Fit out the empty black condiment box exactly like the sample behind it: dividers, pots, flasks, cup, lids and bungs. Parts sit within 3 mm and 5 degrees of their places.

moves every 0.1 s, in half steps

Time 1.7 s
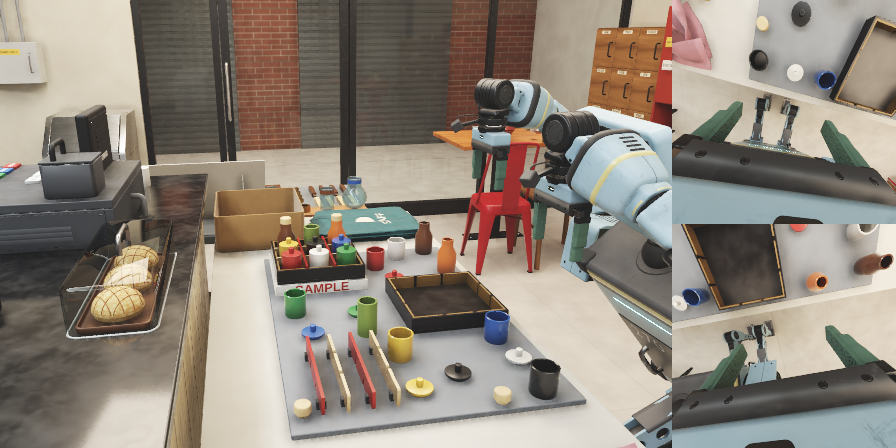C518 R593588595499600500479499598110e655563629 L601595497500600500477500597110e634577438

hold
R500496500 L500496500
R502488500e498494506 L502488500e504488500
R502478500e496484510 L504478500e508476502
R504470502e498474510 L502468502e508466502
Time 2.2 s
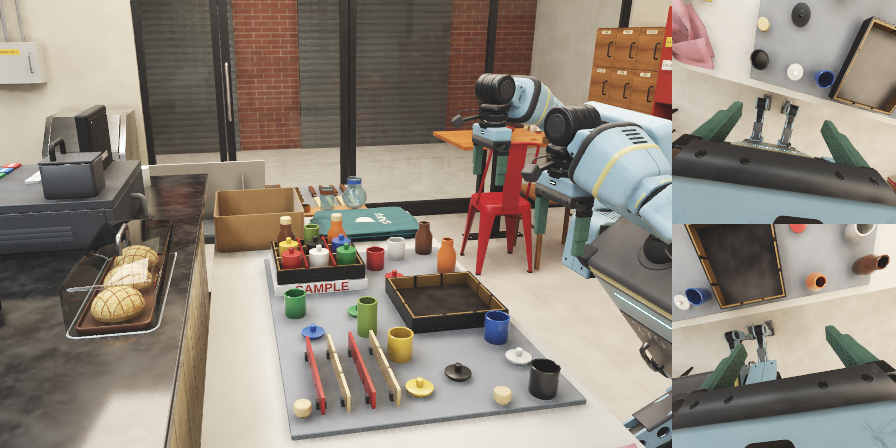C518 R594584595499600500479500598110e655562629 L602592497500600500477500597110e634574438

R502462500e498464506 L502462500e508460504
R500452500500500502500e498458504 L502454500500500502500e510456506
R500446500e498456500 L500446500e512452510
R502450500e498458498 L500448500e510454510
R500458500e500460500 L498458500e508458506
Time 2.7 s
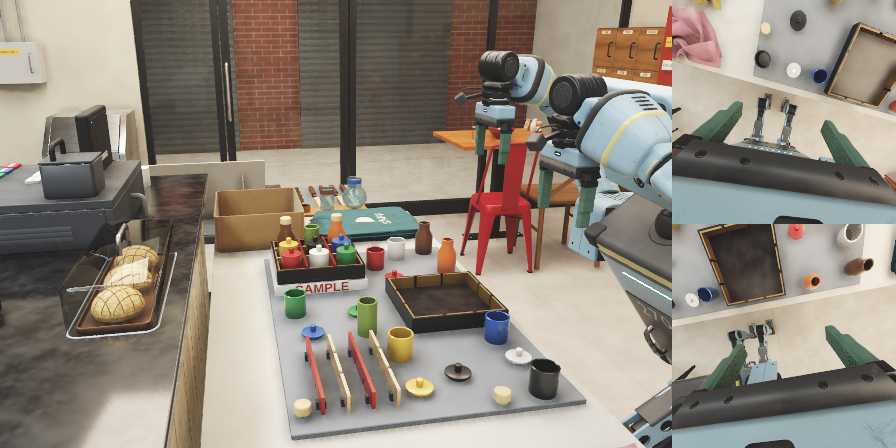C518 R594571595498600500479499598110e654551630 L602578497499600500477500597110e637562440

R498462500e500460500 L498464500e508460504
R498460500e500460500 L500460500e508460504
R500458500e500460498 L500458500e508460506
R500460500e500460500 L500460500e508460506
R500462500e500462500 L500462500e508460504
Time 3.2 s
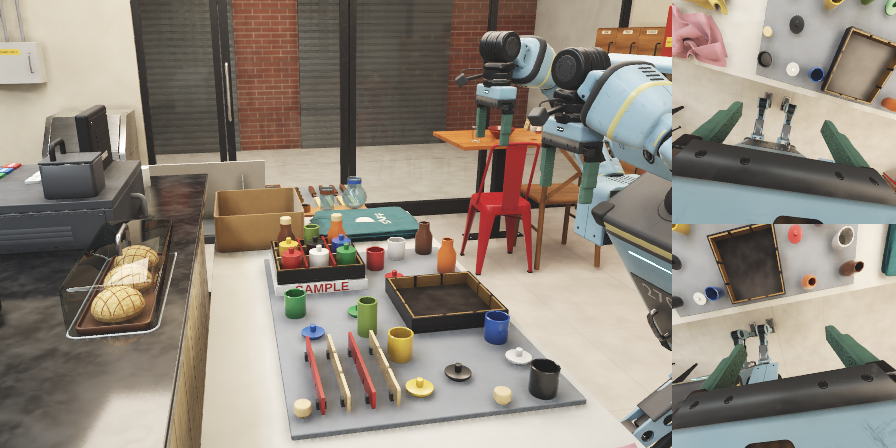C518 R594560595498600500479499598110e654540630 L602568497499600500477500597110e639551442

R500460500e500462500 L500460500e508460506
R500460500e500462498 L500458500e508460506
R500462500e500462498 L500462500e506460506
R500464500e500462500 L498464500e506462504
R500460500e500462500 L498460500e506460506
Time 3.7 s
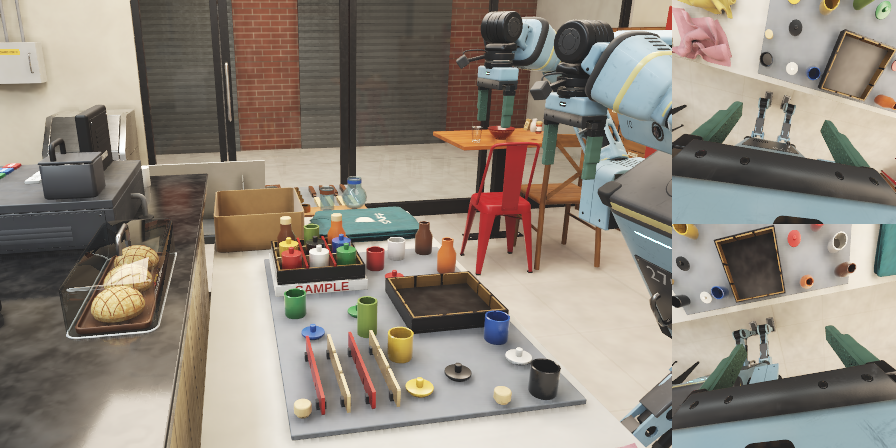C518 R594549595498600500479499598110e654530629 L602557497499600500477500597110e641541443

R500458500e500462498 L500458500e508458506
R500460500e500462498 L502460500e508460504
R500462500e500462500 L500462500e506460504
R500460500e500460500 L498460500e506460506
R500458500e500460498 L500458500e506458506
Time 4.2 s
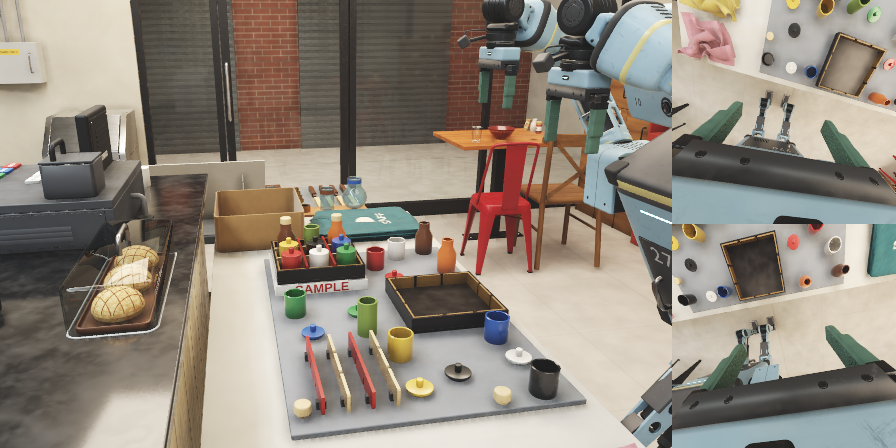C518 R594538595498600500479499598110e654519629 L602546497499600500477500597110e643530444

R500460500e500460500 L500460500e506460504
R500460500e500458500 L500460500e506460506
R498460500e500458500 L498460500e506460504
R498468500e500458502 L498468500e504462502
R498478500e500466506 L498480500e502468498
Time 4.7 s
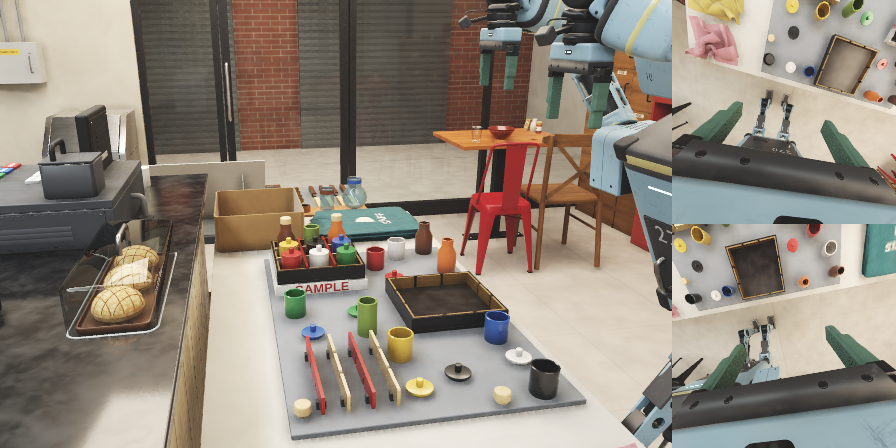C518 R594529595498600501479499598110e655508629 L602536497499600500477500597110e644519445

R496490500500500498500e496480504 L498490500500500498500e502482498
R496500498
L498502500
L500498500
hold
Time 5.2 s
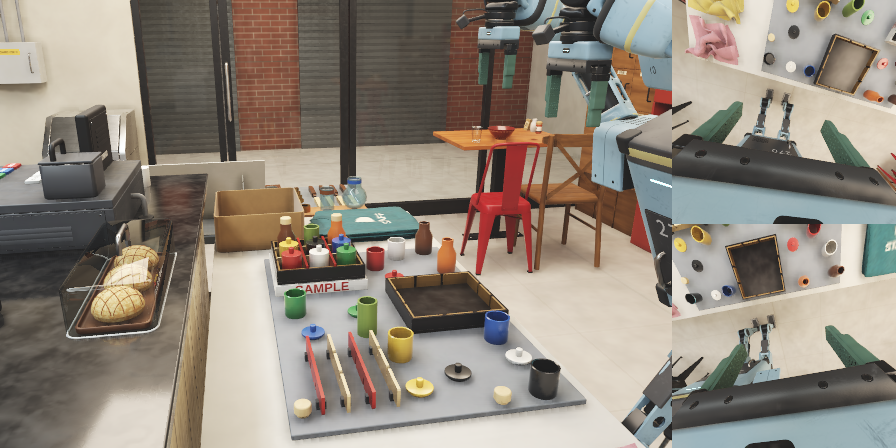C518 R593528595500600501479499598110e654506629 L601536497500600500477500597110e644517445

hold
E502505
E511526
E523557
E535585
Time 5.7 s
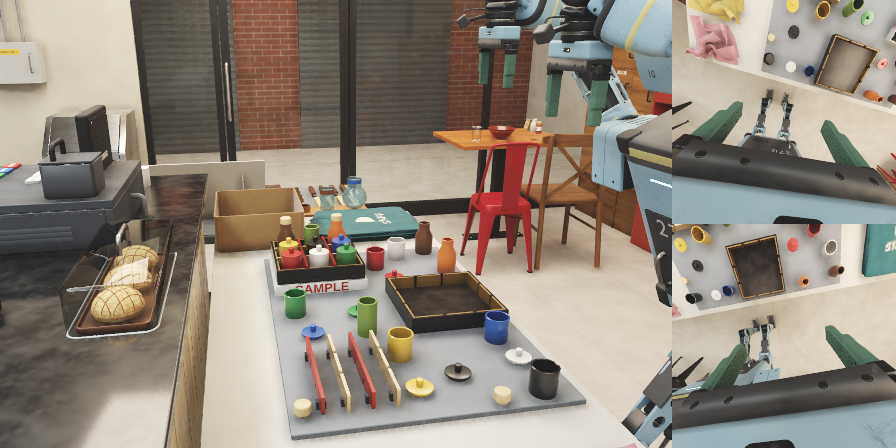C518 R593528595499600500479499598110e654506629 L601536497500600500477500597110e644517445

E539596
E535585
E523555
hold
hold
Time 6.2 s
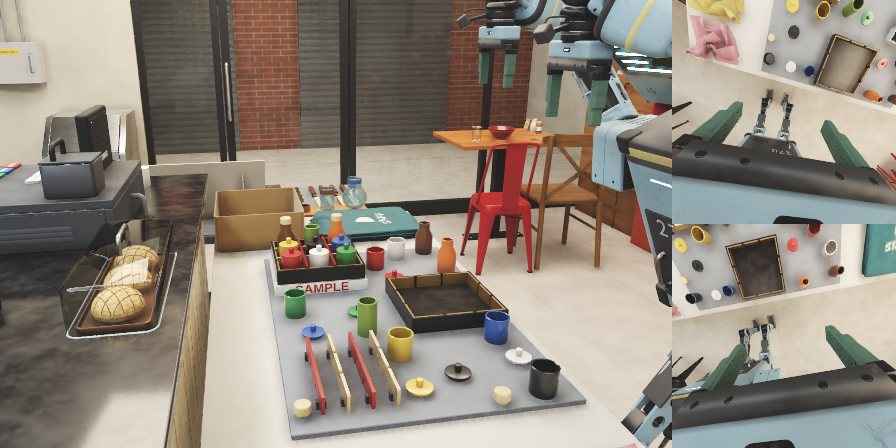C518 R593528595499600500479499598110e654506629 L601536497500600500477500597110e644517445

hold
hold
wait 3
B503497500
B508493499
B515487498
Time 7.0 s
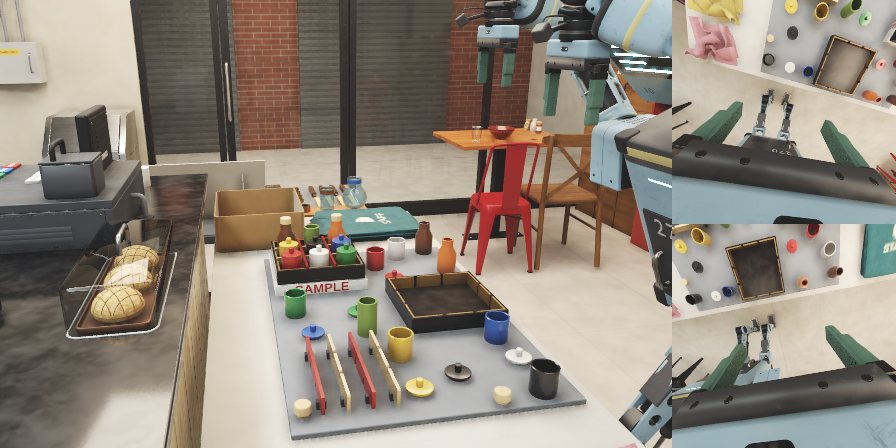C518 R592528596499600501479499598110e652506630 L599536498500600500477500597110e643517446

B521482498
B526476497
B530473497
B534469496
B537467496
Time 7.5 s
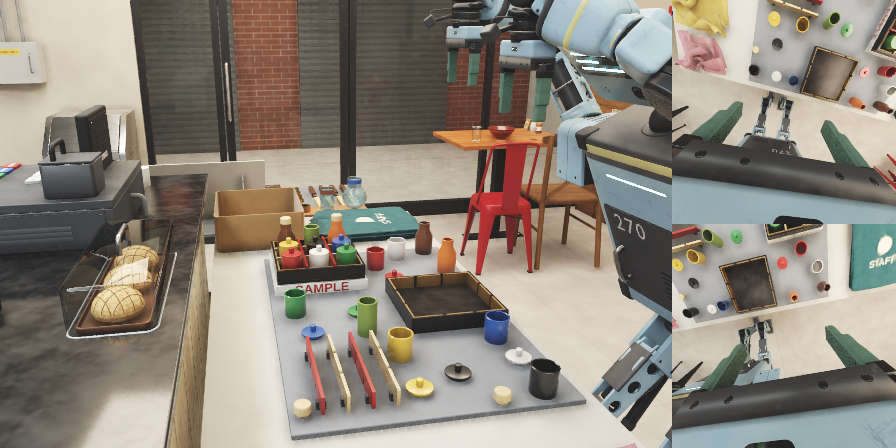C518 R574528608499600501480499598110e637506640 L580536510500600500478500598110e625517456

B539465495
B541463495
B541463495
R500500502 B541463496
B539465496
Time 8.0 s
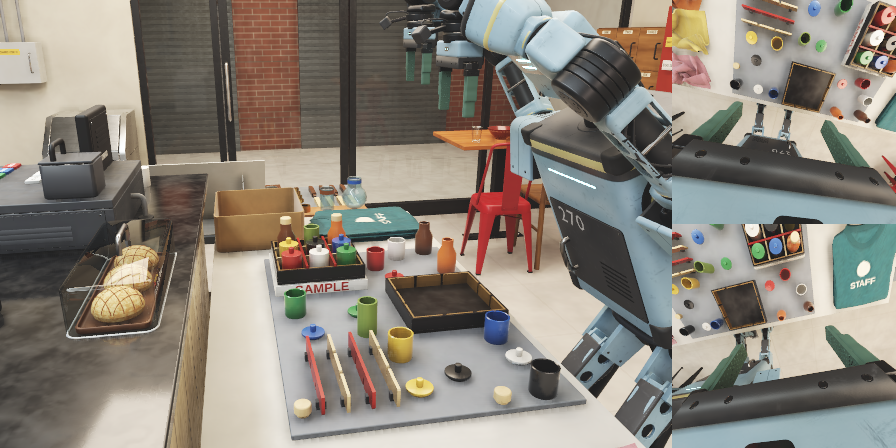C518 R549528625499600500482499598110e613506656 L554536527500600500480500598110e599517472

B537467496
B534470496
B530473497
B525477497
B520482498
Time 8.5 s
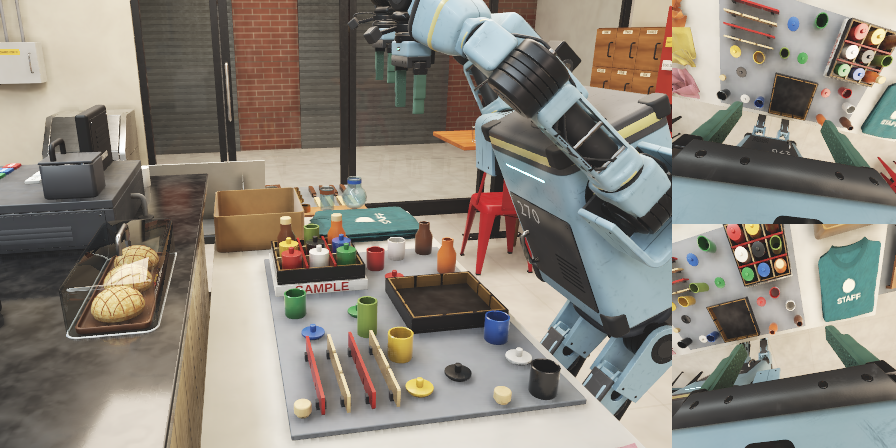C518 R531528638499600500483500599110e595506669 L535536540500600500481500598110e577517485

B515487498
B509492499
hold
hold
hold
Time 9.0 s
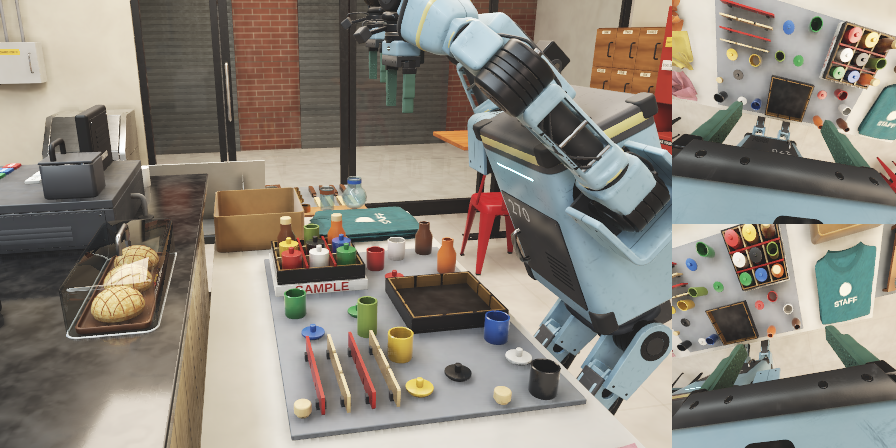C518 R528528640499600500483499599110e590506672 L532536542500600500482500598110e572517488

hold
hold
hold
hold
hold
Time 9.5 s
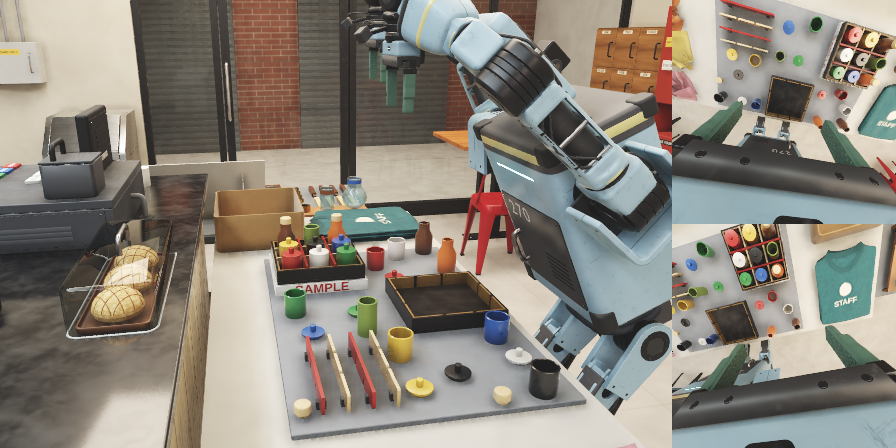C518 R528528640499600501483499599110e590506672 L531536542500600500482500598110e572517488

hold
R501500504
R502502513500504500500
R506504523500508502500
R508506534500510502500
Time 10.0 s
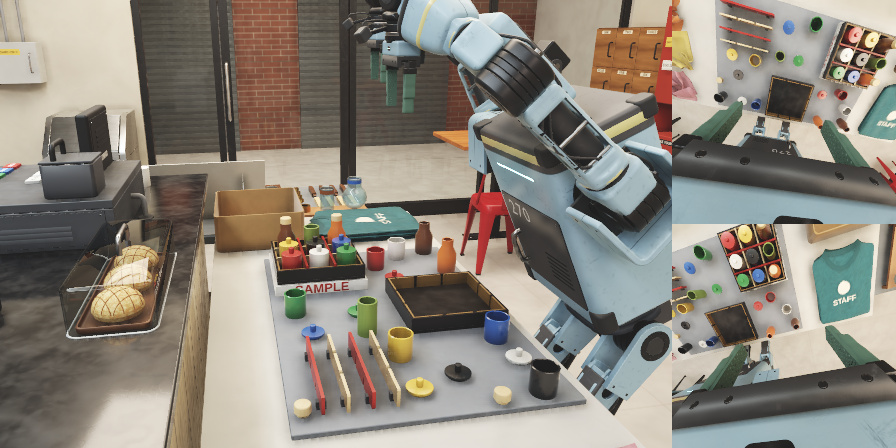C518 R529529644498600500487499599110e591507673 L531536542500600500482500598110e572517488

R512508545498512502500e524512525
R514514555498514502500e529516530
R517518562498516502500e532522534
R519524566496518501500e532528538
R522532569496520499500e535534543
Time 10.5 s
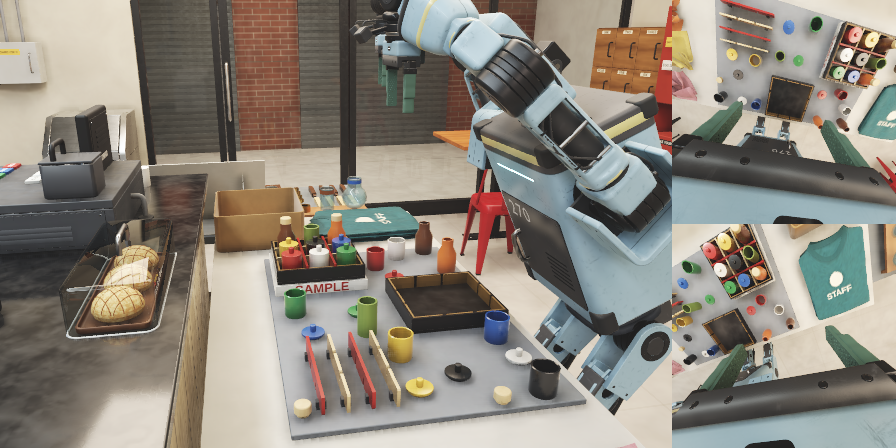C518 R533534660497600497501503600110e599512682 L531536542500600500482500598110e572517488

R524540569494520499500e535540545
R524548569494518499500e534548547
R524556567492518497500e530556548
R522566559492516497500e526562547
R519574550491514494500e520568544
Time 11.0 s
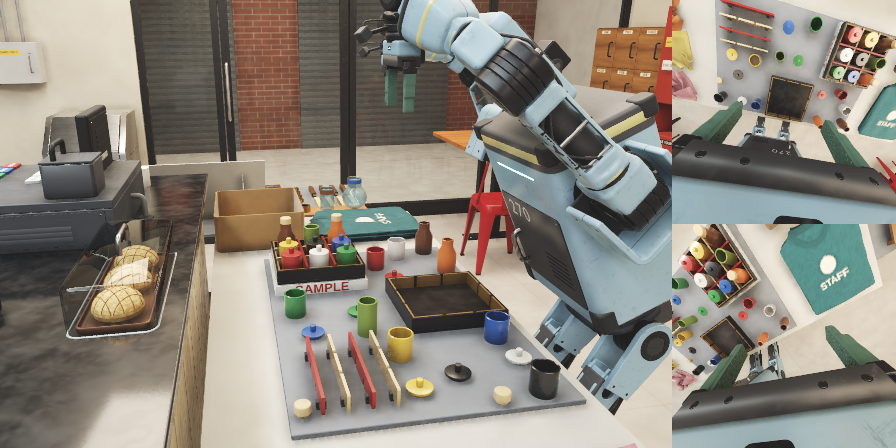C518 R539547675498600491517509598110e608526695 L532536542500600500482500598110e572517488

R514578537491510494500
R510582524491508494500
R504584511493504493500e496576532
R498586498493500493500e485578528
R491582484493496495500e480574521
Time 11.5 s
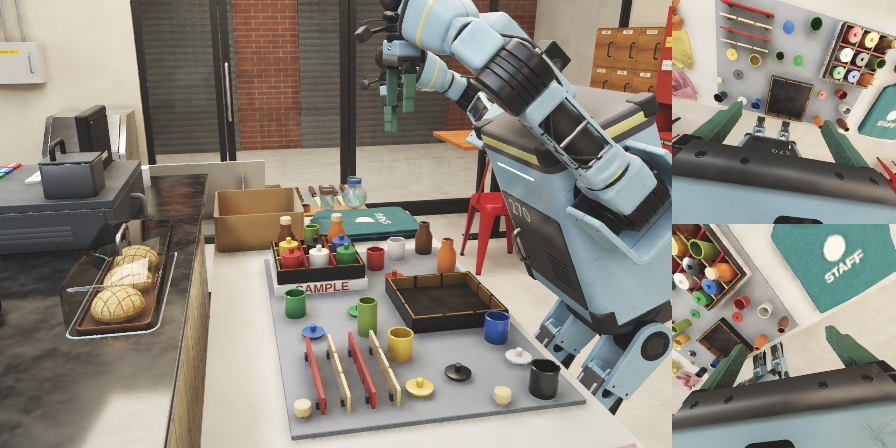C518 R541572680503598482522516596110e608547704 L532536542500600500482500598110e572517488

R485578471495494495500e469570515
R483570460499490496500e458566509
R480562452500488498500e456564506
R479554445502486498500e449552499
R478546441504484501500e446542496
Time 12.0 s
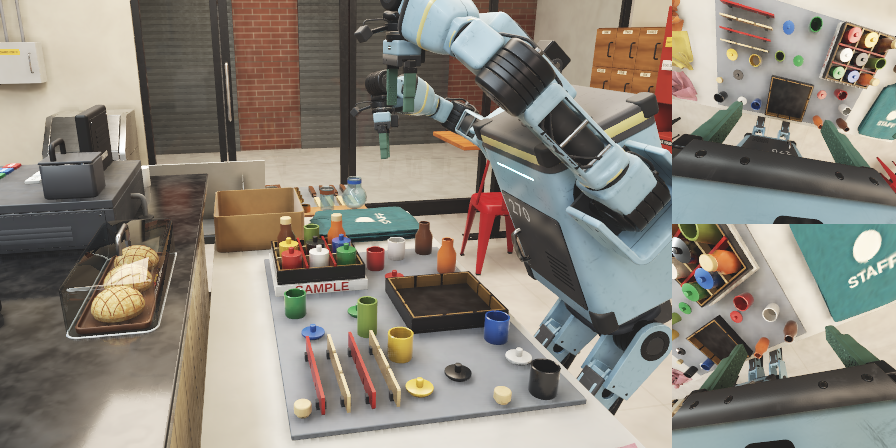C518 R536587670507598482514517598110e598563706 L532535542500600500482500598110e572516488

R478540439504482501500e445540490
R480526440505482505500e445532490
R483524438507482505500e448520485 Le502498498
R484518442507484505500e452512485
R486512445509484506500e450506483
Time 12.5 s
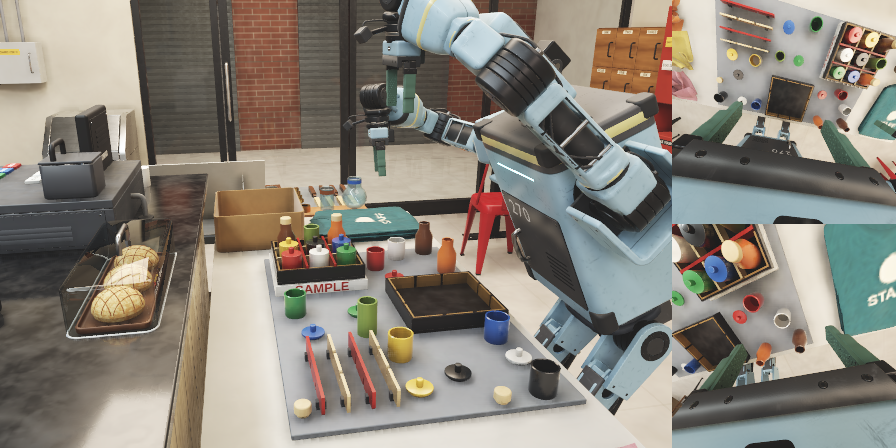C518 R530596652506599490496510599110e583571703 L532536542500600500482500598110e572517488

R488510451509486506500e458502484
R491506458509488508500e466498486
R492502464507488507500e470498486
R493502470507490505500e475496489
R496502477506492503500
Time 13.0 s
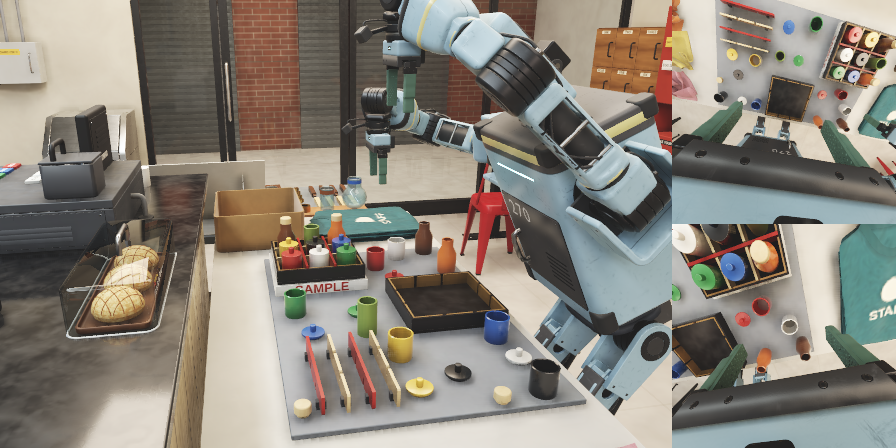C518 R528597642501600499485502599110e574571699 L532536542500600500482500598110e573516488

R497500483504494503500
R497500491
R499500496
R500500498500500502500
hold
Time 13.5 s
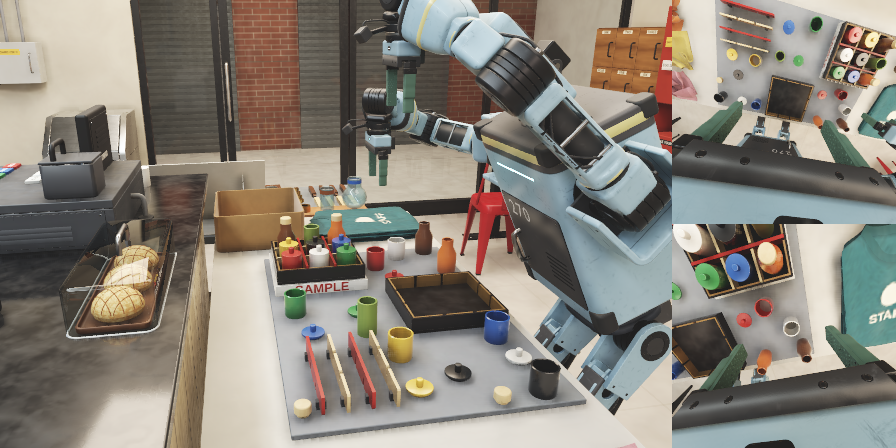C518 R528597640500600500483500599110e571570697 L531536542500600500482500598110e573516488

hold
L498502498
L495514493500492500500
L489528484500484500490
L481548470500474500500
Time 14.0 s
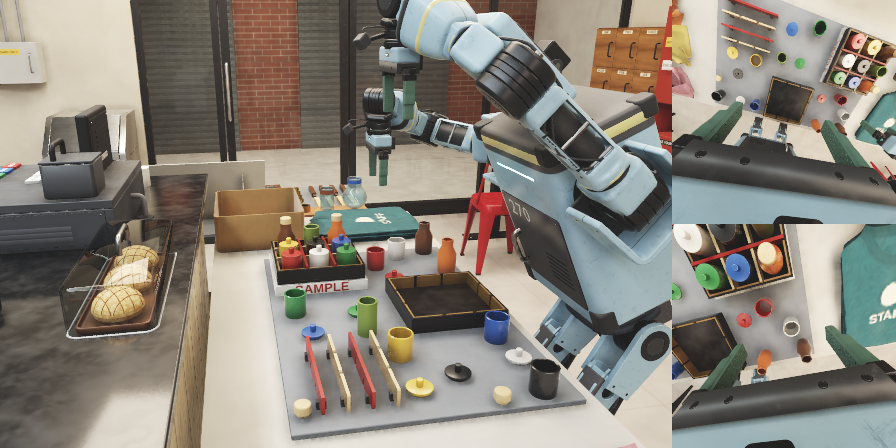C518 R528597640500600500483500599110e571570697 L530539540500600500476500597110e572518486

L475562461500466500474
L469570456500462500500
L469572456500460500482
L469576456502458500500
L469574456502460500482
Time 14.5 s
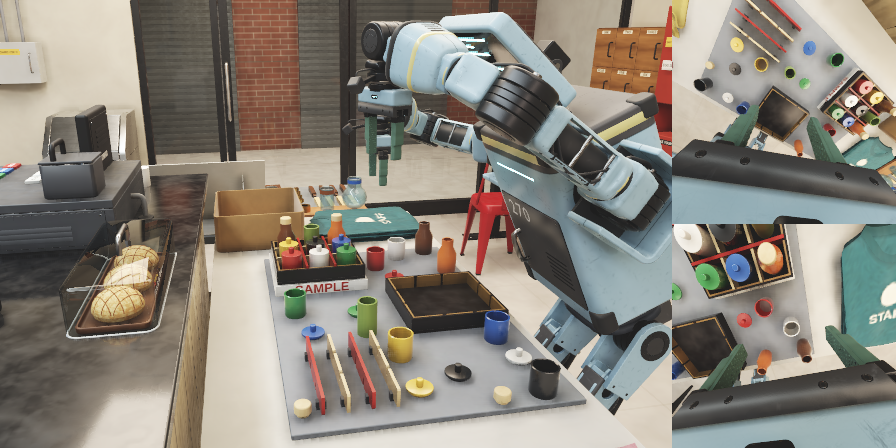C518 R528597640500600500483500599110e571570697 L522560528500600500441500581062e570526473

L469572456500460500500
L469574456500460500482e500526467
L470576454500460500500
L470574454500458500485
R500498500 L469574456500460500500
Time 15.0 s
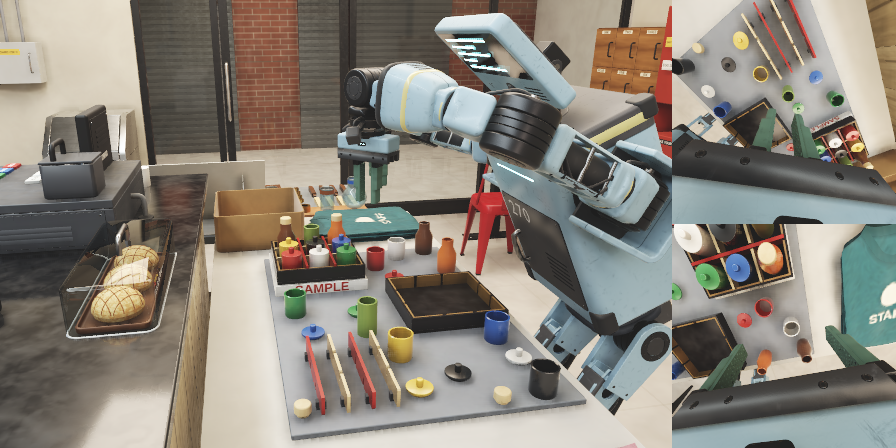C518 R528597640500600500483500599110e571571697 L514580516500600500415500553024e569534464

L469576456500460500500
L471576456500460500500
L471578458500462502500
L471580458500462502500e497530483
L471580458500462500500
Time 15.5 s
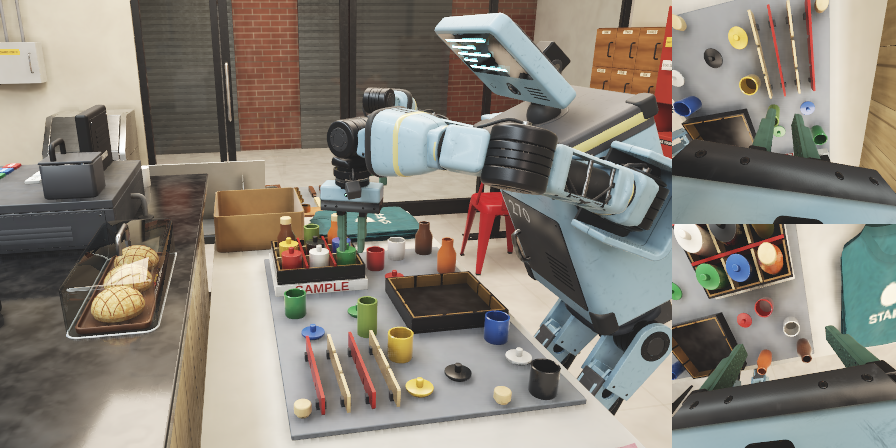C518 R528597640500600500483500599110e571571697 L506601504500600500402500519024e568544458

L473580461500464500500
L474586463500466500500
L474590465500468502500
L477590467500470502500
L483592472500476500500
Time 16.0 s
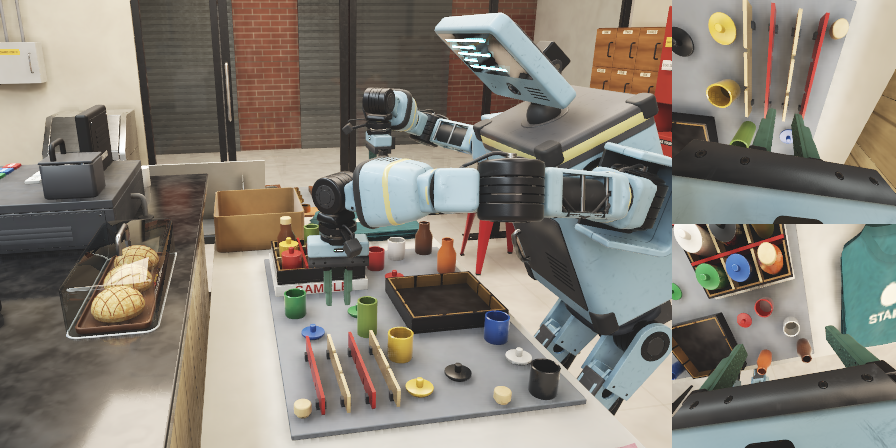C518 R528597640500600500483500599110e571571697 L500624495500600500401500489024e565555456

L485590479502482500500e491538503
L490576488500488500500e493532505
L495550495
L500526500
L500506500500500502500
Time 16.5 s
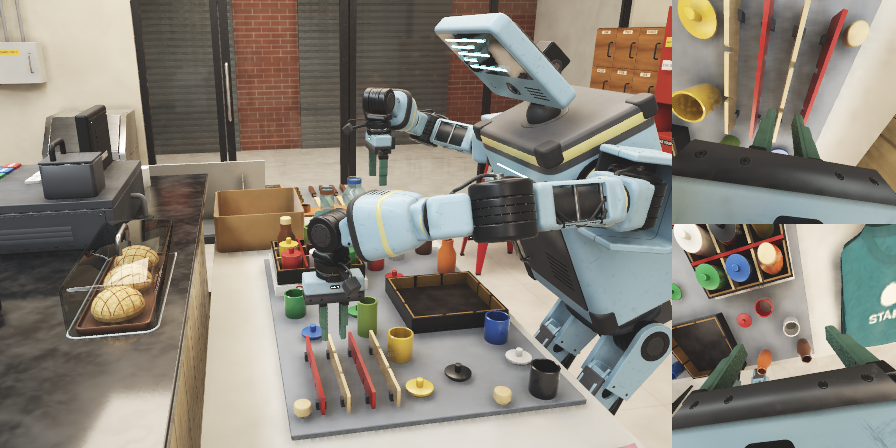C518 R528597640500600500483500599110e571571697 L498639492500600500402500482024e563563457

hold
hold
L501514494
L504528487
L506544481
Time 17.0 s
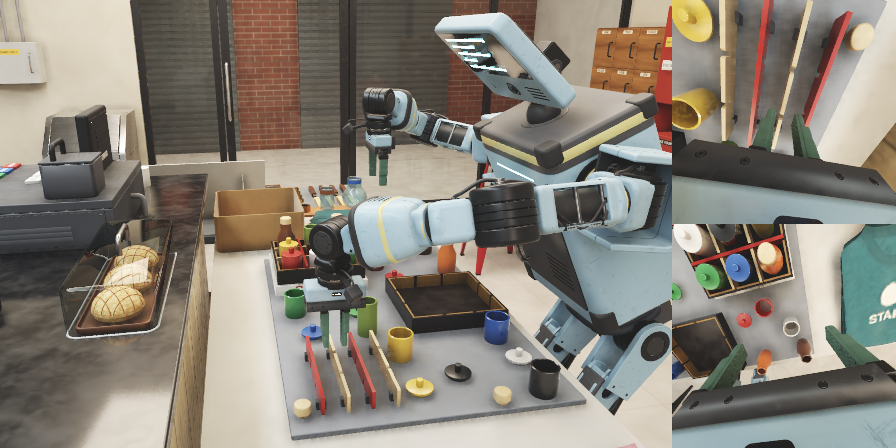C518 R528597640500600500483500599110e571571697 L499643491500600500402500482024e564565456

L506552481502498500500
L504550489
L501540496500500500500
L500522500
L500508500
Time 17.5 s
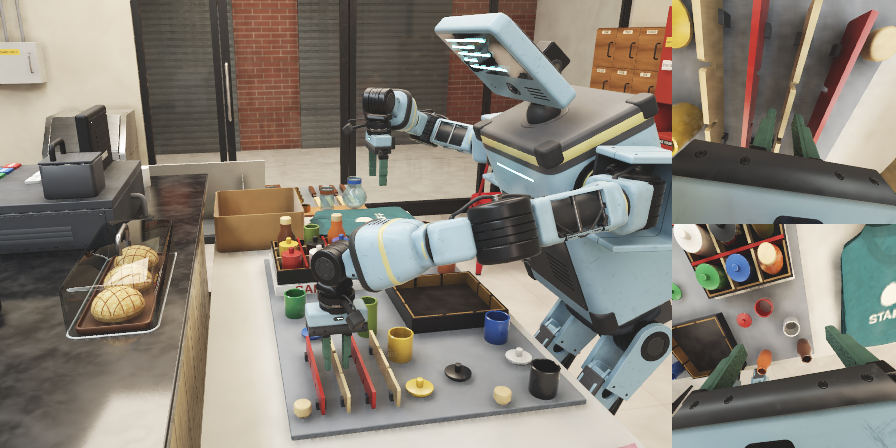C518 R528597640500600500483500599110e571571697 L500653488500600500402500482024e564571456

hold
L500500500500500500476
hold
hold
hold
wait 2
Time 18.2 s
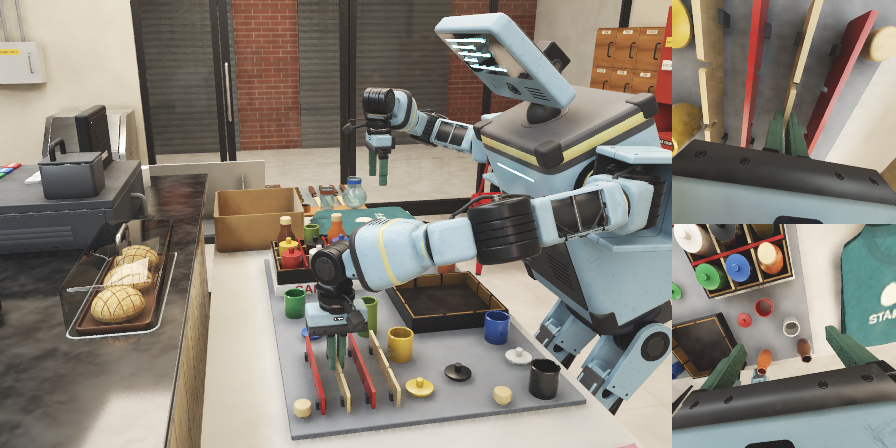C518 R528597640500600500483500599110e571571697 L500653488500600500402500482006e564571456

L500484500
L500466502
L503438505
L512420514
L525412533e511442494
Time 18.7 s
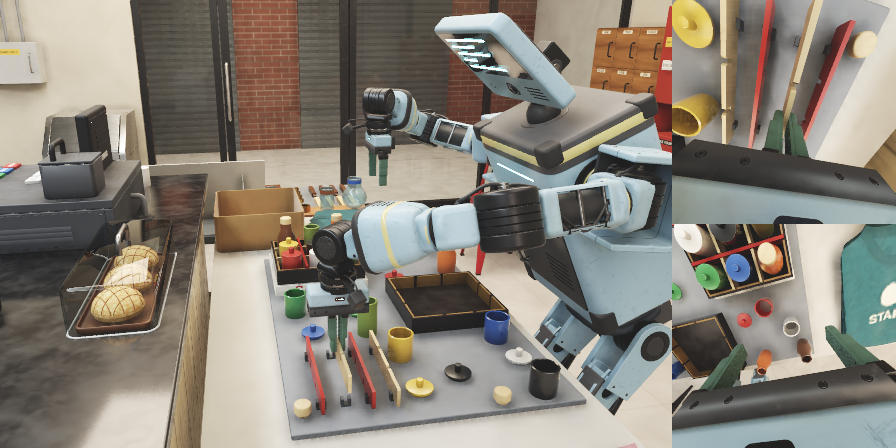C518 R528597640500600500483500599110e571571697 L501641490500600500402500482006e565565454

L539422552
L553440568498500500500
L561462580
L562478584498500498500
L566490587
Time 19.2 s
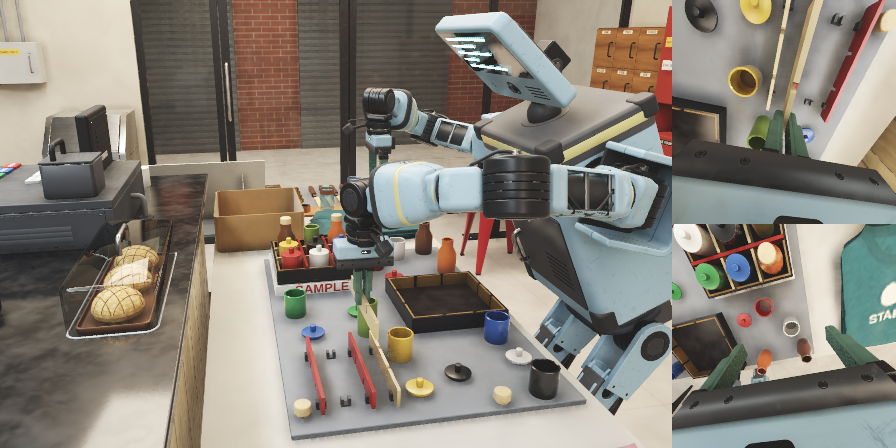C518 R528597640500600500483500599110e571570697 L513627506499600499402499481006e566553456

L566502587
L564508587e481484539
L563512589498500500500
L565514589
L566518587
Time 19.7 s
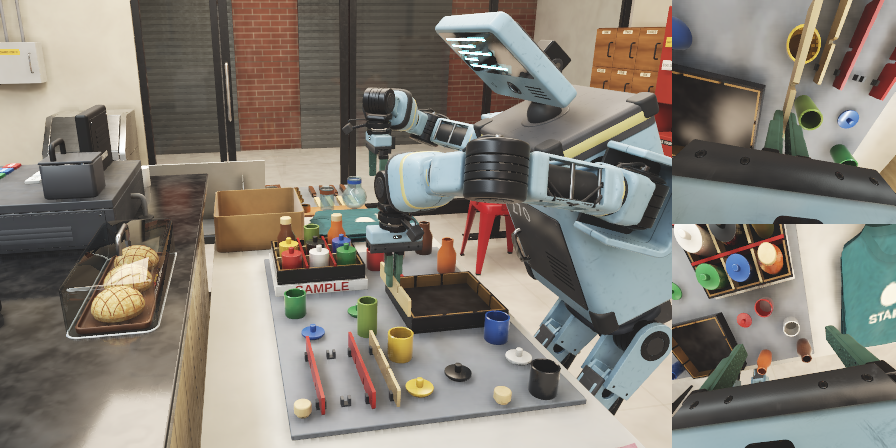C518 R528597640500600500483500599110e571570697 L531629532500600497402499481006e561550467

L566520587500502498500
L566522587
L566524587
L560528584498500500500e479506584
L556532575
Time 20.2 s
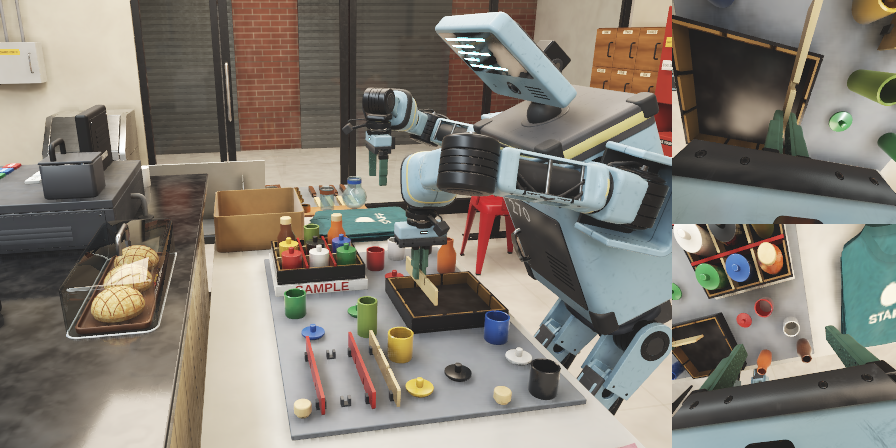C518 R528597640500600500483500599110e571571697 L548635555501600497402500482006e554552486

L541532554
L523530531
L508520512
hold
hold
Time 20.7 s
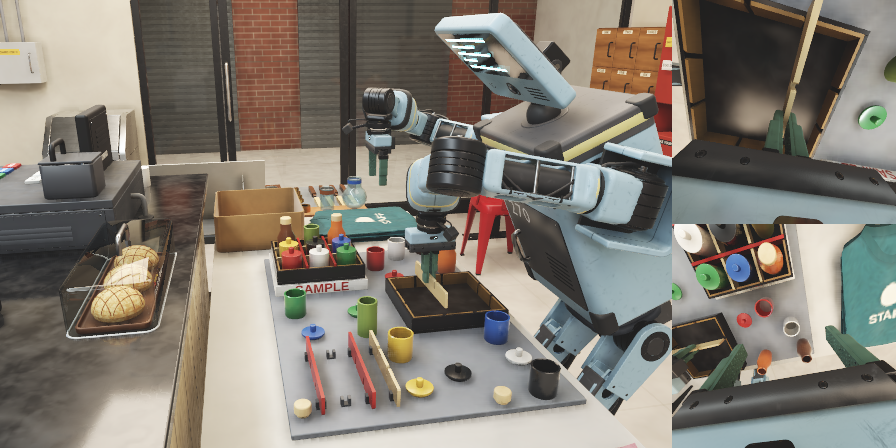C518 R528597640500600500483500599110e571571697 L554641563501600496402500482006e553555495

hold
L498506500
L496510499
L498512500
L498512500
L500510502
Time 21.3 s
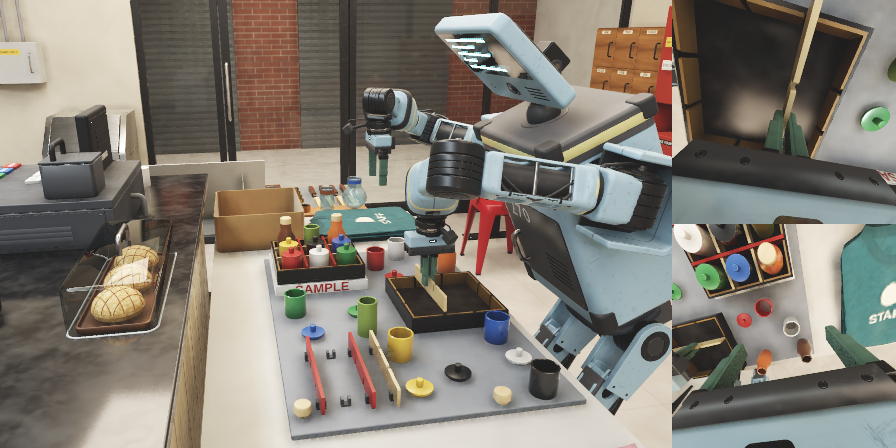C518 R528597640500600500483500599110e571571697 L554643563501600497402500482006e552557495

L499510504
L500512502502498500500
L500516500504498501500
L500520500506500501500
L500524500
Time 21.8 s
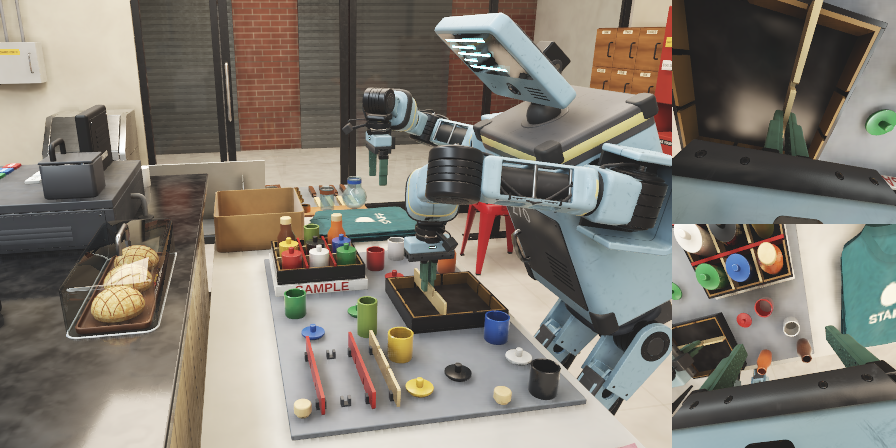C518 R528597640500600500483500599110e571571697 L554647564500600498402500482006e552559495

L500526500502500500500
L500524500
L500514500
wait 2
L500506500
L500508500
L500510500
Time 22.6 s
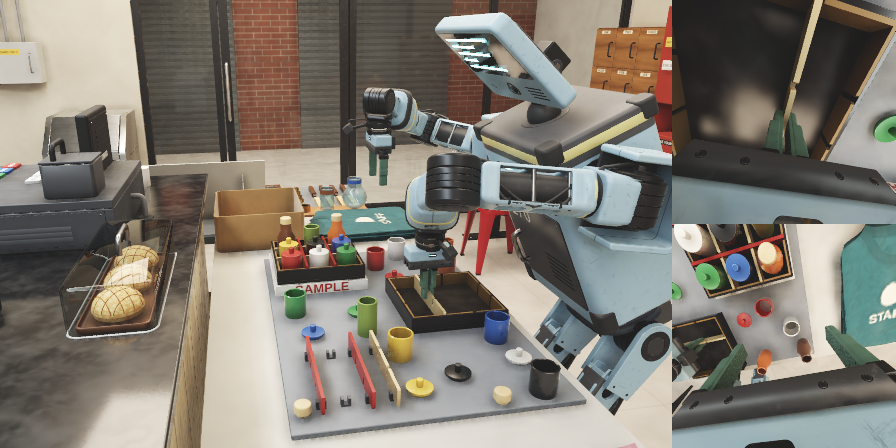C518 R528597640500600500483500599110e571571697 L554652564500600500402500482006e551562495

hold
hold
L500500500
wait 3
L500500500500500500515
hold
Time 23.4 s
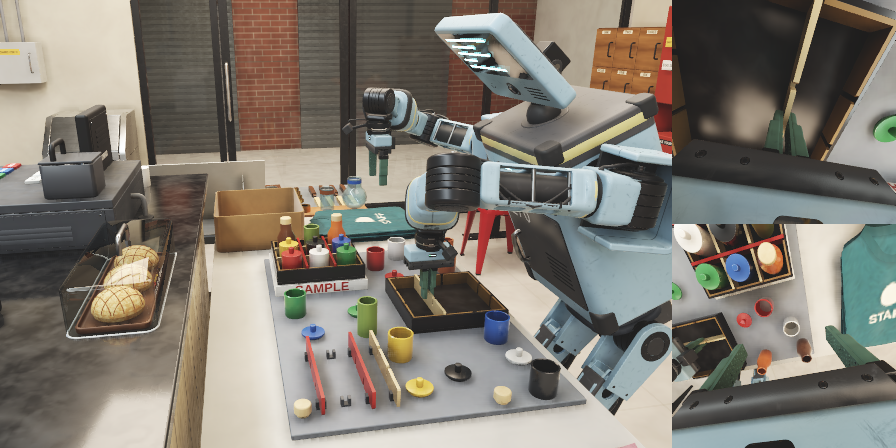C518 R528597640500600500483500599110e571571697 L554652564500600500402500482006e551562495

hold
hold
L500494500
L500480500
L499460496
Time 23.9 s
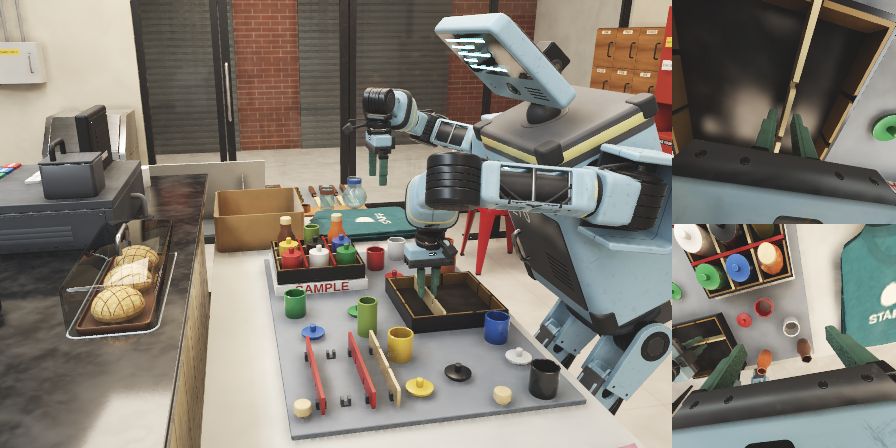C518 R528597640500600500483500599110e571571697 L554651563500600500402500482021e552561495

L494442487
L486438467
L470446440
L456460415
L451474402e529480408
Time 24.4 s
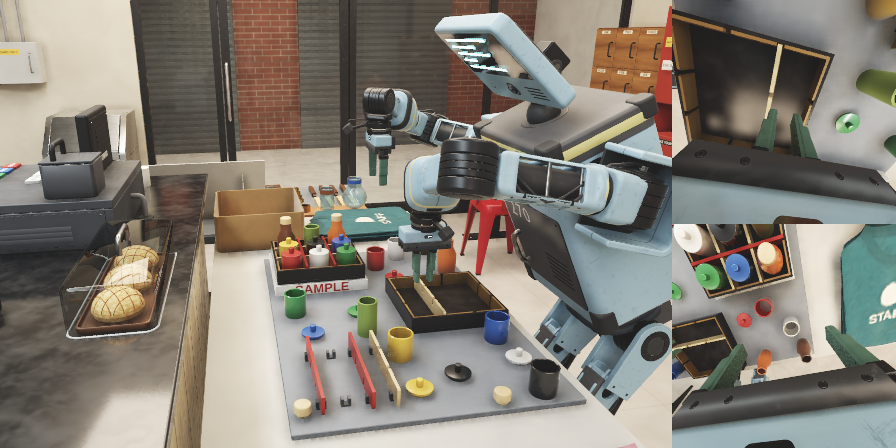C518 R528597640500600500483500599110e571571697 L548636551500600500402500482021e555553480

L449484399500500500503
L451488400
L449490397500500500503
L449494397
L449498399e535506441
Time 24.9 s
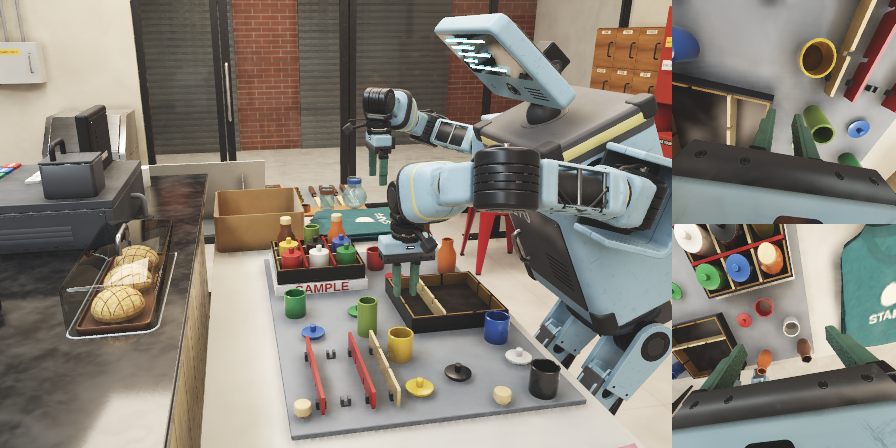C518 R528597640500600500483500599110e571571697 L535632524500600501402500482024e565553458

L449500399e533504451
L449504401
L452514406
L460524418
L473530448500502502500
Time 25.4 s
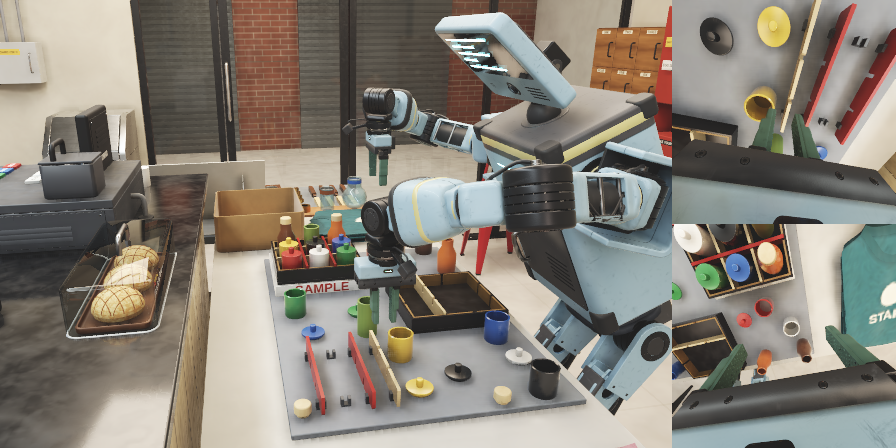C518 R528597640500600500483500599110e571571697 L522635499501600501402501482024e573556446

L488530477
L495518493498500502500
hold
hold
L503514496
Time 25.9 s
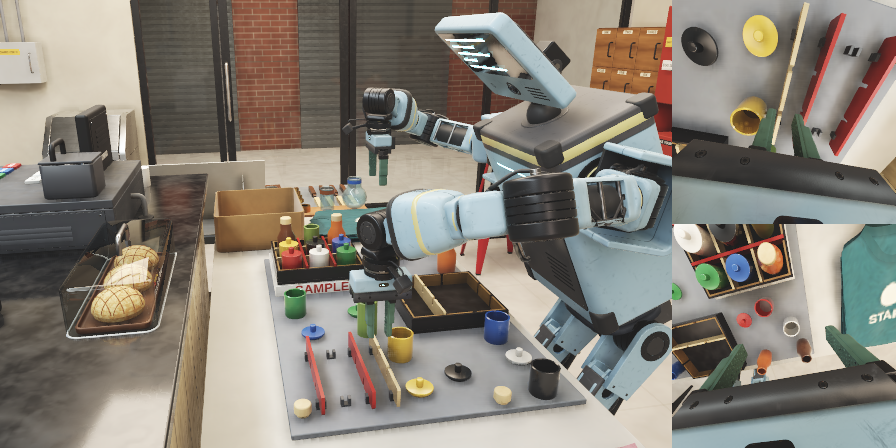C518 R528597640500600500483500599110e571571697 L521639495500600500402500482024e573559445

L504530491
L504544487
L504550487e498522498
L506550491500498500500e496520501
L500538498e495516503
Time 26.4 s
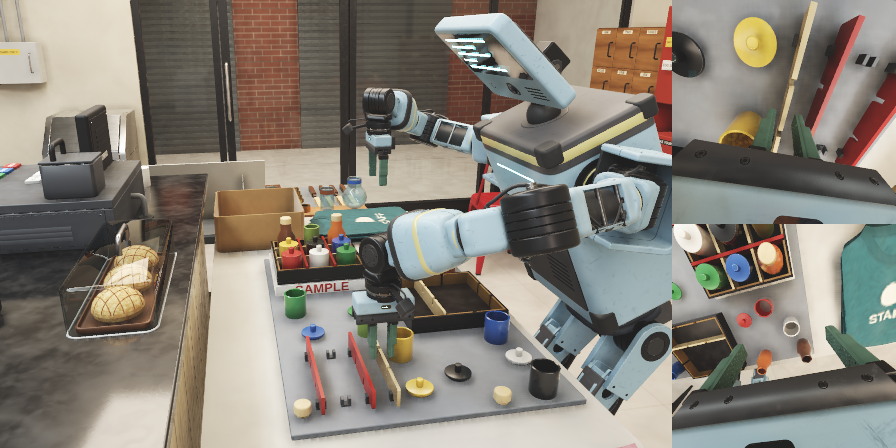C518 R528597640500600500483500599110e571571697 L522650493500600500402500482024e573564445

L500520502e498510502
Le500502500
hold
L500500500500500500476
hold
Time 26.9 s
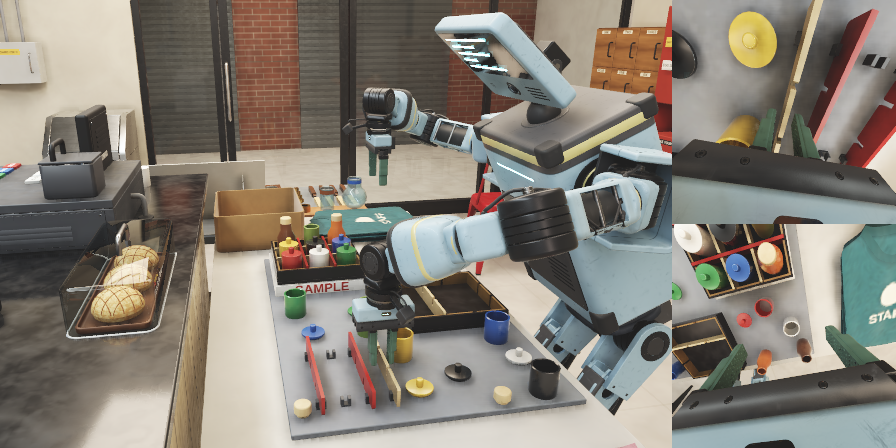C518 R528597640500600500483500599110e571571697 L522653493500600500402500482018e572565445

hold
hold
hold
hold
L500484500
L500464500
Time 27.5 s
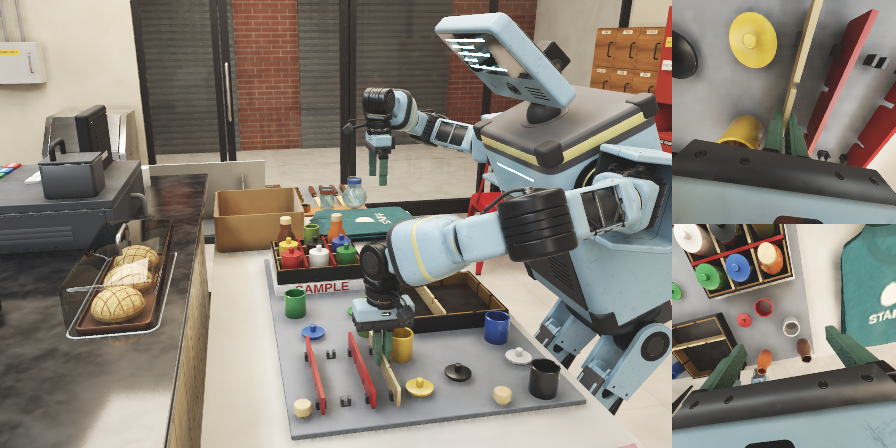C518 R528597640500600500483500599110e571571697 L522652493500600500402500482006e572565445

L500438500
L502420502
L513416517e513454496
L528428538e505456505
L544448563e495466517
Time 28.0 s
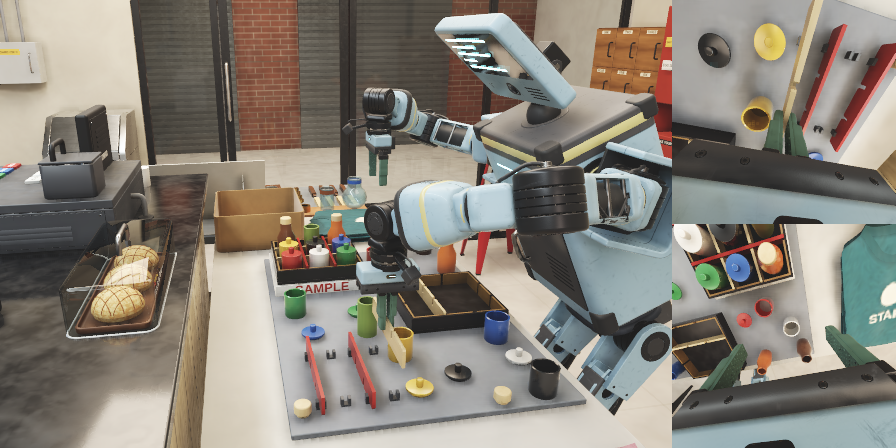C518 R528597640500600500483500599110e571571697 L525633496499600500402499482006e575555444

L555466581e485470528
L561482588498500498500
L563492591
L563498591
L563502593
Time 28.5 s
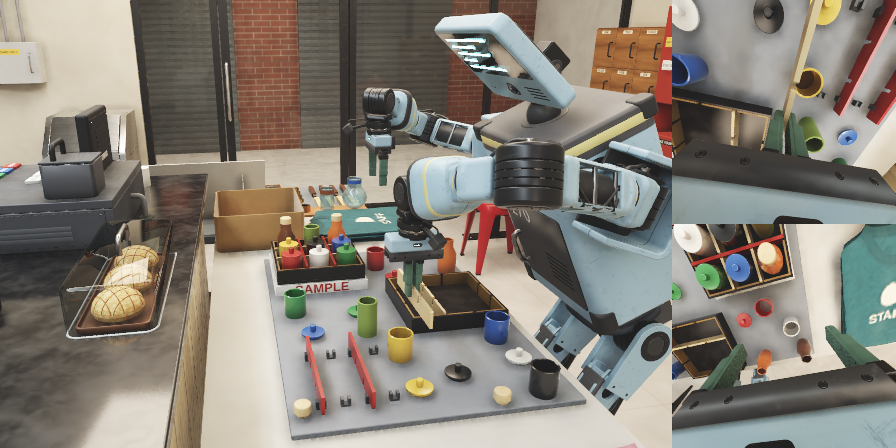C518 R528597640500600500483500599110e571571697 L540628520500600499402500481006e569549454

L561504590498500500500
L563508593e461484578
L563510593
L565512591
L561514590500500498500
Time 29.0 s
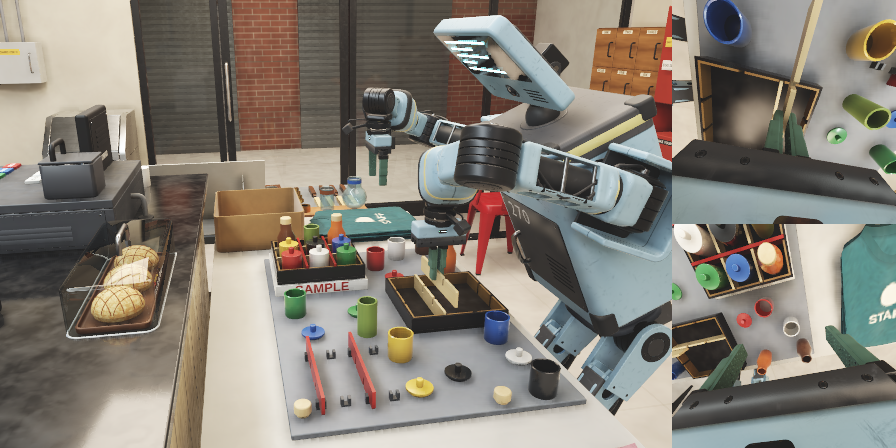C518 R528597640500600500483500599110e571571697 L557630545500600498402499481006e559546475

L561522588498500498500
L558528586
L553536579
L537538553
L519536528
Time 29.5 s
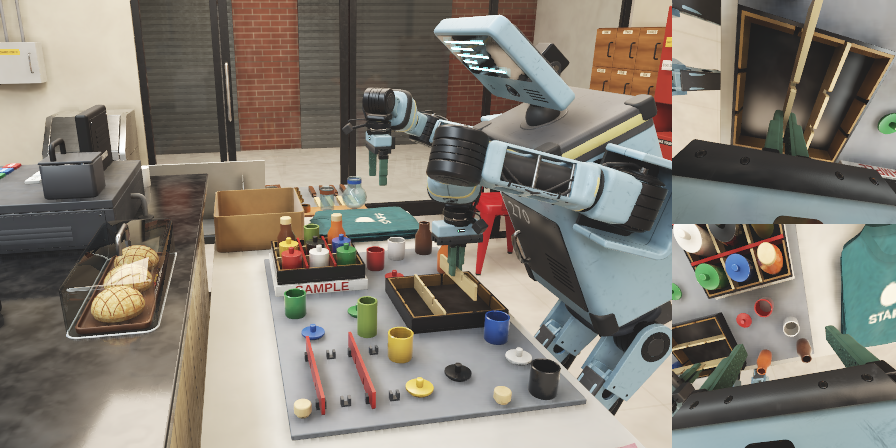C518 R528597640500600500483500599110e571571697 L571638565501600497402500481006e553551499

L506524509
hold
L500500500
hold
hold
L498504500
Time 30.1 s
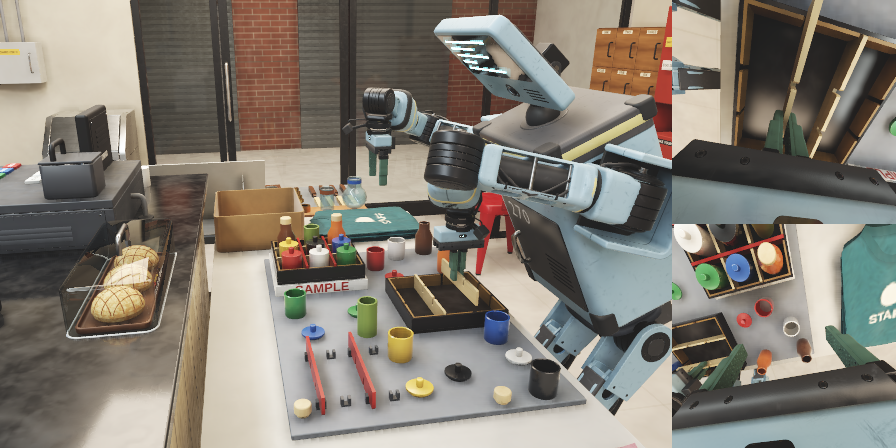C518 R528597640500600500483500599110e571571697 L572641567501600497402500481006e553553501

L498510502498502500500
L500514502
L502512500500500500500
L500510502
L499508504
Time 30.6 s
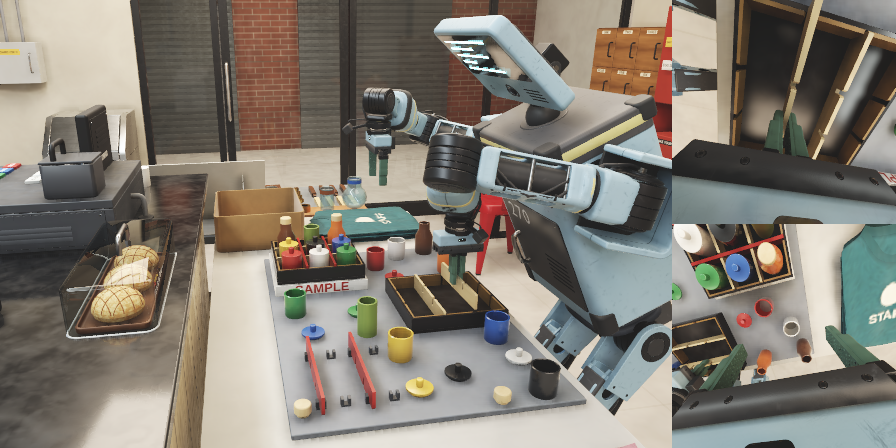C518 R528597640500600500483500599110e571571697 L571644567501600497402500482006e552555502

L500512502502500500500
L500516500504500501500
L500522498504500501500e500506502
L500524498504500501500e500508502
L500524500
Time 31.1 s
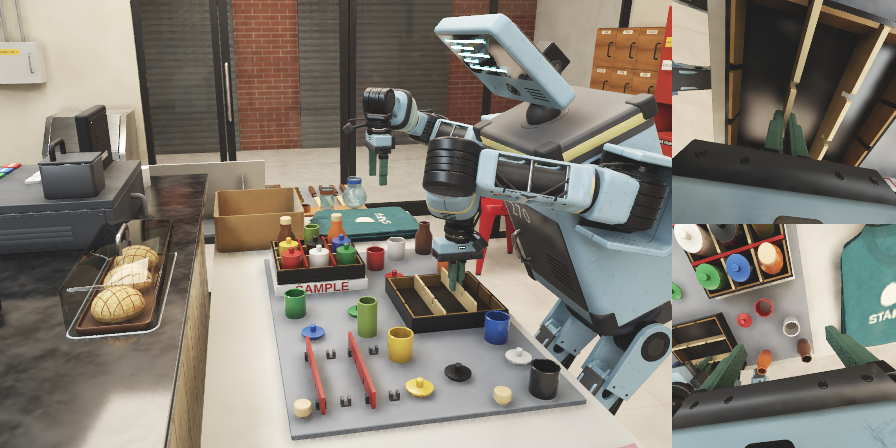C518 R528597640500600500483500599110e571571697 L571649567500600499402500482006e552557503

L500524500
L500514500
hold
hold
L498504500
L498508500
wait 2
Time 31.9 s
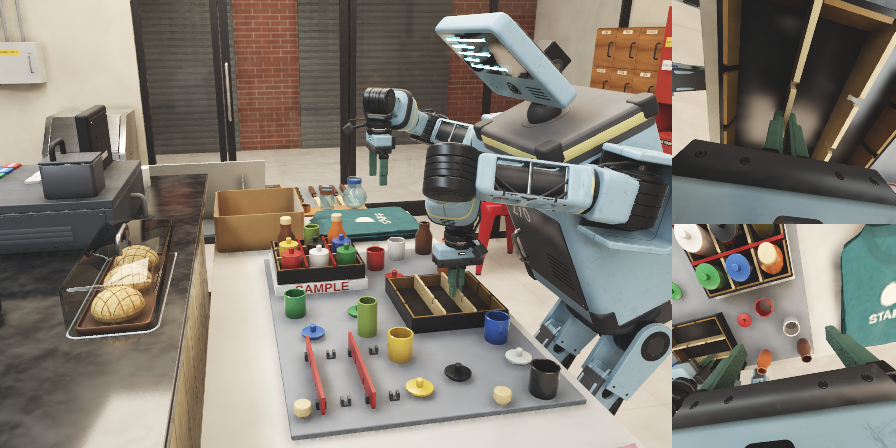C518 R528597640500600500483500599110e571571697 L572652567500600500402500482006e552559503

L500500500
hold
hold
hold
L500500500500500500515
hold
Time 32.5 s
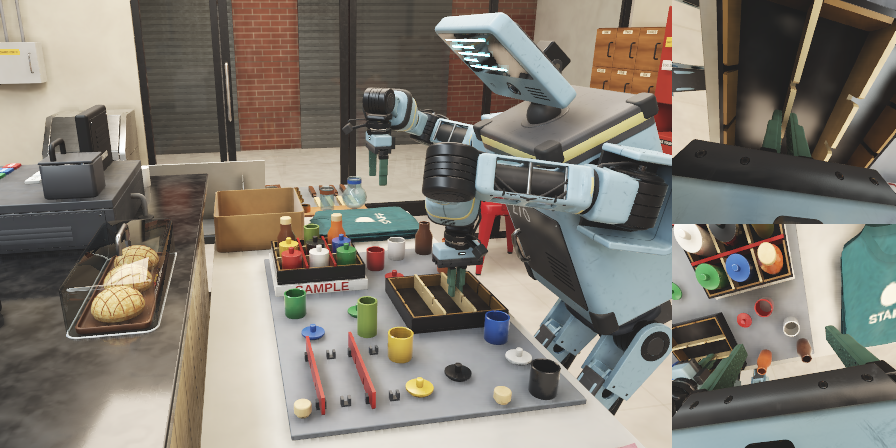C518 R528597640500600500483500599110e571571697 L571652567500600500402500482009e552559503

hold
hold
L500494500
L500482500
L498464498
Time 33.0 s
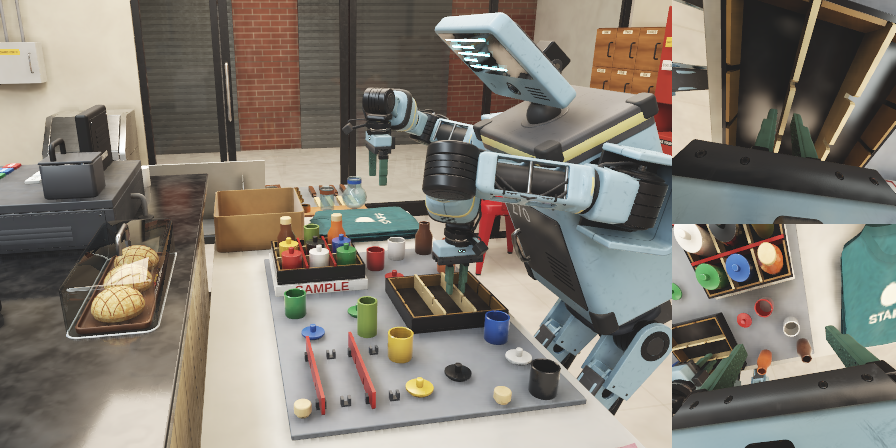C518 R528597640500600500483500599110e571571697 L571649567500600500402500482021e552558503

L495444495
L484436485
L464444465
L441460447
L428472436e515484419
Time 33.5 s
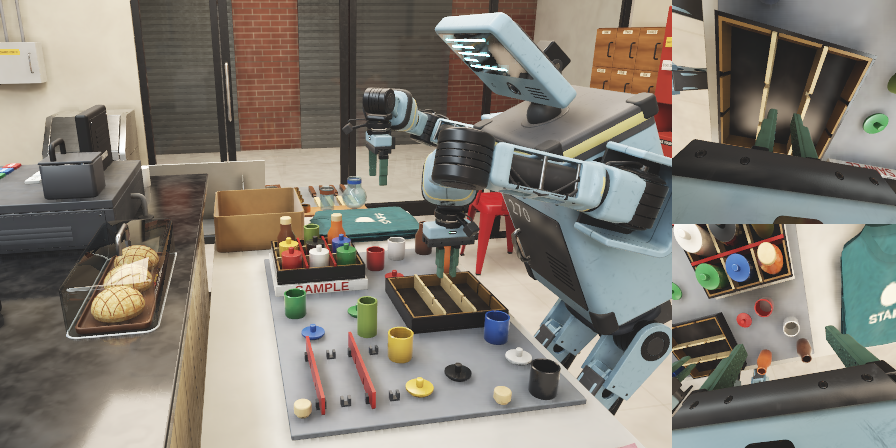C518 R528597640500600500483500599110e571571697 L562635558500600500402500482021e554550490

L423482431e520486422
L421488429
L421492429500500500503
L419492429
L421496429
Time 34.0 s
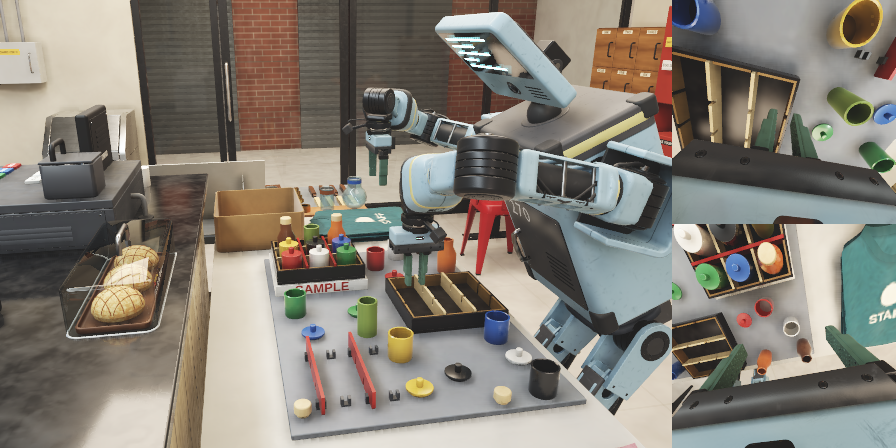C518 R528597640500600500483500599110e571570698 L541632539500600500402500482021e559550471

L421498429
L421500429500500502504e515508464
L421500429
L421498429
L419500429
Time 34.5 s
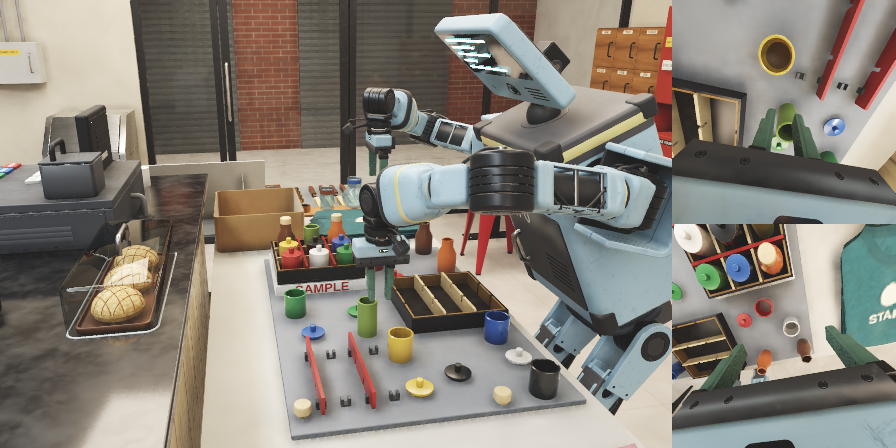C518 R528597640500600500483500599110e571571697 L520632519500600500402500482025e563554461

L419502429
L421504431
L421504431e495516503
L421506429e490520510
L423508431e489520516
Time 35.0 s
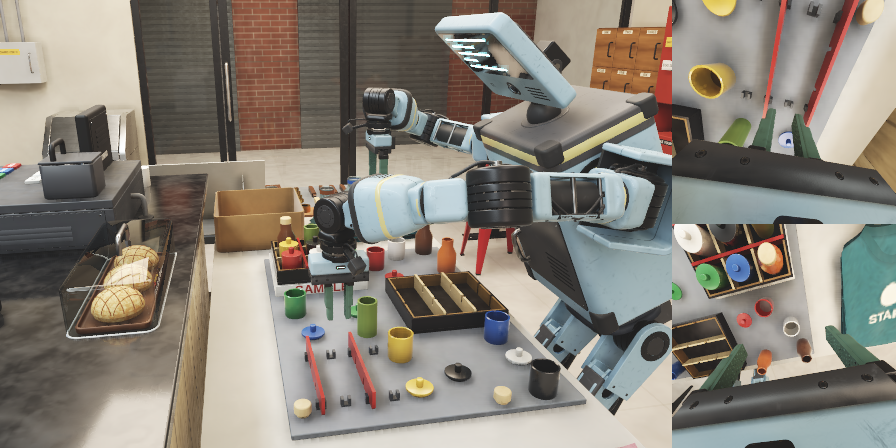C518 R528597640500600500483500599110e571571697 L499634500500600500402501482025e562559460

L428514436
L437516446
L460524464
L480524484
L492514497
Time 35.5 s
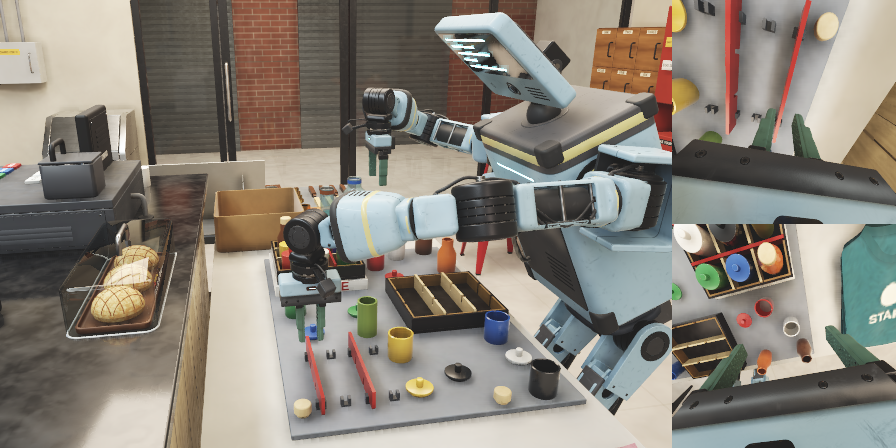C518 R528597640500600500483500599110e571571697 L488639490500600500402501482025e558566466

hold
hold
L501514494
L504530487
L507546483
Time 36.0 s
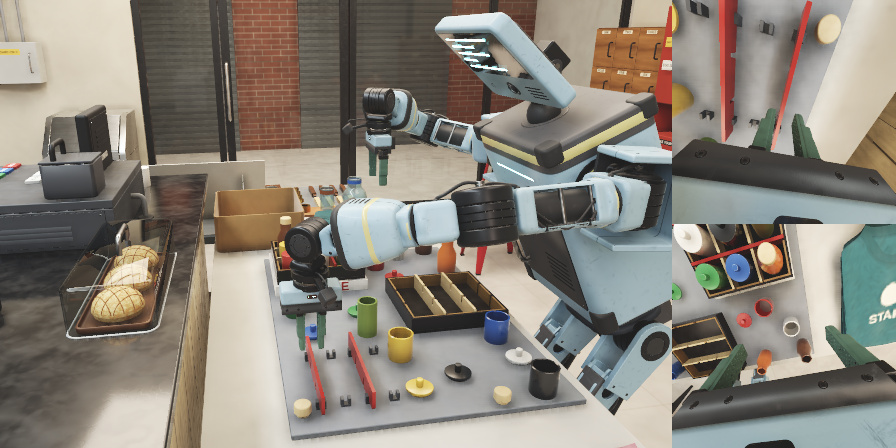C518 R528597640500600500483500599110e571571697 L488643488500600500402500482025e559568465

L505552485
L504550491
L500538498
L500522502
hold
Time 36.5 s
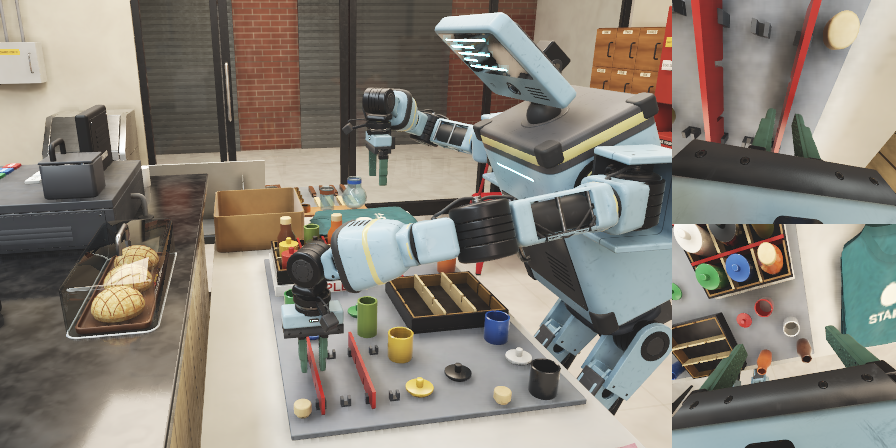C518 R528597640500600500483500599110e571571697 L489653486500600500402500482025e559574465

hold
L500500498500500500476
hold
L500500500
hold
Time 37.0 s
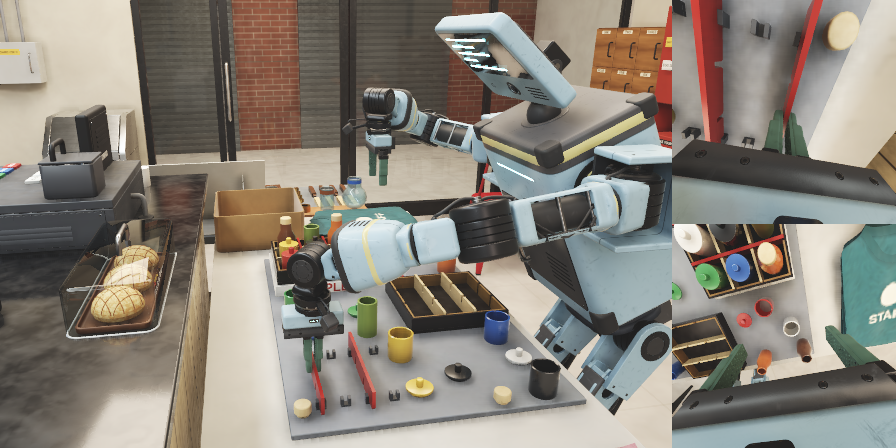C518 R528597640500600500483500599110e571571697 L489653486500600500402500482006e559574465

hold
hold
L500484500
L500466500
L505440505500502502500
L514422515500508500500
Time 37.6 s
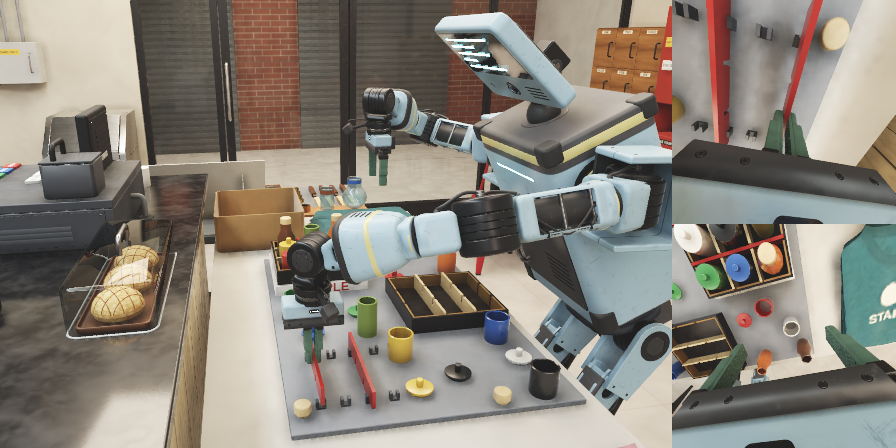C518 R528597640500600500483500599110e571571697 L489646487500600500402500483006e559570464

L529414532500518500500
L546422549500526500500
L558438561500532500500e515450482
L566454571500538498500e512456492
L570470576500540498500
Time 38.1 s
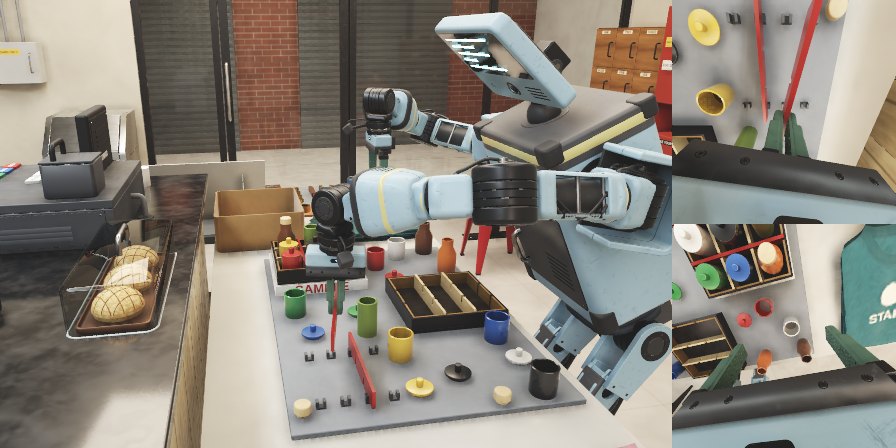C518 R528597640500600500483500599110e571571697 L501628500499600500400499508006e564557458

L573478580500542498500
L575490583500544498500
L573494582500544500500
L573500582500544500500
L573502582500542498500e487488528
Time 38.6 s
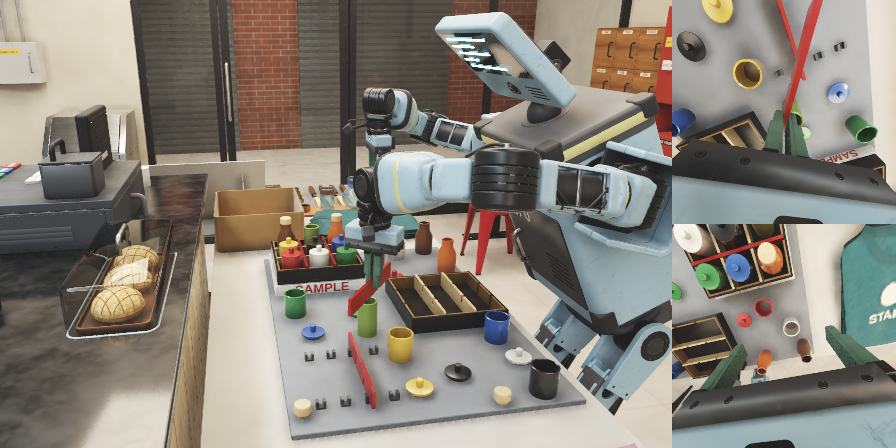C518 R528597640500600500483500599110e571570697 L520624522499600500411499546006e564552461

L573506580500542498500e483488536
L573508580500542500500
L575508583500544500500
L573510580500542498500
L573512580500542498500
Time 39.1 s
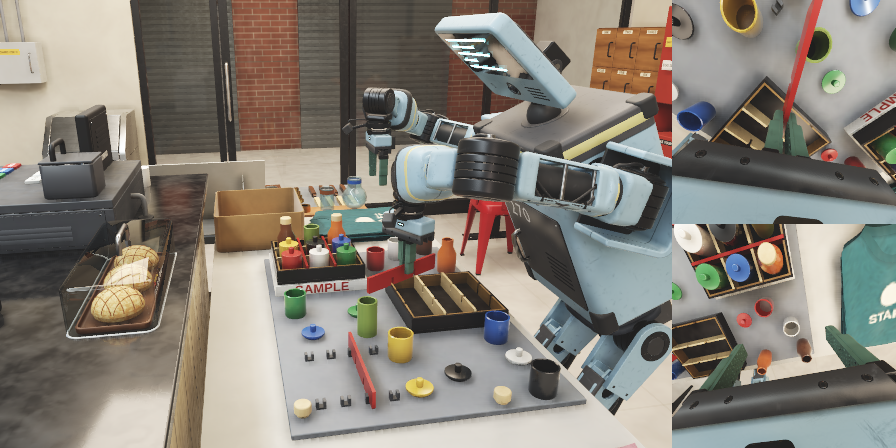C518 R528597640500600500483500599110e571571697 L540626544499600500436500577006e558551472

L573516580500544500500
L571520580500542500500e480502578
L571524578500540500500
L568534575500540500500
L559542566500536500500
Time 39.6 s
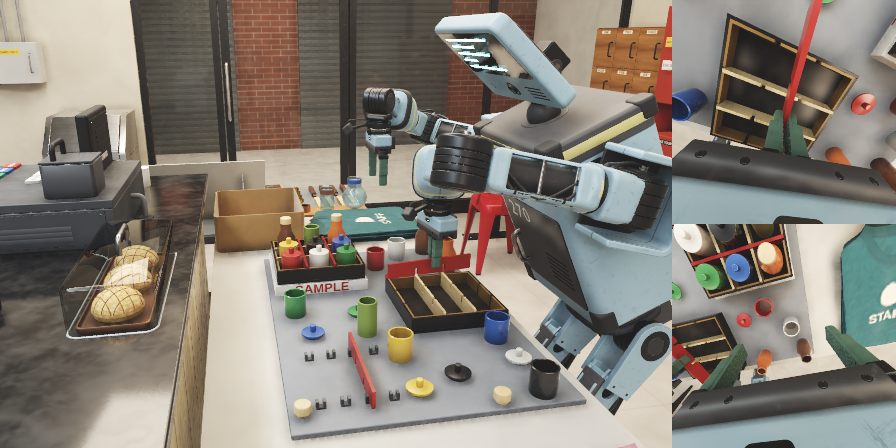C518 R528597640500600500483500599110e571571697 L559632565499600500470500596006e553553493

L541544544502524500500
L520538522502512500500
L507522507
hold
hold
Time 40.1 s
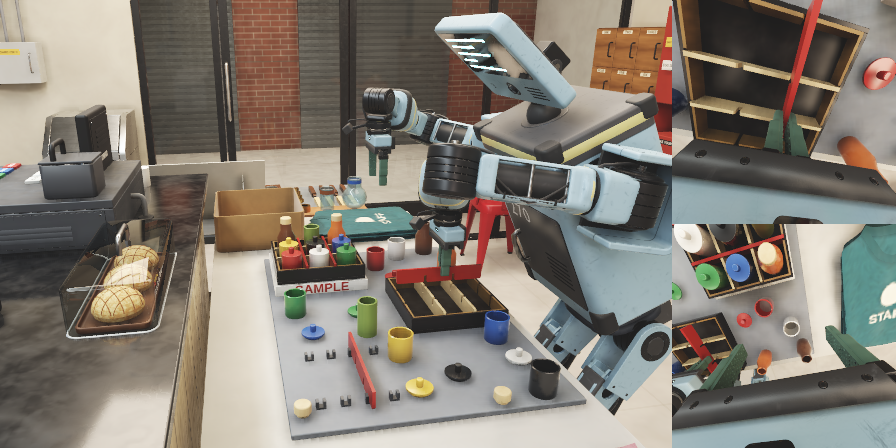C518 R528597640500600500483500599110e571571697 L565640572499600500482500598006e552558501

L500500500
hold
L498506500
L498512500
L500514500
L500516500
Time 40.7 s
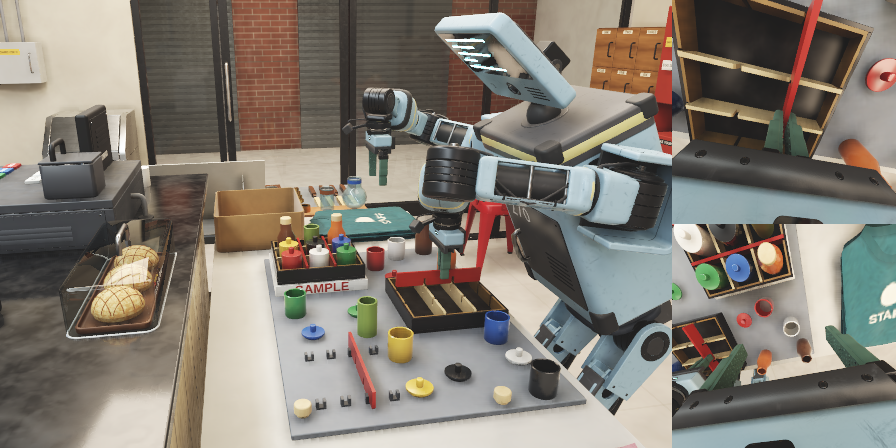C518 R528597640500600500483500599110e571571697 L564642572499600500482500598006e552560501

L500518500
L500520500
L500522500
L500524500
L498524500
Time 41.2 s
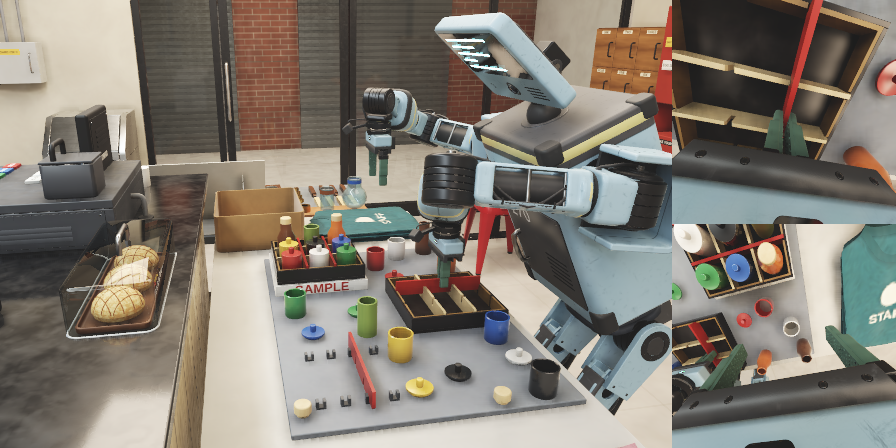C518 R528597640500600500483500599110e571571697 L564648572499600500482500598006e551563502

L500524500
L500520500
L500516500
hold
L500506500
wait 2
L500500500
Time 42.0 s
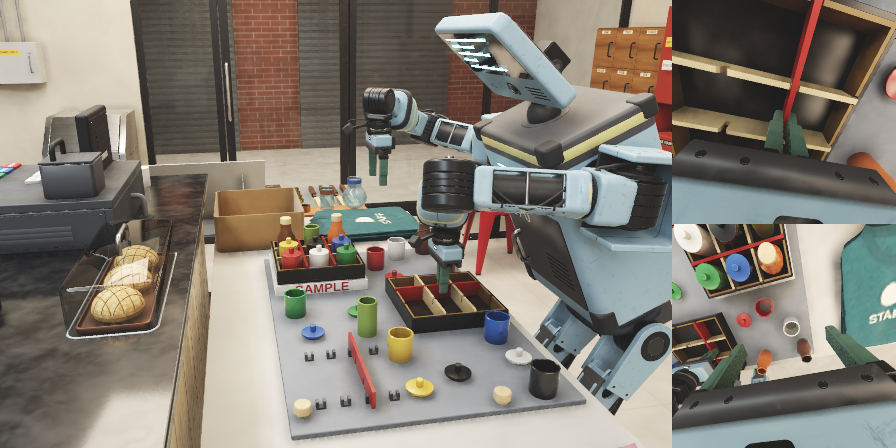C518 R528597640500600500483500599110e571571697 L564652572499600500482500598006e551566503

hold
hold
hold
L500500500500500500515
hold
hold
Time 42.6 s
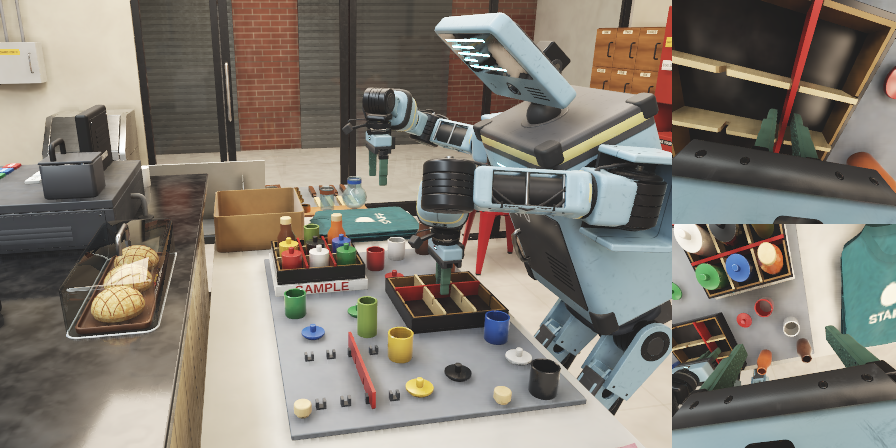C518 R528597640500600500483500599110e571571697 L564652572500600500482500598021e551566503

hold
R497502495 L500494500
R489508482 L500478500
R476514461500498498494 L498460498
R462520438 L497446495500498500500
R451526420500498500490e428506446 L489446484500490498500
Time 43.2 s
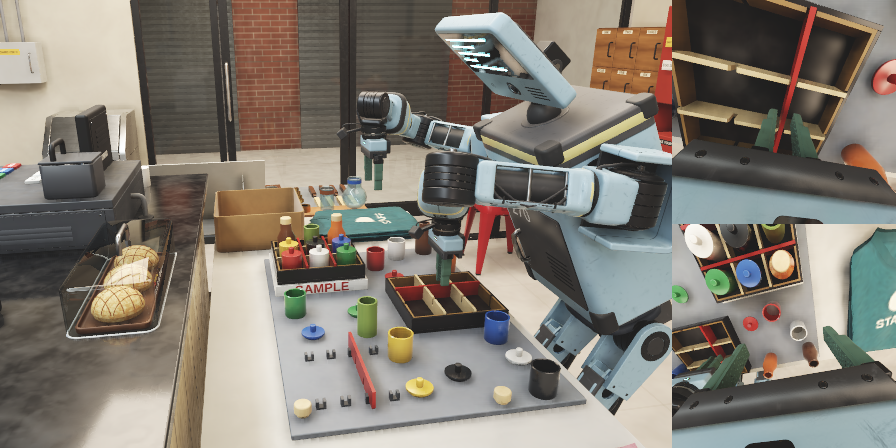C518 R523599633501600500482500598104e563572692 L564644571499600500481500598021e551561501

R447530413e429498441 L471460458500476498500
R447530413500498500492e432502437 L455476435500464500500
R447530411e434508429 L444484419498454500500
R447530411500498502492 L437486411498448500503
R447528411 L433488409500446500500
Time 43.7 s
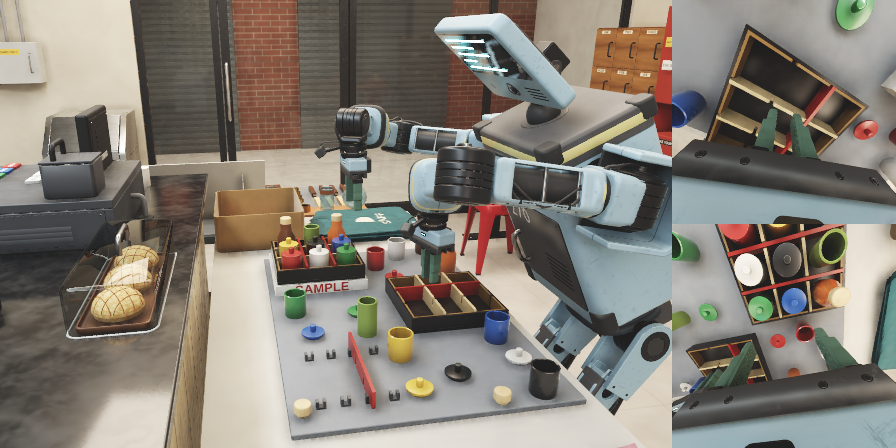C518 R509607609500600500481500598080e545573674 L552637554500600500449500586021e554556482

R447532411500498500493 L433492409500446500500e527490419
R445530411 L435492409500448500500e530488426
R447532413 L437492411500448500500
R448534415498498502500 L435494409500448500500
R447534413 L433494409500448500500
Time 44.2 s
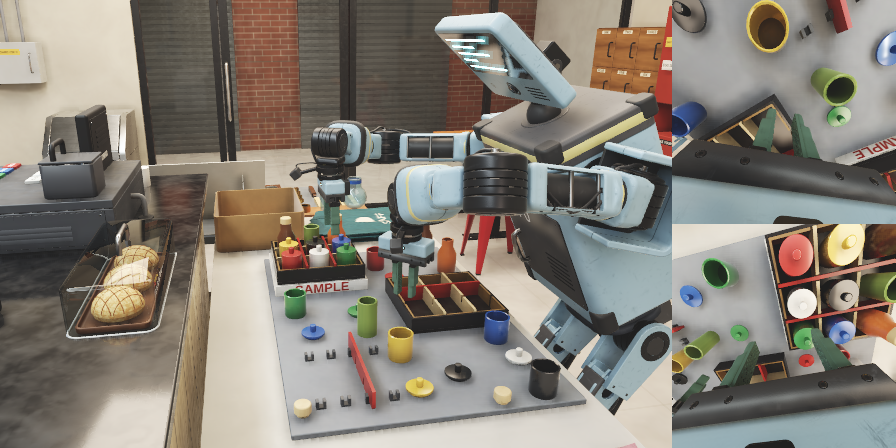C518 R494616586501600500479500598073e533577650 L535635529500600500414500551024e562555462

R446536415500498500500 L435496409500448500500
R446538415 L437498409498448500500
R448542415 L435498409498446500500
R451546420498498502500 L437502411500448500500e517506475
R454554427 L440508418500452502500e511504484
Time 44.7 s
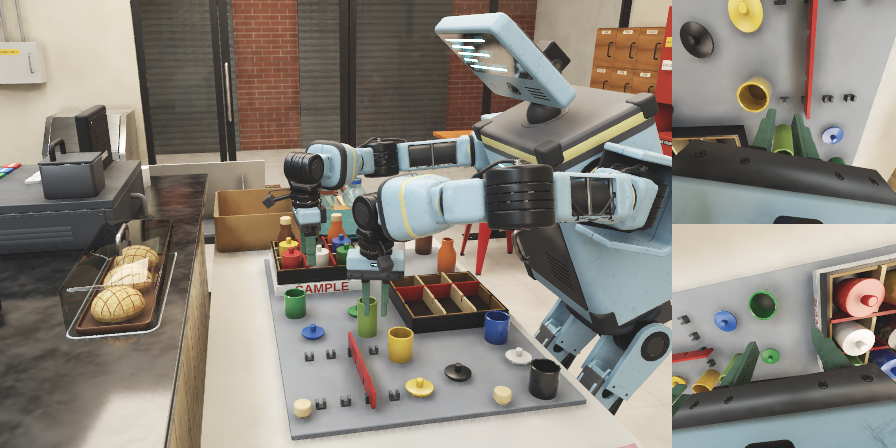C518 R480626563501600500478500597073e529579622 L518634505501600500400501504024e568557452

R462556440 L448514430500460502500
R476552463 L466522453500472500500
R489538484 L484524475500486500500
R494522497 L493516493
L498504500
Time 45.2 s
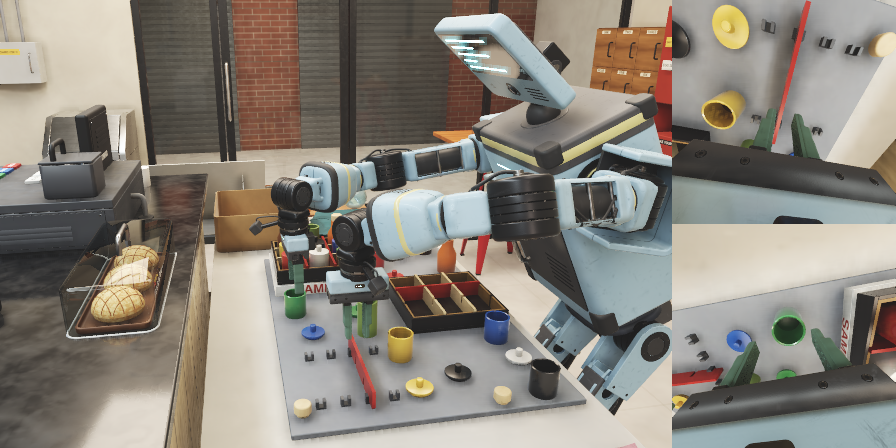C518 R475637554501600500477500597073e531583606 L510639494501600500402501482024e568560450

hold
hold
L501514494
L504530489
L507546485500498500500
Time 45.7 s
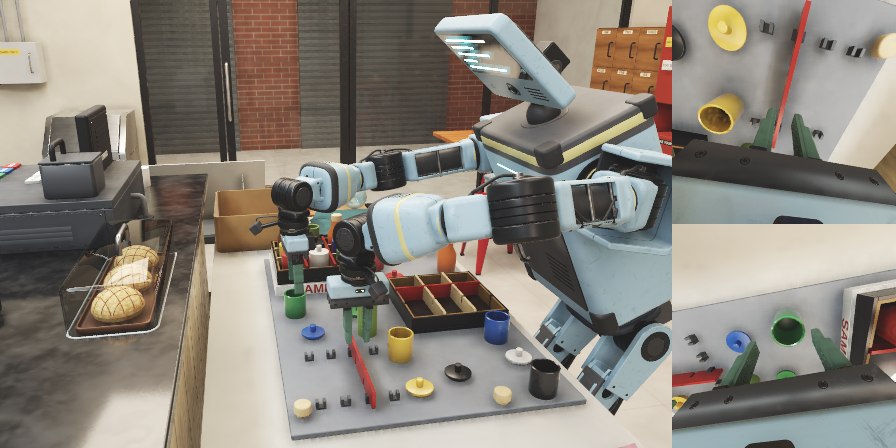C518 R475637554500600500477500597073e531583607 L510641493500600500402500483024e569562450

L505550485
L504550491
L500538498
L500522502
hold
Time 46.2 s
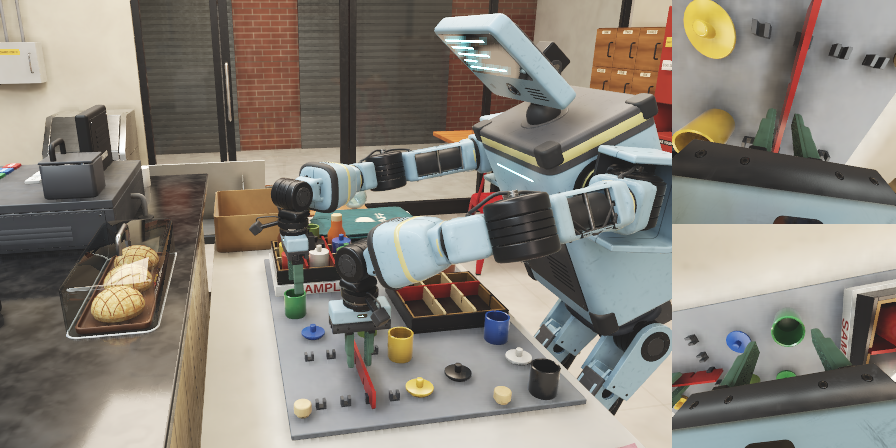C518 R475637554500600500477500597073e531583607 L511653491500600500402500482024e568568450

hold
L500500500500500500477
hold
hold
hold
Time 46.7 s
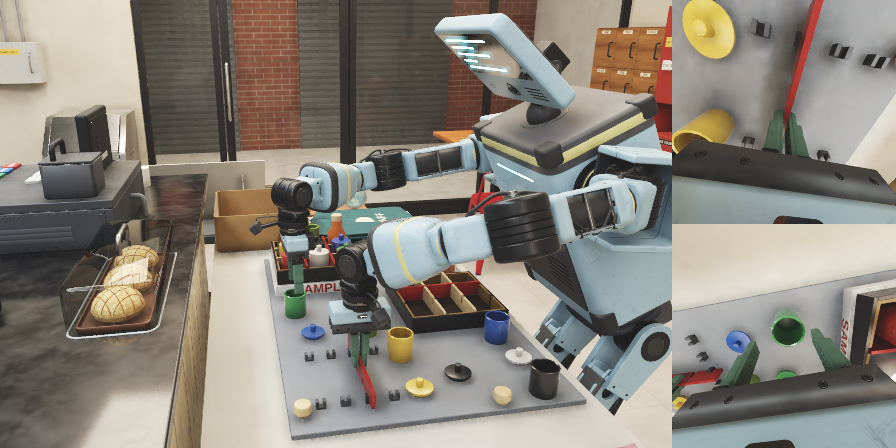C518 R475637554500600500477500597073e531583607 L511653491500600500402500482006e568568450

hold
hold
L500486500
L502466500
L504438503500502500500e509464494
L508418510500506500500e511452494
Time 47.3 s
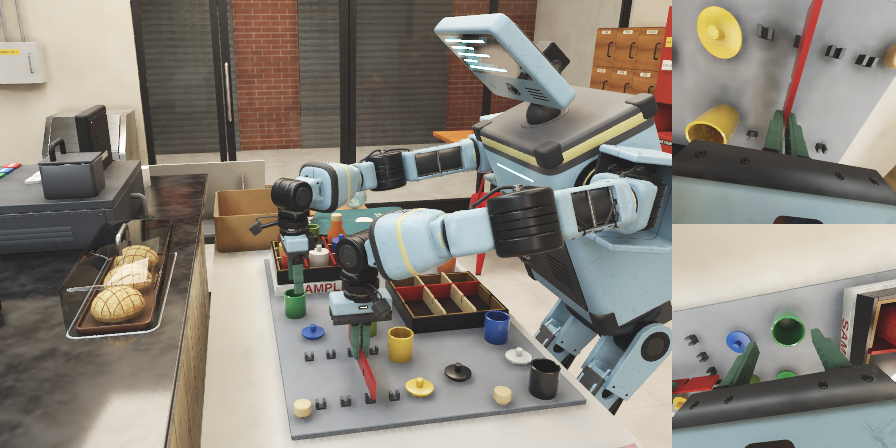C518 R475637554500600500477500597073e531583607 L511646491500600500402500482006e569564449

L520408522498516500500e516448493
L534412535498526500500e515450495
L546422551500538500500
L559442566500546498500
L568464573498552498500
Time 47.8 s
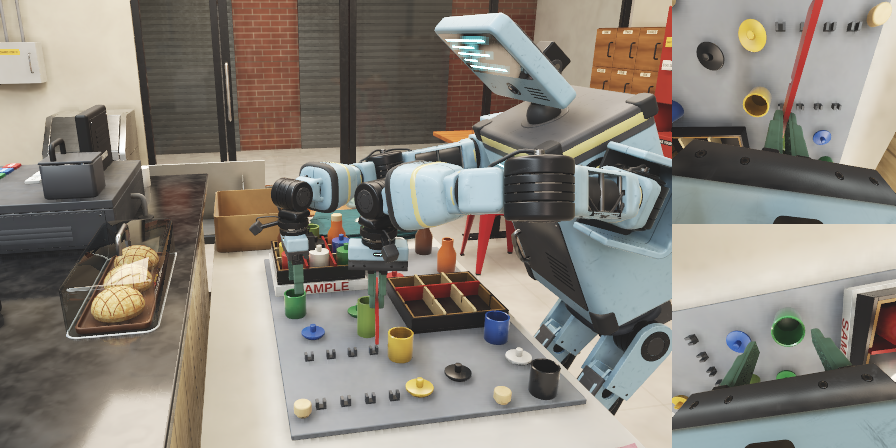C518 R475637554500600500477500597073e531583607 L521625502500600500400500510006e572552448

L571478578500556500500
L571494578500556500500
L573502580500556498500e480488531
L573510582500558498500e474488540
L571514580500558500500
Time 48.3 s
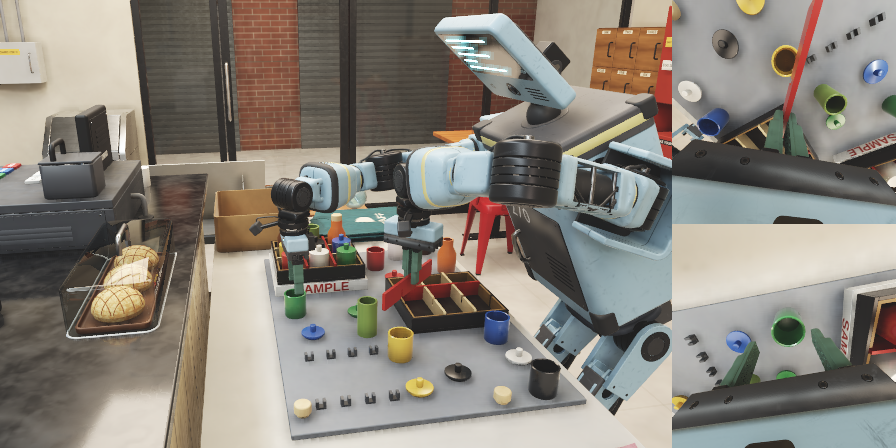C518 R475638554500600500477500597073e531583607 L538623521500600499416500554006e568548455

L573518580500556500500
L573522578500556498500
L571526578500556498500
L569532578500554498500
L564542573500550500500e465516579
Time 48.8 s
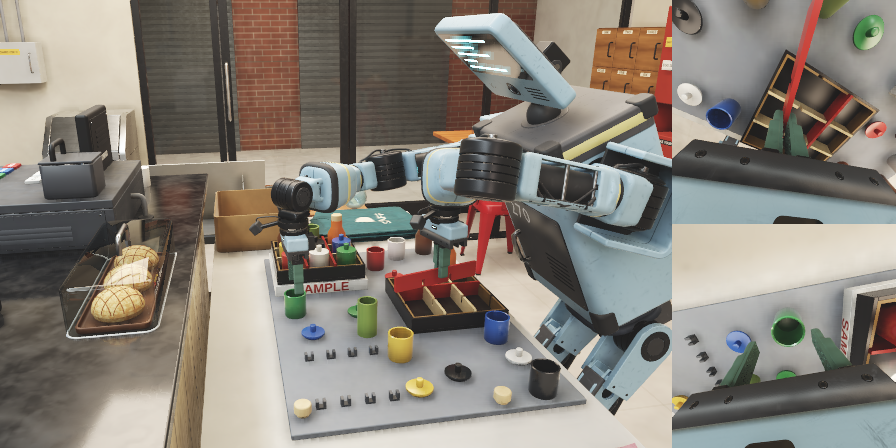C518 R475637554500600500477500597073e531583607 L559629544500600499459501591006e559551472

L556550561502544500500
L537550541502530500500
L519542520500514500500
L505524505
hold
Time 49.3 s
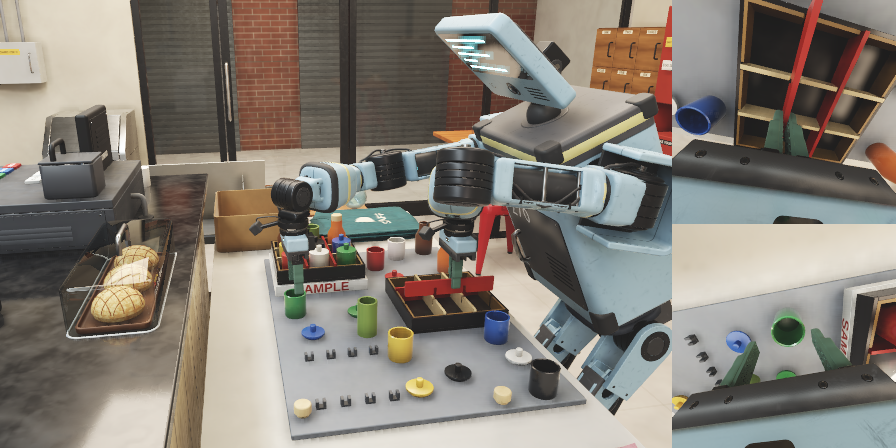C518 R475637554500600500477500597073e531583607 L568640554500600499482501598006e554557484

L500500500
hold
hold
L500506500
L500512502
L500514502502500498500
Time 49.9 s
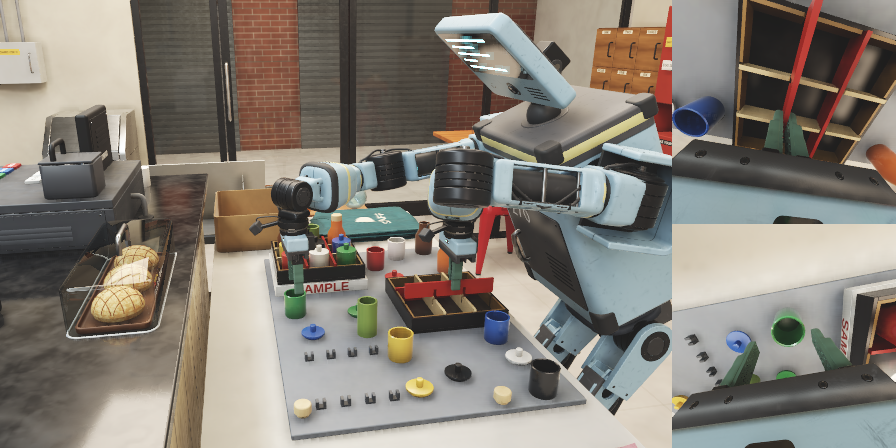C518 R475637554500600500477500597073e531583607 L568642554500600499482500598006e553558485

L500516500
L500518498500500500500
R500502500 L500520500
R499510504 L500522500
R497520508 L500524500
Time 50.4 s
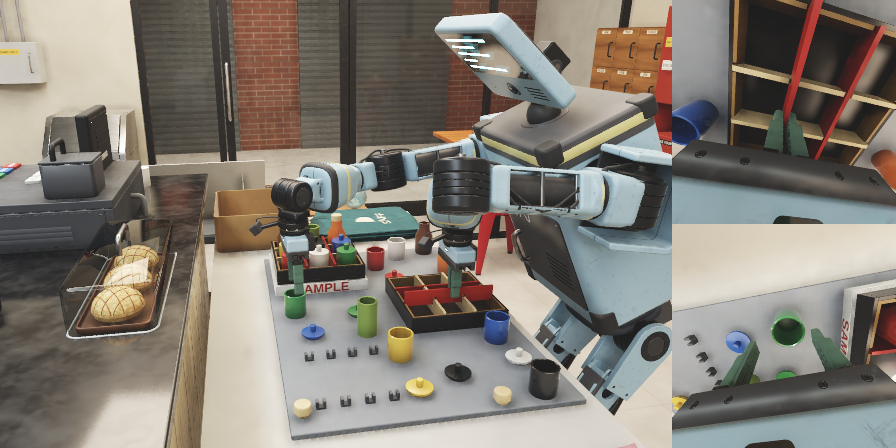C518 R475638554500600500477500597073e531583607 L568646554500600500482500598006e553562485

R494528509 L500524500
R495532507 L500522500
R499530504 L500520500
R500526502 L500516500
R500516500 L500510500
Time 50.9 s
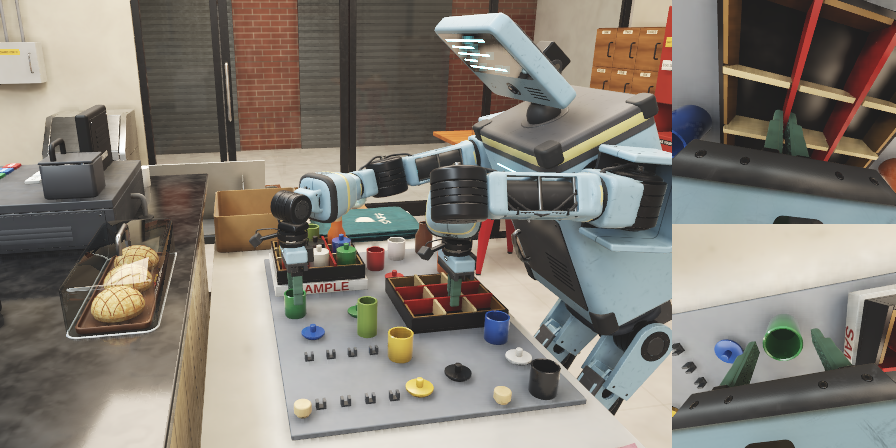C518 R474646556500600500477500597073e532587607 L568652554500600500482500598006e552565486

hold
hold
R500500500502500500467
hold
hold
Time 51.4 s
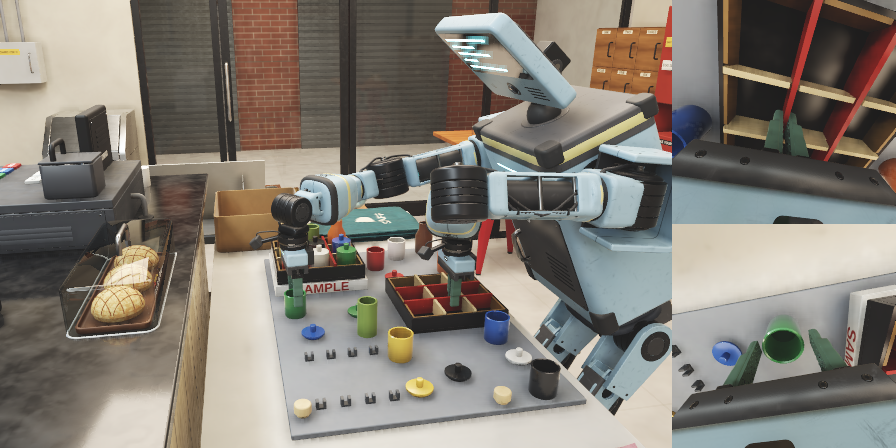C518 R474647556500600501477499597060e532587606 L568652554500600500482500598006e552565486

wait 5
L500500500
hold
hold
hold
L500500500500500500515
hold
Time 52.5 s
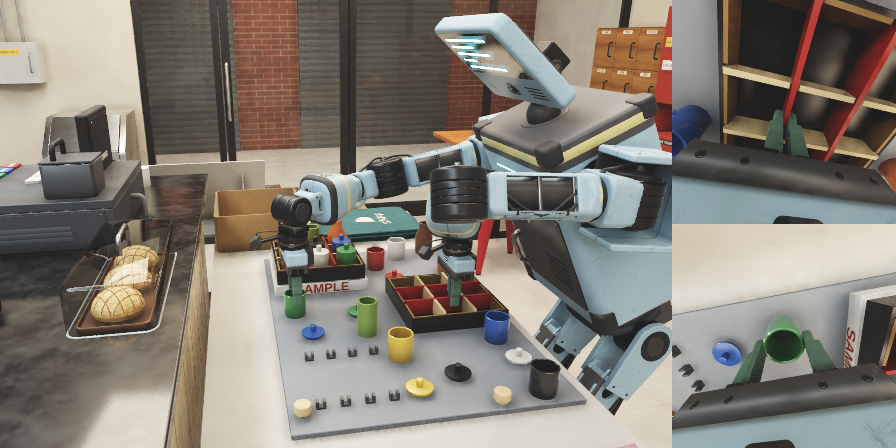C518 R474647556500600501477499597051e532587606 L568652554500600500482500598009e552565486

hold
hold
L500496500
L500482500
R502492500 L498462498
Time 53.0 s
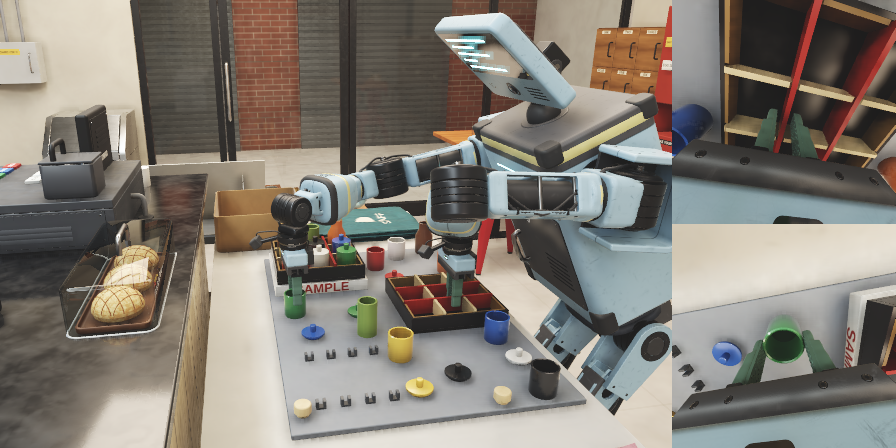C518 R474647556500600501477499597051e532587606 L568650554500600500482500598021e552564486

R512478502 L497438491500504500500
R526466505 L495424481500508500507
R549464509 L492428464500512500500
R569466512 L491440450500518500525
R589470516 L485444434500524500500e536460425
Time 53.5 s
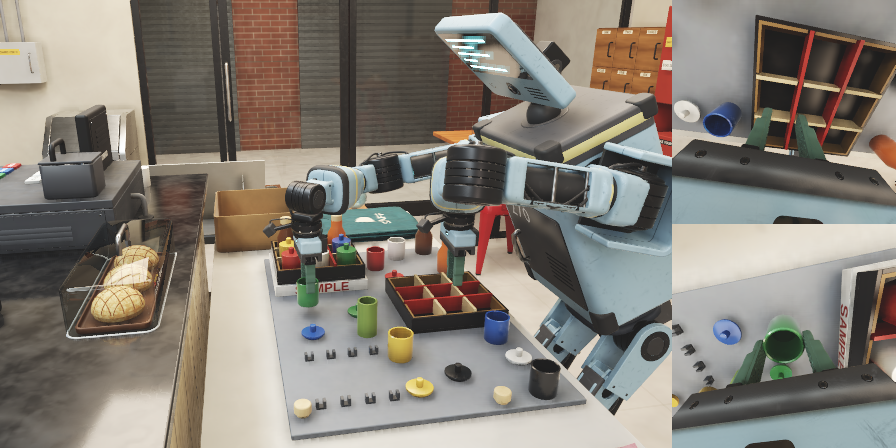C518 R484639558499600501477499597051e530587619 L566633547500600500491500600041e557553474

R601472516 L482446422498528500530
R609476518e502506565 L479448415498530500500
R611480518e504506558 L479450411500532500510
R613480518e506506548 L478452407500532500500
R613480516e507506538 L478456407498532500500
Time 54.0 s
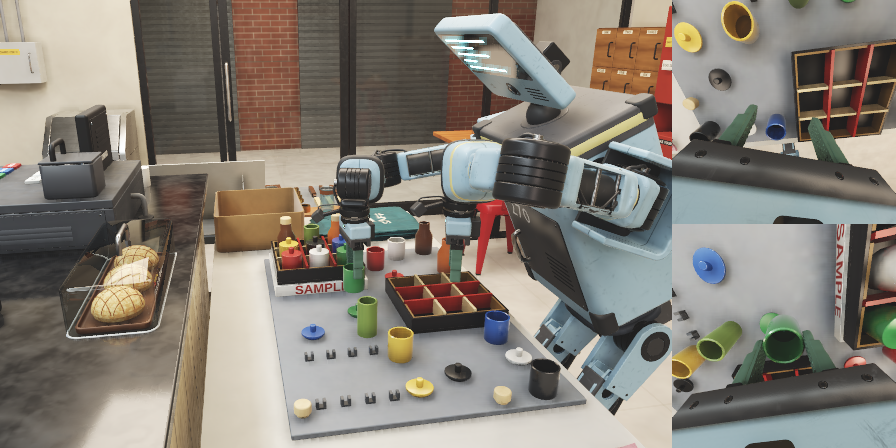C518 R509634562499600500477499597051e531589636 L562620527500600501516499599073e573548450

R613484518e507508530 L479464411498532500500
R613486518e504500523 L480472419498530500500
R611492518e501484518 L484490440498522500500
R605494517500498498500e500484510 L492510466498512500500
R583506513e501500504 L497516485
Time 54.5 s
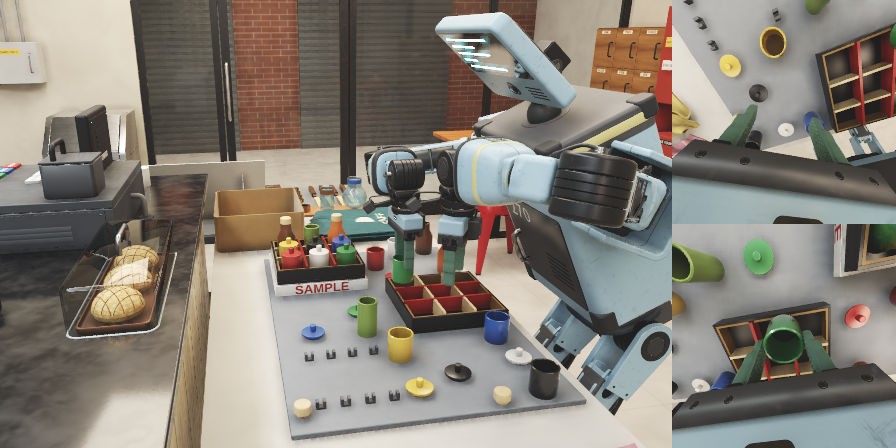C518 R541630566499600500477500597051e532587642 L557614506500600500540500592073e586550436

R553516508
R528516503
hold
hold
hold
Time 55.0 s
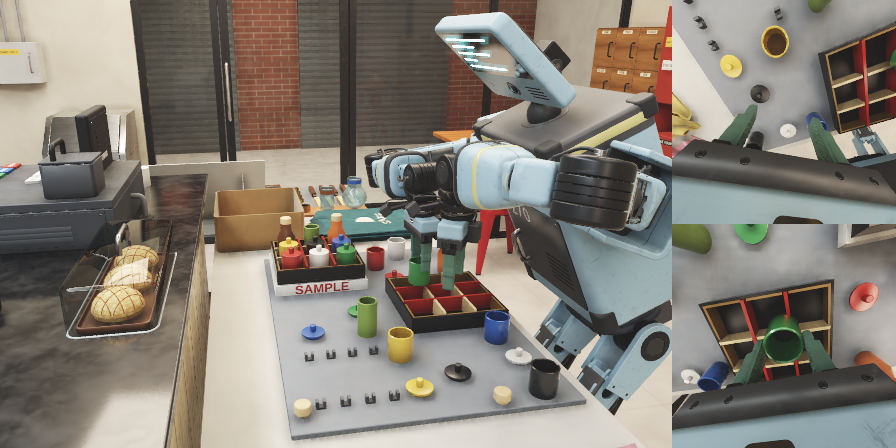C518 R549633568500600500476500597051e532589642 L557615506500600500540500592073e586550436

B498499500
B489496500
B475490500
B462484499
B453480499
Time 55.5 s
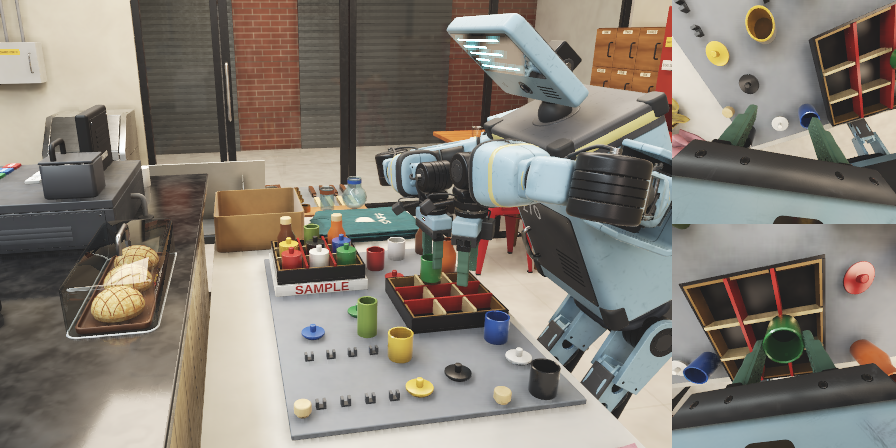C518 R559633574500600500477500597051e541589647 L567615512500600500540500591073e594550441

B449479499
B454481500
B463484500
B477490500
hold
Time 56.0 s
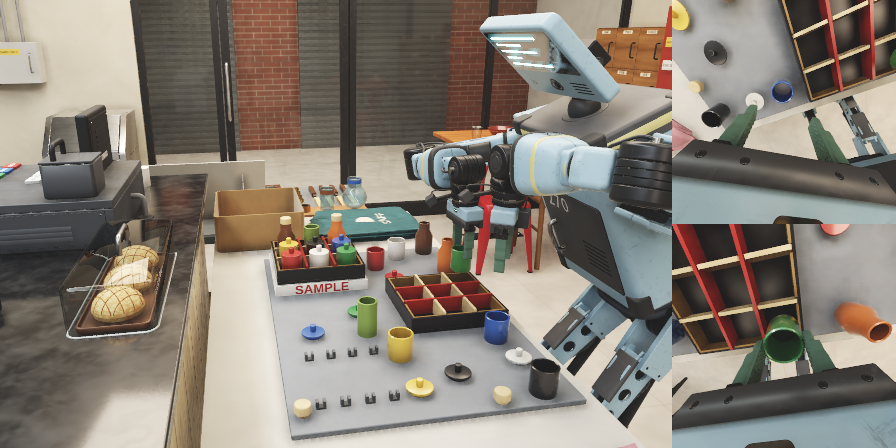C518 R578632587500600500477500597051e561589660 L586614525500600499540501591073e614550454

hold
hold
hold
hold
hold
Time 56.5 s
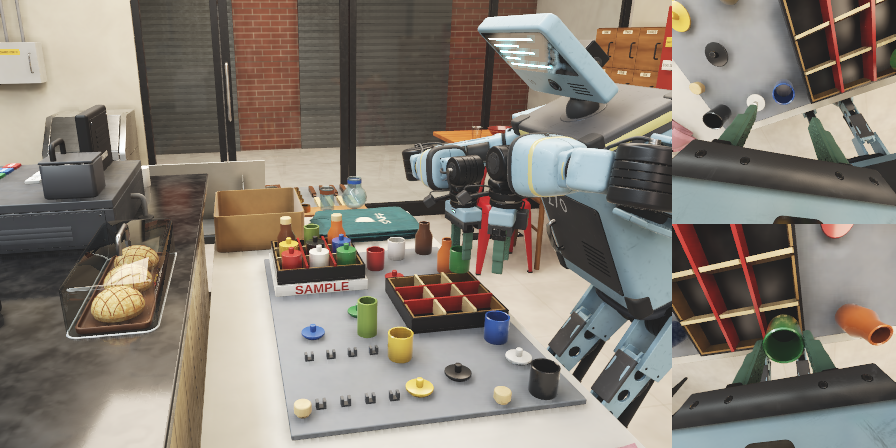C518 R577632586500600500477500597051e561589660 L585615524500600500540500591073e614550454

hold
hold
hold
hold
R502512498
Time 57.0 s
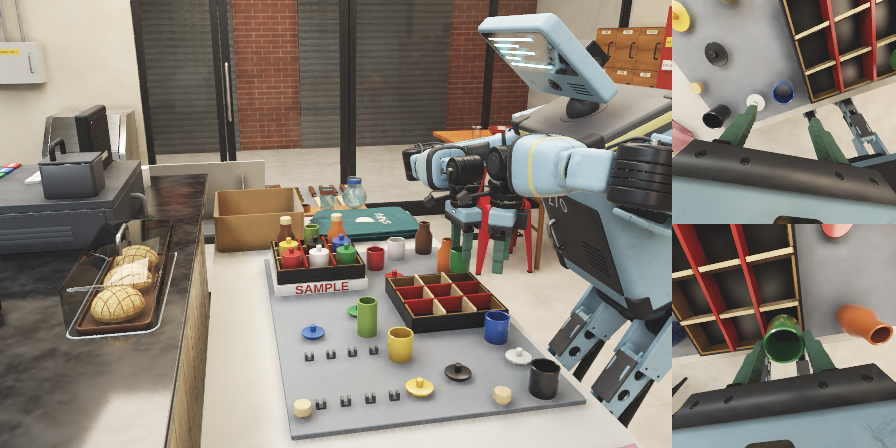C518 R577633586500600500477500597051e561589660 L585615524500600500540500591073e614550454

R505526497
R505538497
R502544498
R502544498
R500538500
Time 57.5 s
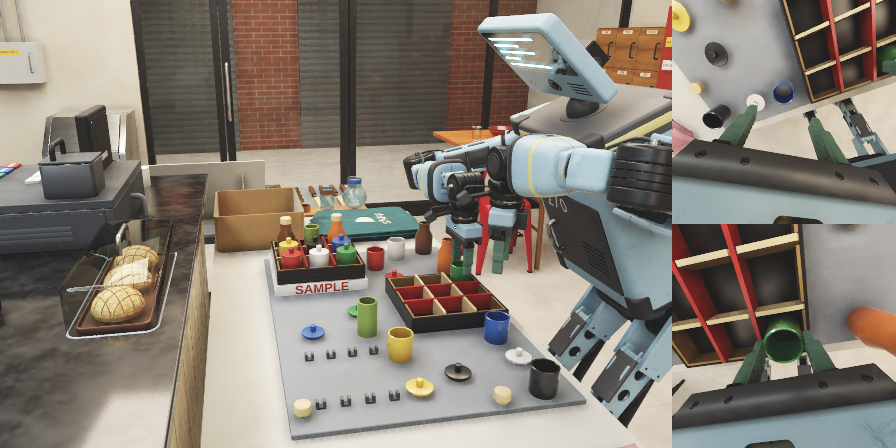C518 R578643585500600500477500597051e562595660 L585615524500600500540500591073e614550454

R500524500
R500514500500500500510
hold
hold
hold
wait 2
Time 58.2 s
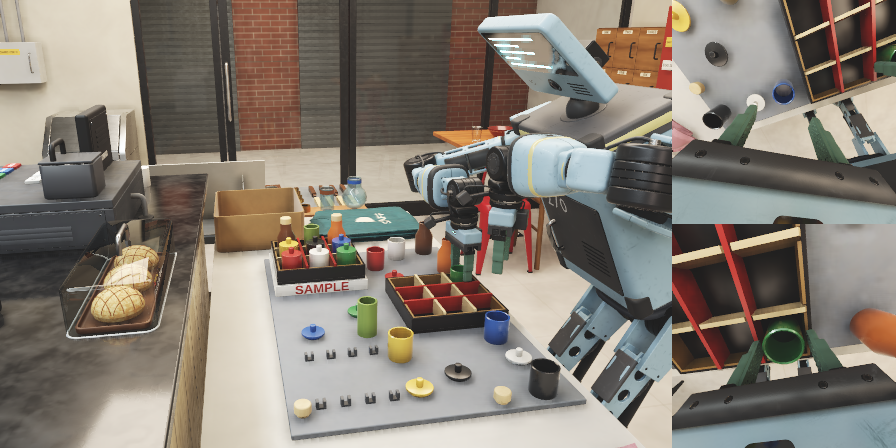C518 R577646585500600500476500597061e563597661 L585615524500600500540500591073e614550454

R500482500 L502520498
R498464502 L502546498
R493450505 L502576498
R484446511 L500592498e483544503
R462452530 L500582498e488538500
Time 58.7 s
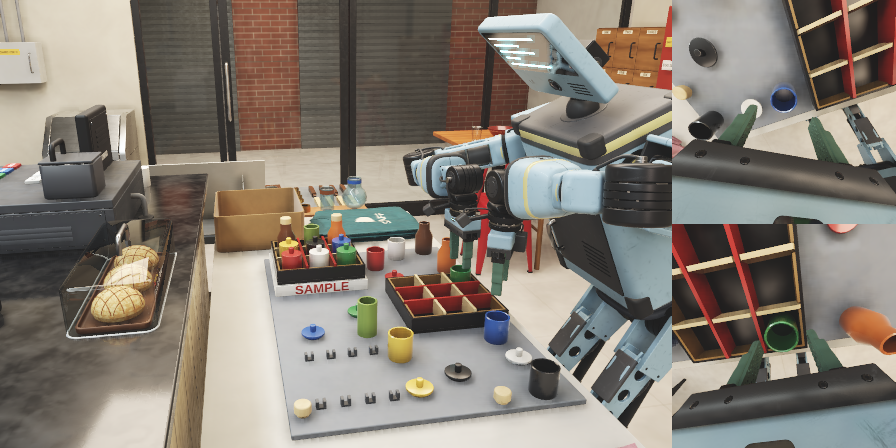C518 R577638586500600500477500597061e562592661 L585627524500600500540500591073e611557454

R439464546500498500505 L500558500e492528499
R427478558 L502530502e493516503
R420484561500498500504 L500508502
R420492563500498500500e520478558
R420494561
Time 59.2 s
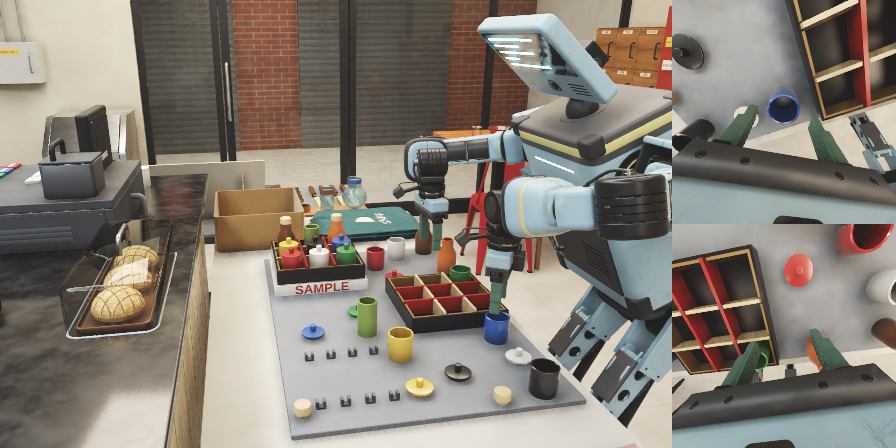C518 R557630601501600500475500597070e566585677 L585637524500600500540500591073e610561454

R418496561500498502500
R420500561
R418504563500498502500
R420508561
R425516556502498500500
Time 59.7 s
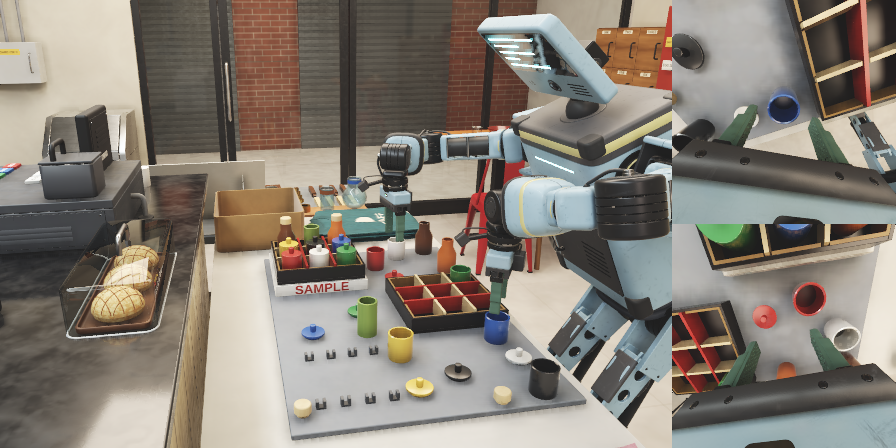C518 R536630618500600499473501596070e570584686 L586637524500600500540500591073e610561454

R436524550502498500500
R458532531
R479532515
R493520505e502500502
hold
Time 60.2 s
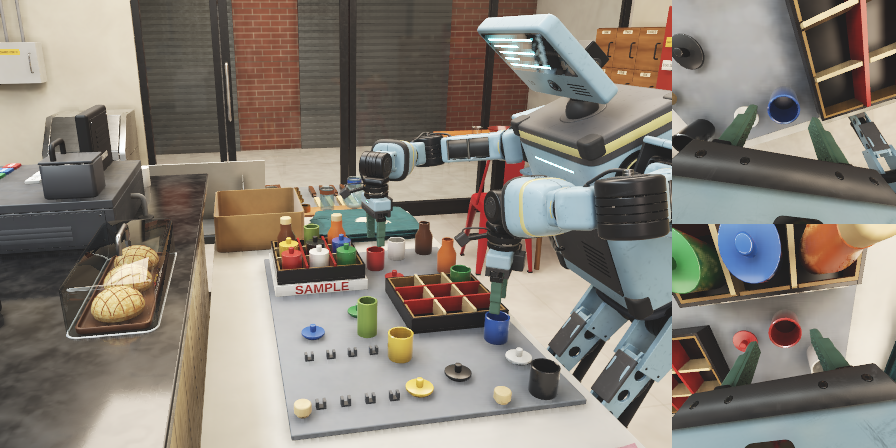C518 R526637626501600500472500596070e571585687 L585637524500600500540500591073e610561454

R500500500
hold
L500502500
L502512498
L502522498
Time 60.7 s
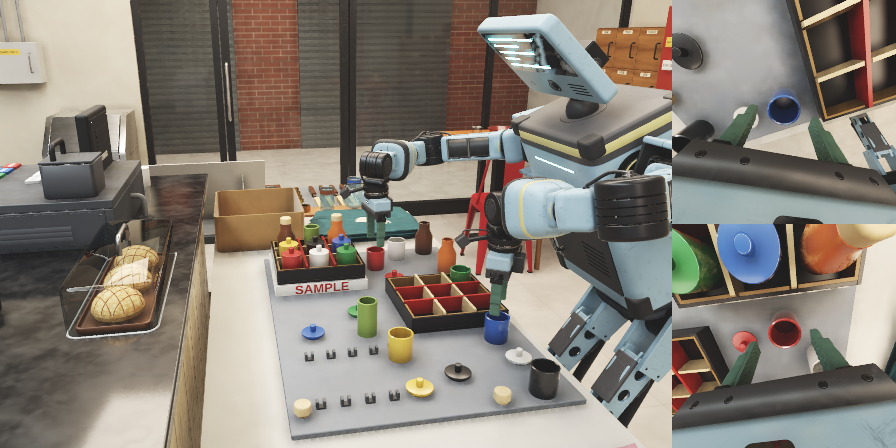C518 R526637626500600500472500596070e571585687 L586639523500600499540500591073e610562454

L502532498
L502538500
L502536500
L500528500
L500516500
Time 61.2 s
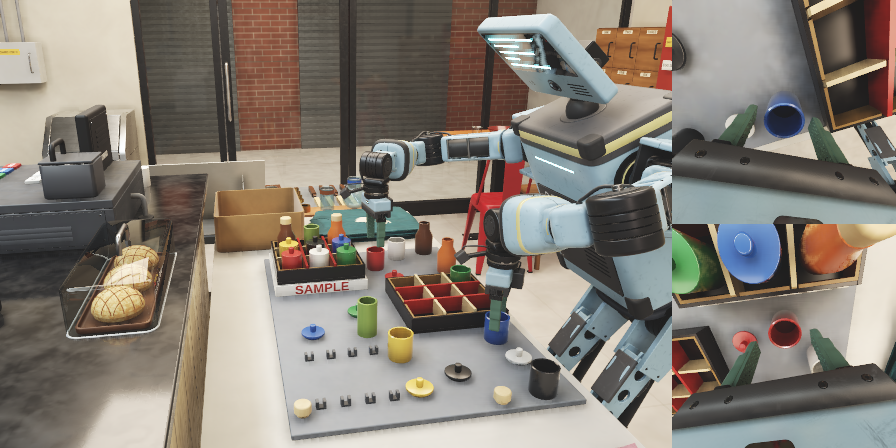C518 R526637626500600500472500596070e571585687 L586647523500600499541500591073e609567455

hold
hold
L500500500502500500469
hold
L500500500500500500500
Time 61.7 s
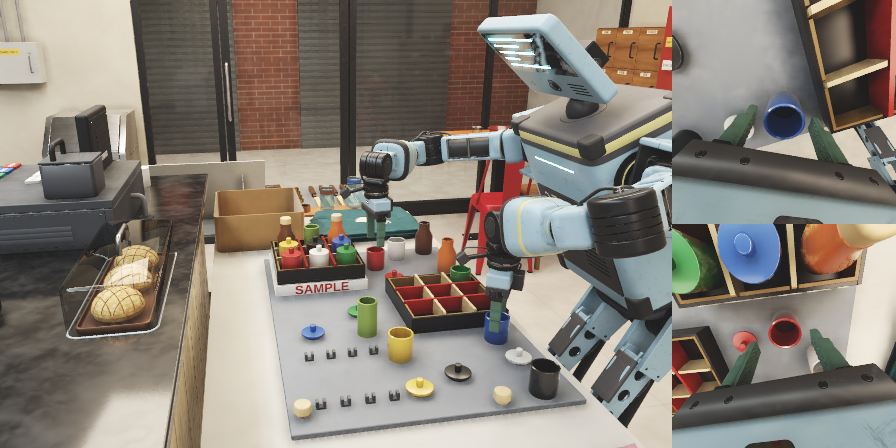C518 R526637626500600500472500596070e571585687 L586647523500600500540500591073e609568454

hold
L500500500
hold
hold
hold
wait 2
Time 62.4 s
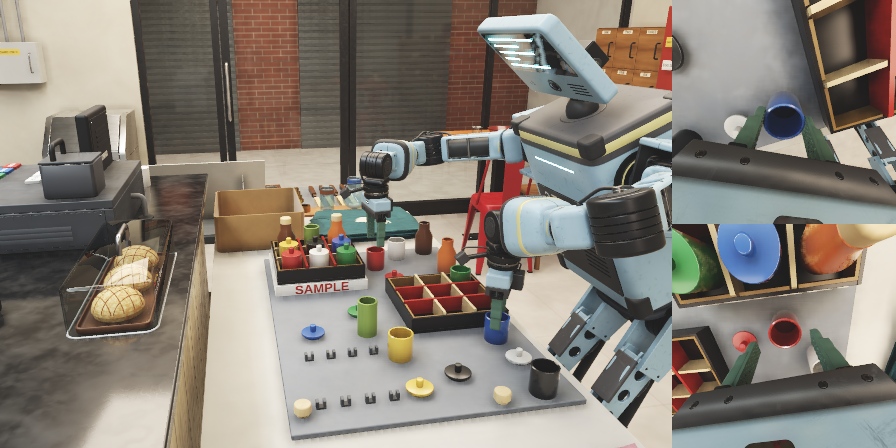C518 R526637626500600500472500596070e571585687 L586647523500600500540500591051e609567455

L500480500
L500458502
L494430513e499456506
L487412528e486448522
L476416553e467448539
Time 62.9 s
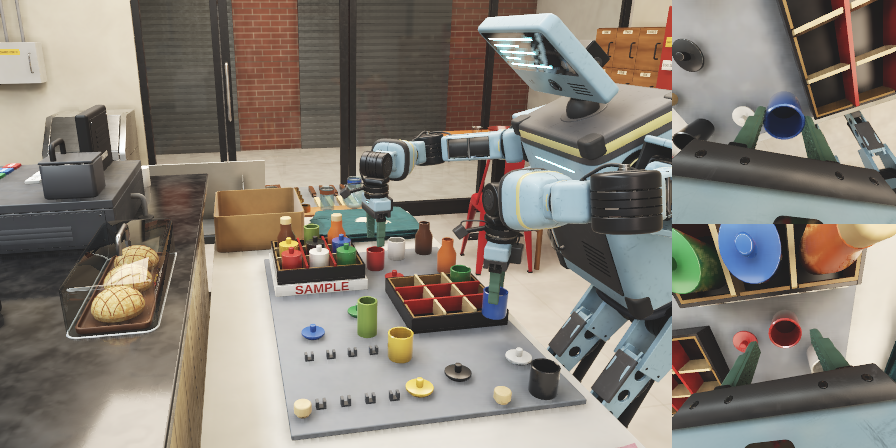C518 R526637625500600500472500596070e571585687 L584632527500600500540500591051e608560456

L469434574e446458564
L460458590e435472578
L457480596e434488588
L454496599e436496596
L456510602e442506597
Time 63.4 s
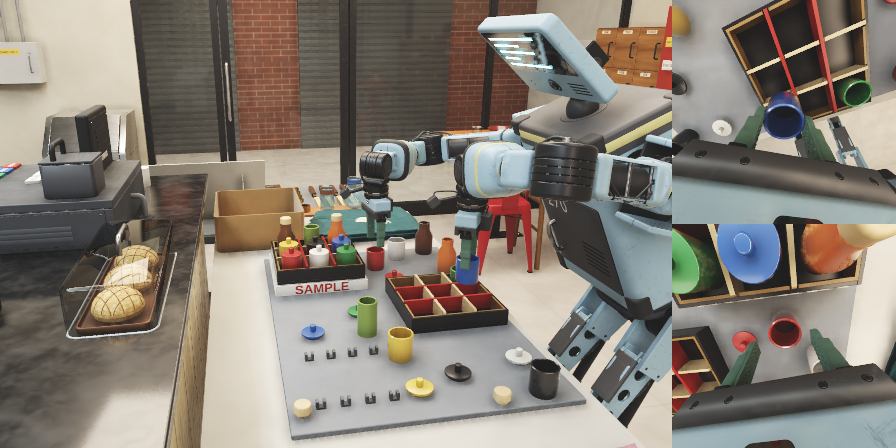C518 R526637626500600500472500596070e571585687 L573625552501600499540500591051e592553477

L456516602e451510595
L454520599
L457526596
L460526588
L471532562
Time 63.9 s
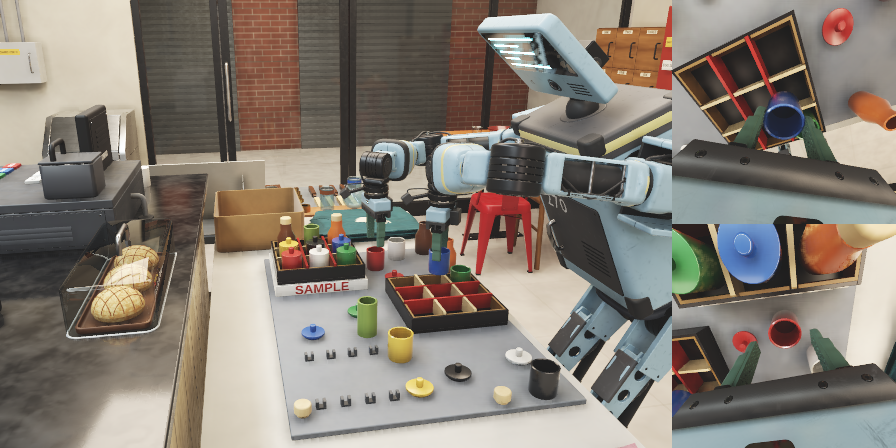C518 R526637626500600500472500596070e571585687 L562630575501600500540500591051e581558503

L482530535
L492520513
hold
hold
hold
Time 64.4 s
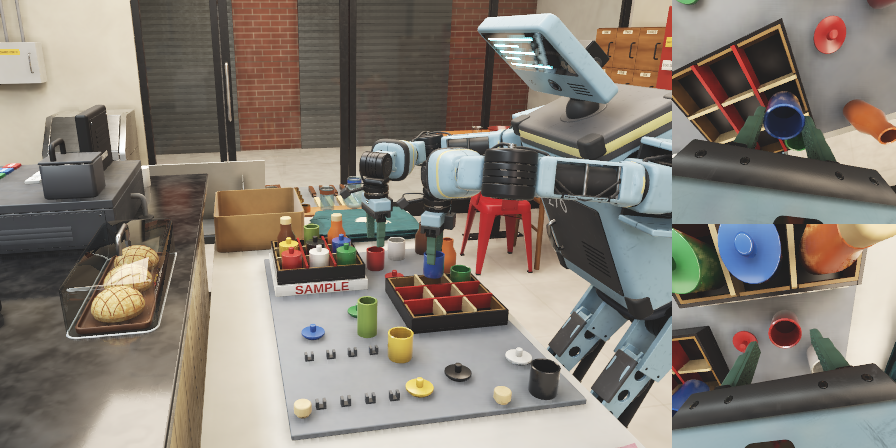C518 R526637625500600500472500596070e571585687 L560634580500600500540500591051e580562508

L500510498
L500524498
R500510502 L500534498
R501520504 L500538498
R501530504 L500538500
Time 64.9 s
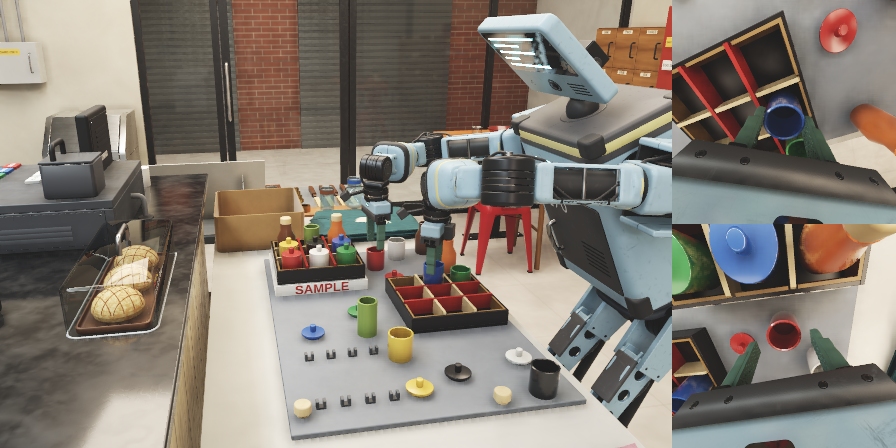C518 R526640626500600500472500596070e571586688 L560642579500600500540500591051e580565508

R502534502 L500534500
R500532500 L500522500
R500528500 L500512500
R500516500 L500504500
hold
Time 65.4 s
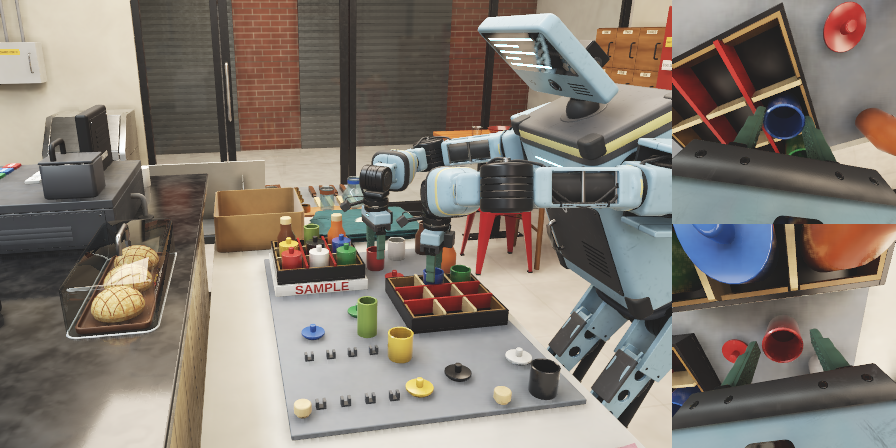C518 R526647626500600500472500596070e572589687 L560646580500600500540500591051e579568509

hold
R500500500498500500471 L500504500500500500510
hold
hold
hold
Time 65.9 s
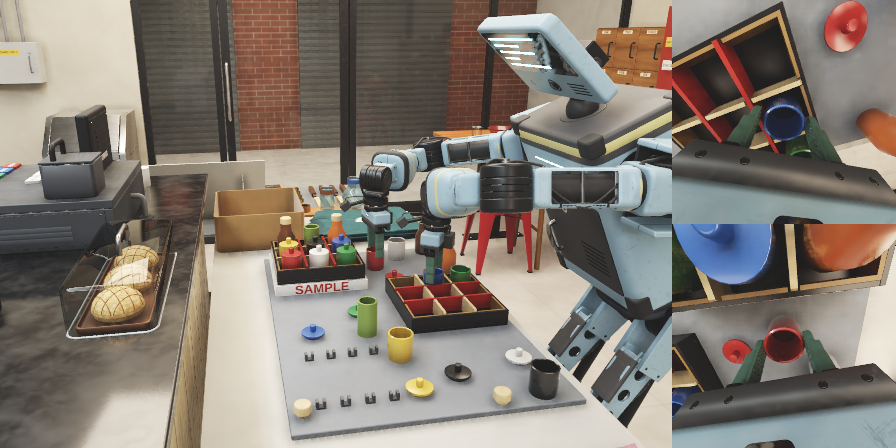C518 R526647626500600500472501596051e572589688 L560646580500600500541500591061e579569509

hold
hold
L500480500
R500498500 L500458498e503470494
R502484498 L502444490e504460487
R508466491 L508442477500498500500
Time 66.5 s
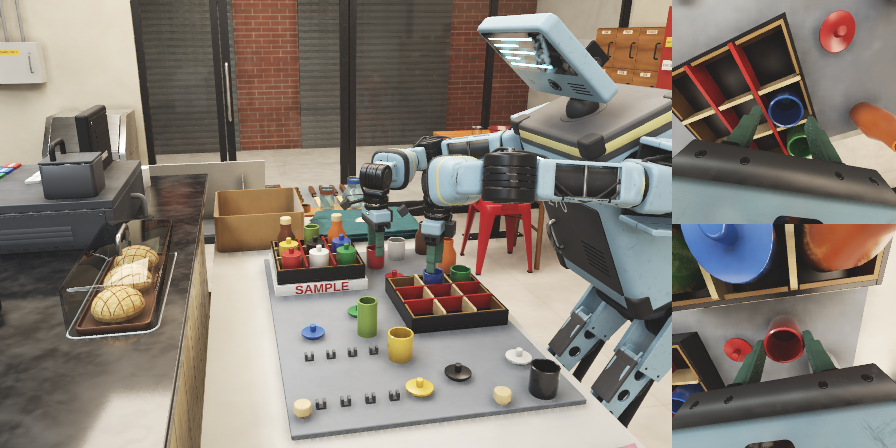C518 R526645626501600499472501596051e572588688 L560637578500600500540500591061e580563508

R521448473 L518452446500496498500
R533436453 L527464417500494500504
R548444435 L532478398500494500500
R556456427e476484463 L533486394500492500505e540482399
R561468421 L533492392500492498500e548486401
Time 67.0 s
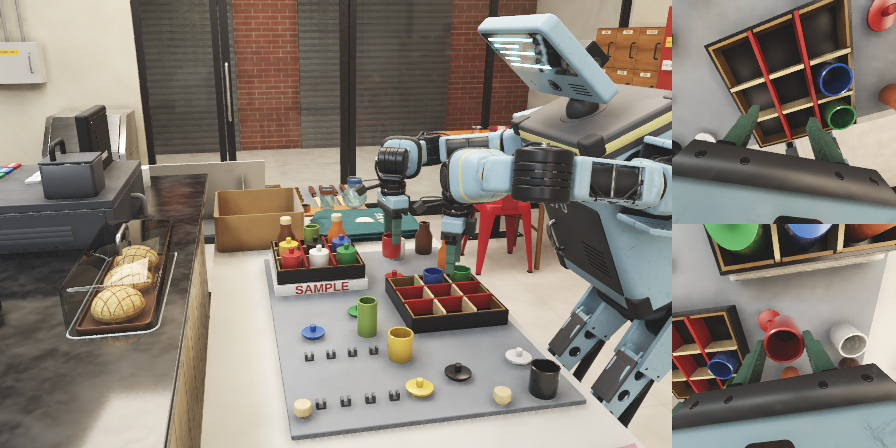C518 R537631611500600500472500596051e568584683 L568630555499600501535500594067e587557486

R563474420 L535496394498494498500e554492404
R563480420 L535498394498494500500e562496405
R561482419 L533500392498492500505e569500409
R563486418500498498500 L533502392500492500500e579506410
R563488418 L533502392500492500500e589508412
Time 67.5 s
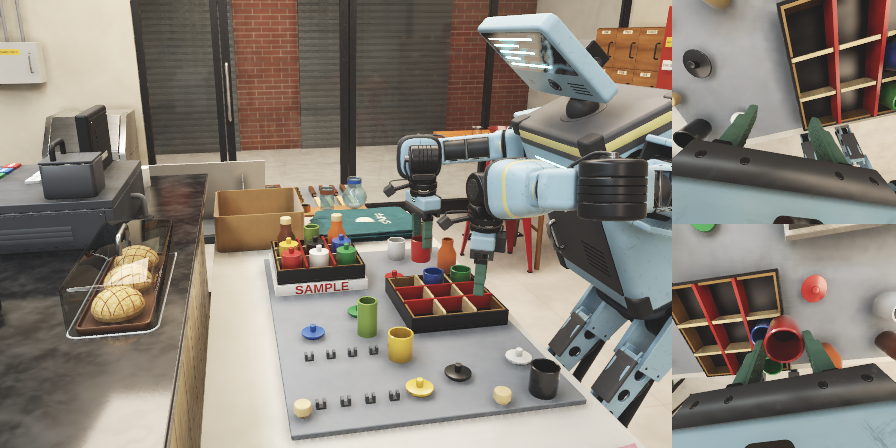C518 R554626589500600500472500596051e561583667 L578629526499600501528500596072e605556460

R563490418 L535504393498492498500e594514419
R563492418 L535504394498492498500e598516428
R564494416 L533504394500494500500e607518436
R564496416 L533504392500494500500e611522445
R564500416 L535508393498492500500e614526453
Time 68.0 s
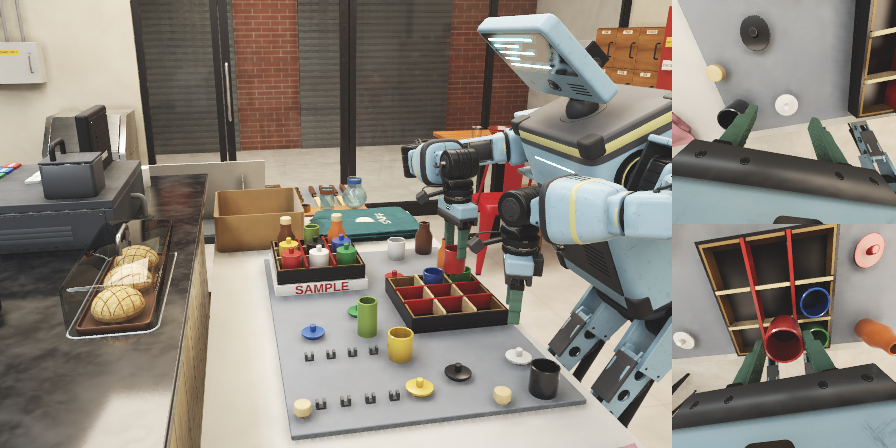C518 R571625566500600500472500596051e558583644 L587631498500600501522499598072e633561441

R563510420 L535512396498492500500e608530466
R558520427 L530514400498494500500e602528475
R550530434 L529520408498494500500
R532536455 L520526434
R516534478 L510528465500496500500
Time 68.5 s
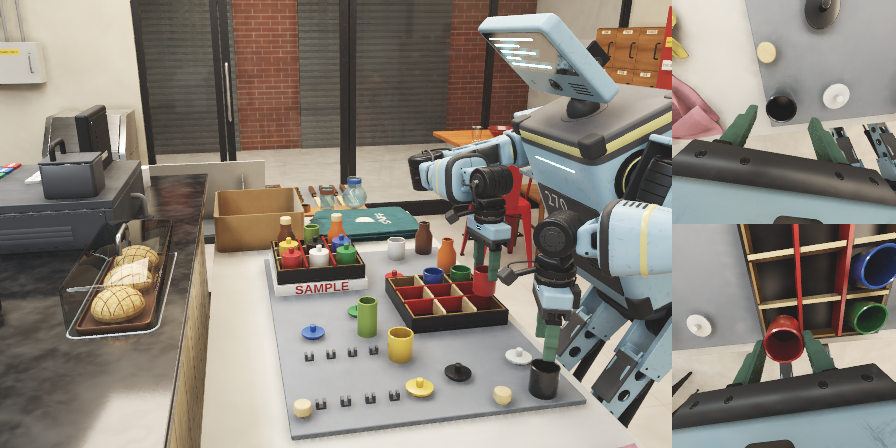C518 R583632550500600500472500596051e561587624 L594636475500600500517500599072e658568435

R505522497 L502518488
hold
R500500500
hold
R500502500
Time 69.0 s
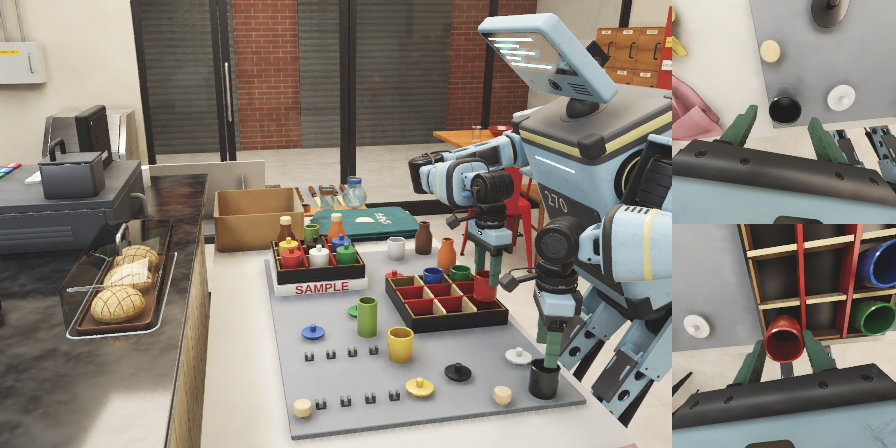C518 R584634550500600500472500596051e561588623 L595637475500600500516500599072e659569435

R498510500 L500500500
R498520500 L500502500
R498528498 L502510500
R498534498 L504522501
R498536498 L506532503
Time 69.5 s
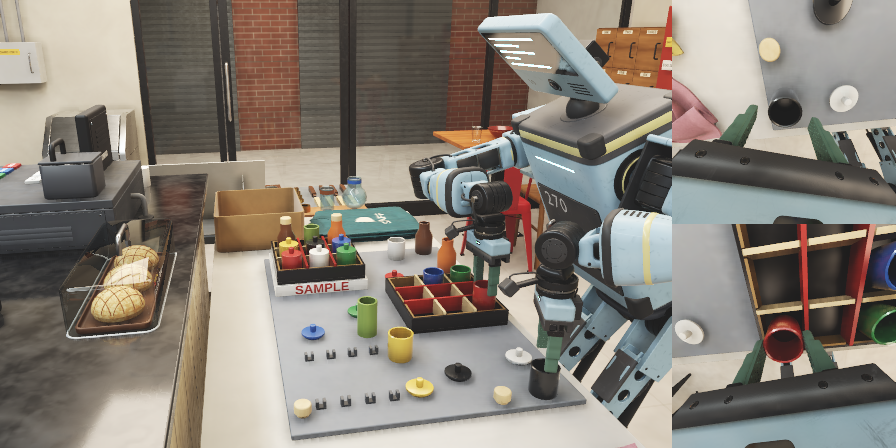C518 R583641549500600500472500596051e562591623 L595641475500600500516500599072e659570435

R500532500 L504538503
R500522500500502500500 L502534500
R500512500 L500528500
L500516500
L500506500
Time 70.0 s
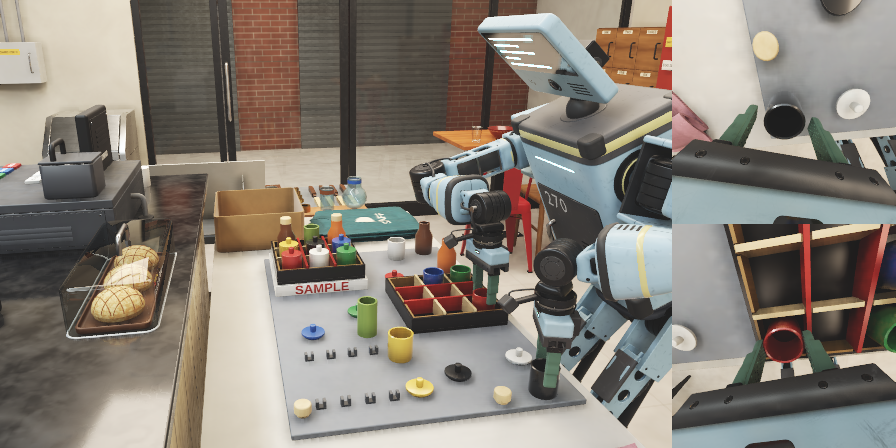C518 R583645549500600500472500596051e563594624 L596647475500600500516500599072e657571435

R500500500
R500500500500500500510 L500500500500500500470
hold
hold
hold
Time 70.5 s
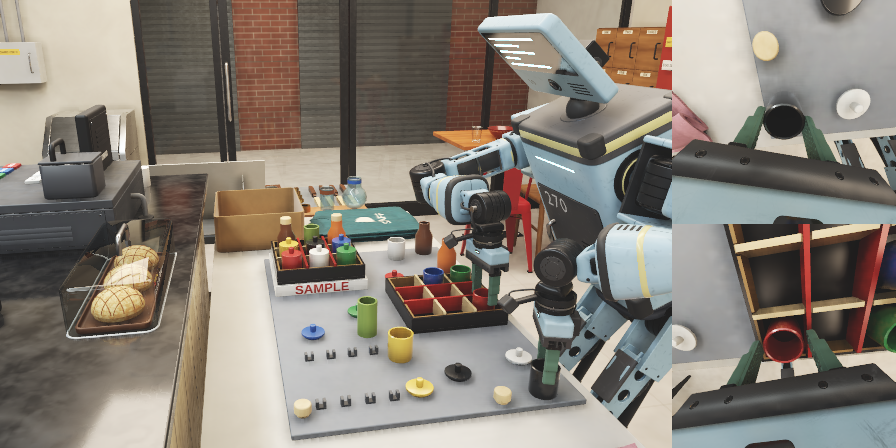C518 R583645549500600500472500596061e563594624 L596648475500600500516500599052e657571435

hold
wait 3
R500482500 L499482506
R500462500 L495462515500502500500
R499452506500498500500 L485450540500504500500
R493452515 L476448569500506500500
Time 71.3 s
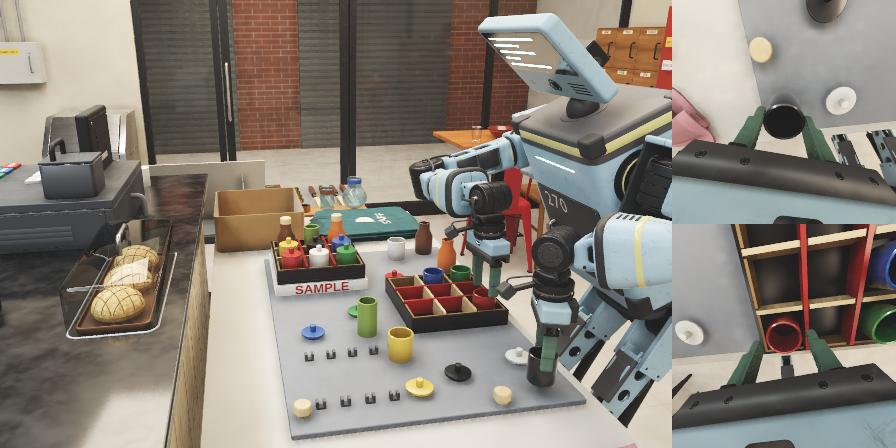C518 R583639550500600500472500596061e562591624 L594641479500600500518500598051e655570435

R481464539500494500500 L468452590500506500500e407464518
R470480566500490500503 L464462597500506500500e398458525
R463488585500490500500 L464470601500506500500e392462536
R459492594500488500500 L465476604500506498500e390468546
R458494598500486500500 L464478601500506500500e395468554
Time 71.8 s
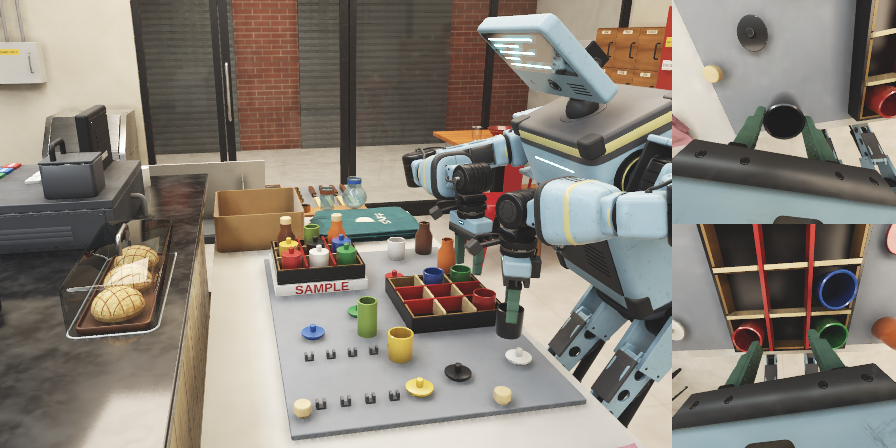C518 R575632567500600499464500593064e559588642 L585631505500600499523500597051e628560444

R456496600502486500505 L463480603502508500500
R456496600502486500500 L463482605502508500500
R456496598500486500500e518484603 L463486603500506500500
R458498598500488500500 L464488601500506500500e419482581
R458498598502488500503 L464490601502508500500e425488588
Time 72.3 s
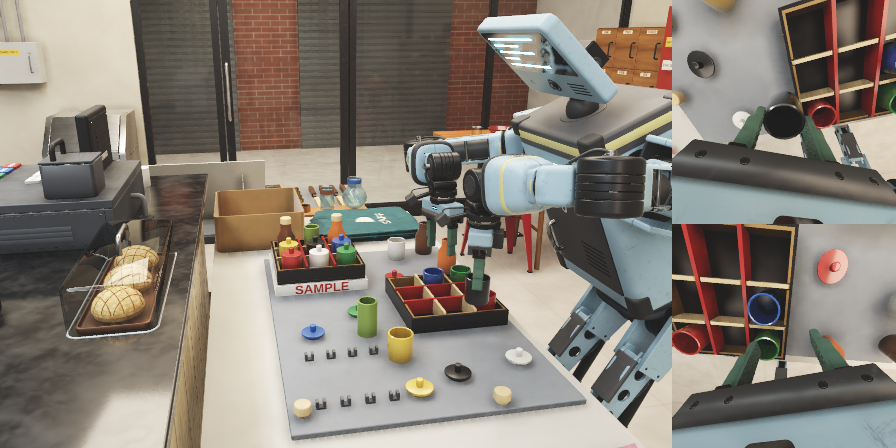C518 R564631594500600500452501588069e563585671 L575627532501600499529500596051e602555463

R456498600502486502500 L461492605502508500500e433490592
R456500598500486502500 L463502603500506500500
R456498598500488500500 L464512597500506502500
R458504598502488500500 L471528584502506500500
R456502598502486500500 L480534557502504500500
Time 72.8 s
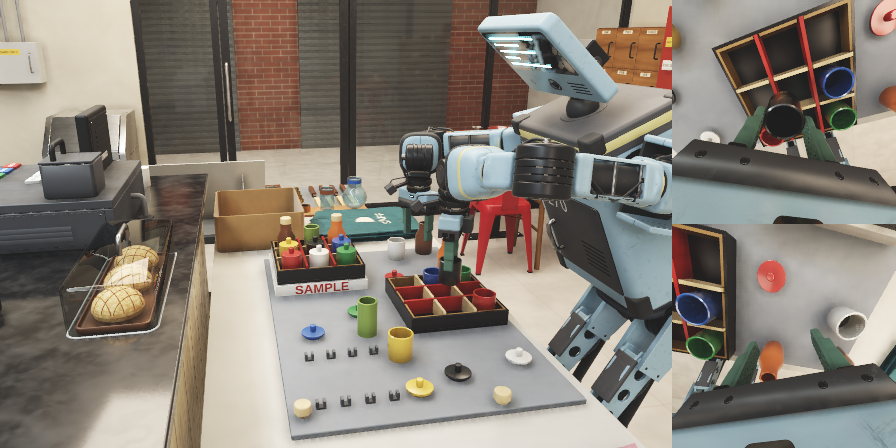C518 R552631621500600500442500582072e575582694 L565629558501600500535500594051e586556487

R456504598500486500500 L489538527
R459510592500488500500 L497526506
R463516583500488502500
R476524557 L500500500
R487526530502496500500
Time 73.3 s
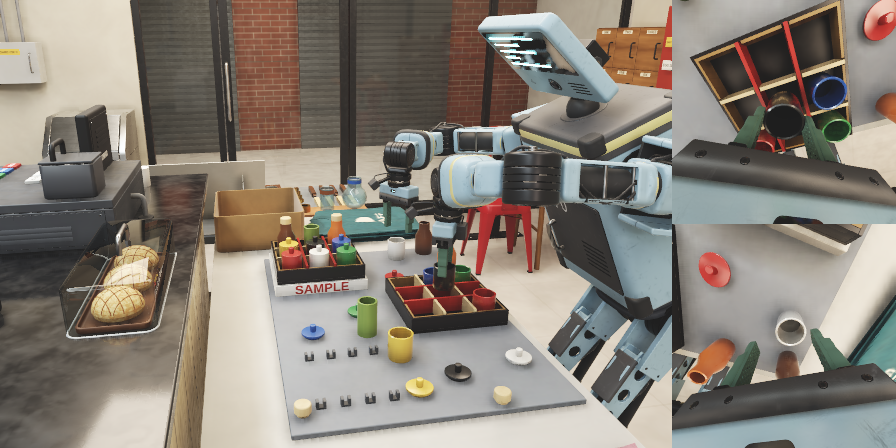C518 R543634642500600499434501575072e587581706 L564634562500600500536500593051e584559491

R494518513502498500500
hold
hold
hold
L502510500
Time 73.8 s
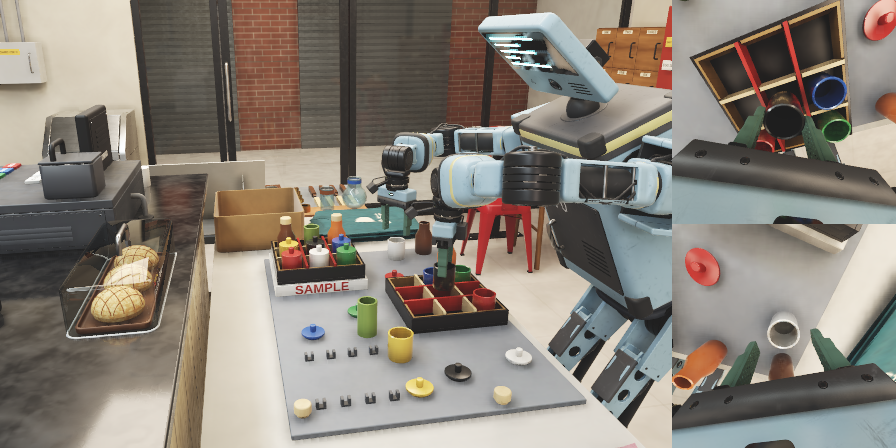C518 R542637645500600500433500574072e588582707 L564634562500600500536500593051e584560491

R500502498 L502524500
R502510500 L502534500
R504522501 L500536500
R504532501e502502502 L500536500e497514506
R502536500 L500532502
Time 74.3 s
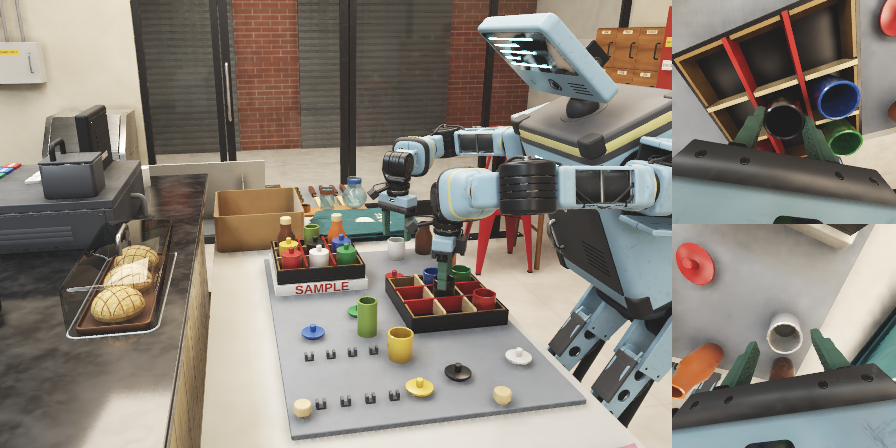C518 R543642645500600500433500574072e588582707 L564644562500600500536500593051e584564492

R500532502 L500522500
R502528500 L500512500
R502518500
hold
hold
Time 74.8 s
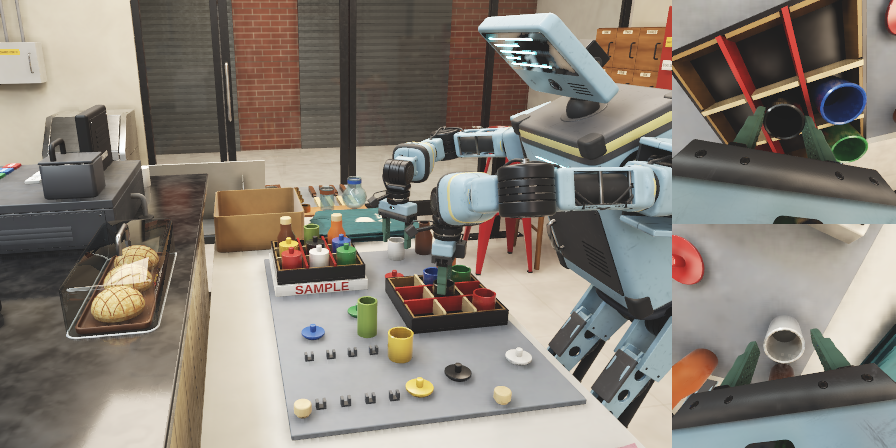C518 R543647645500600500433500574072e588584707 L564646562500600500536500593051e583565493

R498500500500500500469 L500504500500502500510
hold
hold
hold
hold
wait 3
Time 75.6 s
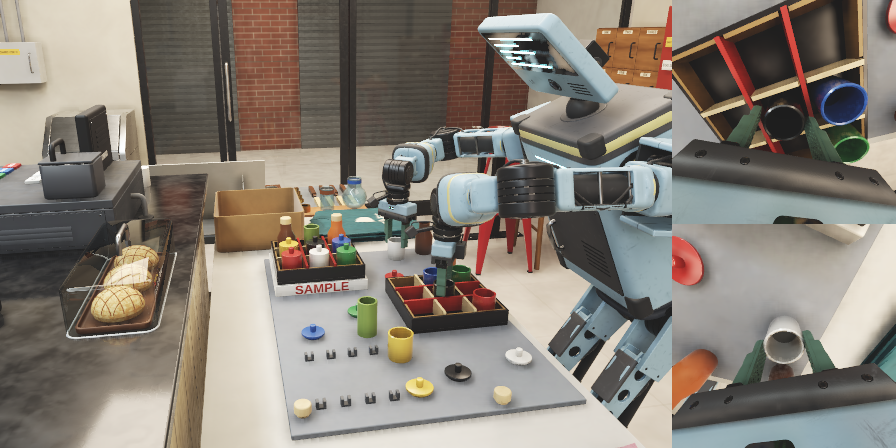C518 R543647645500600500433500574051e588584707 L564646562500600500536500593061e583566493

R503480494 L500482500
R509462485 L500464498
R519448461 L499450496
R532446435 L496448489500498500500
R539448418 L481460468500496500500
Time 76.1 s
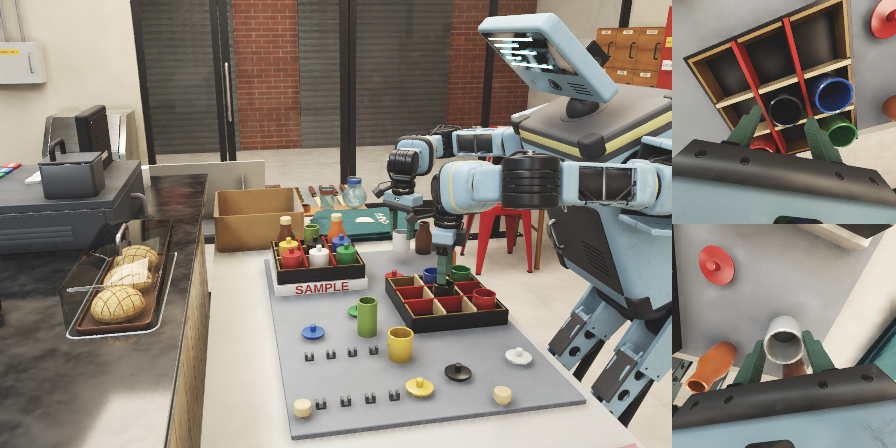C518 R547637637500600500433500574051e585582704 L563637561500600500536500593061e584561490

R544456410 L467476443500494500504
R545464406e447494442 L456486425500492500500
R545468404e445492433 L450488414500492500508
R547470405e444494425 L449492410500490500500
R547474405e448496418 L447494409500490500500e526498456
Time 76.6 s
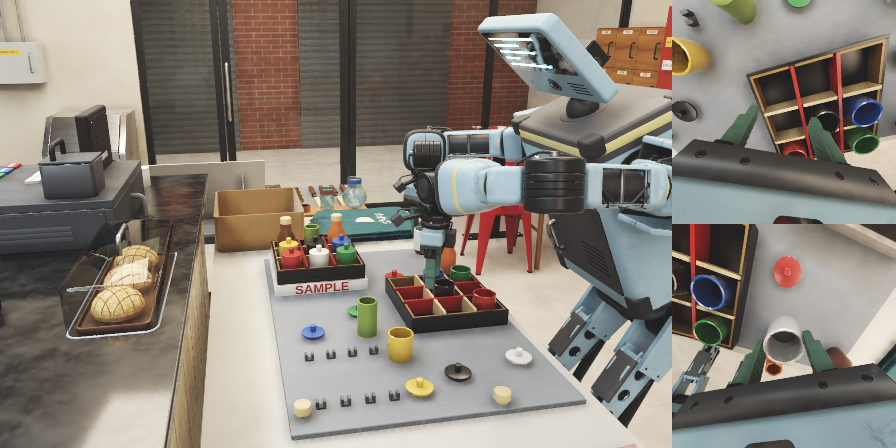C518 R559627612499600500433499574051e571581687 L552632542500600500529500596070e591560478

R548474403 L447494409500490500500
R546474401498500498500 L447494409500492502500
R546478402 L449502410500492500500
R548480403 L447502411500490500503
R548490403 L450510416498490502500
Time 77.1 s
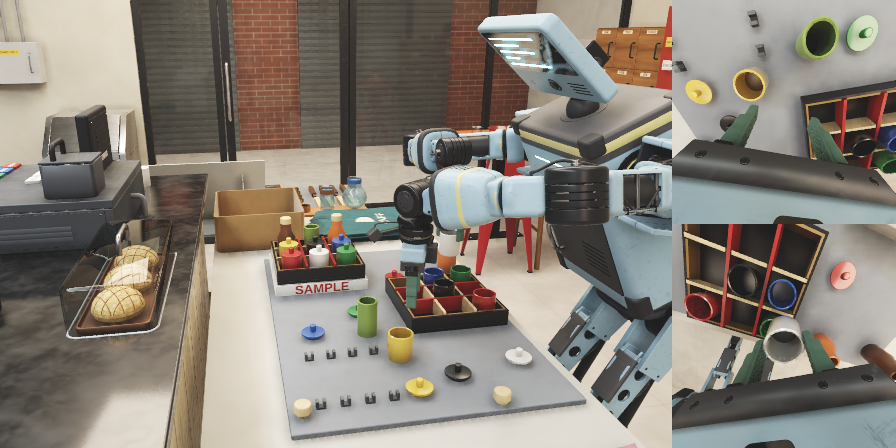C518 R571621586500600500433500574051e559580661 L538632517500600501521499598070e596561469

R545504406 L458516426498492502500
R538530421e495510414 L473524448
R529552442 L484528475500498500500
R516556468 L493520493
R506548489
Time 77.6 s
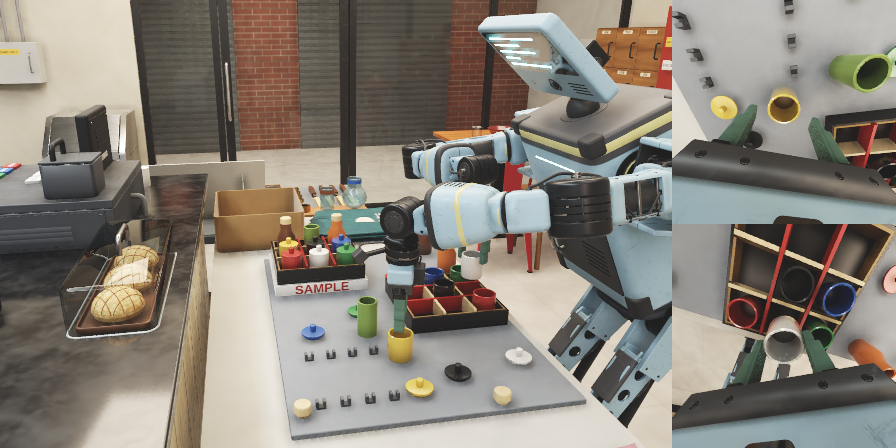C518 R580630567500600500433500574051e558584641 L532637505501600500517500599073e596565468

R502528498
hold
hold
hold
hold
R498510500
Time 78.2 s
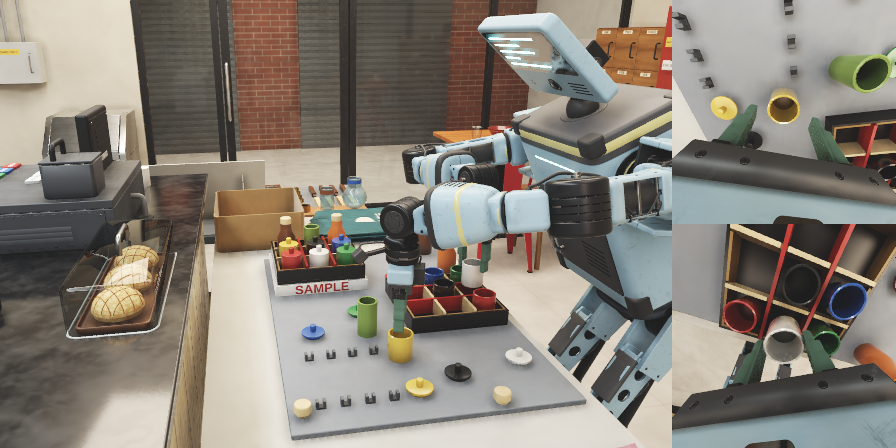C518 R580634567500600500433500574051e558586641 L532637506500600500517500599073e596565468

R498522500 L500502500
R500534500 L502512500
R500538500 L502522498
R500538500 L502534498e500510500
R498534498 L502538498e498512502
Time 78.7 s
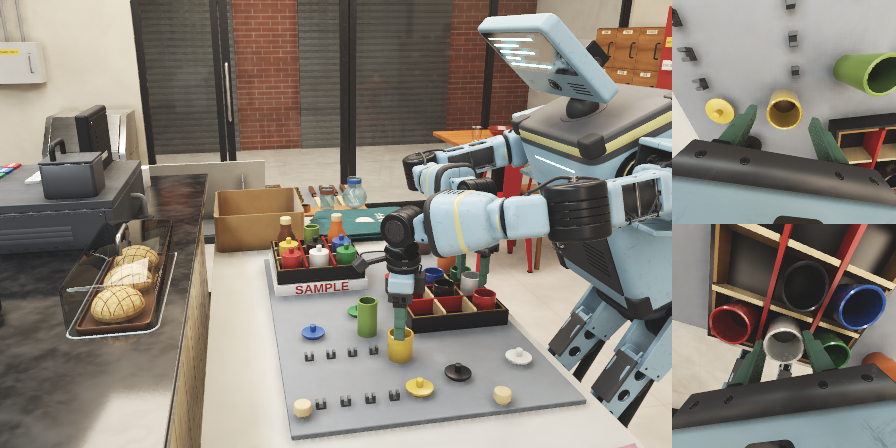C518 R580643567500600500433500574051e559591641 L532643505500600500517500599073e596567468

R500524500 L502536500e498516502
R500512500 L500528500e497512504
L500516500
hold
hold
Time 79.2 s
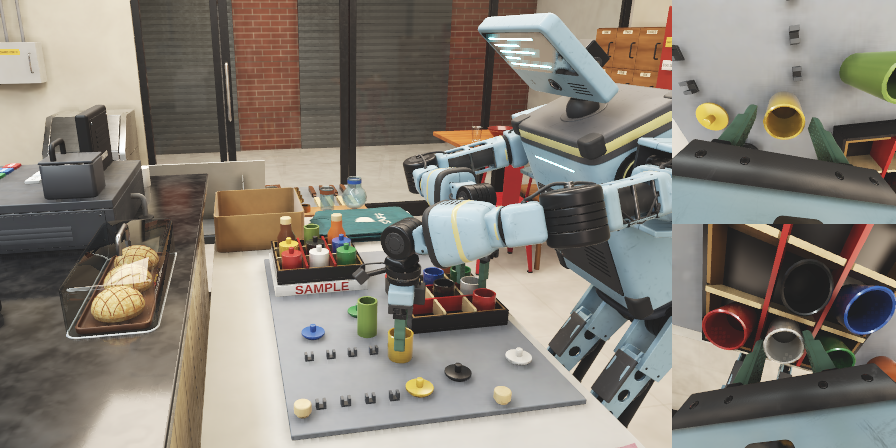C518 R579645567500600500433500574051e560592641 L533648505500600500517500599073e595569469

R500502500500500500510 L500500500500500500468
hold
hold
hold
hold
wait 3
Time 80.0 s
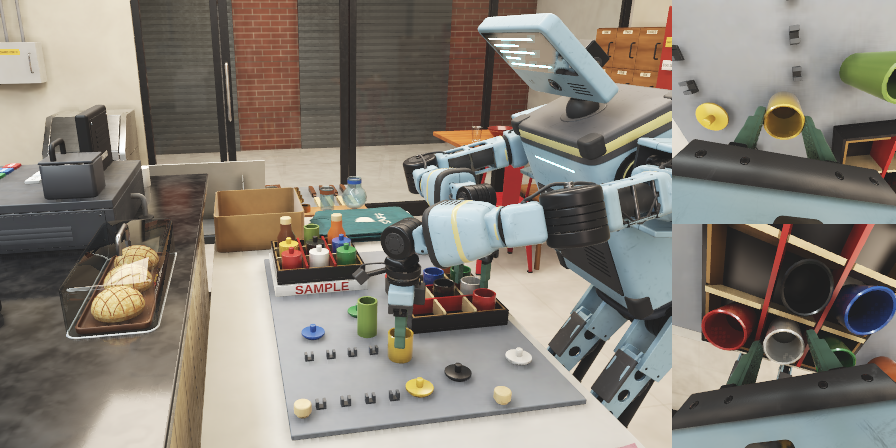C518 R579646567500600500433500574061e560593641 L533648505500600500517500599051e595569469

R500480500 L502482502
R502456502 L507464507
R500438512 L524448527500504502500
R497432528500500498497 L543446546500508500500
R493440560e494462558 L556448563500510500500
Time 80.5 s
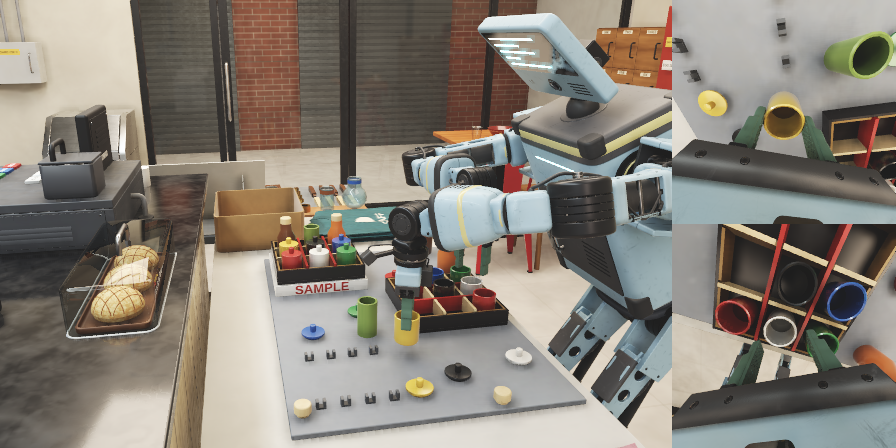C518 R579634570500600500433500574058e558587644 L537638511499600500520500598051e597564467

R490456590500500500496e502470590 L563460570500510498500
R489470608e513478610 L566470573500510498500
R488478614 L568474577500510498500
R488486612 L570482577500512498500
R488490612502500500500 L568488577500512500500e486482524
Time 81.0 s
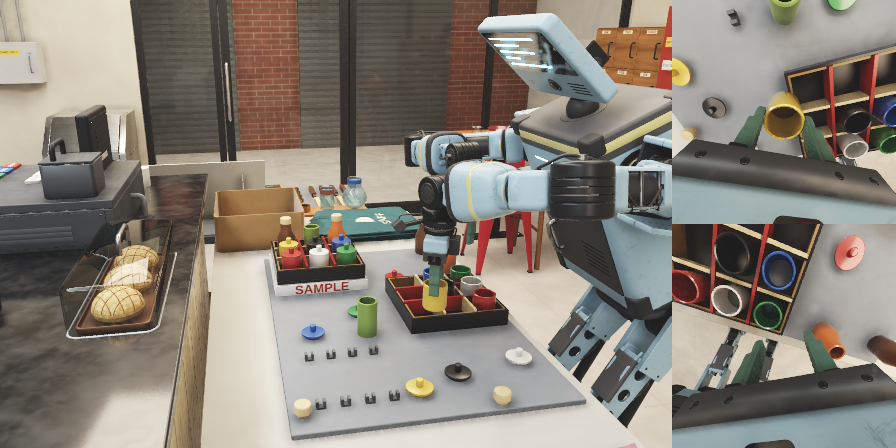C518 R577625597500600499433501574054e563581672 L555630530500600500529500596051e597558469

R489496608 L564498572500510500500e483488525
R491502598 L556508563500508498500e481496529
R494510570 L537520541500506498500e484506522
R495516540 L519526520e489508514
R497514516 L507522507502502500500e495510505
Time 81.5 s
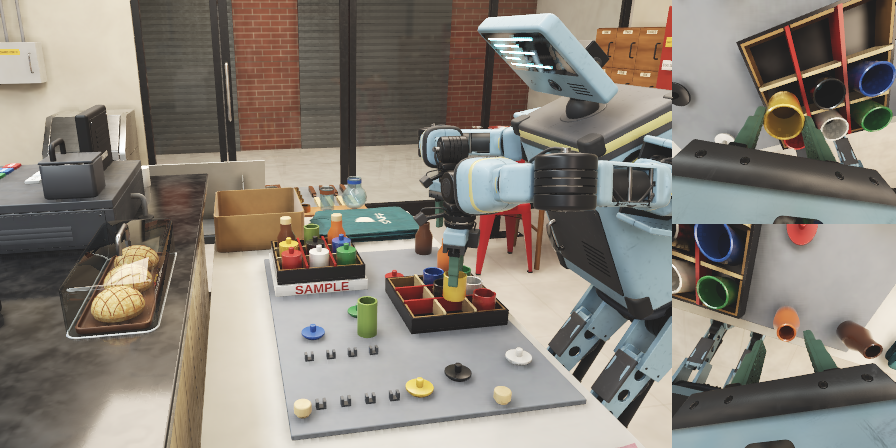C518 R575627618500600499433501574054e576580695 L567633544500600500535500594051e592558475

hold
hold
hold
L500510500
R500502500 L500524500
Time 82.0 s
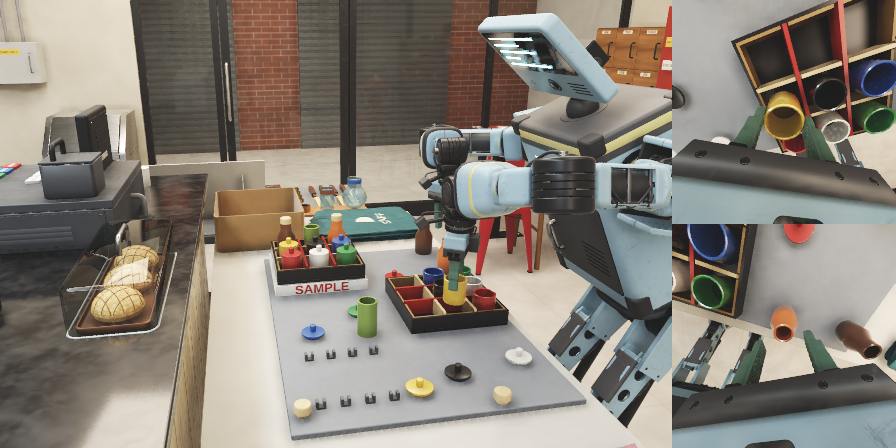C518 R575627619500600500433500574054e576580696 L567636544500600500536500593051e592558475

R500512498 L502534500
R502522498 L500536500500500500500
R502532500 L500536500
R502540500 L500534500
R500538500 L500522500
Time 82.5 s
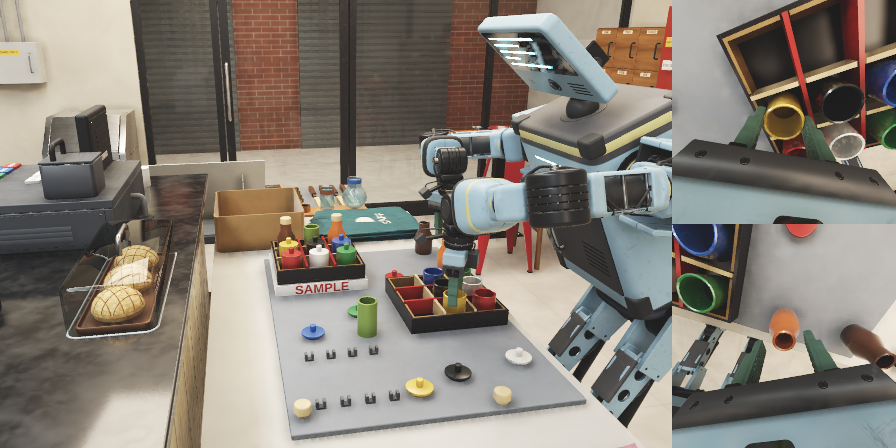C518 R575635619500600500433500574054e577584696 L567645544500600500536500593051e591564476

R500530498 L500512500
R500516500 L500504500
hold
hold
R500500500500500500467 L500504500500500500510
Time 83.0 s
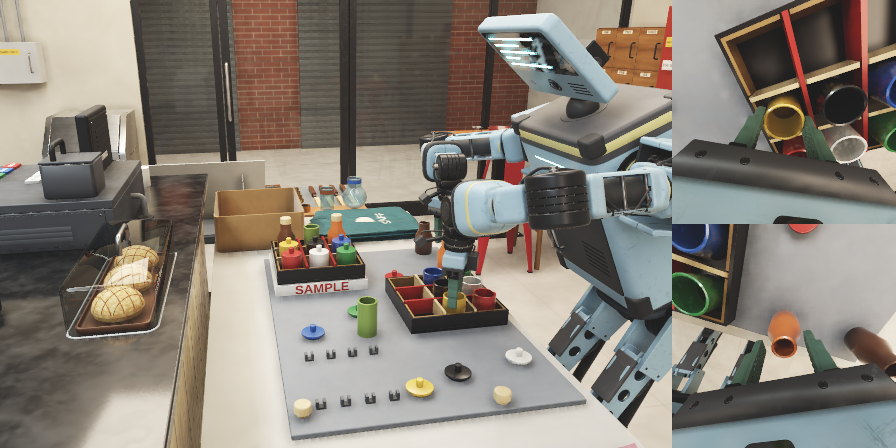C518 R575638619500600500433500574053e578586696 L567646544500600500536500593052e591565476

hold
hold
hold
hold
hold
R497484495 L502480498
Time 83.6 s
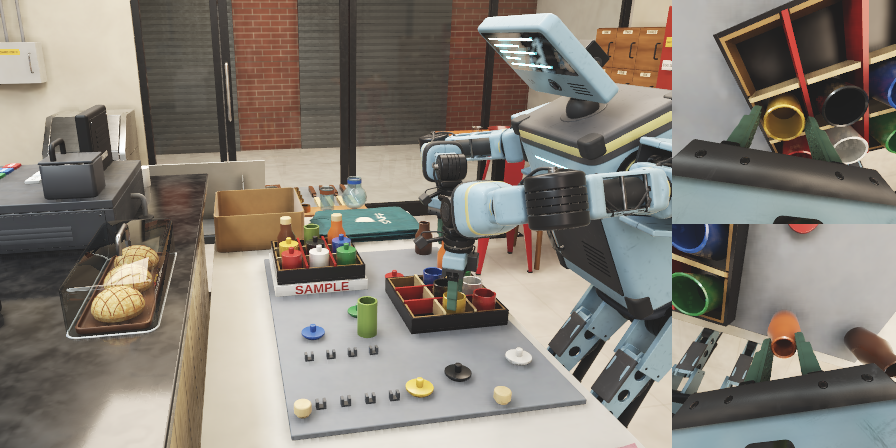C518 R575638619500600500433500574031e578586696 L567646544500600500536500593061e591565476

R492466490 L503456496
R476450473 L509428485
R463444455e460470452 L519412471500500500489e530446467
R452444441 L529410452e548444450
R446448436 L539422438500500498477
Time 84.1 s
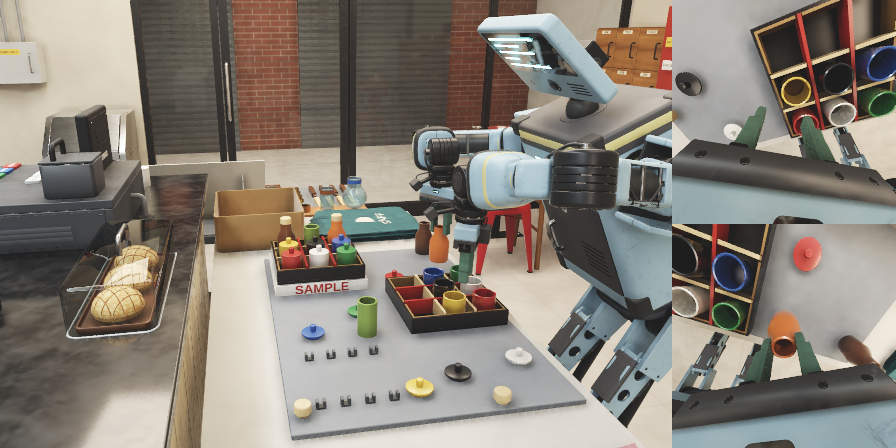C518 R566624608501600500433500574031e570580686 L572626537499600500536500593043e598554469

R443450431 L547430427
R444454429 L550440422
R442462429 L548452423498500500500
R440468428 L542468432e572492450
R440482428 L529492452
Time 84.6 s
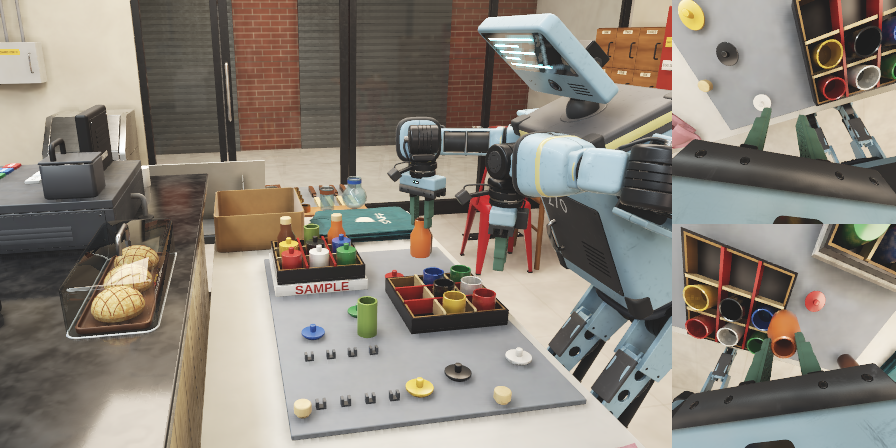C518 R550614589501600500433500574031e560575666 L584613518499600500536500593036e618550451

R443498431 L517512473
R455528445 L508514489
R466548462
R483554481
R495542495
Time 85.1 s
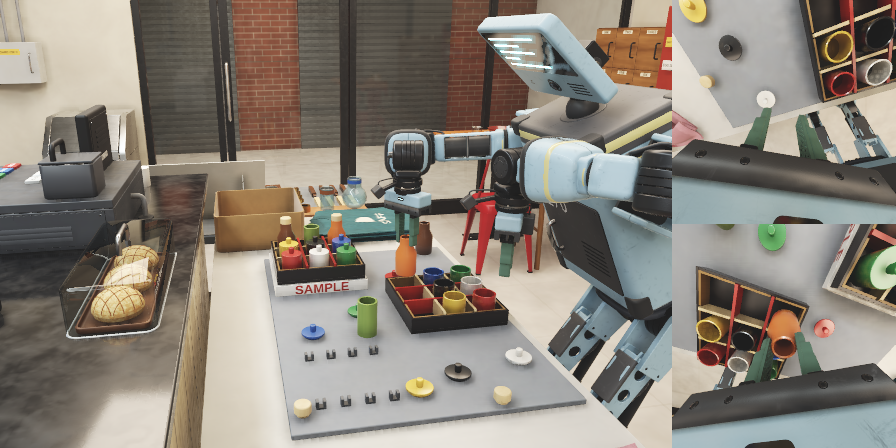C518 R541623578500600500433500574031e558578653 L585615516500600500536500593036e621551449

R500526500
hold
hold
hold
R502510502
R502522502
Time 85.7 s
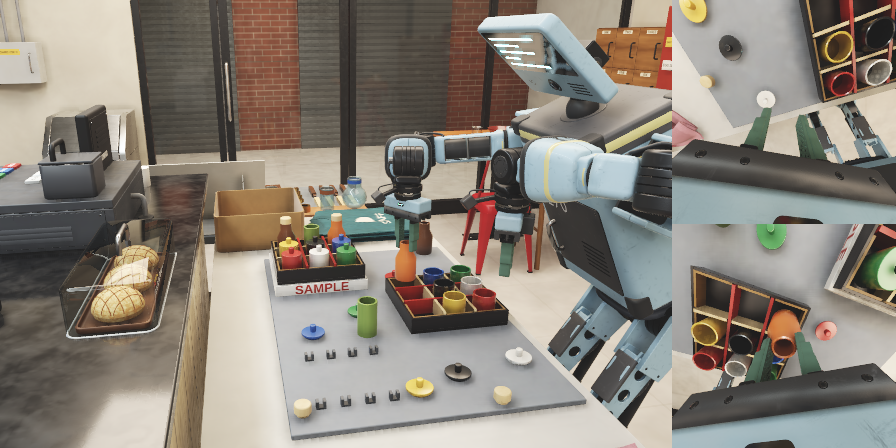C518 R541625579500600500433500574031e558580653 L585615516500600500536500593036e621551449

R502534502e501510504
R500538502
R500538500
R500532500
R500522500
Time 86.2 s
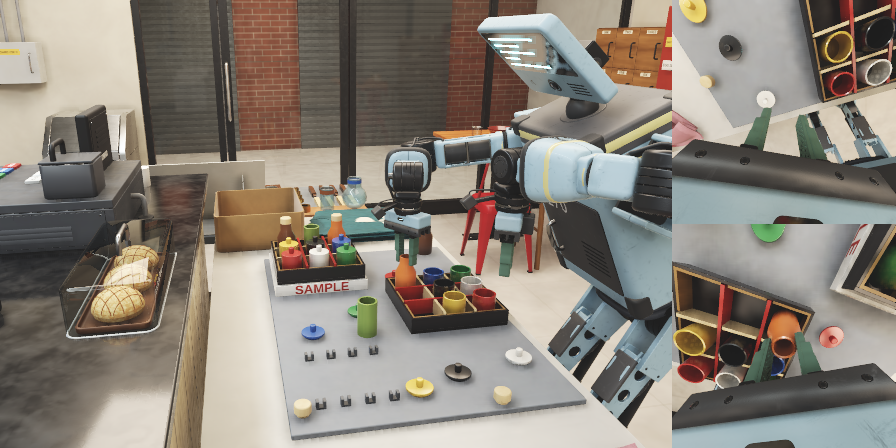C518 R541635579500600500433500574031e559584654 L585615516500600500536500593036e621551449

R500512500498502500513
hold
R500504500500500500500
hold
R500500500
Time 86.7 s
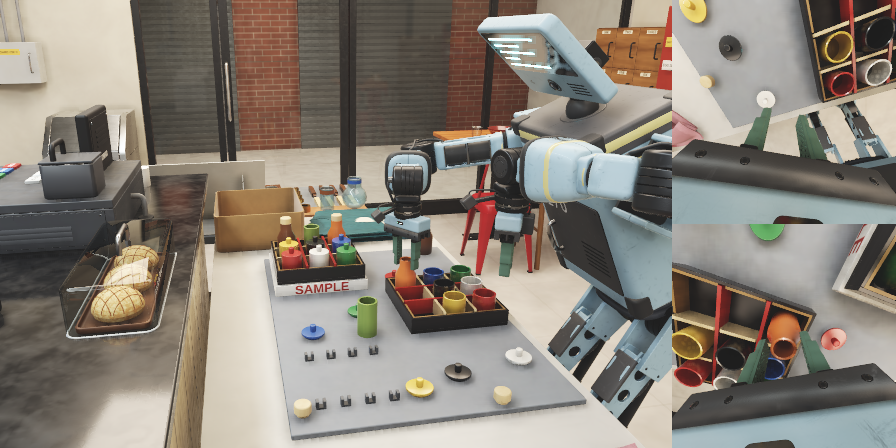C518 R541636579500600500433500575044e559585654 L585615516500600500536500593036e621551449

hold
hold
R500482500
R500462502
R502448511
R506446523
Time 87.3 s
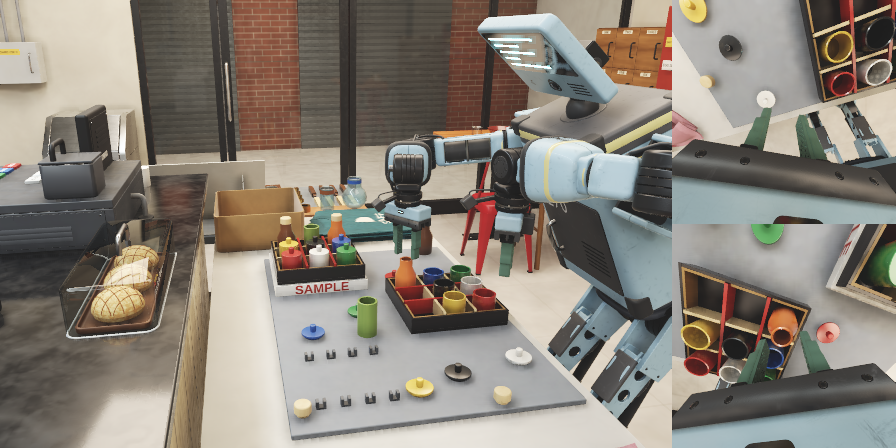C518 R542628580500600500434500575044e558582655 L585615516500600500536500593036e621551449

R515452551
R523464577500500500504e515480576
R526476594e524484592
R529484601500500500505e533490597 L500500500
R531488601
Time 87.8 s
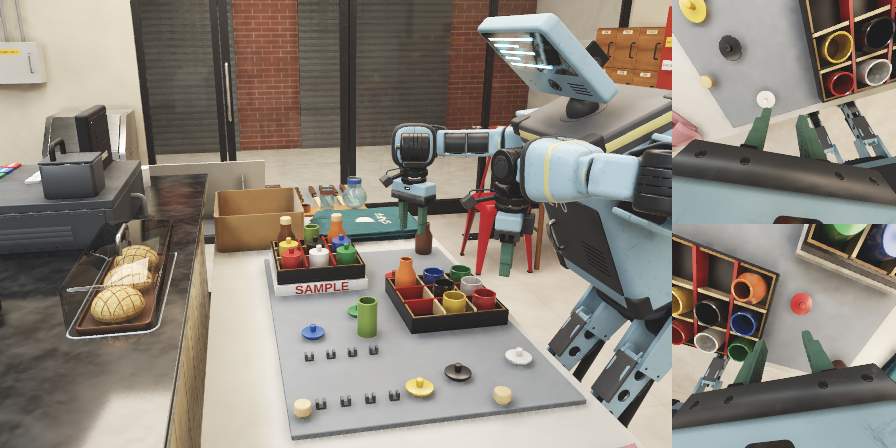C518 R547621600499600499434500575049e564577675 L585615516500600500536500593036e621551449

R531492601502500498500
R529494603
R529496603
R529498603
R531500601500500500503
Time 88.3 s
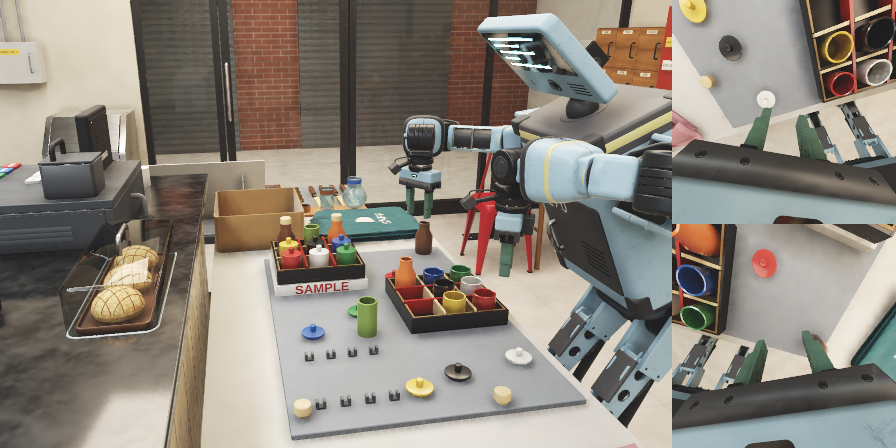C518 R556619630500600500434500575050e579577700 L585615516500600500536500593036e621551449

R529504599
R527510598
R526518594
R524526581502500500500
R517532554
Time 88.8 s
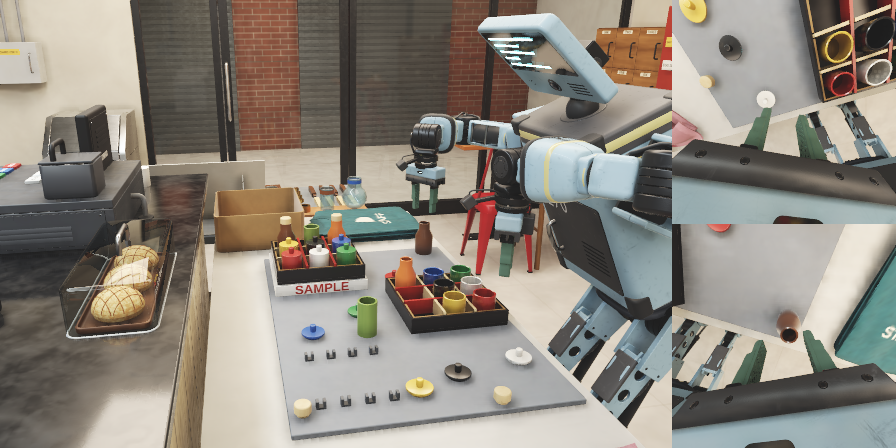C518 R564624654500600500434500575052e604575718 L585615516500600500536500593036e621551449

R508532526
R501520508
R500508502
hold
hold
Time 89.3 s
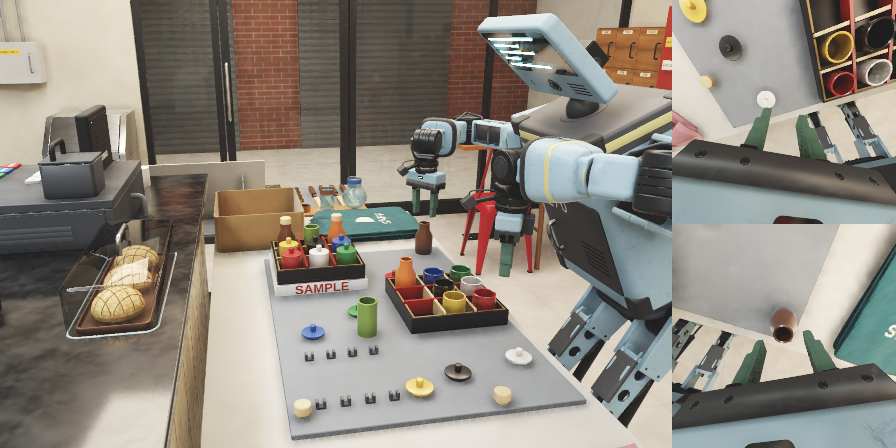C518 R564627656500600500433500575052e608575719 L585615516500600500536500593036e621551449

R502512500
R502524498
R502534498
R500536498
R502536500
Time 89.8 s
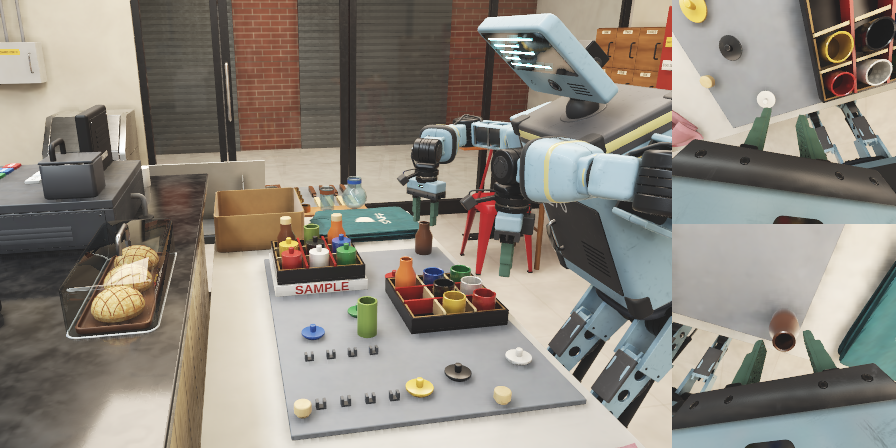C518 R565635656500600500433500575052e608576719 L585615516500600500536500593036e621551449

R500530500
R500516500
R500504498
hold
R500500500500498500469
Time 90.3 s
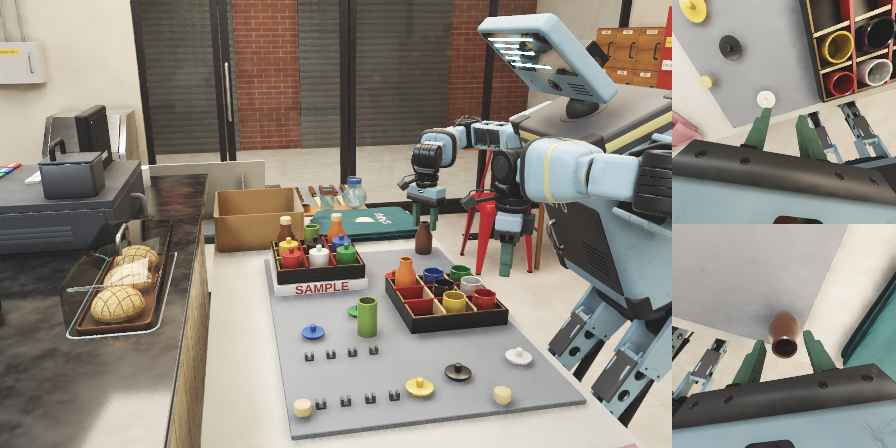C518 R565638656500600500433500575052e608577719 L585615516500600500536500593036e621551449

hold
hold
hold
hold
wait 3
R501484492
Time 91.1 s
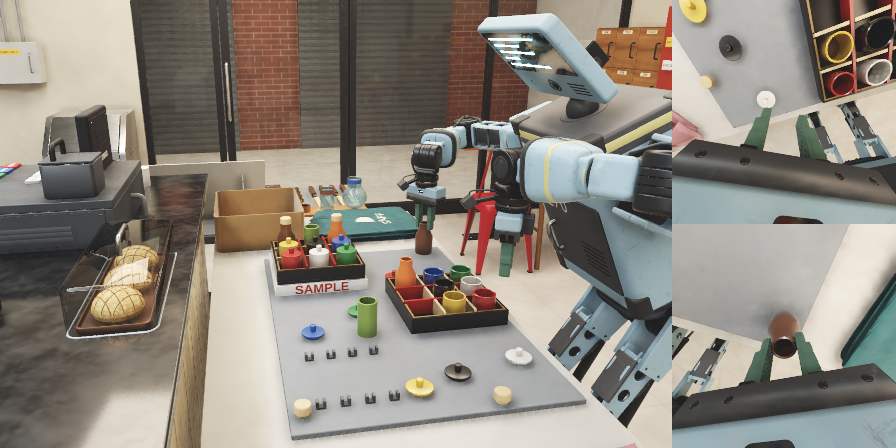C518 R565638656500600500433500574031e608577719 L585615516500600500536500593036e621551449

R504466478e483492493
R506456446e453494477
R508454418
R512458400500500498500
R513462395
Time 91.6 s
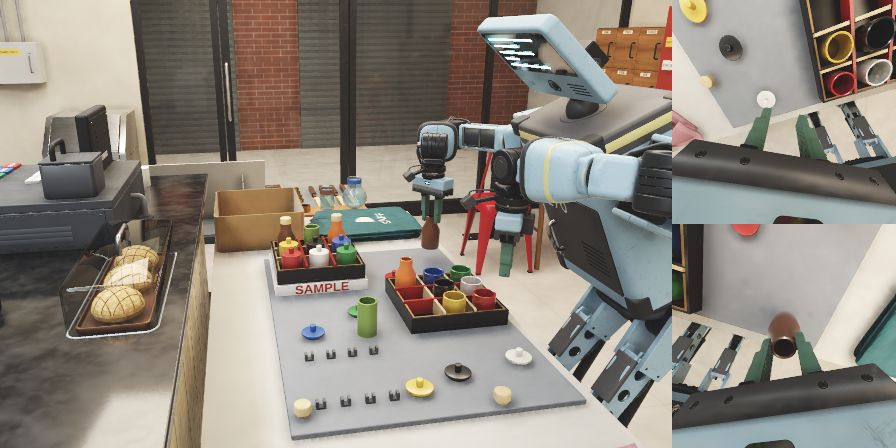C518 R567626637500600500433500574031e593577711 L585615516500600500536500593036e621552449

R515468393
R515472393
R513474393e418494404
R513474391
R515476391
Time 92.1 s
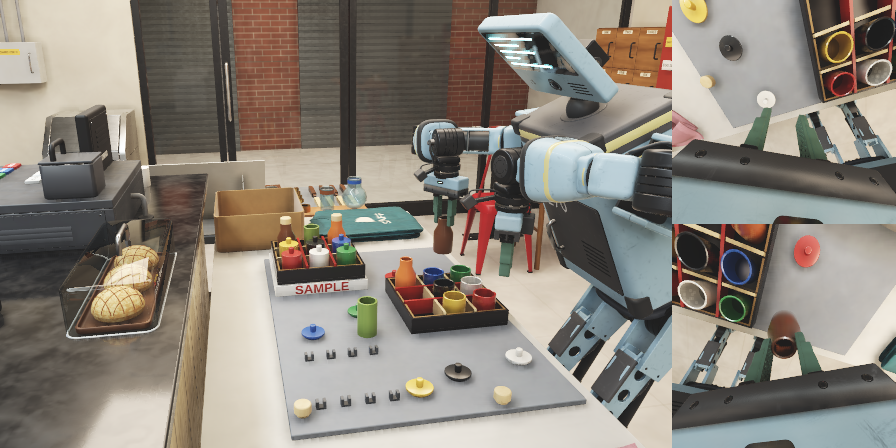C518 R570619607500600501433500574031e569577686 L585615516500600500536500593036e621551449

R515480391
R514480389498500500500
R513484391
R513490395e475490390
R513500405e485490402
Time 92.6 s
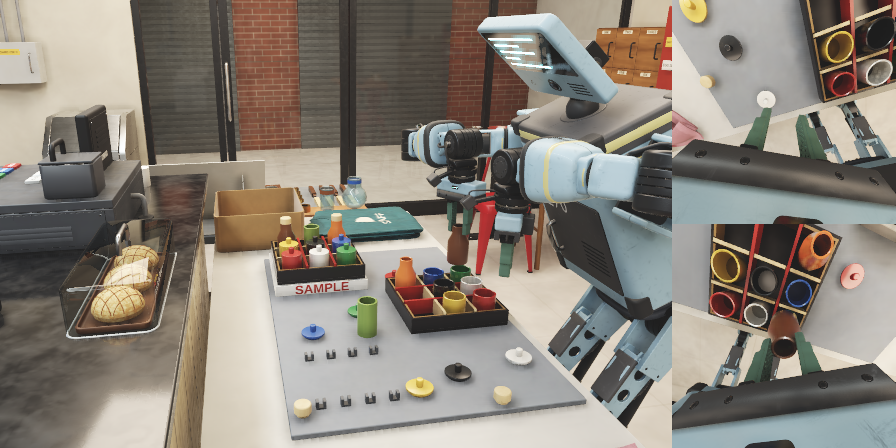C518 R574615578500600500433500574031e558575655 L585615516500600500536500593036e621551449

R510512431
R505520460498500500500
R501518484
hold
hold
hold
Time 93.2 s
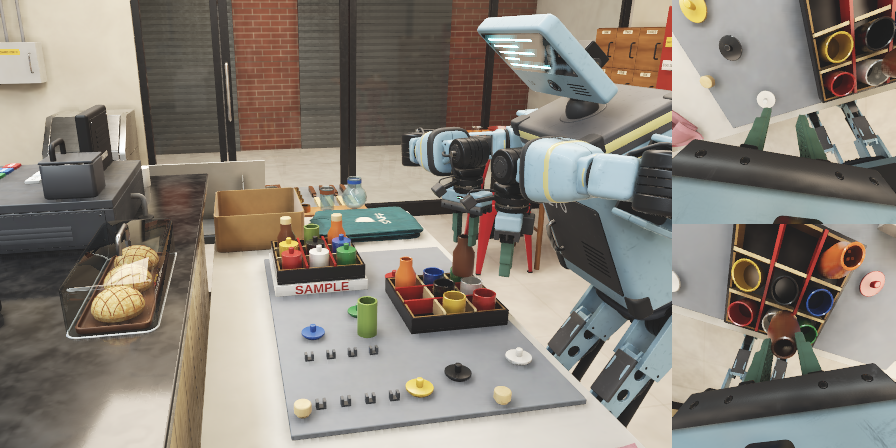C518 R575619571500600500433500574031e557576645 L585615516500600500536500593036e621551449

B503502500
B512508500
B524516500
B535524500
B542529500
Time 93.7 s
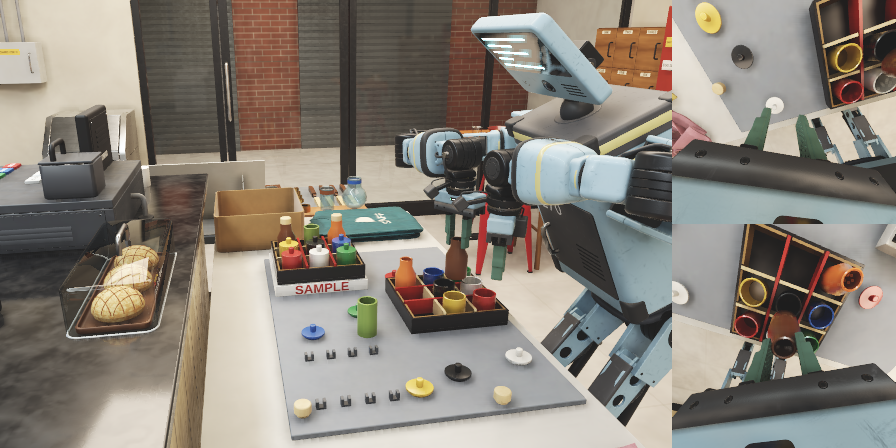C518 R567619564500600499433500574031e549576637 L578614509500600500536501593036e614551441

B546531500
B545530500
B539526500
B530520500
B518512500
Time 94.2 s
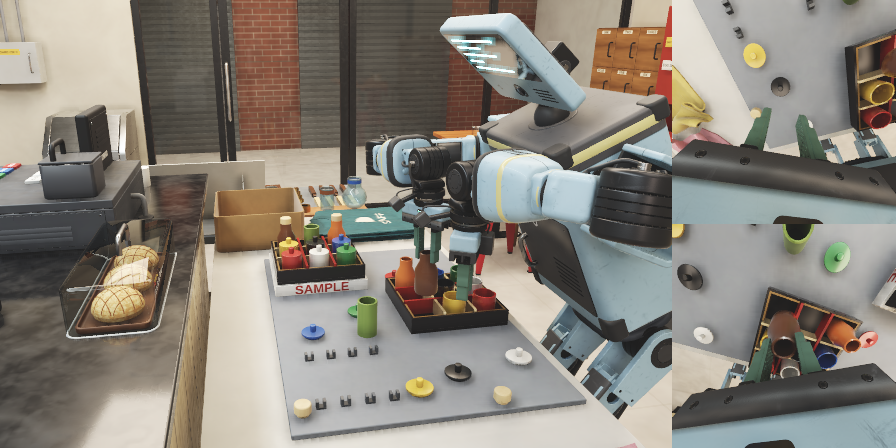C518 R547619544500600500433500574031e530576619 L558615489500600500536500593036e595552423

hold
hold
R509514506 B500500500
R510534502
R505554497
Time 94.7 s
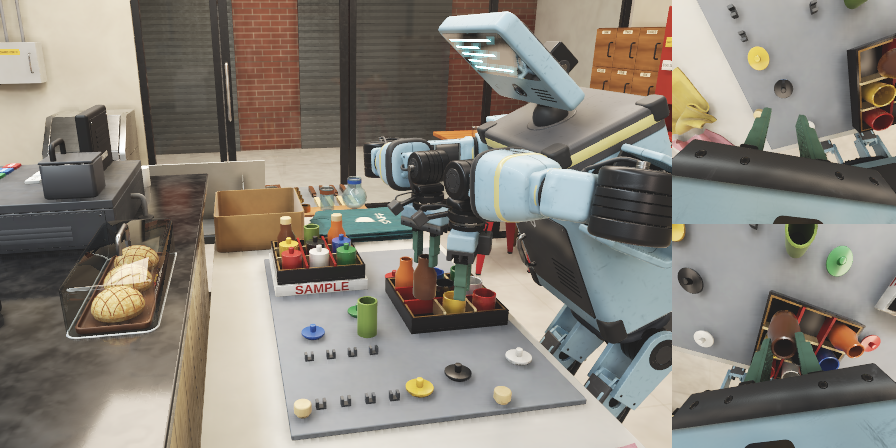C518 R548622544500600500433500574031e529578618 L557615489500600500536500593036e593551421

R504562499
R506556503
R504544503
R500528500
R498514498500500500513
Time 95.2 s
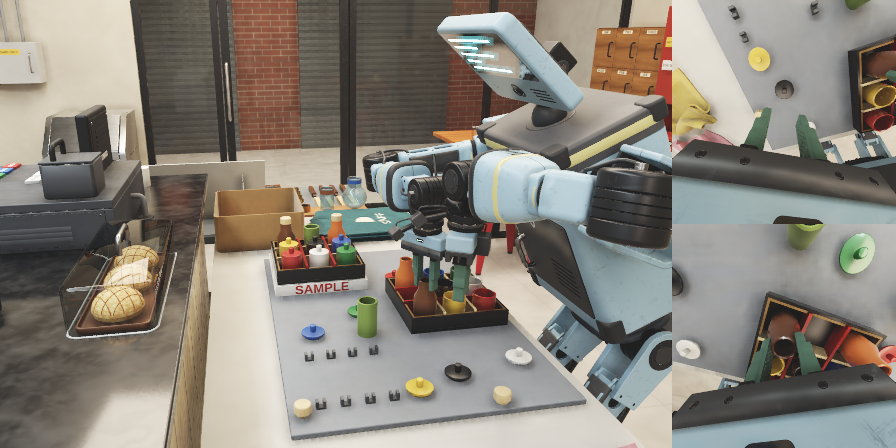C518 R548635544500600500433500574031e530586618 L557615488500600500536500593036e593552421

R500506500
hold
hold
hold
hold
R500500500500500500477
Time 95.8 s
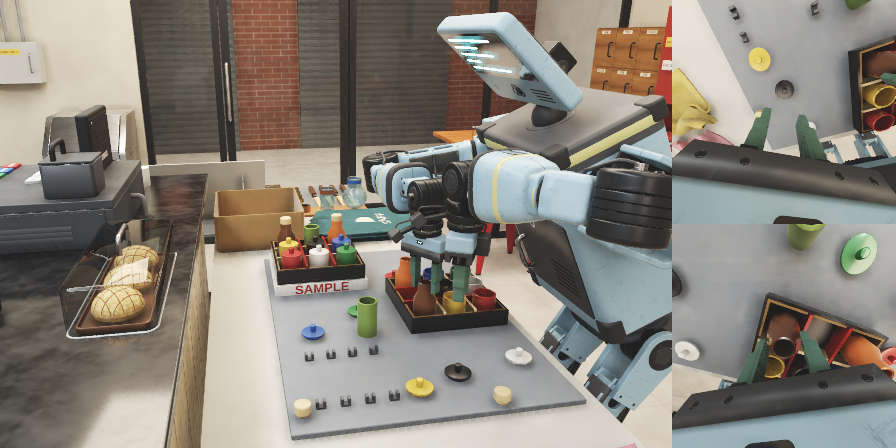C518 R548636544500600500433500574044e530586618 L557615488500600500536500593036e593552421

hold
hold
hold
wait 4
R500496500
R500492500
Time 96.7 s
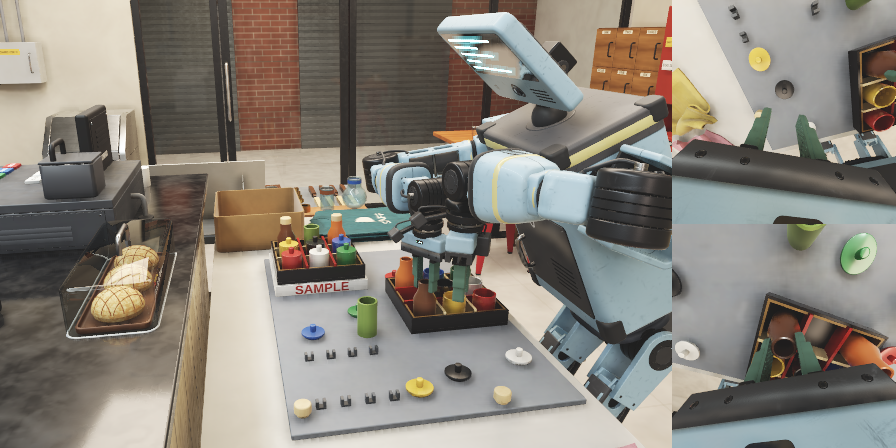C518 R548636544500600500433500574031e530586618 L557615488500600500536500593036e593552421

R498492498
R497498495
R498504498
R500508500500500500513
R500506500
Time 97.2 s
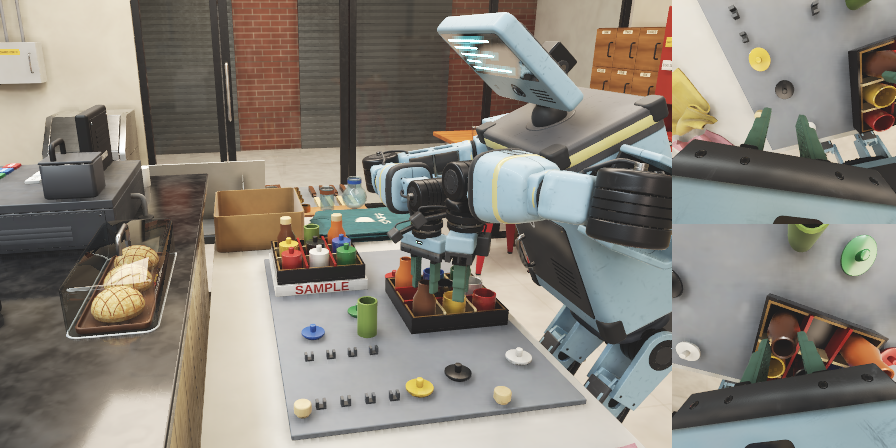C518 R548636543500600500433500574044e530586618 L557615488500600500536500593036e593552421

hold
hold
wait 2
R500482500 L504518501
R498464500 L506538501
R492448499 L506566501
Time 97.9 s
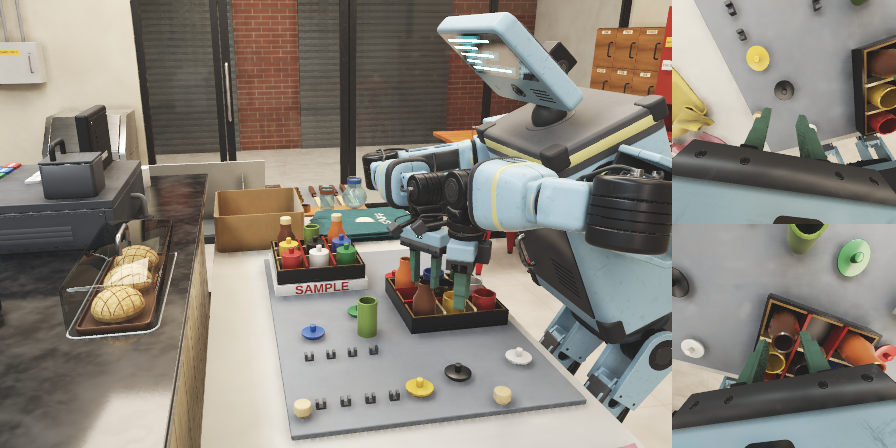C518 R547631543500600500433500574044e529584618 L558620489500600500536500593036e592553421

R481444495500500500508 L504586501
R452456483e497466493 L502596500e481540503
R425476475500500500513 L500592500e483538505
R410494470 L500574500e487536504
R406508469 L500550500e491526503
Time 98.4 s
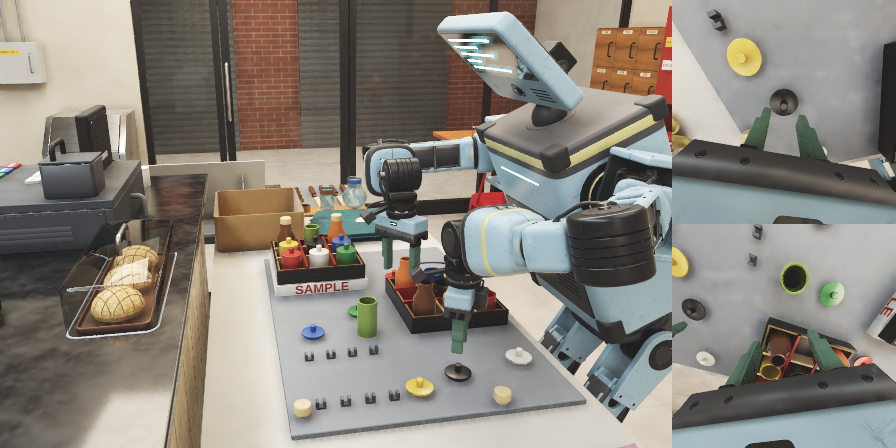C518 R531624538500600500433500574064e529578615 L558643489500600500536500593036e588564422

R408516469 L500524500
R419524473
R446532482
R473534491
R491522496 L500500500
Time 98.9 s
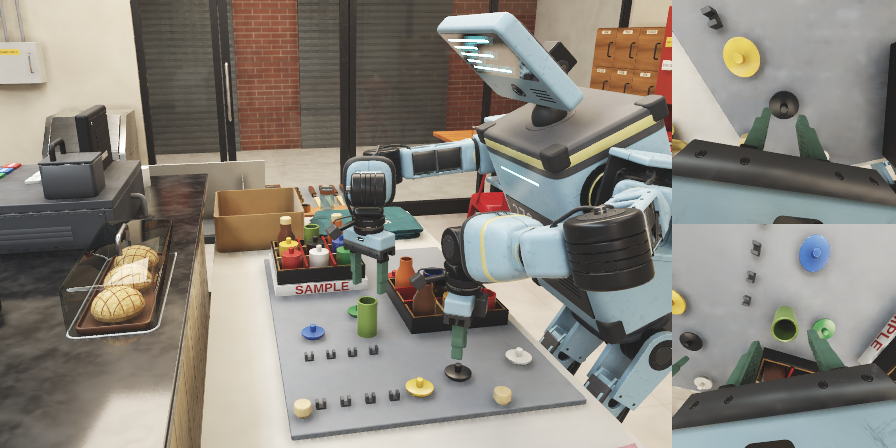C518 R515630533500600500433500574064e529580609 L558644489500600500536500593036e587565422

hold
hold
hold
R500514500
R498528502
R498540502
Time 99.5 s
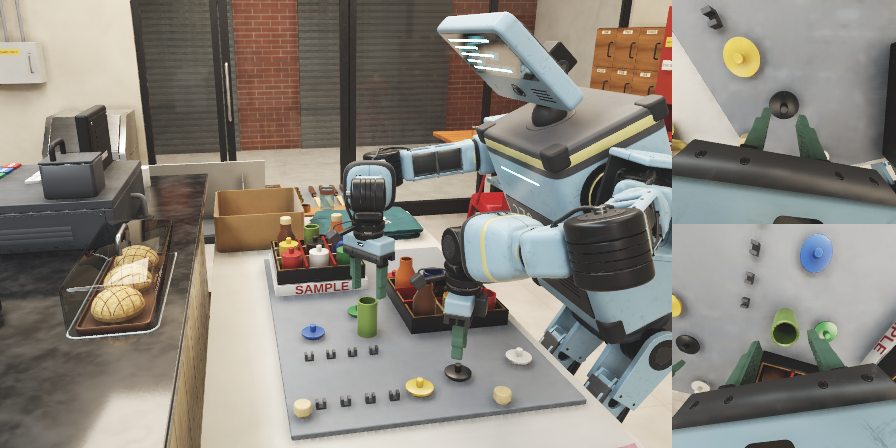C518 R515633533500600500433500574064e529582609 L558644489500600500536500593036e588566422

R496544499
R498542498e502516498
R500534500e502510500
R500518500
hold
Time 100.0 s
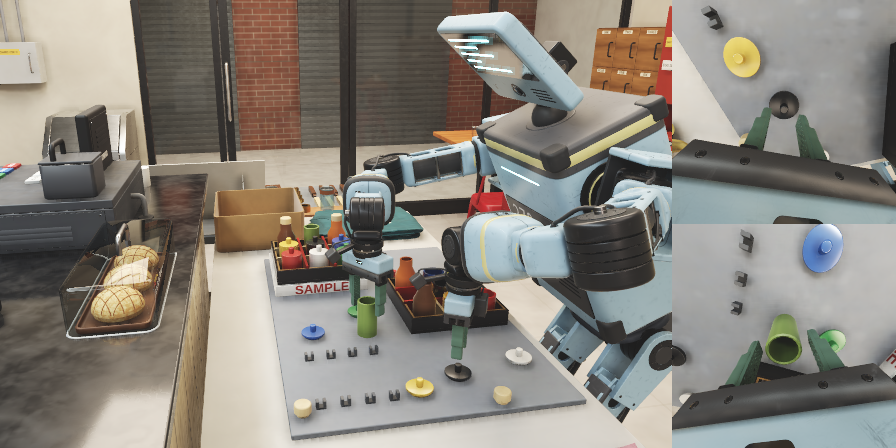C518 R515643533500600500433500574064e530586608 L558644489500600500536500593036e588565422

hold
R500500500500500500469
hold
hold
hold
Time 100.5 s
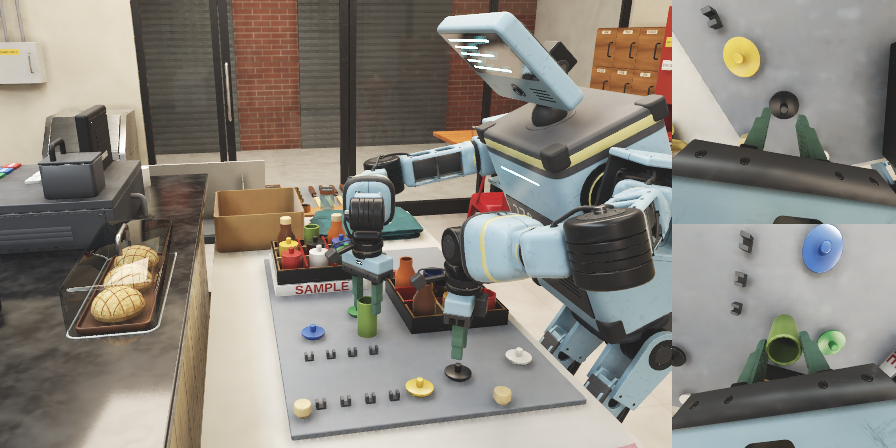C518 R515643533500600500433500574043e530586608 L558644489500600500536500593036e588565422

hold
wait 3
R504482503
R509464508
R524446525
R543440542
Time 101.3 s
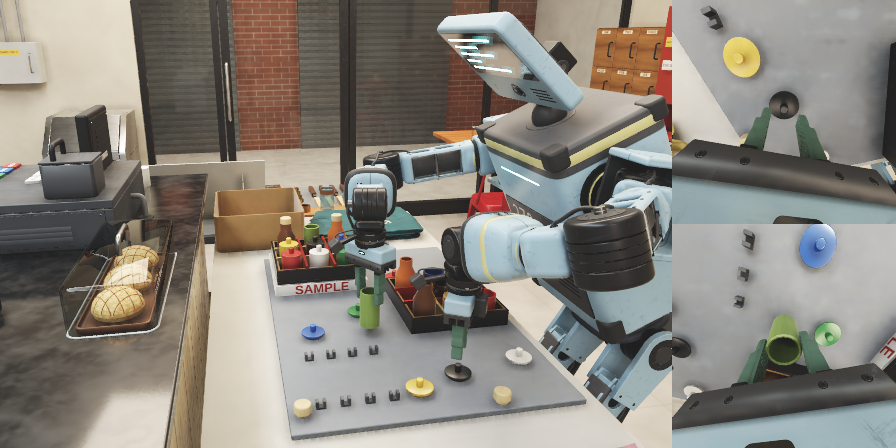C518 R517636535500600500433500574043e529583611 L558645488500600500536500593036e588565422

R557444557
R569456567
R573468570e504486570
R573478572e507486566
R569490567
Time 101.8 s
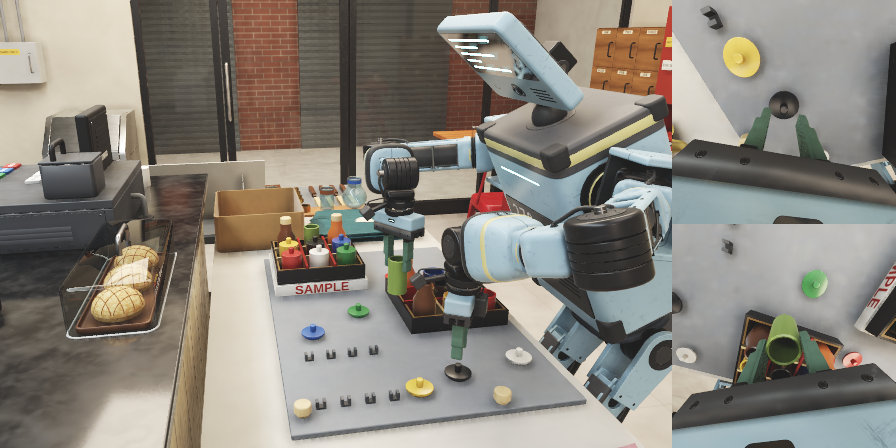C518 R535625552499600499433500574043e530579629 L558644489500600500536500593036e588566422

R562504560
R542520540
R521528520
R507522505
hold
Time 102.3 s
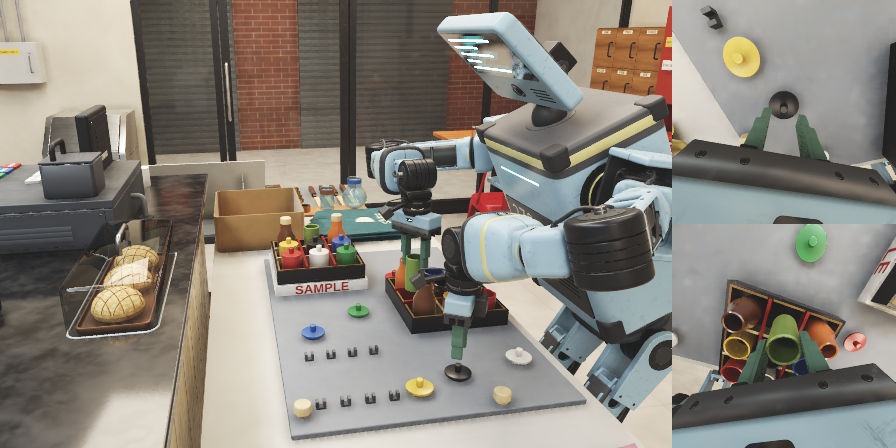C518 R544629561500600500433500574043e532582637 L558644489500600500536500593036e588566422

hold
hold
R500510500
R502524500 L500502500
R502534500 L500512500
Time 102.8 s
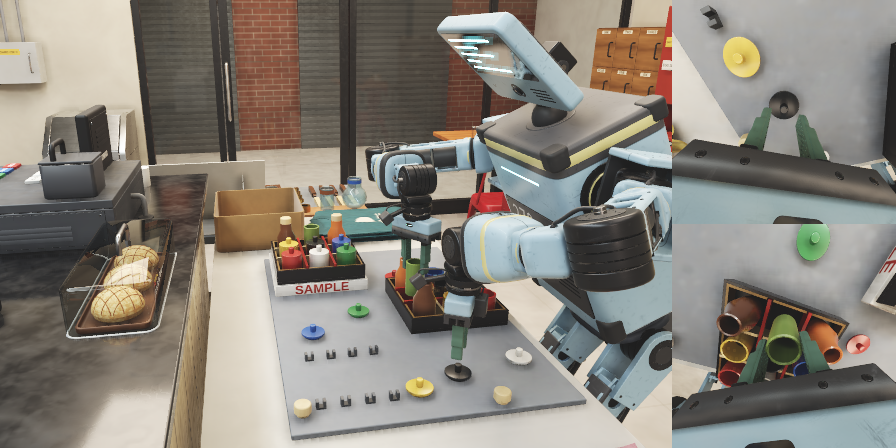C518 R545633561500600500433500574043e532584637 L558645489500600500536500593036e588566422

R500538498 L500522500
R500538498 L502532500
R500532500 L502536500
R500522500 L500534500
R500512500 L500528500
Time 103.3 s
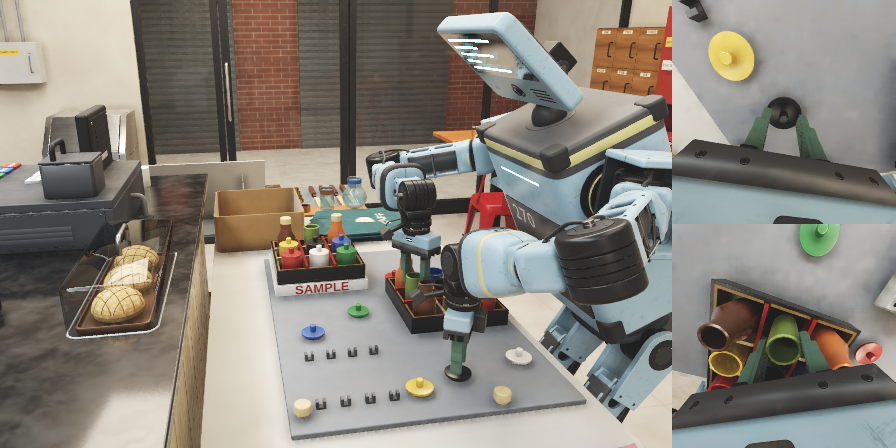C518 R545641561500600500433500574043e533589637 L558653489500600500536500593036e586570423

R500504500 L500516500
hold
hold
R500504500500500500512 L500500500500500500464
hold
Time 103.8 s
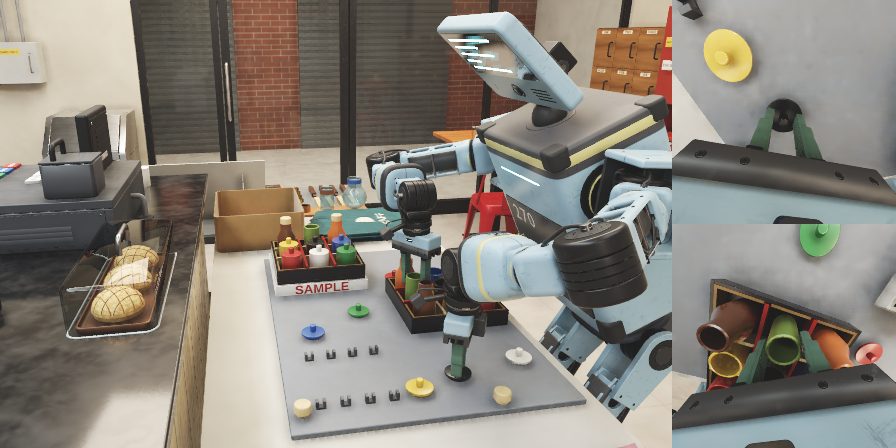C518 R545641561500600500433500574052e533589637 L558655489500600500536500593021e586571423

hold
hold
hold
hold
R500480500
R500460500 L500496500
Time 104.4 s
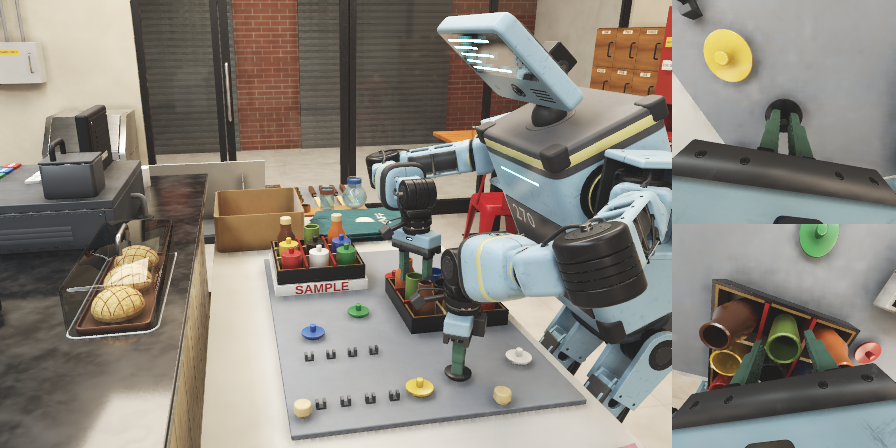C518 R545639561500600500433500574055e533588637 L558655489500600500536500593013e586571423

R498442502e492462499 L500480502
R490436500e492456501 L500460510e498474502
R465440502 L502438533e481464517
R436456505500500500492 L506426558e464460530
R413466507 L506430578e447460547
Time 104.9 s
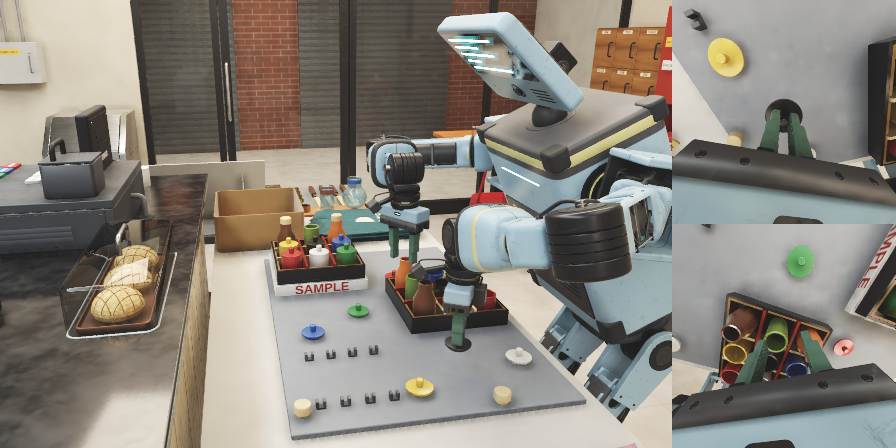C518 R538625561500600500433500574047e532579638 L559642495500600500536500593013e582564426

R402468505500500500494 L508438593e436460562
R396468504 L508446601e432464575
R395472506500500500495 L508454603e434468584
R395474506 L508458605e437476592
R393476505 L510462605e444478596
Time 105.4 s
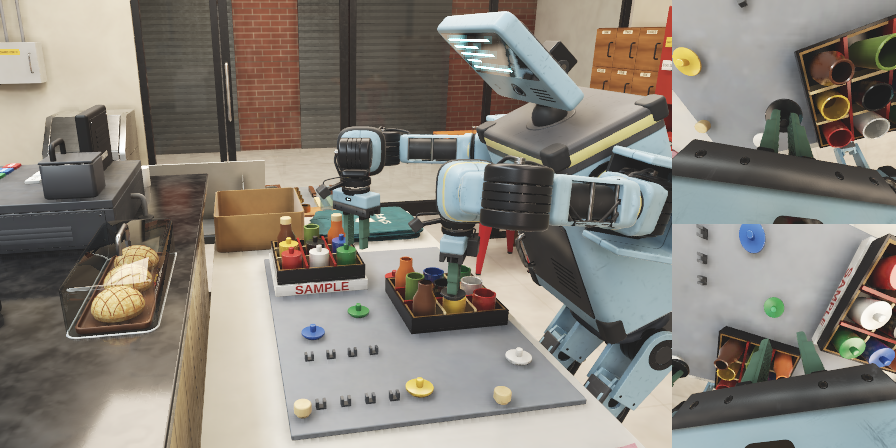C518 R508617563501600500433501574036e531573636 L561628524500600499536501593013e565555448

R395480506 L512468606e452476599
R394472503 L507466609502500500500
R400490505 L511482610
R408492502 L509490609
R439508501e498492465 L507514597
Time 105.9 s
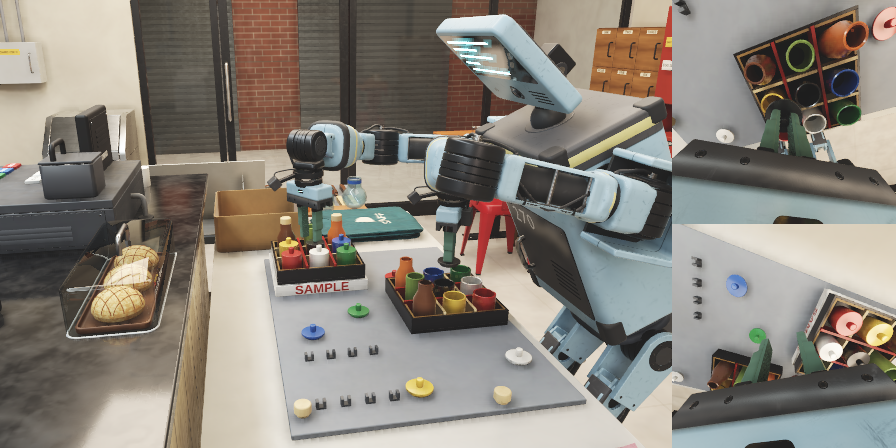C518 R482612565501600500433501575036e529571625 L563622553500600500536500593013e554552476

R465518500 L506534578
R486516500 L504546547
L502546521
L499528504
L500510500
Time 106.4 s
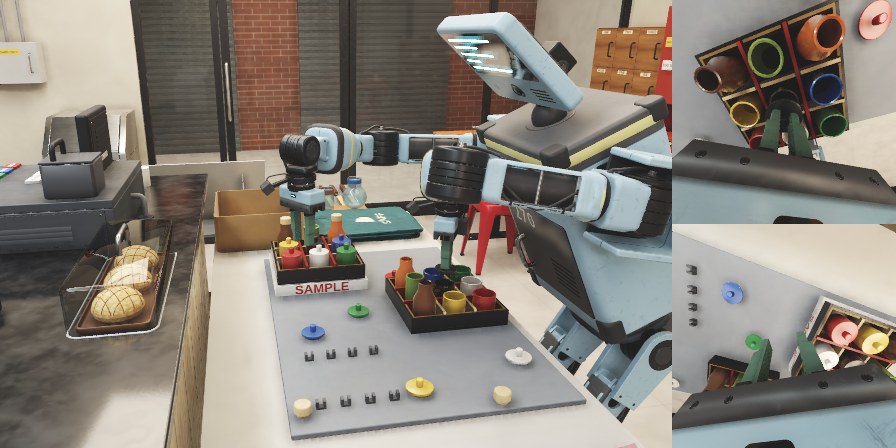C518 R479615565500600500433500574036e529571623 L564631562500600500536500593013e552557489

R500500500
hold
L500502500
L498512500
L498522502
L498526502
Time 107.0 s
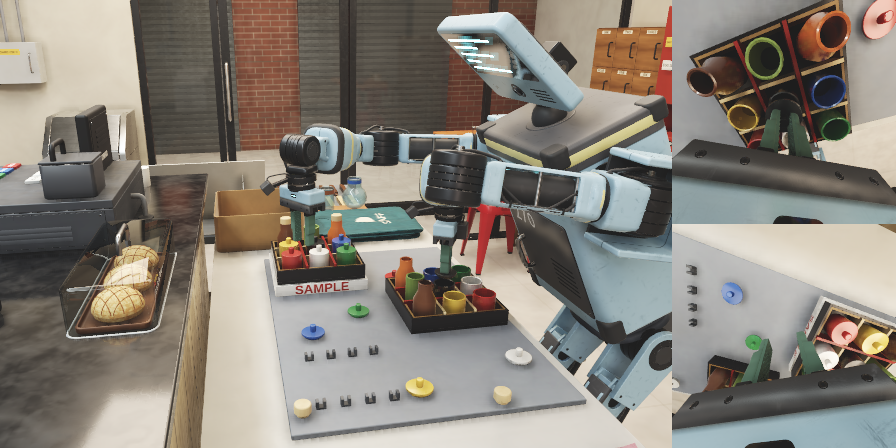C518 R479615565500600500433500574036e529571623 L564634562500600500536500593013e551559489

L498526502
L498524500
L498520500
L500514500
L500512500500500500516
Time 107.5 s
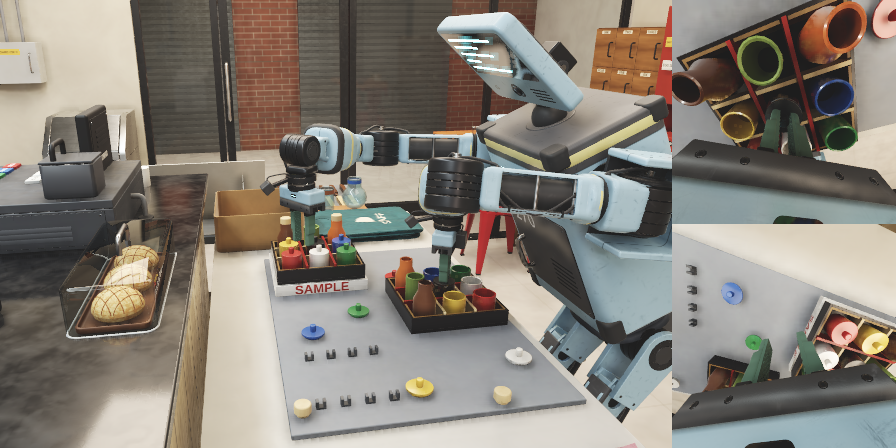C518 R479615565500600500433500574036e529571623 L563640562500600500536500593013e551562490

hold
L500500500
hold
hold
hold
hold
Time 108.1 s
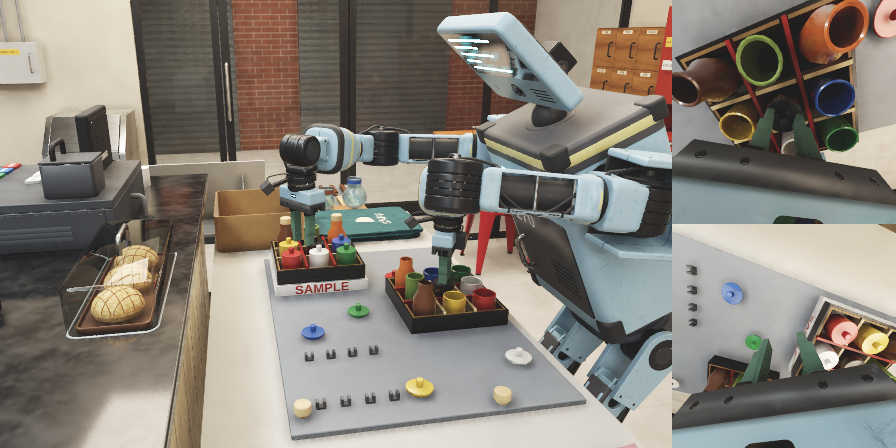C518 R479615565500600500433500574036e529571623 L563640563500600500536500593029e551562490

hold
hold
L500482500
L498462498
R500500500 L494448489e505464481
R500502498 L488446476500498500500
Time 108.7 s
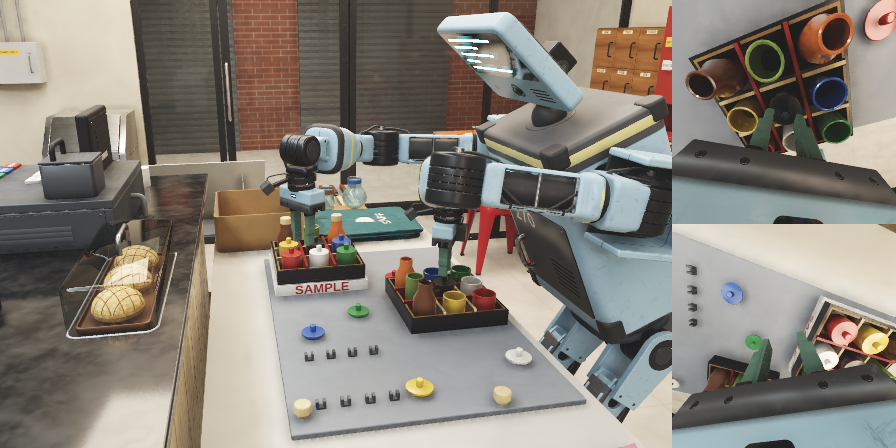C518 R479615565500600500433500574036e529571623 L563633562500600500536500593029e551558488

R503512482 L475452449500494500500
R506526465 L461460424500492498503
R511544439 L453466408500490498500
R514558421 L452472406500490500500
R518566412 L452476406498490500500e532486412
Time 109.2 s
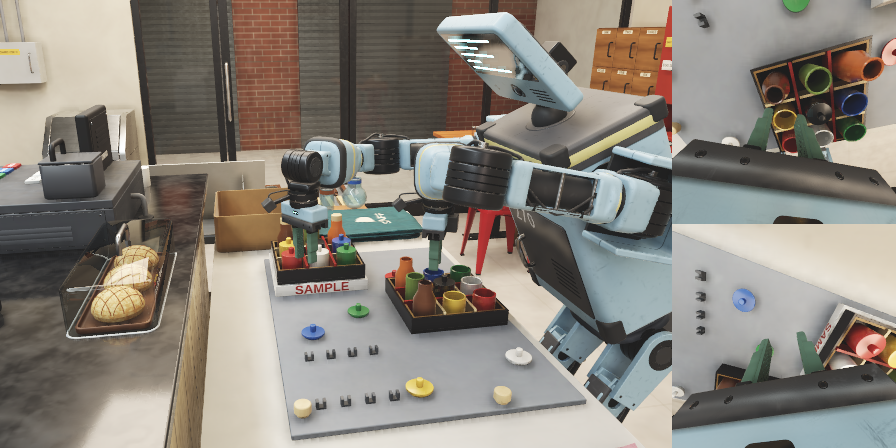C518 R481623553500600500433500574036e529575613 L553623542500600501529499596032e556553466

R518566410 L452480406498490500500e535486417
R518568412 L452480406500490502500
R516570420 L450482404500488500503
R512560443 L450482404498488500500
R506546468e513514462 L450484406498490500500
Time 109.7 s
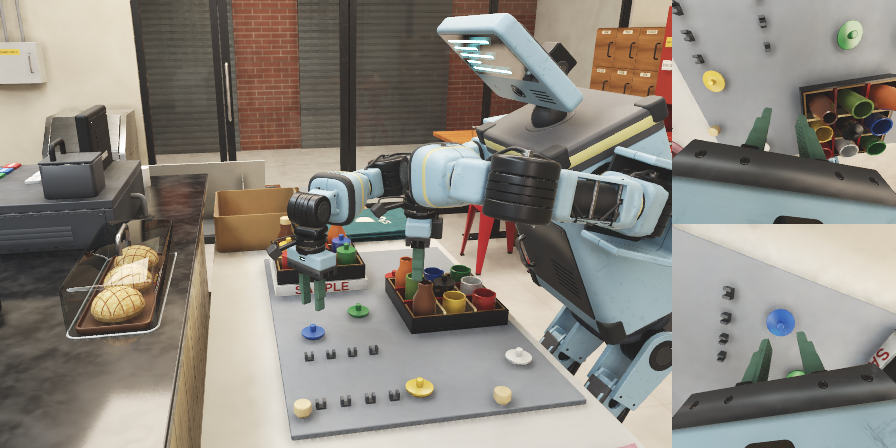C518 R485641532500600500433500574036e532584593 L540618516500600501519499598035e567552445

R502524488 L450484406500490502500
L450484406500490502500
R500502500 L452486404498490500500e536504460
L452486406498490500500e532498467
L450488406500490500500e527504472
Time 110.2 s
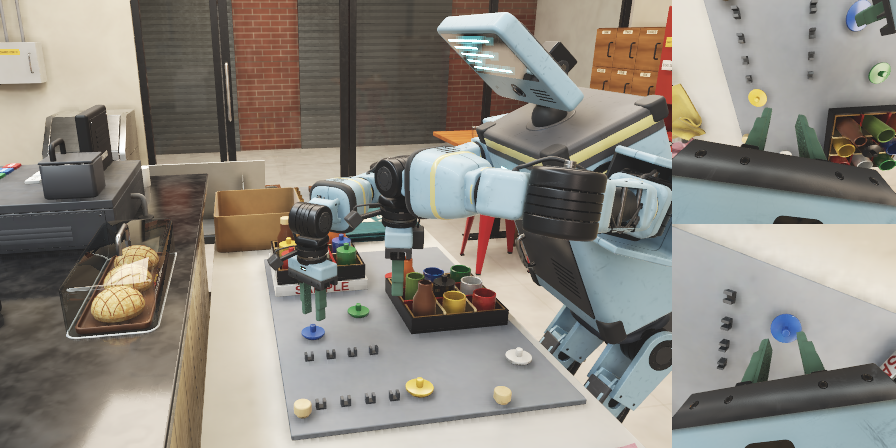C518 R485644530500600500433500574036e533584591 L527614491500600500510500600035e577553433

L450488404500488500500e525504476
L450492402500488500500
L450492406498490502500
L453498410498490502500
L457502419500490502500
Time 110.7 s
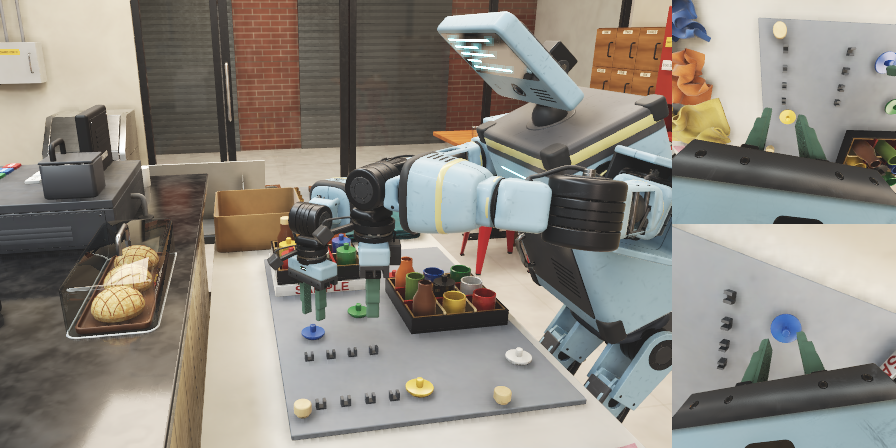C518 R485644530500600500433500574036e533584591 L514612465500600500500500600035e581555429

L470514442
L483522469
L494516489498498500500
hold
hold
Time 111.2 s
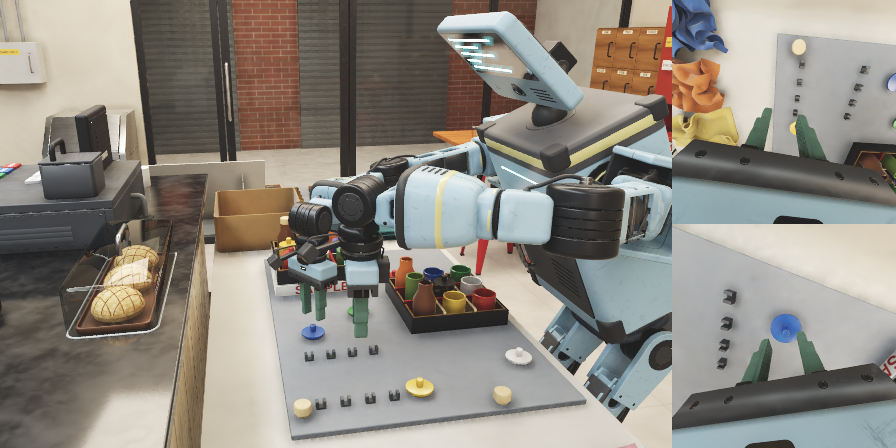C518 R485644530500600500433500574036e533584591 L510615457500600500496500600035e581558428

hold
R498510500
R498522502
R497530504
R495534503
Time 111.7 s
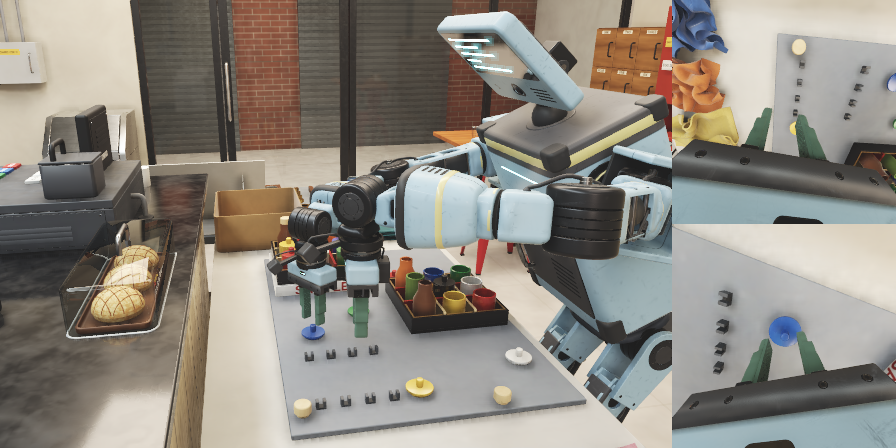C518 R485648531500600500433500574036e534586590 L510615457500600500496500600035e581558428

R498532502
R500528500
R500516500
hold
hold
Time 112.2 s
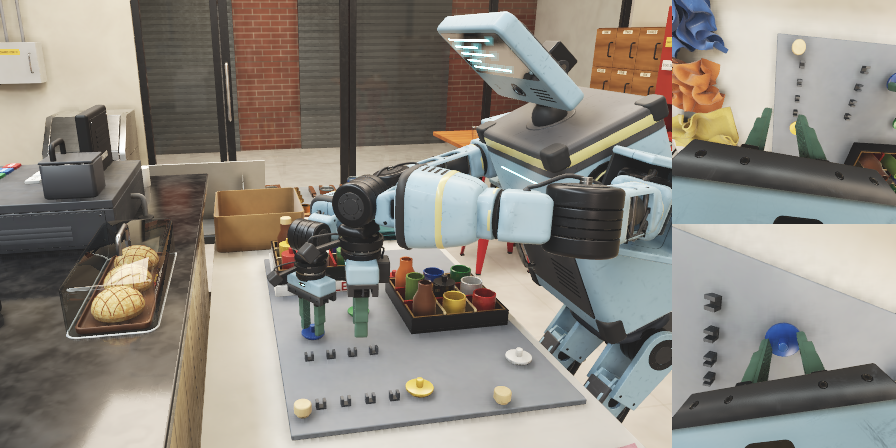C518 R485654531500600500433500574036e535589588 L510615457500600500496500600035e581558428

R500500500500500500464
hold
hold
hold
hold
hold
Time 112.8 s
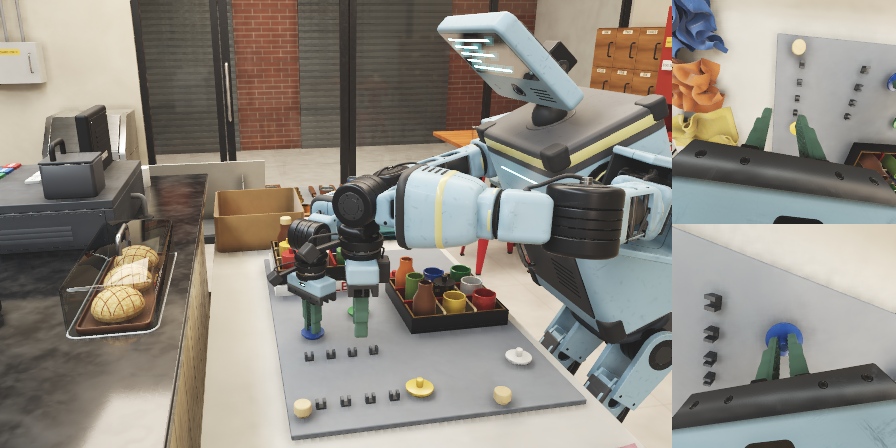C518 R485654531500600500433500574012e535589588 L510615457500600500496500600035e581558428

R506480503
R511460508
R527446519
R547442533
R561440543e480476592
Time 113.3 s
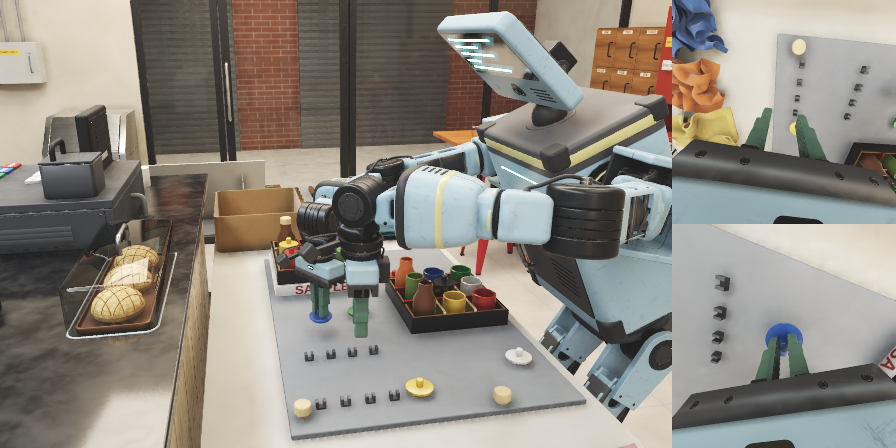C518 R490644534499600500433499574012e531586600 L510615457500600500496500600035e581558428

R574442552e486476593
R581446557e492480592
R585450560e497484585
R587454560e502484578
R587454558e507484574
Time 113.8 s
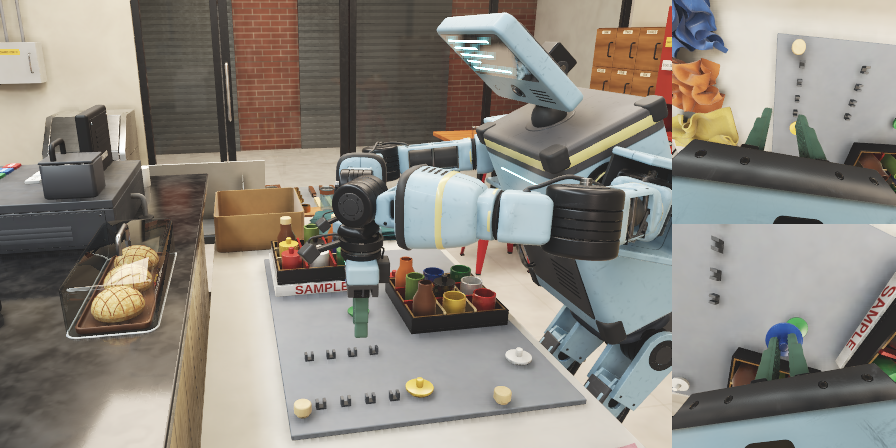C518 R512630549499600499433500574012e529580624 L510615457500600500496500600035e581558428

R585462558e509486565
R583468557
R565482544
R542500528
R522512514
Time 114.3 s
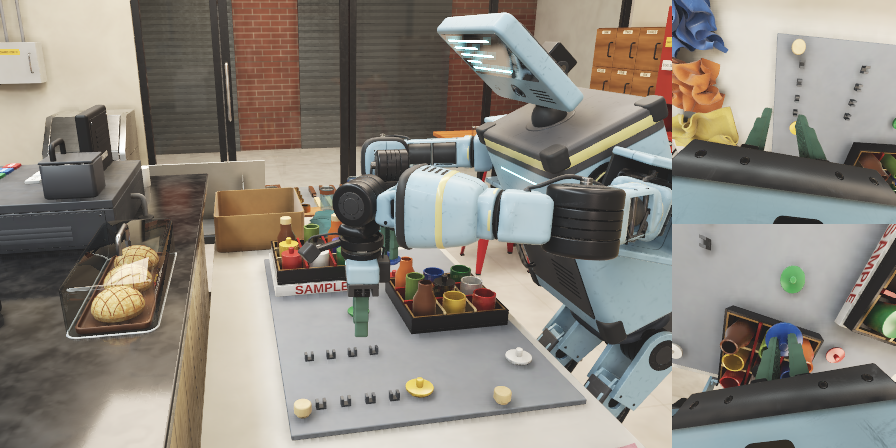C518 R530624561500600499433500574012e532579638 L510615457500600500496500600035e581558428

hold
hold
hold
B496498500
B485493500
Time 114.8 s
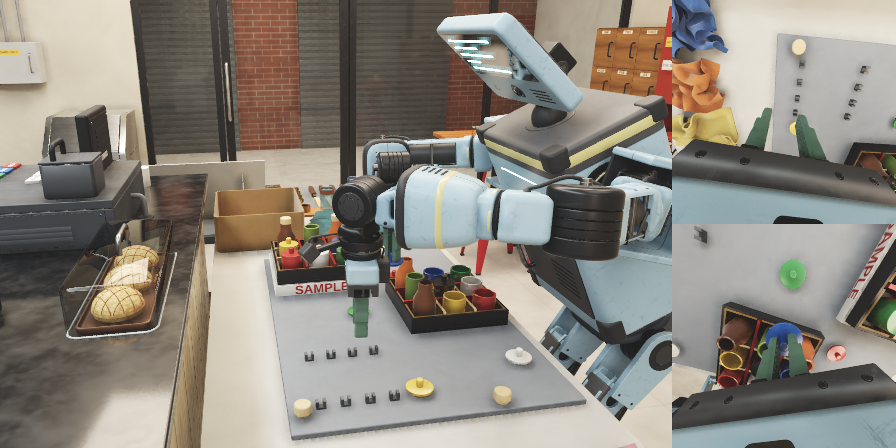C518 R531625562500600500433500574012e532579639 L510615457500600500496500600035e581558429

B470486500
B458480500
B451477500
B451477500
B458480500
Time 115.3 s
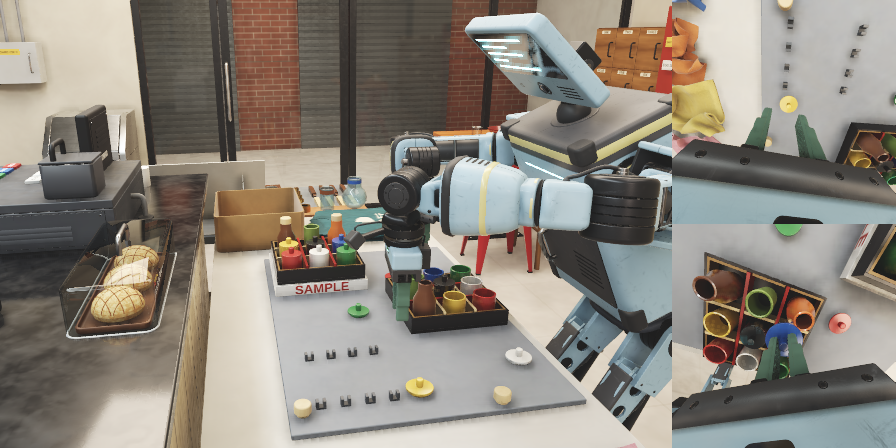C518 R551625576500600499433500574012e552579652 L530614471500600500497500600035e600558442

B468485500
B482492500
hold
R494502497
hold
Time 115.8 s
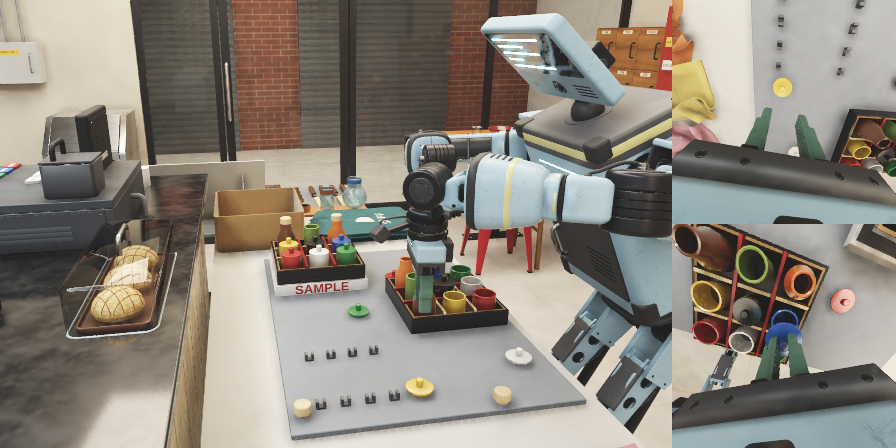C518 R559625581500600500433500574012e560579658 L538615476500600500496500600035e609558448

hold
hold
hold
hold
hold
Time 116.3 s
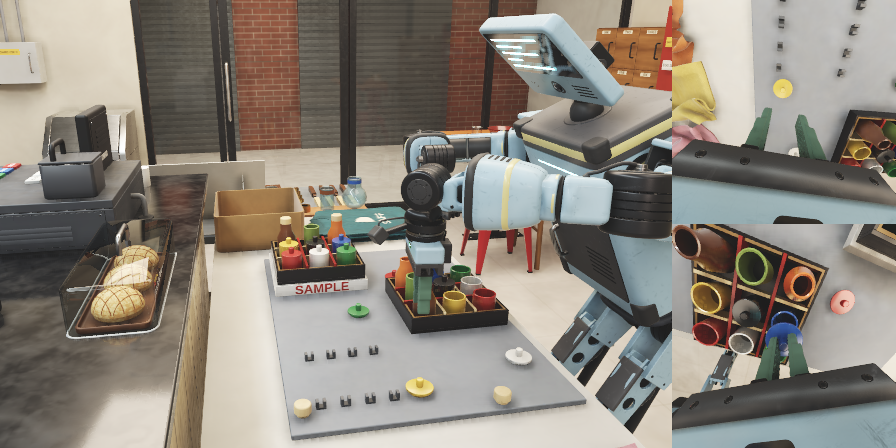C518 R559625581500600500433500574012e560579658 L537615476500600500496500600035e608558448

hold
hold
R500512500
R500526500
R502542500
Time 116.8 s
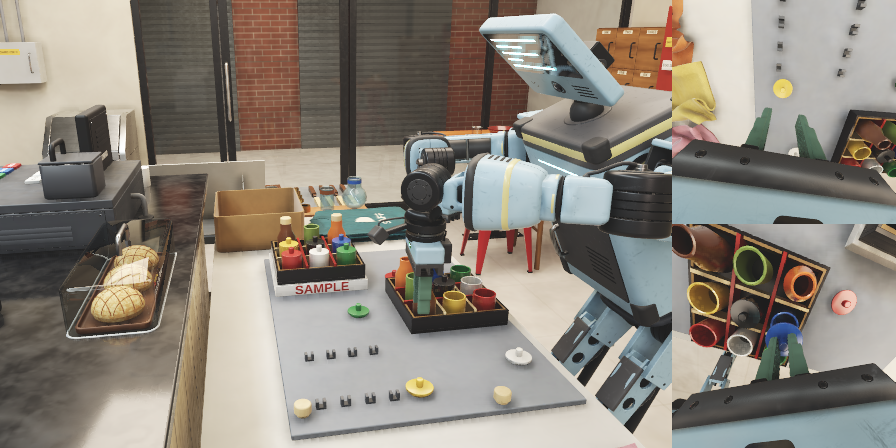C518 R559627582500600500433500574012e560581658 L538615476500600500496500600035e608558448

R502550500
R502546500
R500536500
R500524500
R500520500
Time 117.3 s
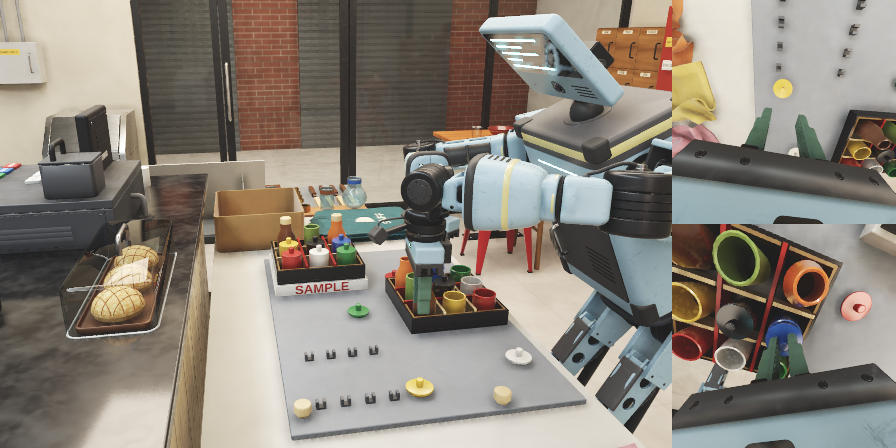C518 R559638582500600500433500574012e561586659 L538615476500600500496500600035e608558448

R500516500
R500514500500500500516
R500506500
R500502500
hold
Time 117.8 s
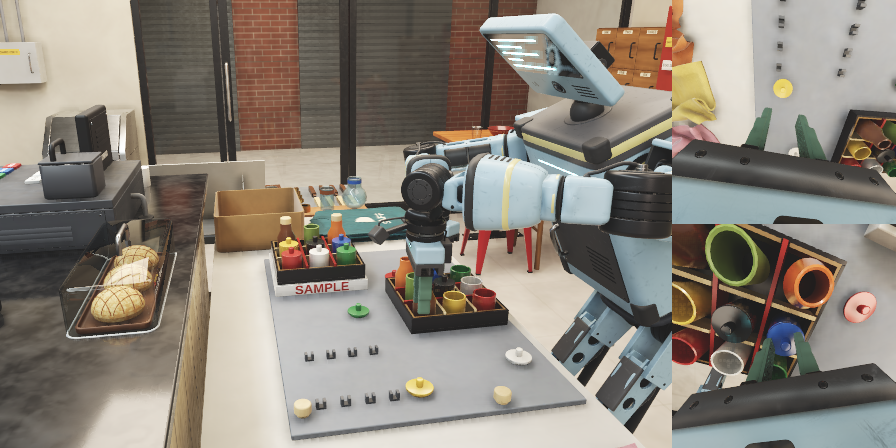C518 R559640582500600500433500574028e561588659 L538615476500600500496500600035e608558448

hold
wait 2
R500484500 L500518500
R496462499 L500538500
R485440493 L500566500
R470430485500500500503e489456482 L500584500
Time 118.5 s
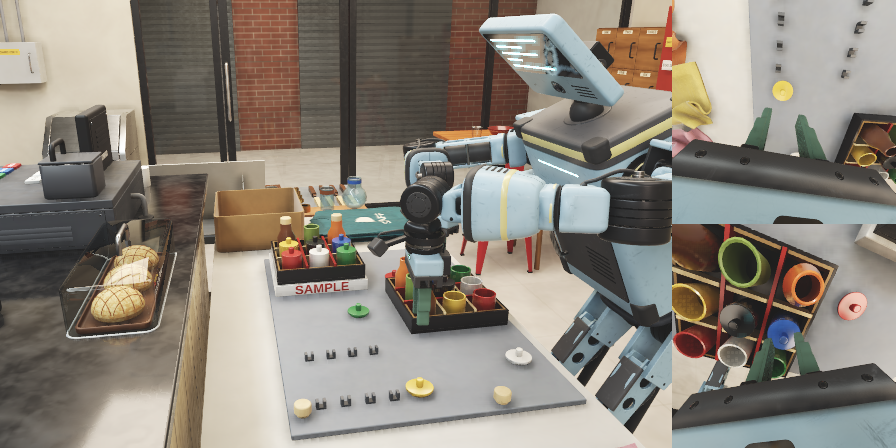C518 R558633581500600500433500574028e560584658 L538622476500600500497500600035e608561447

R448440471500500500503 L500596500
R428462459 L498590500
R415488452 L498576500
R409506449500500500504 L500550500
R411520450 L500524500
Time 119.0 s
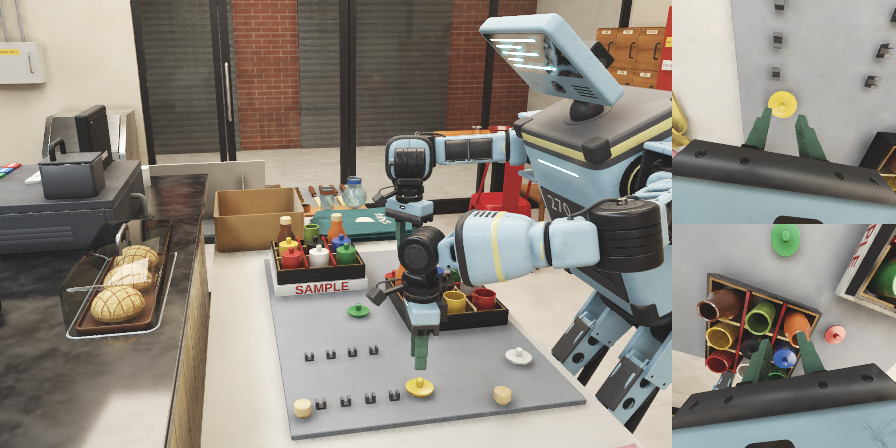C518 R539625571501600500433501574035e557579645 L538643476501600500497500600035e606571448

R413530450
R413538450e500504423 L500500502
R415544452e503506417
R423554456e509514416
R435564464
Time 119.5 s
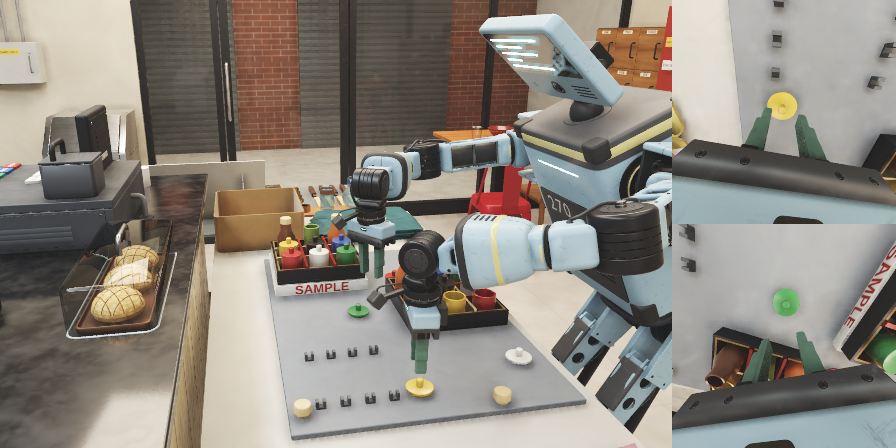C518 R517635558501600500433501574035e557581623 L538644476500600500497500600035e606571448

R459558477
R483548491
R494528499
hold
hold
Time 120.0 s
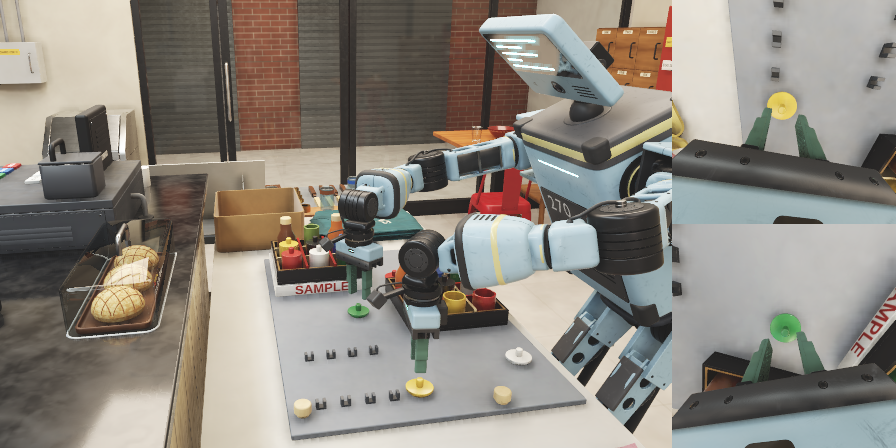C518 R511644555500600500433500574035e560585615 L538644476500600500497500600035e606571448

hold
L502510498
L505522497e500502500
L507532497
L505534497
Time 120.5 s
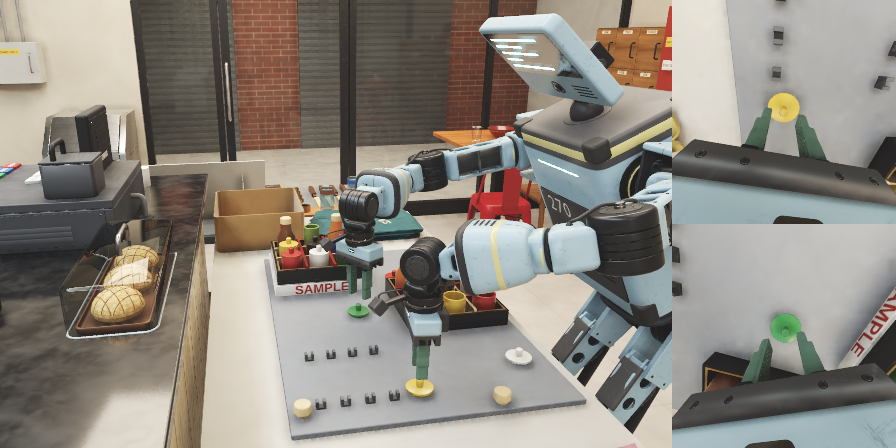C518 R511644555500600500433500574035e560585615 L538648476500600500497500600035e606572448

L504534499
L500526500
L500516500
hold
hold
L500500500500500500466
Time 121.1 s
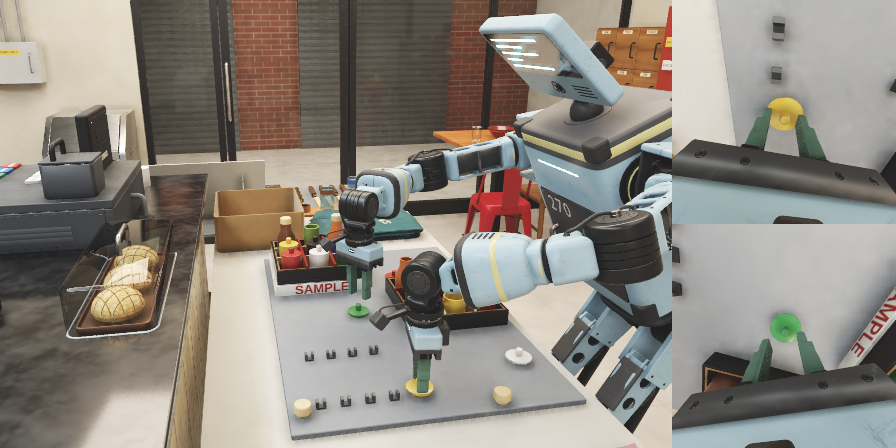C518 R511644555500600500433500574035e560585615 L539654476500600500497500600035e606575448

hold
hold
hold
hold
hold
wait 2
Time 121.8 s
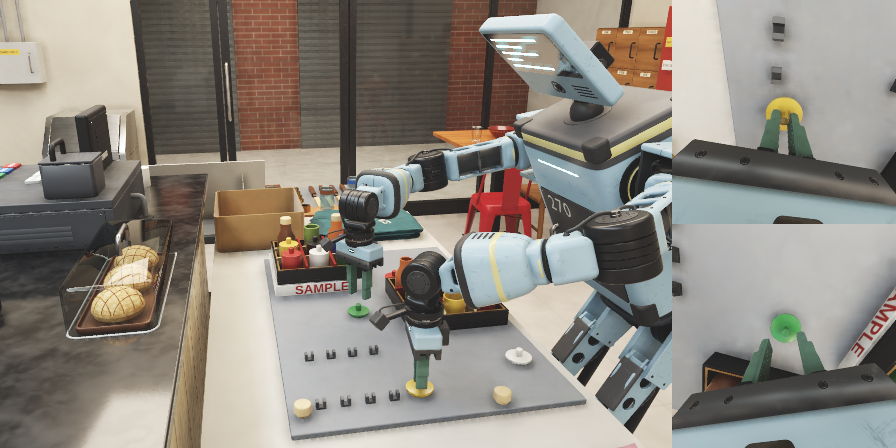C518 R511644555500600500433500574035e560585615 L539654476500600500497500600013e606575448

L503482507
L509464520
L520450548
L531448575
R500500500 L537452592
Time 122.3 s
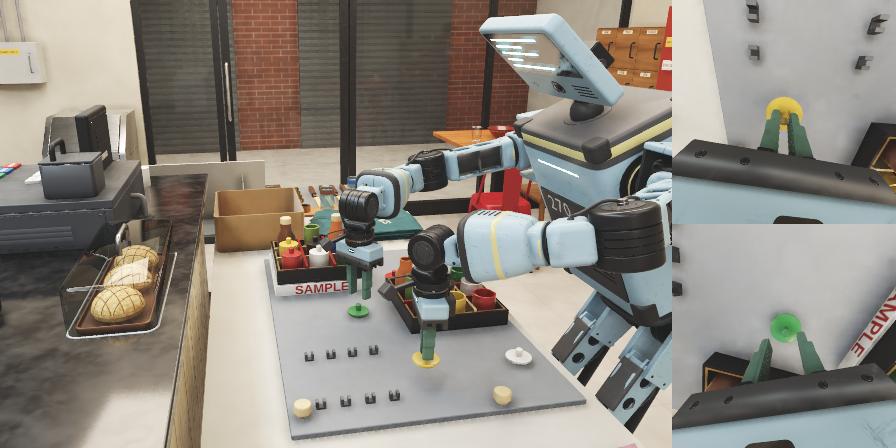C518 R511644555500600500433500574035e560585615 L544643488500600500497500600013e607570448

L539460598e483474517
L541464603e478474522
L541468601e475478526
L545472603e470480533
L543470603
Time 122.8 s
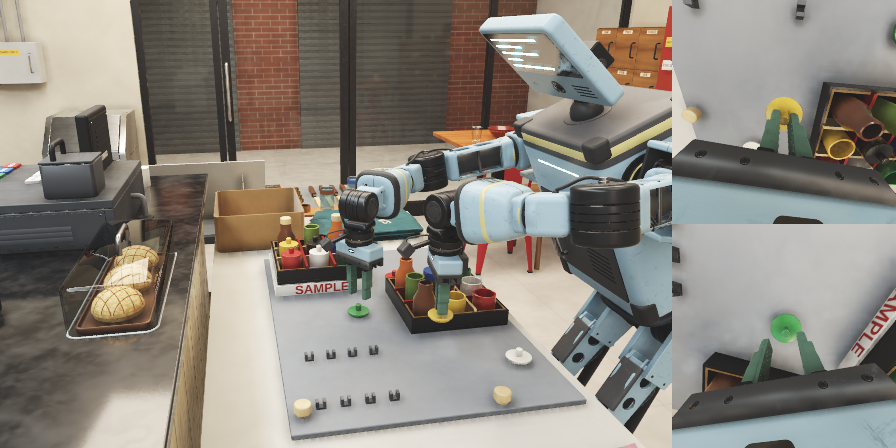C518 R511644555500600500433500574035e560585615 L555634515500600500496500600013e601564454

L543474603
L541476603
L541480601
L537486592
L529502568
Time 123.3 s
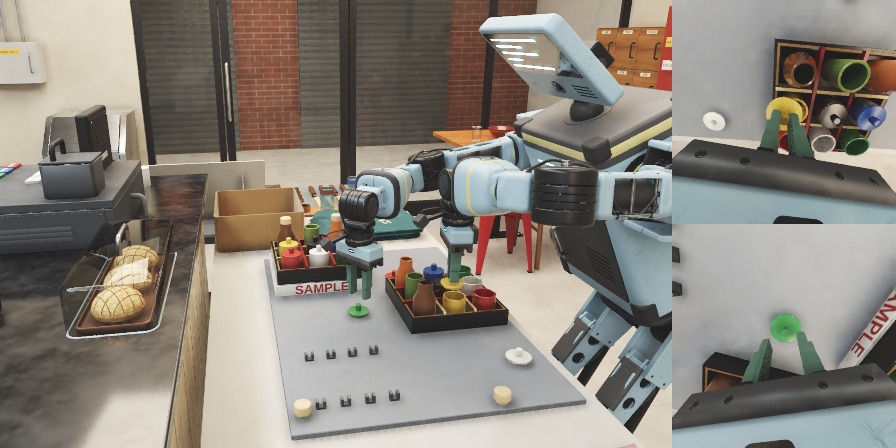C518 R511644555500600500433500574035e560585615 L565629541500600499497500600013e590561469

L517512542
L507512518
Le500494502
hold
hold
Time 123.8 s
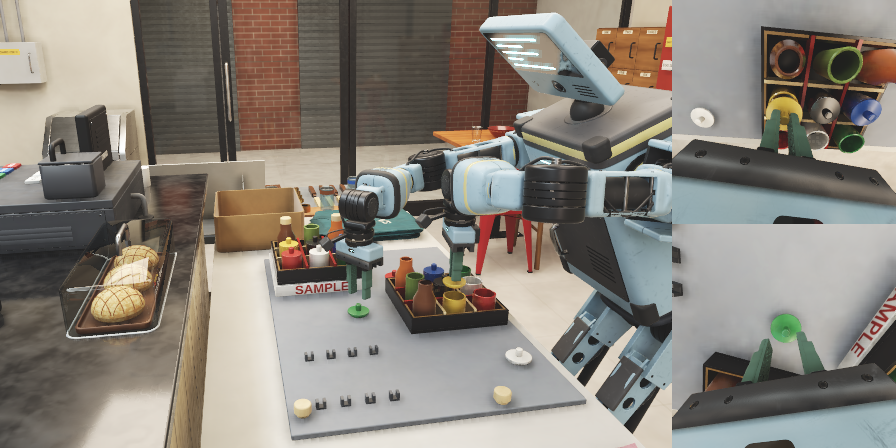C518 R511644555500600500433500574035e560585615 L566631544500600500497500600013e588561473

L502512500
R500502500 L502522498
R498510500 L502530498
R498520502 L502528498
R498528502 L502524500
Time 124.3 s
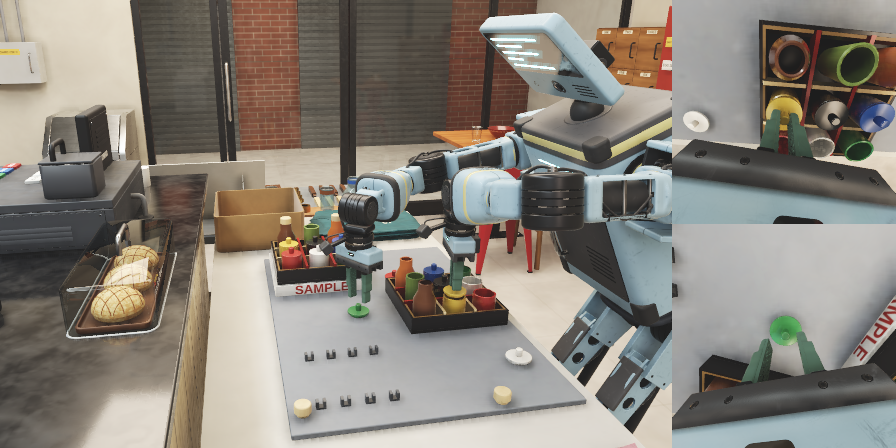C518 R511647555500600500433500574035e560586615 L567637544500600500497500600013e588564473

R497534504 L500520500
R498534502 L500518500
R498528500500500500464 L500514500500500500516
hold
R500506500 L500506500
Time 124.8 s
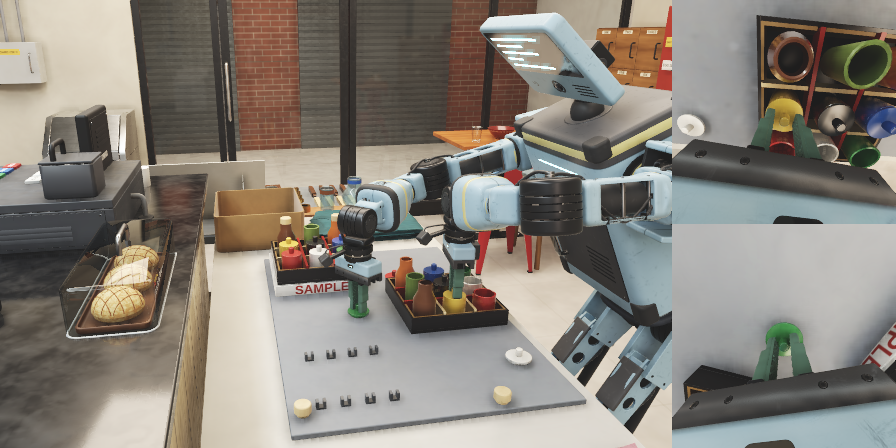C518 R511654556500600500433500574013e561590613 L567641544500600500497500600029e587566473

hold
hold
hold
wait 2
R500482500 L500480500
R502460500 L500460498
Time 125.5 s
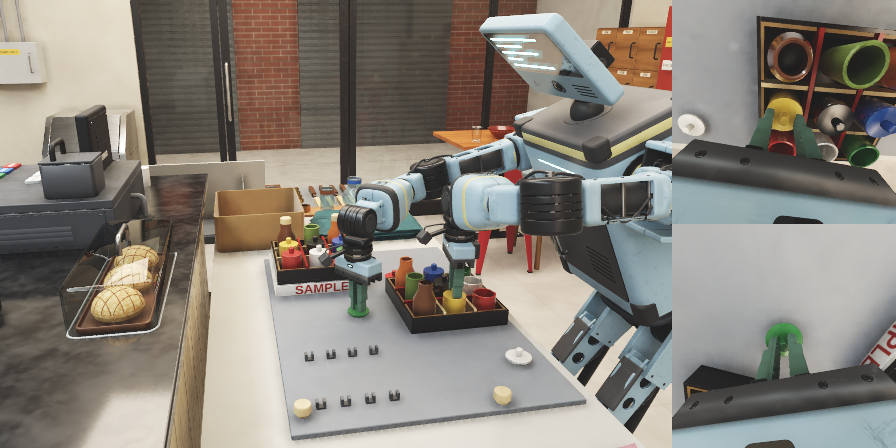C518 R511654556500600500433500574012e561589613 L567640544500600500497500600029e587566473

R509434504 L506450489
R519418509e483460540 L514456476500500498503
R532410516e482456554 L529472448e533478449
R548416525e485462562 L544492423500500500504
R566426530 L553506410
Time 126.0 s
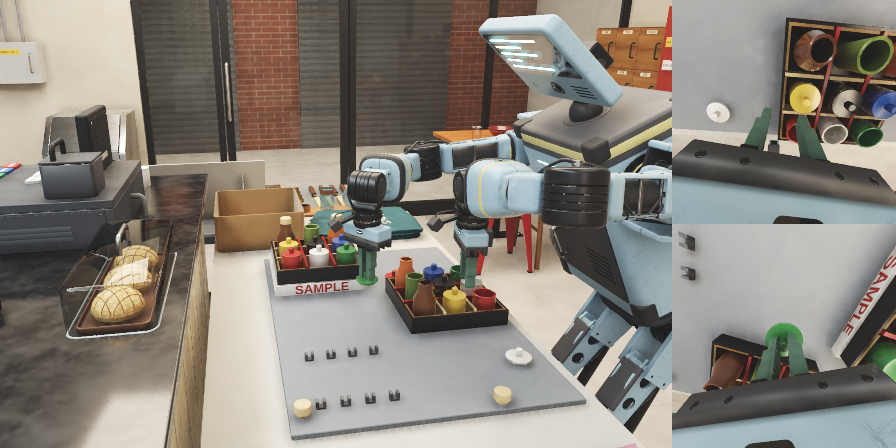C518 R517632559499600500433500574012e557580625 L573630534500600500497500600035e595560462

R577442534 L553518408
R586460540 L553524406
R590472542 L553528408
R594484543e505496564 L550536413e587518434
R596492543 L544542423
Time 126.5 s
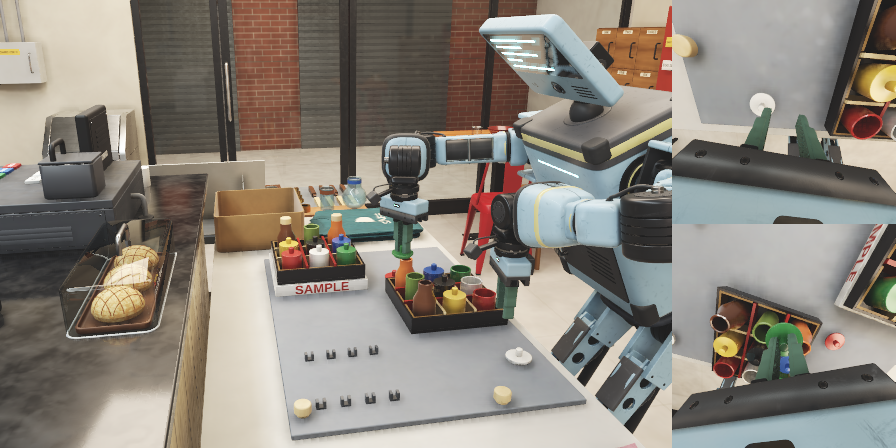C518 R540622569499600499433500574012e557577644 L587637510500600501497499600035e617565440

R596498543 L529542448
R594502545 L515538474
R594506545 L504524491
R594514543
R589524538e509512528 L500500500
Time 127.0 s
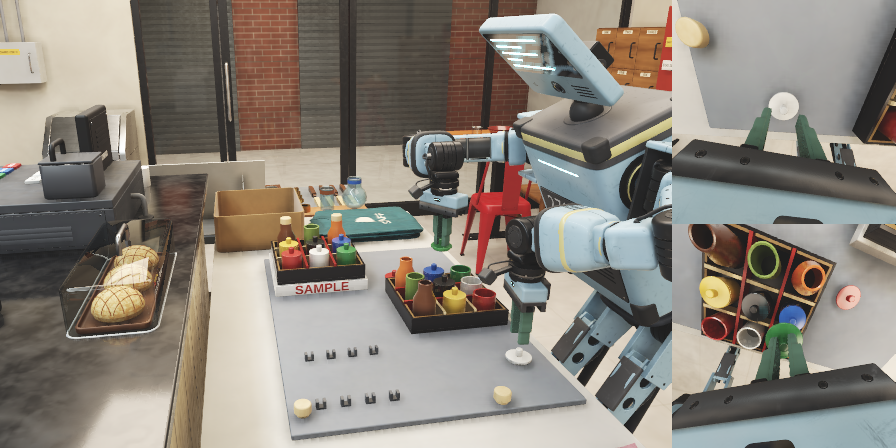C518 R565623580500600499433500574012e559579657 L591644502500600500497500600035e625569436

R577534534e510514526
R553538522
R525534510
R508522503
R502508500
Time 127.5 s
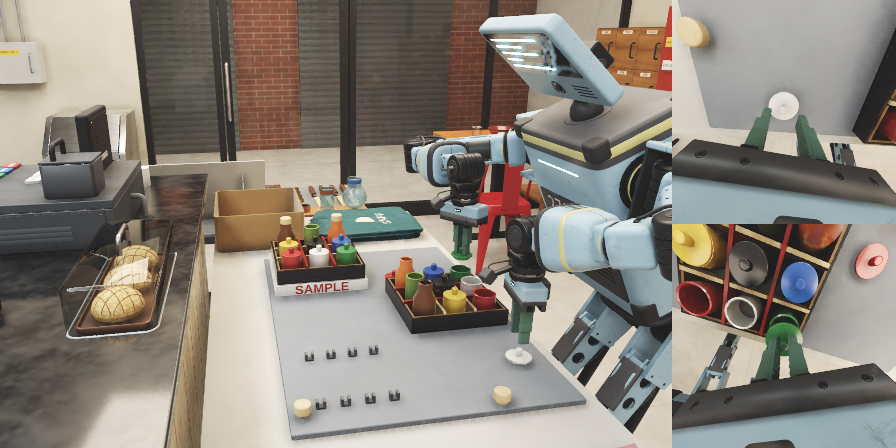C518 R577631585500600499433501574012e561584661 L591644502500600500497500600035e624569436

hold
hold
R500512500
R500524498 L500502500
R500528498 L502510500
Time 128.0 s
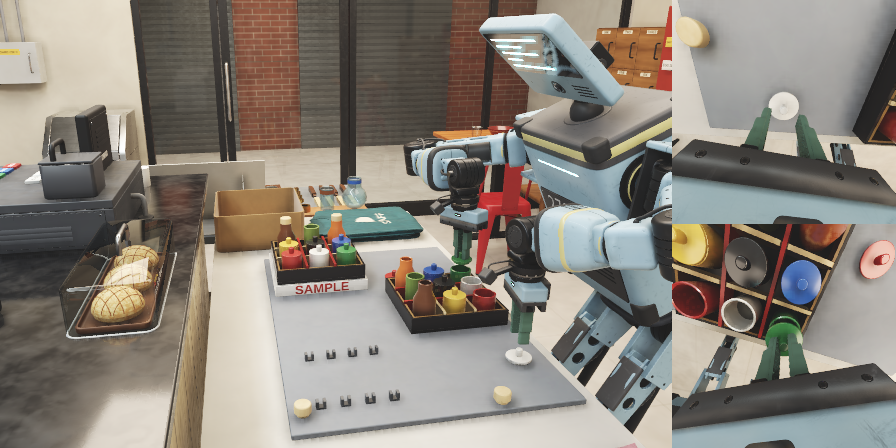C518 R577635585500600500433501574012e561585661 L591645502500600500497500600035e624569436

R500526498 L504520501
R500524500 L504530501
R500520500 L504536501
R500516500 L502534500
R500514500502500500516 L500526500500500500465
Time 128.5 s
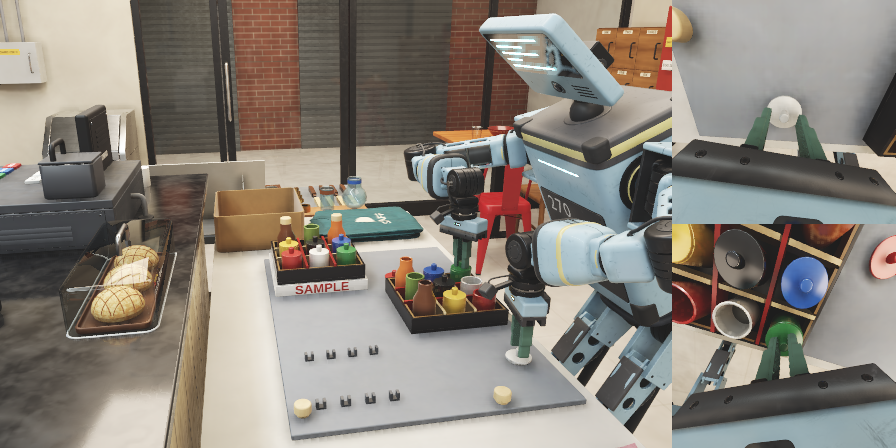C518 R577640585500600499433501574012e562589661 L592652502500600500497500600035e623573436

R500506500 L500514500
hold
L500502500
hold
hold
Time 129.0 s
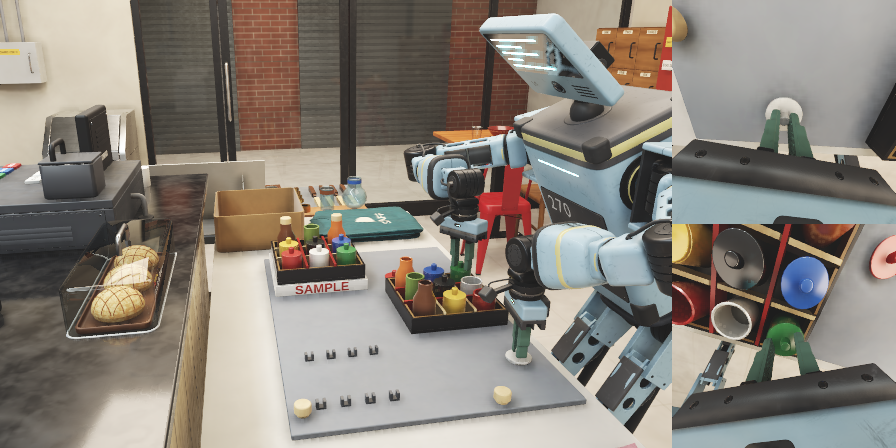C518 R577640585500600500433500574028e562589660 L592654502500600500497500600013e623574437

hold
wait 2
R500484500 L500482502
R498466502 L498462510e493480505
R491456505 L494444533e473468514
R478462512500498500503 L490438557e448466531
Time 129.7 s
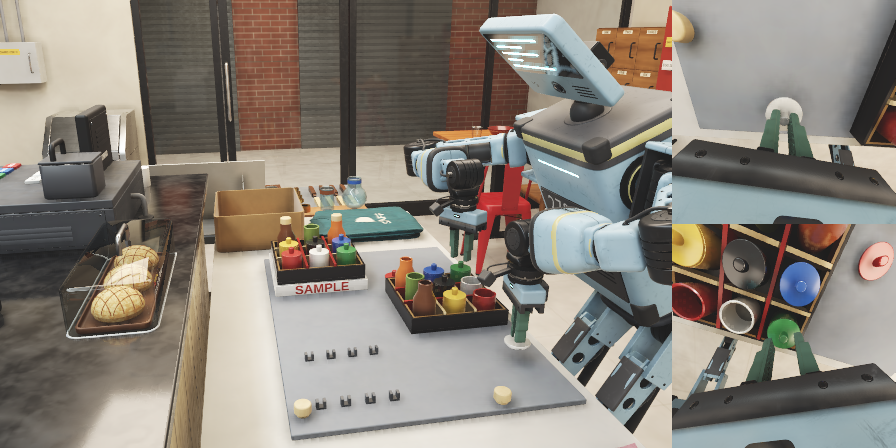C518 R576634586500600500433500574028e561586661 L591645507500600500497500600013e621570438

R451476526500494500500 L486440577e428466548
R427494536498492500504 L486450591e418472561
R415508542498492500500 L485462597e416476574
R411514545500492502500 L483468598
R409520545500490502500 L482470602
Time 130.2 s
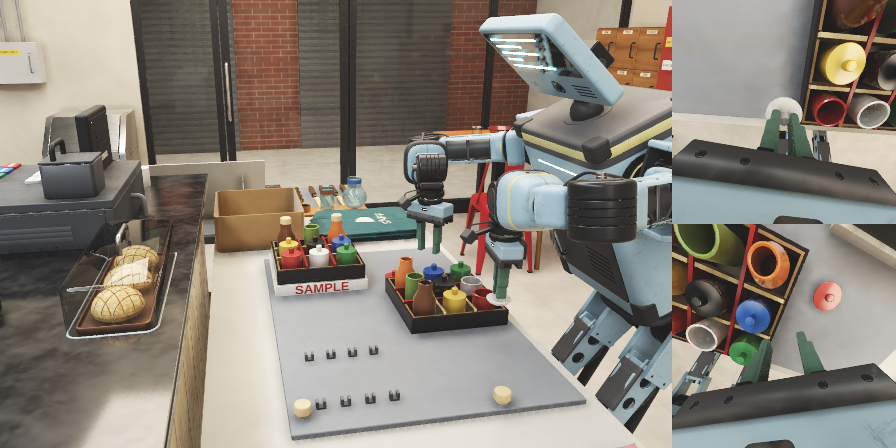C518 R558633595500600500428500570035e566583671 L587634529500600500497500600013e600563455

R411526543500490500500 L484474601
R416532540500492502500 L484478603e440486595
R427538536500492502500e506504511 L482482602e448486598
R453540524 L483486596e459490596
R478534510 L485494587
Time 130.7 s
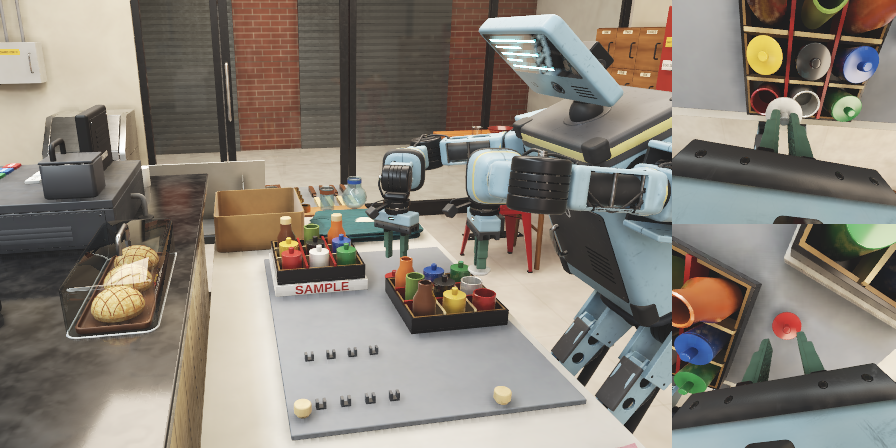C518 R538643605501600500423501564035e568585676 L582628558500600500497500600013e584559481

R494522501 L489508561
L494520533
L498516512
L500506502
hold
hold
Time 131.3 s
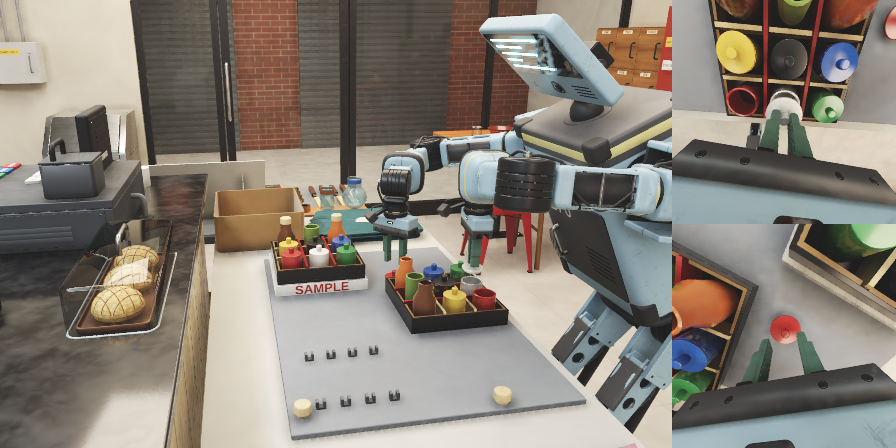C518 R537645605500600500423500564035e568586676 L581631565500600500497500600013e581562490

L500512500
R500502500 L500524502
R500512502 L500528502
R500522502 L502528502
R500530502 L500524500
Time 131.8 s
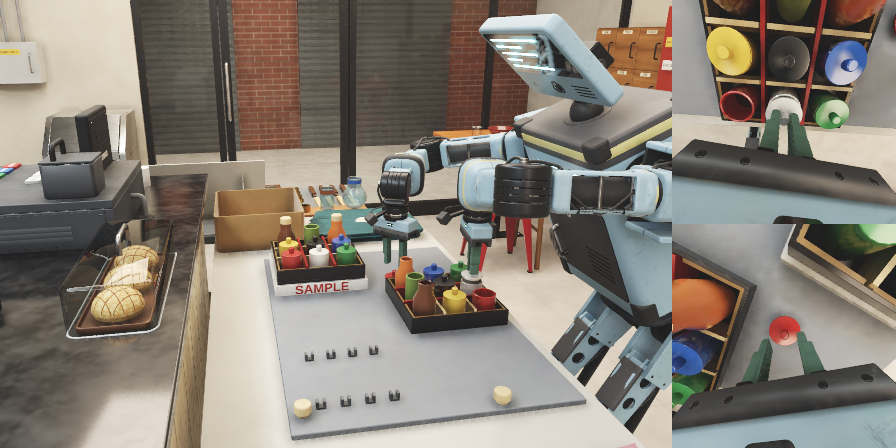C518 R537647605500600500423500564035e568587676 L581637565500600500497500600013e581565491

R500532502500498500500 L500520500
R502532502 L500516500
R500528500500500500465 L500512500500500500515
R500518500
R500506500
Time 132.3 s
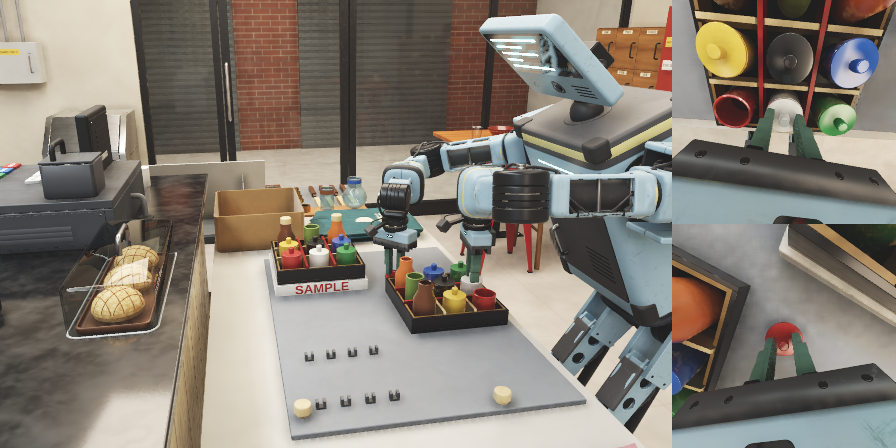C518 R537654606500600500423500564016e569590675 L581641565500600500497500600028e580567491

L500498500
hold
hold
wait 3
L500480500
R500496500 L500460500
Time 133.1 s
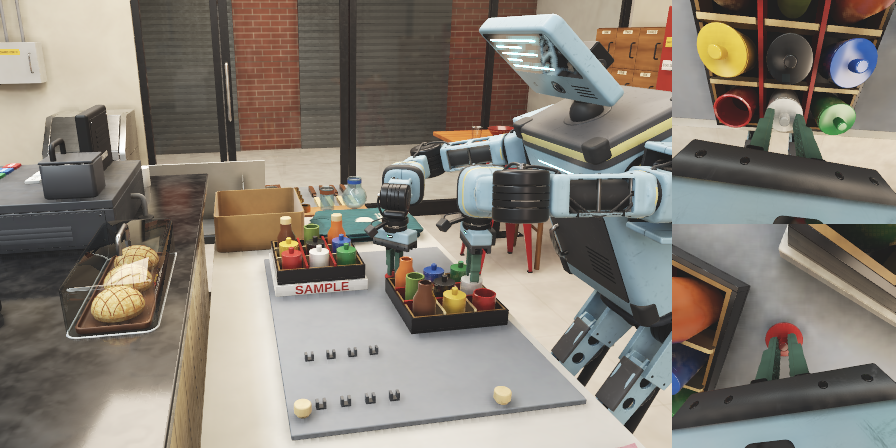C518 R537654606500600500423500564012e569590675 L581639565500600500497500600028e581566491

R500480498 L499452492
R503460496 L500458480500500500503
R510432488 L497474451
R518412477 L494492422500500500505e528490424
R534412459e481460478 L492502399e539494407
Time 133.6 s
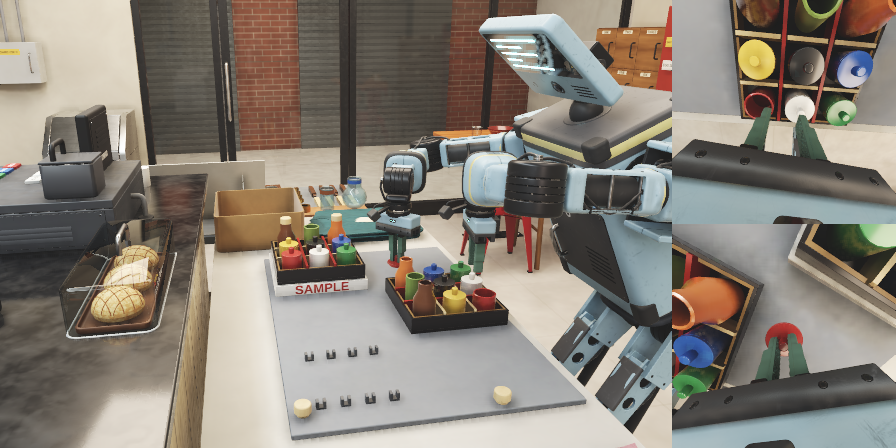C518 R539641603500600499423500564012e568585675 L580630555500600500497500600036e585561480

R547424443 L489506390498500500506e550496399
R559442431 L490508386
R564460424 L491510389500500500506
R567476420 L491510389
R570482415 L490508386500500500504
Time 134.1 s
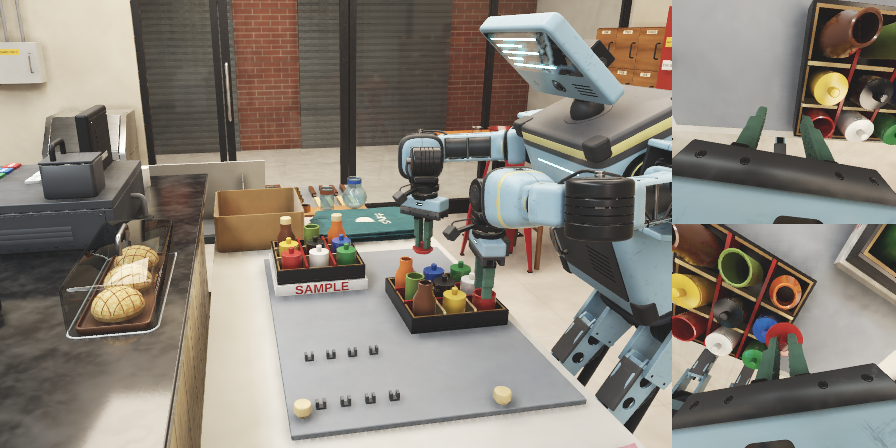C518 R555626585500600500423500564012e561579661 L578632526500600501497499600048e601563454

R572490415 L492510387e577508430
R572496415 L490512386498500500500e578504439
R570500415 L489512388
R570502417 L489512390
R567512420500500498500e499504404 L491518389
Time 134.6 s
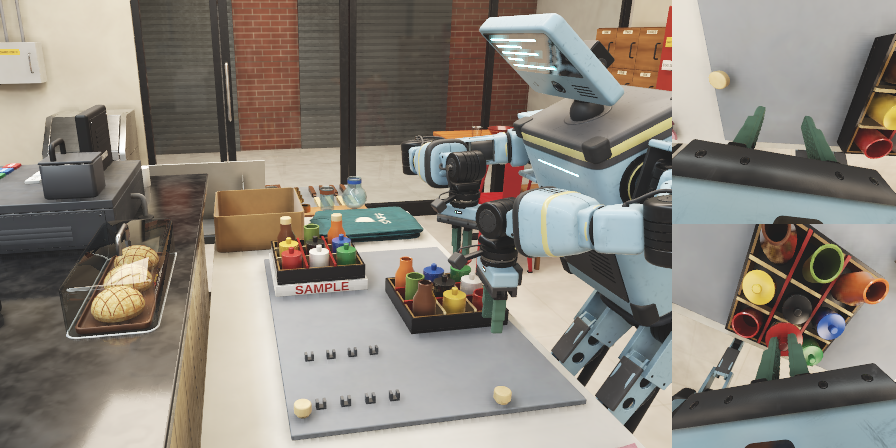C518 R572625564499600500423500564012e557580636 L576635498500600500497500600052e623566437

R562518426e506506408 L491520389
R544524447e507512436 L490522395
R526526470 L490526405
R510520490 L493532434
R502506498 L496530465
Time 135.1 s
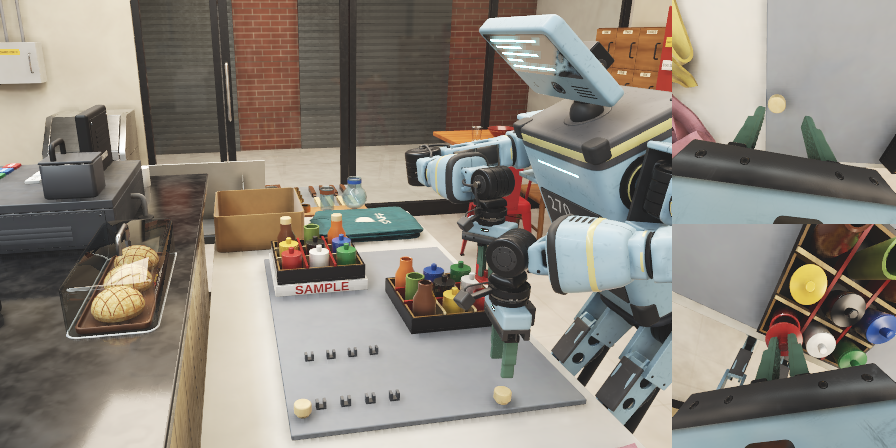C518 R584631549500600500423500564012e558583622 L574642470500600500497500600052e637570431

L499522486
hold
hold
hold
R498510500
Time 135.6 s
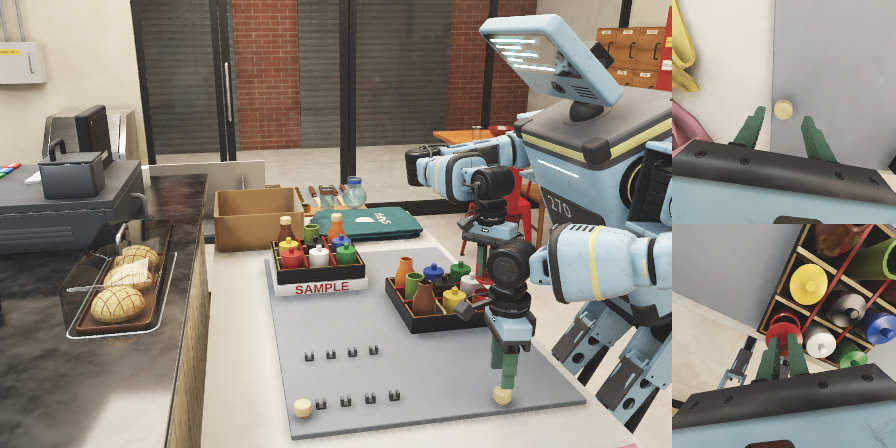C518 R584632549500600500423500564012e558583622 L574645468500600500497500600052e637571431

R498520500
R500526502 L502510500
R500526502 L504522501
R500522500 L506532499e502502498
R500518500 L506534499
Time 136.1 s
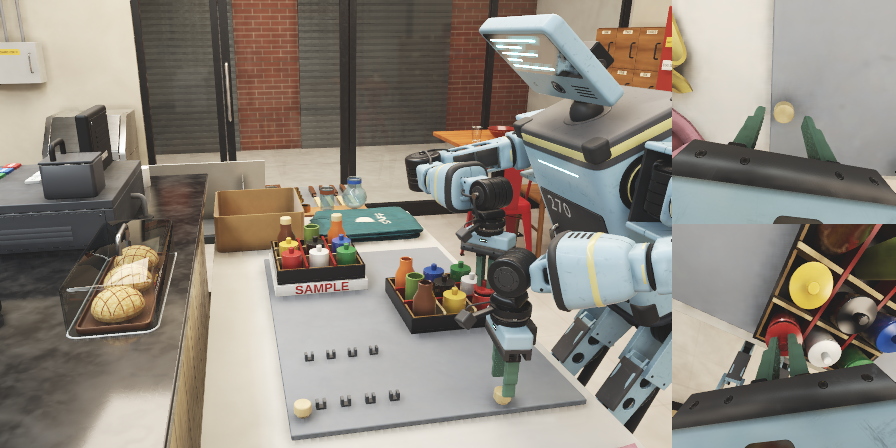C518 R583638550500600500423500564012e558586622 L575650468500600500497500600052e637571431

R500516500 L504530501
R500514500500500500516 L502528500500500500468
L500516500
R500500500
hold
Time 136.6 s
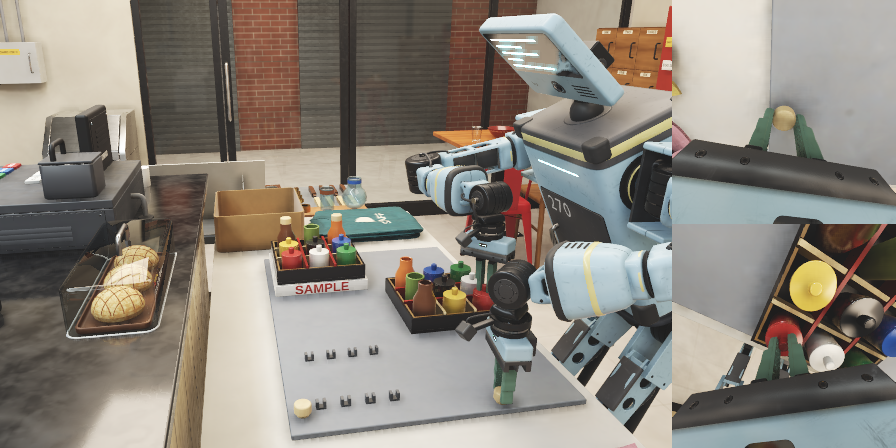C518 R583640550500600500423500564012e559588623 L575655468500600500497500600029e636573431

R500498500
hold
hold
hold
hold
R500482500 L497482506
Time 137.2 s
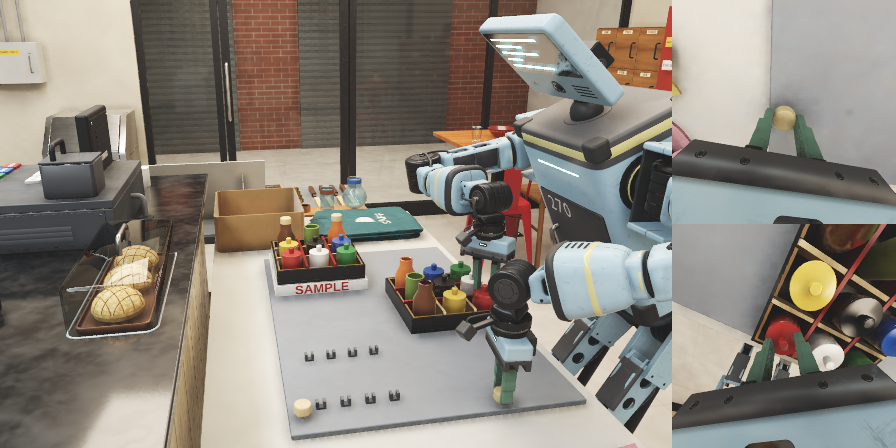C518 R583640550500600500423500564028e559588623 L575655468500600500497500600029e636573431

R500462502 L493464515
R496448509 L487448538
R492444523500500500507 L481444564
R481446549 L471444582e439476526
R470454576502500500521 L467450592e429472532
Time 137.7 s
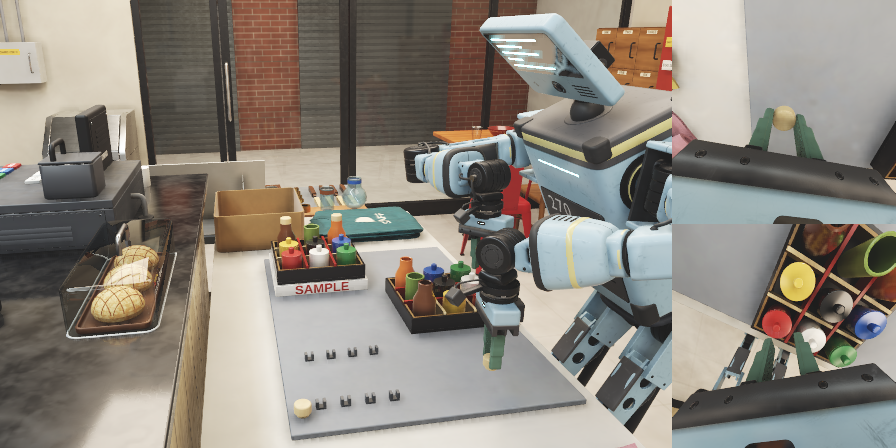C518 R581627555500600500423500564028e557581628 L571642480500600500497500600029e628569434

R464462589 L467454596e426476538
R463470595500500500535e502482602 L469460596e425478546
R463472595 L469460596e426476552
R463474595500500500540 L466462598e427476558
R463480595502500500527 L468468598e430480563
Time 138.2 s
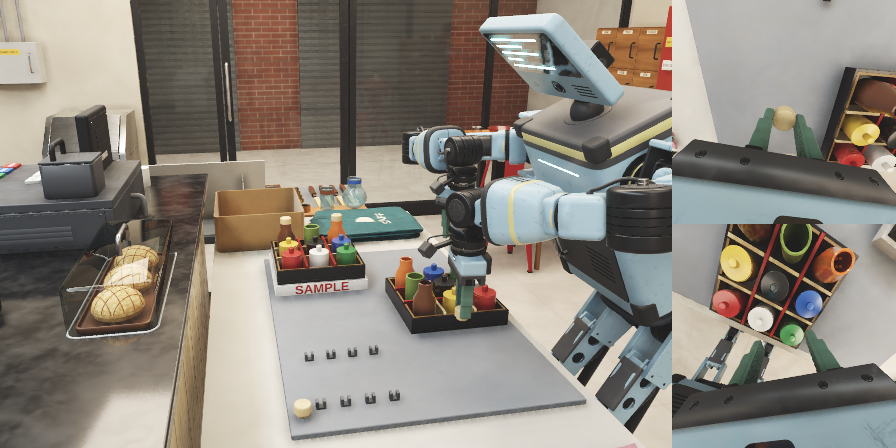C518 R572618580500600499423500564065e559576655 L561631506500600500497500600029e608562447

R463480595502500500515 L466468598e433484567
R463480595 L467466596e438480572
R464482597 L469470596
R462482597 L469474594
R463488595 L470484586
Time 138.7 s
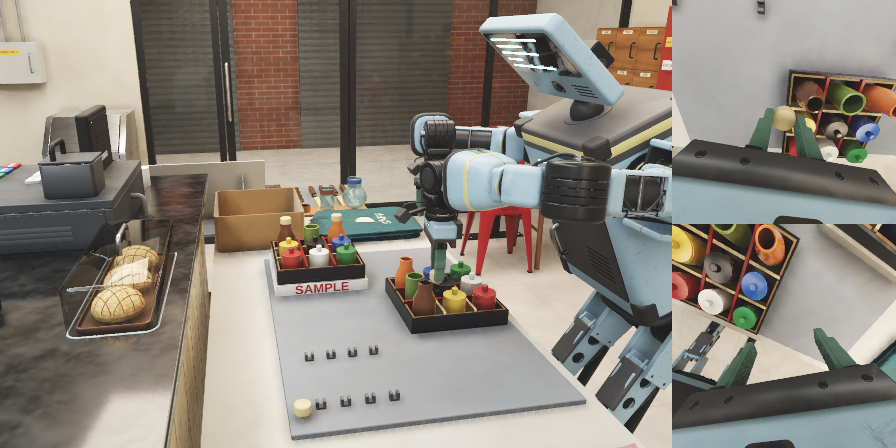C518 R562613606500600499423500564080e570574681 L553623532500600499497501600029e592558467

R464492589 L479498561
R468498578 L488510534
R478508553 L495510515
R489516528
R496514511
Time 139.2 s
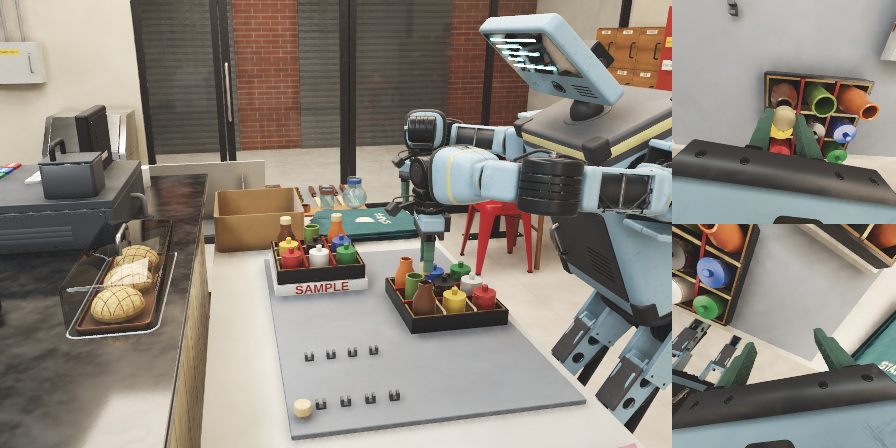C518 R555614623500600500423500564080e581575694 L549623541500600500497500600029e587559475

hold
hold
hold
L498510500
L498520500
L500524500
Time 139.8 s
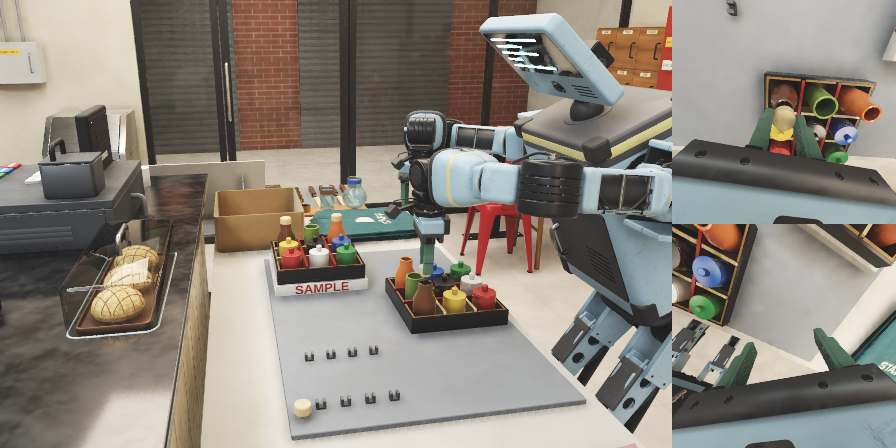C518 R555615624500600500423500564080e581575694 L549625541500600500497500600029e587560475

L500524500
L500522500
L500520500
L500516500
L500514500500500500514
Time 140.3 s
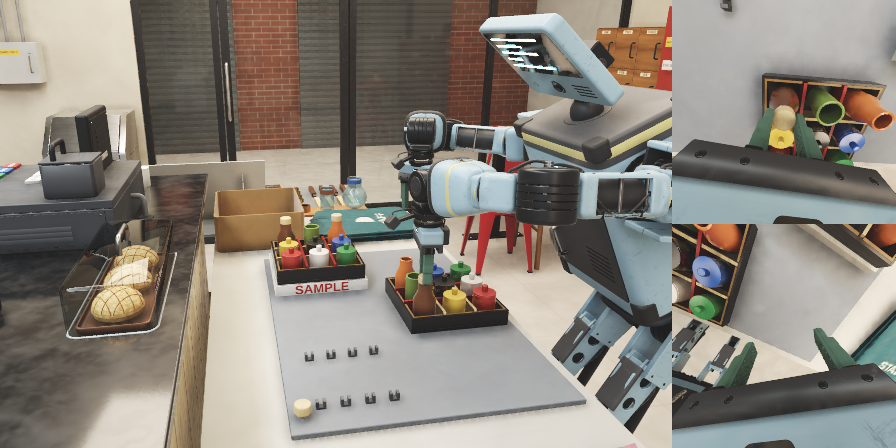C518 R555615624500600500423500564080e581575694 L549631541500600500497500600029e586563476

L500508500
hold
hold
hold
hold
L500482500e502486498
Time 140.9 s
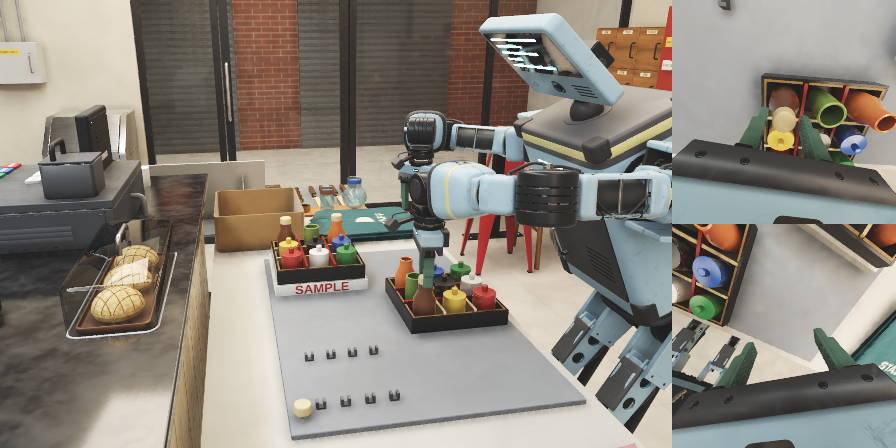C518 R555615624500600500423500564080e581575694 L549632541500600500497500600043e586563476

L500464498e505474497
L497450493e507472493
L495448483500498500500e510472490
L486462455500496500500
L478480427500492500503
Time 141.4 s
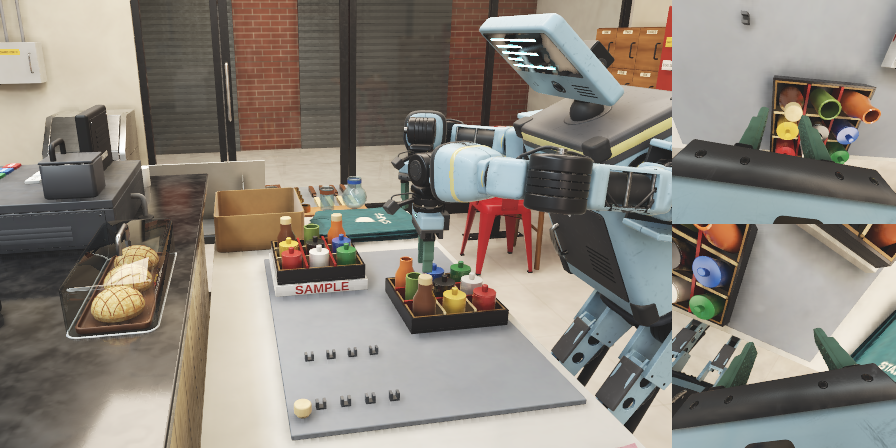C518 R555615624500600500423500564080e581575694 L547621534500600500495500600043e589557472

L474498408500490500500
L469504401500490500505
L469512401500490500500
L471514401500490500500
L471518401500490500500e527508464
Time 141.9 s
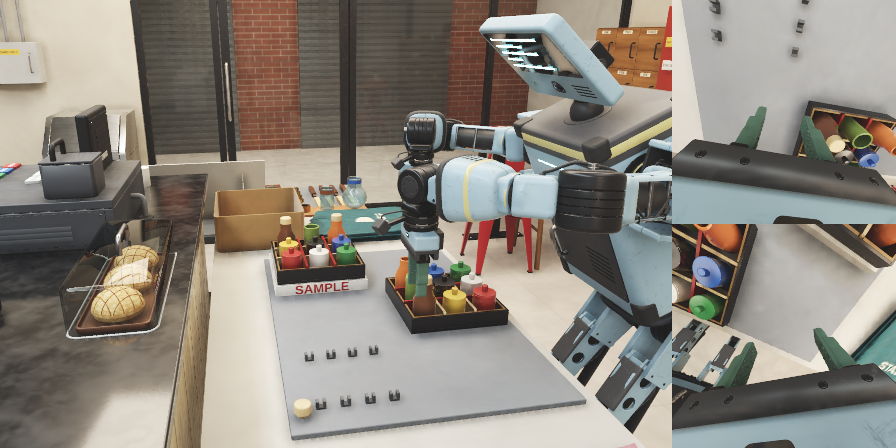C518 R555615624500600500423500564080e581575694 L539623508500600500485500599049e597560459

L469518401500488500503
L469520401500488500500
L471522401500490500500
L470526403498490502500
L470528405498490502500
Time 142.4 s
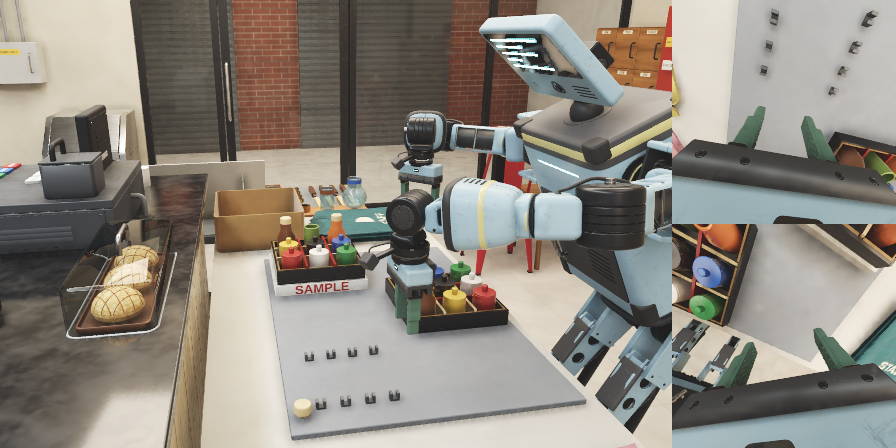C518 R555614624500600500423500564080e581575694 L532629482500600500475500597052e602564453

L470532405500490500500
L471538410500490500500
L474548418500492502500
L478556431500494502500
L485552457
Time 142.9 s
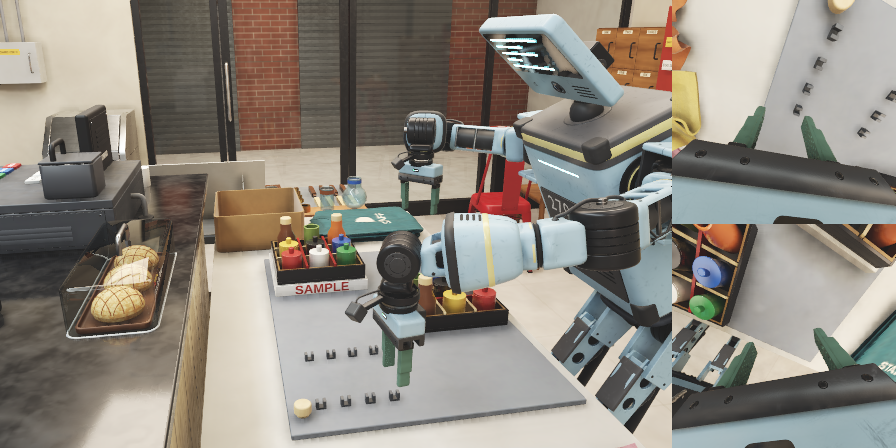C518 R555615624500600500423500564080e581575694 L525641460500600501468499595052e601572453

L493542481498496500500
L499524496
L500508500500500502500
hold
L500500500
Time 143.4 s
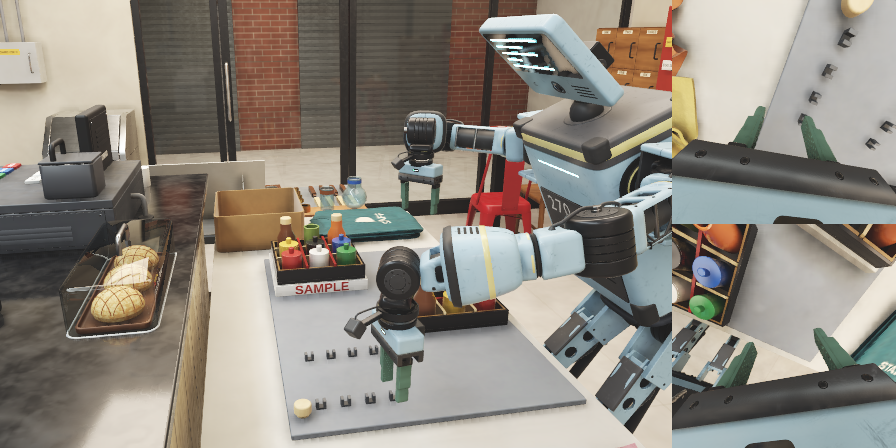C518 R555615624500600500423500564080e581575694 L525645459499600500468500595052e600575454

B501500500
B509499500
B522496500
B537493500
B549491500
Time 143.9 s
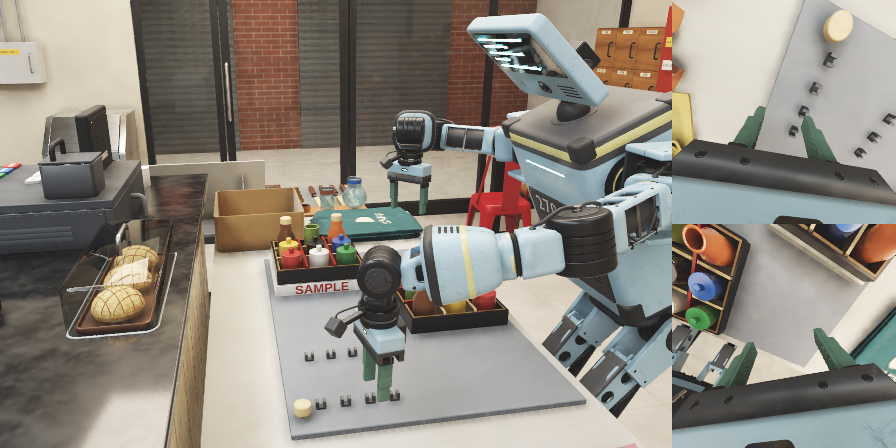C518 R545614624500600500423500564080e573575694 L514645459499600500468499595052e592575454

B556490500
B556490500
B551491501
B542493501
L502498500 B528495500
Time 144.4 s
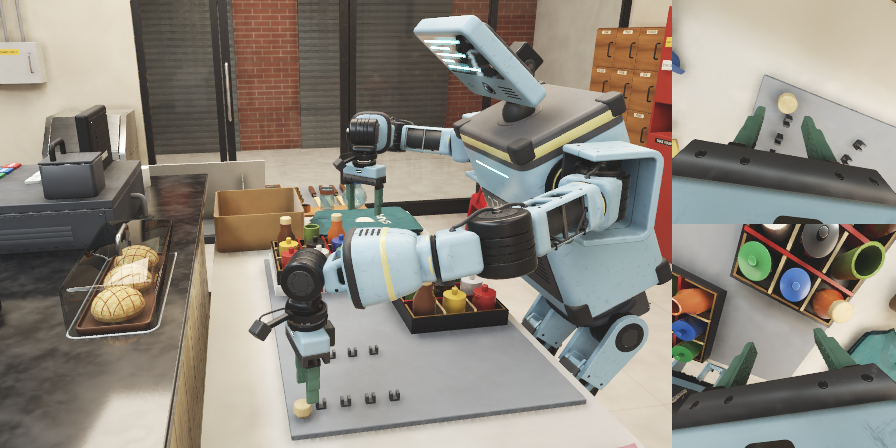C518 R516615623501600500423501564080e544575694 L486646458500600500467500595052e564575454

B512497500
hold
hold
hold
hold
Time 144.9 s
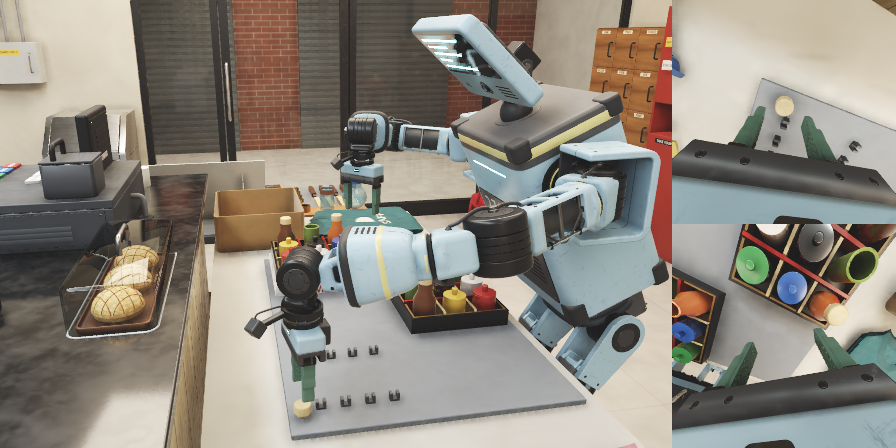C518 R516614624500600500423500564080e541575695 L486645459499600500467500595052e561575454

hold
hold
hold
hold
hold
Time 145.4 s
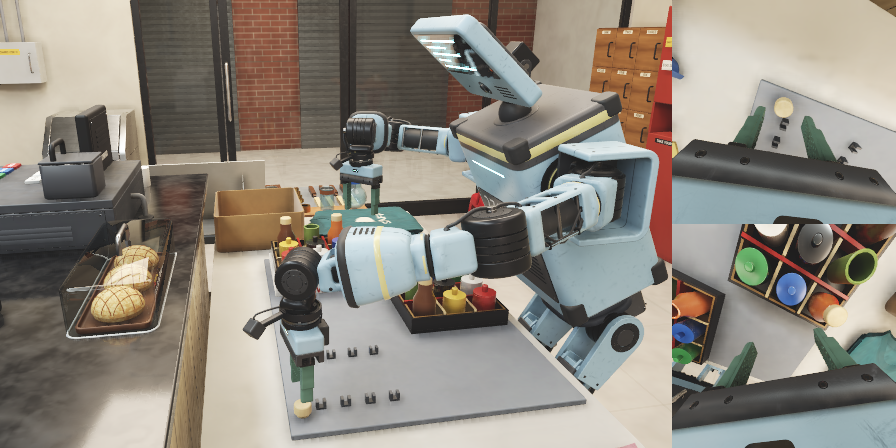C518 R515615624500600500423500564080e541575694 L485645459499600500467500595052e561575454

L500510500
L500522500
L500532500
L500534500
L500532498
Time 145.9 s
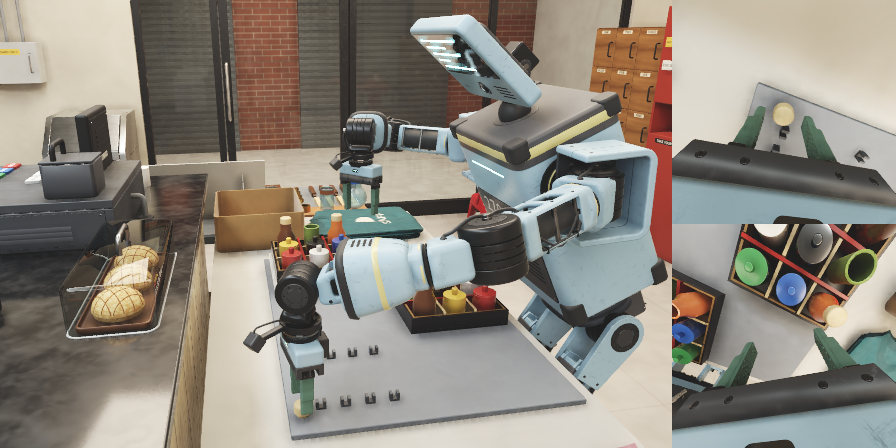C518 R515615624500600500423500564080e541575694 L485652459500600500467500595052e560578455

L500528500
L500516500
hold
hold
L500500500500500500468
hold
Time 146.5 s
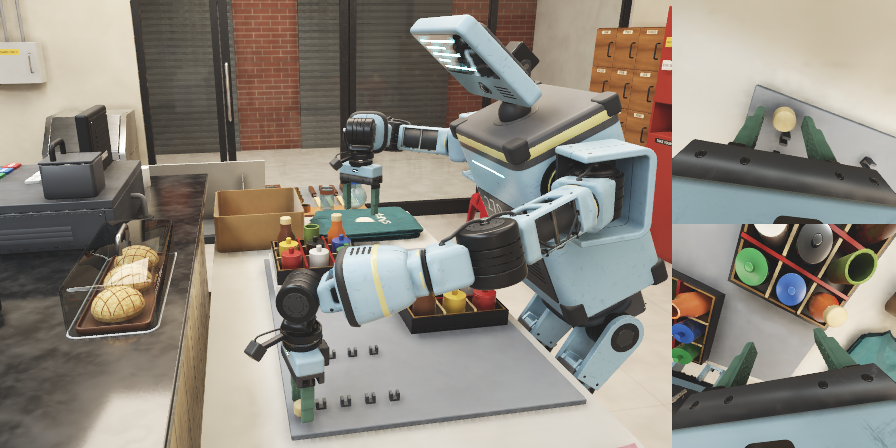C518 R515615624500600500423500564080e541575694 L485655459499600500467500595051e560580456

hold
hold
hold
hold
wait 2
L505482507
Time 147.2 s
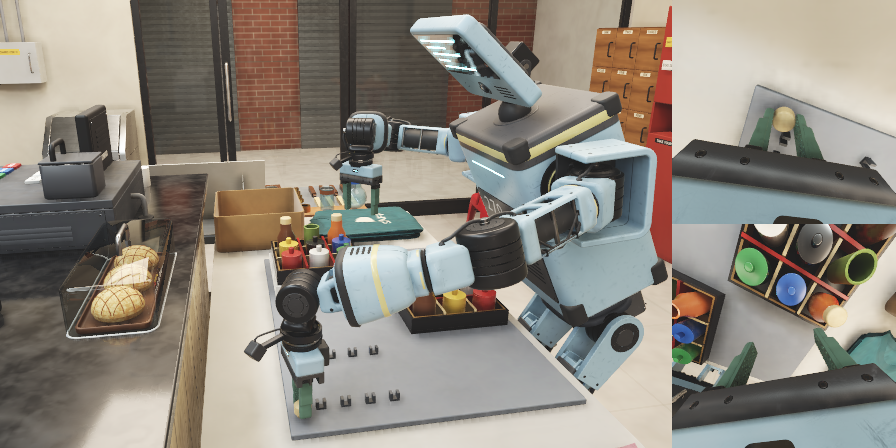C518 R515615624500600500423500564080e541575694 L485655459500600500467500595029e560580456

L511466520
L522454545
L534452571
L544456585500500498500
L546462594
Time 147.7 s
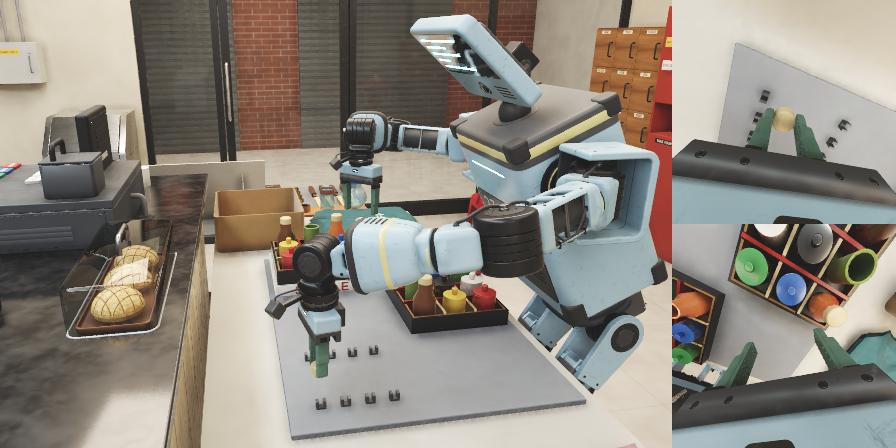C518 R515615624500600500423500564080e541575694 L492644473499600500467500595029e564573451

L548468594
L548470596e500472502
L548470596e492472509
L547472598e488484512
L549476598e483488517
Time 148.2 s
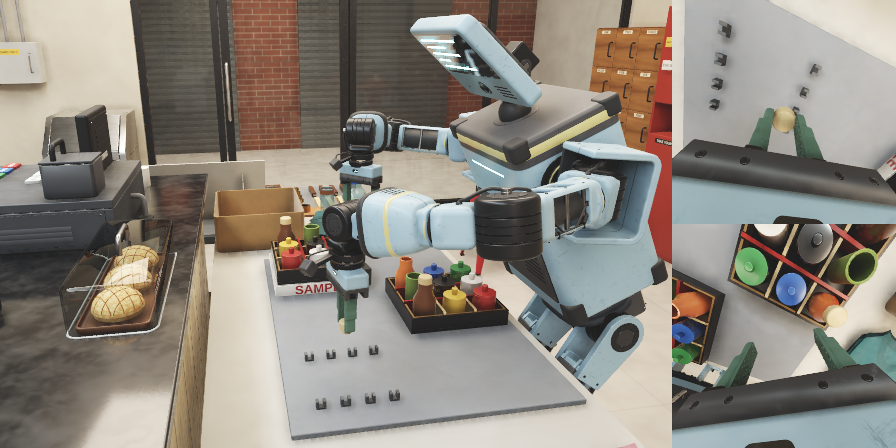C518 R515615624500600500423500564080e541575694 L506636501499600500467500595029e564567451

L547474598
L547474598
L548478596500500498500
L548478596
L549478598
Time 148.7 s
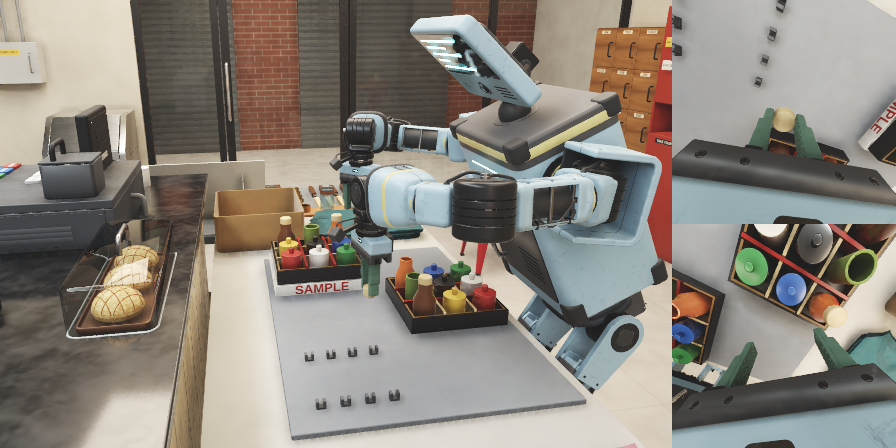C518 R515615624500600500423500564080e541575694 L519629527500600500467500594029e557563459

L549478598e463478556
L547478598
L548480596
L549482598
L547482598
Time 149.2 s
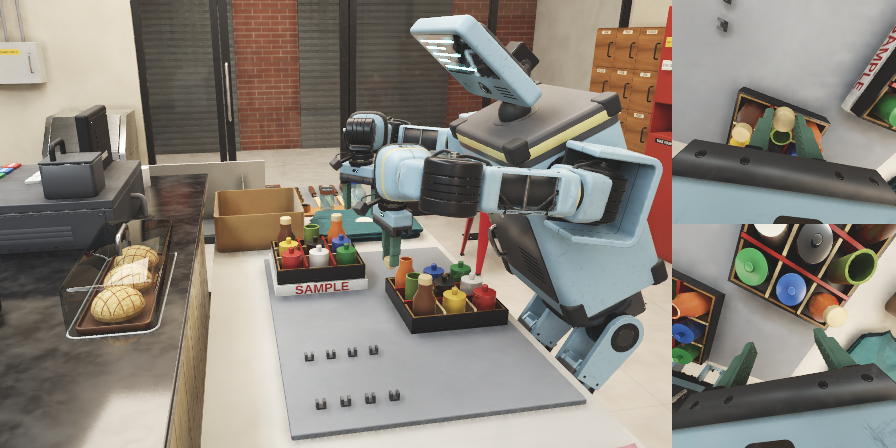C518 R515615624500600500423500564080e541575694 L531623553499600500467500594029e547559477

L548484596
L548490594e477484585
L545496587500500498500
L531506563
L518516538
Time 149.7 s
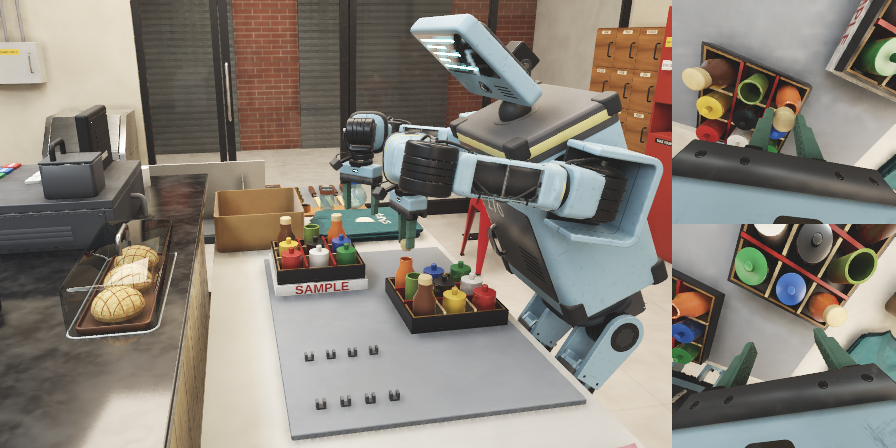C518 R515615624500600500423500564080e541575694 L542622575500600500467500594029e541556498

L507512516
hold
hold
hold
L498510502
L496520501
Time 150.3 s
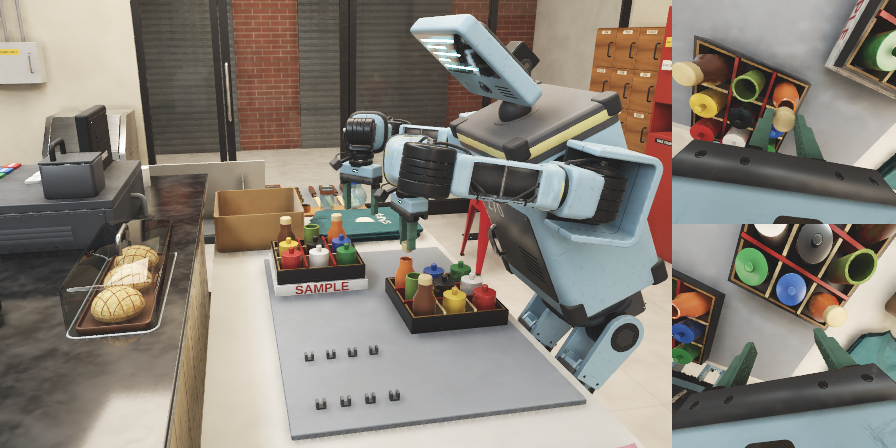C518 R515614624500600500423500564080e541575695 L542624576500600500467500594029e540558500

L497524504
L499522504
L500522502
L500520500
L500516500
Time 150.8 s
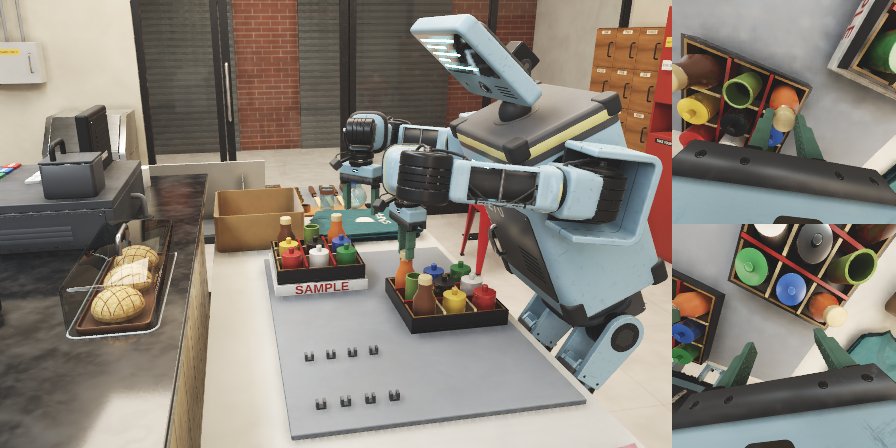C518 R515615624500600500423500564080e541575695 L542630577500600500467500594029e540561501

L500512500500500500514
L500508500
hold
hold
hold
hold
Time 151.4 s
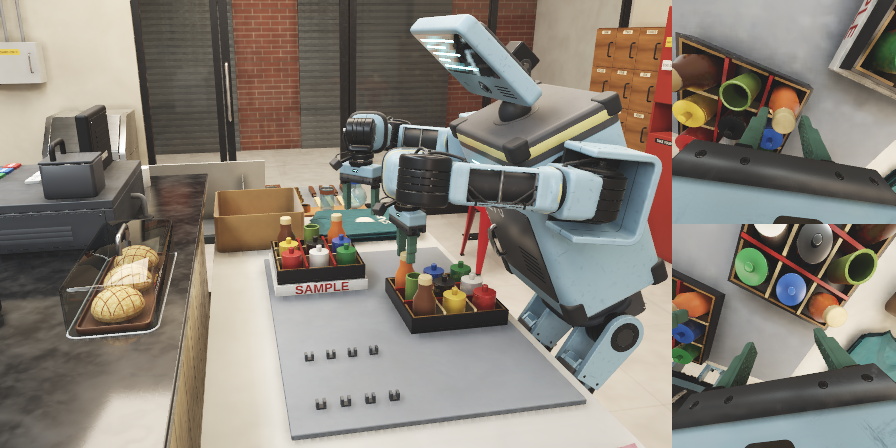C518 R515615624500600500423500564080e541575695 L542632577500600500467500594043e539562501

L500480498
L499458496
L498442487
L499438473500502500508
L495446440e519464440
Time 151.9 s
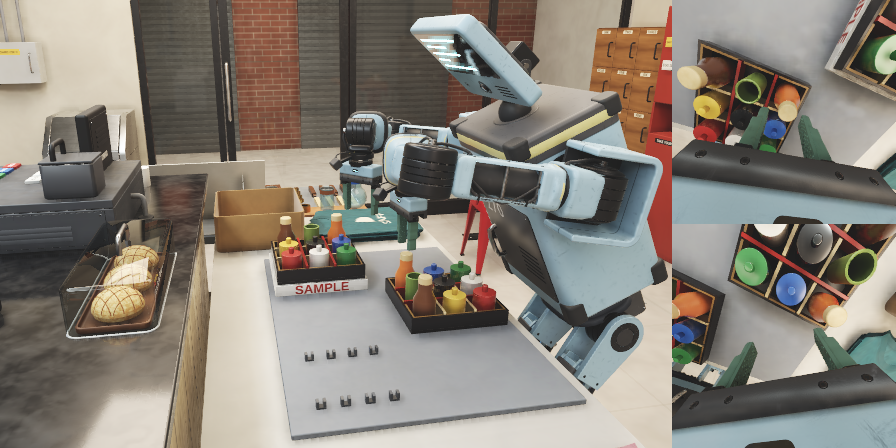C518 R515615624500600500423500564080e541575695 L542621574500600500468500595047e541556497

L492460409500500500515
L491470393
L492480389500500500512
L491484391
L492488389498500500506
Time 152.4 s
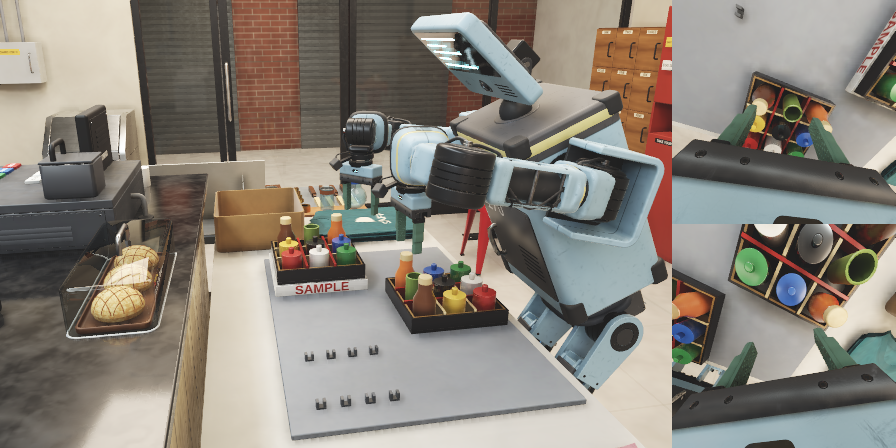C518 R515615624500600500423500564080e542575695 L539613546500600501468499595074e551553470

L492490389e564502406
L490492388e569502411
L490492386
L492494389
L490500395
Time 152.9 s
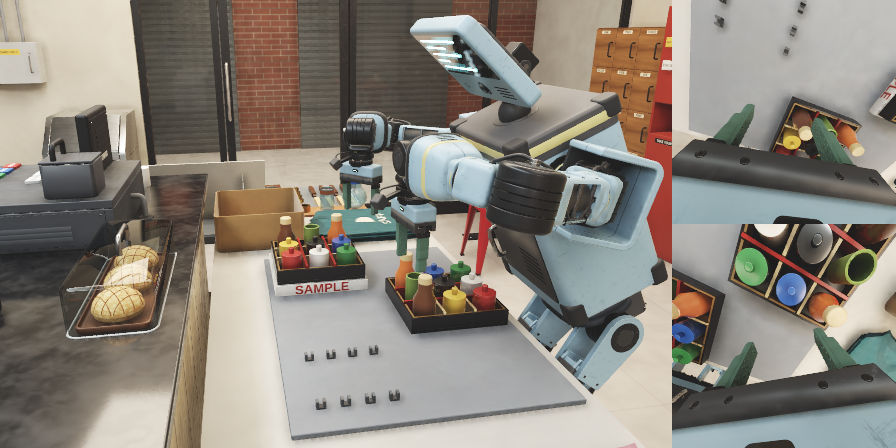C518 R515614624500600500423500564080e541575695 L537611516500600500468500595080e570556447

L491508403
L494516432e549514464
L497522461e528506483
L497514485e509504494
hold
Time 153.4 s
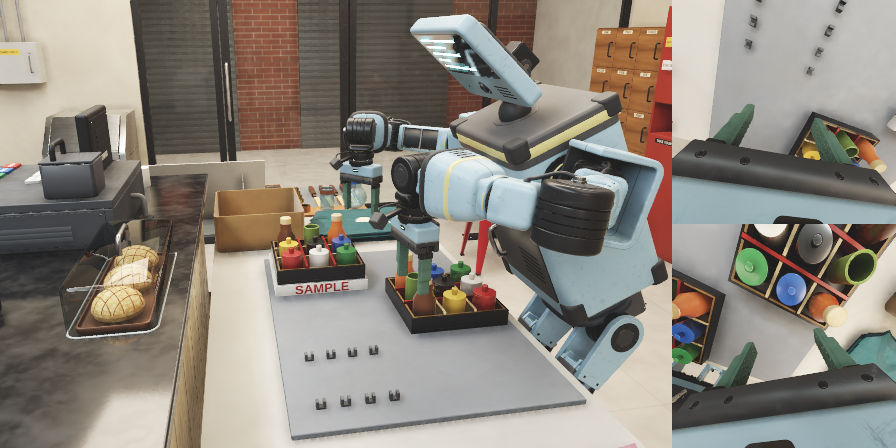C518 R515614624500600500423500564080e541575694 L536614501500600500468500595080e581560439

L500502500
hold
hold
hold
hold
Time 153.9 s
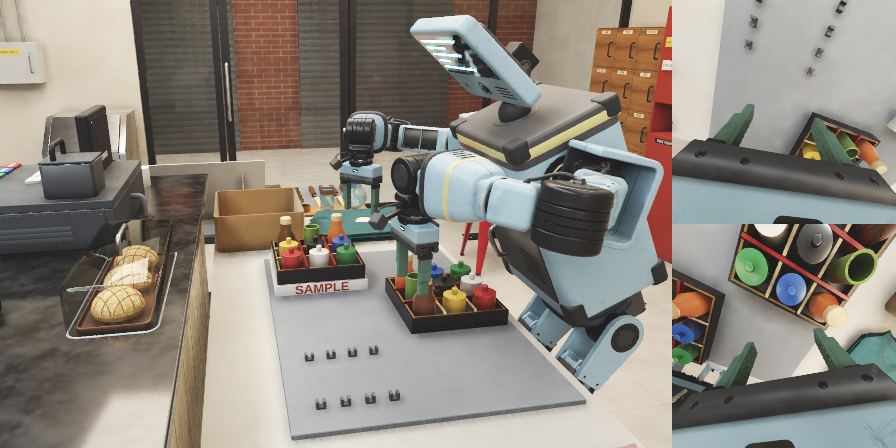C518 R515615624500600500423500564080e541575694 L536615500500600500468500595080e581560439

hold
hold
hold
hold
hold
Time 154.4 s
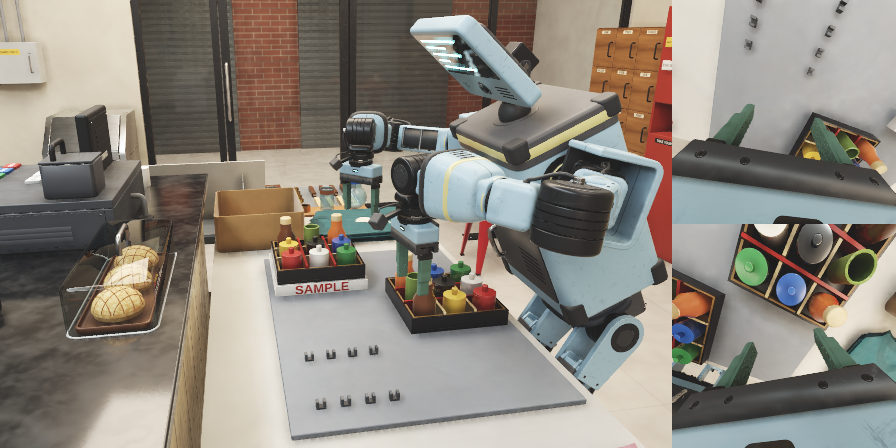C518 R515615624500600500423500564080e541575694 L536615500500600500468500595080e581560439

done
